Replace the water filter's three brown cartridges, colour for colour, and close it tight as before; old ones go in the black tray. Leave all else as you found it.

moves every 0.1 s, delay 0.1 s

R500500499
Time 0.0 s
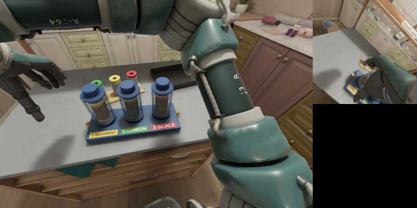C547 R432553301499600500466500594096t515488623i521606624m504606625r487607622l472604602e516513312

R500498499
R500495499e500495500
R500489499e500490500
R499484498e499484501
R499479498e499480501
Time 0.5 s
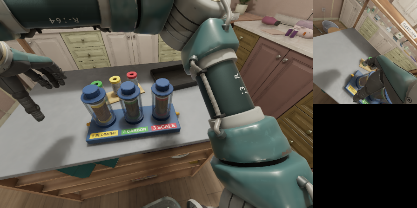C547 R432553301499600499466500594096t515488623i521606624m504606625r487607622l472604602e516513312

R499475499e500477500
R500473499e501477499
R500475499e501478499
R500477499e500479500
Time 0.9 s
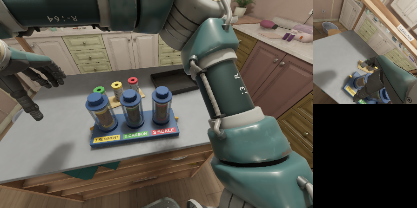C547 R432552301499600499466500594096t515488623i521606624m504606625r487607622l472604602e516512312

R500479499e500479501
R500478498e500479501
R500478498e500479500
R500479498e500480500
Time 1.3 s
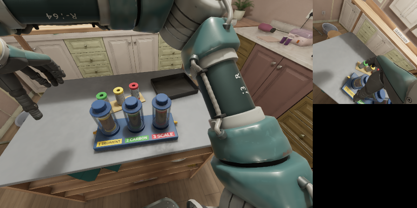C547 R432551301499600499466500594096t515488623i521606624m504606625r487607622l472604602e516512312

R499480499e500480500
R499480499e500481501
R500480499e500481501
R500479498e500480501
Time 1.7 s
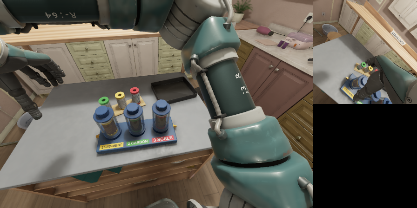C547 R432551301499600499466500594096t515488623i521606624m504606625r487607622l472604602e516512312

R500478498e500479500
R499480498e500480500
R500480499e500481501
R500479499e500480501
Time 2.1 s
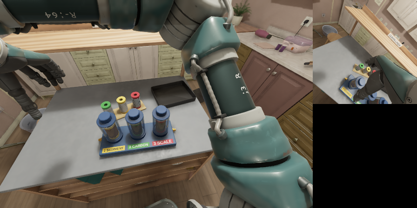C547 R432551301499600499466500594096t515488623i521606624m504606625r487607622l472604602e516512312

R500479499e500479501
R499478498e500478500
R499478498e500479500
R500479498e500480501
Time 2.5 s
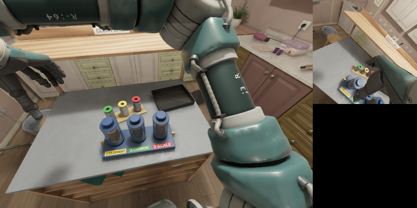C547 R432552301499600499466500594096t515488623i521606624m504606625r487607622l472604602e516512312

R500482499e500481502
R500486499e500483502
R500492499e500490501
hold
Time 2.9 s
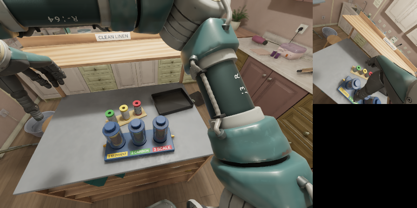C547 R432553301499600499466500594096t515488623i521606624m504606625r487607622l472604602e516513312

hold
hold
R499499498
hold
hold
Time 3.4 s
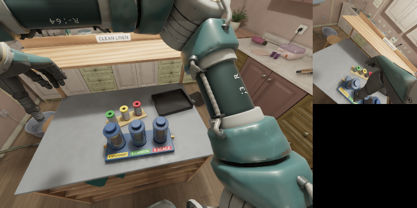C547 R432553301499600499466500594096t515488623i521606624m504606625r487607622l472604602e516513312

Ri501500500r500495501
Rm501500500r500472499l501485506
Ri502500500m502500500r501440477l505454502
Rr502441452l507437478
Rr505466447l506453454
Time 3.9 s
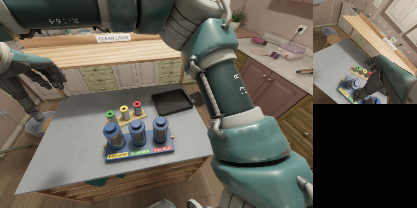C547 R432553301499600499466500594096t515488623i522605624m505606625r485574619l473585609e516513312

Rr503492468l504481457
Rr500500492l500499478
Rr500500498l501500496
R501502499500503500500t500504501i501493501m500496500r499500498l501500498
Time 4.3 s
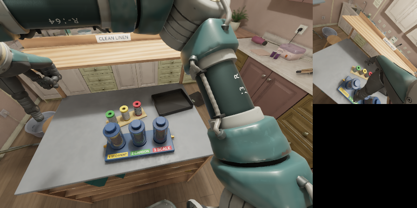C547 R432553301499600499466500594096t515488623i523606624m506606625r491540569l478539562e516513312

R503507501500509500500t500510501i501487501m500490500e499492495
R504513504501517500500t500511501i500486501m500488500l500501498e496487490
R506518505501526500500t500513500i500488500m500488500e491481483
R506520506500532500500t500511500i500496500m500489500e484487484
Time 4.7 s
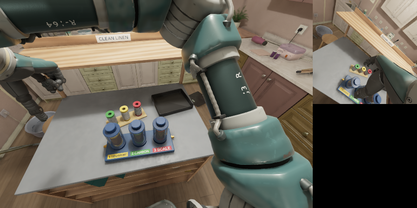C547 R433556302499600500477500597084t515497624i524593626m506597625r490540567l479539560e515510310

R506519506500535500500t500506500i500496500m500495500e479500491
R506518506500536500500i500501500m501500500e476509496
R506518506500536500500t500507500i500496500m500498500r500501499l500500499
R505516505501536500500t500501500i500499500m500499500
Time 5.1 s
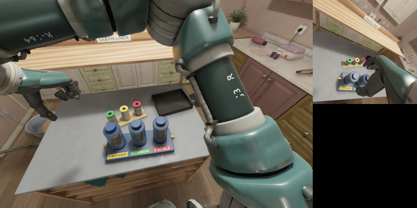C547 R436564305499600500525501597067t515506624i524587626m506589625r490540567l479539560e508509306

R505515504501535500500t500507500i500497500m500496500r500500499
R505514504500535500500t500498500i500501500m500499500
R506514505500536500500l501500500
R506514505500536500500i500501500r500500501e486508496
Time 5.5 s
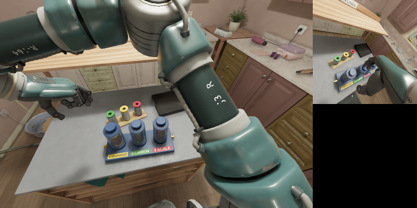C547 R438571307499600500569500572060t515511624i524585626m506586625r490540566l478539559e500513305

R505514505500535500500e488504494
R505513504500535500500e490504496
R506513504500536500500e492508500
R506513504500536500500e495511504
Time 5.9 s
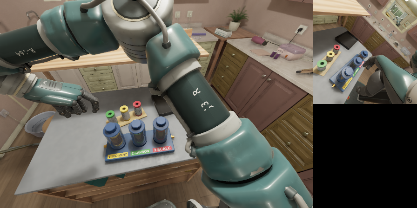C547 R440577310499600500596501529063t515508624i524586626m506587625r490540566l479539559e496515303

R505514504500535500500e498516508
R505513504500535500500e502520514
R505514505501535500500e507526519
R506514505501536500500e512530523
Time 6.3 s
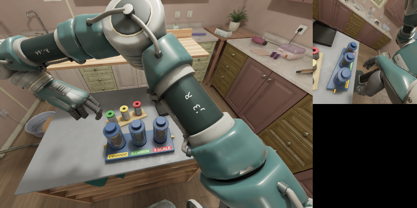C547 R442582312500600500598500478063t515508624i524586626m506587625r490540566l479539559e495521306

R506515504500536500500e517533524
R506514504500536501500e520533524
R506514504500535501500e522525520
R506515504500535500500e523514515
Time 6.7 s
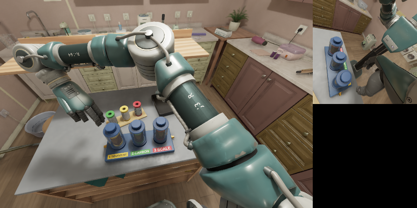C547 R444588314500600500574500433063t515508624i524586626m506587625r490540566l479539559e501534315

R505516504500536500500e524508513
R505517504500536500500
R506518505501536501500e532511514
R506519505501534501500e534513513
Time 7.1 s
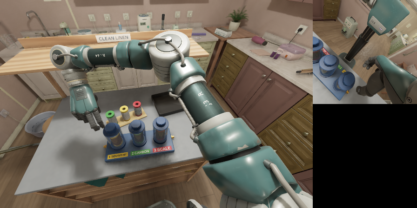C547 R447595316501600500532500405063t515508624i524586626m506587625r490540566l479539559e512538321

R506519505500532501500e532510510
R505518504500527500500e526508507
R503515503500520500500e520505504
R502510502500512500500e512506503
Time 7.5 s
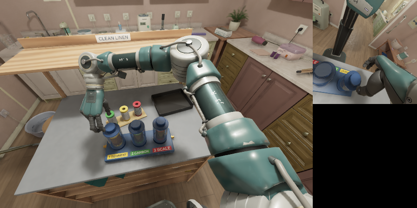C547 R449603319500600500487500401063t515508624i524586626m506587625r490540566l479539559e525542325

R500505500e506504501
Re502502500
R499500498500500500500
hold
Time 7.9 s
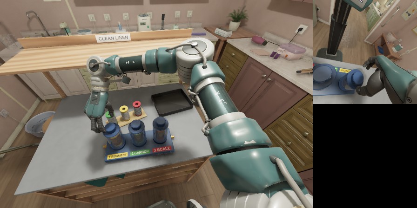C547 R449606320500600500476500403063t515508624i524586626m506587625r490540566l479539559e528543326

hold
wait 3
R499499497
hold
hold
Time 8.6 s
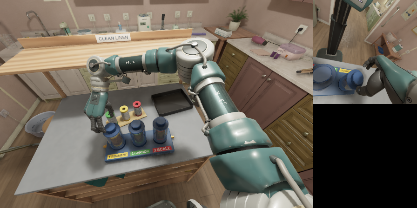C547 R449606319500600500476500403063t515508624i524586626m506587625r490540566l479539559e528543326

hold
R500507497t500505500i500496500m500496500
R500514496m500495500
R501519496t500505500i500496500m500495500
R500519497t500504500i500495500m500495500
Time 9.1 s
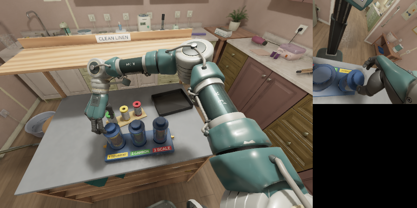C547 R449608319500600500476500403057t515511624i524583626m506584625r490540566l479539559e528544326

R500518498t500504500i500495500m500495500
R499515498t500504500i500495500m500495500
R499508498t500499500i500495500m500495500
Ri500494500m500495500
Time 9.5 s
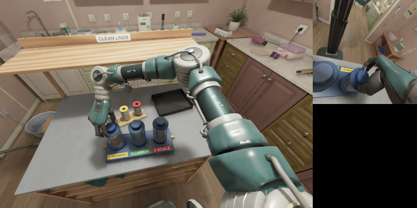C547 R450616319500600500476500403048t515514624i524578626m506578625r490540566l479539559e527548327

Ri500494500m500495500
Ri500494500m500495500
R500500499i500494500m500495500
Ri500494500m500495500
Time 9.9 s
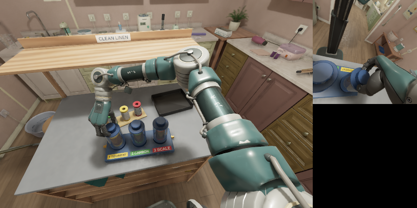C547 R449616318500600500476500403044t515512624i524571626m506571625r490540566l479539559e527548327

Rt500507500i500496499m500497499
Rt501522497i499490497m500491497r500500497l500500498
Rt502535492i498484495m500486494
Rt503538489i497481494m500483493r500500497l501500497
Rt502535490m499482493r500500497
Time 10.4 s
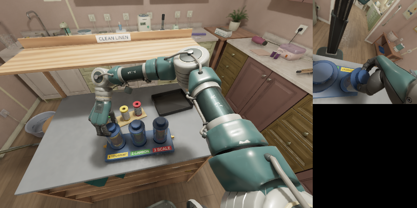C547 R450616319500600500476500403039t515515624i524569626m506569625r490540564l479539558e528548327

Rt503538488i497479493m499480492r500500497l501501498
Rt502535490i498480494m499482493r500500497l500500498
Rt502527494i498484496m500485495r500500497l500500498
Rl500500498
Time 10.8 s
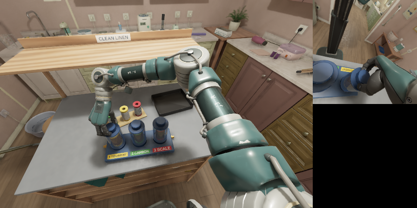C547 R450616319500600500476500403038t515516624i525568626m506569625r490540561l479540555e528548327

Rr500501497l500501498
Rl500501498
R499500499501499500500
R499500499501496500500
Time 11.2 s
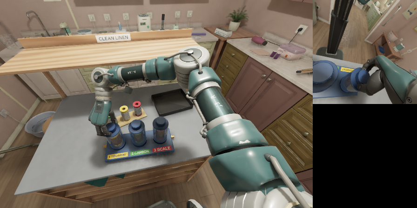C547 R450616319500600500476500403038t516515625i524568626m506569626r490541558l479540552e527548327

R500500499500491500500r500501499l500501499
R500500499500487500500t501532492i497482495m500484494
R500500499500484500500t500535490i497480494m500483493
R501500499500480500500t499539488i497478493m500482492r499501499
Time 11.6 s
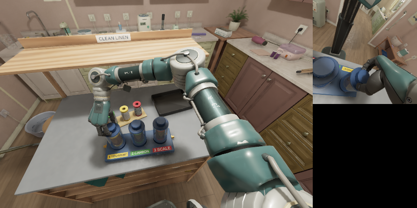C547 R450616319500600500489500401038t519515625i524569626m506568625r490541557l478541551e525549327

R502500499500475500500t497539488
R503500499501468500500t494538488r500502499
R503499500501461499500t491538488i498478492m500484493
R503499501501452499500
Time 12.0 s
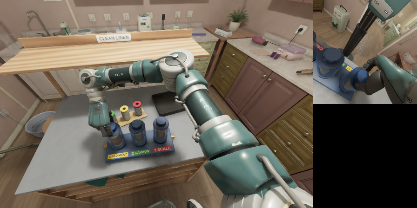C547 R450616319499600500526501403037t523516624i523569626m506567625r490543556l478542551e518550325

R503499502500445499500t491538488e465494486
R501499501500441499500e472499488
R499499500500440499500t500538488i498480493m499481492e483513493
R498499500500441500500e491514497
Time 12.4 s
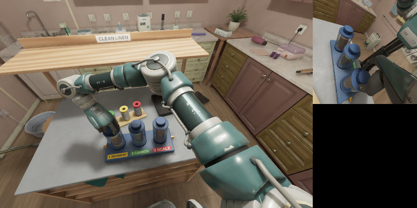C547 R451617320500600500586500449037t511516624i524568625m507570626r490543556l478542551e505549320

R498499500500441500500t504538489i497481494m499480492
R498499499501441500500
R498499499501441499500t506538489
R498499500500441499500
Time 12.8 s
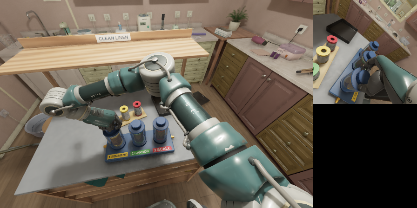C547 R451616320499600500596500528037t511516624i525567625m507570626r490543556l478542551e503550320

R498499500500441500500
R498499499500441500500t505535490i497482494m499481492
R497499499500442500500t505527494i497486496m499485495
R497499499500442499500t505529493i497485496m499484494
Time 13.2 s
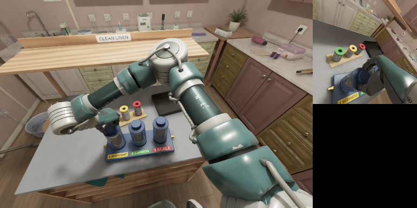C547 R450616321500600500543500590037t513516624i525567626m507569626r490543556l478542551e511542322

R497499498500442500500t505528494i497486496m499485495
R497499498500441500500
R497499497500441500500
R498500497500442499500t502529493m500487495
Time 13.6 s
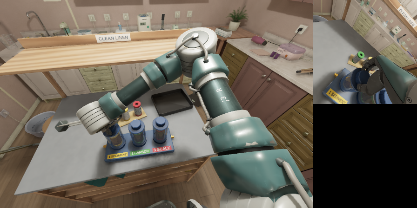C547 R449616321500600500462500593038t516515625i524568626m506568626r490543556l478542551e527537325

R498500496500444500500
R499500496500453500500t501533492i497484495m500485494e529494498
R499500497500466500500t501536490i497482494m500483493e516491497
R499500498500482500500t501532492i497483495m500485494
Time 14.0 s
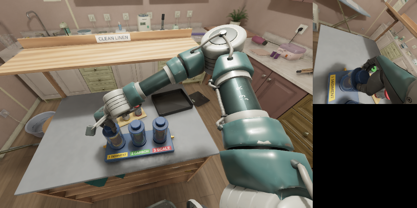C547 R448616320500600501410500544038t517515624i524568626m506568625r490543556l478542551e543536325

Rt500531492i498484495m499486494
Rt500529493i498486496m499487495
R499500499500500500500t501532492i498484495m499485494
Rt501536490i497482494m500484493
Rt500529493i498486496m500487495
Rt500522496i498489497m500490497
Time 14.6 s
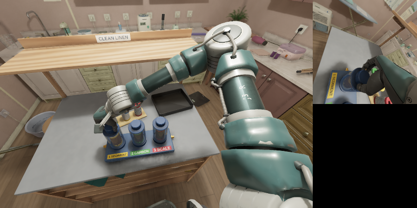C547 R448616320500600501406500535038t516515624i524567626m505568625r490543556l478542551e545534325

R500499498500498500500t500508499i500496499m500497499
R500499498500496500500t500499500i500501500m500501500
R501498497t500499500i500501500m500501500
R502498496500501500500t499498500i500501500m500501500
R502498496500515500500t499498500i500501500m500502500
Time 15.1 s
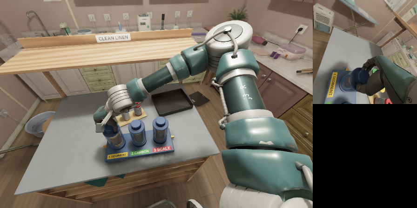C547 R448616320500600500405500532042t517513625i525570626m505570626r490543556l478542551e546533324

R502498496500530500500t500496499i500506499m500506499r500499501l500499501
R500498497500544500500t499494500i499513499m500511499r500499502e476506503
R499499499501552500500t499498500i498513499m501510498r500498506l501498505
R498500500501556500500t499502500i499506500m501507499r500499504l501499504
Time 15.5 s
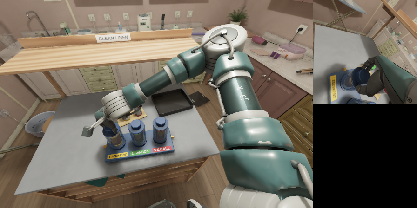C547 R449615319500600500423500564053t516509624i525577625m505578626r490542557l478541552e542535325

R498500500501557500500m501501500r500498507l501498504e448504496
R498500500500557500500i500497500m500498500l500500504
R499499499500557500500r500499504
R500500499500557499500m500498500l500500502
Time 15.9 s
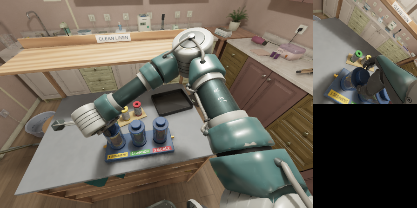C547 R449615320499600500492500600057t515511624i524583625m506583625r491540564l479539557e523537324

R500500499500556499500l500500501e462511490
R500500499500556499500e465501487
R499499499501557500500e472509490
R499499499501557500500e482532497
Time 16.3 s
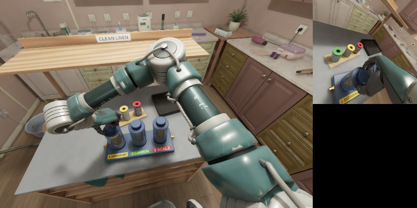C547 R450615320499600500566500575055t515511624i523582625m506582625r490540566l478539559e507541320

R501501499500556500500
R502501500500556500500e494521499
R501500499500556501500
R501500498500556501500e504509503
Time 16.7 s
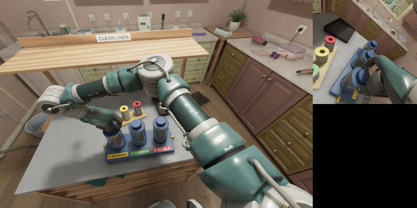C547 R450615320500600500600500504055t515511624i523582625m506582625r490540566l478539559e502550319

R502500499500556500500e510499505
R501500499500556500500e515495507
R501500499501556501500
R501501498501556501500
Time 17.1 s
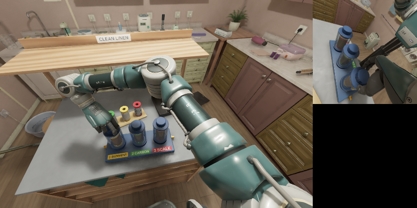C547 R450616320500600500572500431055t515511624i523582625m506582625r490540566l478539559e506552321

R501499498500556501500
R501500498500556501500e549506512
R501500498500554501500
R500500497500545501500
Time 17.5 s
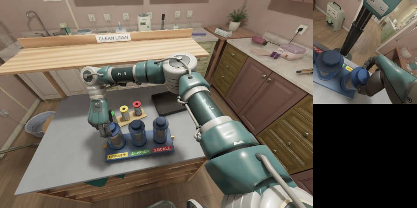C547 R450615320500600501501501400055t515511624i523582625m506582625r490540566l478539559e522552326

R499498497500533501500
R499500497500518501500
R499500498
hold
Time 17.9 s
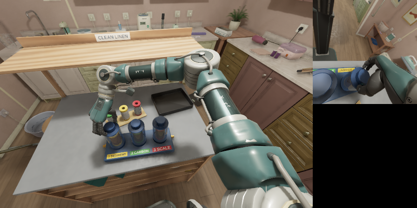C547 R450613319500600500453500412055t515511624i523582625m506582625r490540566l478539559e535550328

hold
R500501499501502500500t500503500i500497500m500498500
R500503499501504500500t500505500i500495500m500495500
Rt500505500i500495500
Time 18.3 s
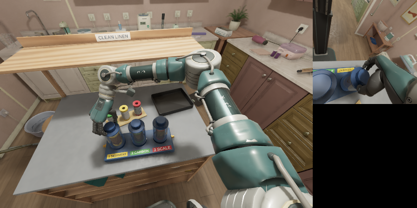C547 R450614319499600500452500412055t515511624i523582625m506582625r490540566l478539559e536550328

R499501498500501500500t500505500i500495500m500496500
Rt500504500i500496500m500496500
Rt500504500i500496500m500496500
R500500499500498500500t500499500i500496500m500496500
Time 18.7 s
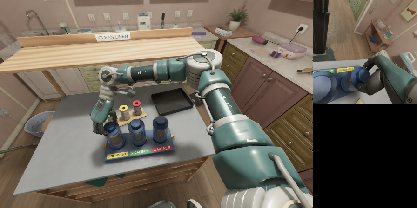C547 R450614319499600500449500414042t515517624i523574625m506575625r490540566l478539559e537550328

R500500499500494500500i500499500m500501500
R500500499500482499500t500509499i500497499m500496499
R500500499500468499500t501520497i499492499m500492498r500500497l501500497
R499499500500456500500t502526494i499487498m500487497
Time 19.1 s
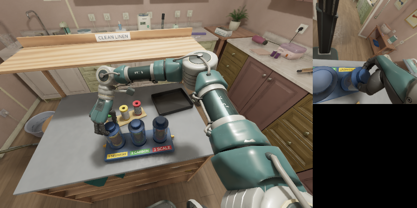C547 R450615320500600500465500406040t516518624i524574625m506574625r490540565l478539559e534551328

R499499500500450500500t501524494i499487497m500488496
R499499499500447499500t500525494i499485497m500486496r500500497l501501498
R499499499501446499500l501501498
R499499499501445499500r500500497l500500498
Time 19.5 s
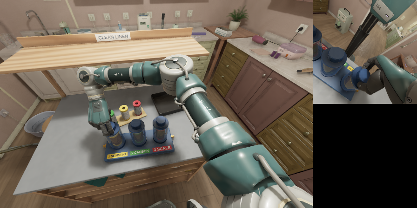C547 R450614320500600500534500406038t517520624i524573625m506574625r491540562l479540556e517554325

R499499499501445500500t500525493r500500497l500500498e466488486
R499499499500445499500e475497489
R498498499500445499500r499501498l500501498
R498499499500446499500e490498495
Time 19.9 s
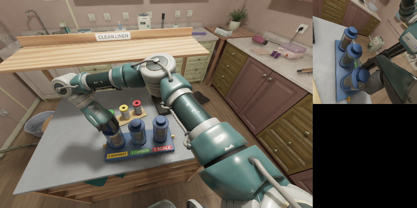C547 R450614320500600500590500456038t517520624i524572626m507573625r491540559l479540553e504551320

R498499499501445500500
R498498499501445500500t499525493r500501499l500501499e504492501
R498498499501445500500e506478500
R499498499500446500500
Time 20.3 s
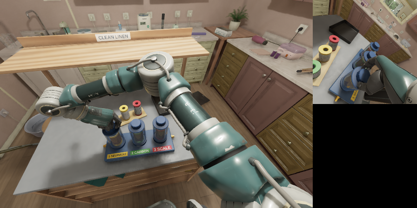C547 R450614320500600500595500531038t516520624i525573626m507574625r490541557l478541552e502549319

R499498498500445500500r500501499
R499498498500445500500
R499498498500446500500
R499499497500446500500
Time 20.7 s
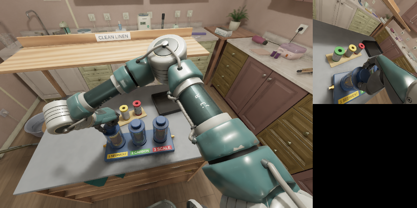C547 R449614320500600500554500584038t515520624i524572626m507574626r490542556l478542551e509540321

R500499497500446500500
R500498497500446500500t503525493r500501499l500500499
R500499497500446500500
R500499497500446500500
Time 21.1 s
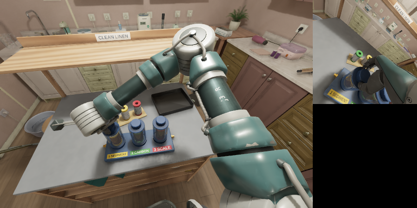C547 R449614319500600500480500598038t515520624i524572626m507574626r490542556l478542551e525535324

R500499497500446500500
R500499498500449500500
R500500497499453499500e526490496
R500500498499459499500
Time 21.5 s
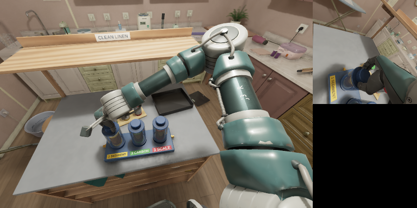C547 R449614319500600501418499558038t516520624i524572626m507574625r490543556l478542551e543535325

R500500498499466500500
R500499498499477501500
Rt501522495i498487497m500487496
Rt501525493i498486496m499486495
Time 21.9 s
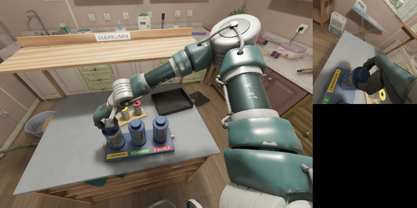C547 R449614319499600500401499511038t516520624i524572626m506574625r490543556l478542551e548530323

hold
Rt501524494i498487497m500487496
R499499498500498499500t501512498i499494499m500494498
R499498499501496500500t501500500i500500501m501500500
R499498499501496500500t500499500i500501500m500501500
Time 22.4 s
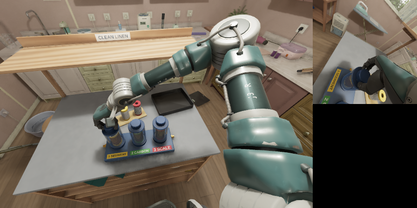C547 R449614319500600500400500509039t516519624i524573626m506574625r490543556l478542551e548531323

Rt500499500i500502500m500502500
R500499498500507499500t499499500i500502500m500502500e501503501
R500499498500519499500t499498500i500503500m500503500e503511503
R499499498500529500500t499493500i500507500m500507500r500499502l500499501e502518505
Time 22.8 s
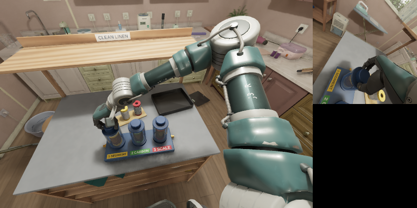C547 R449613319500600500401500513044t516517625i524575626m506576625r490543556l478542551e548531324

R498499499500539501500t499494500r500498506l501498505e496525507
R498499499501547501500t499496500m500503500r500499505l500499504
R497499499501552500500t500499500r500499507l501499506
R497499499501554500500
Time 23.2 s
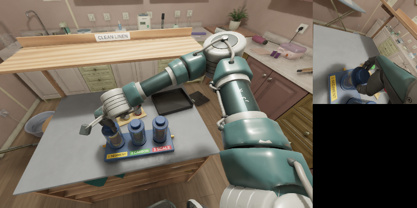C547 R449613319500600500424500565056t515511625i524582626m506582625r490541561l478540555e545539326

R498500499500555500500t500501500r500499504l501499504
R499500499500555500500l500500502
R500500499500555499500
R500500499500555499500r500500501
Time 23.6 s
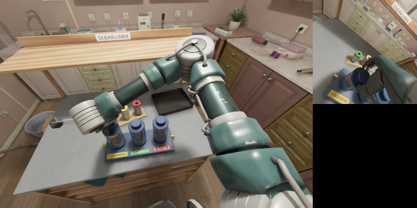C547 R449613320499600500492500600055t515512625i524582626m506582625r490540565l479539559e527541326

R500501499500555499500e457498488
R500501499500554499500e458484483
R500499499501554499500e464485483
R500499498500555500500e476512492
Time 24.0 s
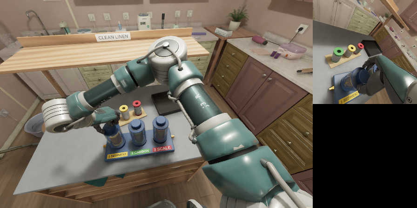C547 R449613320499600500564500577055t515512625i524582626m506582625r490540566l479539559e510541321

R500499499500555500500e487535500
R501501500500554500500e492532501
R502501500500554500500e494515499
R501500498500554500500
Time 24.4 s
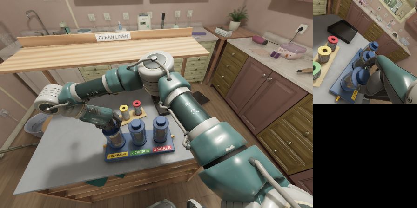C547 R449613320500600500600500510055t515512625i524582626m506582625r490540566l479539559e503549319

R501499498501554500500e504505502
R502500499501554500500e510496504
R501500500501555501500
R501500499500555501500
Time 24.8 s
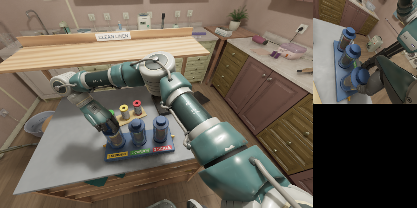C547 R450613320500600501578500437055t515512625i524582626m506582625r490540566l479539559e504550320

R501500498500554501500
R501500498500554501500e540501513
R501500498500554501500
R500500498500553501500
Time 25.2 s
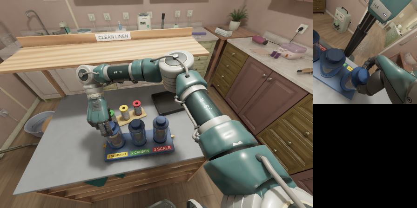C547 R450613320500600500511500401055t515512625i524582626m506582625r490540566l479539559e517550325

R500500497500545501500
R500500497501534501500
R499499498501519501500
hold
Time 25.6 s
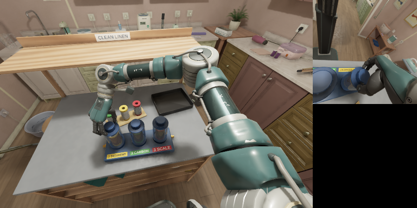C547 R450613319500600500455500411055t515512625i524582626m506582625r490540566l479539559e533548327

R499500499500501500500
hold
Rt500502500i500498500m500498500
R500501498500502500500t500505500i500495500m500495500
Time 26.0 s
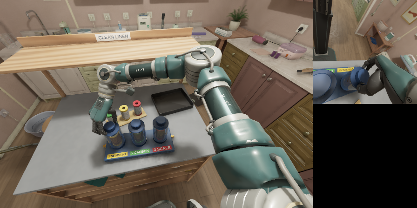C547 R450613320500600500452500412055t515512625i524582626m506582625r490540566l479539559e535548327

R499502498500504500500m500495500
R499502498t500504500i500494500m500495500
Rt500504500i500494500m500495500
Rt500504500i500493500m500495500
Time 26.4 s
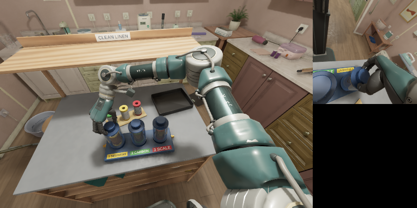C547 R449613320500600500449500414044t515517625i524575626m506576625r490540566l479539559e536548328

Rt500499500i499496500m500495500
R500500499500499500500t500508499i499495499m500496499r500500499
R500500499500496500500t501518496i499491497m500493497r500500497l500500498
R500500500500484500500t502528493i499487497m500489496l501500497
R499500500501469500500i498486497r500500497
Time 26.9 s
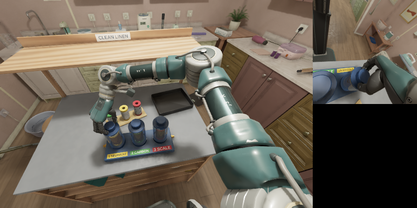C547 R450614320500600500451500413040t515518624i524573626m506573625r490540565l479539559e535548328

R499499499501457499500i498484497m500486496r500500497l501501498
R499499499500450499500i498484496l500500498
R499499500500446499500r500500497l500500498
R499499500500445500500e454499487
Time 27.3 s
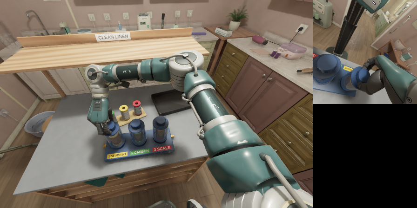C547 R450614320500600500504500400038t516519624i524573626m506573625r491540561l479540556e521551326

R499499500501446500500t500525493r500500497l500501498
R499499501501446500500
R499499501501445499500e475501489
R498499500501445499500r499501498l500501498e483503492
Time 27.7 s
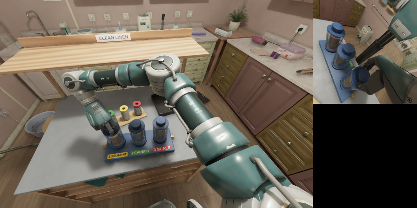C547 R450614320499600500572500431038t516520624i524573626m506573625r491540558l479540553e506551321

R498499500501446500500
R498498500501446500500
R498498500501445500500t502525494r500502499e504492501
R498498500501445500500e508486502
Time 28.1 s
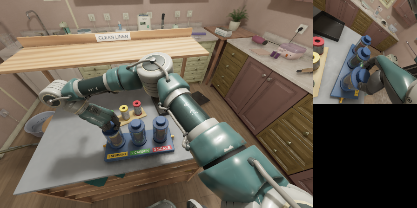C547 R450614320500600500600500501038t514520624i524573626m506573626r490541557l478541551e502549319

R498499500501445500500
R498499499501445500500
R498498499500445500500
R498499499500445500500
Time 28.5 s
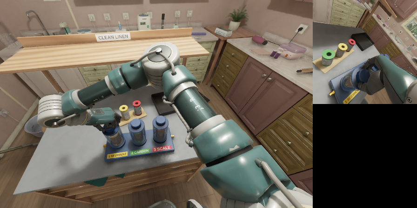C547 R450614320500600500571500570038t514519624i524572625m506573626r490542556l478541551e507543321

R498499498500445501500
R498499498500446501500t504527493i499486497
R499499497500446500500
R499499497500445500500
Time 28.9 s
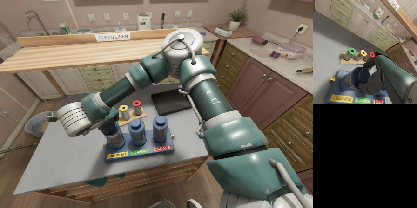C547 R449614320500600500501500600038t514519624i524571625m506573625r490542556l478541551e520537324

R499499497500445500500
R500499497500446500500e547498501
R500499497500450500500
R500500497500454500500
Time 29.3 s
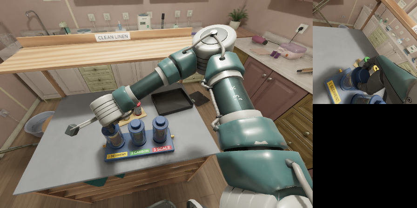C547 R449613320500600500431500573038t515519624i525572626m506572625r490542556l478541551e539535325

R500500497499458500500
R500500497499464500500
R500500497500475500500
R500500498500488500500
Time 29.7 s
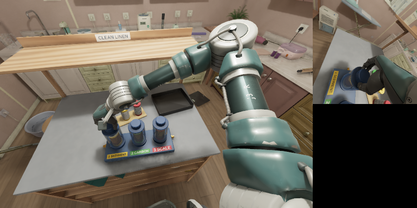C547 R449613319500600500402500521038t515519624i525572626m506573625r490542556l478541551e548532324

R500500498500496500500
hold
hold
R500499497500498500500t502515497i499492498m499493497
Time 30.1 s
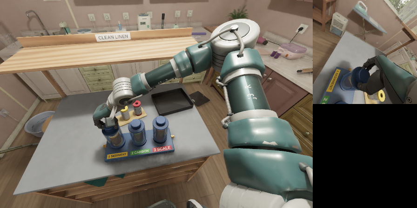C547 R449613319500600501401499510038t515519624i525572626m506573625r490542556l478541551e549533324

R500498497500496500500t500501500i500499500m500499500
Rt500499500i500501500m500501500
R500498498500500499500t500498500i500501500m501501500
R500498497500511499500t500498500i500501500m500502500e498501500
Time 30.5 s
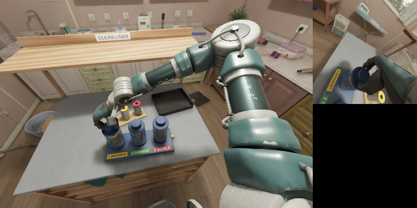C547 R449613319499600500400499507041t515517625i525574626m506574626r490542556l478541551e549533324

R499499498500523500500t500497500i500502500m500502500e500508502
R499499498500533500500t500493500i499508500m500507500r500498502l500499502e500522506
R498499499500543500500t500495500m500507499r500498506l500499503e489524507
R498499500501551500500t500497500i499505499m500504499r500500505
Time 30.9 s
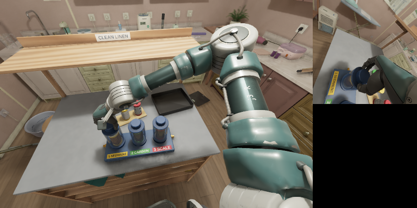C547 R450612319500600500406500534048t515514624i525577626m506578626r490542556l478541552e549536325

R497499499501556501500r500500503l501499505
R497499499501558500500r500500502
R498499500501559500500t500501500r500500502l500499504
R499500500501559499500r500500502l500500502
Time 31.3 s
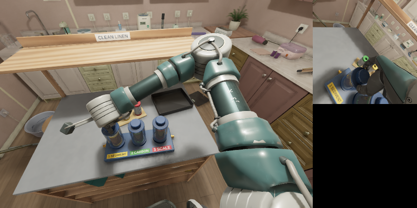C547 R449612320499600500455500590056t515511624i524582625m506582625r490541562l479540557e535540326

R500500499500559499500r500500502l500500502
R500500498500558499500r500500502e451499487
R500501499500558499500r500500502e454484482
R500500499501559500500e460482481
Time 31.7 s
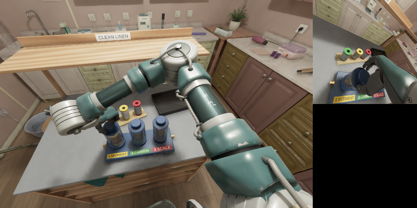C547 R449612320499600500536500593055t515512624i524582625m506582625r490541564l478539559e515543323

R499499499500559500500r500499501e473512491
R500499499500559500500e486536500
R502501500499558500500e492530501
R502501500500558500500
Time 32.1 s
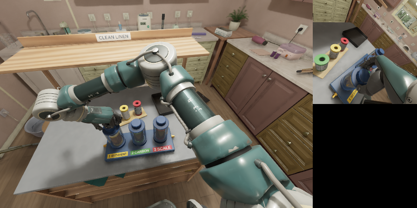C547 R449612320499600500593500536055t515512624i524582625m506582625r490540566l479539560e503545320

R501499498501558500500
R501500498500558500500e508508504
R501500499500558501500
R501499500501558501500
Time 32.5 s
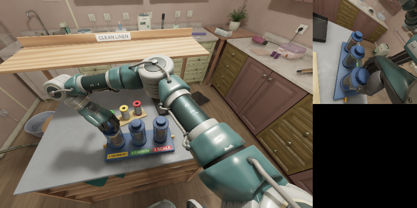C547 R450612320500600500589500455055t515512624i524582625m506582625r490540566l479539560e503551320

R501500499501558500500
R501500498500555501500
R501500498500544501500e535499510
R500500498500531501500
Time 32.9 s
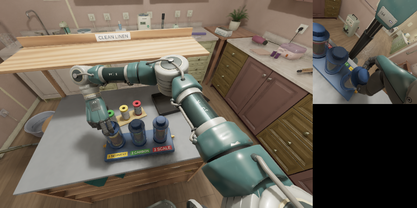C547 R450612320501600501537500407055t515512624i524582625m506582625r490540566l479539560e516553325

R499500498500516500500
R499501498500505500500
hold
hold
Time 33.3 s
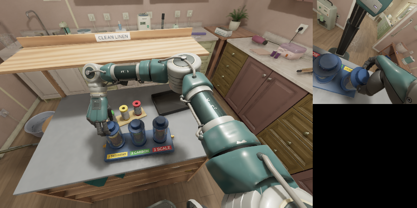C547 R450612320500600500500500400055t515512624i524582625m506582625r490540566l479539560e522553326

R500501498500502500500t500504500i500496500m500496500
R500503498500504500500t500505500i500495500m500495500
Ri500495500m500495500
Rt500504500i500495500m500495500
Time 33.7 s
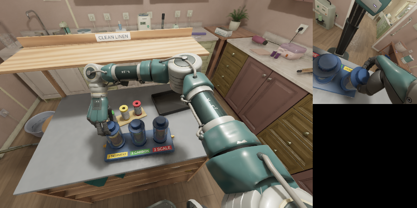C547 R450613320500600500498500400050t515514625i524579625m506579625r490540566l479539560e523553326

Rt500504500i500496500m500495500
Rt500504500i500496500m500495500
R500499499501498500500t499500500i500501500m500499500
R500500499501495500500t500510499i499496500m500496499r500500499l500500499
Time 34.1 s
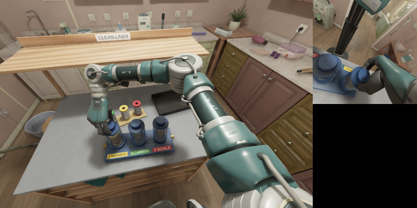C547 R450613320500600500497500400042t515518625i524575625m506575625r490540566l479539560e523553327

R499500499500482500500t501519496i499491499m500492498r500500497l500500497
R499500499500468500500t502526493i499487497m500488496l501500497
R499499499500455500500t502524493r500500497
R500499499500447499500t501525493i499485497m500486496r500500497l501501498
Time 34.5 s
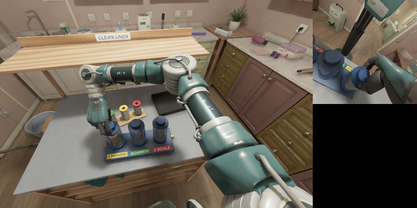C547 R450613320499600500521500402039t516521624i524575625m506574625r490540564l479539557e517553325

R499498499501442499500l501500498e462485484
R500498499501442499500r500500497l500500498e472492488
R500498500500442500500r500500497l500500498
R499498500499442500500e490496495
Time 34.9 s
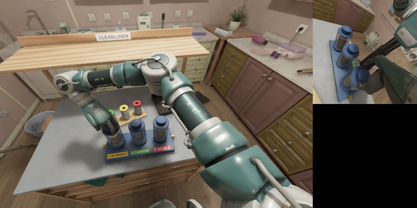C547 R450613320500600501584501446038t516521624i524574625m506574625r490540561l479540555e504550320

R499497500500442500500r500501498l500501498
R499497500501442500500
R499497500501442500500
R499497500501442500500r499501499l500501498
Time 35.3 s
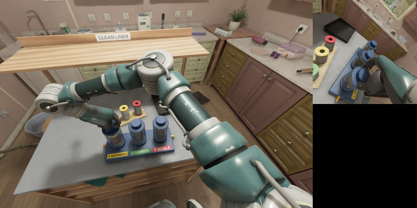C547 R450613320500600500597500525038t515521624i524574625m506574625r491541558l479541553e503547319

R499497500500442500500
R499497500500442500500
R498497499500442500500t503526493r500501499
R498497499500442501500
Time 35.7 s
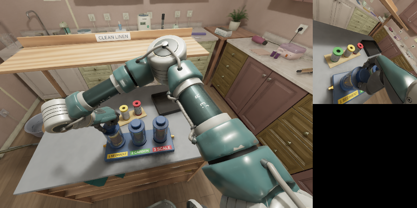C547 R450613320501600500548500588038t514520624i524573625m506573625r490541557l478542551e511539322

R499496498499441501500
R499496498499441501500
R499497498500442501500
R499496497500443501500
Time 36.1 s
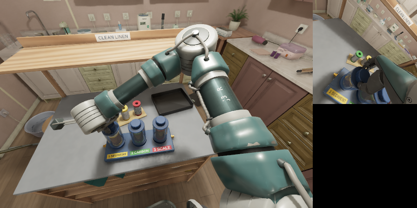C547 R449613320501600500468500595038t515520624i524573625m506573625r490542556l478542551e529535325

R499496497500447500500
R499497497499452500500
R499497496499458501500e520491496
R500497497499465501500e511491496
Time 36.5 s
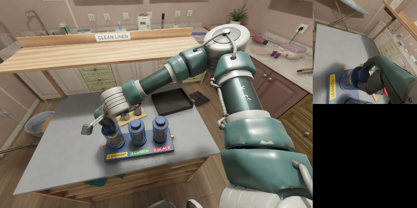C547 R449613319501600501412501547038t516520624i524573625m506573625r490542556l478542551e546535325

R500498499500474501500
R500499500500486500500
R500499499500495500500
hold
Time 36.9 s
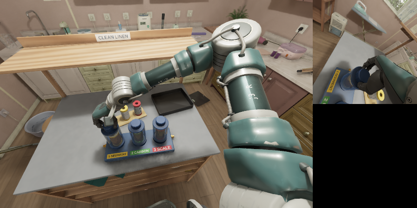C547 R449612319500600500401500511038t516520624i524573625m506573625r490542556l478542551e549532324

hold
R499495498500502500500
R499489498500504500500e500491499
R499481499500508500500
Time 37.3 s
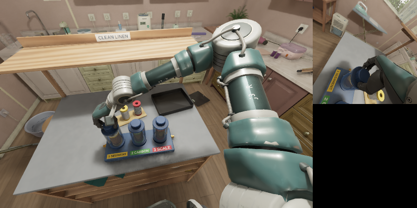C547 R449611319500600500401500511038t516520624i524573625m506573625r490542556l478542551e549532324

R499476498501510500500
R500475498501512500500
R500474499500514500500
R500475499500515500500
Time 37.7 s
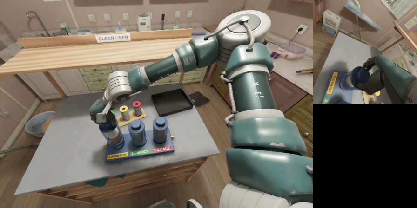C547 R449604319499600501403499524038t516520624i524573625m506573625r490542556l478542551e550528322

R499476499500514500500
R499478498500514499500
R499479498500514499500e495482492
R499479498501514500500e495482492
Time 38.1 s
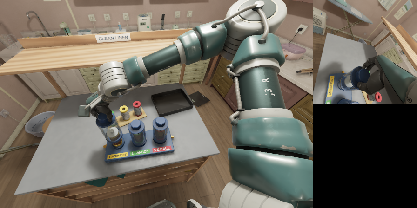C547 R450595319500600500410500544038t516520624i524573625m506573625r490542556l478542551e550521319

R499479499501514500500e496483492
R499480499500514500500e495485492
R498480498500513500500
R495479497500510500500
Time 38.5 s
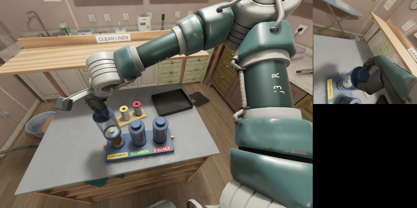C547 R449586319500600500421499561038t516520624i524573625m506573625r490542556l478542551e548514316

R490479495500507500500
R475483489
R460491483
R451507480e447498496
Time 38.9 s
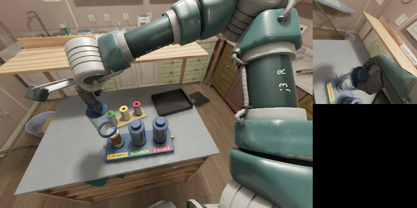C547 R445578318499600500428499569038t516520624i524573625m506573625r490542556l478542551e542509313

R452523480
R459535483501500500500
R466542485
R472547488
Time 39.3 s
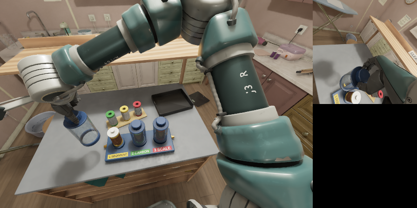C547 R426586310500600500428500569038t516520624i525573625m506573625r490542556l478542551e521511312

R476550489
R482552492e473543510
R487552493e484559518
R494546496e493563519
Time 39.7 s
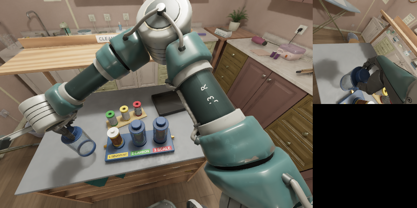C547 R416607307500600501428500569038t516520624i525573625m506573625r490542556l478542551e506524314

R498537498e499554514
R500525499e502540509
R500517498e502526505
R500507498
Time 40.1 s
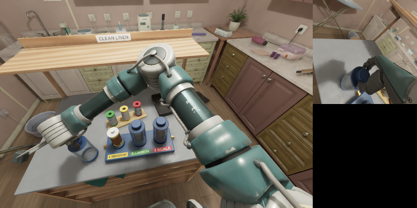C547 R414623306500600500428500569038t516520624i524573625m506573625r490542556l478542551e504546319

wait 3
Rt501514498i498493499m500493498
Rt500499500i500499500m500499500
R500499499i500501500m500501500
R500496499t500499500i500502500m500502500
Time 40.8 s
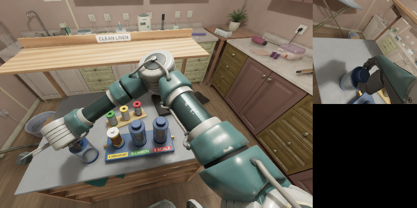C547 R414625306500600501428500569040t516518625i524573626m506573625r490542556l478542551e504548320

R500488499t500499500i500502500m500503500
R501480499t500498500i500503500m500503500
R507474501500502500500t500493500i500508500m500507500r500500503l500499503
R515473504500504500500t500494500i500506500r500499504
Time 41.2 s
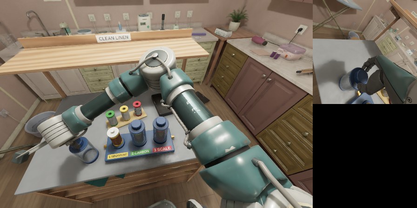C547 R414621306500600501428500569045t516516625i524576626m506576626r490542556l478542551e505546320

R529477511500507500500r500497505l501498506
R542484515500510500500t499499500i499501500r500499505l500499504
R550493519500513500500r500500504l500500502
R552501519500514500500r500501503l500500502
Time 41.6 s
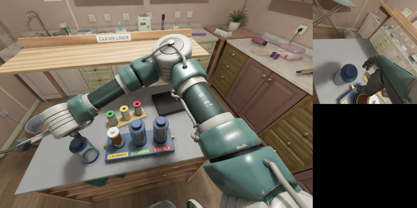C547 R423612309500600501433499574056t516511625i524582626m506582626r490540561l479540555e515539323

R547507517500512500500r500500502
R540510514500509500500r500500502
R529511510500506499500l500500502
R518509506500504499500r500500501
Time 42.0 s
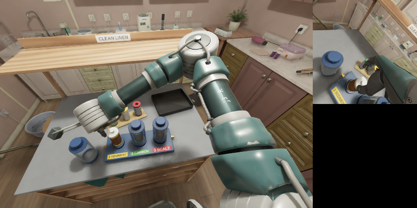C547 R444613317499600501448499586056t515511625i523582626m506582626r490540565l478540558e530539326

R508505502
hold
hold
hold
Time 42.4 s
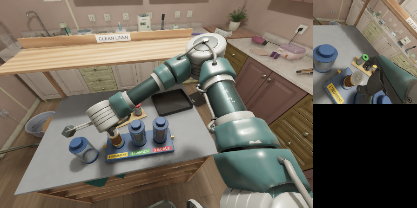C547 R450616319500600500451499587056t515511625i523582626m506582626r490540566l478540560e535540326

hold
R499502498t500505500i500495500m500494500
R499505498
R499507498i500495500m500494500
R499506498t500504500i500495500m500494500
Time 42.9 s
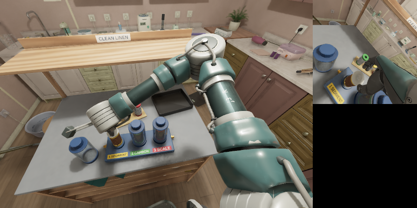C547 R449617319500600501451499587049t515514625i523579626m506578626r490540566l478540560e534541327

R500506498t500504500i500495500m500494500
R500506498t500504500i500494500m500494500
R500506499t500505500i500494500m500494500
R499505499t500505500i500494500m500494500
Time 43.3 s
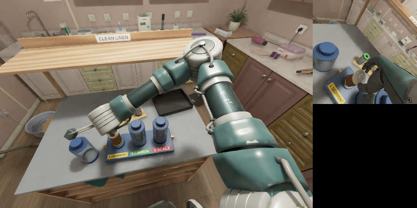C547 R450620319500600500451500587038t515518625i523573626m506571626r490540566l478540560e534543327

R499506499t500505500i500494500m500494500
R499506498t500505500i500494500m500494500
R500506498t500506500i500494500m500494500
R500505499t500506500i500494500m500494500
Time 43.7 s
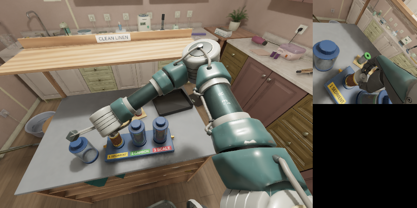C547 R449622319500600500451500587025t515524625i523565626m506564626r490540566l478540560e533544327

Rt500506499i500494499m500499499
R500503498t500507499i500494499
Rt500506500i500494500
Ri500499500
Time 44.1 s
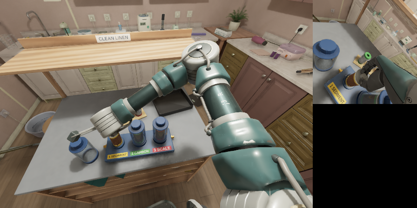C547 R449623319500600501451499587016t515529625i524559625m506561626r490540566l478540560e533545327

Rt500505500
Ri500501499
Rt501508497i499492498m500496498r500500499l501500499
Rt502516495i498488497m499492497r500500497l501500498
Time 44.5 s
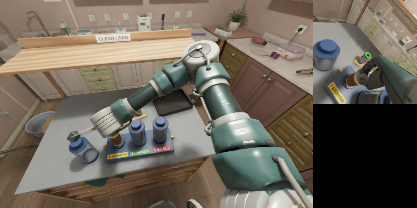C547 R449623319500600500451500587012t515533625i524559626m506563625r490540566l478540560e533545327

Rt502521492i497485495m499489495l501500497
Ri497488495r500500497
Rt503521492r500500497l501500498
R500502499r500500497l500500498
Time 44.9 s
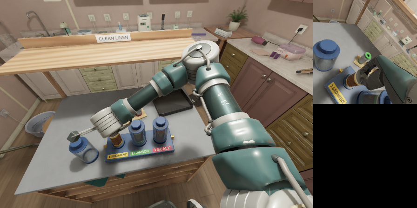C547 R449623319500600500451499587008t515535624i524556625m506561625r490540563l479540557e533545327

R500501499r500500497l500500498
R500496499
R500490500m500490496r500501497l500501498
R500482508
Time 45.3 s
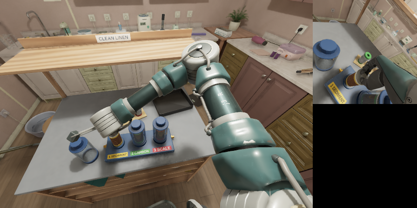C547 R450623319500600500451500587008t515535624i524556625m506561625r490540560l479540554e533545327

R500478517
R501484532r499501498l500501498
R501492544
R501501551e512500500
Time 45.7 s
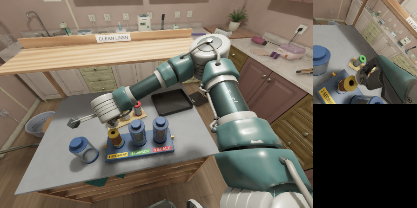C547 R450616329500600501451499587008t515535624i524556625m506561625r490541557l478541552e537541327

R501507551t502520492r500502499e508505501
R501512549500500500500
R502515547
R502517543
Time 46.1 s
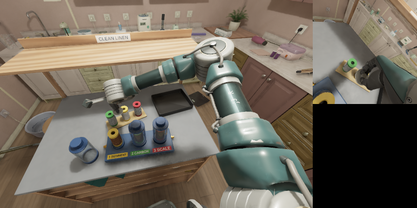C547 R450619350500600500451500587008t514535624i524556625m506561625r490543556l478542551e541543327

R501516536
R500512526
R500508516
R499503507
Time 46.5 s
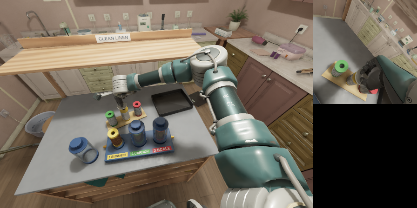C547 R451625363500600500451500587008t514535624i524556625m506561625r490543556l478542551e540548327

R499501502
hold
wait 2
R499504498501500500500
R499509498502500500500
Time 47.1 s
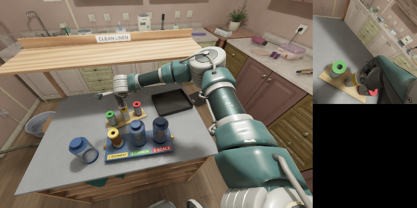C547 R451626366500600500451500587008t514535624i524556625m506561625r490543556l478542551e540549328

R499511498
R499509498
R500508499
R500508499
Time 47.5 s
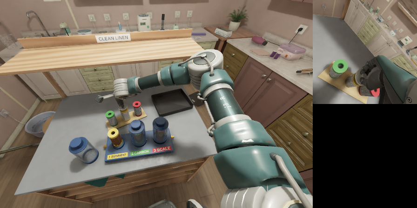C547 R451629366500600502451498587008t514535624i524556625m506561625r490543556l478542551e539551328

R500507499
R499507498
R500507498
R500509498
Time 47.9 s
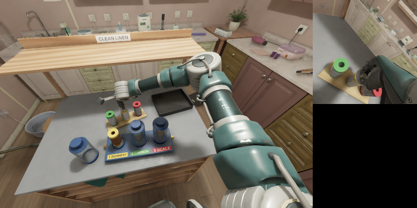C547 R451632366500600502451498587008t514535624i524556625m506561625r490543556l478542551e539553328

R500510499
R499510499
R500510498
hold
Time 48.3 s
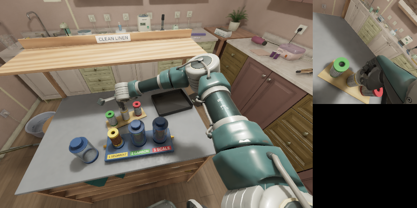C547 R450634367499600502452498587008t514535624i524555625m506561625r490543556l478542551e538554329

hold
R500507499t502510497i499495498m500495498
R500504499t500500501i500500501m500499500
R500500498t500499500i500501500m500501500
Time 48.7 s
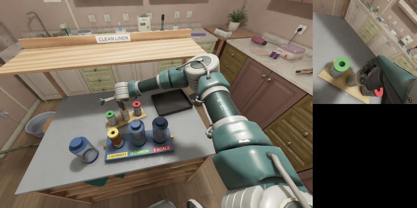C547 R450634367499600502451498587008t514535624i524555625m506561625r490543556l478542551e537554329

R500497498t500499500i500502500m500502500
R500489498t500498499i500502499m500502499
R500480496t500498500i500503500m500503500
R500473488t501491500i500512500m500509500r500498503l500499501
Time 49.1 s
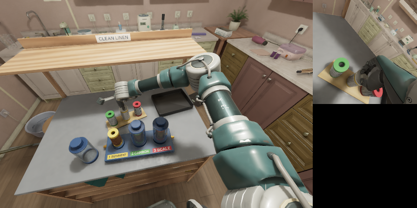C547 R451632366500600501451499587013t514532624i524557625m506563625r490543556l478542551e539553328

R500473479t501487500i500517500m500514500r500497504l501498505
R499476466t501483500i500519500m500517500r500498507l500499504e504483498
R499481456t501482500i500519500m501517500l500499503e502484498
R498486449499500499500t500486500i500514500m501512500r500499503l500500502e500487498
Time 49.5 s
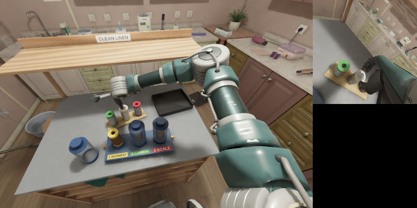C547 R451622358499600502452498587040t515520624i524574625m506577625r490541560l478540555e541546327

R498490448m500506500r500500502e497492499
R498497447t500496500r500500502l501500502e492494499
R498500449499500500500r500500502
R497504453r500500502l500500502
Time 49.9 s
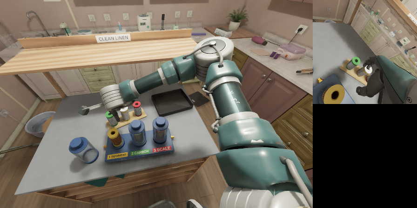C547 R450618338500600501452499587066t515506624i524587625m506588625r490540564l478540557e540542327

R497506460
R498507470l500500501
R498506480
R499504490
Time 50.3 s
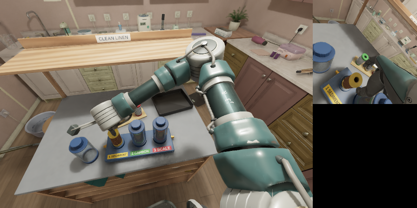C547 R450620322500600501452499587067t515505624i524588625m506588625r490540566l478540559e535543327

R499502496
hold
hold
hold
R499507498t500506500i500494500m500495500
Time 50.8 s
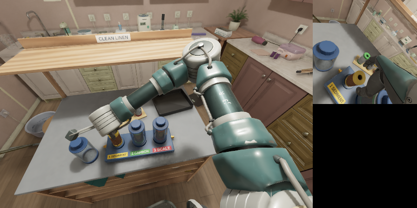C547 R449621319500600500452500587067t515505624i524588625m506588625r490540566l478540559e533543327

R500514498
R500520499t500506500m500495500
R500520500t500505500i500495500m500495500
R500519499t500504500i500495500m500495500
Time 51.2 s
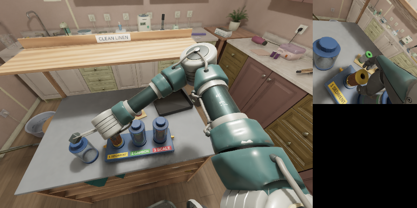C547 R450627319500600500452500587056t515511624i524582625m506583625r490540566l478540559e532546327

R499514498t500504500i500495500m500495500
R499508498t500504500i500495500m500495500
R500503498t500504500i500495500m500499500
Rt500504500i500501500m500501500
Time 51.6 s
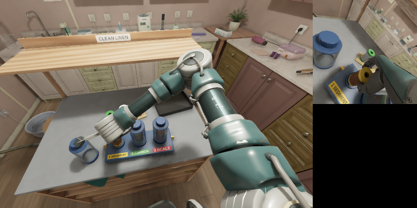C547 R449632319500600500452500588046t515516624i524576625m506578625r490540566l478540559e531551328

Rt500499500i499500500m501500500
Rt501515497i499491498m500491498r500500499
Rt503531491i498482496m500483495r500500497l501500498
Rt504542484i498476494m499477493
Rr500500497l501500497
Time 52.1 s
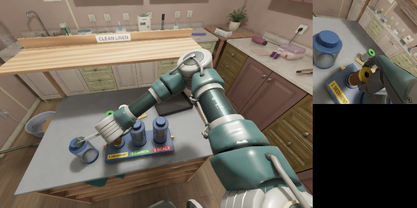C547 R450632319500600500452500587042t515520624i524576625m506577625r490540565l479540559e531551328

Rt504542484i497476494m499477493r500500497
Rl500500498
R499499499r500500497l500500498
R500493499
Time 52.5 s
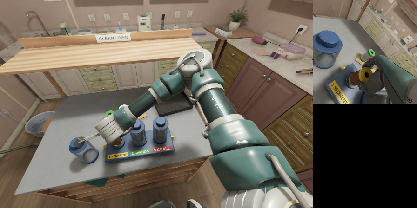C547 R450632319500600500452500587040t515520624i524575625m505576625r490540561l479540556e532551328

R500486499t504542483r500501497l500501498
R499479499
R500474501r500501498l500501498
R505466511
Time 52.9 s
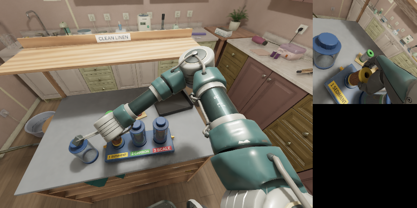C547 R450628319500600500452500587040t516520624i524574625m505576625r490541558l479540553e532548327

R511465523r500501498l500501498
R518474534
R525482541
R531489544t503542483r499502499e542492494
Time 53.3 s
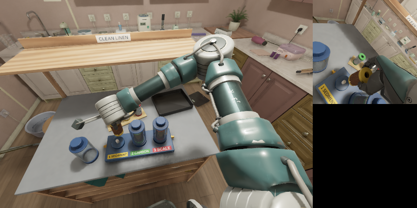C547 R454616328500600500451500587040t516520624i524574625m505576625r490542556l478542551e542540327

R534494542
R537501540
R539505538
R540509537
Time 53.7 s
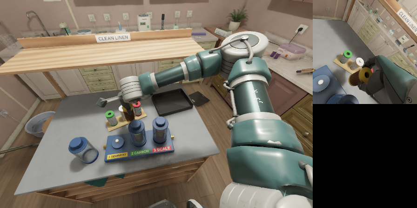C547 R468613346500600500451500587040t515520624i524574625m505576625r490543556l478542551e559539324

R541510535
R542511533
R543511533
R543511532e524506489
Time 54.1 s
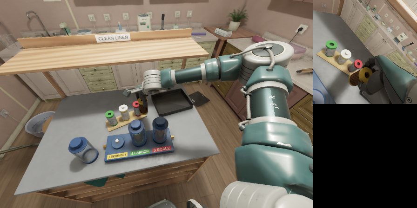C547 R483617359500600500451500587040t515520624i524574625m505576625r490543556l478542551e573543319

R543512532
R542514531
R541519530
R534528525
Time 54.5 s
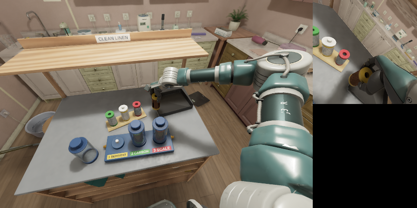C547 R503623375500600500451500587040t515520624i524574625m505576625r490543556l478542551e583546315

R526535519
R514538510
R505533503
R500525499
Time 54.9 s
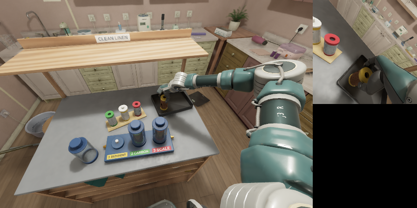C547 R514637384500600500452500587040t515520624i524574625m505576625r490543556l478542551e584553315

R499515498
R499507498
hold
hold
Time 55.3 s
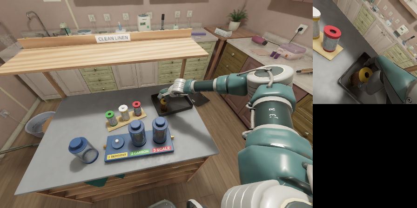C547 R514644384500600501452499588040t515520624i524574625m505576625r490543556l478542551e582556316

R500502498499500500500t501523495i499488498m501488497
R500501498t501500500i500499500m500499500
R500499497t500499500i500501500m500501500e498497501
R500498497t500499500i500502500m499502500
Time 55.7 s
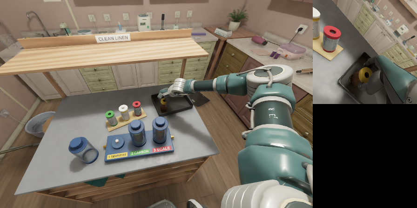C547 R514643385499600500452499588041t515519624i524575625m506576625r490543556l478542551e582556316

Rt500499500i500502500m500502500
R499497498t500499500i500503500m500502500
R499489498t500491500i500508500m500507500r500498504l500499503
R499480498t500488500i500512500m501512500r500499503
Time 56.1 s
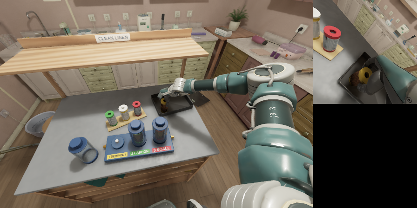C547 R514643384499600500452500588047t515516624i524577625m505579626r490543556l478542551e582555316

R498473498t500490500i500509500m501509500r500498507l501498506
R495471497t500496500i500504500m501503500r500500504l501499504
R482471494r500500504l500500503
R468475490r500500502l500500502
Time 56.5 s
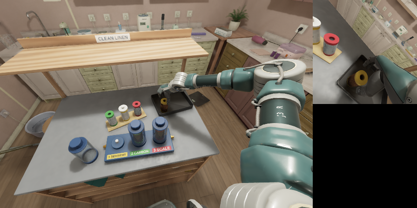C547 R514635384499600500452500588068t515506624i524588625m506589626r490541561l478540555e584551314

R455481486r500500502e477489512
R449486485500500499500
R447490484r500500501l501500501
R447495483r500499501
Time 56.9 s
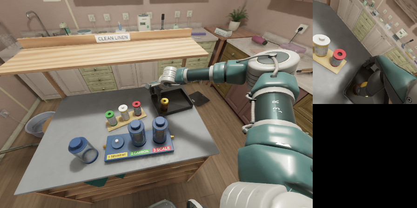C547 R498625379500600500452500587067t515506624i524588626m506588626r490541564l478540558e576546319

R447498483
R447500484r500499501l500499501
R447502484e458501511
R448505484e457502509
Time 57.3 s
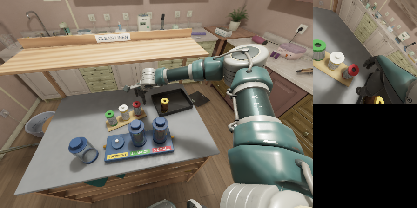C547 R476624373500600500452500588067t515506624i524588626m506588626r490541565l479539559e561546324

R452506485e458505507
R458507487e464506504
R469507490
R479505492
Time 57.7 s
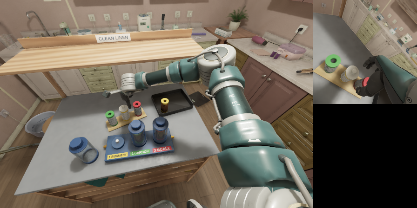C547 R457627368500600499452501588067t515506624i524588626m506588626r490540566l478539560e544548327

R490502496
R497500498
hold
hold
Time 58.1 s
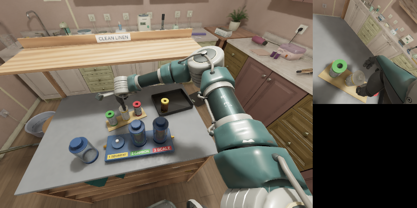C547 R451628366500600500452500588067t515506624i524588626m506588626r490540566l478539560e539549328

hold
R499506499t500502500i500498500m500497500
R499513499t500505500i500496500m500495500
R500518498i500496500m500495500
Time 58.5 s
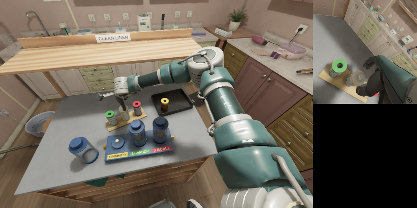C547 R451630366500600500452500588065t515506624i524587626m506587626r490540566l478539560e539549328

R500518498t500504500i500495500m500495500
R500519498t500504500i500495500m500495500
R500519499t500504500i500495500m500494500
R500517499t500504500i500495500m500494500
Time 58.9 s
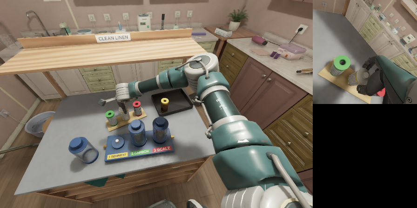C547 R451637366500600500452500588054t515512624i524581626m506580626r490540566l478539560e537554328

R499513498t500504500i500495500m500494500
R499506498t500504500i500495500m500494500
Rt500504500i500495500m500499500
Rt500499500i500494500
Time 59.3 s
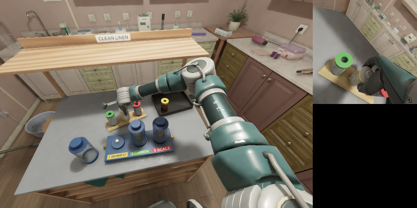C547 R451642366500600500452500588045t515515625i524576626m506575626r490540566l478539560e536557328

Rt501508499i499496499m500494498
Rt502526494i498488497m500486495r500500498l501501498
Rt504542486i498481494m499480492r500500497
Rt505545484i498479494m499479492l501501497
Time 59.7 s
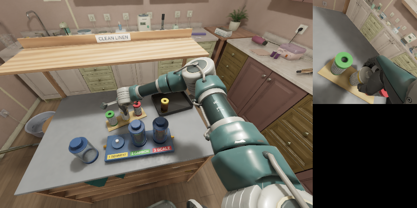C547 R451642366500600500452500588042t515516624i523573625m506573625r490540565l479539559e536557328

Rt505545484i498477494m500477492r500500497
Rr500500497l501500498
Rt504544483l500500498
Rr500500497l500500498
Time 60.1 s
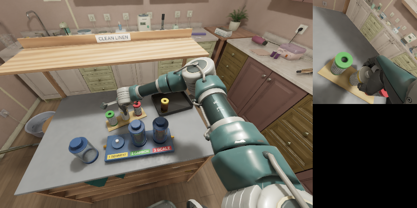C547 R451642366500600500452500588041t515517624i525573625m507573625r490540561l479540556e536557328

R499492499
R499484497t505544483m498477491r500501497l500501498
R500475491
R500473482
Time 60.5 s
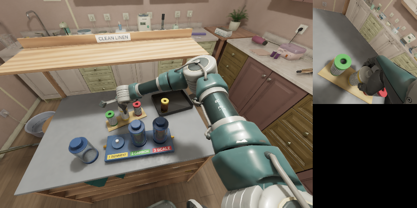C547 R451639366500600500452500588041t515518624i525573625m507573626r490540559l479540554e537556328

R499472469r500501498l500501498
R498475457
R497480450
R498485448500500500500i497476493r499502499
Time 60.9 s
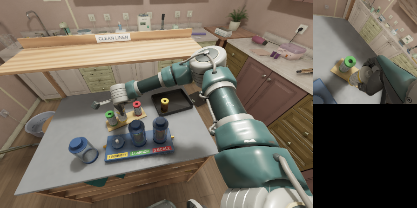C547 R451627352500600500452500588041t515518624i525574626m506573626r490542556l478542551e540549328

R497490446e494491499
R497494447e489493499
R497498451
R498500457
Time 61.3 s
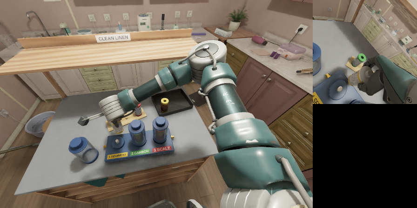C547 R450624331500600500452500588040t515518624i525574626m506573626r489543556l478542551e538545327

R498502467
R498502478
R499502489
hold
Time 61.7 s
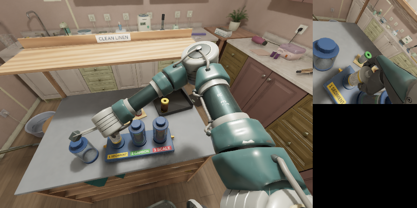C547 R450624320500600500452500588040t515518624i525574626m506573626r489543556l478542551e533545327

R500500499
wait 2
R500501499
R500503499
R500505499
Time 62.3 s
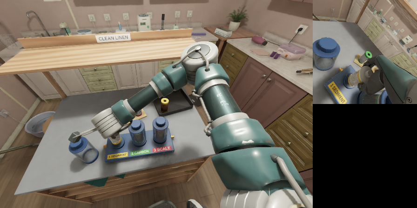C547 R450625319500600500452500588040t515518624i525574626m506573626r489543556l478542551e533546327

R500506499
R500508499
R499508499
R499509498
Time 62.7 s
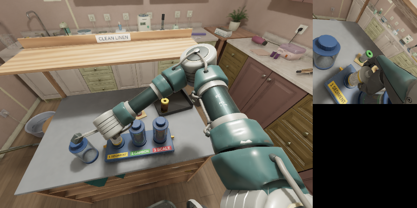C547 R450628319500600500452500588040t515518624i525574626m506573626r489543556l478542551e533548327

R500511498
R500514498
R500515498
R501515498
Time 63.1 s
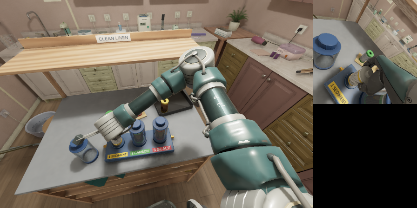C547 R449630320500600500452499588040t515518624i525573625m506573625r489543556l478542551e532549328

R501515498
R501514498t506544483
R501515497
hold
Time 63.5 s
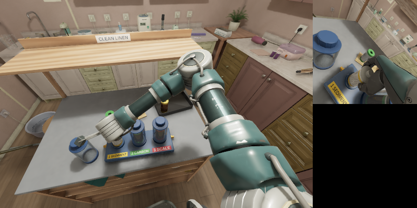C547 R449632321499600501452499588040t514518624i525573625m506573625r489543556l478542551e531551328

R501514496499500499500
hold
R501514496
R501513496t504535490i497483496m500483495
R501510496t501512498i499494499m500494499
R501506496t500499500i500501500m500501500
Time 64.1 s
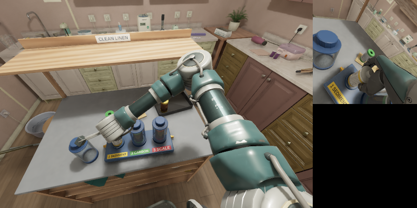C547 R449633321499600501452499588041t513517624i524573625m506572625r489543556l478542551e531552329

R501502496m500501500
R501496496t501498500i500501500m500501500
R501494496t501498500i500502500m500501500
Rt501495500i500505500m500505500r500499501l500499501
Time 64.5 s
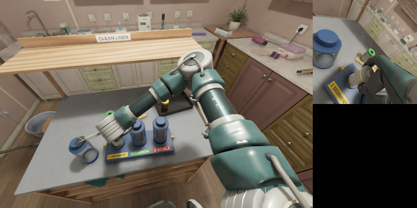C547 R450632320500600500452500588046t514515624i525576625m506576625r489543556l478542551e532551327

Rt501492500i499511500m500511500r500499502l500500503
Rt501491500i499515499m501516499r500498506l500499503
Rt501494500i499509500m501510500r500499504l501498506
R499498499i500502500m500503500r500499507
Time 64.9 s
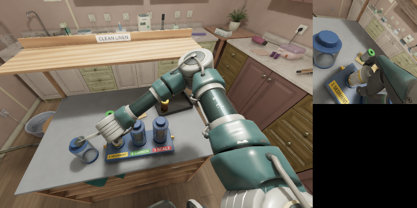C547 R450632319500600500452500588068t515506624i524589625m506589625r490541560l478541554e532550328

R499489499m500498500l501500503
R499480499m500498500r500499503l501500502
R500473499t500501500r500500502
R499470499
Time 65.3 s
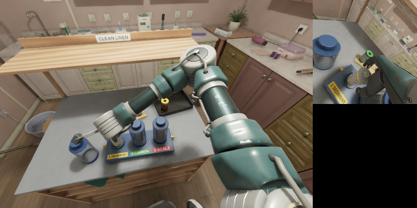C547 R450628319500600500452500588069t515504624i524589625m506589625r490541565l478540558e533548327

R495469497500499500500r500500501l500500501
R487471494500497500500
R471477488500493499500e479484495
R456483482500489500500e465489493
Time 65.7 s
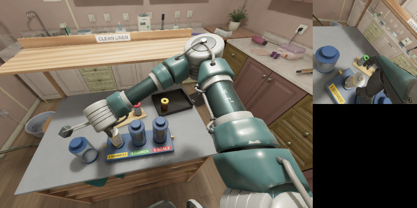C547 R446614318500600500449500586068t515505624i524589625m506589625r490540566l478539560e533540326

R448492478500487500500
R447501478500486500500
R452508480501488500500
R458511482501490501500
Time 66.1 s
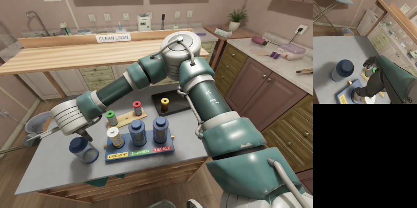C547 R426612310501600500434501575068t515505624i524589625m506589625r490540566l478539560e518538323

R469511486500493501500
R479509491
R490505496
R497502498500499500500
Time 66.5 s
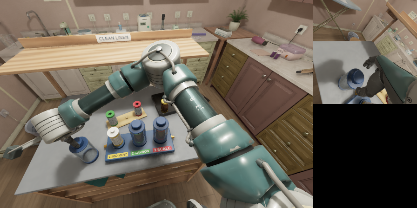C547 R414616306500600500428500570068t515505624i524589625m506589625r490540566l478539560e506543320

hold
hold
hold
hold
R500505499t500507500i500494500m500495500
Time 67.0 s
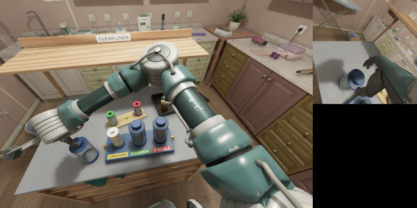C547 R414616306500600500428500569068t515505624i524589625m506589625r490540566l478539560e505543320

R500511499
R500516498i500494500m500495500
R500517498t500505500i500495500m500495500
R501515499t500505500i500495500m500495500
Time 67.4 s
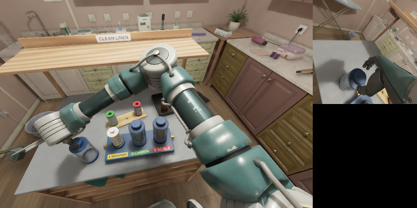C547 R414620306500600500428500569057t515511624i524583625m506584625r490540566l478539560e504545320

R500511499i500495500m500495500
Rt500504500i500495500m500495500
R500502499t500503500i500495500m500495500
Rt500504500i500495500m500495500
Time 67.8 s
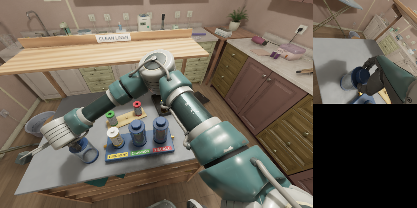C547 R414625306500600500428500569046t515516624i524577625m506578625r490540566l478539560e504548320

Ri500495500m500495500
Rt499500500i499500500m500499500
Rt500511499i499495499m500496499r500500498l501500499
Rt502522495i499491498m500491497r500500497l501500497
Rt503529493i499486497m500487496
Rt502527493r500500497l501500497
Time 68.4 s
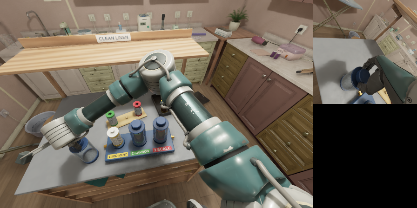C547 R414625306500600500428500569039t515519624i524573625m506574625r490540565l479539558e504548320

Rt502528492i498484496m499485495r500500497l501500498
Rl501500498
Rr500500497l500500498
R500498498m500486496l500500498
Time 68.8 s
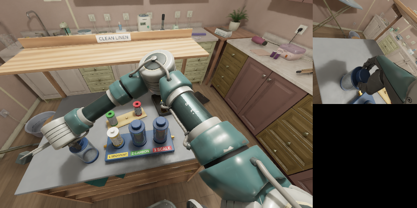C547 R414625306500600500428500569038t515520624i524573625m506574625r490540561l479539555e504548320

R500491498
R500481499501499501500r500501497l500501498
R502467500501496501500
R504456501500493500500
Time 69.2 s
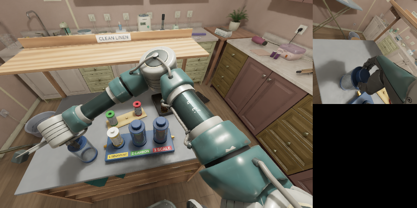C547 R414620306500600500427500568038t515520624i524573625m506574625r490541558l479540553e505546320

R508450503500491499500
R512448504500489500500r500501499l500501499
R518449505500487500500
R522451508500487500500
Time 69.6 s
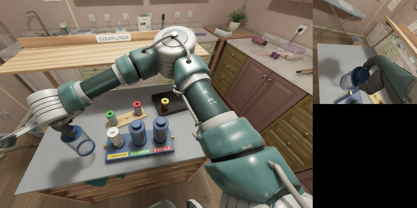C547 R418600307500600500418499558038t515520624i524573625m506574625r490541557l478541551e513535321

R528456510499487500500r500502499
R532460512499486500500
R538467514500487499500
R542475515500488499500
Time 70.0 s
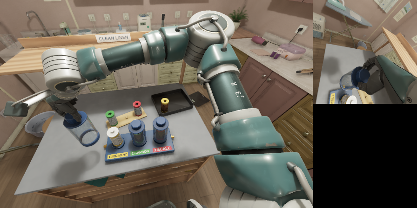C547 R430582312499600500409500541038t515520624i524573625m506574625r490543556l478541551e530528323

R541487515500490500500
R537497513500492500500
R527504509500494499500
R517505506
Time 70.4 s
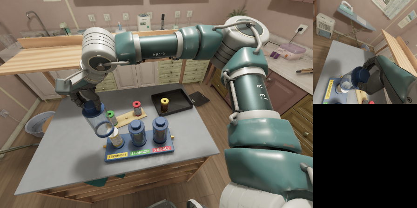C547 R446578318499600500404499528038t515520624i524573625m506574625r490543556l478541551e549531323

R507504502
hold
R499500498500500500500
hold
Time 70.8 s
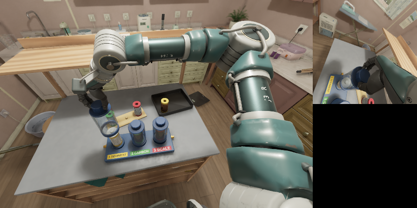C547 R449579319500600500404500527038t515520624i524573625m506574625r490543556l478541551e555533323

hold
hold
R500508498
R500519498e502507502
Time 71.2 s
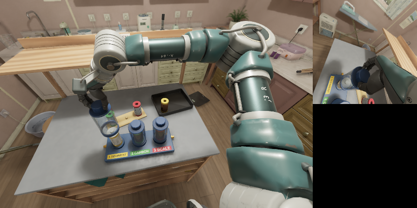C547 R449580319500600500404500526038t515520624i524573625m506574625r490543556l478541551e555533323

R500529498e501511503
R500533498e501515504
R500537498e498517504
R500536498
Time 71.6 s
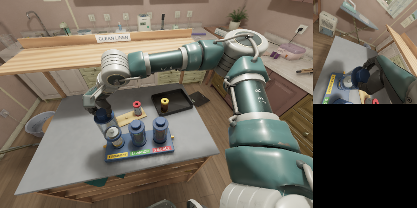C547 R450592319500600500404500527038t515520624i524573625m506574625r490543556l478541551e555537324

R499534498
R499531498
R499527498
R499522498
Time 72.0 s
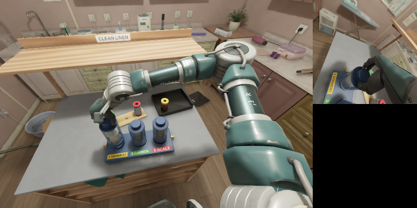C547 R450606319500600500404500527038t515520624i524573625m506574625r490543556l478541551e554544326

R499517498
R500513498
R499508498
R499505498
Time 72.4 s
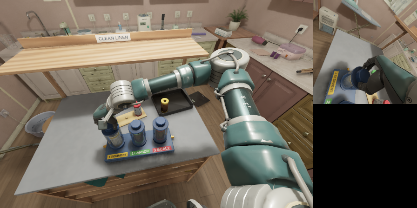C547 R450613319500600500404500527038t515520624i524573625m506574625r490543556l478541551e553549327

hold
hold
R499500498500515500500
R499500498500531500500
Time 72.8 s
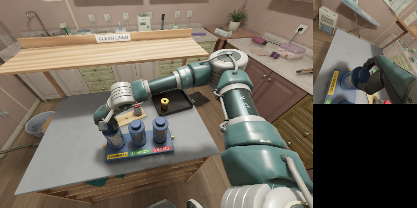C547 R450614319500600500404500528038t515520624i524573625m506574625r490543556l478541551e553550327

R499501498500544500500
R499501499501551500500
R499500499501556500500e453503502
R499500499501558500500
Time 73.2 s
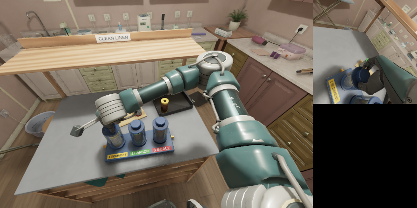C547 R449614319500600500439500580038t514520624i524573625m506574625r490543556l478541551e544552328

R499501499500558500500
R499501499500557499500e447496492
R500501499500557499500e447478487
R500501499501558499500t505528492i498485497m500485495e450463482
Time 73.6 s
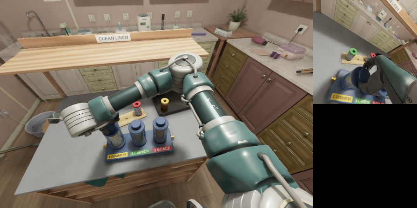C547 R449614320499600499506501600038t514520624i524573625m506574625r490543556l478541551e523552327

R500500499501558499500e454466479
R500500499500558499500
R499500499500558500500e479525495
R500500499500557500500
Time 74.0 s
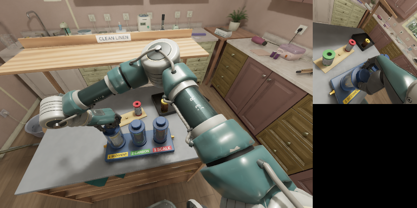C547 R450614320500600500583500556038t515520624i525573625m507574625r490543556l478541551e506542320

R500500499500557500500
R500500499500557500500e495513499
R500500499500557500500
R500500499500557500500e508498503
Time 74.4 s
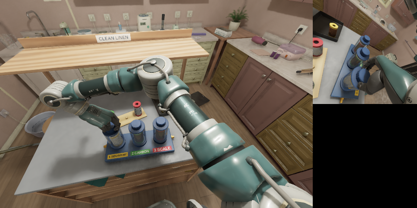C547 R450614320500600500598500479038t515520624i525573626m507574625r490543556l478541551e502552319

R500501499500557501500
R499501499501558501500e525498510
R499501499500558501500
R499501499500557500500e541507513
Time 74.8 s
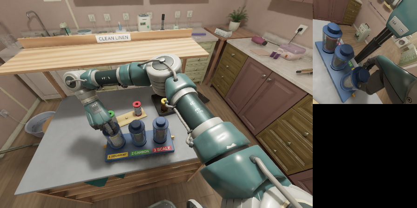C547 R450614320500600501551500414038t516520624i525573626m507574625r490543556l478541551e508551322

R499501499500557501500
R499500499501556501500
R499500499500547501500
R499500499500535501500
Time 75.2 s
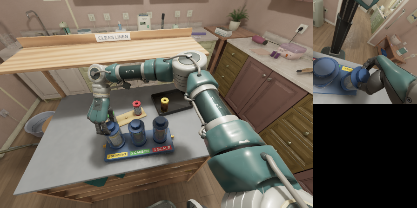C547 R449613320500600500475500403038t516520624i525573626m507573625r490543556l478541551e526551327

R499500499500519500500
R499500498500507500500
hold
hold
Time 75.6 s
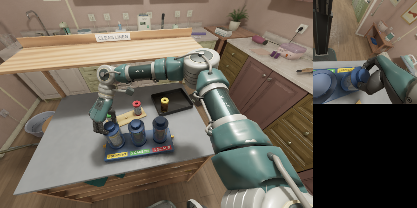C547 R449613320500600499453500412038t516520624i525573626m507573625r490543556l478541551e534550328

R499500499501502500500t501516497i498491498m500492498
R499499499501504500500t500501500i500499500m500499500
Rt500499500i500501500m500501500
R499498499500499501500t500499500i500502500m500502500
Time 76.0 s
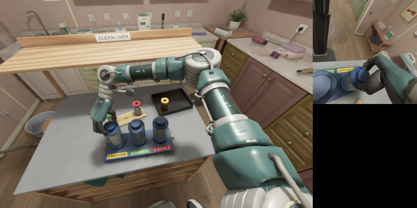C547 R449613320500600500449500414040t516518625i525574626m507574625r490543556l478541551e535550328

R499498499500485500500t500499500i500502500m500502500
R500498499500469500500t500498500i500502500m500502500
R499499499500456500500t499493500i499507500m500508500r500499502l500499502
R499499498500449500500t499494500m500508500r500498506l501498505
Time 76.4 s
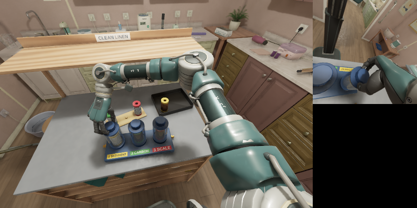C547 R449613320499600500476500403045t516516625i525577626m507577625r490543556l478541551e531551327

R499499498500446499500t499496500i499504500m500504500r500498504l500499504
R500499497501445499500r500497504
R500500498501445499500r500498504l500500502
R500499498500445499500e466489485
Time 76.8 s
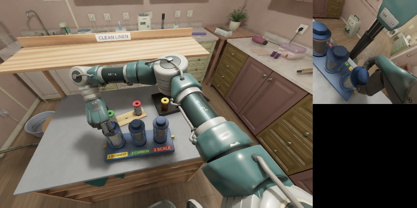C547 R450613320499600500550500413056t516511625i524582626m507582625r490540561l478540555e513552324

R500500498500445499500e475498489
R500499498501445499500r500500502l500500502
R500500499500446500500
R501499499500446500500r500501501e497492498
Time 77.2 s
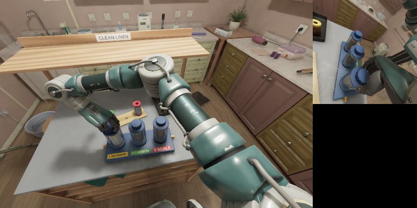C547 R450613320500600500596500473056t515511625i524582626m507582625r490539565l478540558e503551320

R501499499500446499500r500501501l501499502
R501499499501445500500
R500500499500445500500e512478502
R501500498500446500500
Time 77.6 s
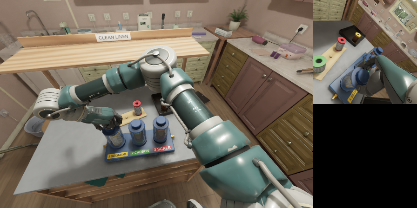C547 R450613320499600500587500549056t515511625i524582626m507582625r490540566l479539560e504545320

R500499498500446499500
R500499498500446499500
R500500499500446500500
R501500499499446500500
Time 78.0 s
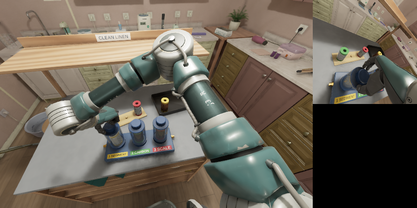C547 R450613320500600500537500593056t515511625i524582626m507582625r490540566l479539560e513537322

R501499499499446500500
R500499499500446500500
R499500499500446500500
R499500499500447500500
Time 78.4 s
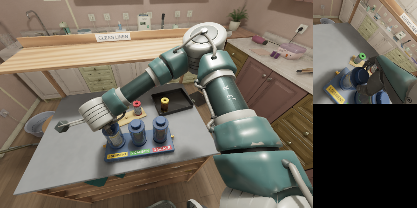C547 R450612320500600500453500588056t515511625i524582626m507582625r490540566l479539560e531534325

R499500499499451500500e538499499
R500500499499455500500
R499500500499460500500
R499500500499466501500
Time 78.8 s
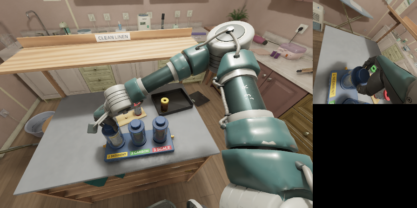C547 R450613319501600500411501545056t515511625i524582626m507582625r490540566l479539560e546534325

R498499501499476501500
R499499500500488501500
hold
hold
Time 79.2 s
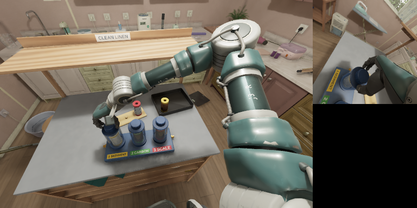C547 R449612320500600500401500511056t515511625i524582626m507582625r490540566l479539560e549533324

hold
R499501499500498500500t500505500i500495500m500495500
R499503499500496500500e500502501
Ri500495500m500495500
Rt500504500i500494500m500495500
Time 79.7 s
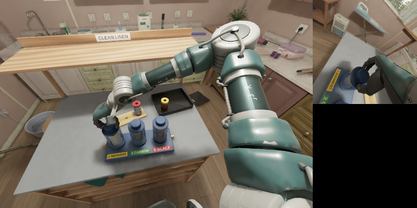C547 R449613320500600500400500508049t515514625i524578626m507579626r490540566l479539560e549533324

Rt499504500i500494500m500495500
Rt499504500i500493500m500495500
R500500498500501500500t499500500i500498500m500499500
R500500498500505499500t501510498i499494498m499495498r500500499l500501499
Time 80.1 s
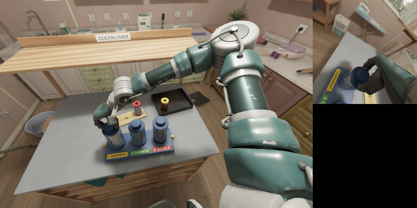C547 R449613320500600500400500507041t515518625i524574626m507574626r490540566l479539560e549533324

R501500498500515499500t502520496i498489497m499491497r500500497l500500497e500505501
R500500498501524499500t503526493i498485496m499487495l501500497e502515504
R500500498501533500500m500487496r500500497l501500497
R500499499501541501500t504525494i498484497m500486496r500500497l501501497
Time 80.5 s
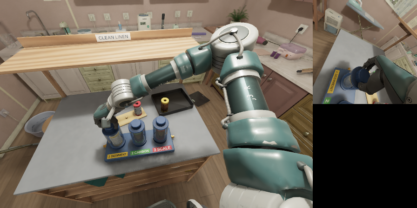C547 R450613320501600500403501525038t514520624i524573625m506573625r491540564l479539558e549535325

R499499499500547501500
R499499499500551500500r499500497l500500498
R499499498500554500500i498484496r499500497l500500498e452499499
R499499498501555500500
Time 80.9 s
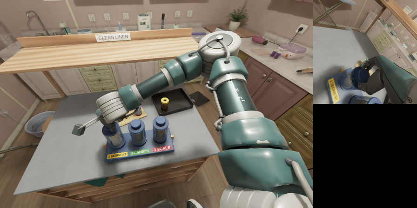C547 R450614320500600499430500571038t515520624i524573626m506573625r491540561l480540555e540539326

R499499499501555499500i498485496r500501497l500501498
R499499499500554499500
R499499499500554500500
R500500498501555500500t504526493m500488496r500501499l500501499e459502488
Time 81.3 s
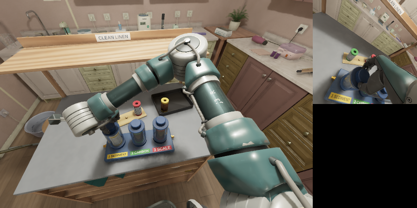C547 R450614320500600500500500600038t515519624i524572626m506572625r490540558l479540552e520540324

R500500498501555499500e460487483
R499499499500555499500
R498499499500554500500r500502499e479521495
R499499499500554500500e488538501
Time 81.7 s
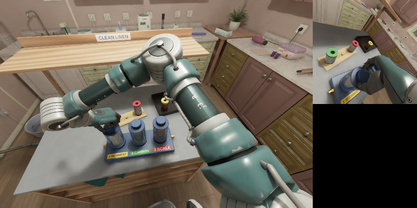C547 R450614320500600500576500565038t514520624i524572626m507573625r490541557l478541551e506540319

R499500499500554500500e492528500
R499500499501555500500
R499500499501555500500
R499500499500554501500e506503503
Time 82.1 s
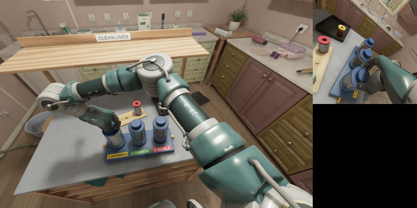C547 R450614319500600500600500494038t514520624i524573626m507573625r490543556l478541551e502551319

R500500500500554501500e510489504
R499500500501555500500
R499500500501555500500e527498510
R500500500500555501500
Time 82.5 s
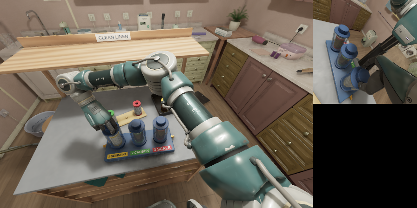C547 R450614320501600500567500426038t515520624i524573626m507573625r490543556l478541551e506549321

R500500500500554501500e543506514
R500501500500554501500
R500500500501552501500
R500500499501543501500
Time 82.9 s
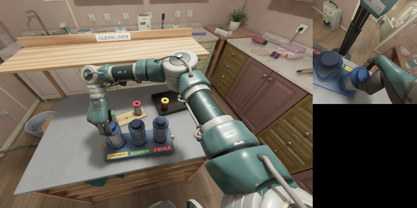C547 R450614320501600500497500400038t515520624i524573626m507573625r490543556l478541551e522551326

R500500499500530501500
R499500499500516501500t505525493
hold
hold
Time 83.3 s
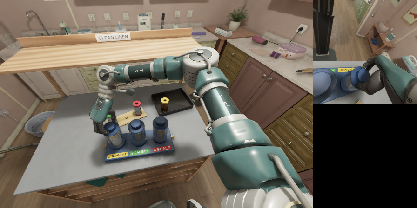C547 R449614320500600499453500412038t515520624i524573626m507573625r490543556l478541551e534549328

R500499499501502500500t503523494i498486497m499488496
R500499499501504500500t501511498i499494499m500495499
R500498499t499500500i500501500m500501500
R500498499500499500500t500499500
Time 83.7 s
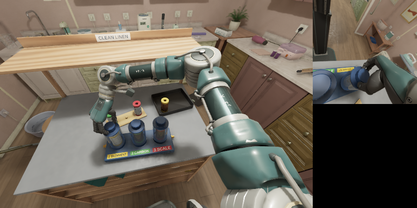C547 R449614320500600500450500413038t517520624i524573626m506573625r490543556l478541551e535548328

R500498499500485500500t500498500i500501500m500501500
R499498499500469500500t500498500i500501500m500501500
R499499499500456500500t500496500i500503500m500503500
R499500498500449499500t499493500i499507499m500507499r500498504l500500503
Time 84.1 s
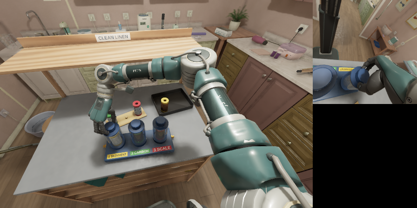C547 R449613320500600500462500408043t516518624i525576626m506576626r490543556l478541551e530550327

R500500498500446499500t499495500i499507499m500508499l500499503
R499499498500446499500i499504500m500504500r500498507l501498506
R500499498500446499500i500500501e459496486
R500500498500445499500i500498500m500499500r500499504l500500503
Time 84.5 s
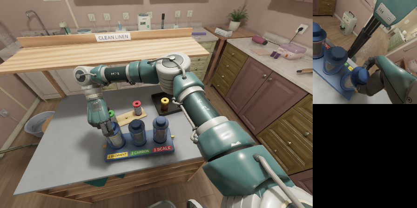C547 R450613320499600500541500409056t515512624i524583625m506583625r490541560l478540555e513552324

R500499498500445500500m500499500l500500502e476500490
R500500498501445500500r500500502l500500502
R500500498501446500500e490496495
R500499498501446499500e498496498
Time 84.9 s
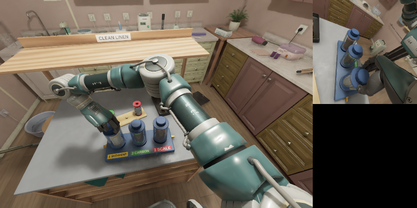C547 R450614320499600500593500464055t515511624i524581625m506582625r490540565l479540559e503551320

R500499498500446499500
R500499499500445500500
R500500499500445500500r500500501
R501500499500446499500
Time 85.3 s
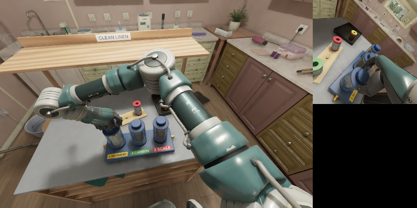C547 R450613320500600500592500540055t515511624i524581625m506582625r490540565l479540559e504546320

R501499499500446499500
R500499499500446500500
R500500498499446500500
R501500499499446500500
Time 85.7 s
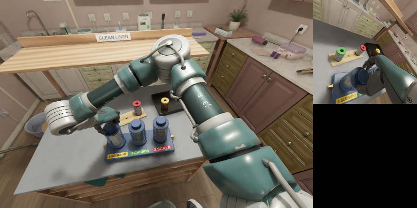C547 R450613320500600500537500593055t515511624i524581625m506582625r490540566l479540559e513539322

R500499499500446500500
R500499499500446500500
R500500498500446500500
R500500499500447500500
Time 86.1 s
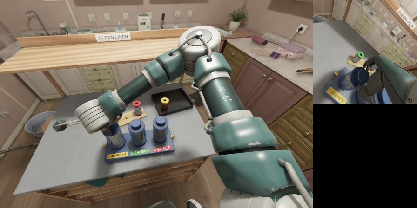C547 R450613320500600500462500592055t515511624i524581625m506582625r490540566l479540559e531536325

R499500499500451500500
R499500500499455500500e527495497
R499500500499460500500
R499499500499466500500
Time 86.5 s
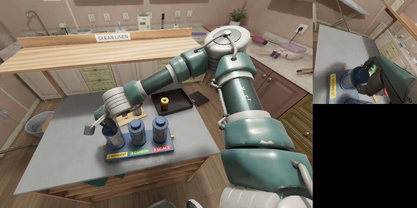C547 R450613319501600501414500552055t515511624i524581625m506582625r490540566l479540559e546535325

R498500500499476501500
R498500500500488501500
hold
R500499499
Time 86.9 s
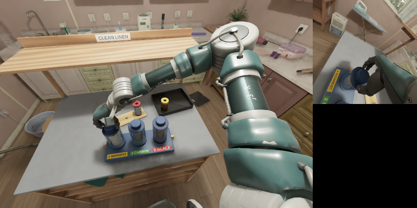C547 R449613320500600500401500511055t515511624i524581625m506582625r490540566l479540559e549534324

hold
R499500499500499500500t500505500i500495500m500495500
R499502499500497500500
R499503499500496500500t500505500i500495500m500495500
Rt500504500i500495500m500495500
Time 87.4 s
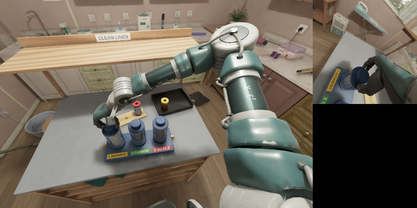C547 R449614320500600500400500509048t515515624i524578625m506578625r490540566l479540559e549534325

Rt500504500m500495500
Rt500504500i500496500m500495500
R500500498500501500500t500499500i500501500m500495500
R500500498500502500500t500508499i499496500m500496499r500500499
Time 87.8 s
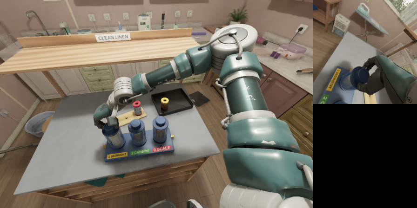C547 R449614320500600500400500507041t515518625i524574625m506574626r490540566l479540559e549535325

R500500498500509499500t501518496i499492498m500492497r500500497l500500498
R500500497500520499500t502527493i499487497m500488495e499504501
R500500497500530499500t503521495i499489497m499490496r500500497l501500497e497512503
R500499498501540500500t504523495i499487498m499487497r500500497e493523506
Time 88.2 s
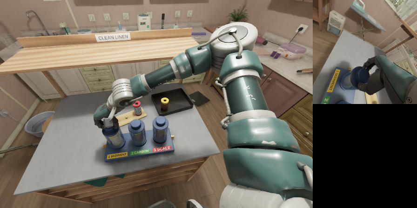C547 R450614320501600500402501520038t514520624i524573625m507573625r491540564l478540558e549535325

R499499498501547500500t505525494i498486498m499486496l501501498
R499499498501552501500r499500497l500500498
R499499498501554500500i498486497l500500498
R498499498501555500500r500500497l500500498
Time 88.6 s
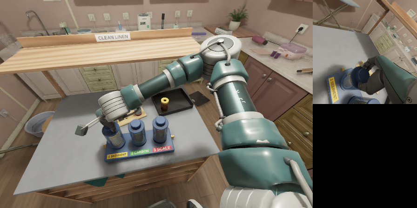C547 R450614320500600499432500574038t514520624i524573626m506573625r490540561l479540555e542541327

R498499499500555499500
R499499499500555499500r500501498l500501498e449501492
R499499499501555499500
R499499498501555499500e455497487
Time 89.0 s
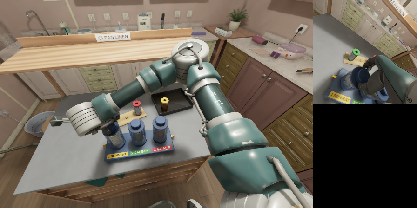C547 R450614320499600499503501600038t514519624i524573625m506572625r490540558l479540553e522543325

R499500499500555499500t505526493r500501499l500501499e458486483
R499499499500555500500e463486483
R498499499501555500500e476513492
R498499499500555500500t506526493r500501499l500500499e487537500
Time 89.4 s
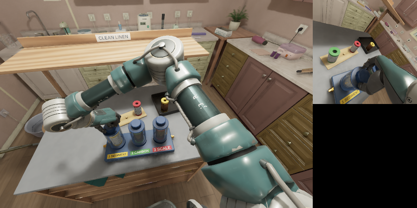C547 R450614320499600500572500569038t514520624i524573625m506572625r490541557l478542552e506540320

R499500499499555500500
R499500499500555500500e494518499
R499500499500554500500
R499500499500554500500e503504501
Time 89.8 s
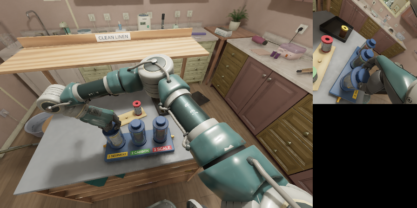C547 R450615320500600500600500499038t514520624i524573625m506573625r490542556l478542551e502552320

R499500500499555500500e508491502
R499500500500555501500
R500500500500555501500e524498511
R500500500500555501500
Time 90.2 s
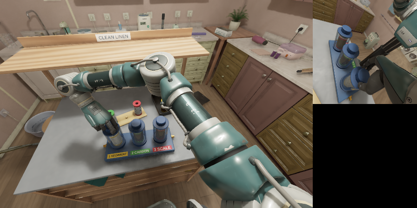C547 R450615320501600501572500430038t515520624i524574626m506573625r490542556l478542551e505550321

R500500500500556501500
R500500500500556501500
R500500500500554501500
R500500500500545502500
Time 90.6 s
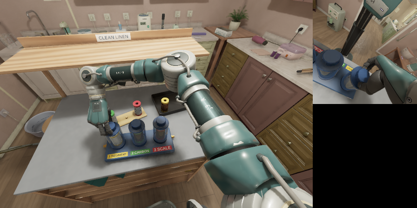C547 R450615320501600501502501400038t515520624i524573626m506572625r490542556l478542551e521550326

R500500499500535502500
R500500499500520501500
R500500499500508500500
R500500499500502500500
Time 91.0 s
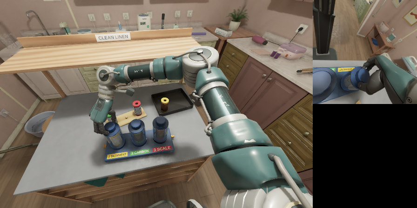C547 R449615320500600500454500411038t515520624i524573625m506573625r490542556l478542551e534548328

hold
Rt503520496i498488498m500489497
R500499499500502500500t501508499i499495499m500496499
R500499499500504500500t500499500i500501500m500501500
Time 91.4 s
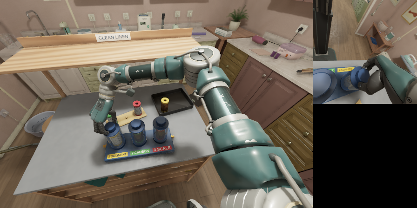C547 R450615320500600500453500412038t515520624i524573626m506572625r490542556l478542551e535548328

Rm500501500
R500498499501500501500t501499500i500502500m500501500
R499498499501487500500t501498500i500502500m500501500
R499498499500471500500t501495500i500505500m500504500r500500501l500500501
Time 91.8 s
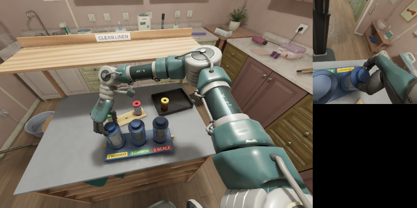C547 R450614320500600500450500413042t515518624i524576626m506575626r490542556l478542551e535548328

R498500498500457500500t500493500i500507500m500507499r500500503l501499504
R498500498500449500500t500495500i500505500m501507499r500499504l500499503
R499499498500446499500i500502500m501503500r500498507l501498505
R499499497500445499500l500500503
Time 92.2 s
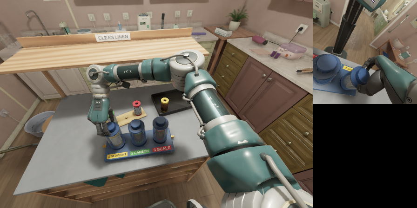C547 R449614320499600500501500400055t515512624i524582626m506582625r490542559l478541554e522551326

R500499497500445499500m500499500r499500503l500500503
R500499498500445499500r500500502l500500502
R500499499500446499500r500500502e475500489
R499499499501446500500
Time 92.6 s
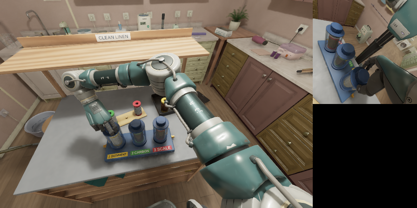C547 R450614320499600500571500430056t515512624i524582626m506582625r490541564l478540557e506551321

R500500498501445500500l501500501e490496495
R500499498501445499500e497497498
R500500498500446499500
R500499499500446500500l500499501
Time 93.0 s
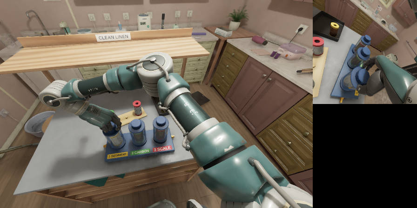C547 R450614320500600500600500500056t515512624i524582626m506582625r490540566l479540559e502549319

R501499499500446500500
R501499499500446499500
R500500499500446499500
R500500499500446500500
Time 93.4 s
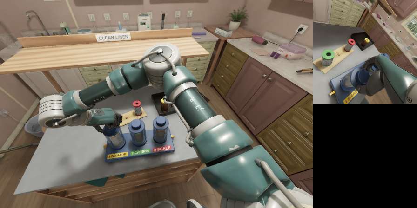C547 R450614320500600500578500563056t515512624i524582626m506582625r490540566l479539559e507543321

R500500499499446500500
R501499499500446500500
R500499499500445500500
R500500498500445500500
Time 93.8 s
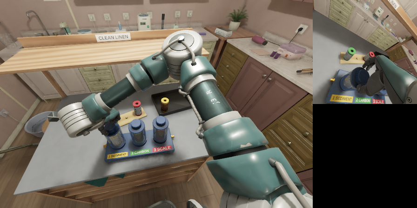C547 R450614320500600500502500600056t515512624i524582626m506582625r490540566l479539560e521537324

R500500499500446500500
R500500499500447500500
R499500499499451500500
R499500499499455500500
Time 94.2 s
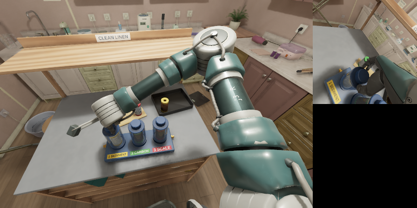C547 R450614320500600500431500573056t515512624i524582626m506582625r490540566l479539560e540536326

R499500500499460500500
R499499500500466500500
R498499500500474501500
R498499500500486501500
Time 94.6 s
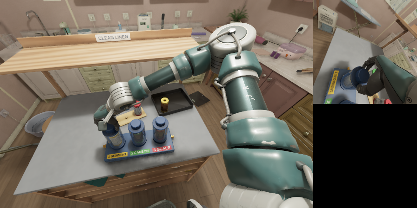C547 R450614320501600500403501523056t515512624i524582626m506582625r490540566l479539560e548534324

Re499498499
R500500499
hold
hold
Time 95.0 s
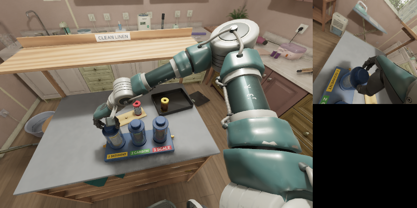C547 R449614320500600500401500511056t515512624i524582626m506582625r490540566l479539560e548533324

R500501499500498500500t500505500i500496500m500496500
R500503499500496500500i500495500m500495500
Rt500505500i500495500m500495500
R499501498t500504500i500495500m500495500
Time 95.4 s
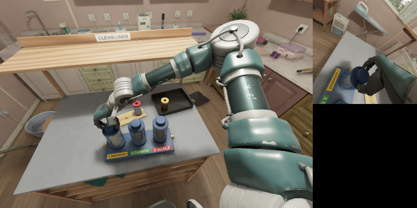C547 R450614320500600500400500508049t515515624i524579626m506579625r490540566l479539560e549533324

Rt500504500i500494500m500495500
Rt500504500i500494500m500495500
R499500498500501500500t500499500i500499500m500498500
R500500498500504499500t500509499i499495499m500496499r500500499l500500499
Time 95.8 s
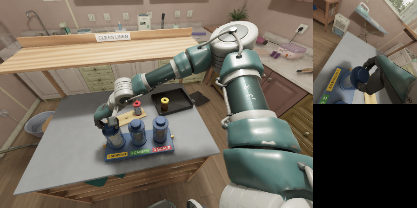C547 R449614320499600500400499507041t515518625i524575626m506574625r490540566l479539560e549534324

R500500497500514499500t501519496i498490498m500492497r500500497l501500497e501506502
R500500497500525499500t502527493i498486497m500489496
R500500498500535500500t504525494m500488496r500500497l501501497e497518505
R499500499501544500500t505525494i498485497m500486496r500500497l501501497
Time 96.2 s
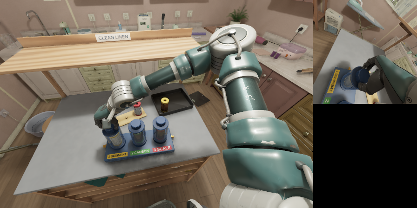C547 R450615320501600500403501525038t513520624i524574626m506573625r490540563l479539557e549535325

R499499499501550501500
R499499498501554500500r500500497l500500498
R499499498501556500500
R499499499501556500500t504526493m499487496r500501497l500500498e447503496
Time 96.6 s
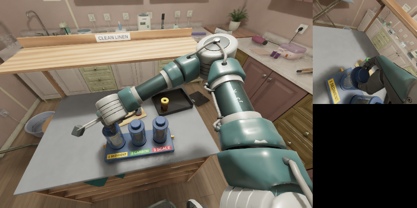C547 R450615320500600499432500574038t514520624i524573626m506573625r490540561l479540554e539541327

R499499499501556500500
R499499499501557499500
R499500499500557499500t505526493r499501498l500501499e454506489
R499500499500556499500e457493485
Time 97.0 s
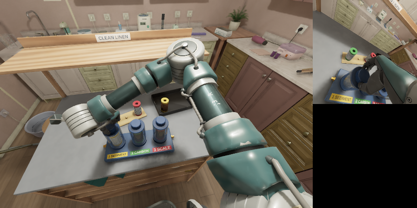C547 R450615320499600500515500599038t514520624i524573626m506572625r491541558l479540552e519544325

R499499499500556499500e462486483
R499499499501557500500e471505489
R498499499501557500500r500502499l500501499e483529497
R499500500500557500500
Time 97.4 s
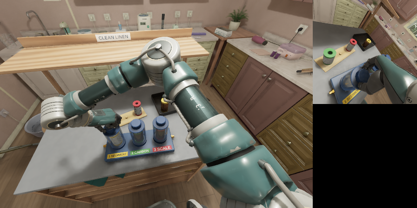C547 R450615320500600500581500558038t514520624i524573626m506573625r490542556l478541552e505542320

R499500500499553500500
R499500499500542500500
R499500499500529500500
R499499500500515500500
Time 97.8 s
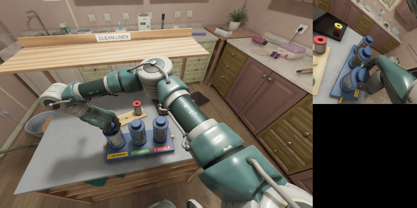C547 R450615320500600500600500491038t514520624i524573626m505573625r490543556l478542551e502552320

hold
hold
R499500499500508501500t507526493i498485496
R499500499500516501500t508535488i498480494m500482493
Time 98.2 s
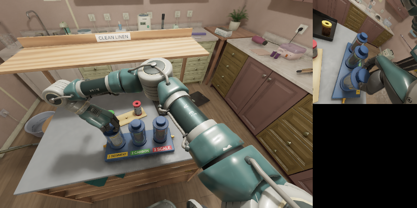C547 R450615320500600500598500478038t513520624i524573626m506573625r490543556l478542551e502553320

R499499499499520500500t509537487i498479494m500481493e502500500
R499499499499520500500i497479494
R499499499500520500500e503493501
R500500499500521500500e503489501
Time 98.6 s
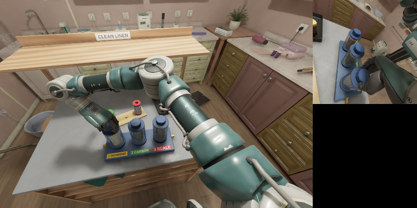C547 R450613320500600500590500456037t512521624i525572626m507573625r490543556l478542551e503552320

R500500499500521500500t512537486m499480492e503489501
R499499499500520500500
R499500499500516501500t515538486
R499499498500511501500
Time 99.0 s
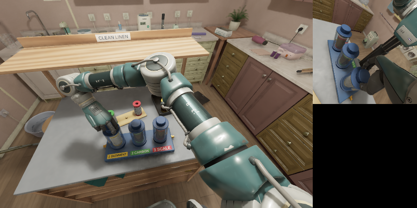C547 R450615320500600500576500435037t510521624i525572626m507573625r490543556l478542551e505550320

R499499498500508500500
R499500499500499500500t517538486m498479492
hold
Rt519538486
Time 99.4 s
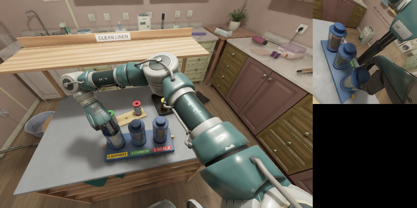C547 R450615320500600500569500428037t509521624i525572626m507574625r490543556l478542551e506550321

hold
hold
R500500499500500500500t515530491i496484496m499484495
R500500499500498500500t506510499i499495499m499494499
R499500499500497500500t500499500i500501500m500501500
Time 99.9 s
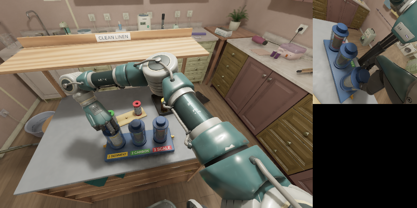C547 R450615320500600500572500430037t510521624i525572626m507573625r490543556l478542551e506550321

R499500499500497500500t500499500i500501500m500501500
R500499499500497500500t500499500i500502500m500502500
R500497498t500498500i500502500m500502500
R500490498501499500500t501494500i500505500m500505500r500499501l500499501
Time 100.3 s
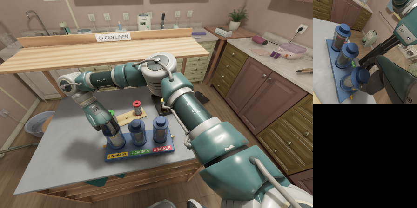C547 R450615320499600500575500434042t510518624i525575626m507576626r490543556l478542551e505550321

R500482498501500500500t503490500i499509500m500510500r500499502
R503476499500505500500t504489500i499510500m500511500r500498506l501498505
R508476499500512500500t503493500m500506500r500499504l501499504
R516480501500521500500t502497500r500499507l501498504
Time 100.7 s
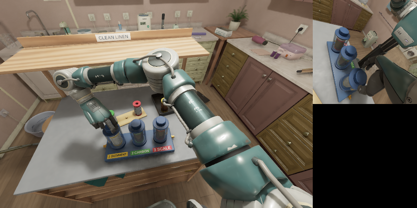C547 R450610320499600501575501434056t512511624i525582626m507583626r490542557l478541552e506547321

R522486502500528500500t501500500r500499505l500499505
R525491503500531500500i499500499
R524495502500532500500r500500502
R523498501500533500500i499500500r500500501
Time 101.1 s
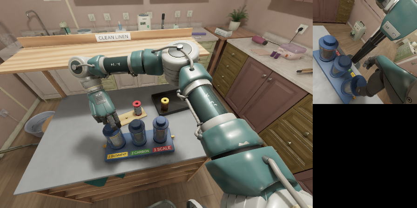C547 R458603321500600501546501411065t515507624i524586626m507587626r490540565l478539559e520543325

R522500501499533500500e546497504
R522502502499532500500
R523504502500532500500
R522507502500529500500
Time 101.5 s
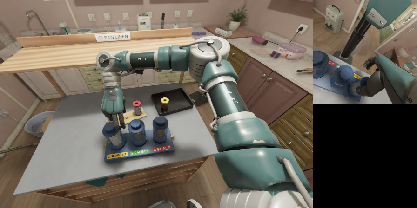C547 R467602322500600500501500400064t515507624i523586625m507587626r490540566l478539560e539542327

R521508501500525500500
R517508501500518500500
R512506500500512500500
R506504499500506500500
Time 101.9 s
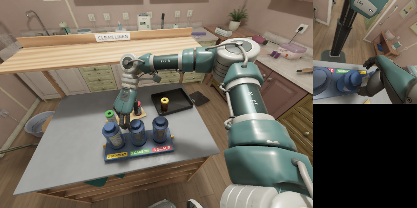C547 R476605323500600500465500406064t515507624i523586626m507587626r490540566l478539560e556543325

hold
hold
hold
hold
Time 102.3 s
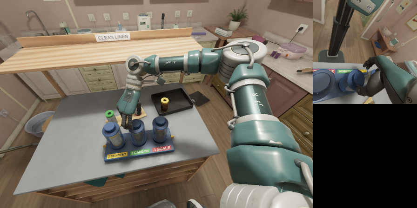C547 R478607323500600500460500408064t515507624i523586626m507587626r490540566l478539560e559543324

R500505499t500505500i500496500m500495499
R501511499
R501516499t500505500i500496500m500495500
R500517499t500505500i500495500m500495500
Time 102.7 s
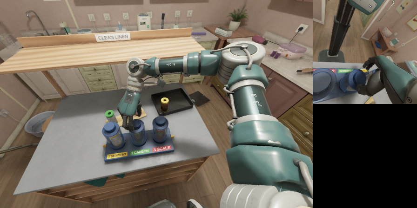C547 R478609323500600500460500408058t515510624i523583626m507583625r490540566l478539560e559544325

R499515498t500504500i500495500m500495500
R499511498t500504500i500495500m500495500
R499505498t500504500i500495500m500495500
Rt500504500i500495500m500495500
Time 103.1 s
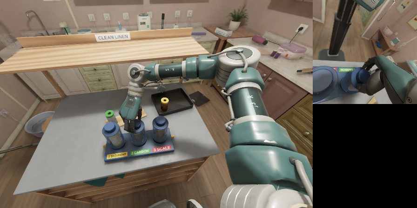C547 R478615323500600500460500408047t515515624i523578626m507577625r490540566l478539560e559547325

Rt500504500i500495500m500495500
Rt500499500i500495500m499500500
Ri500494500m500501500
Rt501507499i500497499m500496499
Rt502523496i499491498m500489497r500500498l501501498
Rt503535490i498484495m499483494r500500497
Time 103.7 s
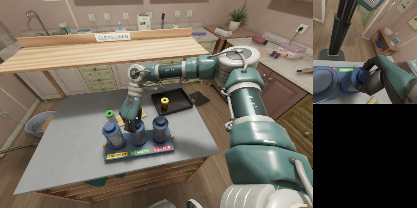C547 R478615323500600500460500408042t515516624i524571626m506575625r490540566l478539560e559547325

Rt502528492i498486496m499486495l501501497
Rt502525494m500487496r500500497
Rt502526493r500500497l501500498
R499499499500495500500t502527493m500486496l500500498
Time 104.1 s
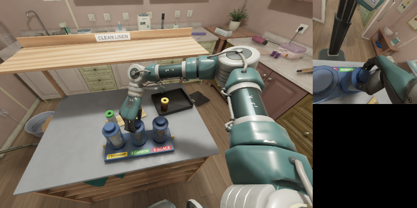C547 R478615323500600500460500408038t515519624i523571625m506573625r490540563l479540557e558547325

R500499499500490500500t502528492i499486496r500500497l500500498
R500499499500486500500t502530491i499484496m500485495l500500498
R500499498500484500500t501533489i499482495m500484494r500501497l500501498
R501499498500480500500t499535489i498481495m500483494l500501498
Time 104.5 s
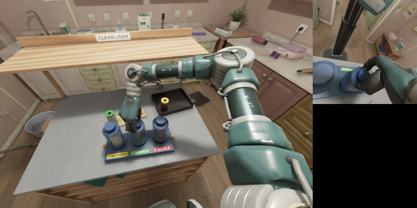C547 R478615323500600500471500404038t518519624i523572625m506572625r490540559l479540554e556548326

R502499498500475499500t496535488m500484494r500501498l500501498
R502499499500468499500t493535488e473497503
R502499499500461499500t492535488r499501499l500501499
R502499499500452499500
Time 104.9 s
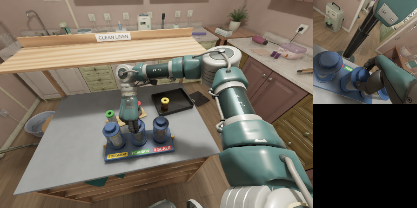C547 R478616323500600500510500401037t522520624i522572625m505571625r490541557l478541552e548548327

R502499500500445500500t493535488r499501499
R500499500500441500500e464487497
R499499499500441499500e464472493
R499498499500441499500t503535489i499484495r500501499e469469491
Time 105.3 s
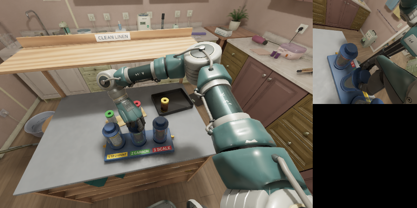C547 R479615324499600500577501436037t511519624i523570625m506573625r489542556l478542551e534545327

R499499498500441499500
R500499498500441499500
R500498498500441500500
R500499498500441500500t503536488e505484496
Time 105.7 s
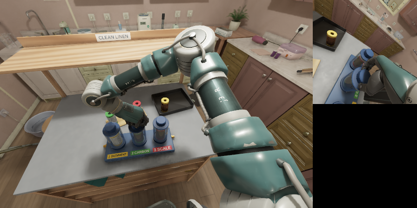C547 R479615324500600500599500513037t512519624i524570625m506572625r490543556l478542551e527536324

R500499498500441500500
R500498498500441499500
R500499498500441499500e532492500
R500499498500441500500
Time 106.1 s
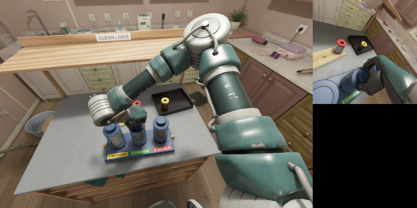C547 R478615325500600500557500582037t513519624i524570625m506572625r490543556l478542551e532530323

R500499498500441500500t504536488
R500499497500441500500
R501499497500441500500
R501499497499441500500
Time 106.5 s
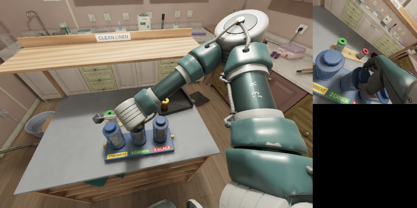C547 R477615324501600500478500597037t515519624i524570625m506573625r490543556l478542551e550528323

R501499497499443500500
R501499497500453501500e539503487
R500499497500466501500e527507492
R500499498500481501500
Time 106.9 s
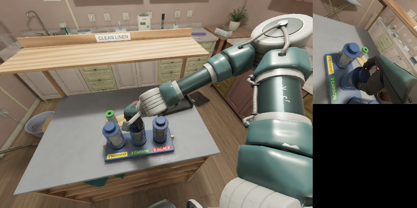C547 R477615324501600501419500558037t516520624i524571625m506573625r490543556l478542551e569529318

hold
hold
R500499498499500500500
hold
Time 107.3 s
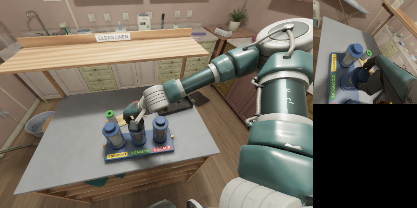C547 R477615324500600501413500549037t516519624i524571625m506573625r490543556l478542551e573531317

hold
R500498498500498500500t500527493i498486497m500486496e504503499
R500498498500496500500t500509499i499495499m500495499e506505499
R500497498t500499500i500501500m500501500e506505499
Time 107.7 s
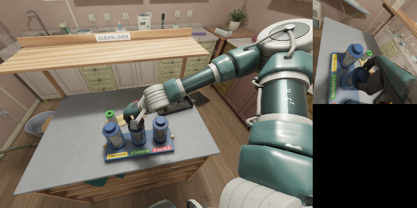C547 R477615324500600500412500547038t516519624i524571625m507573625r490543556l478542551e573531316

R500496498t500499500i500501500e506507500
R500496497t500498500i500501500m500501500e506506500
R500496497500502500500t500498500i500501500m500501500e505508500
R499498497500515500500t500494500i500505500m500505500r500499501l500499501e500513504
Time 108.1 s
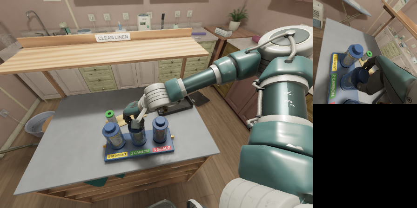C547 R477614323500600500411500546043t516517624i525574626m506576626r490543556l478542551e575534316

R499499498500531500500t499493500i499509500m500509499r500499502l500500503
R498499499500544500500t499495500r500498506l500499504
R497500499501552500500t499499500i499504500m500502500r500499504l501497504e457502517
R497500500501556500500i500500499m500498500r501497504l501498505
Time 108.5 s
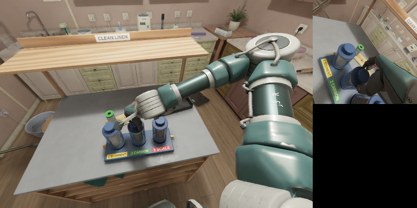C547 R477614323500600499442501581058t515511624i524583626m507585625r490541560l478541554e570538320

R498499500501557500500t500501500i500499500r500498503e443500514
R499499500501557500500r500499503e442495509
R500500499501556499500l501500502
R500500499500556499500r500500502e450492500
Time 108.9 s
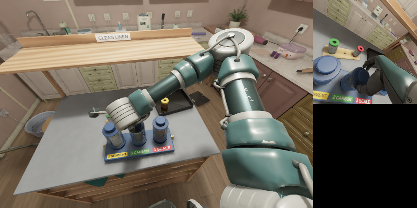C547 R477613324499600500518500598055t515512624i524582626m506582625r490539564l478539559e548537325

R500501499500557499500r500501502e456485496
R500499500501557499500e460482492
R500500499500557500500
R501499499500556500500
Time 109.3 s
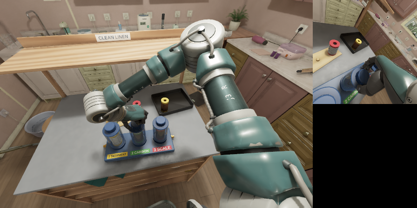C547 R478614324500600501583500555055t515512624i524582626m506582625r490540566l479539560e530533324

R501500500500556500500
R500500500500556500500
R500501498500556500500
R501500498501556500500
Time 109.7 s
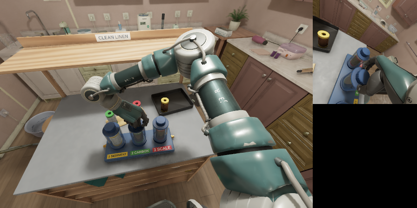C547 R478614324500600500599500488055t515512624i524582626m506582625r490540566l479539560e527538325

R501500498501556500500
R501500498500556500500
R500501498500556500500e531504502
R500500498501556500500
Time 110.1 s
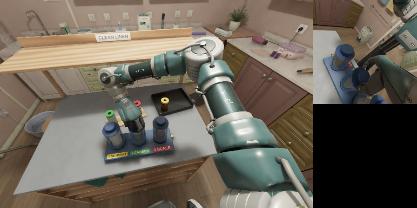C547 R478614324500600500552500415055t515512624i524582626m506582625r490540566l479539560e535542327

R500499498501556500500
R500500498501556501500
R500500498501554501500
R500500497500544501500
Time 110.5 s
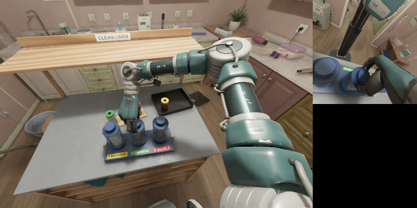C547 R478614324501600500485500401055t515512624i524582626m506582625r490540566l479539560e551542326

R499499497500532501500
R499499498500518500500e514494495
hold
hold
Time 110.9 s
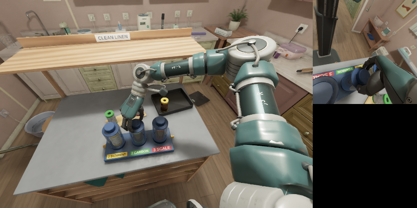C547 R478614324500600499439500421055t515512624i524582626m506582625r490540566l479539560e562541323

hold
R499501498501502500500t500503500i500498500m500497500
R499502498501504500500t500505500i500495500m500495500
R499502498m500495500
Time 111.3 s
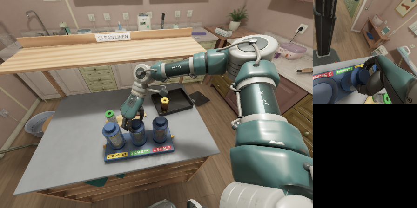C547 R478614324500600500438500421054t515512624i524582626m506582625r490540566l479539560e563540323

Rt500504500i500495500m500495500
R499500498500500500500t500504500i500494500m500495500
Rt500504500m500495500
R500500498500498500500t500499500i500494500m499500500
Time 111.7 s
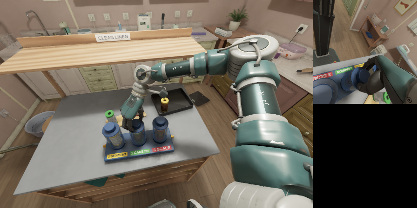C547 R478615324500600500436500423042t515517624i524574626m506575625r490540566l479539560e563540323

R500500499500494500500t500505499i500497499m500498499
R500500499500482500500t501515497i499493498m500493498r500501498l500500498
R499500500500469500500t502525494i499489497m500488496r500500497l500500497
R499499500500456500500t501525494i499488497m500487496l501500497
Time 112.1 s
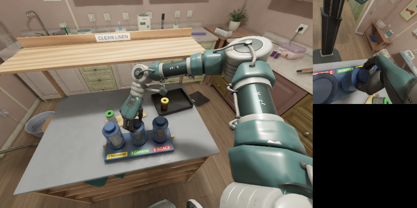C547 R478615324500600500450500413039t516519624i524573625m506574625r490541565l479539559e561541324

R499499499500449499500t501525494i499487497m500486496r500500497l501500497
R499499499500446499500i498486497r500500497
R499499499500446499500i498487497l500500498e455500503
R499499500500446500500m500487496r500500497l500500498
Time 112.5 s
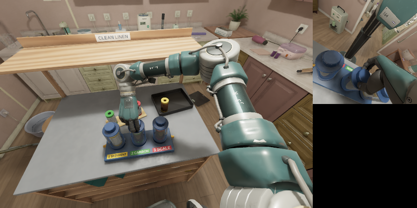C547 R478615324500600500520500402038t516520624i524572625m506573625r490540561l479539555e545544327

R499498500500446500500
R499498499500446500500t499525493r500501497l500501498
R499498499500446499500e472481493
R499498499500445499500e477476492
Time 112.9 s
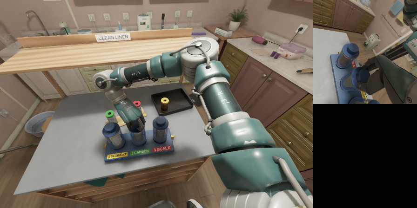C547 R478615324499600500582500443038t516520624i524572625m506573625r490540558l479540553e532543326

R499498499501445499500r499501499l500501498
R499498498500446500500
R499498498500446500500e501486496
R499498498500446500500t500525494r500501499l500501499
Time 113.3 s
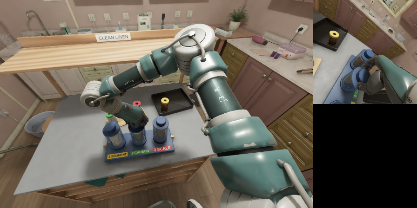C547 R478615324500600500599500517038t516520624i524572625m506573625r490541557l478541551e526535324

R499498498500446500500
R499498498500446499500
R499498498500446499500
R499498497500446500500
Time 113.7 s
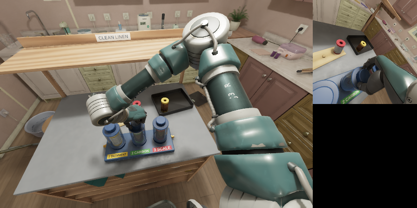C547 R478615324500600500567500575038t516520624i524572625m506573625r490542556l478542551e531530323

R500498497500446500500
R500498497500446500500
R500498497500446500500
R500498497500446500500
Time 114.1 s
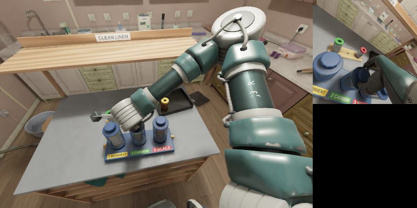C547 R478614324501600500486500599038t516520624i524572625m506574625r490542556l478542550e547527322

R500498497499446500500
R501498497499448500500e545498484
R501499497499451501500
R501499498499458501500t498524493r500501500e516488488
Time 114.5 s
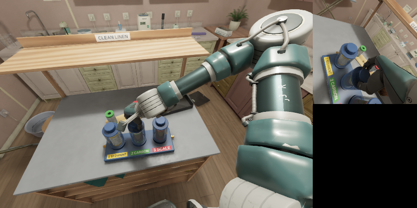C547 R477614323501600500422501563038t516520624i524573625m506574625r490542556l478542550e567527317

R501499498499466501500e508492493
R500499499499479501500e504498497
hold
hold
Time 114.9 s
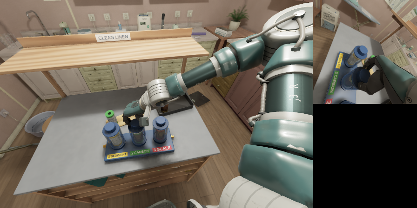C547 R478614323500600500403500526038t514520624i524573625m506574625r490543556l478542550e572524314

R499499499500500500500
Rt501524494
Rt501522495i499488498m500487496
R500498499499499500500t500510498i499494499m500494498
R500498499500497500500t499500500i500501500m500501500e503502500
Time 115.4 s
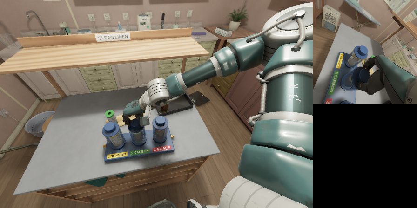C547 R478614323500600500403500525038t514520624i524573625m506574625r490543556l478542550e572524314

R499498499500497500500t500499500e504506501
Rt499499500i500501500m500501500e505508501
R499498498500508499500t499498500i500502500m500502500e507513502
R499499497500520499500t499496500i500504500m500504500e509522504
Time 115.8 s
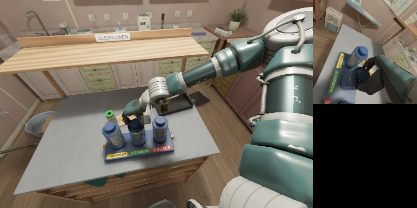C547 R477613324500600500403500523042t514518624i524575626m506576625r490543556l478542550e573526315

R498499497500530500500t500493500i499508500m500507500r500498503l500498504e508534508
R498499498501541500500i499506500m500504500r500497504l500499503e500541513
R498499500501550500500t501497500i500503500r500499505l501498506
R497499500501554501500r500499503l501499503
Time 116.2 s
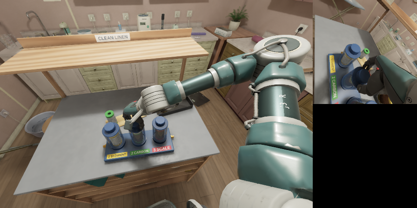C547 R477614323501600500424501565055t514512624i523582626m506582626r490541559l478540553e575538318

R497499499501554501500l500500502
R498500499501555500500r500500502l500500502e444499515
R500500499500555499500r500500502
R500500499500555499500r500500502e445498507
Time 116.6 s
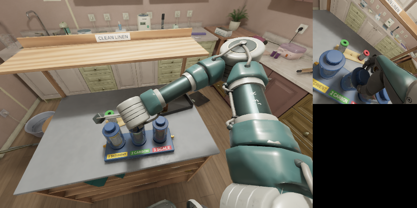C547 R477613324499600500492500600055t515512624i524582626m506582626r490540562l478540557e557542325

R500500499500554499500r500500502l501500502e446482500
R500500499500554498500r500500502e447468493
R500499499500555498500r500500502e455468490
R501499499500556499500e466487493
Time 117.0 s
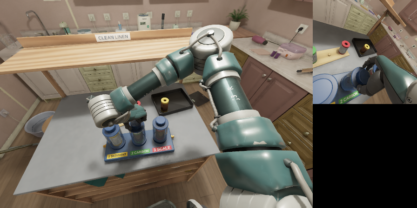C547 R477613324499600500555500583055t515512624i524582626m506582626r490540565l479539559e536536325

R501500500500555500500e481508500
R501501500500555500500
R501500500500554500500
R500499499501554500500
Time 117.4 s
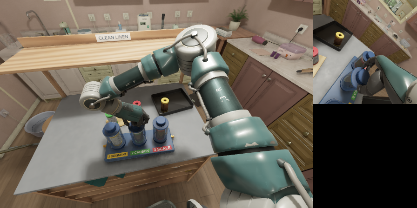C547 R478613324500600500600500509055t515512624i524582626m506582626r490540566l479540559e527535324

R500500498501554500500
R501501498500554500500
R501500499500554500500
R501500498500554500500e526506503
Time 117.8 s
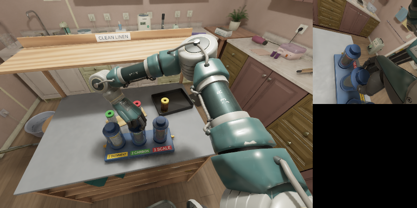C547 R478613324500600500578500437055t515512624i524582626m506582626r490540566l479540559e530541326

R500500498501554500500
R500499498501554500500
R500499498501554501500
R500500497501554501500e546496494
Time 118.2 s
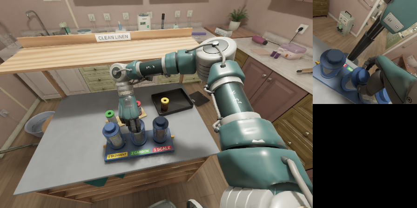C547 R478613324501600500511500401055t515512624i524582626m506582626r490540566l479540559e542542327

R500500497500552501500
R499500497500543500500
R499500498500531500500
R498499498501516500500
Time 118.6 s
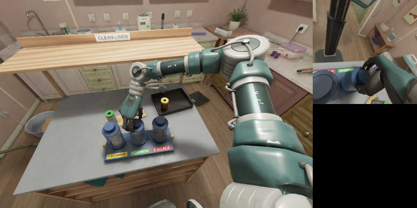C547 R478613324501600500447500415055t515512624i524582626m506582626r490540566l479540559e559540324

hold
hold
R500500499
hold
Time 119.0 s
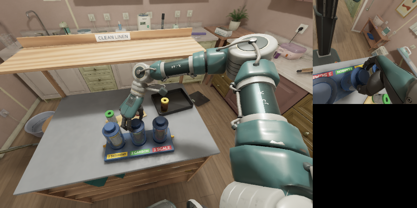C547 R478613324500600500440500420055t515512624i524582626m506582626r490540566l479540559e562539323

Rm500499500
R500501498500502500500t500505500i500495500m500495500
R499502498500504500500
R499502498500504500500t500505500i500495500m500495500
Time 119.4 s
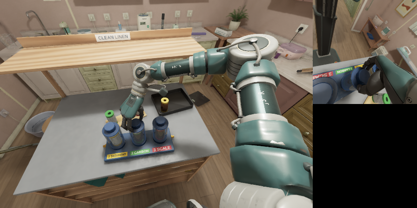C547 R478613324500600500438500421051t515514624i524580626m506579626r490540566l479540559e563540323

R499501499t500504500i500494500m500495500
Rt500504500i500494500m500495500
Rt500504500i500494500m500495500
R500500498500499500500t501504499i499497499m500497499
R500500498500497500500t501514497i499493498m500493497r500500498l500500498
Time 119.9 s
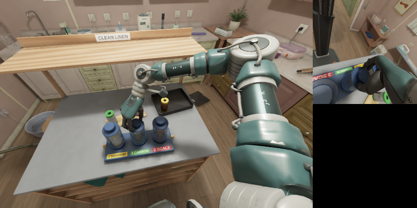C547 R478614324500600500436500423042t515518625i524574626m506575626r490540566l479540559e563540323

R500500499500487500500t502524494i498489497m500489496r500500497
R500499499500473500500t502526494i499488497m500488496l501500497
R499499499500460500500i499487497m500487496r500500497
R499499499500452500500i499486497r500500497l501500498
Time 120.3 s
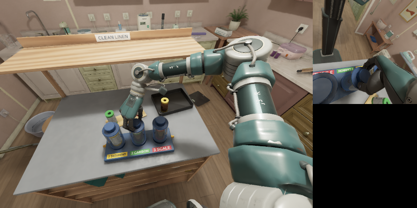C547 R478614324500600500452500412038t515520624i524573625m506574625r490540563l479540557e559541324

R500499499500448499500l500500498e454503507
R500499499500446499500r500500497l500500498
R499499499500446499500
R499499499500446500500t500525493i498487497r500501497l500501498e463497499
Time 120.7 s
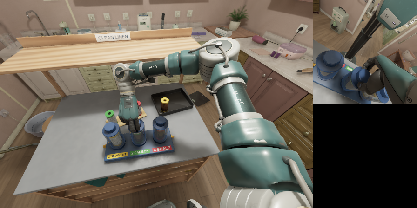C547 R478614324500600500521500402038t516520624i524572625m506573625r490540560l479540555e543543327

R499498499500446500500
R499498499500445499500e471487495
R499498499500446499500r499501498l500501498e476480493
R499498499500446499500
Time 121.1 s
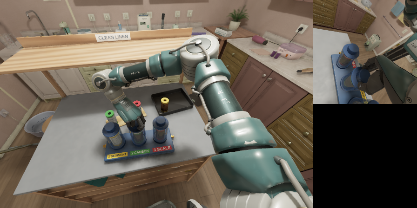C547 R478614324500600500583501445038t516520624i524572625m506573625r490541558l479541553e530540326

R499498499499446500500e491484494
R499498499499446499500r500502499
R499498498500446499500
R499498498500446500500
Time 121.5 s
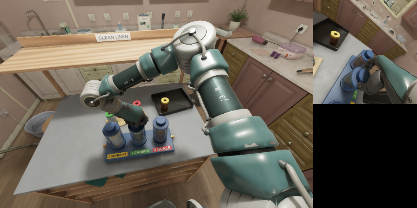C547 R478614324500600500598500519038t515520624i524572625m506573625r490542556l478542551e526533323

R499498498500446500500
R499498498500446500500
R499498498500446499500
R499498498500446500500
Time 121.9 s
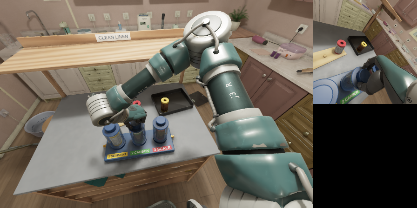C547 R478614324500600500557500582038t515520624i524572625m506573625r490543556l478542551e533528323

R499498498500446500500
R499498497500446500500
R500498497500446500500
R500498497500446500500
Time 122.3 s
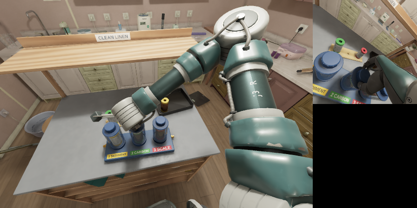C547 R477614324500600500484500599038t515520624i524573625m506574625r490543556l478542551e551527322

R500498497500448500500e548500485
R500499497499450500500t499524494
R500499498499455500500
R501499498499463501500e512491491
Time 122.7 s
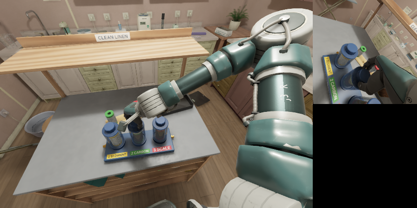C547 R477614323501600501421501562038t515520624i524573625m506574625r490543556l478542551e569526316

R500499499499474501500e507498496
R500499499499487501500
R499499499499496500500
hold
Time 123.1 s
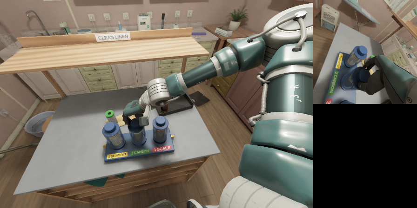C547 R478613323500600501403500526038t514520624i524573625m506574625r490543556l478542551e572525314

hold
hold
R500498499500498500500t501515497i499492499m500492498e503503500
R499497499500496500500t500503500i500499500m500498500e505504500
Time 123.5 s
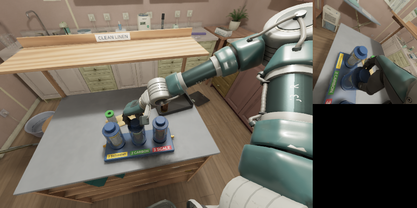C547 R477613323500600500403500526038t514520624i524572625m506574625r490543556l478542551e572524314

Rt500499500i500501500m500501500e505507501
R499497498500501500500t499499500i500501500m500501500e505508501
R500498497500512499500t499499500i500502500m500502500e508514502
R499499497500523499500t499498500i500502500m500503500e508525505
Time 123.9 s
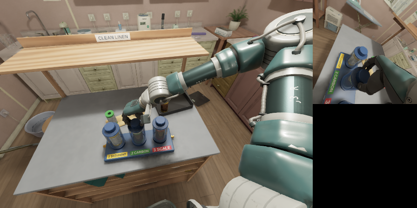C547 R477613323500600500403500523042t514518624i524574626m506576626r490543556l478542551e574527315

R498500498501534500500t500493500i500507500m500507500r500498502l500499501e505535509
R498499500501544500500t501494500m500507499r500499504l500499503e494540514
R498499500501552501500m500503500r500498507l501497504
R497499500501557501500t501499500r500499506l501499505
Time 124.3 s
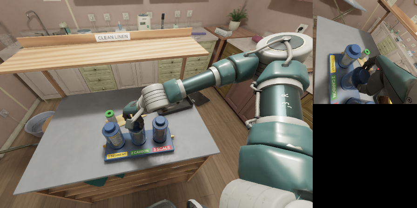C547 R477612323501600500422501563054t514513624i524580626m506582626r490542557l478541552e574539318

R497499499501558500500r500500504
R498500499500558499500r500500502l500500503e437495514
R500500499500559499500r500500502
R500500499501559499500l500500502e443488504
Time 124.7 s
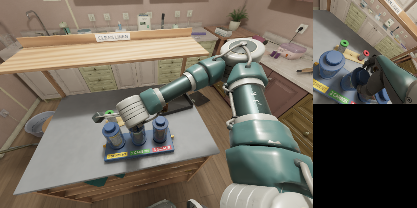C547 R477612324499600499492500600055t515512624i524582626m506582626r490541564l479539557e554542325

R501501498500558499500r500500502e444472495
R501500499500558498500r500499501e448461488
R501499499500559499500e460477490
R500499500500560499500e473494495
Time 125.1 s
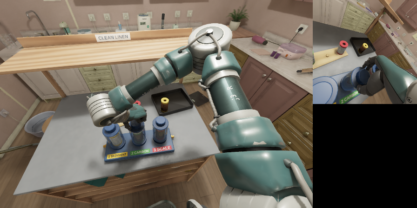C547 R478613324499600500568500573055t515512624i524582626m506582626r490541566l478539559e532533324

R501500500500559500500
R501500500500558500500e494510502
R501500499500558500500
R500500498500558500500
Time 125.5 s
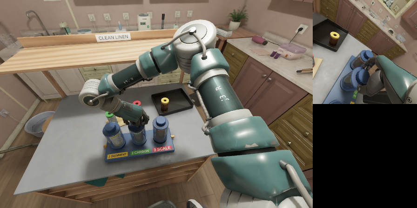C547 R478613324500600500600500498055t515512624i524582626m506582626r490540566l478539559e526533324

R500500498501558500500
R501500498501558500500e524506504
R501500498501558500500
R500499498500558501500
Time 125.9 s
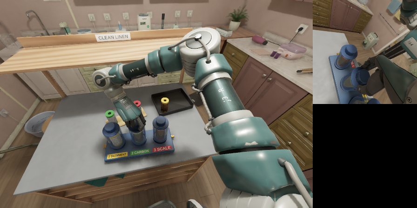C547 R478613324500600500573500432055t515512624i524582626m506582626r490540566l478539559e532537325

R500500498500554501500
R500500498500543500500
R499499498500529500500e523496497
hold
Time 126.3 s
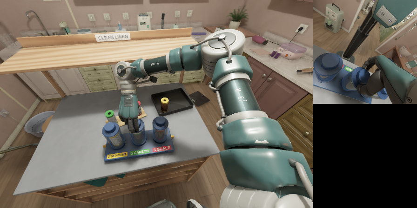C547 R478613324500600500497500400055t515512624i524582626m506582626r490540566l478539559e546538325

R499500498501504500500
hold
hold
R500501498500501500500t500505500i499495500m501495500
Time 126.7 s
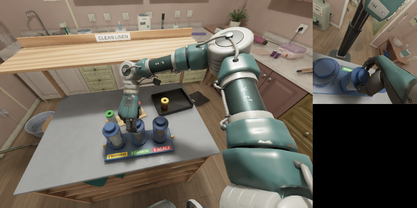C547 R478613324500600500485500401055t515512624i524582626m506582626r490540566l478539559e549537325

R499502498500503500500
R499502498500503500500t500505500i500495500m500494500
Rt500504500i500495500m500494500
Rt500504500i500495500m500494500
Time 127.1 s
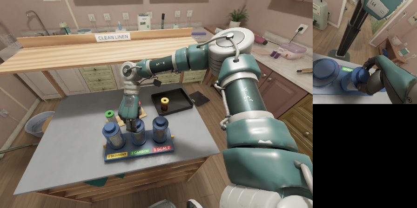C547 R478613324500600500482500402046t515516624i523577626m507577626r490540566l478539559e549537325

Rt500504500i500494500m500494500
R499500498500498500500t500499500i500497500m500499499
R499500499500495500500t501509499i500496499m500495498r500500499
R499500499500482500500t502520496i499492498m500491497r500500497l501500498
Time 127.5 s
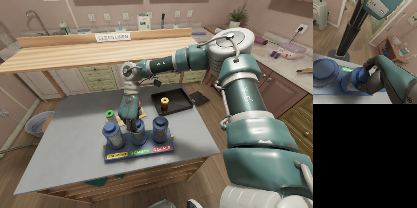C547 R478613323500600500482500402041t515517625i524573626m506573626r490540566l478539559e549537325

R499499500500468500500t502528493i499488497m499487496
R499499499500455500500t501525493r500500497l501500497
R499499499500447500500t501526493i498486497m500485495r500500497
R499498499500442500500t500525493l500500498e462497498
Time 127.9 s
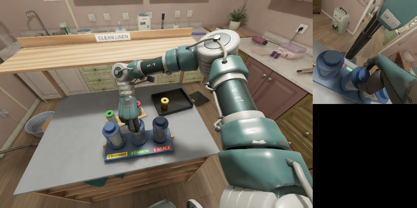C547 R478614324500600500522500403038t516520624i524573625m506573625r490540563l479539557e540538326

R499498499500442499500r500500497l500500498
R499498499500442499500
R498498499500442500500r500501497l500501498
R498497499500442500500e488486494
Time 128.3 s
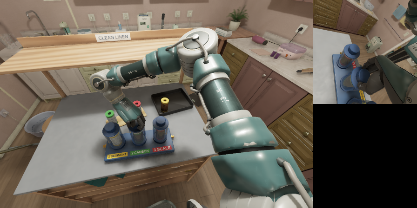C547 R478614324500600500586500450038t516520624i524573626m506573625r490540560l479539554e528537325

R498497499501442500500l500501498
R498497499501441500500t499525493r499501498l500501498
R498497499500441500500
R498497498500442500500e517484497
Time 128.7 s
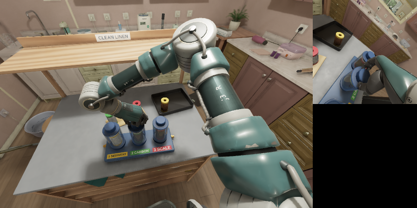C547 R478613324500600500596500530038t515520624i524573626m506573626r490541557l478541552e526532323

R498496498500442500500r500502499l500501499
R498496498500442500500
R499496497500442500500
R499496497500442500500e550492495
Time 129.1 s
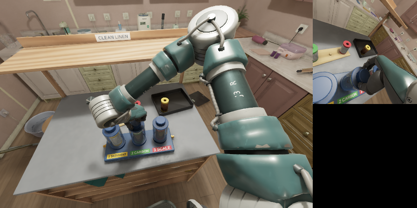C547 R478613324500600500543500590038t514520624i524572626m506573626r490543556l478542551e535526322

R499496497500442500500e557495493
R499496497500442500500e561500490
R500496497500443500500e560504487
R500496497499447500500e549501485
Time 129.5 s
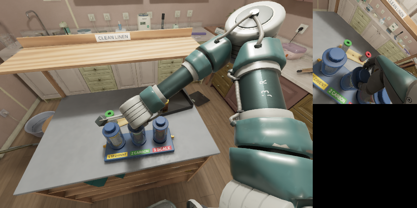C547 R477613323501600500472500596038t514520624i524572626m506573626r490543556l478542551e556525320

R500497497499451500500e532491484
R501497498499457500500e518488487
R500499499499464500500t502526494e508490492
R499500501499476501500
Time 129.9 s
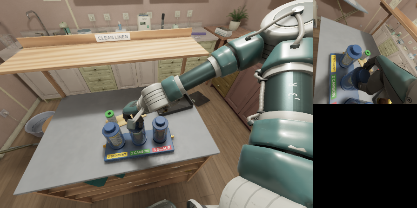C547 R477612323501600501411501546038t514520624i524572626m506573625r490543556l478542551e570523314

R499500501
R500499499500497500500
hold
Rt503527493
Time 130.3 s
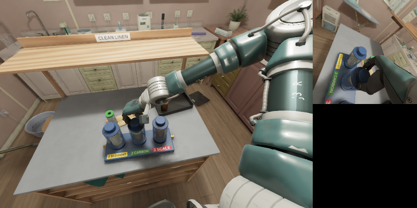C547 R477612323500600500403500526038t514519624i524571626m506573625r490543556l478542551e570521313

hold
R499497499500501500500
R499492498500502500500
R499483498500504500500e510501496
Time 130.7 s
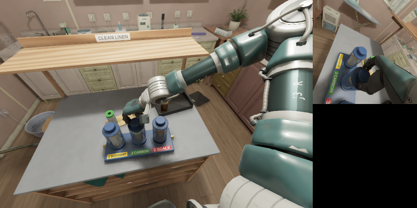C547 R477612323500600500403500526038t514519625i524572626m506573625r490543556l478542551e570520313

R499474498500506499500e516506495
R499467498500509500500e518509495
R499463498500511500500e516505494
R499462499501513500500
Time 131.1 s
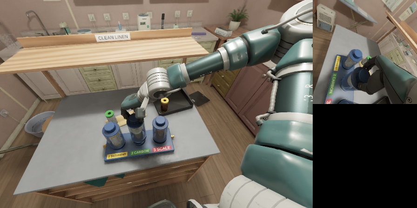C547 R477602323500600500406500534038t514519625i524572626m506573625r490543556l478542551e576522311

R499463499501513499500
R498464498500513500500
R498466498500513500500
R495468503500510500500
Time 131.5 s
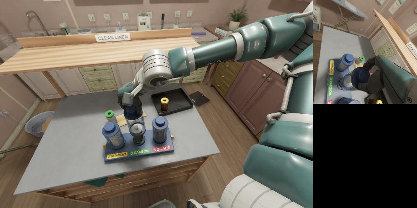C547 R477587323500600500414500550038t514519625i524572626m506573625r490543556l478542551e578518307

R487469511
R476472520e478487503
R466476528t504527493m499486496
R459483530
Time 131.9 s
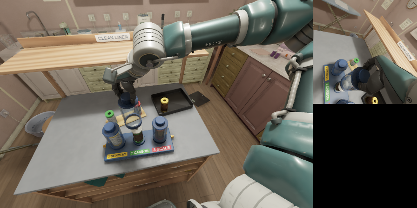C547 R472575328500600500418500558038t514519625i524572626m506573625r490543556l478542551e573512307

R455491528
R453501524501501500500
R451509518e450502512
R451518510e450505510
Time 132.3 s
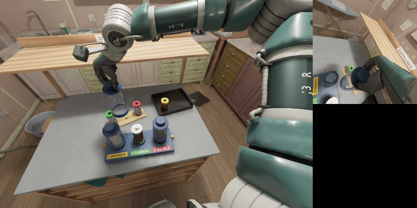C547 R455571340500600499419501558038t516519625i523572626m505572626r490543556l478542551e555510312

R452524502e451509509
R455531496e453512508
R458534491e456515506
R461537487t501527493m501487496e461525509
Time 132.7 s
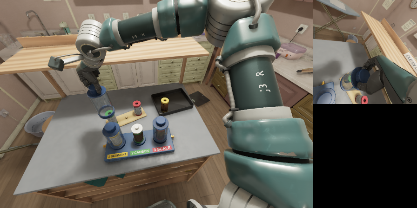C547 R436580342500600500419501558038t516519625i523572626m505572626r490543556l478542551e535513316

R464539484
R467541483
R470542482e466528503
R475545482e472534505
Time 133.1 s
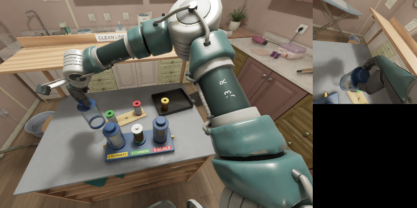C547 R421596337500600500419500559038t515519625i524572626m507572626r490543556l478542551e519522318

R480546485
R487544489e482534504
R493537493500499501500e490535506
R498528496e497529506
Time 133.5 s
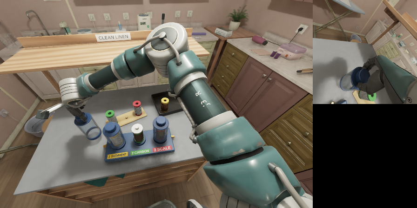C547 R412615332501600500419501559038t515519625i524572626m507572626r490543556l478542551e509535319

R500519499
R501511498501500500500
hold
hold
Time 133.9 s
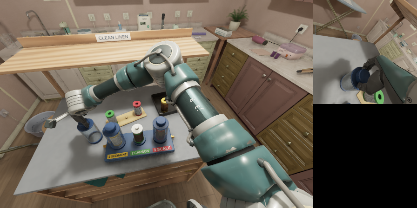C547 R411624331500600500419500558038t515519625i524571625m507572626r490543556l478542551e508543321

hold
Rt501521495i499490498m500490497
R501501498t500507499i500497499m500496499
R501500498t500499500i500501500m500501500
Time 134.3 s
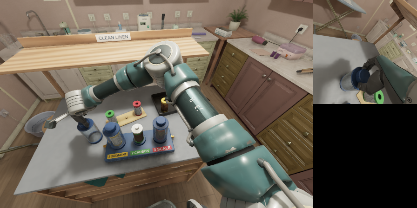C547 R411624332500600501419499558038t514519624i524572626m507573626r490543556l478542551e508543321

R501498498t500499500m500501500
R500490499t500498500i499502500m500502500
R501480499t500498500i499502500m500502500
R506472499t500495500i500506500m500505500r500499501l500499501
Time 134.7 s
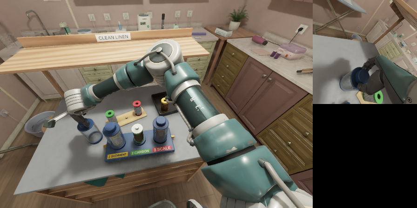C547 R412623331500600500419500558043t514516625i524574626m507575626r490543556l478542551e508542321

R514470499t501493500i500508500m500508500r500499502l501497503
R527471499t501496500r500498506l501498505
R540474499m500503499r500499504l501499503
R549479499l500501504
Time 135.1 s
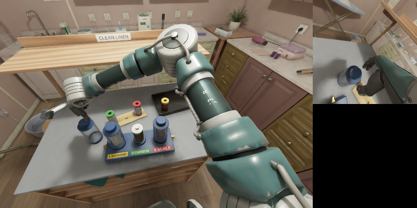C547 R419610331500600501419500558056t515511625i524582626m507583626r490541560l478540554e516535322

R553485498r500498503l500499504
R554492497r500498503
R553497495r500499503l501499503e550492498
R552503493r500500502
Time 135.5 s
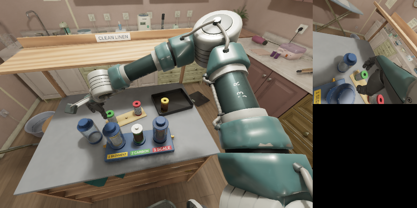C547 R441605331499600501419499558056t515511625i523582626m507582625r490539563l478539559e536529323

R552507491
R552512490r500501501
R550515489r500501501
R543517489499500499500r500501501
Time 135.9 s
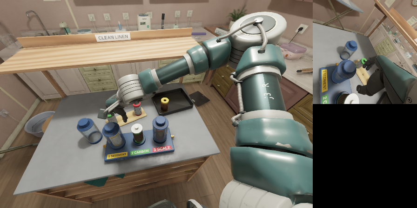C547 R462608328499600501419499558056t515511625i523582626m507582625r490540565l479539560e557529321

R536517489
R526514491e525509493
R517510493e517506495
R507505495e508504498
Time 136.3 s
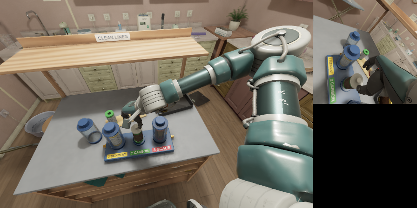C547 R476614324500600500419500558056t515511625i523582626m507582625r490540566l479539560e571534318

R502502497e503501499
hold
hold
hold
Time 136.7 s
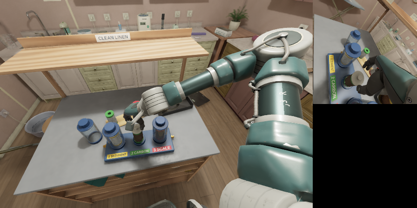C547 R478615324500600500419500558056t515511625i523582626m507582625r490540566l479539560e573535318

R499502499t500505500i500495500m500495500
R499504498
R499505498i500495500m500495500
R500505498t500504500i500495500m500495500
R500505498t500504500i500495500m500495500
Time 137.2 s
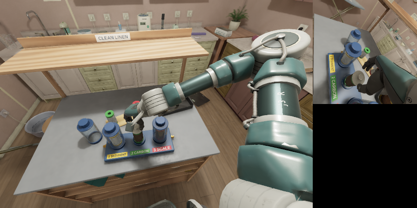C547 R477617324500600500419500558047t515515625i523577626m507578625r490540566l479539560e573536318

R500505498t500504500i500495500m500495500
R499505498t500504500i500495500m500495500
R499505499t500505500i500494500m500495500
R499504499t499505500i500494500m500495500
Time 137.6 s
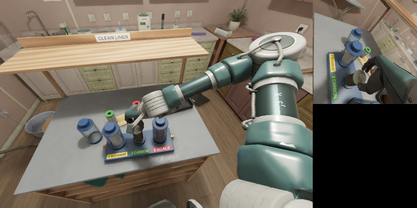C547 R478619323500600500419500558037t515519625i523571626m507572625r490540566l479539560e573538319

R499504499t499505500i500494500m500495500
R499505498t500505500i500494500m500495500
R499505498t500505500i500494500m500495500
Rt500506500i500494500m500495500
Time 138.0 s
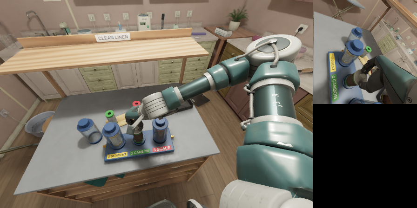C547 R477621324500600500419500558026t515524625i523565626m507566625r490540566l479539560e572539319

Rt500506500i500494500m500495500
Rt500506500i500494500m500495500
Rt500506500i500499500m499500500
R500500498t500504499i500496499m500498499
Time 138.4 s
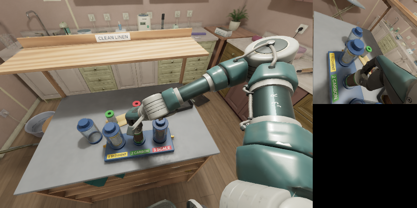C547 R477622324500600500419500558013t515532625i524558626m507561626r490540566l479539560e572540319

Rt501512496i499493497m500494497r500500498l500500498
Rt502515494i498490496m500491496r500500497
Rl501500497
Rt501515495m499490496r500500497
Rr500500497l501501497
Rm499491497
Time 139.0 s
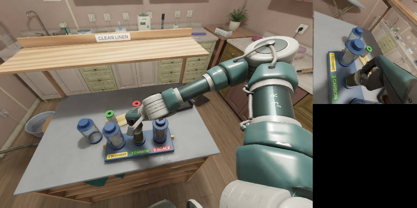C547 R478622323500600500419500558009t515534624i524556625m506560625r490540562l479539557e572540319

Rr500500497l500500498
R500499499l500500498
R500494499r500501497l500500498
R499488500
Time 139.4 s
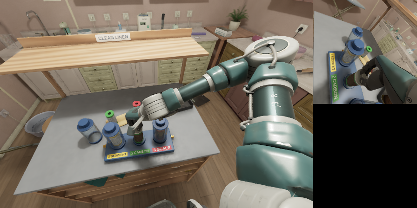C547 R478622324500600500419500558009t515534624i524556625m506560626r491540559l479540554e572540319

R494480504500502500500t502516495i498492497m500491496l500501498
R487478511500504500500t502518494i498491497m500490495r499501499
R476482521501507500500t501515495i498492498m500491496r499501499e477485505
R467489529501509500500l500501499e466489509
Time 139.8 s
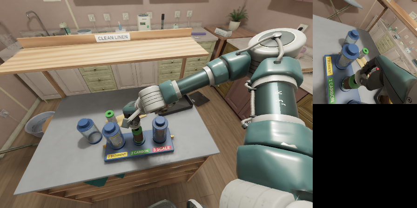C547 R475615326500600500420500560008t515534624i524555625m506559626r490541557l479541552e571536319

R460496532500511500500r500501499
R459502531500513500500
R458507529501513500500t502517494i498491496r500501499
R458511527501513500500t502519493m500489495
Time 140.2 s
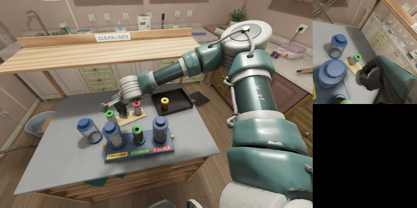C547 R461613339500600500430500572009t515534624i524555626m506559626r490542556l478541551e555533323

R458514525501513501500t503521492i498490495m500488494
R459516524501513501500i498490496e450515503
R462517520501510500500
R467515516501508500500
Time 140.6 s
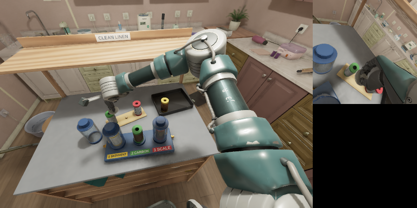C547 R442619351500600500446500584008t515534624i524555625m507559625r490543556l478542551e534538326

R476513511501505500500
R485508507501503501500
R493504503
hold
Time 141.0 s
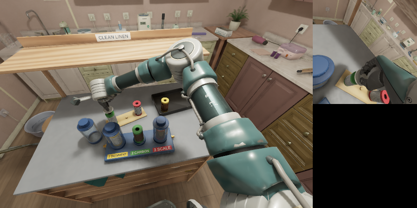C547 R434624356500600500452500587008t515534624i525555625m507559625r490543556l478542551e522543325

R499500499
hold
hold
R499504498502500500500
R498509497503500500500e497511501
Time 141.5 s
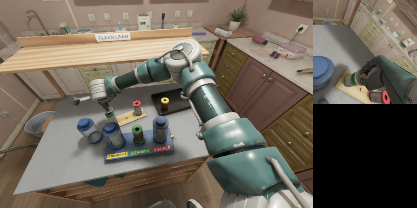C547 R433624356500600500452500588008t515534624i525555625m507559625r490543556l478542551e522544325

R498511497e498516502
R499510498e500515502
R500508499e499511501
R500508499501500500500e500510501
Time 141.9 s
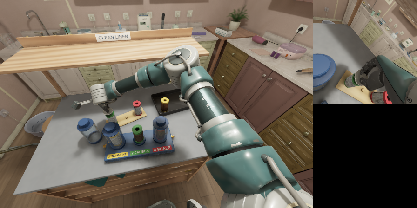C547 R432628356500600503452497588008t515534624i525555625m507559625r490543556l478542551e521548326

R500507498
R500507498
R500508498
R500509498
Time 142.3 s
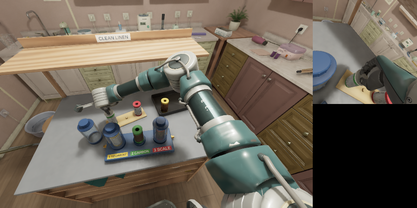C547 R432632356499600504452497588008t515534624i525554625m507559625r490543556l478542551e521552326

R499510498
R499511498
Rt504521492m498488494
hold
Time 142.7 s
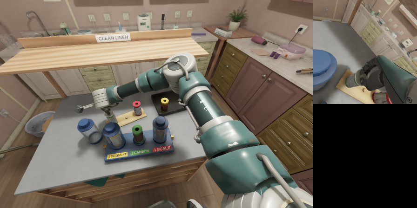C547 R432633357499600504452496588008t515534624i525554625m507559625r490543556l478542551e520553327

Rt502521492i497490496m499489495
hold
Rt502516495i498493497m500492497
R500506498t501505499i499498499m499497499
R500504498t500499500i500501500m499500500
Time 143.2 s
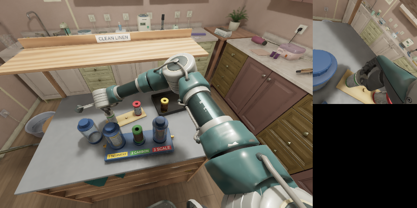C547 R432633357499600503452497588008t514534624i524554625m506560625r490543556l478542551e520553327

R500501498i500501500m500501500
R501497498t500498500i500502500m500502500
R500489498t501498500i500502500m500502500
R501480497t501494500i500507500m500505500r500499501l500499501
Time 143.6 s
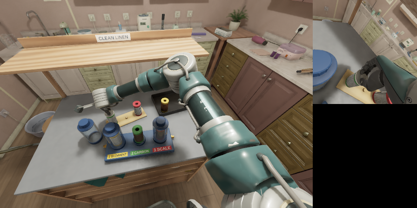C547 R432633356500600503452497588012t514532624i524556625m506562626r490543556l478542551e521553326

R508472494500502500500t501489501i500515500m500510500r500497503l501498503
R518470491500504500500t500485501i500519500m500515500r500498506l501498505
R529471486500507500500t500482500i499520500m500517500
R537475481499509499500t500483500i499518500m501517500r500500503
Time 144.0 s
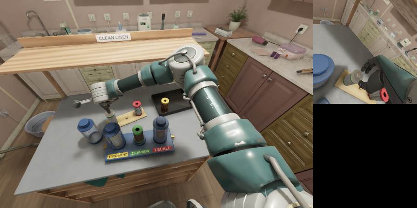C547 R436623354500600503454497589034t515522625i524570625m506572626r490540559l479540554e526546326

R542480476499511499500t500489500m501510500r500500502l500500502
R542485473499512500500r500500502
R542492470499513500500r500500502l500500502e528488497
R541497469498513499500r500500502e523490496
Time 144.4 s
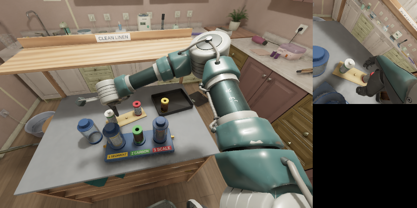C547 R452614346500600503468497595066t515506625i523587625m507587626r490540563l479539557e539539326

R539503467498513499500r500500502l500500502
R537508466499513499500r500500502
R533513468499511500500
R527515472499508500500
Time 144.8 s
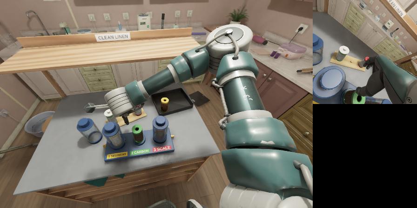C547 R467613335500600501483499599067t515506625i523588625m507587626r490540565l478539559e547535325

R518513478499505499500
R511510485499503499500
R505505492
hold
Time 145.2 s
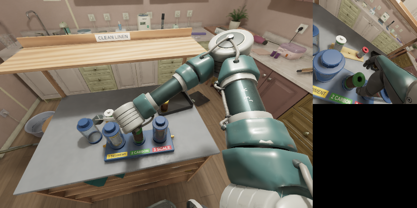C547 R477619325500600500494500600067t515506625i523588625m507587626r490540566l478539559e549538325

R500500498
hold
hold
R499507499t500504500i500495500m500495500
R499514499
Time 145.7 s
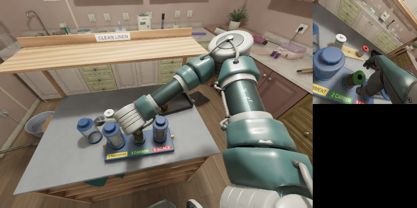C547 R478620324500600500494500600067t515506625i523588625m507587626r490540566l478539559e550539326

R500519498i500495500m500495500
R500520498t500504500i500495500m500495500
R499518498t500504500i500495500m500494500
R499514499i500495500m500494500
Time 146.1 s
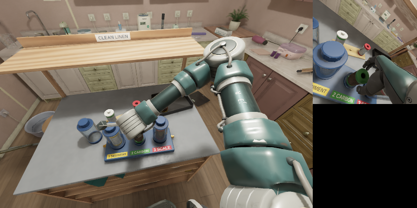C547 R478627324500600500494500600057t515510625i523582625m507581626r490540566l478539559e548543327

R499508499t500504500i500495500m500494500
R500503498t500504500i500495500m500500499
Rt500504500i500495500
Rt500505500i500501500
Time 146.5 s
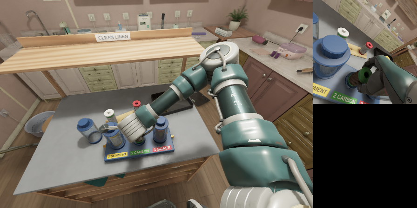C547 R478631324500600500494500600047t515514625i524576625m507577626r490540566l478539559e547546327

Rt500505500
Rt500501500i500498500
Rt501516497i499488498m499492498r500500499l501500499
Rt503532491i498480496m499483496r500500497l501500497
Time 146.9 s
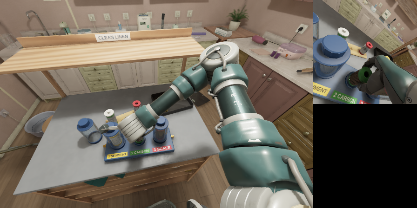C547 R478631324500600500494500600044t515518625i524576626m506578625r490540566l478539559e547546327

Rt505543483i498475493m499478493
Rt504542483r500500497
Rt504544483i497474493m500478493r500500497l501501498
Rt504543483l501501498
R499498499r500500497l500500498
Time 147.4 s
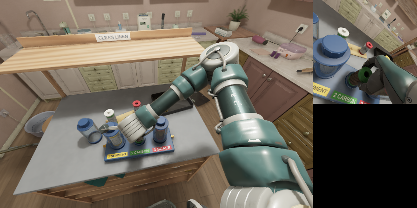C547 R478631324500600500494500600040t515520624i525575625m506576625r490540562l479539556e547546327

R499492498r500500497l500500498
R499485498
R499479499t504544482r500501498l500501498e504484497
R500475501
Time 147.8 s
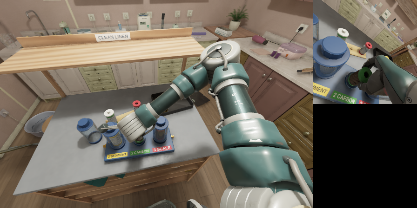C547 R478629323500600500494500600041t515519625i524574626m507576625r490540559l479540553e548544326

R503471512
R509471524i497475493r499501499l500501499
R518476537500499500500
R527482542500498500500
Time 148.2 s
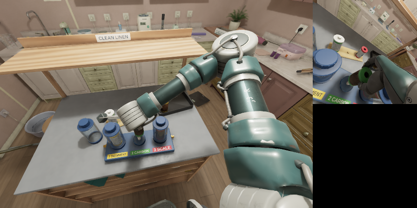C547 R479620327500600500494500600040t514519625i524574626m507576625r490541558l479541552e554537325

R535489541500498500500t506544482r500501499
R540492538500497500500
R542496535501497499500
R544498533501497499500
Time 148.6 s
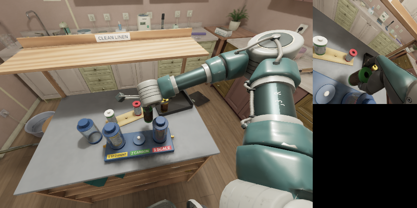C547 R493613346500600499491500600040t514519625i524574626m507576625r490542556l478542551e573537318

R544500532500498500500
R546501532500498500500e540519476
R546504532501497500500e532518478
R545506532501497500500
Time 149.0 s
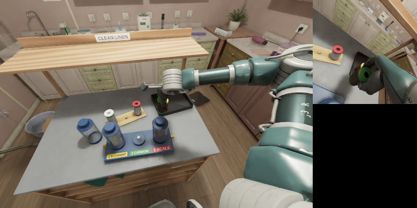C547 R511613360500600500487500599040t515519625i524574626m507576625r490542556l478542551e590542309

R542507534500497500500
R538510537500498499500
R529518540501498499500
R519526540501498500500e491514511
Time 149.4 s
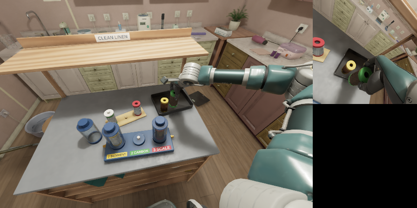C547 R529616375500600499483500599040t515519625i524574626m507576625r490542556l478542551e598546303

R507536533500498500500
R498543524500498500500
R494542512
R496536503
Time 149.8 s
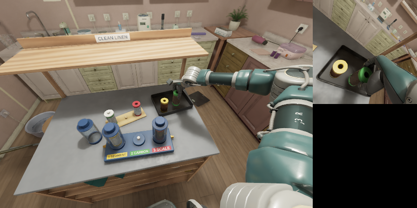C547 R534631389500600499480501598040t515519625i524574626m507576625r490542556l478542551e592552309

R498526498
R499516498
R498507498
hold
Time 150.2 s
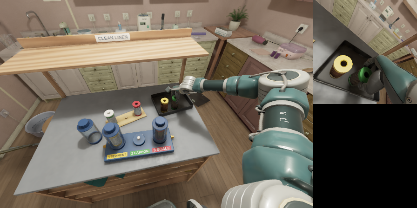C547 R534643390500600500480500598040t515519625i524574626m507576625r490542556l478542551e589557312

hold
hold
R499501498t505534489i497481495m499483495
R499500498t501512498i499493499m500494499
R499499498t500499500i500501500m500501500
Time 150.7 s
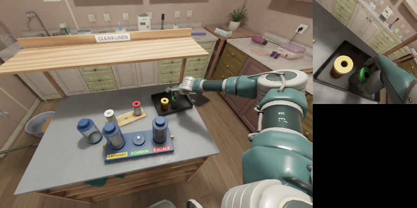C547 R533643391500600500480500598041t515519625i524574626m507576625r490542556l478542551e588557312

R499498498t499499500
Rt500499500i500502500m500502500
R499496498t500499500i500502500m500502500
R499488498t500495499i500505500m500506500r500499501l500499501
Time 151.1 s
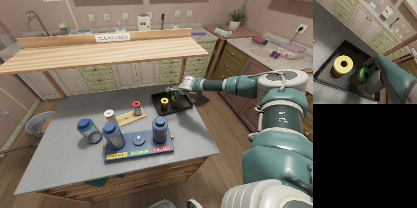C547 R533643391500600500480500598046t515516625i525576626m507577625r490542556l478542551e589557312

R499478498t500490499i500510500m500510500r500499504l500498504
R498472498t500489500i499511500m500512500l500499503
R494470497500499500500t500493500i499507500m500507500r500499507l501498503
R479472491500498500500t500498500m500501500l501499504e496486502
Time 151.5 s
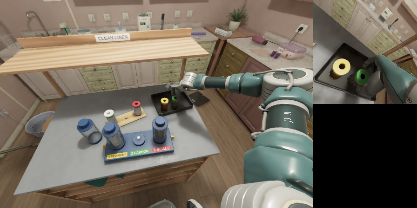C547 R533637390500600500480500598060t515510624i525584626m507585625r490541559l478540554e590555310

R463475486500497500500r500499505l501499504e489487507
R451481483500497500500r500500502l500501503
R447487481500496500500r500500501l500500502
R445492480500495500500
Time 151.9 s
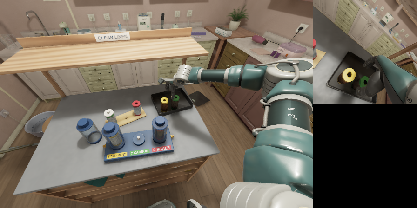C547 R520624386500600500477500597068t515506624i524588626m507589625r490540565l479539559e587549312

R445494480500495500500
R445496480500495500500e467495517
R445497480500495500500
R445498480500495500500
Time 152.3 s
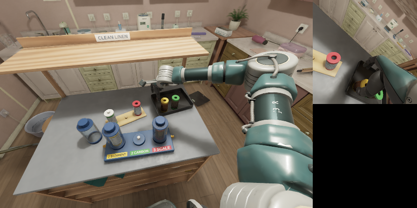C547 R498622379500600500470500595068t515506624i524588626m507588625r490540566l479539560e576547319

R445500480500494500500
R445501480500494500500
R445502480500495500500
R446502480500495500500e455502509
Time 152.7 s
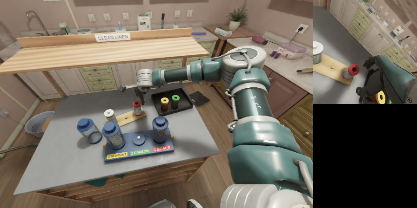C547 R475622371500600500462500593068t515506624i524588626m507588625r490540566l479539560e560547325

R445503480500495501500e456501506
R445504480501495501500
R446505480501496500500
R450505482500496500500
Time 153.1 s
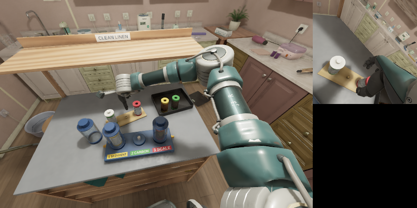C547 R453624363500600500456500590068t515506624i524588626m507588625r490540566l479539560e542548327

R456506484500497500500
R467505487
R478504491501499500500
R489502495
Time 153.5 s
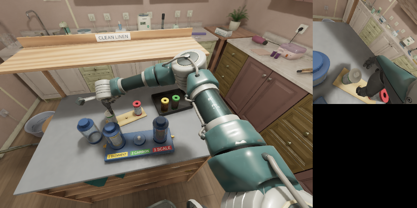C547 R435626357501600500452500588068t515506624i524588626m507588625r490540566l479539560e526551327

hold
R500499498500500501500
hold
hold
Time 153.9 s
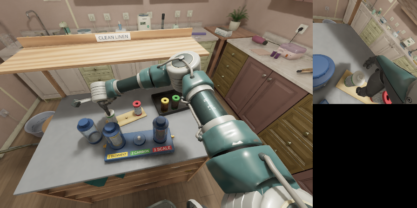C547 R433627356500600500452500588068t515506624i524588626m507588625r490540566l479539560e523552326

R499500499
hold
hold
R500506499t500504501i500499500m500497500
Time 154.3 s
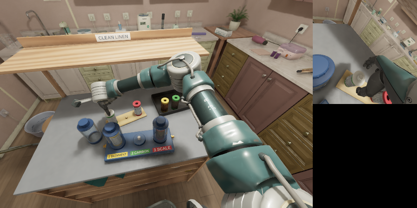C547 R433627356500600500452500588068t515506624i524588626m507588625r490540566l479539560e523552326

R500513499t500506501i500497500m500495500
R500519499t500505500m500495500
R499520500i500497500m500495500
R499520499t500503500i500497500m500495500
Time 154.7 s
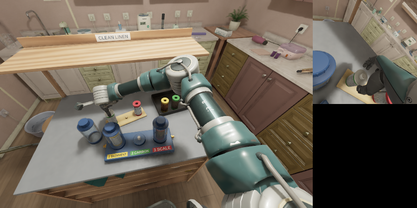C547 R433633356500600500452500588059t515511625i524586626m507584625r490540566l479539560e523555326

R499519499t500504500i500497500m500495500
R500517498i500496500m500495500
R500513499t500504500i500496500m500495500
R500507498t500504500i500496500m500495500
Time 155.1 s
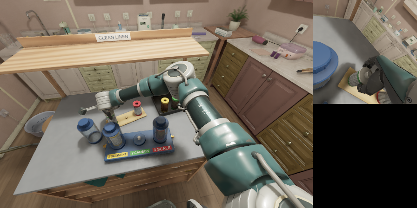C547 R433640357500600500452500588050t515515625i524582626m507577625r490540566l479539560e521559326

Rt500504500i500495500m500499500
Rt500499500i500495500
Ri500494500
Ri500494500
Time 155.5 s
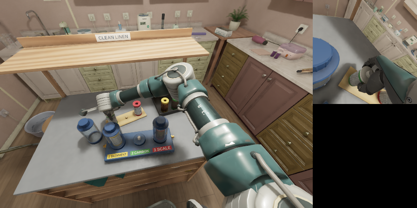C547 R433641357500600500452500588046t515516625i523577626m507577626r490540566l479539560e521561326

Rt500501500i500498500
Rt502519497i499492498m499492498r500500499l500500499
Rt503535491i498484496m499484495r500500497l501500497
Rt505546483i498478493m499479492
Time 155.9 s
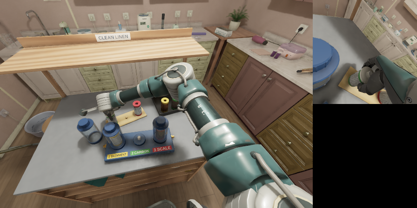C547 R433641357500600500452500588042t515517624i524573626m506575625r490540565l478539559e521561326

Ri498478493r500500497l501501497
Rt504544483i498475493m500477492r500500497l501501497
hold
Rr500500497l500500498
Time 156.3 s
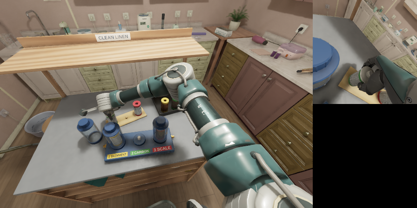C547 R433641357500600500452500588040t515518624i525573625m507575625r490540561l479540555e521561326

hold
Rm498477491r500501497l500500498
hold
R499492499t506545482l500501498
R500484498
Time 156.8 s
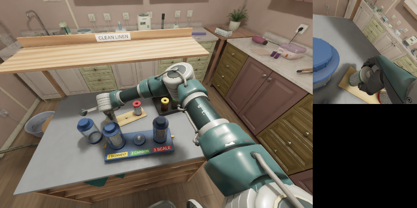C547 R433641357500600500452500588040t514518624i525572626m507575625r490541558l479540553e521561326

R506476496500498500500r499501499
R514474491500496500500
R525473485500493500500t506544482i496476492l500501499
R535476478500491499500r500501499
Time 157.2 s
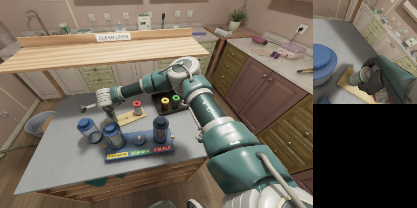C547 R435633355500600500450500586040t514518624i525572626m506575625r490541557l478541551e526555327

R541480475500489499500
R542485472499487500500
R542489470499486500500
R542492468499486499500e548488492
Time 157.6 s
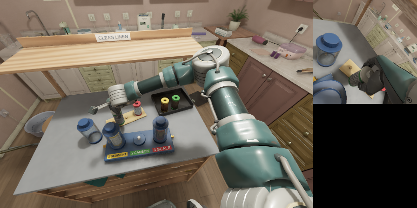C547 R451625346500600501437499578040t515518624i525572626m506575625r490542556l478542551e544548327

R541494467500487499500
R539497466500488500500
R535500468499490500500
R529502472499492499500
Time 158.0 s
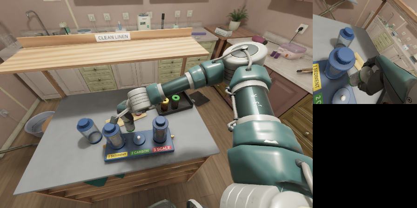C547 R467622333500600501424499565040t515518624i525572626m506575625r490542556l478542551e564545324

R521502478499495499500
R513502484500497500500
R506502491
hold
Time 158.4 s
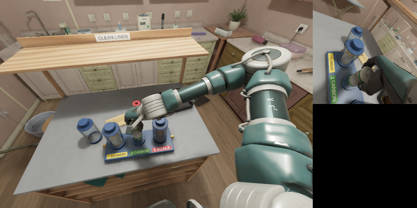C547 R477623324500600500419499558040t515518624i525572626m506575625r490542556l478542551e574546320

R499500499499500499500
R499499499
hold
hold
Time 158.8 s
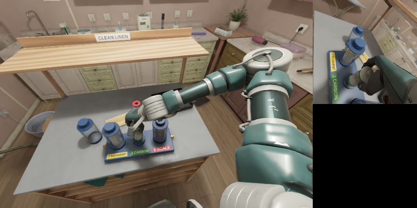C547 R477623324500600500419500558040t515518624i525572626m506575625r490542556l478542551e574546320

R499502498502500500500
R498504497503500501500t507544482i496475492r500501500
R498506497
R499507498
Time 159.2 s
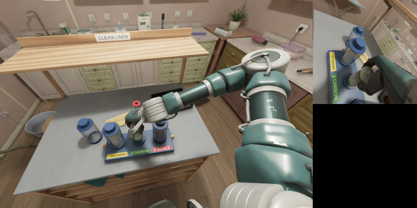C547 R477625323500600502419499558040t516518624i524573626m506574625r490543556l478542551e574547320

R500508498
R500509498
R500509499t503545482m500478492
R500510499e497504501
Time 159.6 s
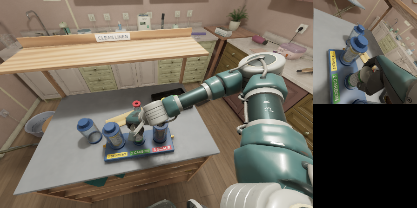C547 R477627323499600502418498558040t518518624i523573626m506573625r490543556l478542551e574550320

R500514499
R500515499t502545482m500479492
R501515499
R501513498
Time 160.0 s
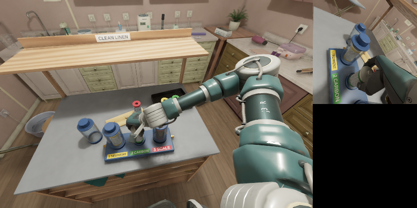C547 R477631324499600502418498558040t517518624i523573626m506573625r490543556l478542551e573551321

R500513498
R500515497i498476492m499478492
hold
hold
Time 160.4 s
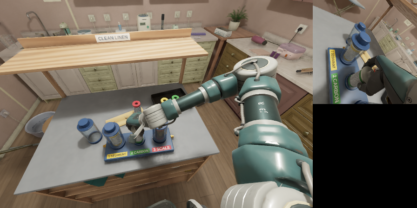C547 R476632325499600503419497558040t516517624i524571625m506573624r490543556l478542551e572553322

hold
R501509496t502525494i499489497m500489497
R501505496t500501500i499500500m500500501
R501501496t500499500i500501500m500501500
R501498497t500498500i500501500m500501500
R501496497t500498500i500501500m500501500
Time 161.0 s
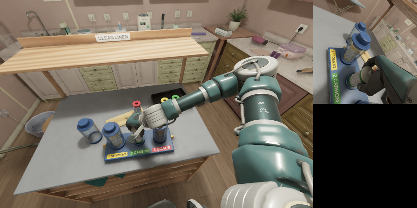C547 R477632324499600502419498558043t515516624i524573625m505575625r490543556l478542551e573552321

Rt500498500i500502500m500501500
Rt500493500i500508500m501508500r500498503l500499503
Rt500490500i499515500m501515500r500497504
Rm501515500r500498506l501498506
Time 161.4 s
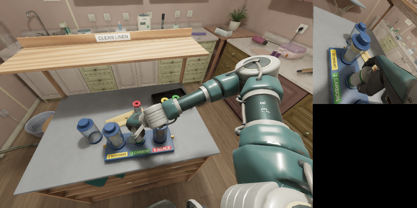C547 R477631323499600502419498558050t515513624i524577625m505579625r490543557l478541551e573552321

R499498499t500496500i500507500m500506500r500500504l501499503
R499490499i500501500m500498500r500500503l500500502
R499480499i500499500r500500502l500500502
R499473498r500500502
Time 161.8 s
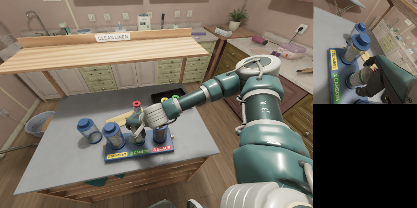C547 R477630323499600502419499558070t515505624i524589625m506591625r490541562l479540556e573551321

R499471498r500500502e503478495
R496470499r500500502l500500502
R490469501500500499500
R475469504
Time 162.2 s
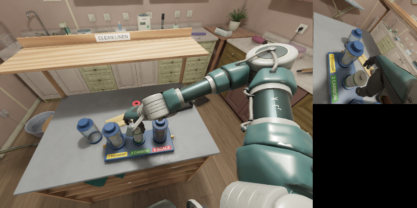C547 R477618323499600502419498558068t515505624i523588625m506588625r490540565l478539558e574542319

R461471507l501500501
R451477508
R448483507
R446489506e449492508
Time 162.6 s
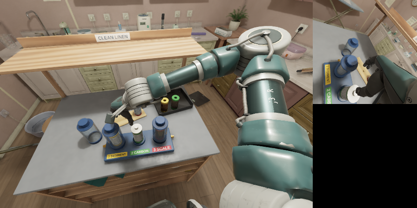C547 R463607326500600502419499558068t515505624i523588625m506588625r490541566l479539560e561534322

R445494505499500500500e448496506
R445500505e447502504
R445506504e447507502
R446512503
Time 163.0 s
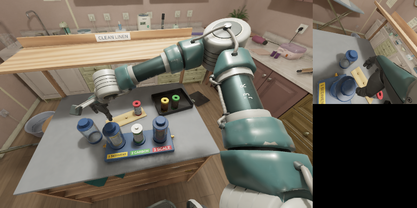C547 R441604329501600500419501558068t515505624i523588625m506588625r490541566l479539560e540532324

R448516503
R454519503
R461520502
R472517501
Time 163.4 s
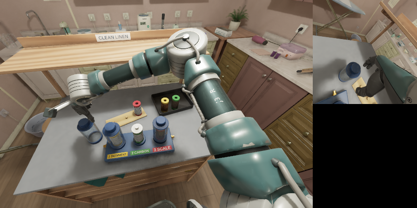C547 R420610331501600500418501558068t515505624i523588625m506588625r490541566l479539560e519538324

R482513500
R491506500500500501500
hold
hold
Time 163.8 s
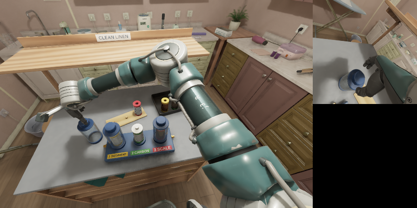C547 R411615331501600500418500558068t515505624i523588625m506588625r490541566l479539560e511543322

R501500499
hold
hold
hold
R500505499t500506500i500495500m500495500
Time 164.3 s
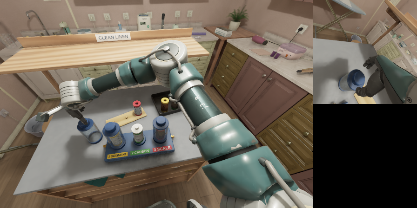C547 R411615331500600500418500558068t515505624i523588625m506588625r490541566l479539560e511543322

R501511499
R501516499t500506500i500495500m500495500
R500516499t500505500i500495500m500495500
R500515498t500504500i500495500m500495500
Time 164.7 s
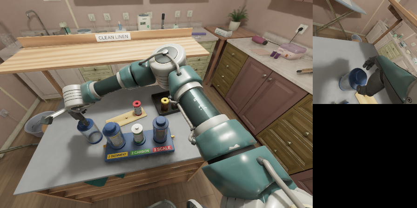C547 R412619332500600500419500558058t515510624i523584625m506584625r490541566l479539560e511545322

R500511498t500504500i500495500m500495500
R500506499t500504500i500495500m500495500
Rt500504500i500495500m500495500
Rt500504500i500495500m500495500
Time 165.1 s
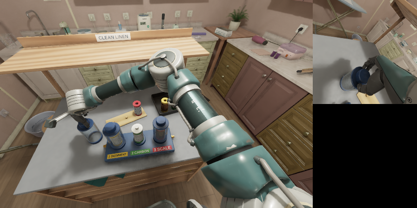C547 R412624332500600500419500558046t515516624i523577625m506577625r490541566l479539560e510548322

Rt500504500i500495500m500495500
Rt500499500i500495500m500495500
Rt500505499i500498499m500497499l500500499
Rt501517497i499494499m500494498r500500498l500500498
R500500498t502529493i499490497m500490496r500500497l500500497
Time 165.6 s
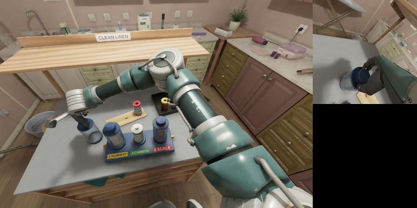C547 R412624332500600500419500558041t515516624i524572625m506572626r490541566l479539560e510548322

Rt502529493i499487498m500488496
Rt502529492i499485496m500485495r500500497l501500497
Rr500500497
Rl501501498
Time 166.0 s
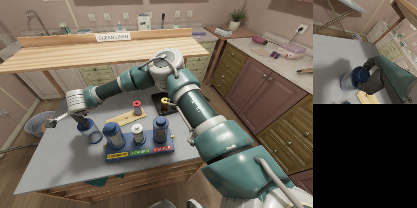C547 R412624332500600500419500558038t515519624i524573625m506572625r490540563l479540557e510548322

R500498499i498486497r500500497l500500498
R500490499
R502479500500499500500r500501497l500500498
R509467505500498500500
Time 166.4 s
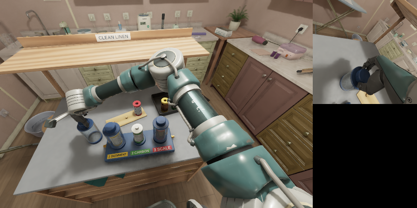C547 R412623331500600500418500558038t515519624i524572625m507572625r490540559l479540554e510548322

R517458511501497500500
R526456516500495500500r499501498l500501499
R533459519500494500500
R539463519500494500500
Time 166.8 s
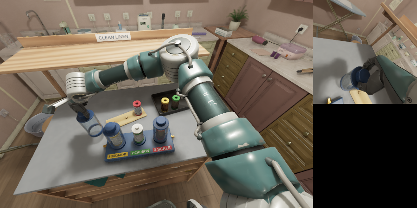C547 R418608336500600500416500554038t515519624i524572625m507572625r490541557l479540552e519539324

R542466518500494500500t503528492r500502499l500501499
R543468515500493499500
R545469512500492499500e546492498
R546470506500492500500e547493495
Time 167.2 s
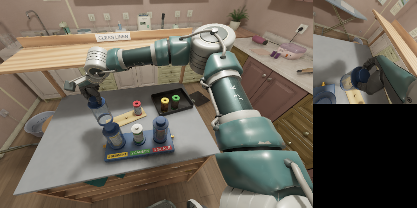C547 R435594343500600500411500546038t516519624i524572625m507572625r490543556l478542551e538534325

R548472500499493500500
R549475492499493499500
R549478485500493499500
R546483475500493499500
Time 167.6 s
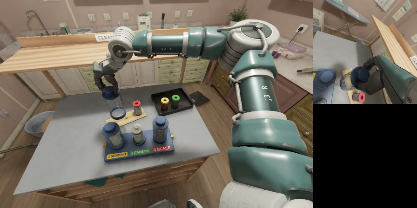C547 R455582344500600500407500536038t516519624i524572625m507572625r490543556l478542551e558532322

R542488467499494499500
R534494463499495500500e538501483
R526499463500496500500
R517502469
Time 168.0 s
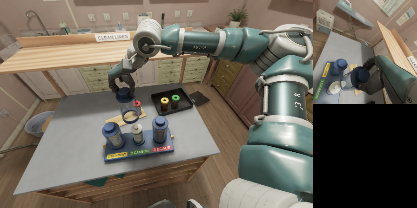C547 R472577333499600500404499528038t516519624i524572625m507572625r490543556l478542551e576533315

R509502478499499499500
R503501488499499499500
hold
hold
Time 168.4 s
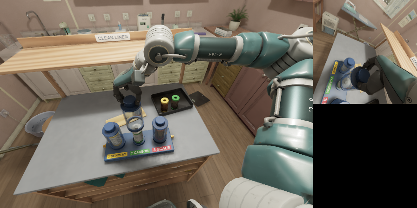C547 R477578324500600500403500525038t516519624i524572625m507572625r490543556l478542551e582534313

hold
hold
R500509499
R500520499
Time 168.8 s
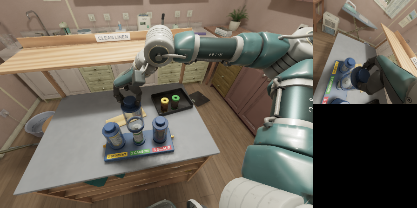C547 R477578324500600500403500525038t516519624i524572625m507572625r490543556l478542551e582534312

R500530499
R499534499
R500537498e501514503
R499536497e500512503
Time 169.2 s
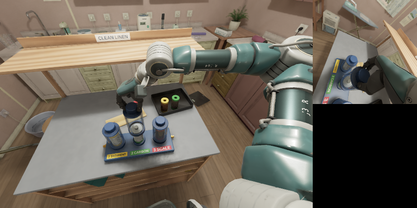C547 R478587324500600500403500525038t516519624i524572625m507572625r490543556l478542551e582538314

R499534497e500512503
R499532498e500512503
R500528499
R500522498
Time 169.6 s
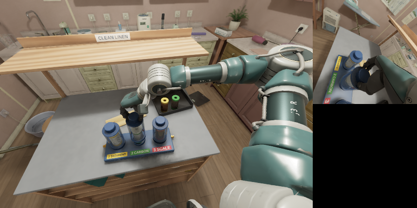C547 R478604324500600500403500525038t516519624i524572625m507572625r490543556l478542551e582543315

R499517498
R499513498
R499508499
R499505498
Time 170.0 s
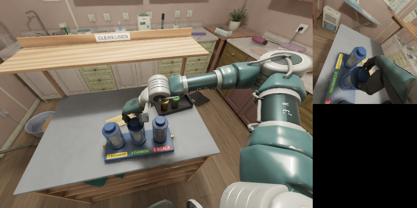C547 R478612324500600500403500525038t516519624i524572625m507572625r490543556l478542551e581547316

hold
hold
R500500497500515500500
R500500497500532499500
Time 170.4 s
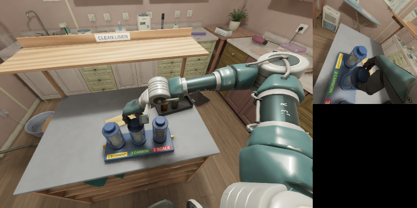C547 R477613324500600500403500526038t516519624i524572625m506572625r490543556l478542551e581547316

R499500497501545500500e486516509
R499500497501551500500
R499500498500554500500
R499500498500555500500t505528492i497484496e448501519
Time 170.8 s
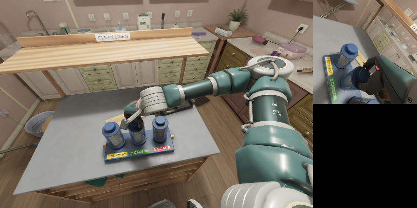C547 R478613324500600500431500573038t514520624i525573625m507573625r490543556l478542551e575551320

R499500497501555500500e442497517
R499500497501555499500e441498514
R499500497500555499500e441484508
R499500497500555499500e442466501
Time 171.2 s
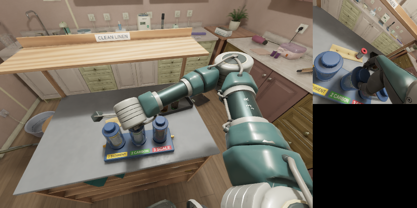C547 R478614324499600500502500600038t515520624i524573625m506573625r490543556l478542551e554552327

R499500497501554499500e447457495
R499500497500555499500e451456489
R499500498500555499500e458460486
R499500498500555500500e470479490
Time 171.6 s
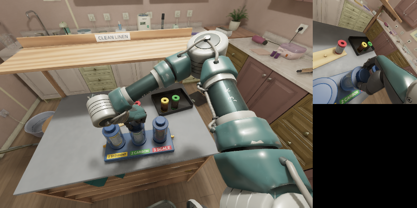C547 R478614324500600500570500571038t516520624i524573625m506573625r490543556l478542551e532536325

R498500498500555500500
R498500498500555500500
R498500498500555500500
R498500498500555500500e505511504
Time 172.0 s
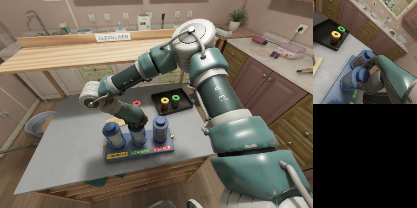C547 R478614324500600500600500502038t516520624i524573625m506573625r490543556l478542551e524533324

R498500498500555500500
R498500498500555500500
R498500499500555501500
R498500499500554501500
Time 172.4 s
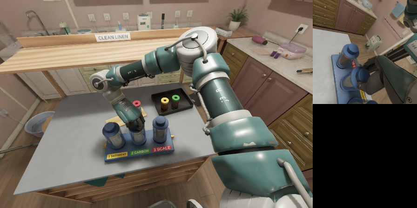C547 R478614324500600501579500439038t517520624i524573625m506573625r490543556l478542551e529537325

R498500499500554500500
R499500499500554500500
R499500499501554500500
R499500499501552501500
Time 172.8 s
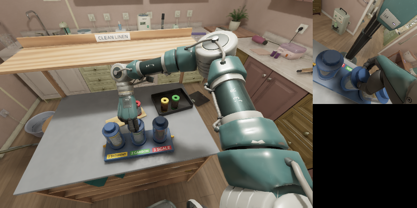C547 R477614324501600500504500400038t518520624i524573625m506572625r490543556l478542551e544539326

R499500499500544501500
R499500499500533501500
R499500499500518500500t501528492
hold
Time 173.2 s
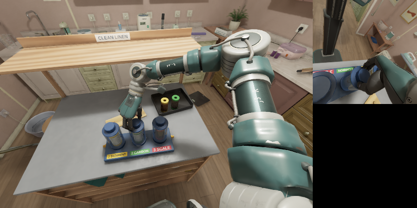C547 R477614324500600500444500417038t517520624i524573625m506572625r490543556l478542551e559537323

hold
R499499499501502500500t500522495i498488497m500489497
R499499499501504500500t500507499i499496499m500496499
R499498499t500499500i500501500m500501500
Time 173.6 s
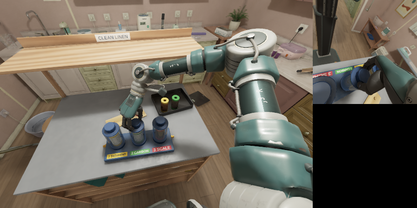C547 R477614324500600500439500421038t517519624i524573625m506572625r490543556l478542551e560537323

R499497499500499500500t500499500m500501500
R499497499500485500500t500499500i500502500m500502500
R500497498500469500500t500498500i500502500m500502500
R499498498500456500500t500495500i500505500m500506500r500499501l500499501
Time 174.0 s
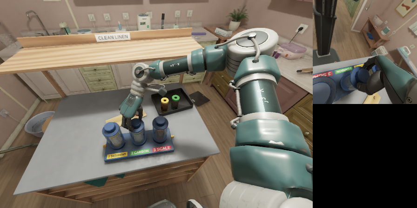C547 R477613324500600500443500418042t517517624i524575625m506574626r490543556l478542551e559537323

R499500498500449499500t499494500i500507500m500508500r500499502
R499500498500446499500i500505500m500506500r500498506l501498505e453504506
R499500498500445499500t499498500r500499504l501499503
R500499498500445499500t499500500r500498507l501499506
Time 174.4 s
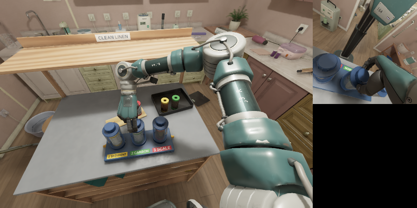C547 R477613324500600500508500400055t516512624i524582625m506582626r490542558l478541553e544540326

R500499498500446499500r500499505
R500499498500446499500l500499504e470494496
R500500498500445499500r500500502
R500499499500445499500e479483493
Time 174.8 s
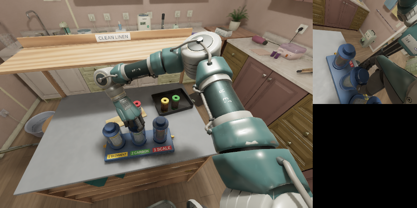C547 R477613323499600500575500434055t515511624i524582625m506582626r490540565l479539559e530539326

R500499499500446499500e483477491
R500499499500446500500
R500500498500446500500
R500499499499446500500
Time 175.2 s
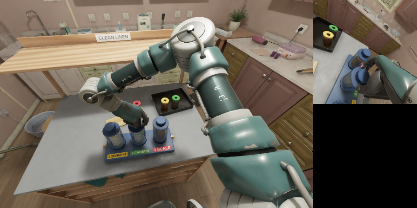C547 R478613324500600500600500506055t515512624i524582625m506582626r490540566l478539559e525531323

R500499499500446499500e513486497
R500500498500446499500e521490499
R499500498500446500500
R500500499499446500500
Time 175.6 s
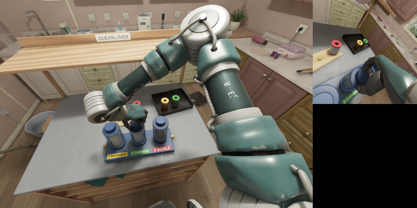C547 R478613324500600500567500575055t515512624i524582625m506582626r490540566l478539559e530526322

R500499499500446500500
R500499498500446500500
R499499498500446500500
R499499499500446500500
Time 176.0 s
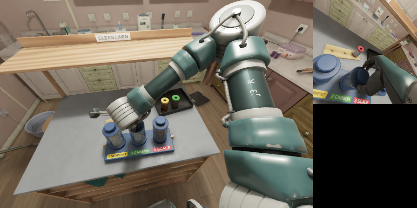C547 R478613324500600500495500600055t515512624i524582625m506582626r490540566l478539559e547525321

R500500499500446500500
R500500500499449500500
R500500500499453500500
R499499500499459501500e517492489
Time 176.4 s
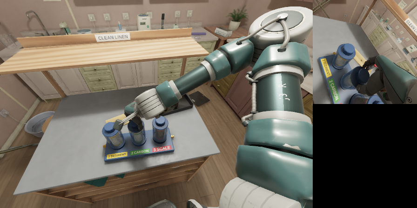C547 R478613323501600500434500575055t515512624i524582625m506582626r490540566l478539559e568526317

R498499500499466501500e510499495
R498499501500478501500
R499500501500490501500
hold
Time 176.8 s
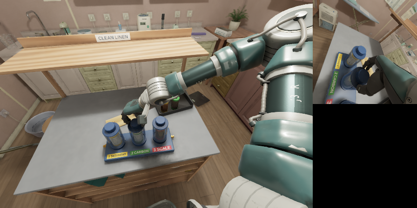C547 R477613324501600500405501530055t515512624i524582625m506582626r490540566l478539559e572525315

hold
Ri500499500m500499500
R499501499501498500500t500505500i500495500m500495500e503505501
R499502499501496500500e504509502
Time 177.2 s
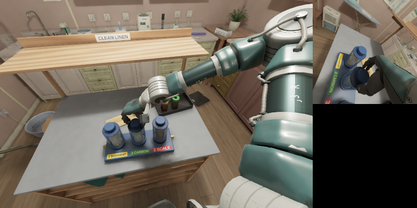C547 R477613324500600500403500525055t515512624i524581625m506582626r490540566l478539559e572525314

Rt500505500i500495500m500495500
Rt500504500i500495500m500494500
R499500498t499504500i500495500m500494500
Rt499504500i500498500m500494500
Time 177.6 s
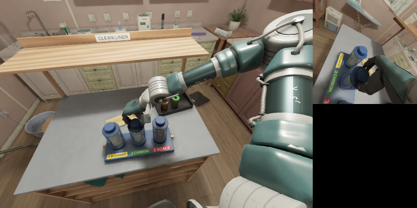C547 R477613324500600500402500522043t515517625i524575626m506575626r490540566l478539559e573527315

R499500498500501500500t500501500m500499500
R500500498500505499500t501510498i499494499m500495498r500500499l501501499e504508501
R500501497500515499500t502520496i499490498m500491497r500500497l501500497e508519503
R500501497500526500500t503526493i498487497m499487495
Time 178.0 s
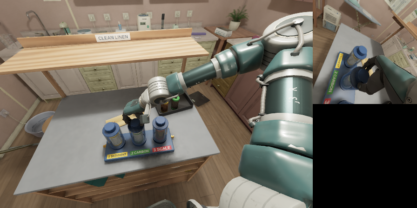C547 R478613324501600500404500527040t515519624i524574626m506573626r490540565l479539559e574528315

R499500498500537500500r500500497l501500497e501529509
R499500498500546500500t504525494i498485497m499485496r500500497l501500497e489530514
R499500499501553500500m500486496
R498500498501555500500r500500497l500500498
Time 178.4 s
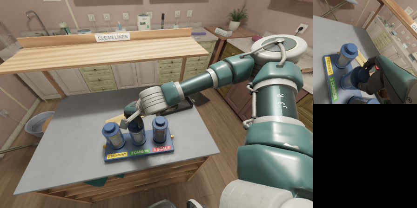C547 R478614324500600499432501573038t514520624i524573625m506572625r490540561l479539555e573539318

R498500498501555500500e447501517
R499500498501555500500t505526493r500501497l500501498
R499500498501555499500
R498500498500554499500e447498505
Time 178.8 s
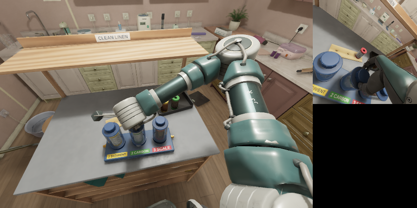C547 R478614324499600500503500600038t514519624i524573625m506572625r491540558l479540553e554541325

R498500498500554499500r499501498l500501499e447478497
R498500498501555499500e451470492
R499500499501555499500e460478491
R499500499500555499500r500502499l500501499e468484491
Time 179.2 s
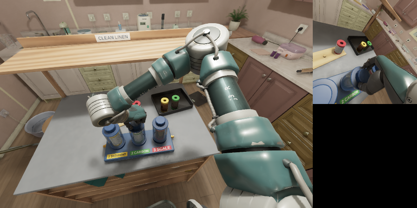C547 R478614324500600500572500570038t514520624i524573626m506573626r490541557l479541552e533535325

R499500499500555500500
R498500499500555500500e489506500
R498500499500555500500
R498500499500555500500
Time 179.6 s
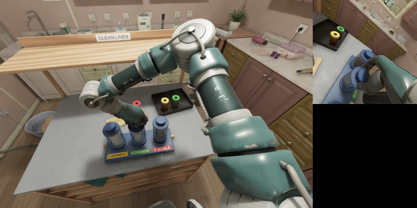C547 R478614324500600500600500500038t514520624i524573626m506573626r490543556l478542551e525533323

R498501499500555500500
R498501499500555501500e516509505
R499501500501555501500
R499501500501555500500
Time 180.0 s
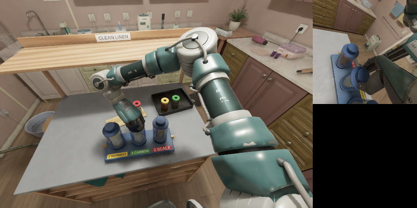C547 R478614324500600500572500430038t515520624i524573626m506572626r490543556l478542551e528537325

R499501500500555500500
R499501500500555501500
R499501499501555501500
R500501499501555501500
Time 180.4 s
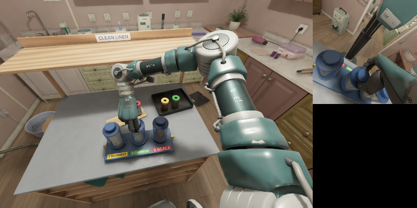C547 R478614324501600500513500401038t515520624i524573626m506572626r490543556l478542551e542539326

R500501500500549501500t505526493
R500501499500539501500
R499501499500525501500
hold
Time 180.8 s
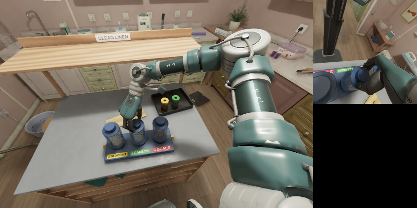C547 R477614324501600500444500417038t515520624i524573626m506572625r490543556l478542551e558537324

R500500499500503500500
hold
Rt504525494i498486497m500487496
R500500499501502501500t502512498i499493499m500494498
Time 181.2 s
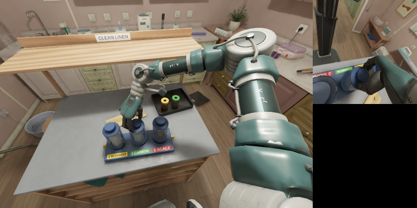C547 R477614324501600499440500420038t516520624i524573626m506572625r490543556l478542551e560537323

R500499499501504500500t500499500i500501500m500500501
R500499499500504500500m500501500
R499499499500502500500t500499500i500501500m500501500
R499499499500491500500t501498500i500502500m500502499
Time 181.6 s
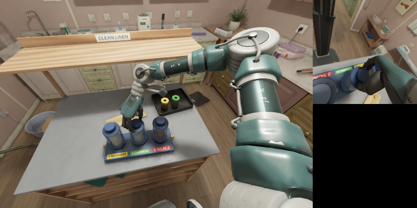C547 R478614324500600500437500422042t515518624i524575626m506574626r490543556l478542551e561536323

R499499499500475500500t501497500i500503500m500503500
R499499498500461500500t500493500i500508499m500508499r500499502l500499501
R498499498500452500500t500495500i500506499m500508499r500498506l501498505
R498499498500447500500m500505500r500499504l500499504
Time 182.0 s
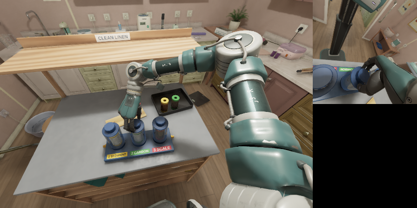C547 R477614324500600500463500407049t515515624i524579626m506578626r490543556l478542551e554538325

R499500498500445499500m500501500r500499503l500499503e455501503
R499500498500445499500m500499500r500498504l501498503
R499499498500446499500i500499501l501498503
R500499498500446499500
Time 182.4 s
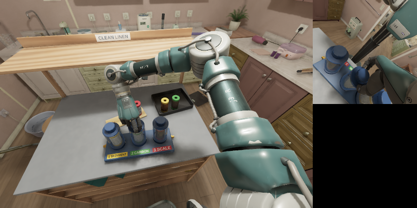C547 R477614324500600500547500412056t515511624i524582625m506583625r490540563l479539556e537539326

R500499499500445500500r500500502l500500502
R500499499500445500500e480490495
R500499498500446499500l500501501
R500499498500446499500r500501501l500501501
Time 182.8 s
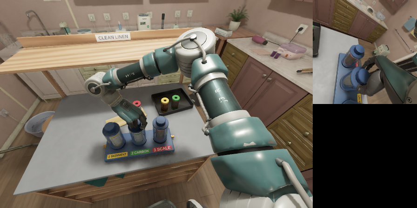C547 R478614324499600500592500461056t515511624i524582626m506582625r490539565l479538559e527537325

R499499498500446500500
R500499499500446500500
R500499499500446500500e511485497
R500500499500446500500
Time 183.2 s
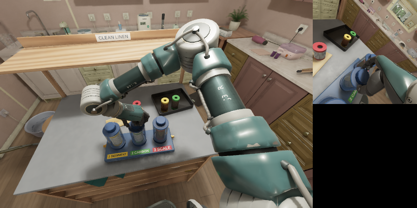C547 R478613324500600500589500545056t515511624i524582626m506582625r490540566l479539560e527533324

R499500499500446500500
R500500499500446500500
R500499499500446500500
R500499499500446500500e546493495
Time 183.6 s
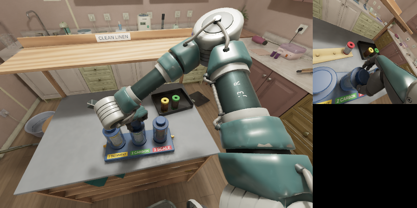C547 R478614324500600500532500595056t515511624i524581626m506582625r490540566l479539560e537528323

R499499498500446500500
R499499498500446500500
R499500499500447500500e561517491
R499500500500450500500
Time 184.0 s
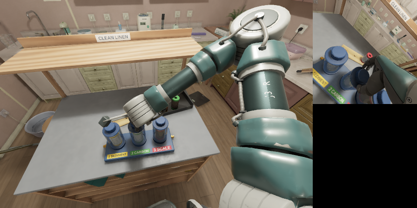C547 R478613324500600500456500590056t515511624i524581626m506582625r490540566l479539560e557526321

R500501500499454500500
R499500500499457500500
R499499500499463500500e514495492
R499498501500471501500e511504496
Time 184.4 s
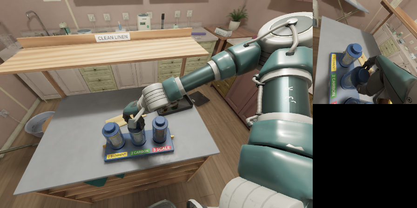C547 R477614324501600500411501545056t515511624i524581626m506582625r490540566l479539560e571528316

R499499500500483501500
R499500499500493501500
hold
hold
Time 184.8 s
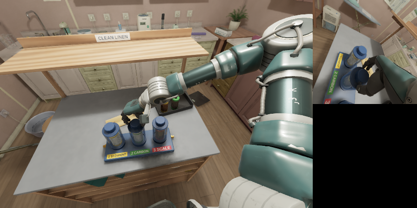C547 R477613324500600500403500525056t515511624i524581626m506582625r490540566l479539560e574529315

R500501499500498500500t500503500i500497499m500497500
R499503499500496500500t500505500i500495499m500495500e504507501
Ri500495500e504507501
Rt500505500i500495500m500495500
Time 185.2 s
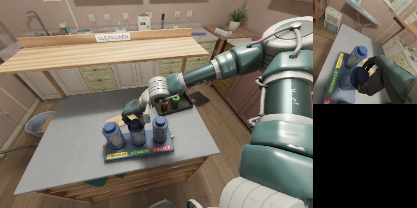C547 R477614324500600500402500522049t515514624i524578625m506579625r490540566l479539560e575530315

Rt500504500i500496500m500495500
Rt500504500i500495500m500495500
R499500498501501500500t500499500i500495500m500495500e501505501
R499500498500505499500i499500500m500495500e504510502
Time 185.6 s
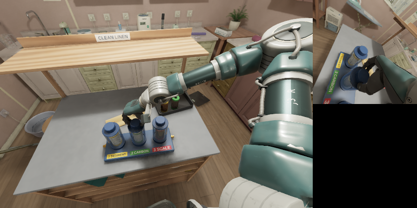C547 R477614324500600500402500522041t515517625i524574625m506573625r490540566l479539560e575530315

R500500497500516499500t500507499i499498499m500499499e507516502
R501501497500527499500t501518497i499494499m500495498r500500497l500500498
R500500498501537500500t502526494i499488497m500489496l501500497e497520507
R499499499501544500500t503524494i498486497m500486496r500500497
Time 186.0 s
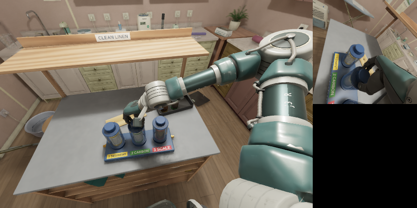C547 R478614324501600500412501547039t514519624i524574625m506574625r490540565l478539559e576535316

R499499499501550501500t503524494i498485497m500485495r500500497l501501497
R498499499501553500500r500500497
R499499499501554500500r500500497l500500498
R499500499501555500500m499486496r500500497l500500498e444500514
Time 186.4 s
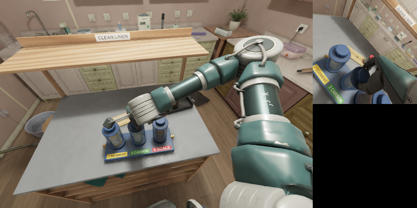C547 R477614324500600500463500593038t514519624i524572625m506573625r490540561l479540555e565540322

R499499499500555500500
R499500498500555499500t505525494r500501497l500501498e448500506
R499500498500555499500e447483498
R499500498500555499500e451471492
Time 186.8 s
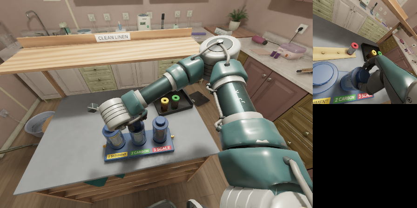C547 R478615324500600500538500592038t514519624i524572625m506572625r491541558l479540553e543542327

R499500498501555499500r499501499l500501499e460475491
R499500498500555500500e468483491
R499500499500555500500
R498500499500555500500r500501499l500500499e489506500
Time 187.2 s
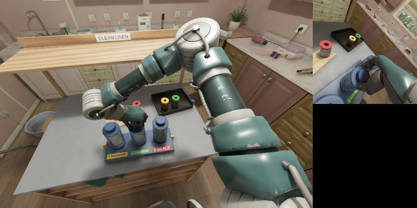C547 R478615324500600501588500548038t515519624i524572625m506572625r490542557l478541552e527532324

R498500499500555500500
R498500499500555500500
R498500499500555501500
R498501499500556501500e516507504
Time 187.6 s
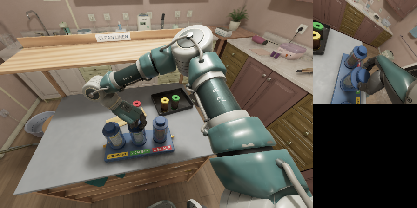C547 R478615324501600501594499465038t515520624i524573626m506573625r490542556l478541551e525536324

R498501499500556501500
R498501499500555501500e531511505
R498501500500555501500
R498501500500556501500
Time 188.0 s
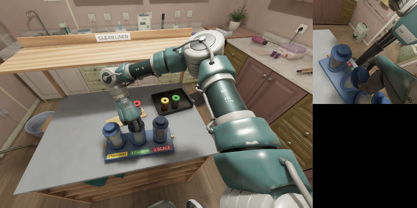C547 R478614324501600501543500410038t516519624i524572625m506572625r490543556l478541551e534539326

R498501500501556501500
R499501500501556501500
R499501500500550502500
R499500500500540502500e534493492
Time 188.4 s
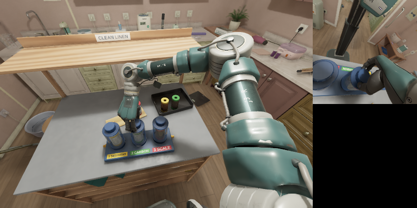C547 R477614324502600500468501405038t516519624i524572625m506572625r490543556l478541551e550540326

R499500500500527501500
hold
hold
hold
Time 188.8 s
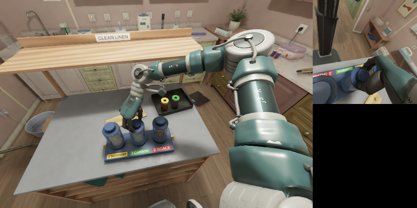C547 R477615324501600500441500420038t516519624i524572625m505572625r490543556l478541551e560537323

R499500500501503501500t501513498i499493499m500493498
R499499500501505501500t499500500i500499500m500499500
R499499500500504500500t499499500i500501500m500501500
R499499500500500500500t500499500i500501500m500501500
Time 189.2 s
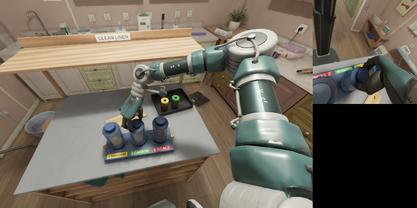C547 R477615324500600500437500422040t516518625i524573626m506573626r490543556l478541551e561537323

R499499499500485500500t500498500i500502500m500502500
R499498499500469500500t500497500i500502500m500502500
R498499499500455500500t500493500i499508500m500508500r500500503l500500502
R499499498500447500500t500495500i499506500m501509500r500499504l500499503
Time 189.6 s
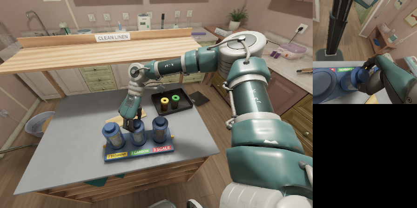C547 R477614324500600500462500408046t516515625i524577626m506576626r490542556l478541551e556539324

R499500497500443499500m501505500r500498507l501498506e452503505
R500499497500443499500
R499499498500443499500r500500504l500500503
R500499498500442499500t499500500r500500502l500500502
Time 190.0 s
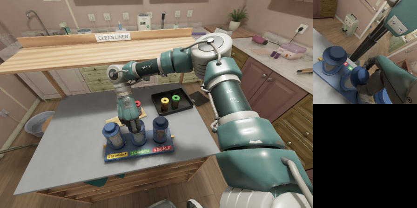C547 R477614324500600500540500408056t516511625i523582626m506583626r490541563l479539557e539540326

R500499499500442499500r500500502e470494496
R500499499500442499500l501499502
R500499499500443500500r500500502
R500500498500443500500e491487495
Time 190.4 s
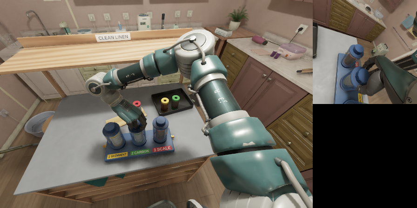C547 R478614324500600500594500467056t515511625i523582626m507582626r490541565l479539559e527538325

R500499498500443500500
R500499498500442499500
R499499499500443500500
R500500499500443500500
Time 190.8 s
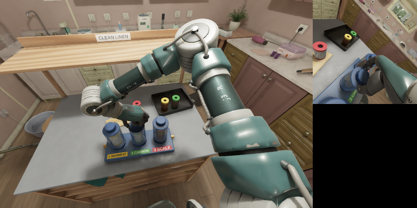C547 R478614324500600500588500547056t515511625i523582626m507582626r490541566l479539559e527533324

R500499499500443500500e528486498
R500499499500443499500
R499499499500443500500
R499500498500443500500
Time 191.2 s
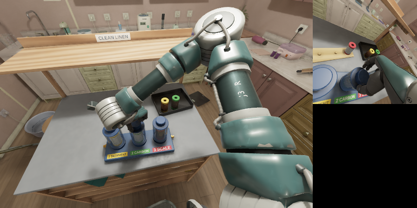C547 R478614324500600500527500596056t515511625i523582626m507582626r490541566l479539559e537527323

R500500498500443500500e557498492
R499499499500443500500
R499499499499444500500
R500500500499447500500e543498485
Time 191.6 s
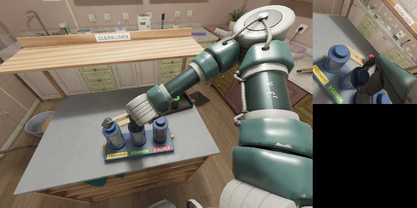C547 R477614324501600500448500585056t515511625i523582626m507582626r490541566l479539559e558526320

R500500501499456501500e529498488
R499499501500466501500e520503493
R498499500500480501500
hold
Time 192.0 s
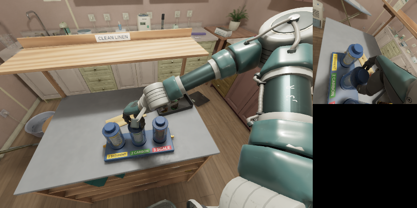C547 R477614324501600500410500543056t515511625i523582626m507582626r490541566l479539559e571526316

hold
R499500499500500500500
hold
hold
R500501499500498500500t500502500i500499500m500498500e504506500
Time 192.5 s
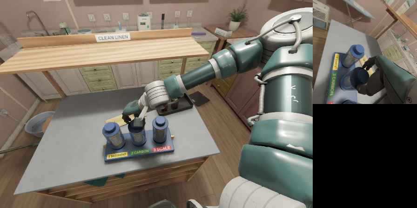C547 R477614324500600500408500540056t515511625i523582626m507582626r490541566l479539559e572526315

R499502499500496500500t500505500i500496500m500494500e505509501
Ri500495500
Rt500505500i500495500m500494500
R499500498t500504500i500494500m500494500
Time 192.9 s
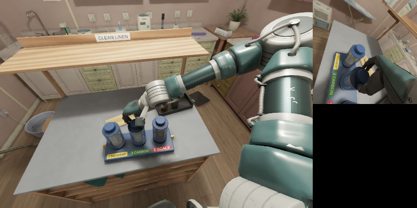C547 R477614324500600500407500536048t515515625i523579626m506578626r490541566l479539559e573528316

Rt500504500i500494500m500494500
R499500498500501500500t500499500i500493500m500494500
R499500498500505500500t501504499i500497499m500497499e505511502
R500501497500518499500t501515497i499493498m500493497r500500498l500501498e507525506
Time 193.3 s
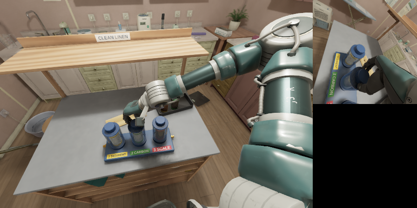C547 R477614324500600500407500536041t514517625i524574626m506573626r490541566l479539559e573528316

R501500498500532500500t503526494i499490497m499490496r500500497l501500497
R500499498501544500500t504527493i499488497m499487495l501500497
R499499498501550500500t504526494i499486497m499485495r500500497l501500497
R498499498501553500500i498485497r500500497e453500516
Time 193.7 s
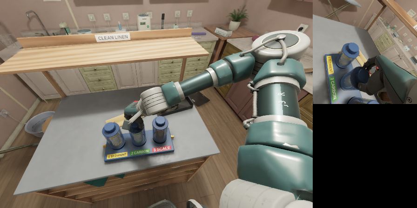C547 R477615324500600499428501570038t514519624i524573625m506573625r490541564l479539557e571537319

R498499498501553500500l500500498
R498499498501553500500t505526494i498486497r500500497l500500498
R498499498501553500500e445498507
R498499498501553499500r500501497l500501498
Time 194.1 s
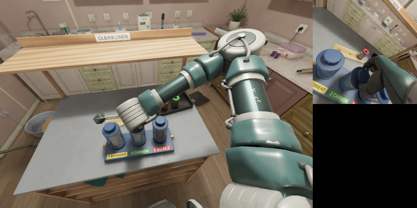C547 R478615324499600500495500600038t513519624i524572626m506572625r490540560l479539554e552538325

R498500498500553499500e454496500
R498500498500553499500e459490496
R498499499500553499500r499501498l500501499e462482492
R498500499501553500500e471491494
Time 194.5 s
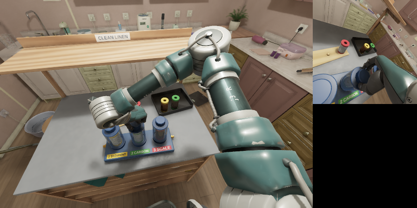C547 R478615324500600500564500577038t513519624i524572626m506572625r490541558l479540552e533535325

R498500499501554500500
R498500499500554500500
R498500499500552500500
R498500499500543500500e501507502
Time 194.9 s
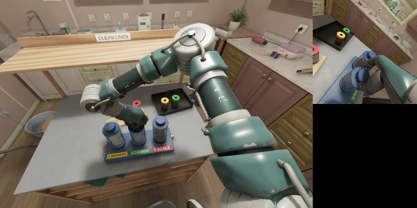C547 R478615324500600500599500512038t513519624i524572626m506572626r490542556l478541551e525536324

R498500500500533500500
R498500500500519500500t506525494r500501499l500501499
hold
hold
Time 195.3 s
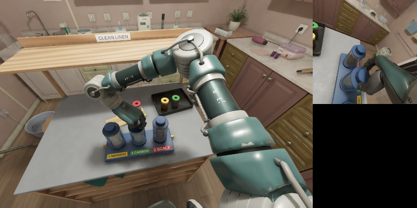C547 R478615324501600500594499465038t514519624i524573626m506572626r490542556l478541551e526538325

R498500500500508501500t506530491i498483495m500483494
R498500500500516501500t507536488i498480494m499480492
R498500500500520500500t507537488i498479494
R498500499500520500500t508537487
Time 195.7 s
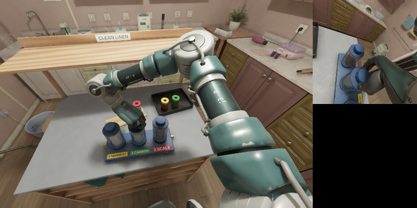C547 R478615324500600500591500458038t513519624i524572626m506572626r490543556l478542550e527539326

R498500499500521500500m500479492
R499500499500521501500
R499500499500521501500
R499500499500520500500t513536488i495479494
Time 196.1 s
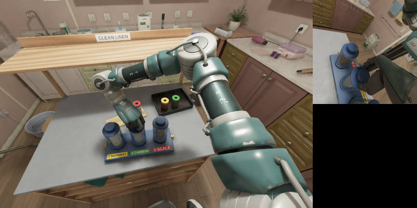C547 R478615324501600500574500432037t510520624i526572626m507573626r490543556l478542550e530540326

R498500499500516500500
R498500499500511500500t516537487
R498500499500508500500
R498500499500508500500
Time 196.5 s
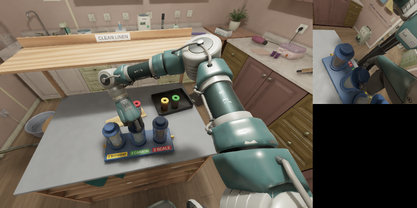C547 R478615324501600500558499419037t509520624i525571625m507573626r490543556l478542550e533541326

R499500499501508501500t517537487
R499500499500499500500
Rt518538486
hold
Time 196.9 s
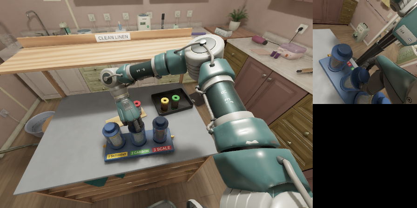C547 R478615324500600500552500415037t509520624i525571626m507573626r490543556l478542550e534541327

R500500499
hold
R500500499500501500500t514529491i496484495m498484494
R500500499500499500500t505510499i499494499m499494499
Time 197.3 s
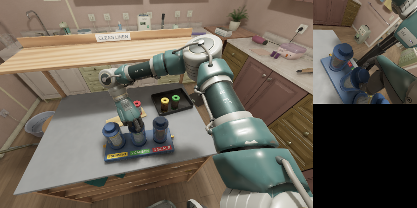C547 R478615324501600500556499417037t511520624i525572626m507572626r490543556l478542550e533541327

R499500499500498500500t500499500i500501500m501500500
R499500499500497500500t500499500i500501500m501501500
R499500499500497500500t500499500i500502500m501502500
R499499499500497499500t501498500i500502500m500502500
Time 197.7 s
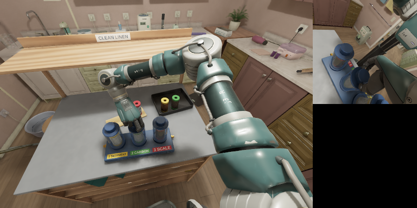C547 R478615324501600500559500419040t511518624i525573626m507574626r490543556l478542550e533541327

R499497498500497499500t501495500i500505500m500505500r500499501l500499501
R500489498t503491500i499510499m500511499r500499502l501497503
R500480498500501500500t503490500i499511499m499511499r500498506l500499504
R504475499500508500500t502494500m499507499l501499506
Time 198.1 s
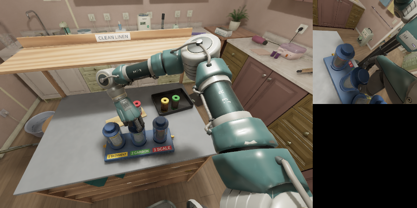C547 R478614324501600500563499422052t512513624i525579626m507580626r490542557l478541552e532540326

R509475500500515500500t501497500i499503500m499502500l501499505
R516481502500524500500t501500500r500500502l500500503
R521487503501531500500r500500502l500500502
R524493502501535500500r500500502l500500502
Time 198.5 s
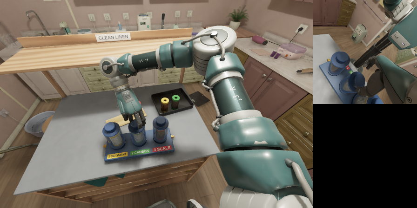C547 R482604324501600500546499411065t514507624i524587625m506587625r490540562l479539557e540536326

R523495502500535501500r500500502e547496492
R522498501500535501500r500500502
R521500502501535500500r500500502
R522503502500535500500
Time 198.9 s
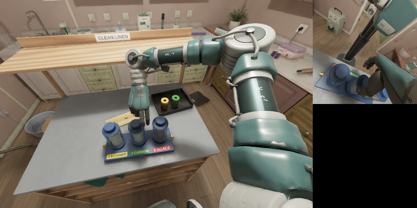C547 R491602326500600500498500400064t515507624i524587625m506587625r490540565l478539559e559534322

R523504502500535500500
R522506502500532500500
R521507501501528500500
R517508501501521500500
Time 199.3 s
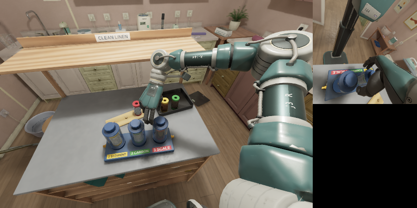C547 R500604327500600500451500413064t515507624i524587625m506587625r490540566l478539559e578536315

R513507500500514500500
R506504500500507500500
hold
hold
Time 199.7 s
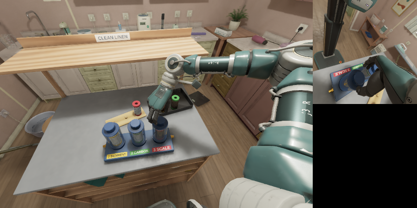C547 R506607328500600500432500426064t515507624i524586625m506587625r490540566l478539559e587539311

hold
hold
R500505498t500504500i500497500m500497500
R500512498t500506500i500494500m500495500e498502502
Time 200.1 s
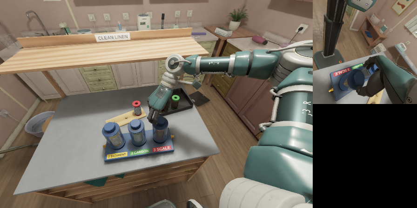C547 R506607328500600500432500426064t515507624i524586625m506587625r490540566l478539559e587539310

R499516498t500506500m500495500
R499516498t500505500i500495500m500495500
R499514498t500504500i500495500m500495500
R500511498t500504500i500495500m500495500
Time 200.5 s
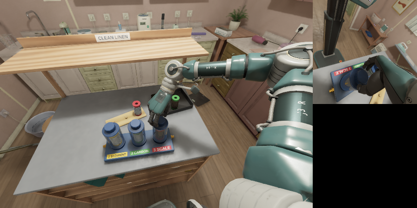C547 R506613328500600500432500426051t515514624i524580625m506581625r490540566l478539559e586540311

R499506499t500504500i500495500m500495500
Rt500504500i500495500m500495500
Ri500495500m500495500
Rt500498500i500496500m500499500
Rt501512498i499495499m500494498r500500499l501500499
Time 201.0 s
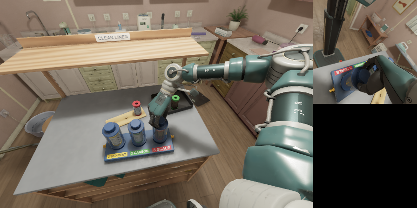C547 R506616328500600500432500426041t515517624i524573625m506574626r490540566l478539559e586541312

Rt502527494i499489498m500488496r500500497l501500497
Rt503538488i498484496m500483494
R500499498t503535489i498483496r500500497
Rt503536488i498481495m499481494r500500497l501500498
Rl501501498
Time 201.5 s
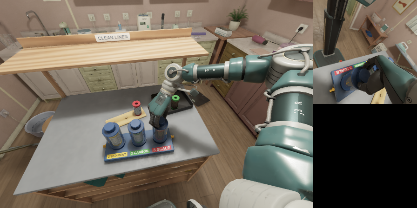C547 R506616328500600500432500426038t515520624i524573625m506574625r490540563l479539557e586541312

Rr500500497l500501498
Rl500500498
R499499498500497500500r500501497l500500498
R500499499500493500500
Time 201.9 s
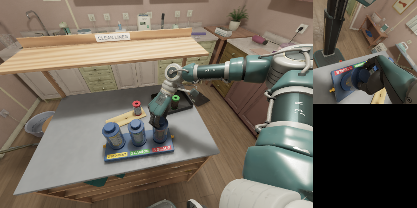C547 R506616328500600500432500426037t515520624i524572625m505573625r490540560l479540554e586541312

R500499499500488500500r500501498l500501498
R500499498500485500500
R500499498500481500500
R501499499500477499500t497537487m501483494r500501499l500501499
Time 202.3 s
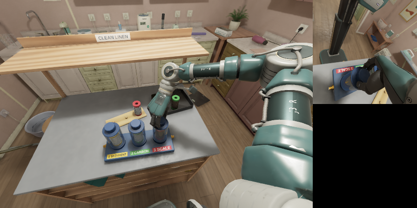C547 R506616328500600500446500416037t520520624i523573625m505572625r490541557l478541552e584541314

R501499498500471499500
R502499498500465500500t491536487i499480494e471497514
R501499499499457500500r499501499
R501499499500450499500
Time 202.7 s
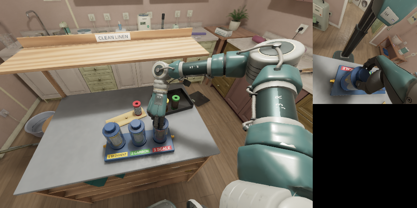C547 R506616328499600500484500401036t521521624i524573625m504572625r490542556l478542551e575541318

R499499499500445499500
R498499499500444499500t500536488i497482496m500481493e464494510
R498499498499444499500
R498498498500444500500
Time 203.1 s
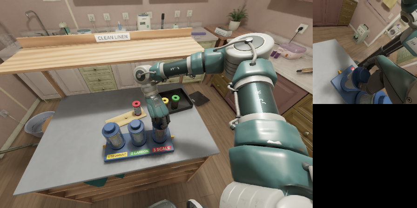C547 R506616328500600500548500412037t513520624i525571625m506574626r490543556l478542551e561539323

R498499498500443500500
R498499497500443500500t503536488i497483495e487490500
R498498497500444499500
R498499497500444499500
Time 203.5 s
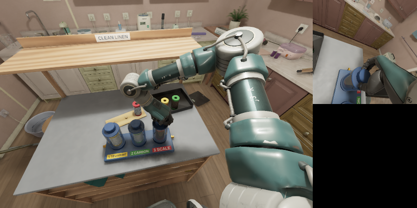C547 R506616328500600500599500483037t513520624i525571626m506573626r490543556l478542551e553536324

R499499497500444500500
R499498497499444500500e516489493
R499498496499444500500
R499498496500444500500
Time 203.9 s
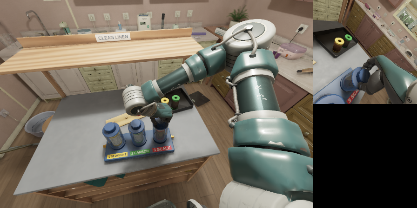C547 R506616328500600500587500549037t514520624i524571626m506573626r490543556l478542551e556532322

R500498496500450500500
R500498496500460500500e538505488
R500499497500473500500e530512491
R500499497
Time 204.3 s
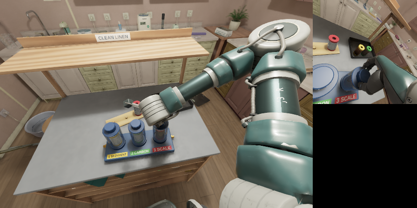C547 R506615328500600500531500595037t514520624i525572626m506574626r490543556l478542551e569531318

hold
Rt503536488i497481495
R500498497500500500500
R500498497500499500500t501519496i498490498m500490497
R500498498500497500500t499500500i500499500m500499500
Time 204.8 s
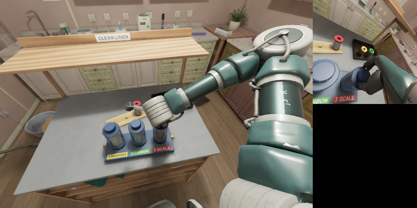C547 R506616328500600500525500597037t515520624i524572626m506574626r490543556l478542551e573534317

R500497498500496500500t500499500i500501500m500501500
Rt499499500i500501500m500502500
R499498498t499499500i500502500m500502500
Rt499498500i500502500m500502500
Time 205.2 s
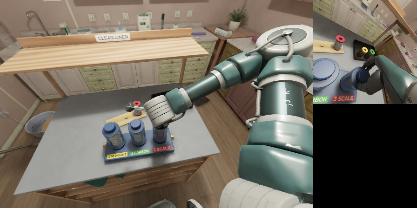C547 R506615328501600500521500598042t515518625i525574626m506576626r490543556l478542551e574534317

R498498499500508500500t500492499i499507499m500507499r500500503l500499503
R499499500500523500500i499508499r500499504
R499500500500538500500t500496500i499505500m501504500r500498507l501498506
R499500500501547500500m501500500l500499503e465503513
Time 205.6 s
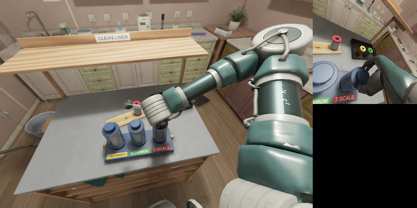C547 R505615328500600500535500594054t515512624i524581625m506582625r490542558l478541553e570533319

R499499499501551500500r500501503l500500503
R500499499501553500500i500499500r500500502l500500502e474505508
R501499499500553500500r500500502e478497504
R501500499500553500500
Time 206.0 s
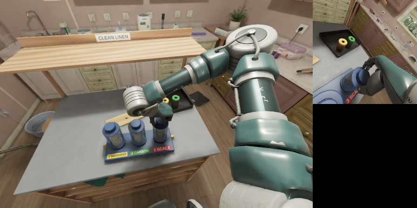C547 R506614328500600500587500549056t514511624i524582626m507582625r490541563l478540557e557535323

R500499498500553500500r500500502l501500501e492502502
R501500498500553500500r500499501
R501499499501552500500
R501500498501552500500l500499501
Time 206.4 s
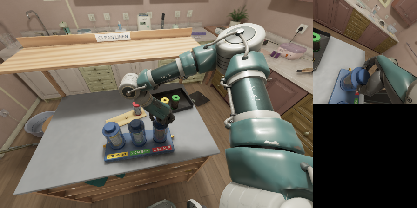C547 R506614328500600500597500476055t514511624i524582626m507582625r490541566l478540559e553535324

R500500498500552500500
R500500498500553500500
R500499498501553500500
R500499497501553500500
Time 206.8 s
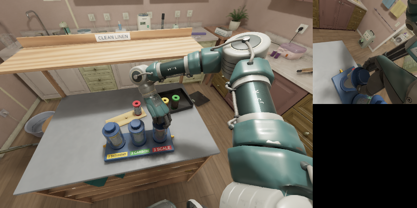C547 R506614328500600500554500416055t514511624i524582626m507582625r490540566l478539560e560539323

R500500497500552500500l501500500
R500500497500552500500
R500500498501552500500
R499499498501553500500e542502477
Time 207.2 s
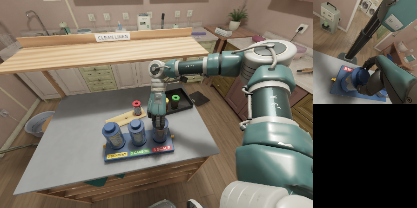C547 R506614328501600500482500402055t514511624i524582626m507582625r490540566l479539560e574542319

R499499498501548501500
R499499497501538501500
R499500498500524500500
R499500499500511500500
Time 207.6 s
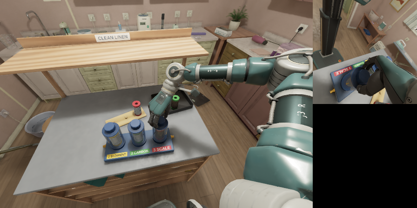C547 R506614328500600500425500434055t514511624i524582626m507582625r490540566l479539560e589543310

hold
hold
R499499498
R499500498500501500500t501505500i500495500m500495500
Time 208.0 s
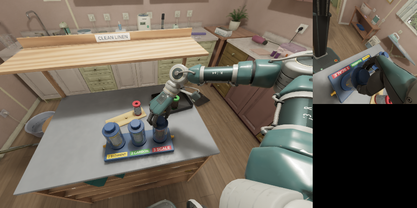C547 R506614328500600500419500442055t514511624i524582626m507582625r490540566l479539560e591543308

R499502499501503500500
R500503499501504500500t500505500i500495500m500495500
Rt500504500i500494500m500495500
Rt500504500i500494500m500495500
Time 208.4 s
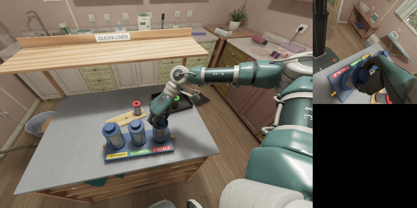C547 R506615328500600500417500445046t515516625i524577626m507577625r490540566l479539560e592544308

Rt500504500i500494500m500499500
R499499499500499500500t500501500i500498500m500499500
R500499499500497500500t501510498i499495498m500495498r500500499l500500499
R500500499500489500500t501520496i499490498m499489497r500500497l500500497e490497507
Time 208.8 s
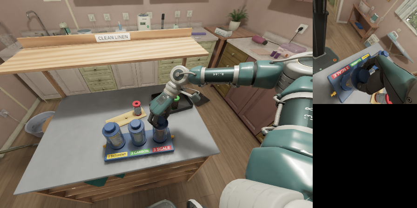C547 R506615328500600500417500444042t515518625i524574626m507575626r490540566l479539560e592544308

R499500499500475499500t502526493i498486496m499486495l501500497
R499499499500461499500t501524494r500500497
R499499499499451500500t501525494i499484497m500486496r500500497l501501497
R500499499499446500500t500525493i499485497
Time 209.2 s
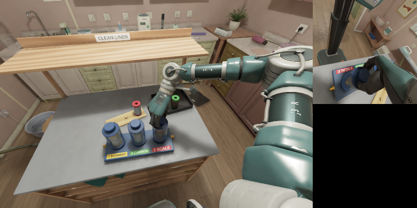C547 R506615328500600500445500416038t516520624i523573625m506573625r490540563l479539557e585542313

R500499499500444500500r500500497e456497521
R499499499500444500500r500501497l500500498
R499499500500444499500
R499499500500444499500r500501498l500501498
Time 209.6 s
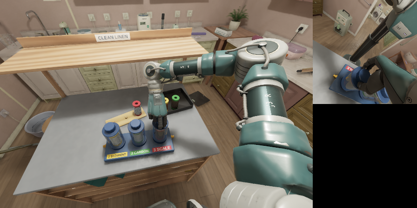C547 R506615328499600500511500401038t516520624i524572626m506573625r490540560l479540554e569541321

R499498499500444499500e470493507
R499498499500444500500
R499499499500444499500t499525494r500501499l500501499
R498498499500444499500e488492501
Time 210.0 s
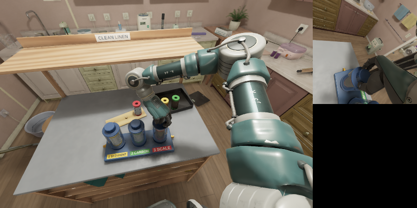C547 R506615328500600500584500446038t516520624i524572626m506573625r490541558l479541552e557539324

R498498499500444500500
R498499498500444500500r500501499e502489497
R498499498500444500500
R498499498500444500500
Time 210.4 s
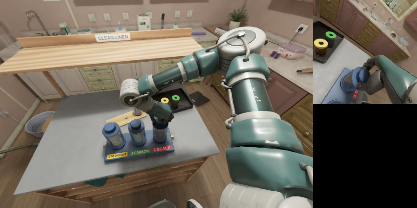C547 R506615328500600500597500523038t515520624i524572626m506574625r490542557l478542551e554536324

R499499498500444500500e525490491
R499499497500444500500
R499499497500444499500t500522494i498488497m500489496r499501499
R499499497500450500500t500525494i498487497m500488496e550511483
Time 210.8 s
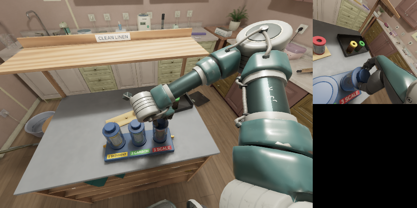C547 R506615328500600500552500586038t515520624i524572626m506573625r490542556l478542551e563532321

R499499497500460500500t500526493i498486497m500487496
R499499497500474500500
hold
R499499498
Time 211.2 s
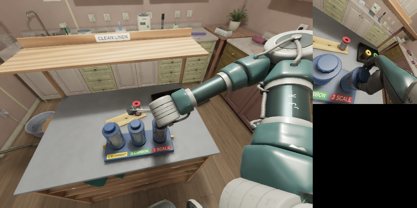C547 R505615328501600500504500600038t515520624i524572626m506574626r490543556l478542551e578535315

hold
hold
R500498498500498500500t501513497i499493498m500493498
R500497498500496500500t501500500i500499500m500499500
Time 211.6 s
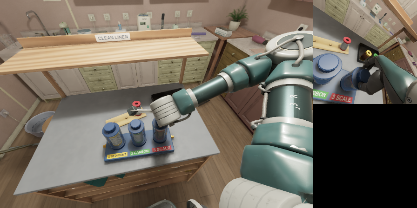C547 R505615328500600500504500600038t514520624i524572626m506574626r490543556l478542551e579536314

R500497498500496500500t500499500i500501500m500501500
R499497498500501500500t499499500i500501500m500502500
R499498499500515500500t499498500i500502500m500502500
R499499499500531500500t499497500i500502500m500502500
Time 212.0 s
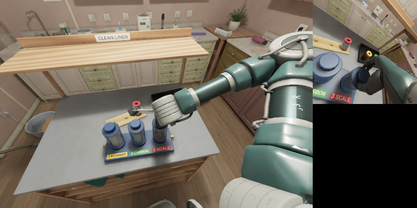C547 R505614328500600500503500600043t515518624i524575626m506576626r490543556l478542551e581536314

R499500500500544500500t500493500i499508500m500507500r500499504l501498502
R499499500501552500500t500495500i500507499m500505499l501497503
R500499500501556500500i500504499r500498507l500498505e460503514
R500500499500557499500e462494509
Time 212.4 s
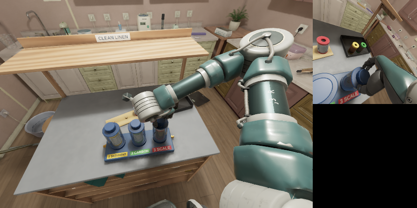C547 R506614328500600500562500578055t514512624i524582625m506582626r490542559l479539554e566536321

R501500499500557499500r500501503l500500503
R500499499501556499500r500500502e482502505
R501500499501556500500r500500502l501500502
R501499499501556500500r500499503
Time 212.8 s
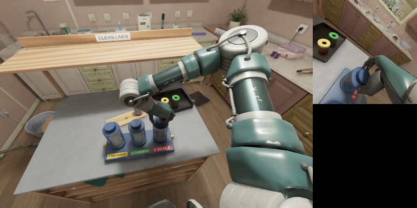C547 R506614328500600500600500509055t514512624i524582625m506582625r490541564l478539557e554535324

R501500498500556500500r500500502l501500502e506509501
R500500498500556500500r500499501
R500499498501556500500l500500501
R500499498501556500500
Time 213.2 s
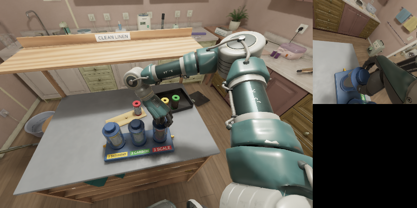C547 R506614328501600500575500434055t514512624i524582625m506582625r490540566l479539559e556539324

R500500498501556501500
R500500498501556501500
R500499497500556500500
R500499497500556500500
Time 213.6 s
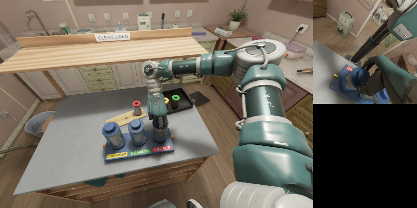C547 R506614328500600500505500400055t514512624i524582625m506582625r490540566l478539560e568542321

R499500497501556500500
R499500498501554500500
R499500498501544501500e535501477
R499499498501532501500
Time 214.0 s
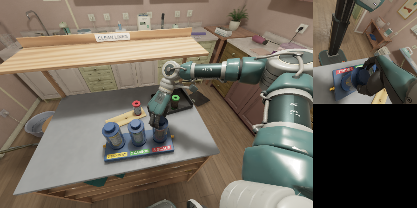C547 R506614328501600499433500425055t514512624i524582625m506582625r490540566l478539560e585544313

R499499498501518500500
hold
hold
hold
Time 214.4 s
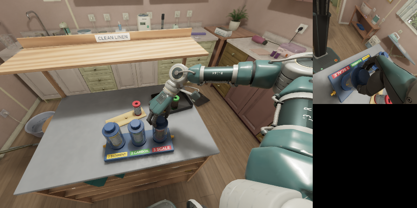C547 R506614328500600500418500442055t514512624i524582625m506582625r490540566l478539560e592544308

R500501498500502500500t501505500i500495500m500495500
R500502498500504500500
Rt500505500i500495500m500495500
R499500498t500504500i500495500m500495500
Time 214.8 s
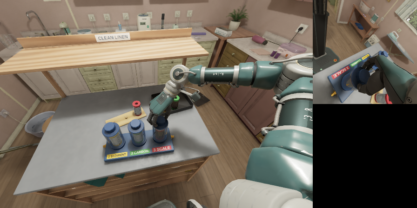C547 R506614328500600500417500445047t515515624i524578625m506578625r490540566l478539560e592544308

Rt500504500m500495500
Rt500504500i500496500m500495500
R500500499500498500500t500499500i500496500m500501500
R500500499500495500500i500496500
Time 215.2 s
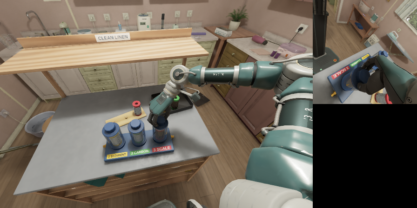C547 R506614328500600500417500445041t515517625i524573625m506574626r490540566l478539560e592545308

R500500499500482500500t501510499i499497500m500495499r500500499l500500499
R500500499500468500500t501520496i499492498m500489497r500500497l501500497
R499500500500456500500t502527493i498488497m500486496
R499499499500448500500t500522495i499489498m500488497r500500497l501501497e460496524
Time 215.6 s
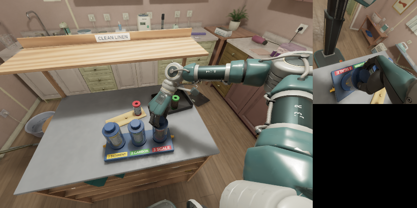C547 R506615328500600500438500421039t516520624i524573625m506574625r490540564l479539558e588545312

R499499499500445500500t500523494i499488497m500488496r500500497l501501497
R499499499500444499500t499524493i499487497m500487496
R499499499500444499500r500500497l500500498
R499499499500444499500r500501497l500500498e461496513
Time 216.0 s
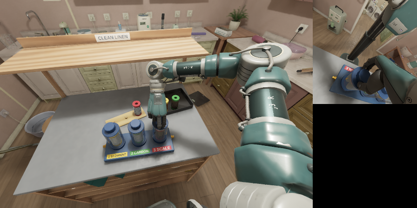C547 R506614328500600500511500401038t517520624i524572625m506574625r490540561l479540555e571544320

R498499499500444499500
R498499499500443499500t499524494i498488497r500501497l500501498
R498499499500443500500e477484502
R498498499500444500500e480477499
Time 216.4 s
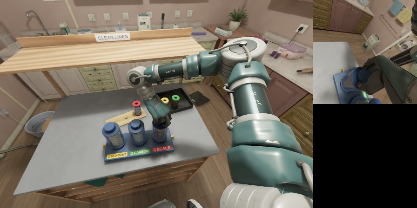C547 R506614328500600500579500438038t517520624i524572625m506574625r490541558l479540552e558542324

R498498498500444500500r500501499l500501499
R498499498500444499500
R498499498500444500500e504489496
R498498498500444500500t498524494r499502499
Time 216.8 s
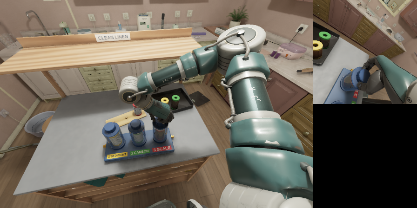C547 R506614328500600500599500513038t516520624i524573625m506574625r490542556l478542551e553535324

R499499497500443500500
R499499497500443500500
R499499497500443500500
R499499496500445501500
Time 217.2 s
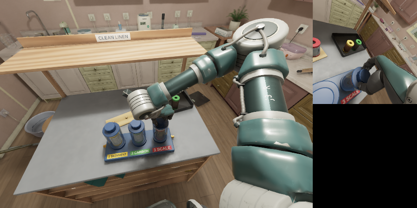C547 R506614328501600499560500580038t515520624i524572625m506574625r490543556l478542551e561532321

R499499496500455501500e549512483
R499499497500467501500e542518485
R499499497501481500500
hold
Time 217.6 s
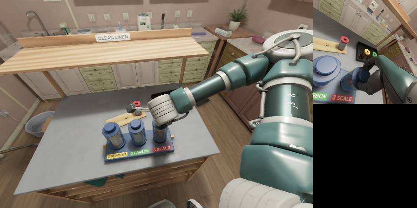C547 R505615328501600500507500600038t515520624i524572625m506574625r489543556l478542551e578535315

hold
hold
R500498498500498501500t499518496i499491498m500490497
R500497498500496501500t500506499i500497499m500497499
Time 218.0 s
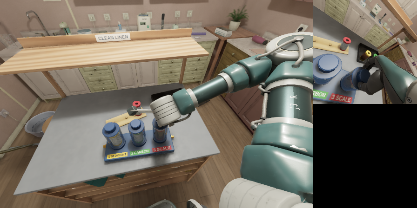C547 R505615328501600500504499600038t515520624i524572625m506574625r489543556l478542551e580536315

R500497498500496500500t500499500i500501500m500501500
R500497498500501500500t500499500i500501500m500501500
R499497498500515500500t499498500i500501500m500501500
R499498499500531501500t499498500i500502500m500502500
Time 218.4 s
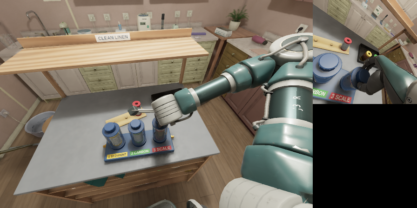C547 R506614328500600500503500600042t516518624i524575625m507576625r489543556l478542551e581536314

R498499499500544500500t499494500i499505500m500505500r500499501l500499501
R498500499501552500500t500494500i499508500m500506500r500499502e455502519
R499500499501556500500i500505500m500504500r500498506l501498505e457499514
R500499500501556500500r500499504l501499504e463492508
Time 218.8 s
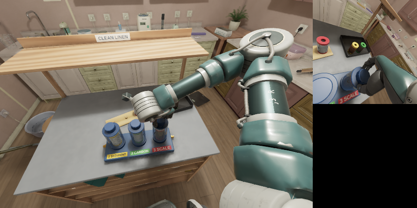C547 R505614328500600500563500578053t515513624i523581625m507581626r490542557l478541552e566536321

R501499499500556499500r501497504
R501499499500556499500r500499505l501499503e479494503
R501500499500557500500e487495501
R500499499501557500500l501499503
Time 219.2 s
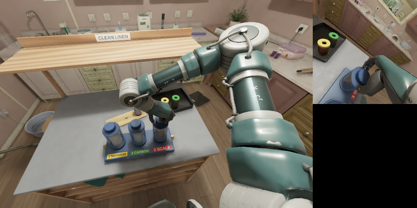C547 R506613328500600500600500509055t515511624i524582625m507582626r490540564l479539557e554534324

R500500498500556500500l500500502
R501500498500556500500
R501500498501556500500
R500499498501556500500
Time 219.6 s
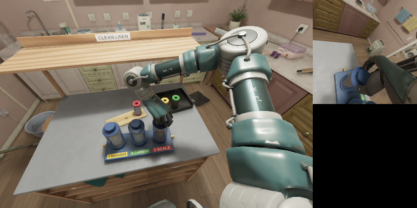C547 R506613328500600500575500434055t515511624i524582625m507582626r490540566l479539559e555536324

R500499498501555500500
R500499498501555500500
R500500497501556501500
R500500497501556501500e543503482
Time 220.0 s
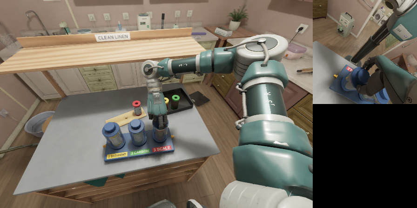C547 R506613328501600500506500400055t515511624i524582625m507582626r490540566l479539559e567539321

R500500497500556500500
R499499498500554500500
R499499498501545501500
R499499498501533501500e529510481
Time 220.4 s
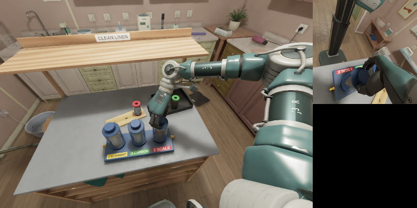C547 R506613328501600499440500420055t515511624i524582625m507582626r490540566l479539559e584541313

R499500498500518500500
R499500498500506500500
hold
hold
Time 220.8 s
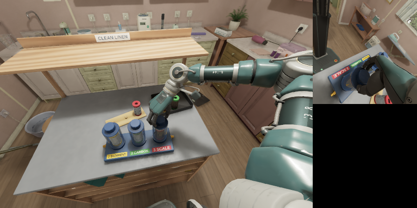C547 R506613328500600500419500442055t515511624i524582625m507582626r490540566l479539559e591543308

R499501498501502500500t500503500i500497500m500497500
R500502498500504500500t500505500i500495500m500495500
R500502498500503500500t500505500i500495500m500495500
Rt500505500i500495500m500495500
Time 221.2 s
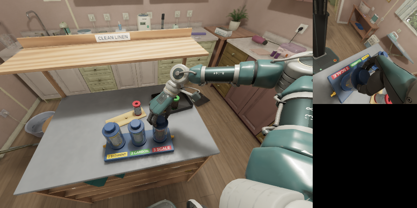C547 R506614328500600500417500445049t515514624i524578625m507578626r490540566l479539559e592543308

R499500499t500504500i500495500m500495500
Rt500504500i500495500m500494500
R499499499500498500500t499499500i500496500m500499500
R499499499500494500500i500499500
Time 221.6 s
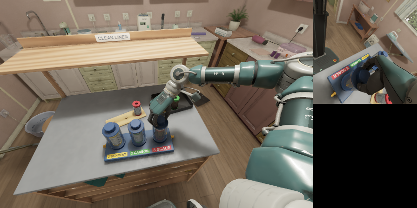C547 R506614328500600500417500445041t516517625i524573625m507574626r490540566l479539559e592543308

R500500499500482500500t500510498i499497499m500494498r500500499l500500499
R500500499500468499500t501520496i499492498m499489496r500500497l501501498
R500499499500456499500t502527493i499488497m499486495l501501497
R499499499500448500500t501525494i499488497r500500497
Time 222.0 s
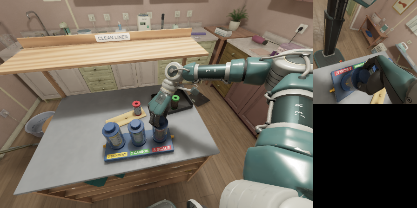C547 R506614328500600500438500421039t516519624i524572625m506574625r490540564l479539558e587544312

R499499499500445500500i499487497m500486496r500500497l501500498e456497523
R499499499500444500500l500500498
R499499499500444499500t499525494r500500497l500500498
R499499500499444499500
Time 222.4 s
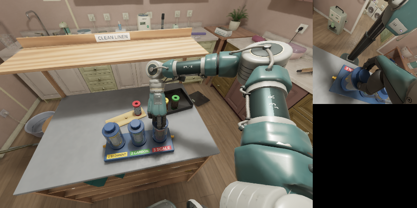C547 R506614328500600500511500401038t517519624i524571625m506573625r490540561l479540555e571542320

R498499500500444499500r500501497l500501498e466493509
R498499499500444500500
R498499499500444500500
R498499499500444500500t498525494r500501498l500501498e481483500
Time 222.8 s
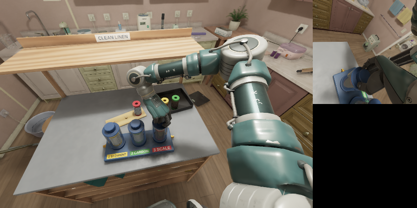C547 R506614328500600500579500438038t517519624i524572625m506573625r490541558l478541553e558540324

R498499498500444500500e486477497
R498499498500444499500
R498499498500443499500t498524494r500502499
R498499497500443500500e513489494
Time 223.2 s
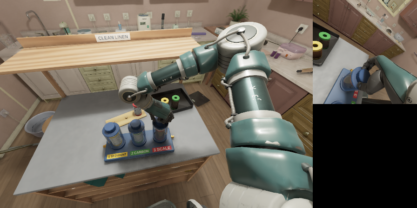C547 R506614328501600500599500513038t516520624i524572625m506573626r490542556l478542551e553534324

R498499497500444501500
R498499497500444500500e532497491
R498499497500444500500
R499499496500445500500
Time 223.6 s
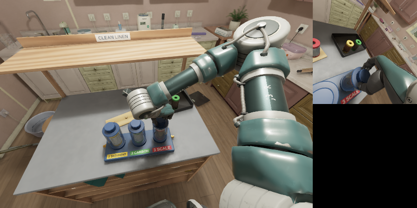C547 R506614328501600500560500580038t515520624i524572625m506574626r490543556l478542551e561531321

R499499496500454501500e549509482
R499499496500466501500e543516484
R499499497500481501500e527512489
hold
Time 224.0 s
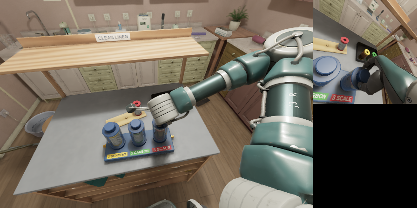C547 R505614328501600500507500600038t515520624i524572625m506574626r490543556l478542551e578534315

hold
hold
R500498497500498500500t500512498i499494499m500493498
R500498497500496500500t501500500i500499500m500499500
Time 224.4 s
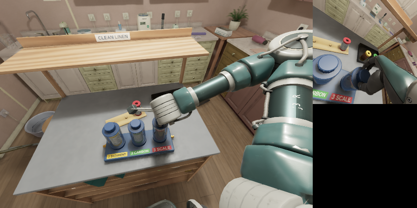C547 R505613328500600500504500600038t515520624i524572625m506574626r490543556l478542551e580535314

R499497497500496500500t500499500i500501500m500501500
R499497498500501501500t499498500i500501500m500501500
R499498498500515501500t499498500i500501500m500502500
R499499499500531500500t499497500i500502500m500502500
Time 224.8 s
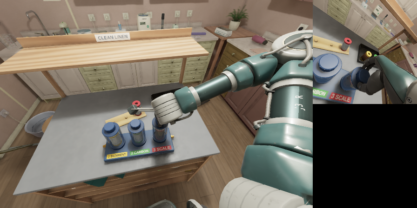C547 R505613328500600500501500600042t516518624i524574625m506576626r490543556l478542551e581535313

R498499499500544500500t500494500i500507500m500507499r500498504l500499503
R499500500501552500500i499508500m500506499
R500500499501555499500i499506500m500503499r500498507l501498506e460504516
R500499499500556499500t500499500i499502500e463495510
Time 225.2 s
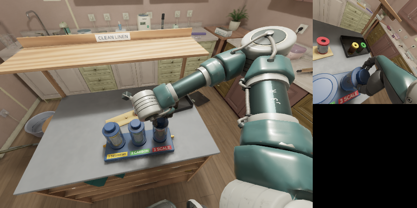C547 R506613328500600500563500578055t515512624i524582625m506582625r490541559l478541554e567535321

R500499499500556500500i500499500l500500503e471493505
R500499499501556500500i500499500r500500502l500500502
R501499499501556500500r500500502
R501500499500555500500r500500502e499509503
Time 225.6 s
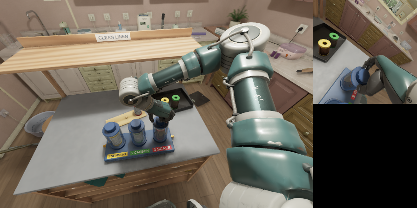C547 R506612328500600500600500510055t515512624i524582625m506582625r490541564l478540558e555534324

R501500499500555500500l501500501
R500500498500556500500
R500500497501556500500
R501499498501555500500e524505495
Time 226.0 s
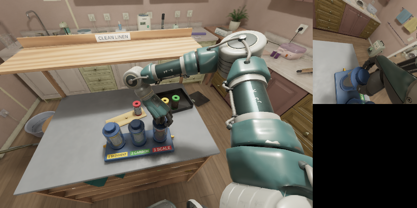C547 R506613328500600500576500435055t515512624i524582625m506582625r490541566l479539559e556538324

R501500498500555500500
R500499498500556500500
R500500497501556500500
R500499497501553500500
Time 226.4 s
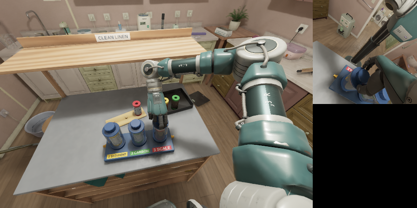C547 R506613328501600500507500400055t515512624i524582625m506582625r490541566l479539559e567540321

R499499497501544501500
R499499498500533501500
R499500499500518500500
R499500499
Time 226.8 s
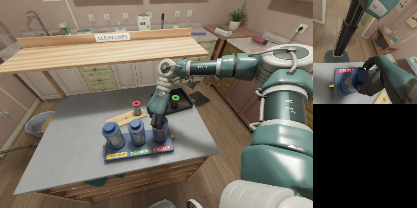C547 R506612328500600500451500413055t515512624i524582625m506582625r490541566l479539559e581542315

hold
hold
R500501498501502500500t500503500i500497500m500498500
R500502498501504500500t500505500i500495500m500495500
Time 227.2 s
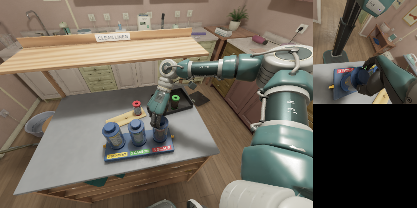C547 R506613328500600500450500413055t515512624i524582625m506582625r490541566l479539559e582542314

R500502498500503500500t500505500i500495500
Rt500504500i500495500m500495500
R499500499t500504500i500495500m500495500
Rt500504500i500495500m500495500
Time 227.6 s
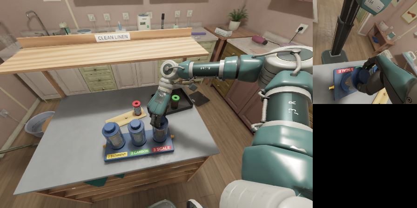C547 R506613328500600500447500415044t515516624i524576625m506576625r490541566l479539559e583543314

R499499499500498500500t500499500i500495500m500495500
R499499499500494500500t500501500i500499500m500499500
R499500499500482500500t500511498i500496499m500496499r500500499l500500499
R500500499500468500500t501522496i499491498m500492497r500500497l500500497
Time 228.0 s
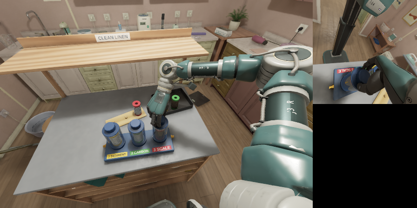C547 R506613328500600500452500412042t516516625i524573626m506574626r490541566l479539559e582543315

R500499500500456500500t501527493i499488497m500488496
R499499499500449500500t501525494r500500497
R499499499500446500500t501526494i498486497m500486496r500500497l501501498e460495515
R499498499500445499500l501501498
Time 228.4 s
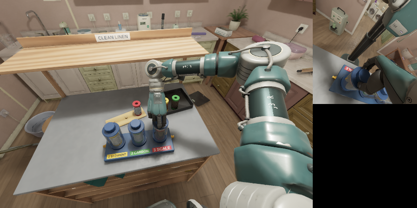C547 R506613328500600500514500401038t516520624i524572625m506573625r490541562l479539556e571543320

R499498499500444499500r500500497l500501498
R499498499500444500500
R498498499500445500500t500525493r500501497l500500498e478485502
R498498499500445500500e480478499
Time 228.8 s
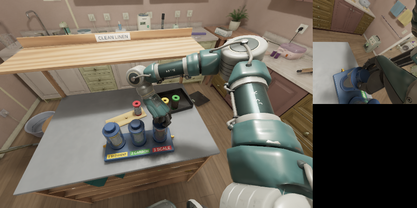C547 R506613328499600500580500440038t516520625i524572625m506573625r490541559l479541554e558541324

R498498499500445499500r499501498l500501498
R498498499500445499500e498487497
R498498499500444500500
R498497498500444500500t500525493r500501499l500500499
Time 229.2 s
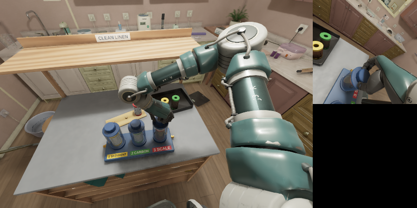C547 R506613328500600500599500514038t516520624i524572626m506574626r490542557l478542552e553534324

R499497498499445500500e523491492
R498497498499445500500
R498497497500445500500
R499497497500447500500
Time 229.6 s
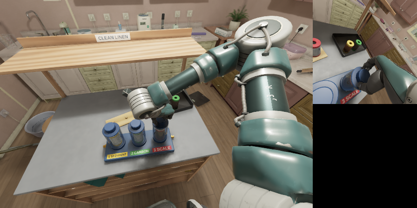C547 R506613328500600499559500580038t515520624i524572626m506574626r490542556l478541551e561530321

R499497497500455500500e548511482
R499497497500467500500
R499499498500482500500
hold
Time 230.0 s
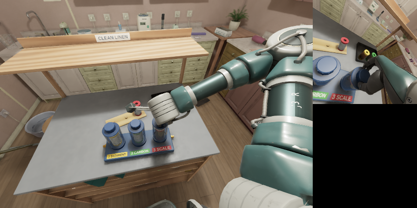C547 R505613328501600500510500600038t515520624i524572626m506574626r490542556l478541551e578533315

hold
hold
R500495499500502501500
R500489498500504500500
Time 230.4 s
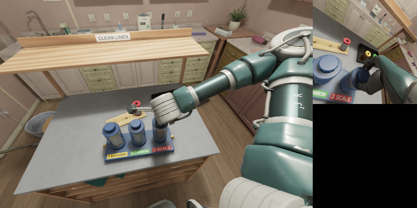C547 R505613328501600500504500600038t515520624i524572626m506574626r490542556l478541551e580533314

R500483499500507500500
R499479499500510500500
R498477499500512500500
R498476499500513500500
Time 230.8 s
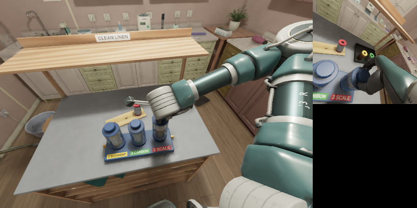C547 R505606328500600500515500599038t515520624i524572626m506574626r490542556l478541551e579531313

R499477498500513500500
R500477498501514500500
R500479499501514499500
R499480499500514499500
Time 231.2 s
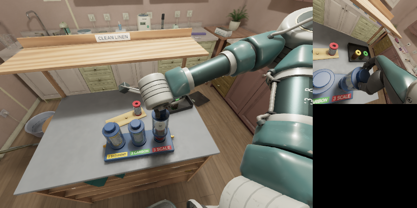C547 R505598328500600500532500595038t515520624i524572626m506574626r490542556l478541551e576525313

R498480499500514500500
R499481499500514500500
R499481499500513500500
R499482498500513500500e492488497
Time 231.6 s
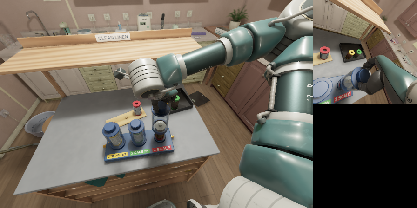C547 R505589328500600500552500585038t515520624i524572626m506574626r490542556l478541551e572521313

R499482498500513500500e491483494
R501482499500513499500e492480491
R507480500500509499500e504485488
R517479501t503525494m500485495r500501499e519494487
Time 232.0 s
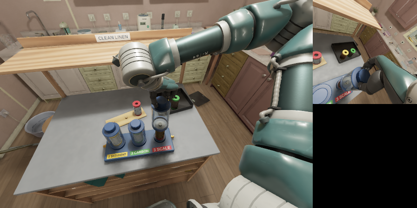C547 R506582328500600500567500575038t515520624i524572626m506574626r490542556l478541551e568514311

R533485503500501500500e537507485
R545497506e548518483
R548513506e549528484
R545526506e545534485
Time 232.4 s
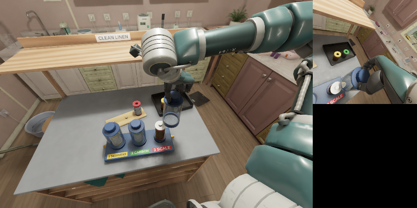C547 R520578330500600500568500573038t516519624i524572625m506573625r490543556l478541551e581515304

R538536504e539540488
R533542504
R528546503
R524548502
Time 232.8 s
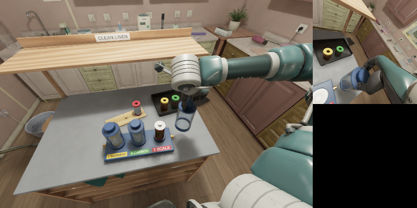C547 R534591333500600499568500573038t516519625i524572625m506573625r490543556l478541551e597530299

R518550500e515535494
R512550500e512536497
R506544499e507531500
R502535499e500519503
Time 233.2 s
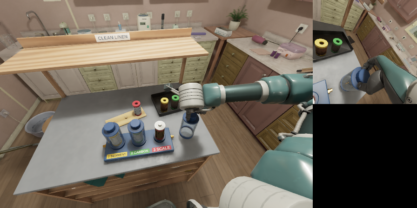C547 R543615334500600499568500573038t516519625i524572625m506573625r490543556l478541551e603545297

R499523499e499511503
R499515498
R499507498
hold
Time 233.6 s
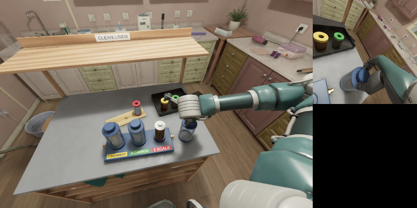C547 R543624334501600500568500573038t516519625i524572625m506573625r490543556l478541551e602550299

hold
Rt500513498i499493499m500493498
R499499499t500501500i500499500m500499500
Rt500499500i500501500m500501500
R500497498t500499500i500502500m500502500
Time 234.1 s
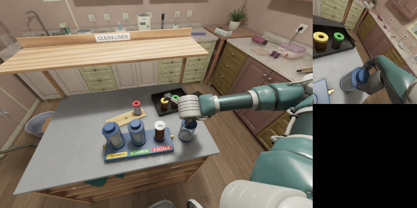C547 R543624334500600500568500573040t515518625i524572626m506574626r490543556l478541551e602550299

R500489498t500499500i500502500m500502500
R498479498t500498500i500503500m500502500
R492473498t500493500i500509500m500507500r500498504l500500502
R483472496t500494500i500508500l500499503
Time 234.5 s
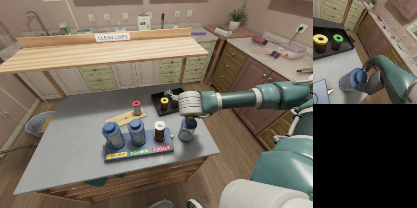C547 R543618334500600500568500573045t515516625i524576626m506576626r490543556l478541551e603550298

R467477494r500498507l501498506
R454485492500500500500t500499500
R446495491r500500503l500500503e449481539
R445503490r500500502l500500502
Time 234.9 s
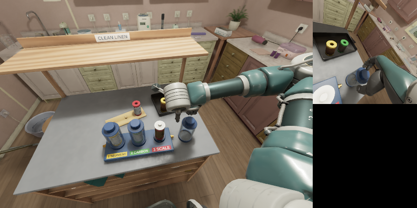C547 R531611332500600500568500573057t515511625i524583626m506582626r490541562l479539556e593544307

R449507490r500500502l500500502
R456510491r500500502l501499502
R468509493r500500502
R479507495e477497509
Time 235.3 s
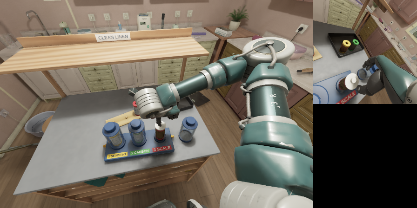C547 R510614328501600500568499573057t515511625i524583626m506582626r490541565l479539559e570540320

R490503497e488494503
R496501498
hold
hold
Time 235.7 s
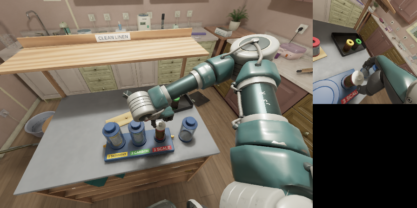C547 R506615328501600500568500573057t515511625i524583626m506582626r490541566l479539559e563540323

R499499499
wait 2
R499501499t500504500i500495500m500494500
R499504499
R499505499t500504500i500495500m500494500
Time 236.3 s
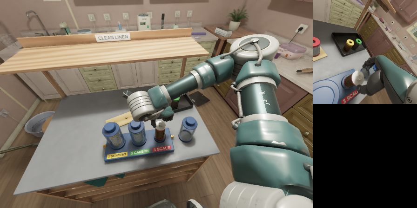C547 R506615328500600500568500573055t515511625i524582626m506581626r490541566l479539559e563540323

R499505499t500504500i500494500m500494500
R499505499t500504500i500494500m500494500
R500505499t500504500i500494500m500494500
R500504499t500505500i500494500m500494500
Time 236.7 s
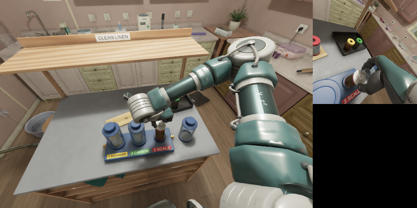C547 R505618328500600500568500573042t515517625i524574626m506573626r490541566l479539559e562541323

R500504499t500505500i500494500m500494500
R499505498t500505500i500493500m500494500
R499505498t499505500i500493500m500494500
R499505498t499506500i500493500m500494500
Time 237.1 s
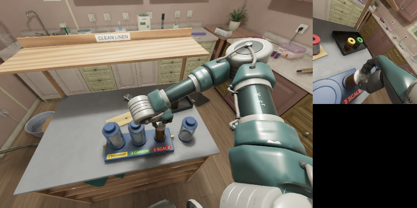C547 R505620328500600500568500573027t516523625i524565626m506565626r490541566l479539559e562542324

R500504499t500506499i500493499m500494499
Rt500506499i500493499m500499499
R499501499t500506500i500494500
R498500498i499500500
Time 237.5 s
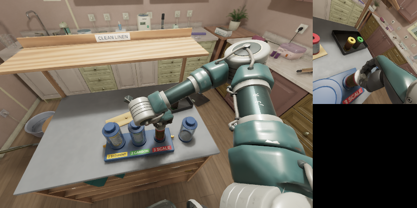C547 R506622328500600500568500573015t515530624i524558625m506561625r490541566l479539559e562543324

Rt500504500
Rt500506500
Rt500506500
Rt501507498i499494499m500496499r500500499
Rt501514495i499490497m500492497r500500497l500500498
Rt502520491i498487495m499489495l501500497
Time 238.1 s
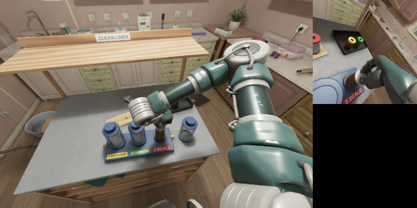C547 R505622328500600500568500573011t515535625i524559626m506562625r490541566l479539559e562543324

Rr500500497
Rt502521492i497488496m499489496r500500497l501501497
Ri498490496r500500497
Rr500500497l500500498
Ri498490496m500489495r500500497l500500498
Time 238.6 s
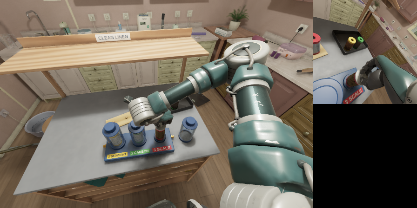C547 R506622328500600500568500573008t514535624i524556625m505561625r490541561l479540555e562543324

R500496498
R500490498
R496483503500499500500t503521492r499501498l500501498
R491478510500498500500
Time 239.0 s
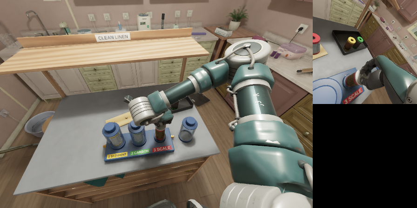C547 R506621328500600500568500573007t515535624i524555625m505561625r490540558l479540553e562543324

R483480521500495500500
R474485533500492500500r500501499l500501499
R468493540500491500500
R466499542501489500500e479497504
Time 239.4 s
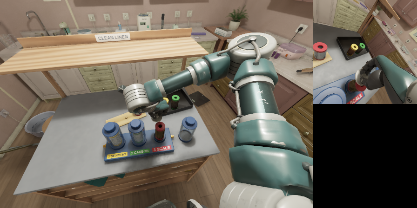C547 R501613335500600500564500576007t515535624i524555625m505561625r490541557l479541551e560539324

R467505542501488500500
R468508542501488500500
R468512541501488500500
R468516540501488501500
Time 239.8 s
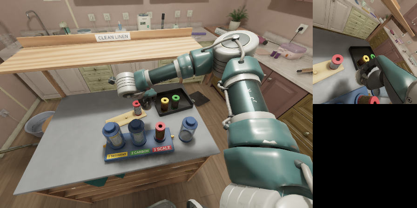C547 R486614354501600500550500586007t515535624i524555625m505561625r490542556l478541551e551539325

R470518538500490501500
R474517534501492500500
R479515526501494500500
R485512517501496501500
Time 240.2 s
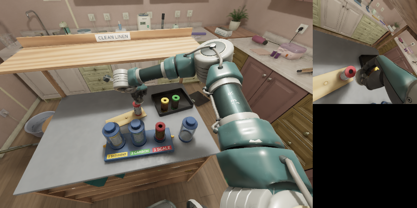C547 R474620371501600499538500593007t515535624i524555625m505561625r490542556l478541551e541545327

R491508510
hold
hold
R499499498
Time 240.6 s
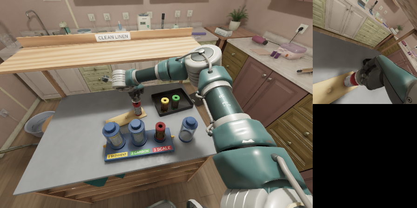C547 R470624376500600500534500594007t515535624i524555625m505561625r490542556l478541551e536548327

hold
hold
R498505498501500498500
R496510497502500497500
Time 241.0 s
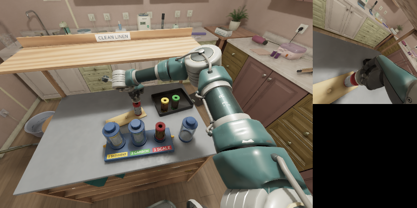C547 R470624376500600500534500594007t515535624i524555625m505561625r490542556l478541551e536548327

R497512497
R498510498501500499500
R500508499
R500507498
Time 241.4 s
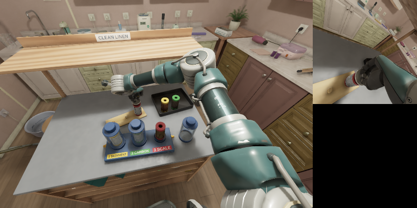C547 R469628376503600502534497594007t515535624i524555625m505561625r490542556l478541551e534550328

R500507498
R499507498
R499507499
R500509499
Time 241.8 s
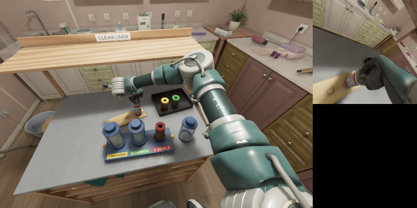C547 R469631376503600502534497594007t515536624i524555625m505560625r490542556l478541551e533552328

R500510498
R500510498
R500509498m500488494r500501499
hold
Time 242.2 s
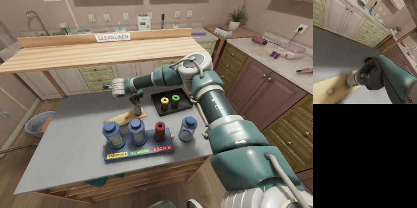C547 R469632377502600503535497594007t515536624i524555625m505561625r490542556l478541551e532553329

hold
R500506498t501510497i498495499m500493498
R500504498t501500500i500500501m500500501r500499500
R500501498t500499500i500501500m500501500
R500497497t500498500i500502499m500502500
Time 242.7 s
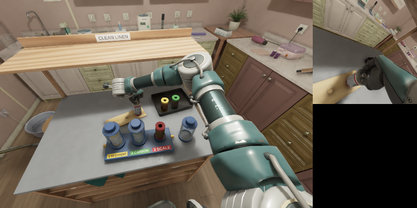C547 R469632377502600502535497594008t514535624i524556626m505561625r490542556l478541551e532553328

R500489497t500498500i500502499m500502499
R501479496t500498500i500503500m500502500
R506473490500501500500t501492500i500511500m500508500r500500503l501498502
R513472481500503500500t501487500i500516500m500513500r500499503l500498505
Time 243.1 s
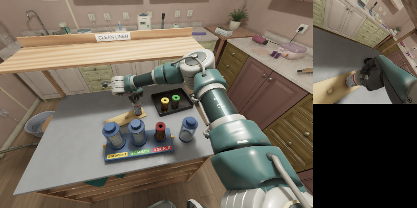C547 R469630376503600502534497594013t514533624i524558625m505564625r490542556l478541551e534550327

R522474472500505500500t501483500i500519500m501517500r500499507l500499504
R528476465500506500500t500481500i500518500m501518500l500499503
R532480460499508501500t500485500i499514500m501513500
R533484458499509501500m500506500r500500502l500500502e531485494
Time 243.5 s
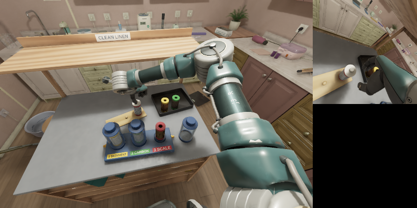C547 R478618366502600502540497592050t515515624i524579625m506582625r490540562l478539555e544543327

R534490457499509500500r500500502l501500502
R534495456499508500500r500500502
R533502456499508500500t500499500r500500502l500500502
R531507456499508500500l500500502
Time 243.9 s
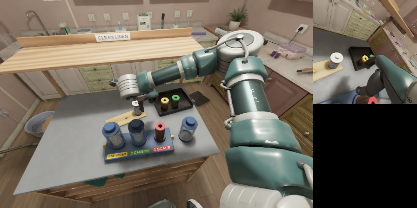C547 R491613349501600501550498586066t515506624i523587625m506588625r490540565l479539557e556538324

R527511459499507500500
R522513465499506500500
R516513474499504500500
R510511482
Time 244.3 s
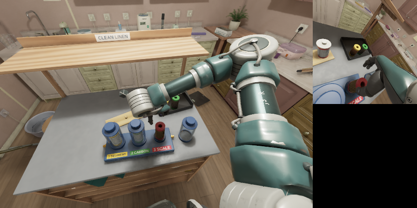C547 R503617333500600501559499581067t515506624i523587625m506588625r490540566l479539559e563540323

R504506490
R501502495
hold
hold
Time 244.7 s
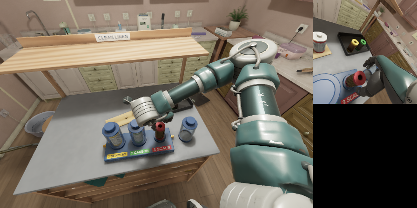C547 R506620328500600500560500580067t515506624i523587625m506588625r490540566l479539559e564542323

hold
R499506498t500506500i500494500m500495500
R500514498
R500519498t500506500m500495500e497507503
R500520498t500505500i500495500m500495500
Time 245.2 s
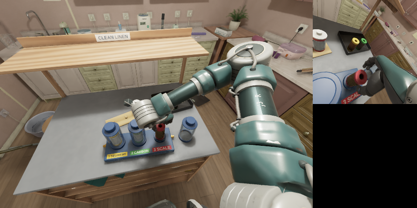C547 R506624328500600500560500580057t515510624i523582625m506584625r490540566l479539559e564544323

R499518498t500504500i500495500m500495500
R499515498t500504500i500495500m500495500
R499508498t500504500i500495500m500495500
Rt500504500i500501500m500499500
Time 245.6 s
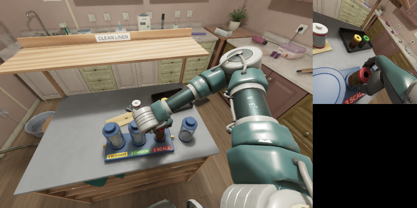C547 R506631328500600500560500580049t515515624i523578625m506579625r490540566l479539559e562548325

Rt500504500
Rt500499500i500499500m500499500
Rt501514498i499490499m500490498r500500499l500500499
Rt502531491i499482497m500482495r500500497l501500497
Rt504543484i498476494m500477492
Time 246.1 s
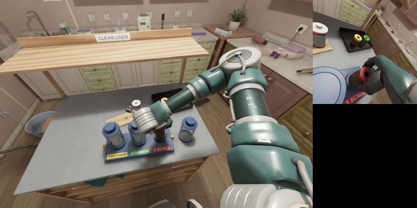C547 R506631328500600500560500580044t515518624i524578625m506578626r490540566l479539559e561548325

Rr500500497l501501497
Rt504543483i497476494m499476492r500500497l501500497
Rt504542483l500500498
R499498499r500500497l500500498
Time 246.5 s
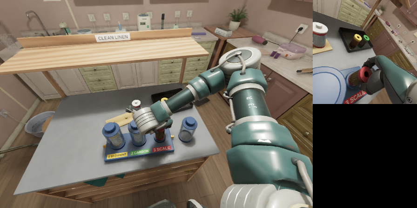C547 R506631328500600500560500580041t516521624i525576625m506577625r490540562l479539555e561548325

R499492499
R499485499r500500497l500501498
R500479500
R502475502
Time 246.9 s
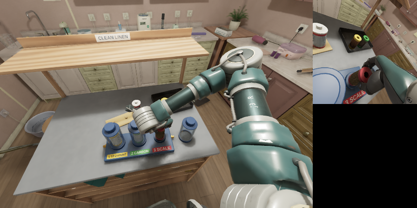C547 R506629327500600500560500580040t515520624i524575625m505576625r491540559l479540553e562547324

R509474512500498500500t504543482r499501498l500501499
R518476524500497500500
R529483535500495500500
R535490539500493500500r500502499l500501499
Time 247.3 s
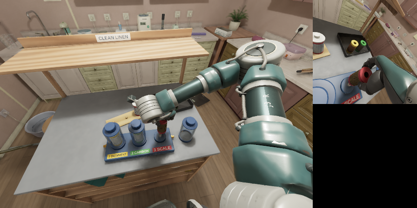C547 R510620333500600500558500582040t515520624i524575625m505576625r490541557l478541552e571542321

R538496540500492499500
R539500539501492499500
R538504539501491500500e538516474
R538507539500491500500e534517475
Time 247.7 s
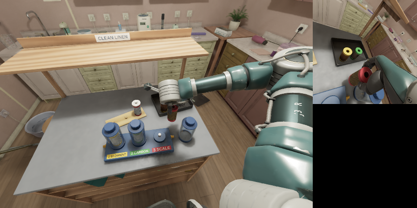C547 R522617348500600500550500586040t515520624i524575625m505576625r490542556l478542551e588543311

R538508540500491500500
R536508541501491500500
R533508543501491500500
R529508546501491499500
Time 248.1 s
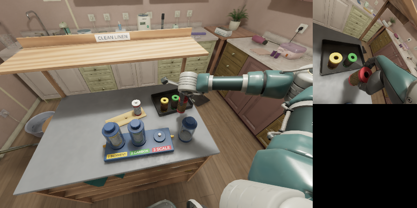C547 R538620365500600499539501592040t515520624i524575625m505576625r490543556l478542551e599548302

R523509549501491500500
R517513549500492500500
R509522543500493500500e479502520
R502531534501494500500e477507521
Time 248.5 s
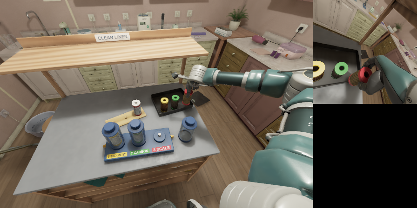C547 R551625387500600499526501597040t515520624i524575625m505576625r490543556l478542551e597550304

R498535520501496500500e483518516
R498534507501498500500e490521509
R498526499
R497517497
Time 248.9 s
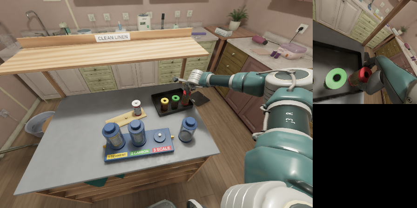C547 R553638397501600500520500598040t515520624i524575625m505576625r490543556l478542551e591556310

R497507498
hold
hold
hold
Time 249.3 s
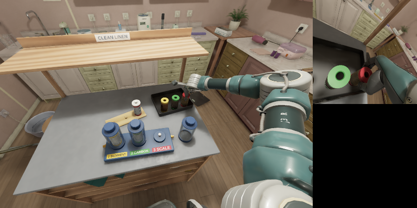C547 R552642397500600500519499598040t515520624i524575625m505576625r490543556l478542551e590557311

hold
R499500498t503539486i497478495m501479493
Rt501519496i498490499m501490498
R499499498t500499500i500501500m499500500
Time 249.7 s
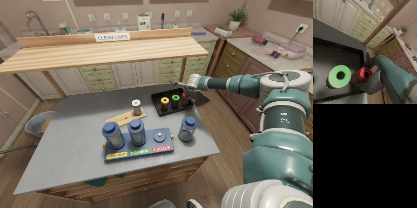C547 R552642397500600500519500598040t515520624i524575625m505576625r490543556l478542551e590557311

R499498498m499501500
Rt500499500i500502500m499502500
R499497498t500499500i500502500m500502500
R499489498t500497500i500504500m500503500
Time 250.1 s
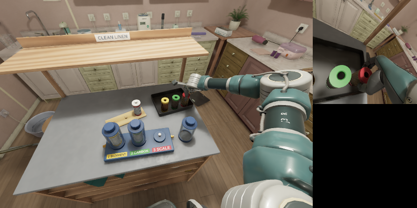C547 R552642397500600500520500598046t515517624i524577626m504578626r490543556l478542551e590557311

R499479498t500490500i500508500m501508500r500500503l500498504
R498472498t500488500i500511500m501512500r500499504l500499503
R495469498t500491500i499508500m501508500r500498507l501498506
R483468495500501500500t500496500i499502500m501502500r500499504
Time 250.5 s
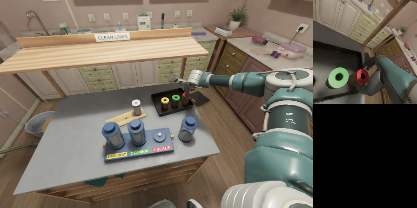C547 R552635397500600500520500598062t515509625i524585626m505586626r490542558l478540553e591555309

R470468492r500501504l500500503
R458472488500502500500t500501500r500500502l500500502
R452478487500502500500t500501500r500500502l500500502e481489513
R448484486500502500500e476490516
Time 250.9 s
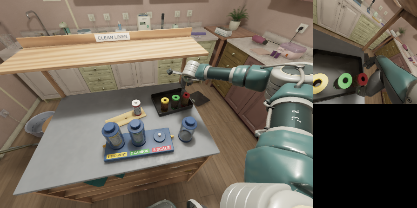C547 R541623395500600500521500598068t515505625i523588626m506588626r490542564l478540558e590550310

R448487486500503500500m500500499r500499501e472491517
R447491485500503500500r500499501e468493518
R447494485500503500500
R447497485500503500500
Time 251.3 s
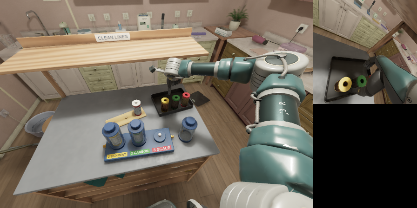C547 R520617389500600500525500597067t515506625i523588626m506588625r490541565l478539559e579546317

R447500485500503500500
R447504485500503500500
R447507485500503500500
R448511485500503500500
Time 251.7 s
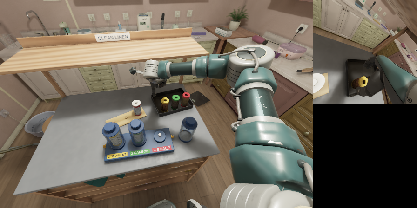C547 R499618384500600500529500596067t515506625i523588626m506588625r490540566l478540559e563546324

R449513486500502500500
R454515487500502500500
R461514489
R471512491
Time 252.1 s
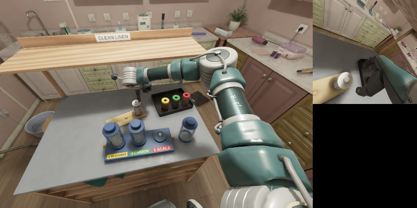C547 R480622379500600500532500595067t515506625i523588626m506588625r490540566l478540559e545550327

R481509494
R491505496
R497501498500501500500
hold
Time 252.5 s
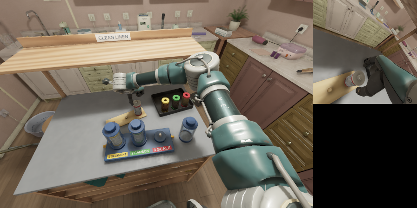C547 R470627376500600500533500594067t515506625i523588626m506588625r490540566l478540559e537553328

hold
hold
R500506499t500504500i500497500m500495500
R501513499
R501518499t500504500i500497500m500495500
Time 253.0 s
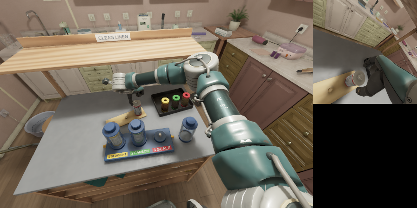C547 R470627376500600500534500594067t515506625i523588626m506588625r490540566l478539559e536553328

R500519499t500504500i500497500m500495500
R499519499t500504500i500496500m500495500e495508500
R500519498t500504500i500496500m500495500
R500516498t500504500i500496500m500495500
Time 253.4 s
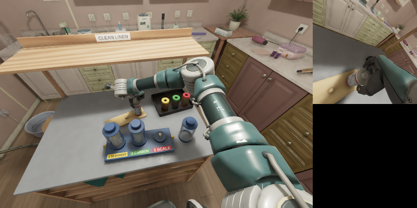C547 R470635376500600500534500594056t515511625i523583626m506581625r490540566l478540559e535557328

R500513498t500504500i500495500m500495500
Rt500504500i500495500m500495500
R499502498t500504500i500495500m501500500
Rt500499500i500494500m500501500
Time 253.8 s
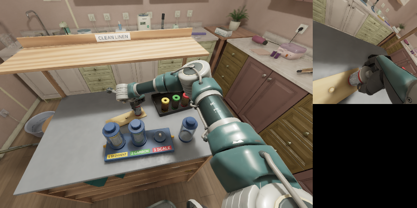C547 R470641376500600500534500594047t515515625i523578626m506576625r490540566l478540559e534560328

Rt500507499i500496499m500496499
Rt502524494i499488497m499487496r500500498l501500499
Rt504540487i498481495m499480494r500500497l501500497
Rt505544484i498477494m499479493
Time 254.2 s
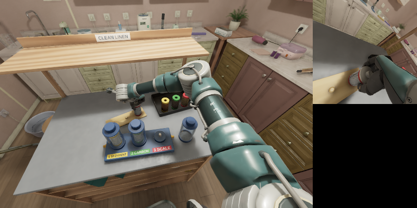C547 R470641376500600500534500594043t515517624i524575625m506575625r490540565l479539559e533560328

Rt505544483i498476493m500477492r500500497
Ri498475493r500500497l500500498
Rl500500498
R500498499r500500497l500501498
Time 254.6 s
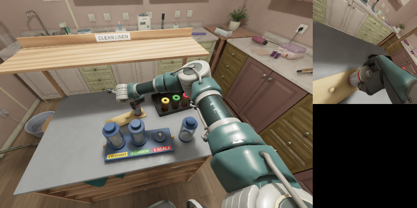C547 R470641376500600500534500594041t515519624i524574625m506574625r490540561l479540556e533560328

R500492499
R500483498r500501497l500501498
R505475493501501500500
R512471485500504500500
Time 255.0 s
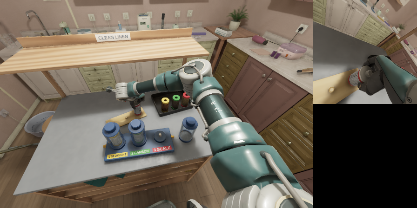C547 R470638376500600500534500594041t515518624i525574625m506574625r490540559l479541553e534558328

R522472475500506500500r499501499l500501498
R529475467500508500500
R534480461500510500500
R534484458500512500500r500501499
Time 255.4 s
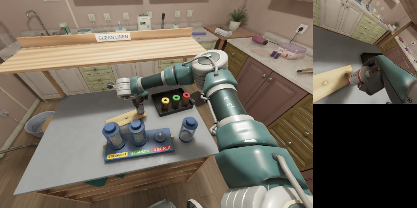C547 R478628367500600500541500591041t515518624i525574625m506574625r490542557l478542551e544550328

R533488457500512500500
R532491456499512500500
R532495454499512499500
R531498454499511499500
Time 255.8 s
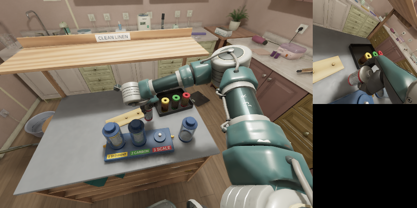C547 R490623353499600501553499585041t515518624i525574625m506574625r490542556l478542551e556547326

R526501456500509499500e514500496
R522503461500507500500
R515504470499505500500
R509504479499503499500
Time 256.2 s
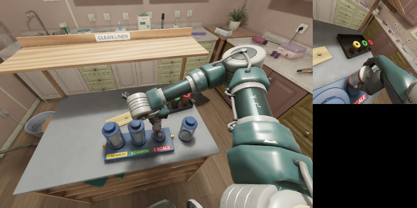C547 R503622333500600501565499576041t515518624i525574625m506574625r490542556l478542551e562547324

R503503489
R500501495
hold
hold
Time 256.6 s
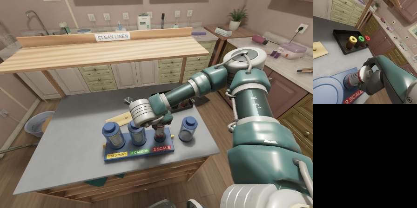C547 R506623328500600500567500574041t515518624i525574625m506574625r490542556l478542551e563548324

R500500498500501500500
Rt506544483i496475493r500501500
R499499499
R499499499
hold
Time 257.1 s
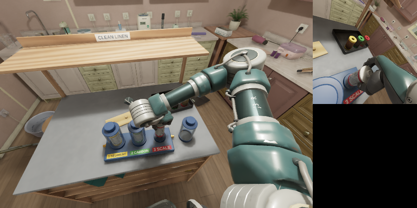C547 R506623328500600500568500573041t516518624i524574625m506574625r490543556l478542551e563548324

R500502498
R501505499499500499500
R501506499
R500507499
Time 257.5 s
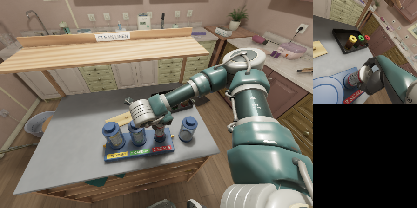C547 R506624328501600500568500573041t517518624i524574625m506573625r490543556l478542551e563548324

R499508498e498501502
R499508498
R499509498
R500512499
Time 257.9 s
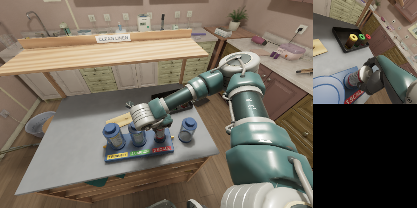C547 R506630328501600499568500573041t517518624i524574625m506573625r490543556l478542551e562552325

R500512499t503544483m500479492
R500513498
R500513498
R500512498
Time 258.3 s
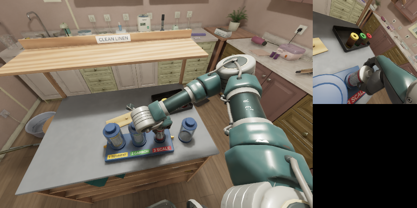C547 R506633328501600499568500573041t517518624i524574625m507573625r490543556l478542551e561554326

R500514498i497476493m499478492
R499515498
R499515498
hold
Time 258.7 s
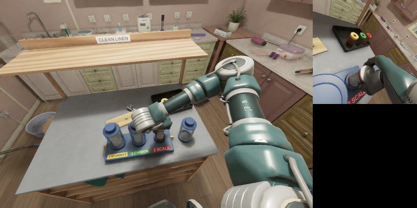C547 R506634329501600501568499573040t515518624i523574625m506573624r490543556l478542551e560555327

hold
hold
R498510498t502524495i499488498m500489498
R498506498t501500500i500500501m500499500
R498502498t500499500i500501500m500501500
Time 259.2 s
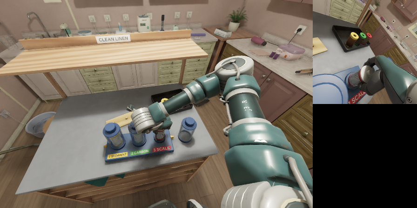C547 R506634329502600500568499573041t515517624i524574625m506573624r490543556l478542551e560555326

R498498498t500499500i500501500m500501500
R499495497t500499500i500501500m500501500
R499496497t501498500i500502500m500501500
Rt501492500i500508500m500508500r500498503l500499503
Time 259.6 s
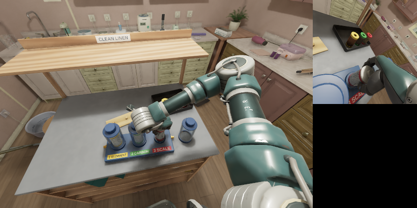C547 R506633328501600499568500573047t514515624i524577626m506577625r490543556l478542551e561554325

Rt501489500i500516499m500516500r500497504
Rt500491500i500512500r500498506l501498506
R500498499t500496500i500504500m500505501l500499504
R500489499l500500503
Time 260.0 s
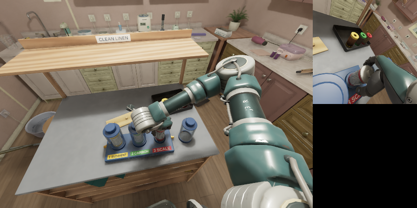C547 R506633328501600499568500573071t515505624i524591625m506591625r490540561l478540555e561554325

R499479499m500497500r500500502l500500502
R499472499i500499500r500500502
R500470499m500499500r500500502e504476495
R504470500r500500502l501500501e507470493
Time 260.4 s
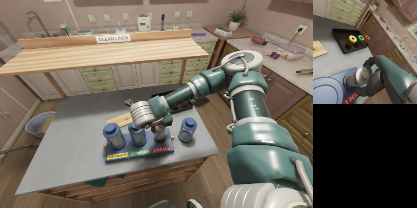C547 R506625328501600499568500573069t515505624i524589625m506588625r490540564l478540558e563550325

R511471501e517474490
R528475503
R544483505l500499501
R554492507501500500500
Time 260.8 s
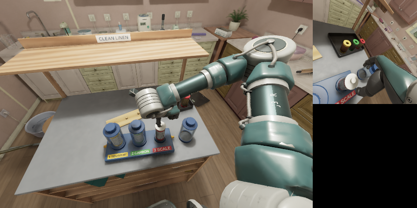C547 R514613329501600499568500573069t515505624i524589625m506588625r490540566l479540559e571539320

R555499507
R550506507501500500500
R543510506
R532511504
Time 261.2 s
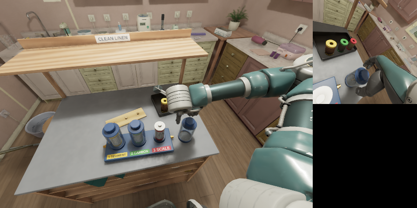C547 R533613332500600500568500573069t515505624i524589625m506588625r490540566l479539560e594544306

R521509501500500500500
R510505500
hold
hold
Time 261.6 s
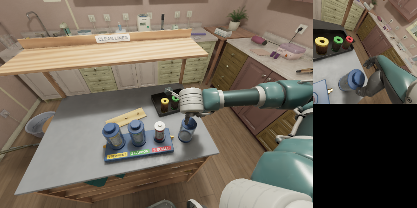C547 R543617334500600500568500574069t515505624i524589625m506588625r490540566l479539560e604549297

hold
hold
R499505498t500503500i500497500m500497500
R499511498t500505500i500495500m500495500
R499516499i500495500m500495500
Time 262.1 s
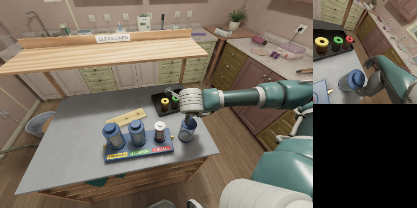C547 R543617334500600500568500573068t515505624i524589625m506588625r490540566l479539560e604549297

R499516499t500505500i500495500m500495500
R499514499t500504500i500495500m500495500
R499511499t500504500i500495500m500495500
R499506498t500504500i500495500m500495500
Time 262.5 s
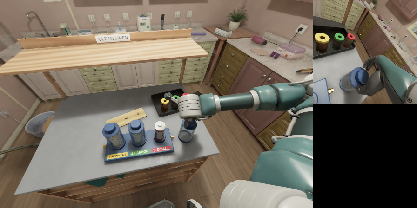C547 R543624334500600500568500573055t515511624i524581625m506581625r490540566l479539560e602551299

Rt500504500i500495500m500495500
Rt500504500i500495500m500495500
Rt500504500i500495500m500498500
Rt500504500i500495500m500501500
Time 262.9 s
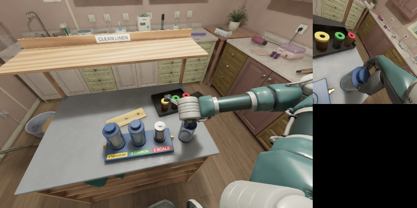C547 R543626334500600500568500573046t515515624i524576625m506576626r490540566l479539560e602551299

Rt500504500i500495500m500501500
Rt500506499i500497499m500496499
Rt501516497i499492498m500490497r500500498l500501498
Rt502526494i498487497m500486496r500500497l501500497
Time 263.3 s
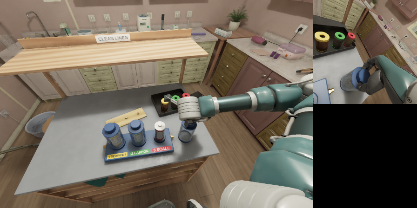C547 R543626334500600500568500573041t515518625i524573626m506575626r490540566l479539560e602551299

Rt502524494m500488496l501501497
Rt502519496i499490498m500491498r500500497l501501497
Rr500500497
R500498499l500500498
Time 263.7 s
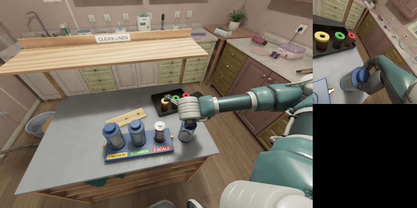C547 R543626334500600500568500573038t515519624i524572625m506573625r490540562l479540556e602551299

R500491499r500500497l500500498
R499480499500499500500
R496467499500496500500r500501497l500501498
R493456500501493500500t502520496m500490497l500501498
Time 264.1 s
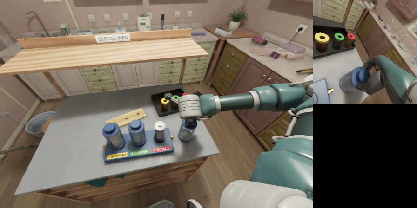C547 R543622334500600500567500574038t515519624i524572625m506573625r490540559l479540554e603551298

R488450501500491500500t502523494i498488497m500489496
R483449502500489499500t502526493i498487497m500488496r499501499l500501499
R478450502500487499500t502527493i498486497m500487496l500501499e495481502
R474452501500487500500r500501499e492478504
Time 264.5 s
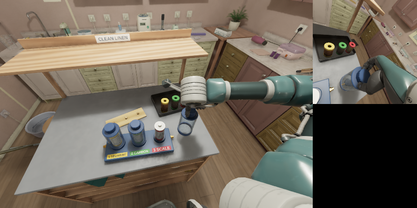C547 R540606335500600500560500580038t515519624i524572625m506573625r490541557l478541552e604546296

R470454498500487500500r500501499e489476507
R465458495500486500500
R460465491500487500500
R456474489500488500500
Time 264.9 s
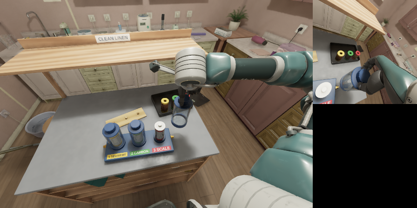C547 R527585335500600500541500591038t515519624i524572625m507573625r490542556l478542551e598536300

R456486486500490500500
R461497486500492500500e471483515
R471504488500495501500e478489511
R481505492500497501500e486495507
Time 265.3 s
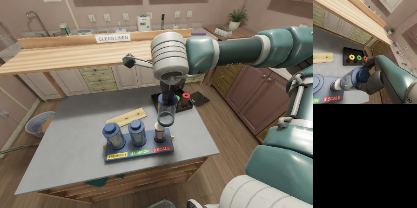C547 R511578330501600500527500596038t515519624i524572626m507573625r490542556l478542551e586526307

R491503495
hold
hold
hold
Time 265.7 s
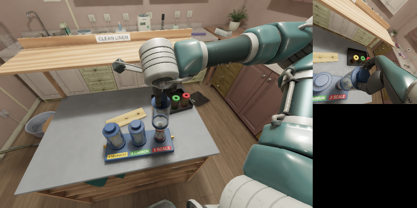C547 R506579328500600500524500597038t515519624i524572626m507573625r490542556l478542551e581525309

hold
R499509498
R499520498
R500530498
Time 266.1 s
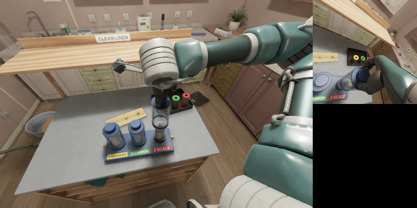C547 R506581328500600500524500597038t515519624i524572626m507573625r490542556l478542551e581525310

R500534498
R500536498
R499536498t503527492i498486496r500501500e497515508
R499535498e496515508
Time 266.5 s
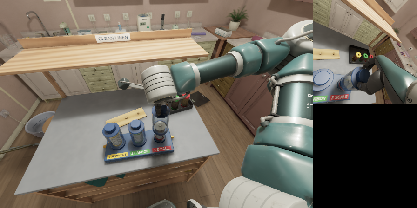C547 R506595328500600500525500597038t515519624i524572626m507573625r490542556l478542551e580531313

R499533498e497514507
R500528498
R500522499
R500516499
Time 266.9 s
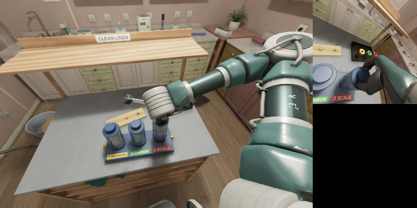C547 R506608328500600500525500597038t516520624i524572625m507573625r490543556l478542551e577537316

R499513498
R498508499
R498505499
R498501499
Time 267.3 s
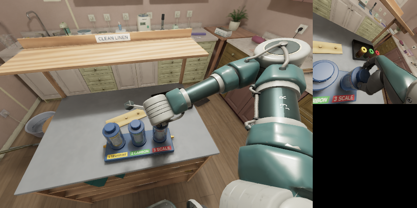C547 R506614328500600500525500597038t516520624i524572625m507573625r490543556l478542551e576540318

hold
hold
R499501499500515500500
R499501499500531500500
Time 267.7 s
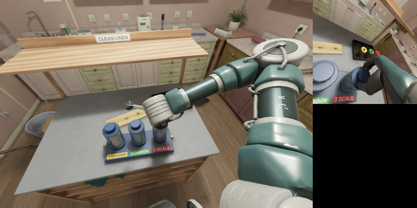C547 R505615329500600500525500597038t516520624i524572625m506573625r490543556l478542551e575540318

R499501499500544500500e463500514
R499501498500550500500e461489511
R500501498500553500500e462483507
R500501498500553500500
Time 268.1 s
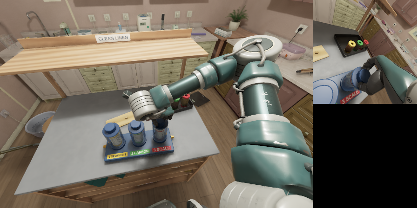C547 R505615329500600500565500576038t514520624i524572625m507574625r490543556l478542551e562539323

R500501498500553500500t506526493m499487496
R499501498500553500500
R499501498500553500500
R499501498500554500500
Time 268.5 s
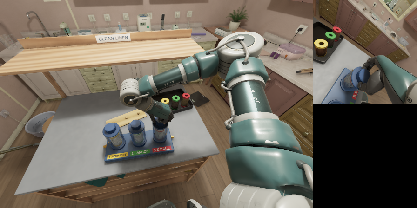C547 R506615329500600500600500503038t515520624i524572625m506574625r490543556l478542551e555539325

R499501498500554500500
R498501498500553500500
R498501498500553500500e520506496
R498500498500553501500
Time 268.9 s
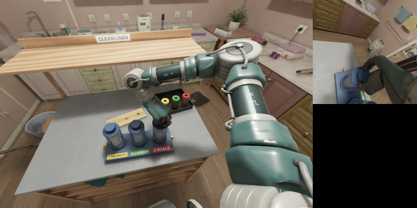C547 R506615328500600500575500434038t516520624i524572625m506573625r490543556l478542551e558544325

R498500499501554501500
R499500499501554500500
R498500499500553500500t501526493
R498500499500553501500e539501482
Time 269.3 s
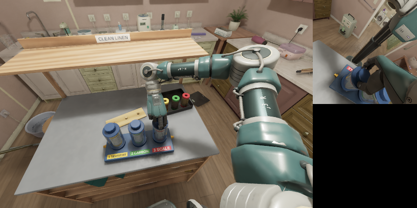C547 R506615328500600501520500402038t517520624i524572625m506573625r490543556l478542551e569546322

R498500499501553501500
R498500499501552501500
R498500499501544501500
R498500499500533501500
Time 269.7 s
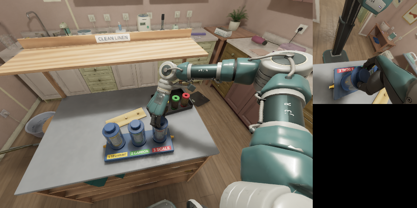C547 R505615328501600500441500419038t517520624i524572625m506573625r490543556l478542551e585546314

R498500499500518500500
hold
hold
Rt500527493
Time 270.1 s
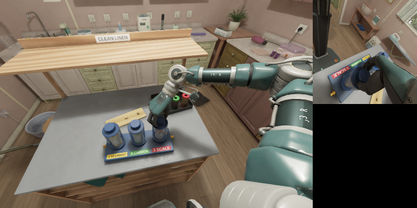C547 R505615328500600500419500441038t517520624i524572625m506573625r490543556l478542551e591547309

R498500499501500500500t500520496i498489498m500491498
R499500499501502500500t500507499i499496499m500497499
R499499500500504500500t500499500i500501500m500501500
R499498500i500502500m500502500
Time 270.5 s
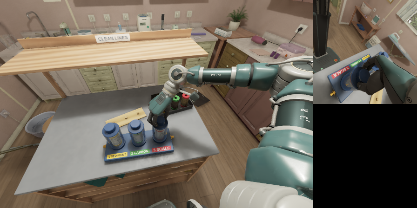C547 R505615328500600500419500442038t517519624i524572625m506573625r490543556l478542551e591547309

R499497500500498500500t500499500i500502500m500502500
R499497499500484500500t500499500i500502500m500502500
R500497499500469500500t499495500i500505500m500505500r500499501l500499501
R499499499500456500500t499494500i499508500m500506500r500500503l500500503e468497522
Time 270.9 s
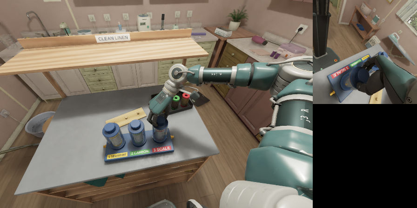C547 R505614329500600500422500438043t517517624i524575625m506575625r490543556l478542551e590547310

R499499498500448500500t498496500i499506500r500499504l500499504
R498499497500444499500m500503500r500499503l501498506
R499499498499443499500r500497504
R500500498499443499500r500498504l500499502e460496516
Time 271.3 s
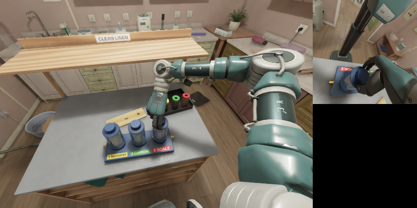C547 R505614328500600501479500402055t516512624i524582625m506581625r490542560l478541555e576546319

R500500498500444500500l500500502
R499499498500444500500r500500502
R499499498500444499500r500500502e470488506
R500499498500444499500r500500502e475479502
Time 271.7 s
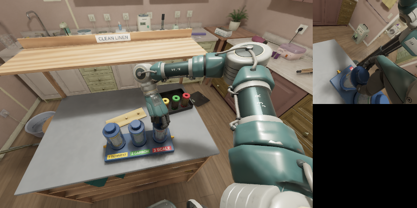C547 R506614328499600500556500417055t515512624i524582625m506582625r490540564l478540559e561544324

R500499498500444499500l501499501e480474499
R500499498500444500500e486477497
R500499499500444500500
R500500499500444500500e504487495
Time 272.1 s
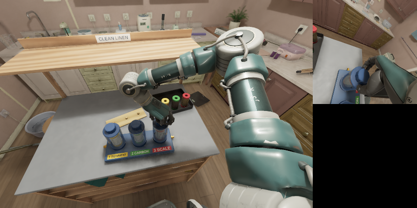C547 R506614328500600500599500483055t515512624i523582625m506582625r490540566l479539560e553535324

R500500498499444499500
R499499498500444499500
R499499498500444500500e533500491
R500500499500444500500
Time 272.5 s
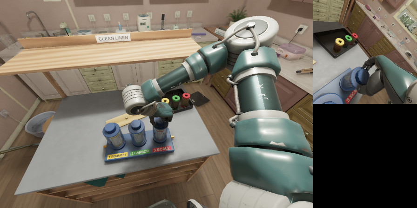C547 R506614328500600500581500559055t515512624i523582625m506582625r490540566l479539560e557531322

R500500499500446500500e551509484
R499499498500455500500e550516483
R499499498500467500500e542520484
R499500499500482500500
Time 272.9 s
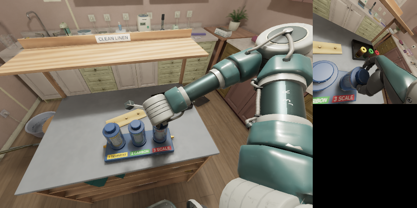C547 R506614328500600500519500598055t515512624i523582625m506582625r490540566l479539560e575534316

hold
hold
hold
R499501499500498500500t500503500i500497500m500498500
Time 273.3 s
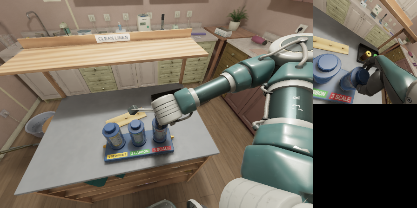C547 R506614328500600500503500600055t515512624i523582625m506582625r490540566l479539560e581536314

R500502499500496500500t500505500i500495500m500495500
R500502499t500505500i500495500
Rt500504500i500495500m500495500
Rt500504500i500495500m500496500
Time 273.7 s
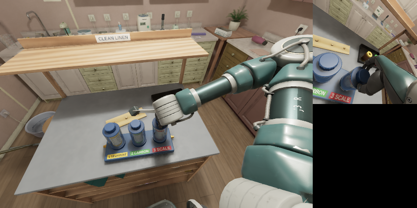C547 R506615328500600500499500600047t515515624i523578625m506578625r490540566l479539560e582537313

Rt500504500i500495500m500496500
R499499499500502500500t500499500i500495500m500496500
R499499499500506500500t500505500i500498500m500498500
R499500498501518500500t501515497i499494498m500494498r500501498l500500498
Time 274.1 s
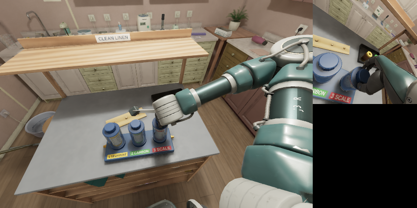C547 R506615328500600500500500600042t515517625i524574625m506574625r490540566l479539560e582537314

R499500498501531500500t502526494i499490498m500491497r500500497
R499500498500544500500t503526493i499489497m500489496l501500497
R499500499500552500500t503526493i499487497m500487496r500500497e456501518
R499500499500556500500i498486497m499486496r500500497l501501497e457496514
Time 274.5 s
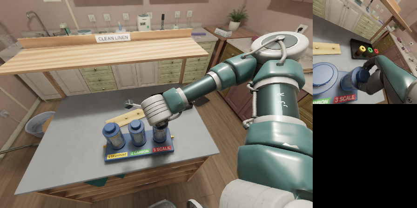C547 R506615328500600500539500592039t514520624i524573625m506574625r490540563l479539558e571537320

R499499499501556499500r500500497e464496510
R499499498500556500500t505525493r500500497l500500498
R499499498500556500500r500500497l500500498
R499500498500556500500
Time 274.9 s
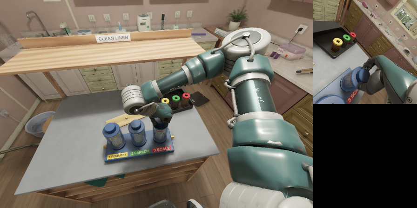C547 R506615328500600500593500537038t514520624i524573625m506574625r490540560l479540555e556537324

R499500498501556500500t504525494r500501498l500501498
R499500499501556500500
R499500499500556500500
R499500499500556501500r499501499l500501499e518507497
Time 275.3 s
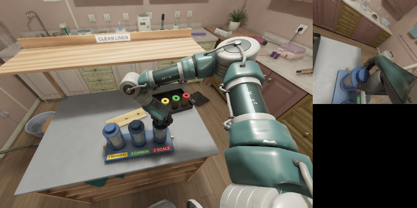C547 R506615328500600500591500459038t516520624i524573625m506574625r491541558l479540552e555542325

R499500499501556501500
R499500499501556500500
R499500499501556500500r500501499l500501499
R499500499501555500500e537502486
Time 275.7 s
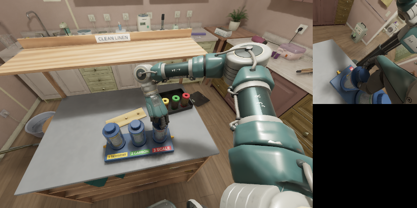C547 R506615328500600500534500406038t516520624i524573625m506574625r490541557l478541552e564545323

R499500499501555500500
R499500499501556500500
R499500499501554501500
R499500499500545501500
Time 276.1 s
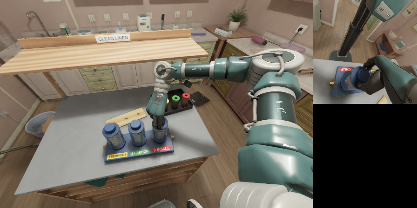C547 R505615328501600500457501410038t517520624i524573625m506573625r490542556l478542551e580546316

R499500499500533501500t501526493r500501500
R499500499500518500500
hold
hold
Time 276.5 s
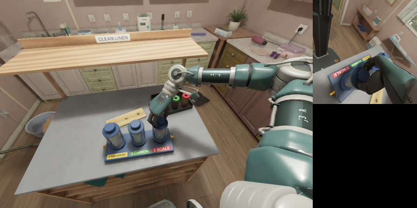C547 R505615328500600500419500441038t516520624i524573625m506573625r490543556l478542551e591547309

hold
R499499499501502500500t501513498i499493499m500494499
R499498499501504500500t500499500i500499500m500499500
Ri500501500m500501500
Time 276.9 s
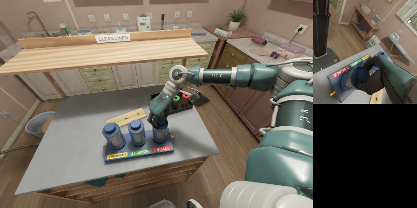C547 R505615328500600500418500443039t516519625i524573625m506573625r490543556l478542551e592547309

R499498499500499500500t500499500i500502500m500502500
R499498499500485500500t500499500i500502500m500502500
R500499499500469499500t500498500i500503500m500503500e477496517
R499499499500455499500t500493500i500507500m500507500r500498503l500499503
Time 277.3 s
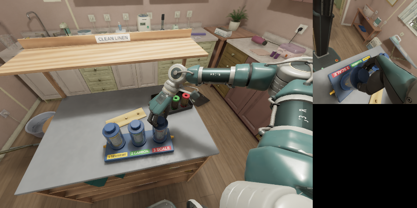C547 R505615329500600500425500434044t516517625i524576625m506576625r490543556l478542551e591547309

R499499498500448500500t499495500m500505500r500497504
R499500498499444500500i500504500r500498506l501498506
R499499498499444499500l500499503e457497520
R499500498500444499500m501501500l500500503
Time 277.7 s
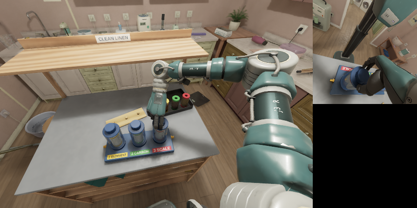C547 R506615328499600500490500401055t515512625i524582625m506581626r490540561l478540555e576546319

R499499498500443499500r500500502l500500502
R500499498500443499500r500500502e468494509
R499499498500444499500r500500502e469486506
R499499498500444500500r500500502l500500501e475480502
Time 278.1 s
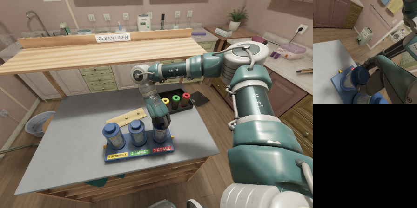C547 R506614328500600500564500424056t515511625i524582625m507582626r490540564l478540558e561544324

R500500498500444500500r500500502
R500500498500444499500e487478497
R500500499500444499500l501499501e492478496
R499499499499444499500
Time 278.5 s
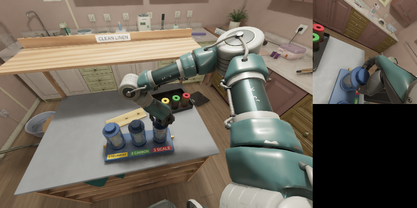C547 R506614328500600501600500493056t515511625i524582625m507582626r490540566l478540559e553536324

R500500498499444500500e513489494
R500499498499444500500
R500499498500444500500e532499491
R499499499500445500500
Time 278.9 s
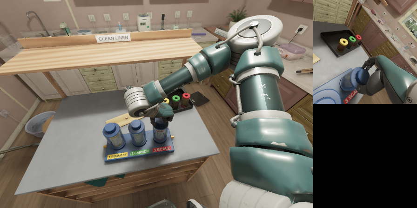C547 R506615328500600499574500567056t515511625i524582625m507582626r490540566l479539559e557530322

R499500499500446500500e552515485
R499499499500455500500
R499500498500467500500e541517484
R498499499501482500500
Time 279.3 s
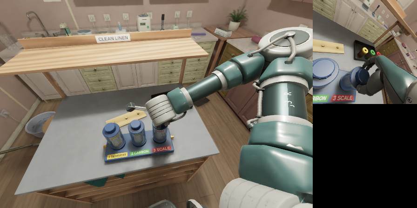C547 R506615328500600499519500598056t515511625i524582625m507582626r490540566l479539559e575534317

hold
hold
hold
R500501499500498500500t500502500i500497500m500497500
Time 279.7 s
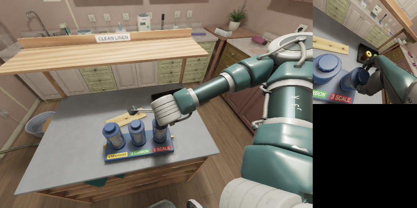C547 R505614328501600500503500600056t515511625i524582625m507582626r490540566l479539559e581536314

R500502499500496500500t500505500i500495500m500495500
R500502499m500495500
Rt500504500i500495500m500495500
Rt500504500i500495500m500495500
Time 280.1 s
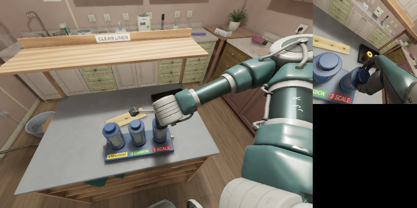C547 R506615328500600500500500600048t515515625i524578625m507578626r490540566l479539559e582537314

Rt500504500i500495500m500495500
R499500498500502500500t500500499i500494500m500494500
R499500498500505500500t500499500i500497500m500499500
R499500498500518500500t501510498i499496499m499495498r500500499l500500499
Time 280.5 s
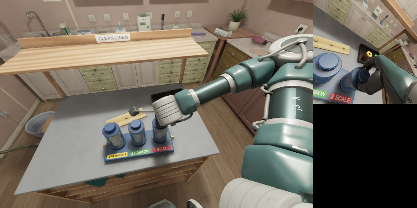C547 R506615328500600500502500600041t515516624i524573626m507573626r490540566l479539559e581537314

R499500498500532500500t502521496i498492498m499491497r500500497l500500497
R499500498500545500500t503528493i498488497m499487495
R499499498500552500500t502519496i499491498m500491497r500500497l501500497e458503518
R499499498500555500500t502520496i499490498m500490497r500500497l501501498e460501514
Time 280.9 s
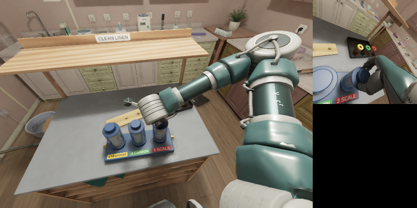C547 R506615328500600500548500588038t515519624i524572625m506573625r490540563l479539557e570537320

R499499498501556500500t502522495i498488497m500488496r500500497l501501498e464495509
R499499498501556500500t503525494i498487497m500487496r500500497l500500498
R499499498500556500500r500500497l500500498
R499499498500556500500t503524494l500500498
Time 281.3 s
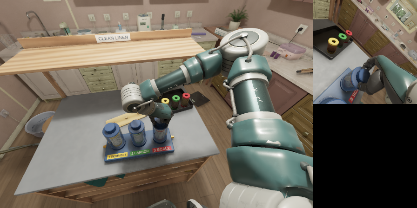C547 R506615328500600501596500527038t515520624i525572625m506573625r491540560l479540554e556537324

R499499498500556500500r500501498l500501498
R498499498500556500500
R498500498501556501500
R498500499501556501500r499501499l500501499
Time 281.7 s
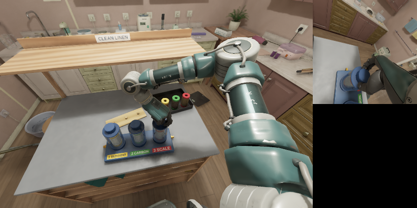C547 R506615328501600500591499459038t515520624i525573625m506573625r491541558l479541552e555542325

R499499499501556501500e523505495
R499500499500556500500
R499500499501556500500r500501499
R499500499501556501500
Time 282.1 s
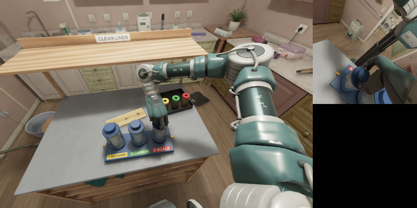C547 R506616328501600500525500403038t516520624i525573625m506573625r490542557l478541551e564545323

R499500499501556501500
R499500499501556500500e543502478
R499500499501554500500
R499500499501545500500
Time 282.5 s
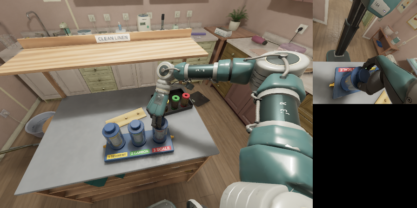C547 R505616328501600500448500414038t516520624i525572625m506573625r490542556l478542551e580547316

R499500499501533501500
R498499500500518501500
hold
hold
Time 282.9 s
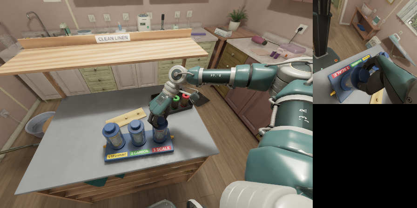C547 R505616328500600500419500441038t516519624i525572625m506573625r490542556l478542551e591547309

hold
R499499499501502500500t500513498i499493499m500494498
R499498499501504500500t499500500i500499500m500500501
Rt500499500i500501500m500501500
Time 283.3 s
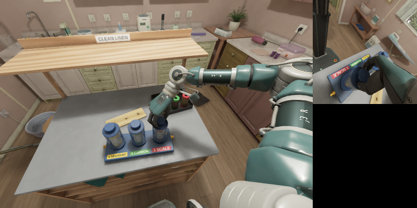C547 R505616328500600500418500443039t516519624i525573625m506573625r490542556l478542551e592547309

R499498500500498499500t500499500i500502500m500502500
R499498499500484499500t500499500i500502500
R499498499500469500500t500498500i500502500m500502500e478496516
R499499498500456500500t500494500i499508500m500507500r500499502l500500502
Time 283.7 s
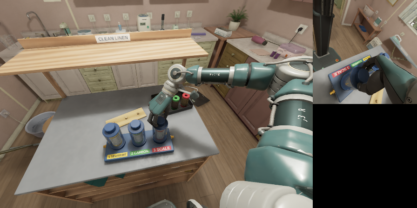C547 R505615328500600500425500433043t516517624i525575626m506575626r490542556l478542551e590547310

R499499498500448500500t499495500i499507500r500498506l500499503
R499499498499444499500i499504500l501498506
R499500498499443499500
R499500498500443499500r500500502l500500503e460495516
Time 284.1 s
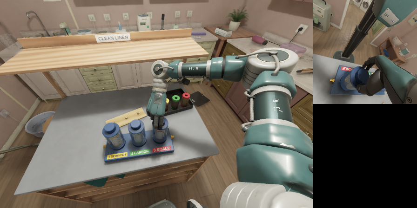C547 R505615328500600500489500401055t515512624i524582626m506582626r490540562l479540556e576546319

R500500498500444500500r500500502l500500502
R500499498500444499500r500500502l500500502
R500500498500444499500r500500502e472491506
R499499498500444499500r500500502e475479502
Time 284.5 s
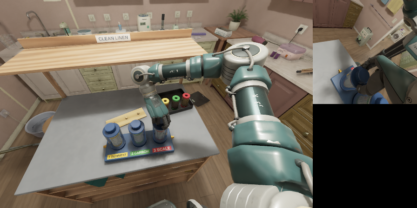C547 R506615328500600500564500423055t515511624i524582626m506582626r490540564l479540559e561545324

R499499498500444499500l500499501
R499499498500444499500
R500500499499444500500e499490498
R500500499499444500500
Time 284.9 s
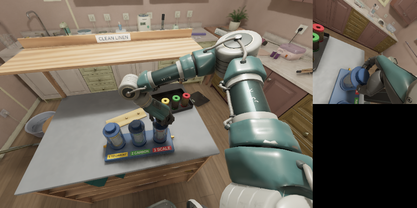C547 R506615328500600500600500493055t515511624i524582626m506582626r490540566l478539560e554538325

R500499499500444500500
R499499498500444500500
R499499498500444500500
R499500499500444500500
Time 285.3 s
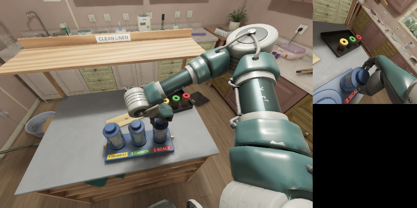C547 R506615328500600500574500567055t515511624i524582626m506582626r490540566l478539560e559534323

R500500499500446500500
R500499499500455500500e546508481
R499499498500467500500
R498499499501482500500
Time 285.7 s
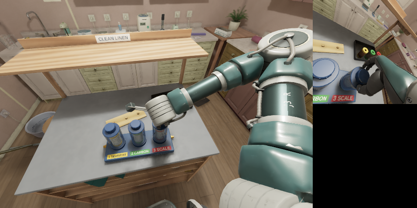C547 R506615328500600500514500599055t515511624i524582626m506582626r490540566l478539560e575535317

hold
hold
hold
R500501499500498500500t500503500i500497500m500497500
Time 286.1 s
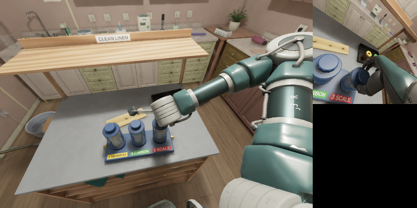C547 R505615328500600501503499600055t515511624i524582626m506582626r490540566l478539560e580536314

R500503499500496500500t500505500i500495500m500494500
Rt500505500i500495500
R499500499500499500500t500504500i500494500m500494500
R499499499t500504500i500494500m500494500
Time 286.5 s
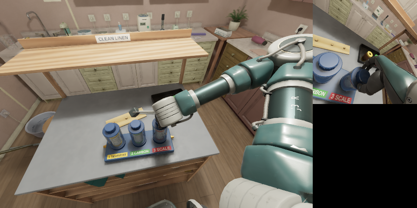C547 R506616328500600500500500600046t515516624i524577626m506577626r490540566l478539560e581537314

Rt500504500i500494500m500494500
R499500498500502500500t500499500i500494500m500499500
R499500498500506500500t500505499i499497499m500497498
R499500498500518500500t501515497i499493498m500492497r500500498l501501498
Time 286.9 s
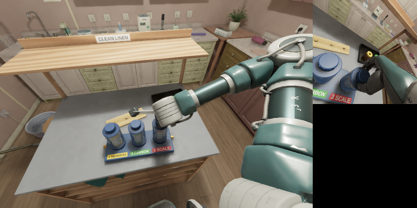C547 R505616329500600500501500600042t515516625i525572626m506574626r490540566l478539560e581537314

R499500498500532500500t502525495i498489497m499487496r500500497
R499500498500544500500t503522495l501501497
R499499498500552500500t503522495i498488497m499487496r500500497
R499499498500555500500t504524494i498486497m500486496r500500497l500500498e459502513
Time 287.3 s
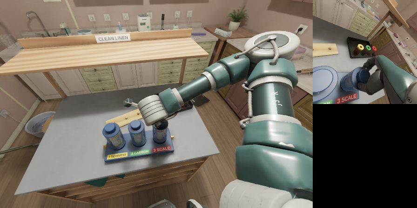C547 R506616328500600500548500588038t514519624i524571625m506573625r490540563l479540557e570537320

R499499498500556499500t504525494m500485496r500500497l500500498e463494509
R499499497500556499500r500500497l500500498
R499499498501556500500m500485495l500501498
R499500498501556501500i498485496r500501497l500501498
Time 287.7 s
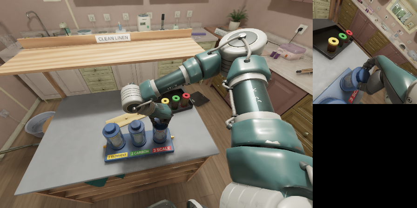C547 R506616328501600500596499528038t515520624i524572626m506574626r490540560l479540555e555537324

R498500498500557501500
R498500498500557501500l500501498
R498500498500556501500
R498500498500556501500r499501499l500501498
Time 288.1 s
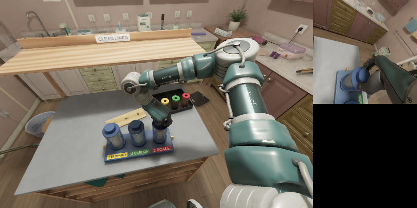C547 R506616328501600500587500450038t516520624i525572626m507573626r490541557l478541552e555542325

R498500499500556501500e523506495
R498500499501557500500
R498500499501557500500r500502499
R498500500501557501500
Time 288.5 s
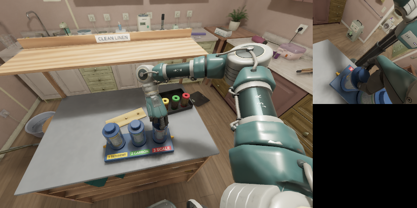C547 R506616328501600500526500403038t516519624i525571626m507573625r490542556l478542551e564545323

R498500500501556501500e544503481
R499500500501556501500
R499500500501555501500
R499500500501546501500t500525494m499486496
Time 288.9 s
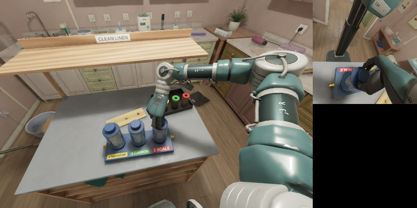C547 R505616328501600500449500414038t516519624i525571625m507573625r490543556l478542551e580547317

R499500500501533500500
R499499500501518500500
hold
hold
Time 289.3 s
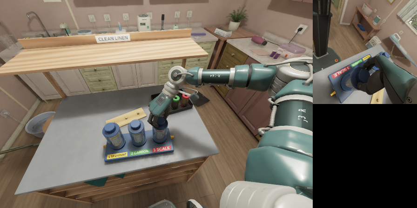C547 R505616328500600500419500441038t515519624i525571625m506572625r490543556l478542551e591548310

hold
R499499500500502500500t500513497i499493498m500493498e502497498
R499498500500504500500t500499500i500499500m500499500
R499498500501503500500i500501500m500501500
R499498500501498500500t500499500i500502500m500502500
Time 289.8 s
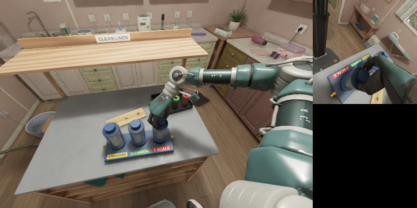C547 R505616328500600499417500444039t515518624i525571625m506573626r490543556l478542551e592547309

R500498500501484500500t500499500i500502500m500502500
R500498499500469500500t500498500i500502500m500503500
R499499499500455499500t500493500i499509500m500508500r500498504l500499503
R499500498500447499500t499495500i498509500r500499503
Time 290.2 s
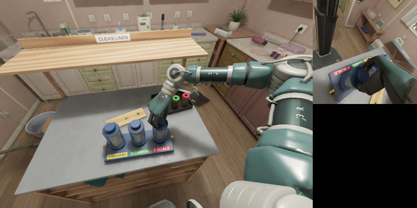C547 R505615329500600501425500434044t516516624i525575626m506575626r490543556l478542551e588547312

R499500498499444499500i499506500m500504500r500498507l501498506e455496524
R499499498499444499500i499501500r500500504l500499503
R499499498500444499500t500501500i500499500r500500504l500500503
R500499497500443500500t500501500r500500502l500500502
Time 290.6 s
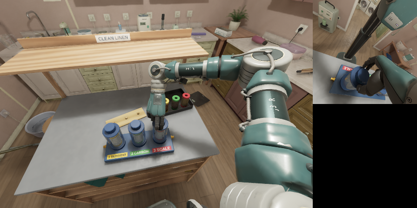C547 R506615328500600500499500400056t515511625i524583626m506582626r490541562l478540556e571545321

R500500498500443499500r500500502e468494509
R499500498500444499500e471489506
R499499499500444499500r500499501l501500501e474482503
R500499499500444499500r500499501e482481500
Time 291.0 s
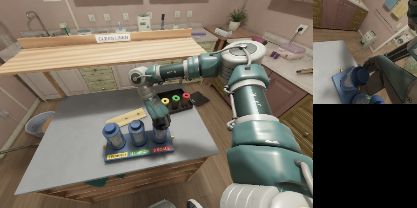C547 R506616328500600500572500430055t515512624i524582626m506582626r490541564l478540558e558543325

R500499499500444499500
R500500498499444500500r500500501l500499501
R499499498499444500500r500500501e505489496
R499499499500444500500
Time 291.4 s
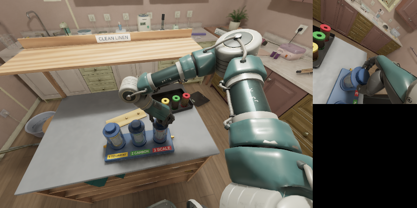C547 R506616328500600500600500503055t515512624i524582626m506582626r490540565l479540559e554537325

R499499499500444499500
R500500498500444500500
R500500499500444500500
R500499499500446500500
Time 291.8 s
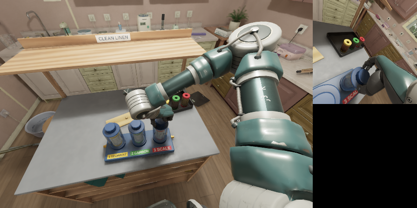C547 R506615328500600500567500574055t515512624i524582626m506582626r490540566l478539559e562533322

R499499498500455500500e546509482
R499499498500467500500
R499500499500482500500
hold
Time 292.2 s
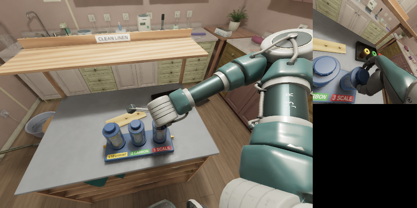C547 R506615328500600500509500600055t515512624i524582626m506582626r490540566l478539559e578535315

R498500499
hold
Rt500503500i500498500m500497500
R500501499500498500500t500505500i500495500m500494500e507508498
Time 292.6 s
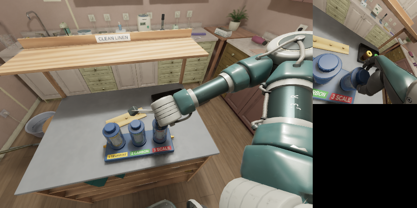C547 R505615328500600500503500600055t515512624i524582626m506582626r490540566l478539559e580536314

R500502499500496500500e509512497
Rt500504500i500495500m500494500
Rt500504500i500494500m500494500
Rt500499500i500494500m500494500
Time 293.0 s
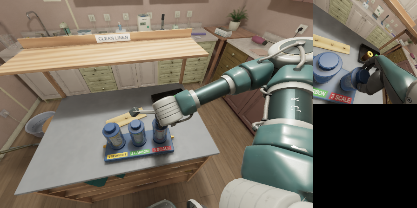C547 R506616328500600500500500600045t515516625i524577626m506576626r490540566l478539559e582538314

R499500498i500494500m500499500
R499500498500502500500t500504499i500497499m500497498
R499500498500505500500t501515497i499493498m500492497r500500498l501500498e498506503
R499500498500518500500t502524495i499489497m500488496r500500497
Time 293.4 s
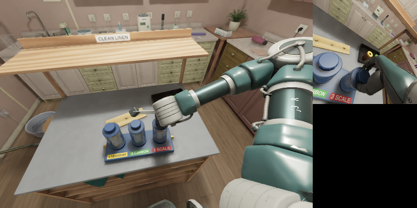C547 R506616328500600500501500600042t515516624i524573626m506573626r490540566l478539559e582538314

R499500498501532500500t502526494i498487497m500486496l501501497
R499500498501544500500t502522495i498489497m499488496r500500497e457497519
R499500498500551500500t502518497i498490498m499489497r500500497l501500498
R499500498500554500500t504520496i499489498m499487496r500500497l500500498e459496513
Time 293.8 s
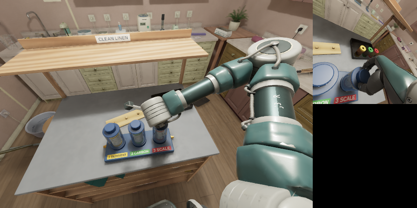C547 R506617328500600500539500592039t514519624i524572625m506573625r490540563l479540556e571540320

R499500497500554499500t504523495i499488498m500486496r500500497l500500498e460487508
R499500497500555499500t504524494i499487497l500500498
R499500498500555500500i498487497r500501497l500501498e482501504
R499500498500555501500m500485495l500501498
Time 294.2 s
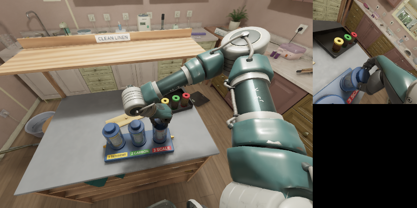C547 R506616328500600500592499539038t515519624i525573626m506573626r490540560l479540554e555537324

R499500498501555500500
R498500498500555500500i498486497m499485495r500501498l500501498
R498500498500553501500
R498500498500544501500e512507499
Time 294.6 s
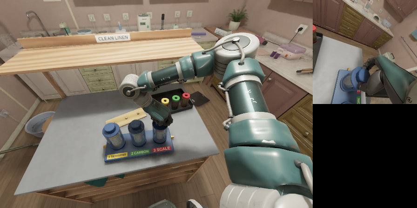C547 R506616328501600500593499463038t515519624i524573626m507573626r490541557l478541552e554540325

R498500498500533500500r499502499
R498500499501518500500
R498500499501507501500
hold
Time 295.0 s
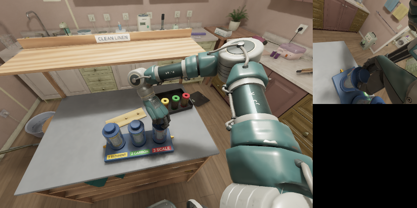C547 R506617328501600500565499424038t515519624i524572626m506573625r490543556l478542551e557542324

hold
R498500499500508501500t504533490i497482495m499481493
R498500499500515501500t504535488i497480494m499480492
R498500499500519501500
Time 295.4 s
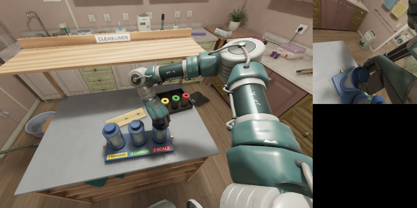C547 R506617328501600500561499421038t515519624i524572626m506573625r490543556l478542551e558543324

R498500498501520501500t505535488
R498500498501521500500
R498500498501520500500
R497500499500520501500t509536488i497482495m499479492e513501496
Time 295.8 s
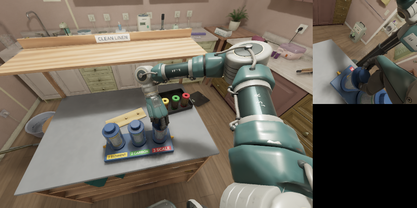C547 R506617328501600500538500407037t511519624i524571625m506573625r490543556l478542551e562544323

R497500499500520501500
R497499499501516501500t512536488
R497499499501511501500
R497499499501508501500t515536488
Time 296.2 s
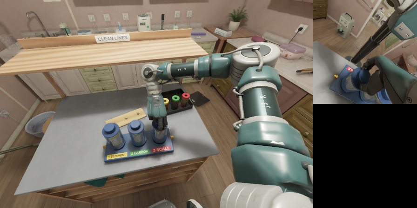C547 R506617328501600499516499401037t509520624i525570625m506573625r490543556l478542551e567544322

R497500499501508501500
R497500499501508501500
R497499499501508501500t515537487
R499500499500498500500
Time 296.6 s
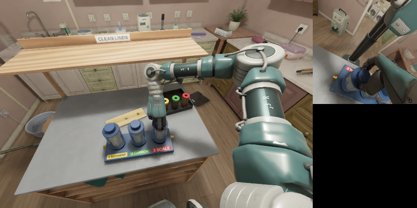C547 R506617328501600500505500400037t509520624i526570625m506573625r490543556l478542551e569544321

Rt517537487
hold
Rt517537487i495482494
hold
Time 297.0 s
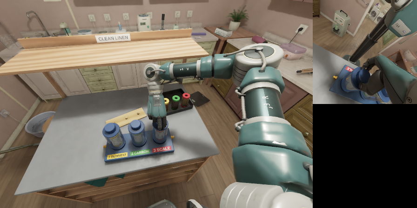C547 R506617328502600499508499400037t511520624i526570625m506572625r490543556l478542551e569544321

Rt511523495i497489497m500487496
R499500499501499500500t502504500i500498500m500498500
R499500499500497500500t500499500i501501500m500501500
R499500499500496500500t500499500i501501500m500501500
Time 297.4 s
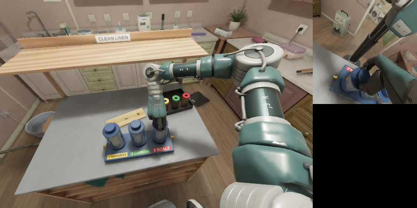C547 R506617328501600500509500400038t510519624i525571625m506573626r490543556l478542551e568544322

R500500499500497500500t500499500i500502500m500502500
R500499499501497500500t500498500i500502500m500502500
R500494499t502494500i499508500m500507500r500498502l500499502
R499485498500498500500t503490500i499512500m500512500r500499504l500499503
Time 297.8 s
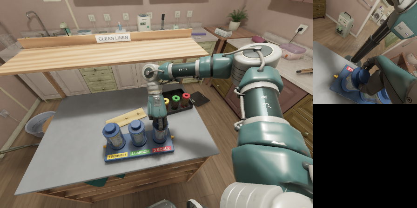C547 R506616328501600500514500401044t510516624i526574625m506576626r490543556l478542551e568544322

R500477497500498500500t504493500i498510500m500509500r500498507l501498506
R501472494500495500500l500500504
R503471489500491500500r500500504l500500502
R505472482500486500500r500500502l500500502
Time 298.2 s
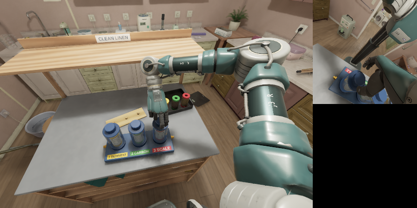C547 R507607327501600500520500402062t514508624i524585625m506586626r490541562l478540556e569541321

R508475476500482500500r500500502
R509479473500480500500
R509482472500480501500r500500502l501500501e506488494
R509485472500482500500r500499501l501500501
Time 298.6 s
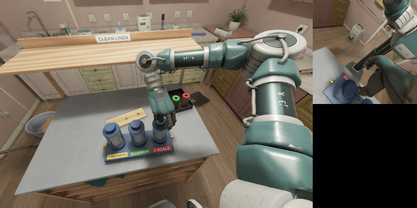C547 R510597317500600501544501410063t515508624i524585625m506586626r490541565l478540558e571536319

R508486473499485500500r500499501
R507489478499490500500l500500501
R505492484500494500500l500499501
hold
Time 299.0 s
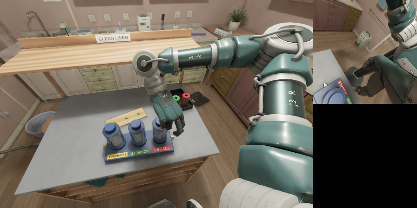C547 R514592308499600501560501420063t515508624i524585625m506586626r490540566l479540559e573532317

R500499496
hold
hold
hold
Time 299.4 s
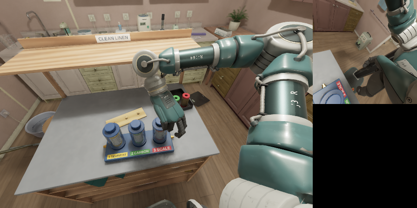C547 R514592307500600501561501421063t515508624i524585625m506586626r490540566l478539560e574532317

hold
hold
hold
hold
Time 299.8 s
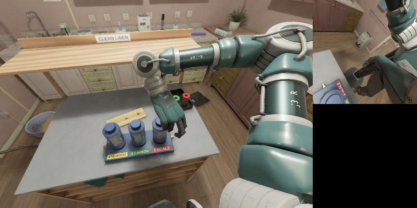C547 R514592307500600501561501421063t515508624i524585625m506586626r490540566l478539560e574532317

done
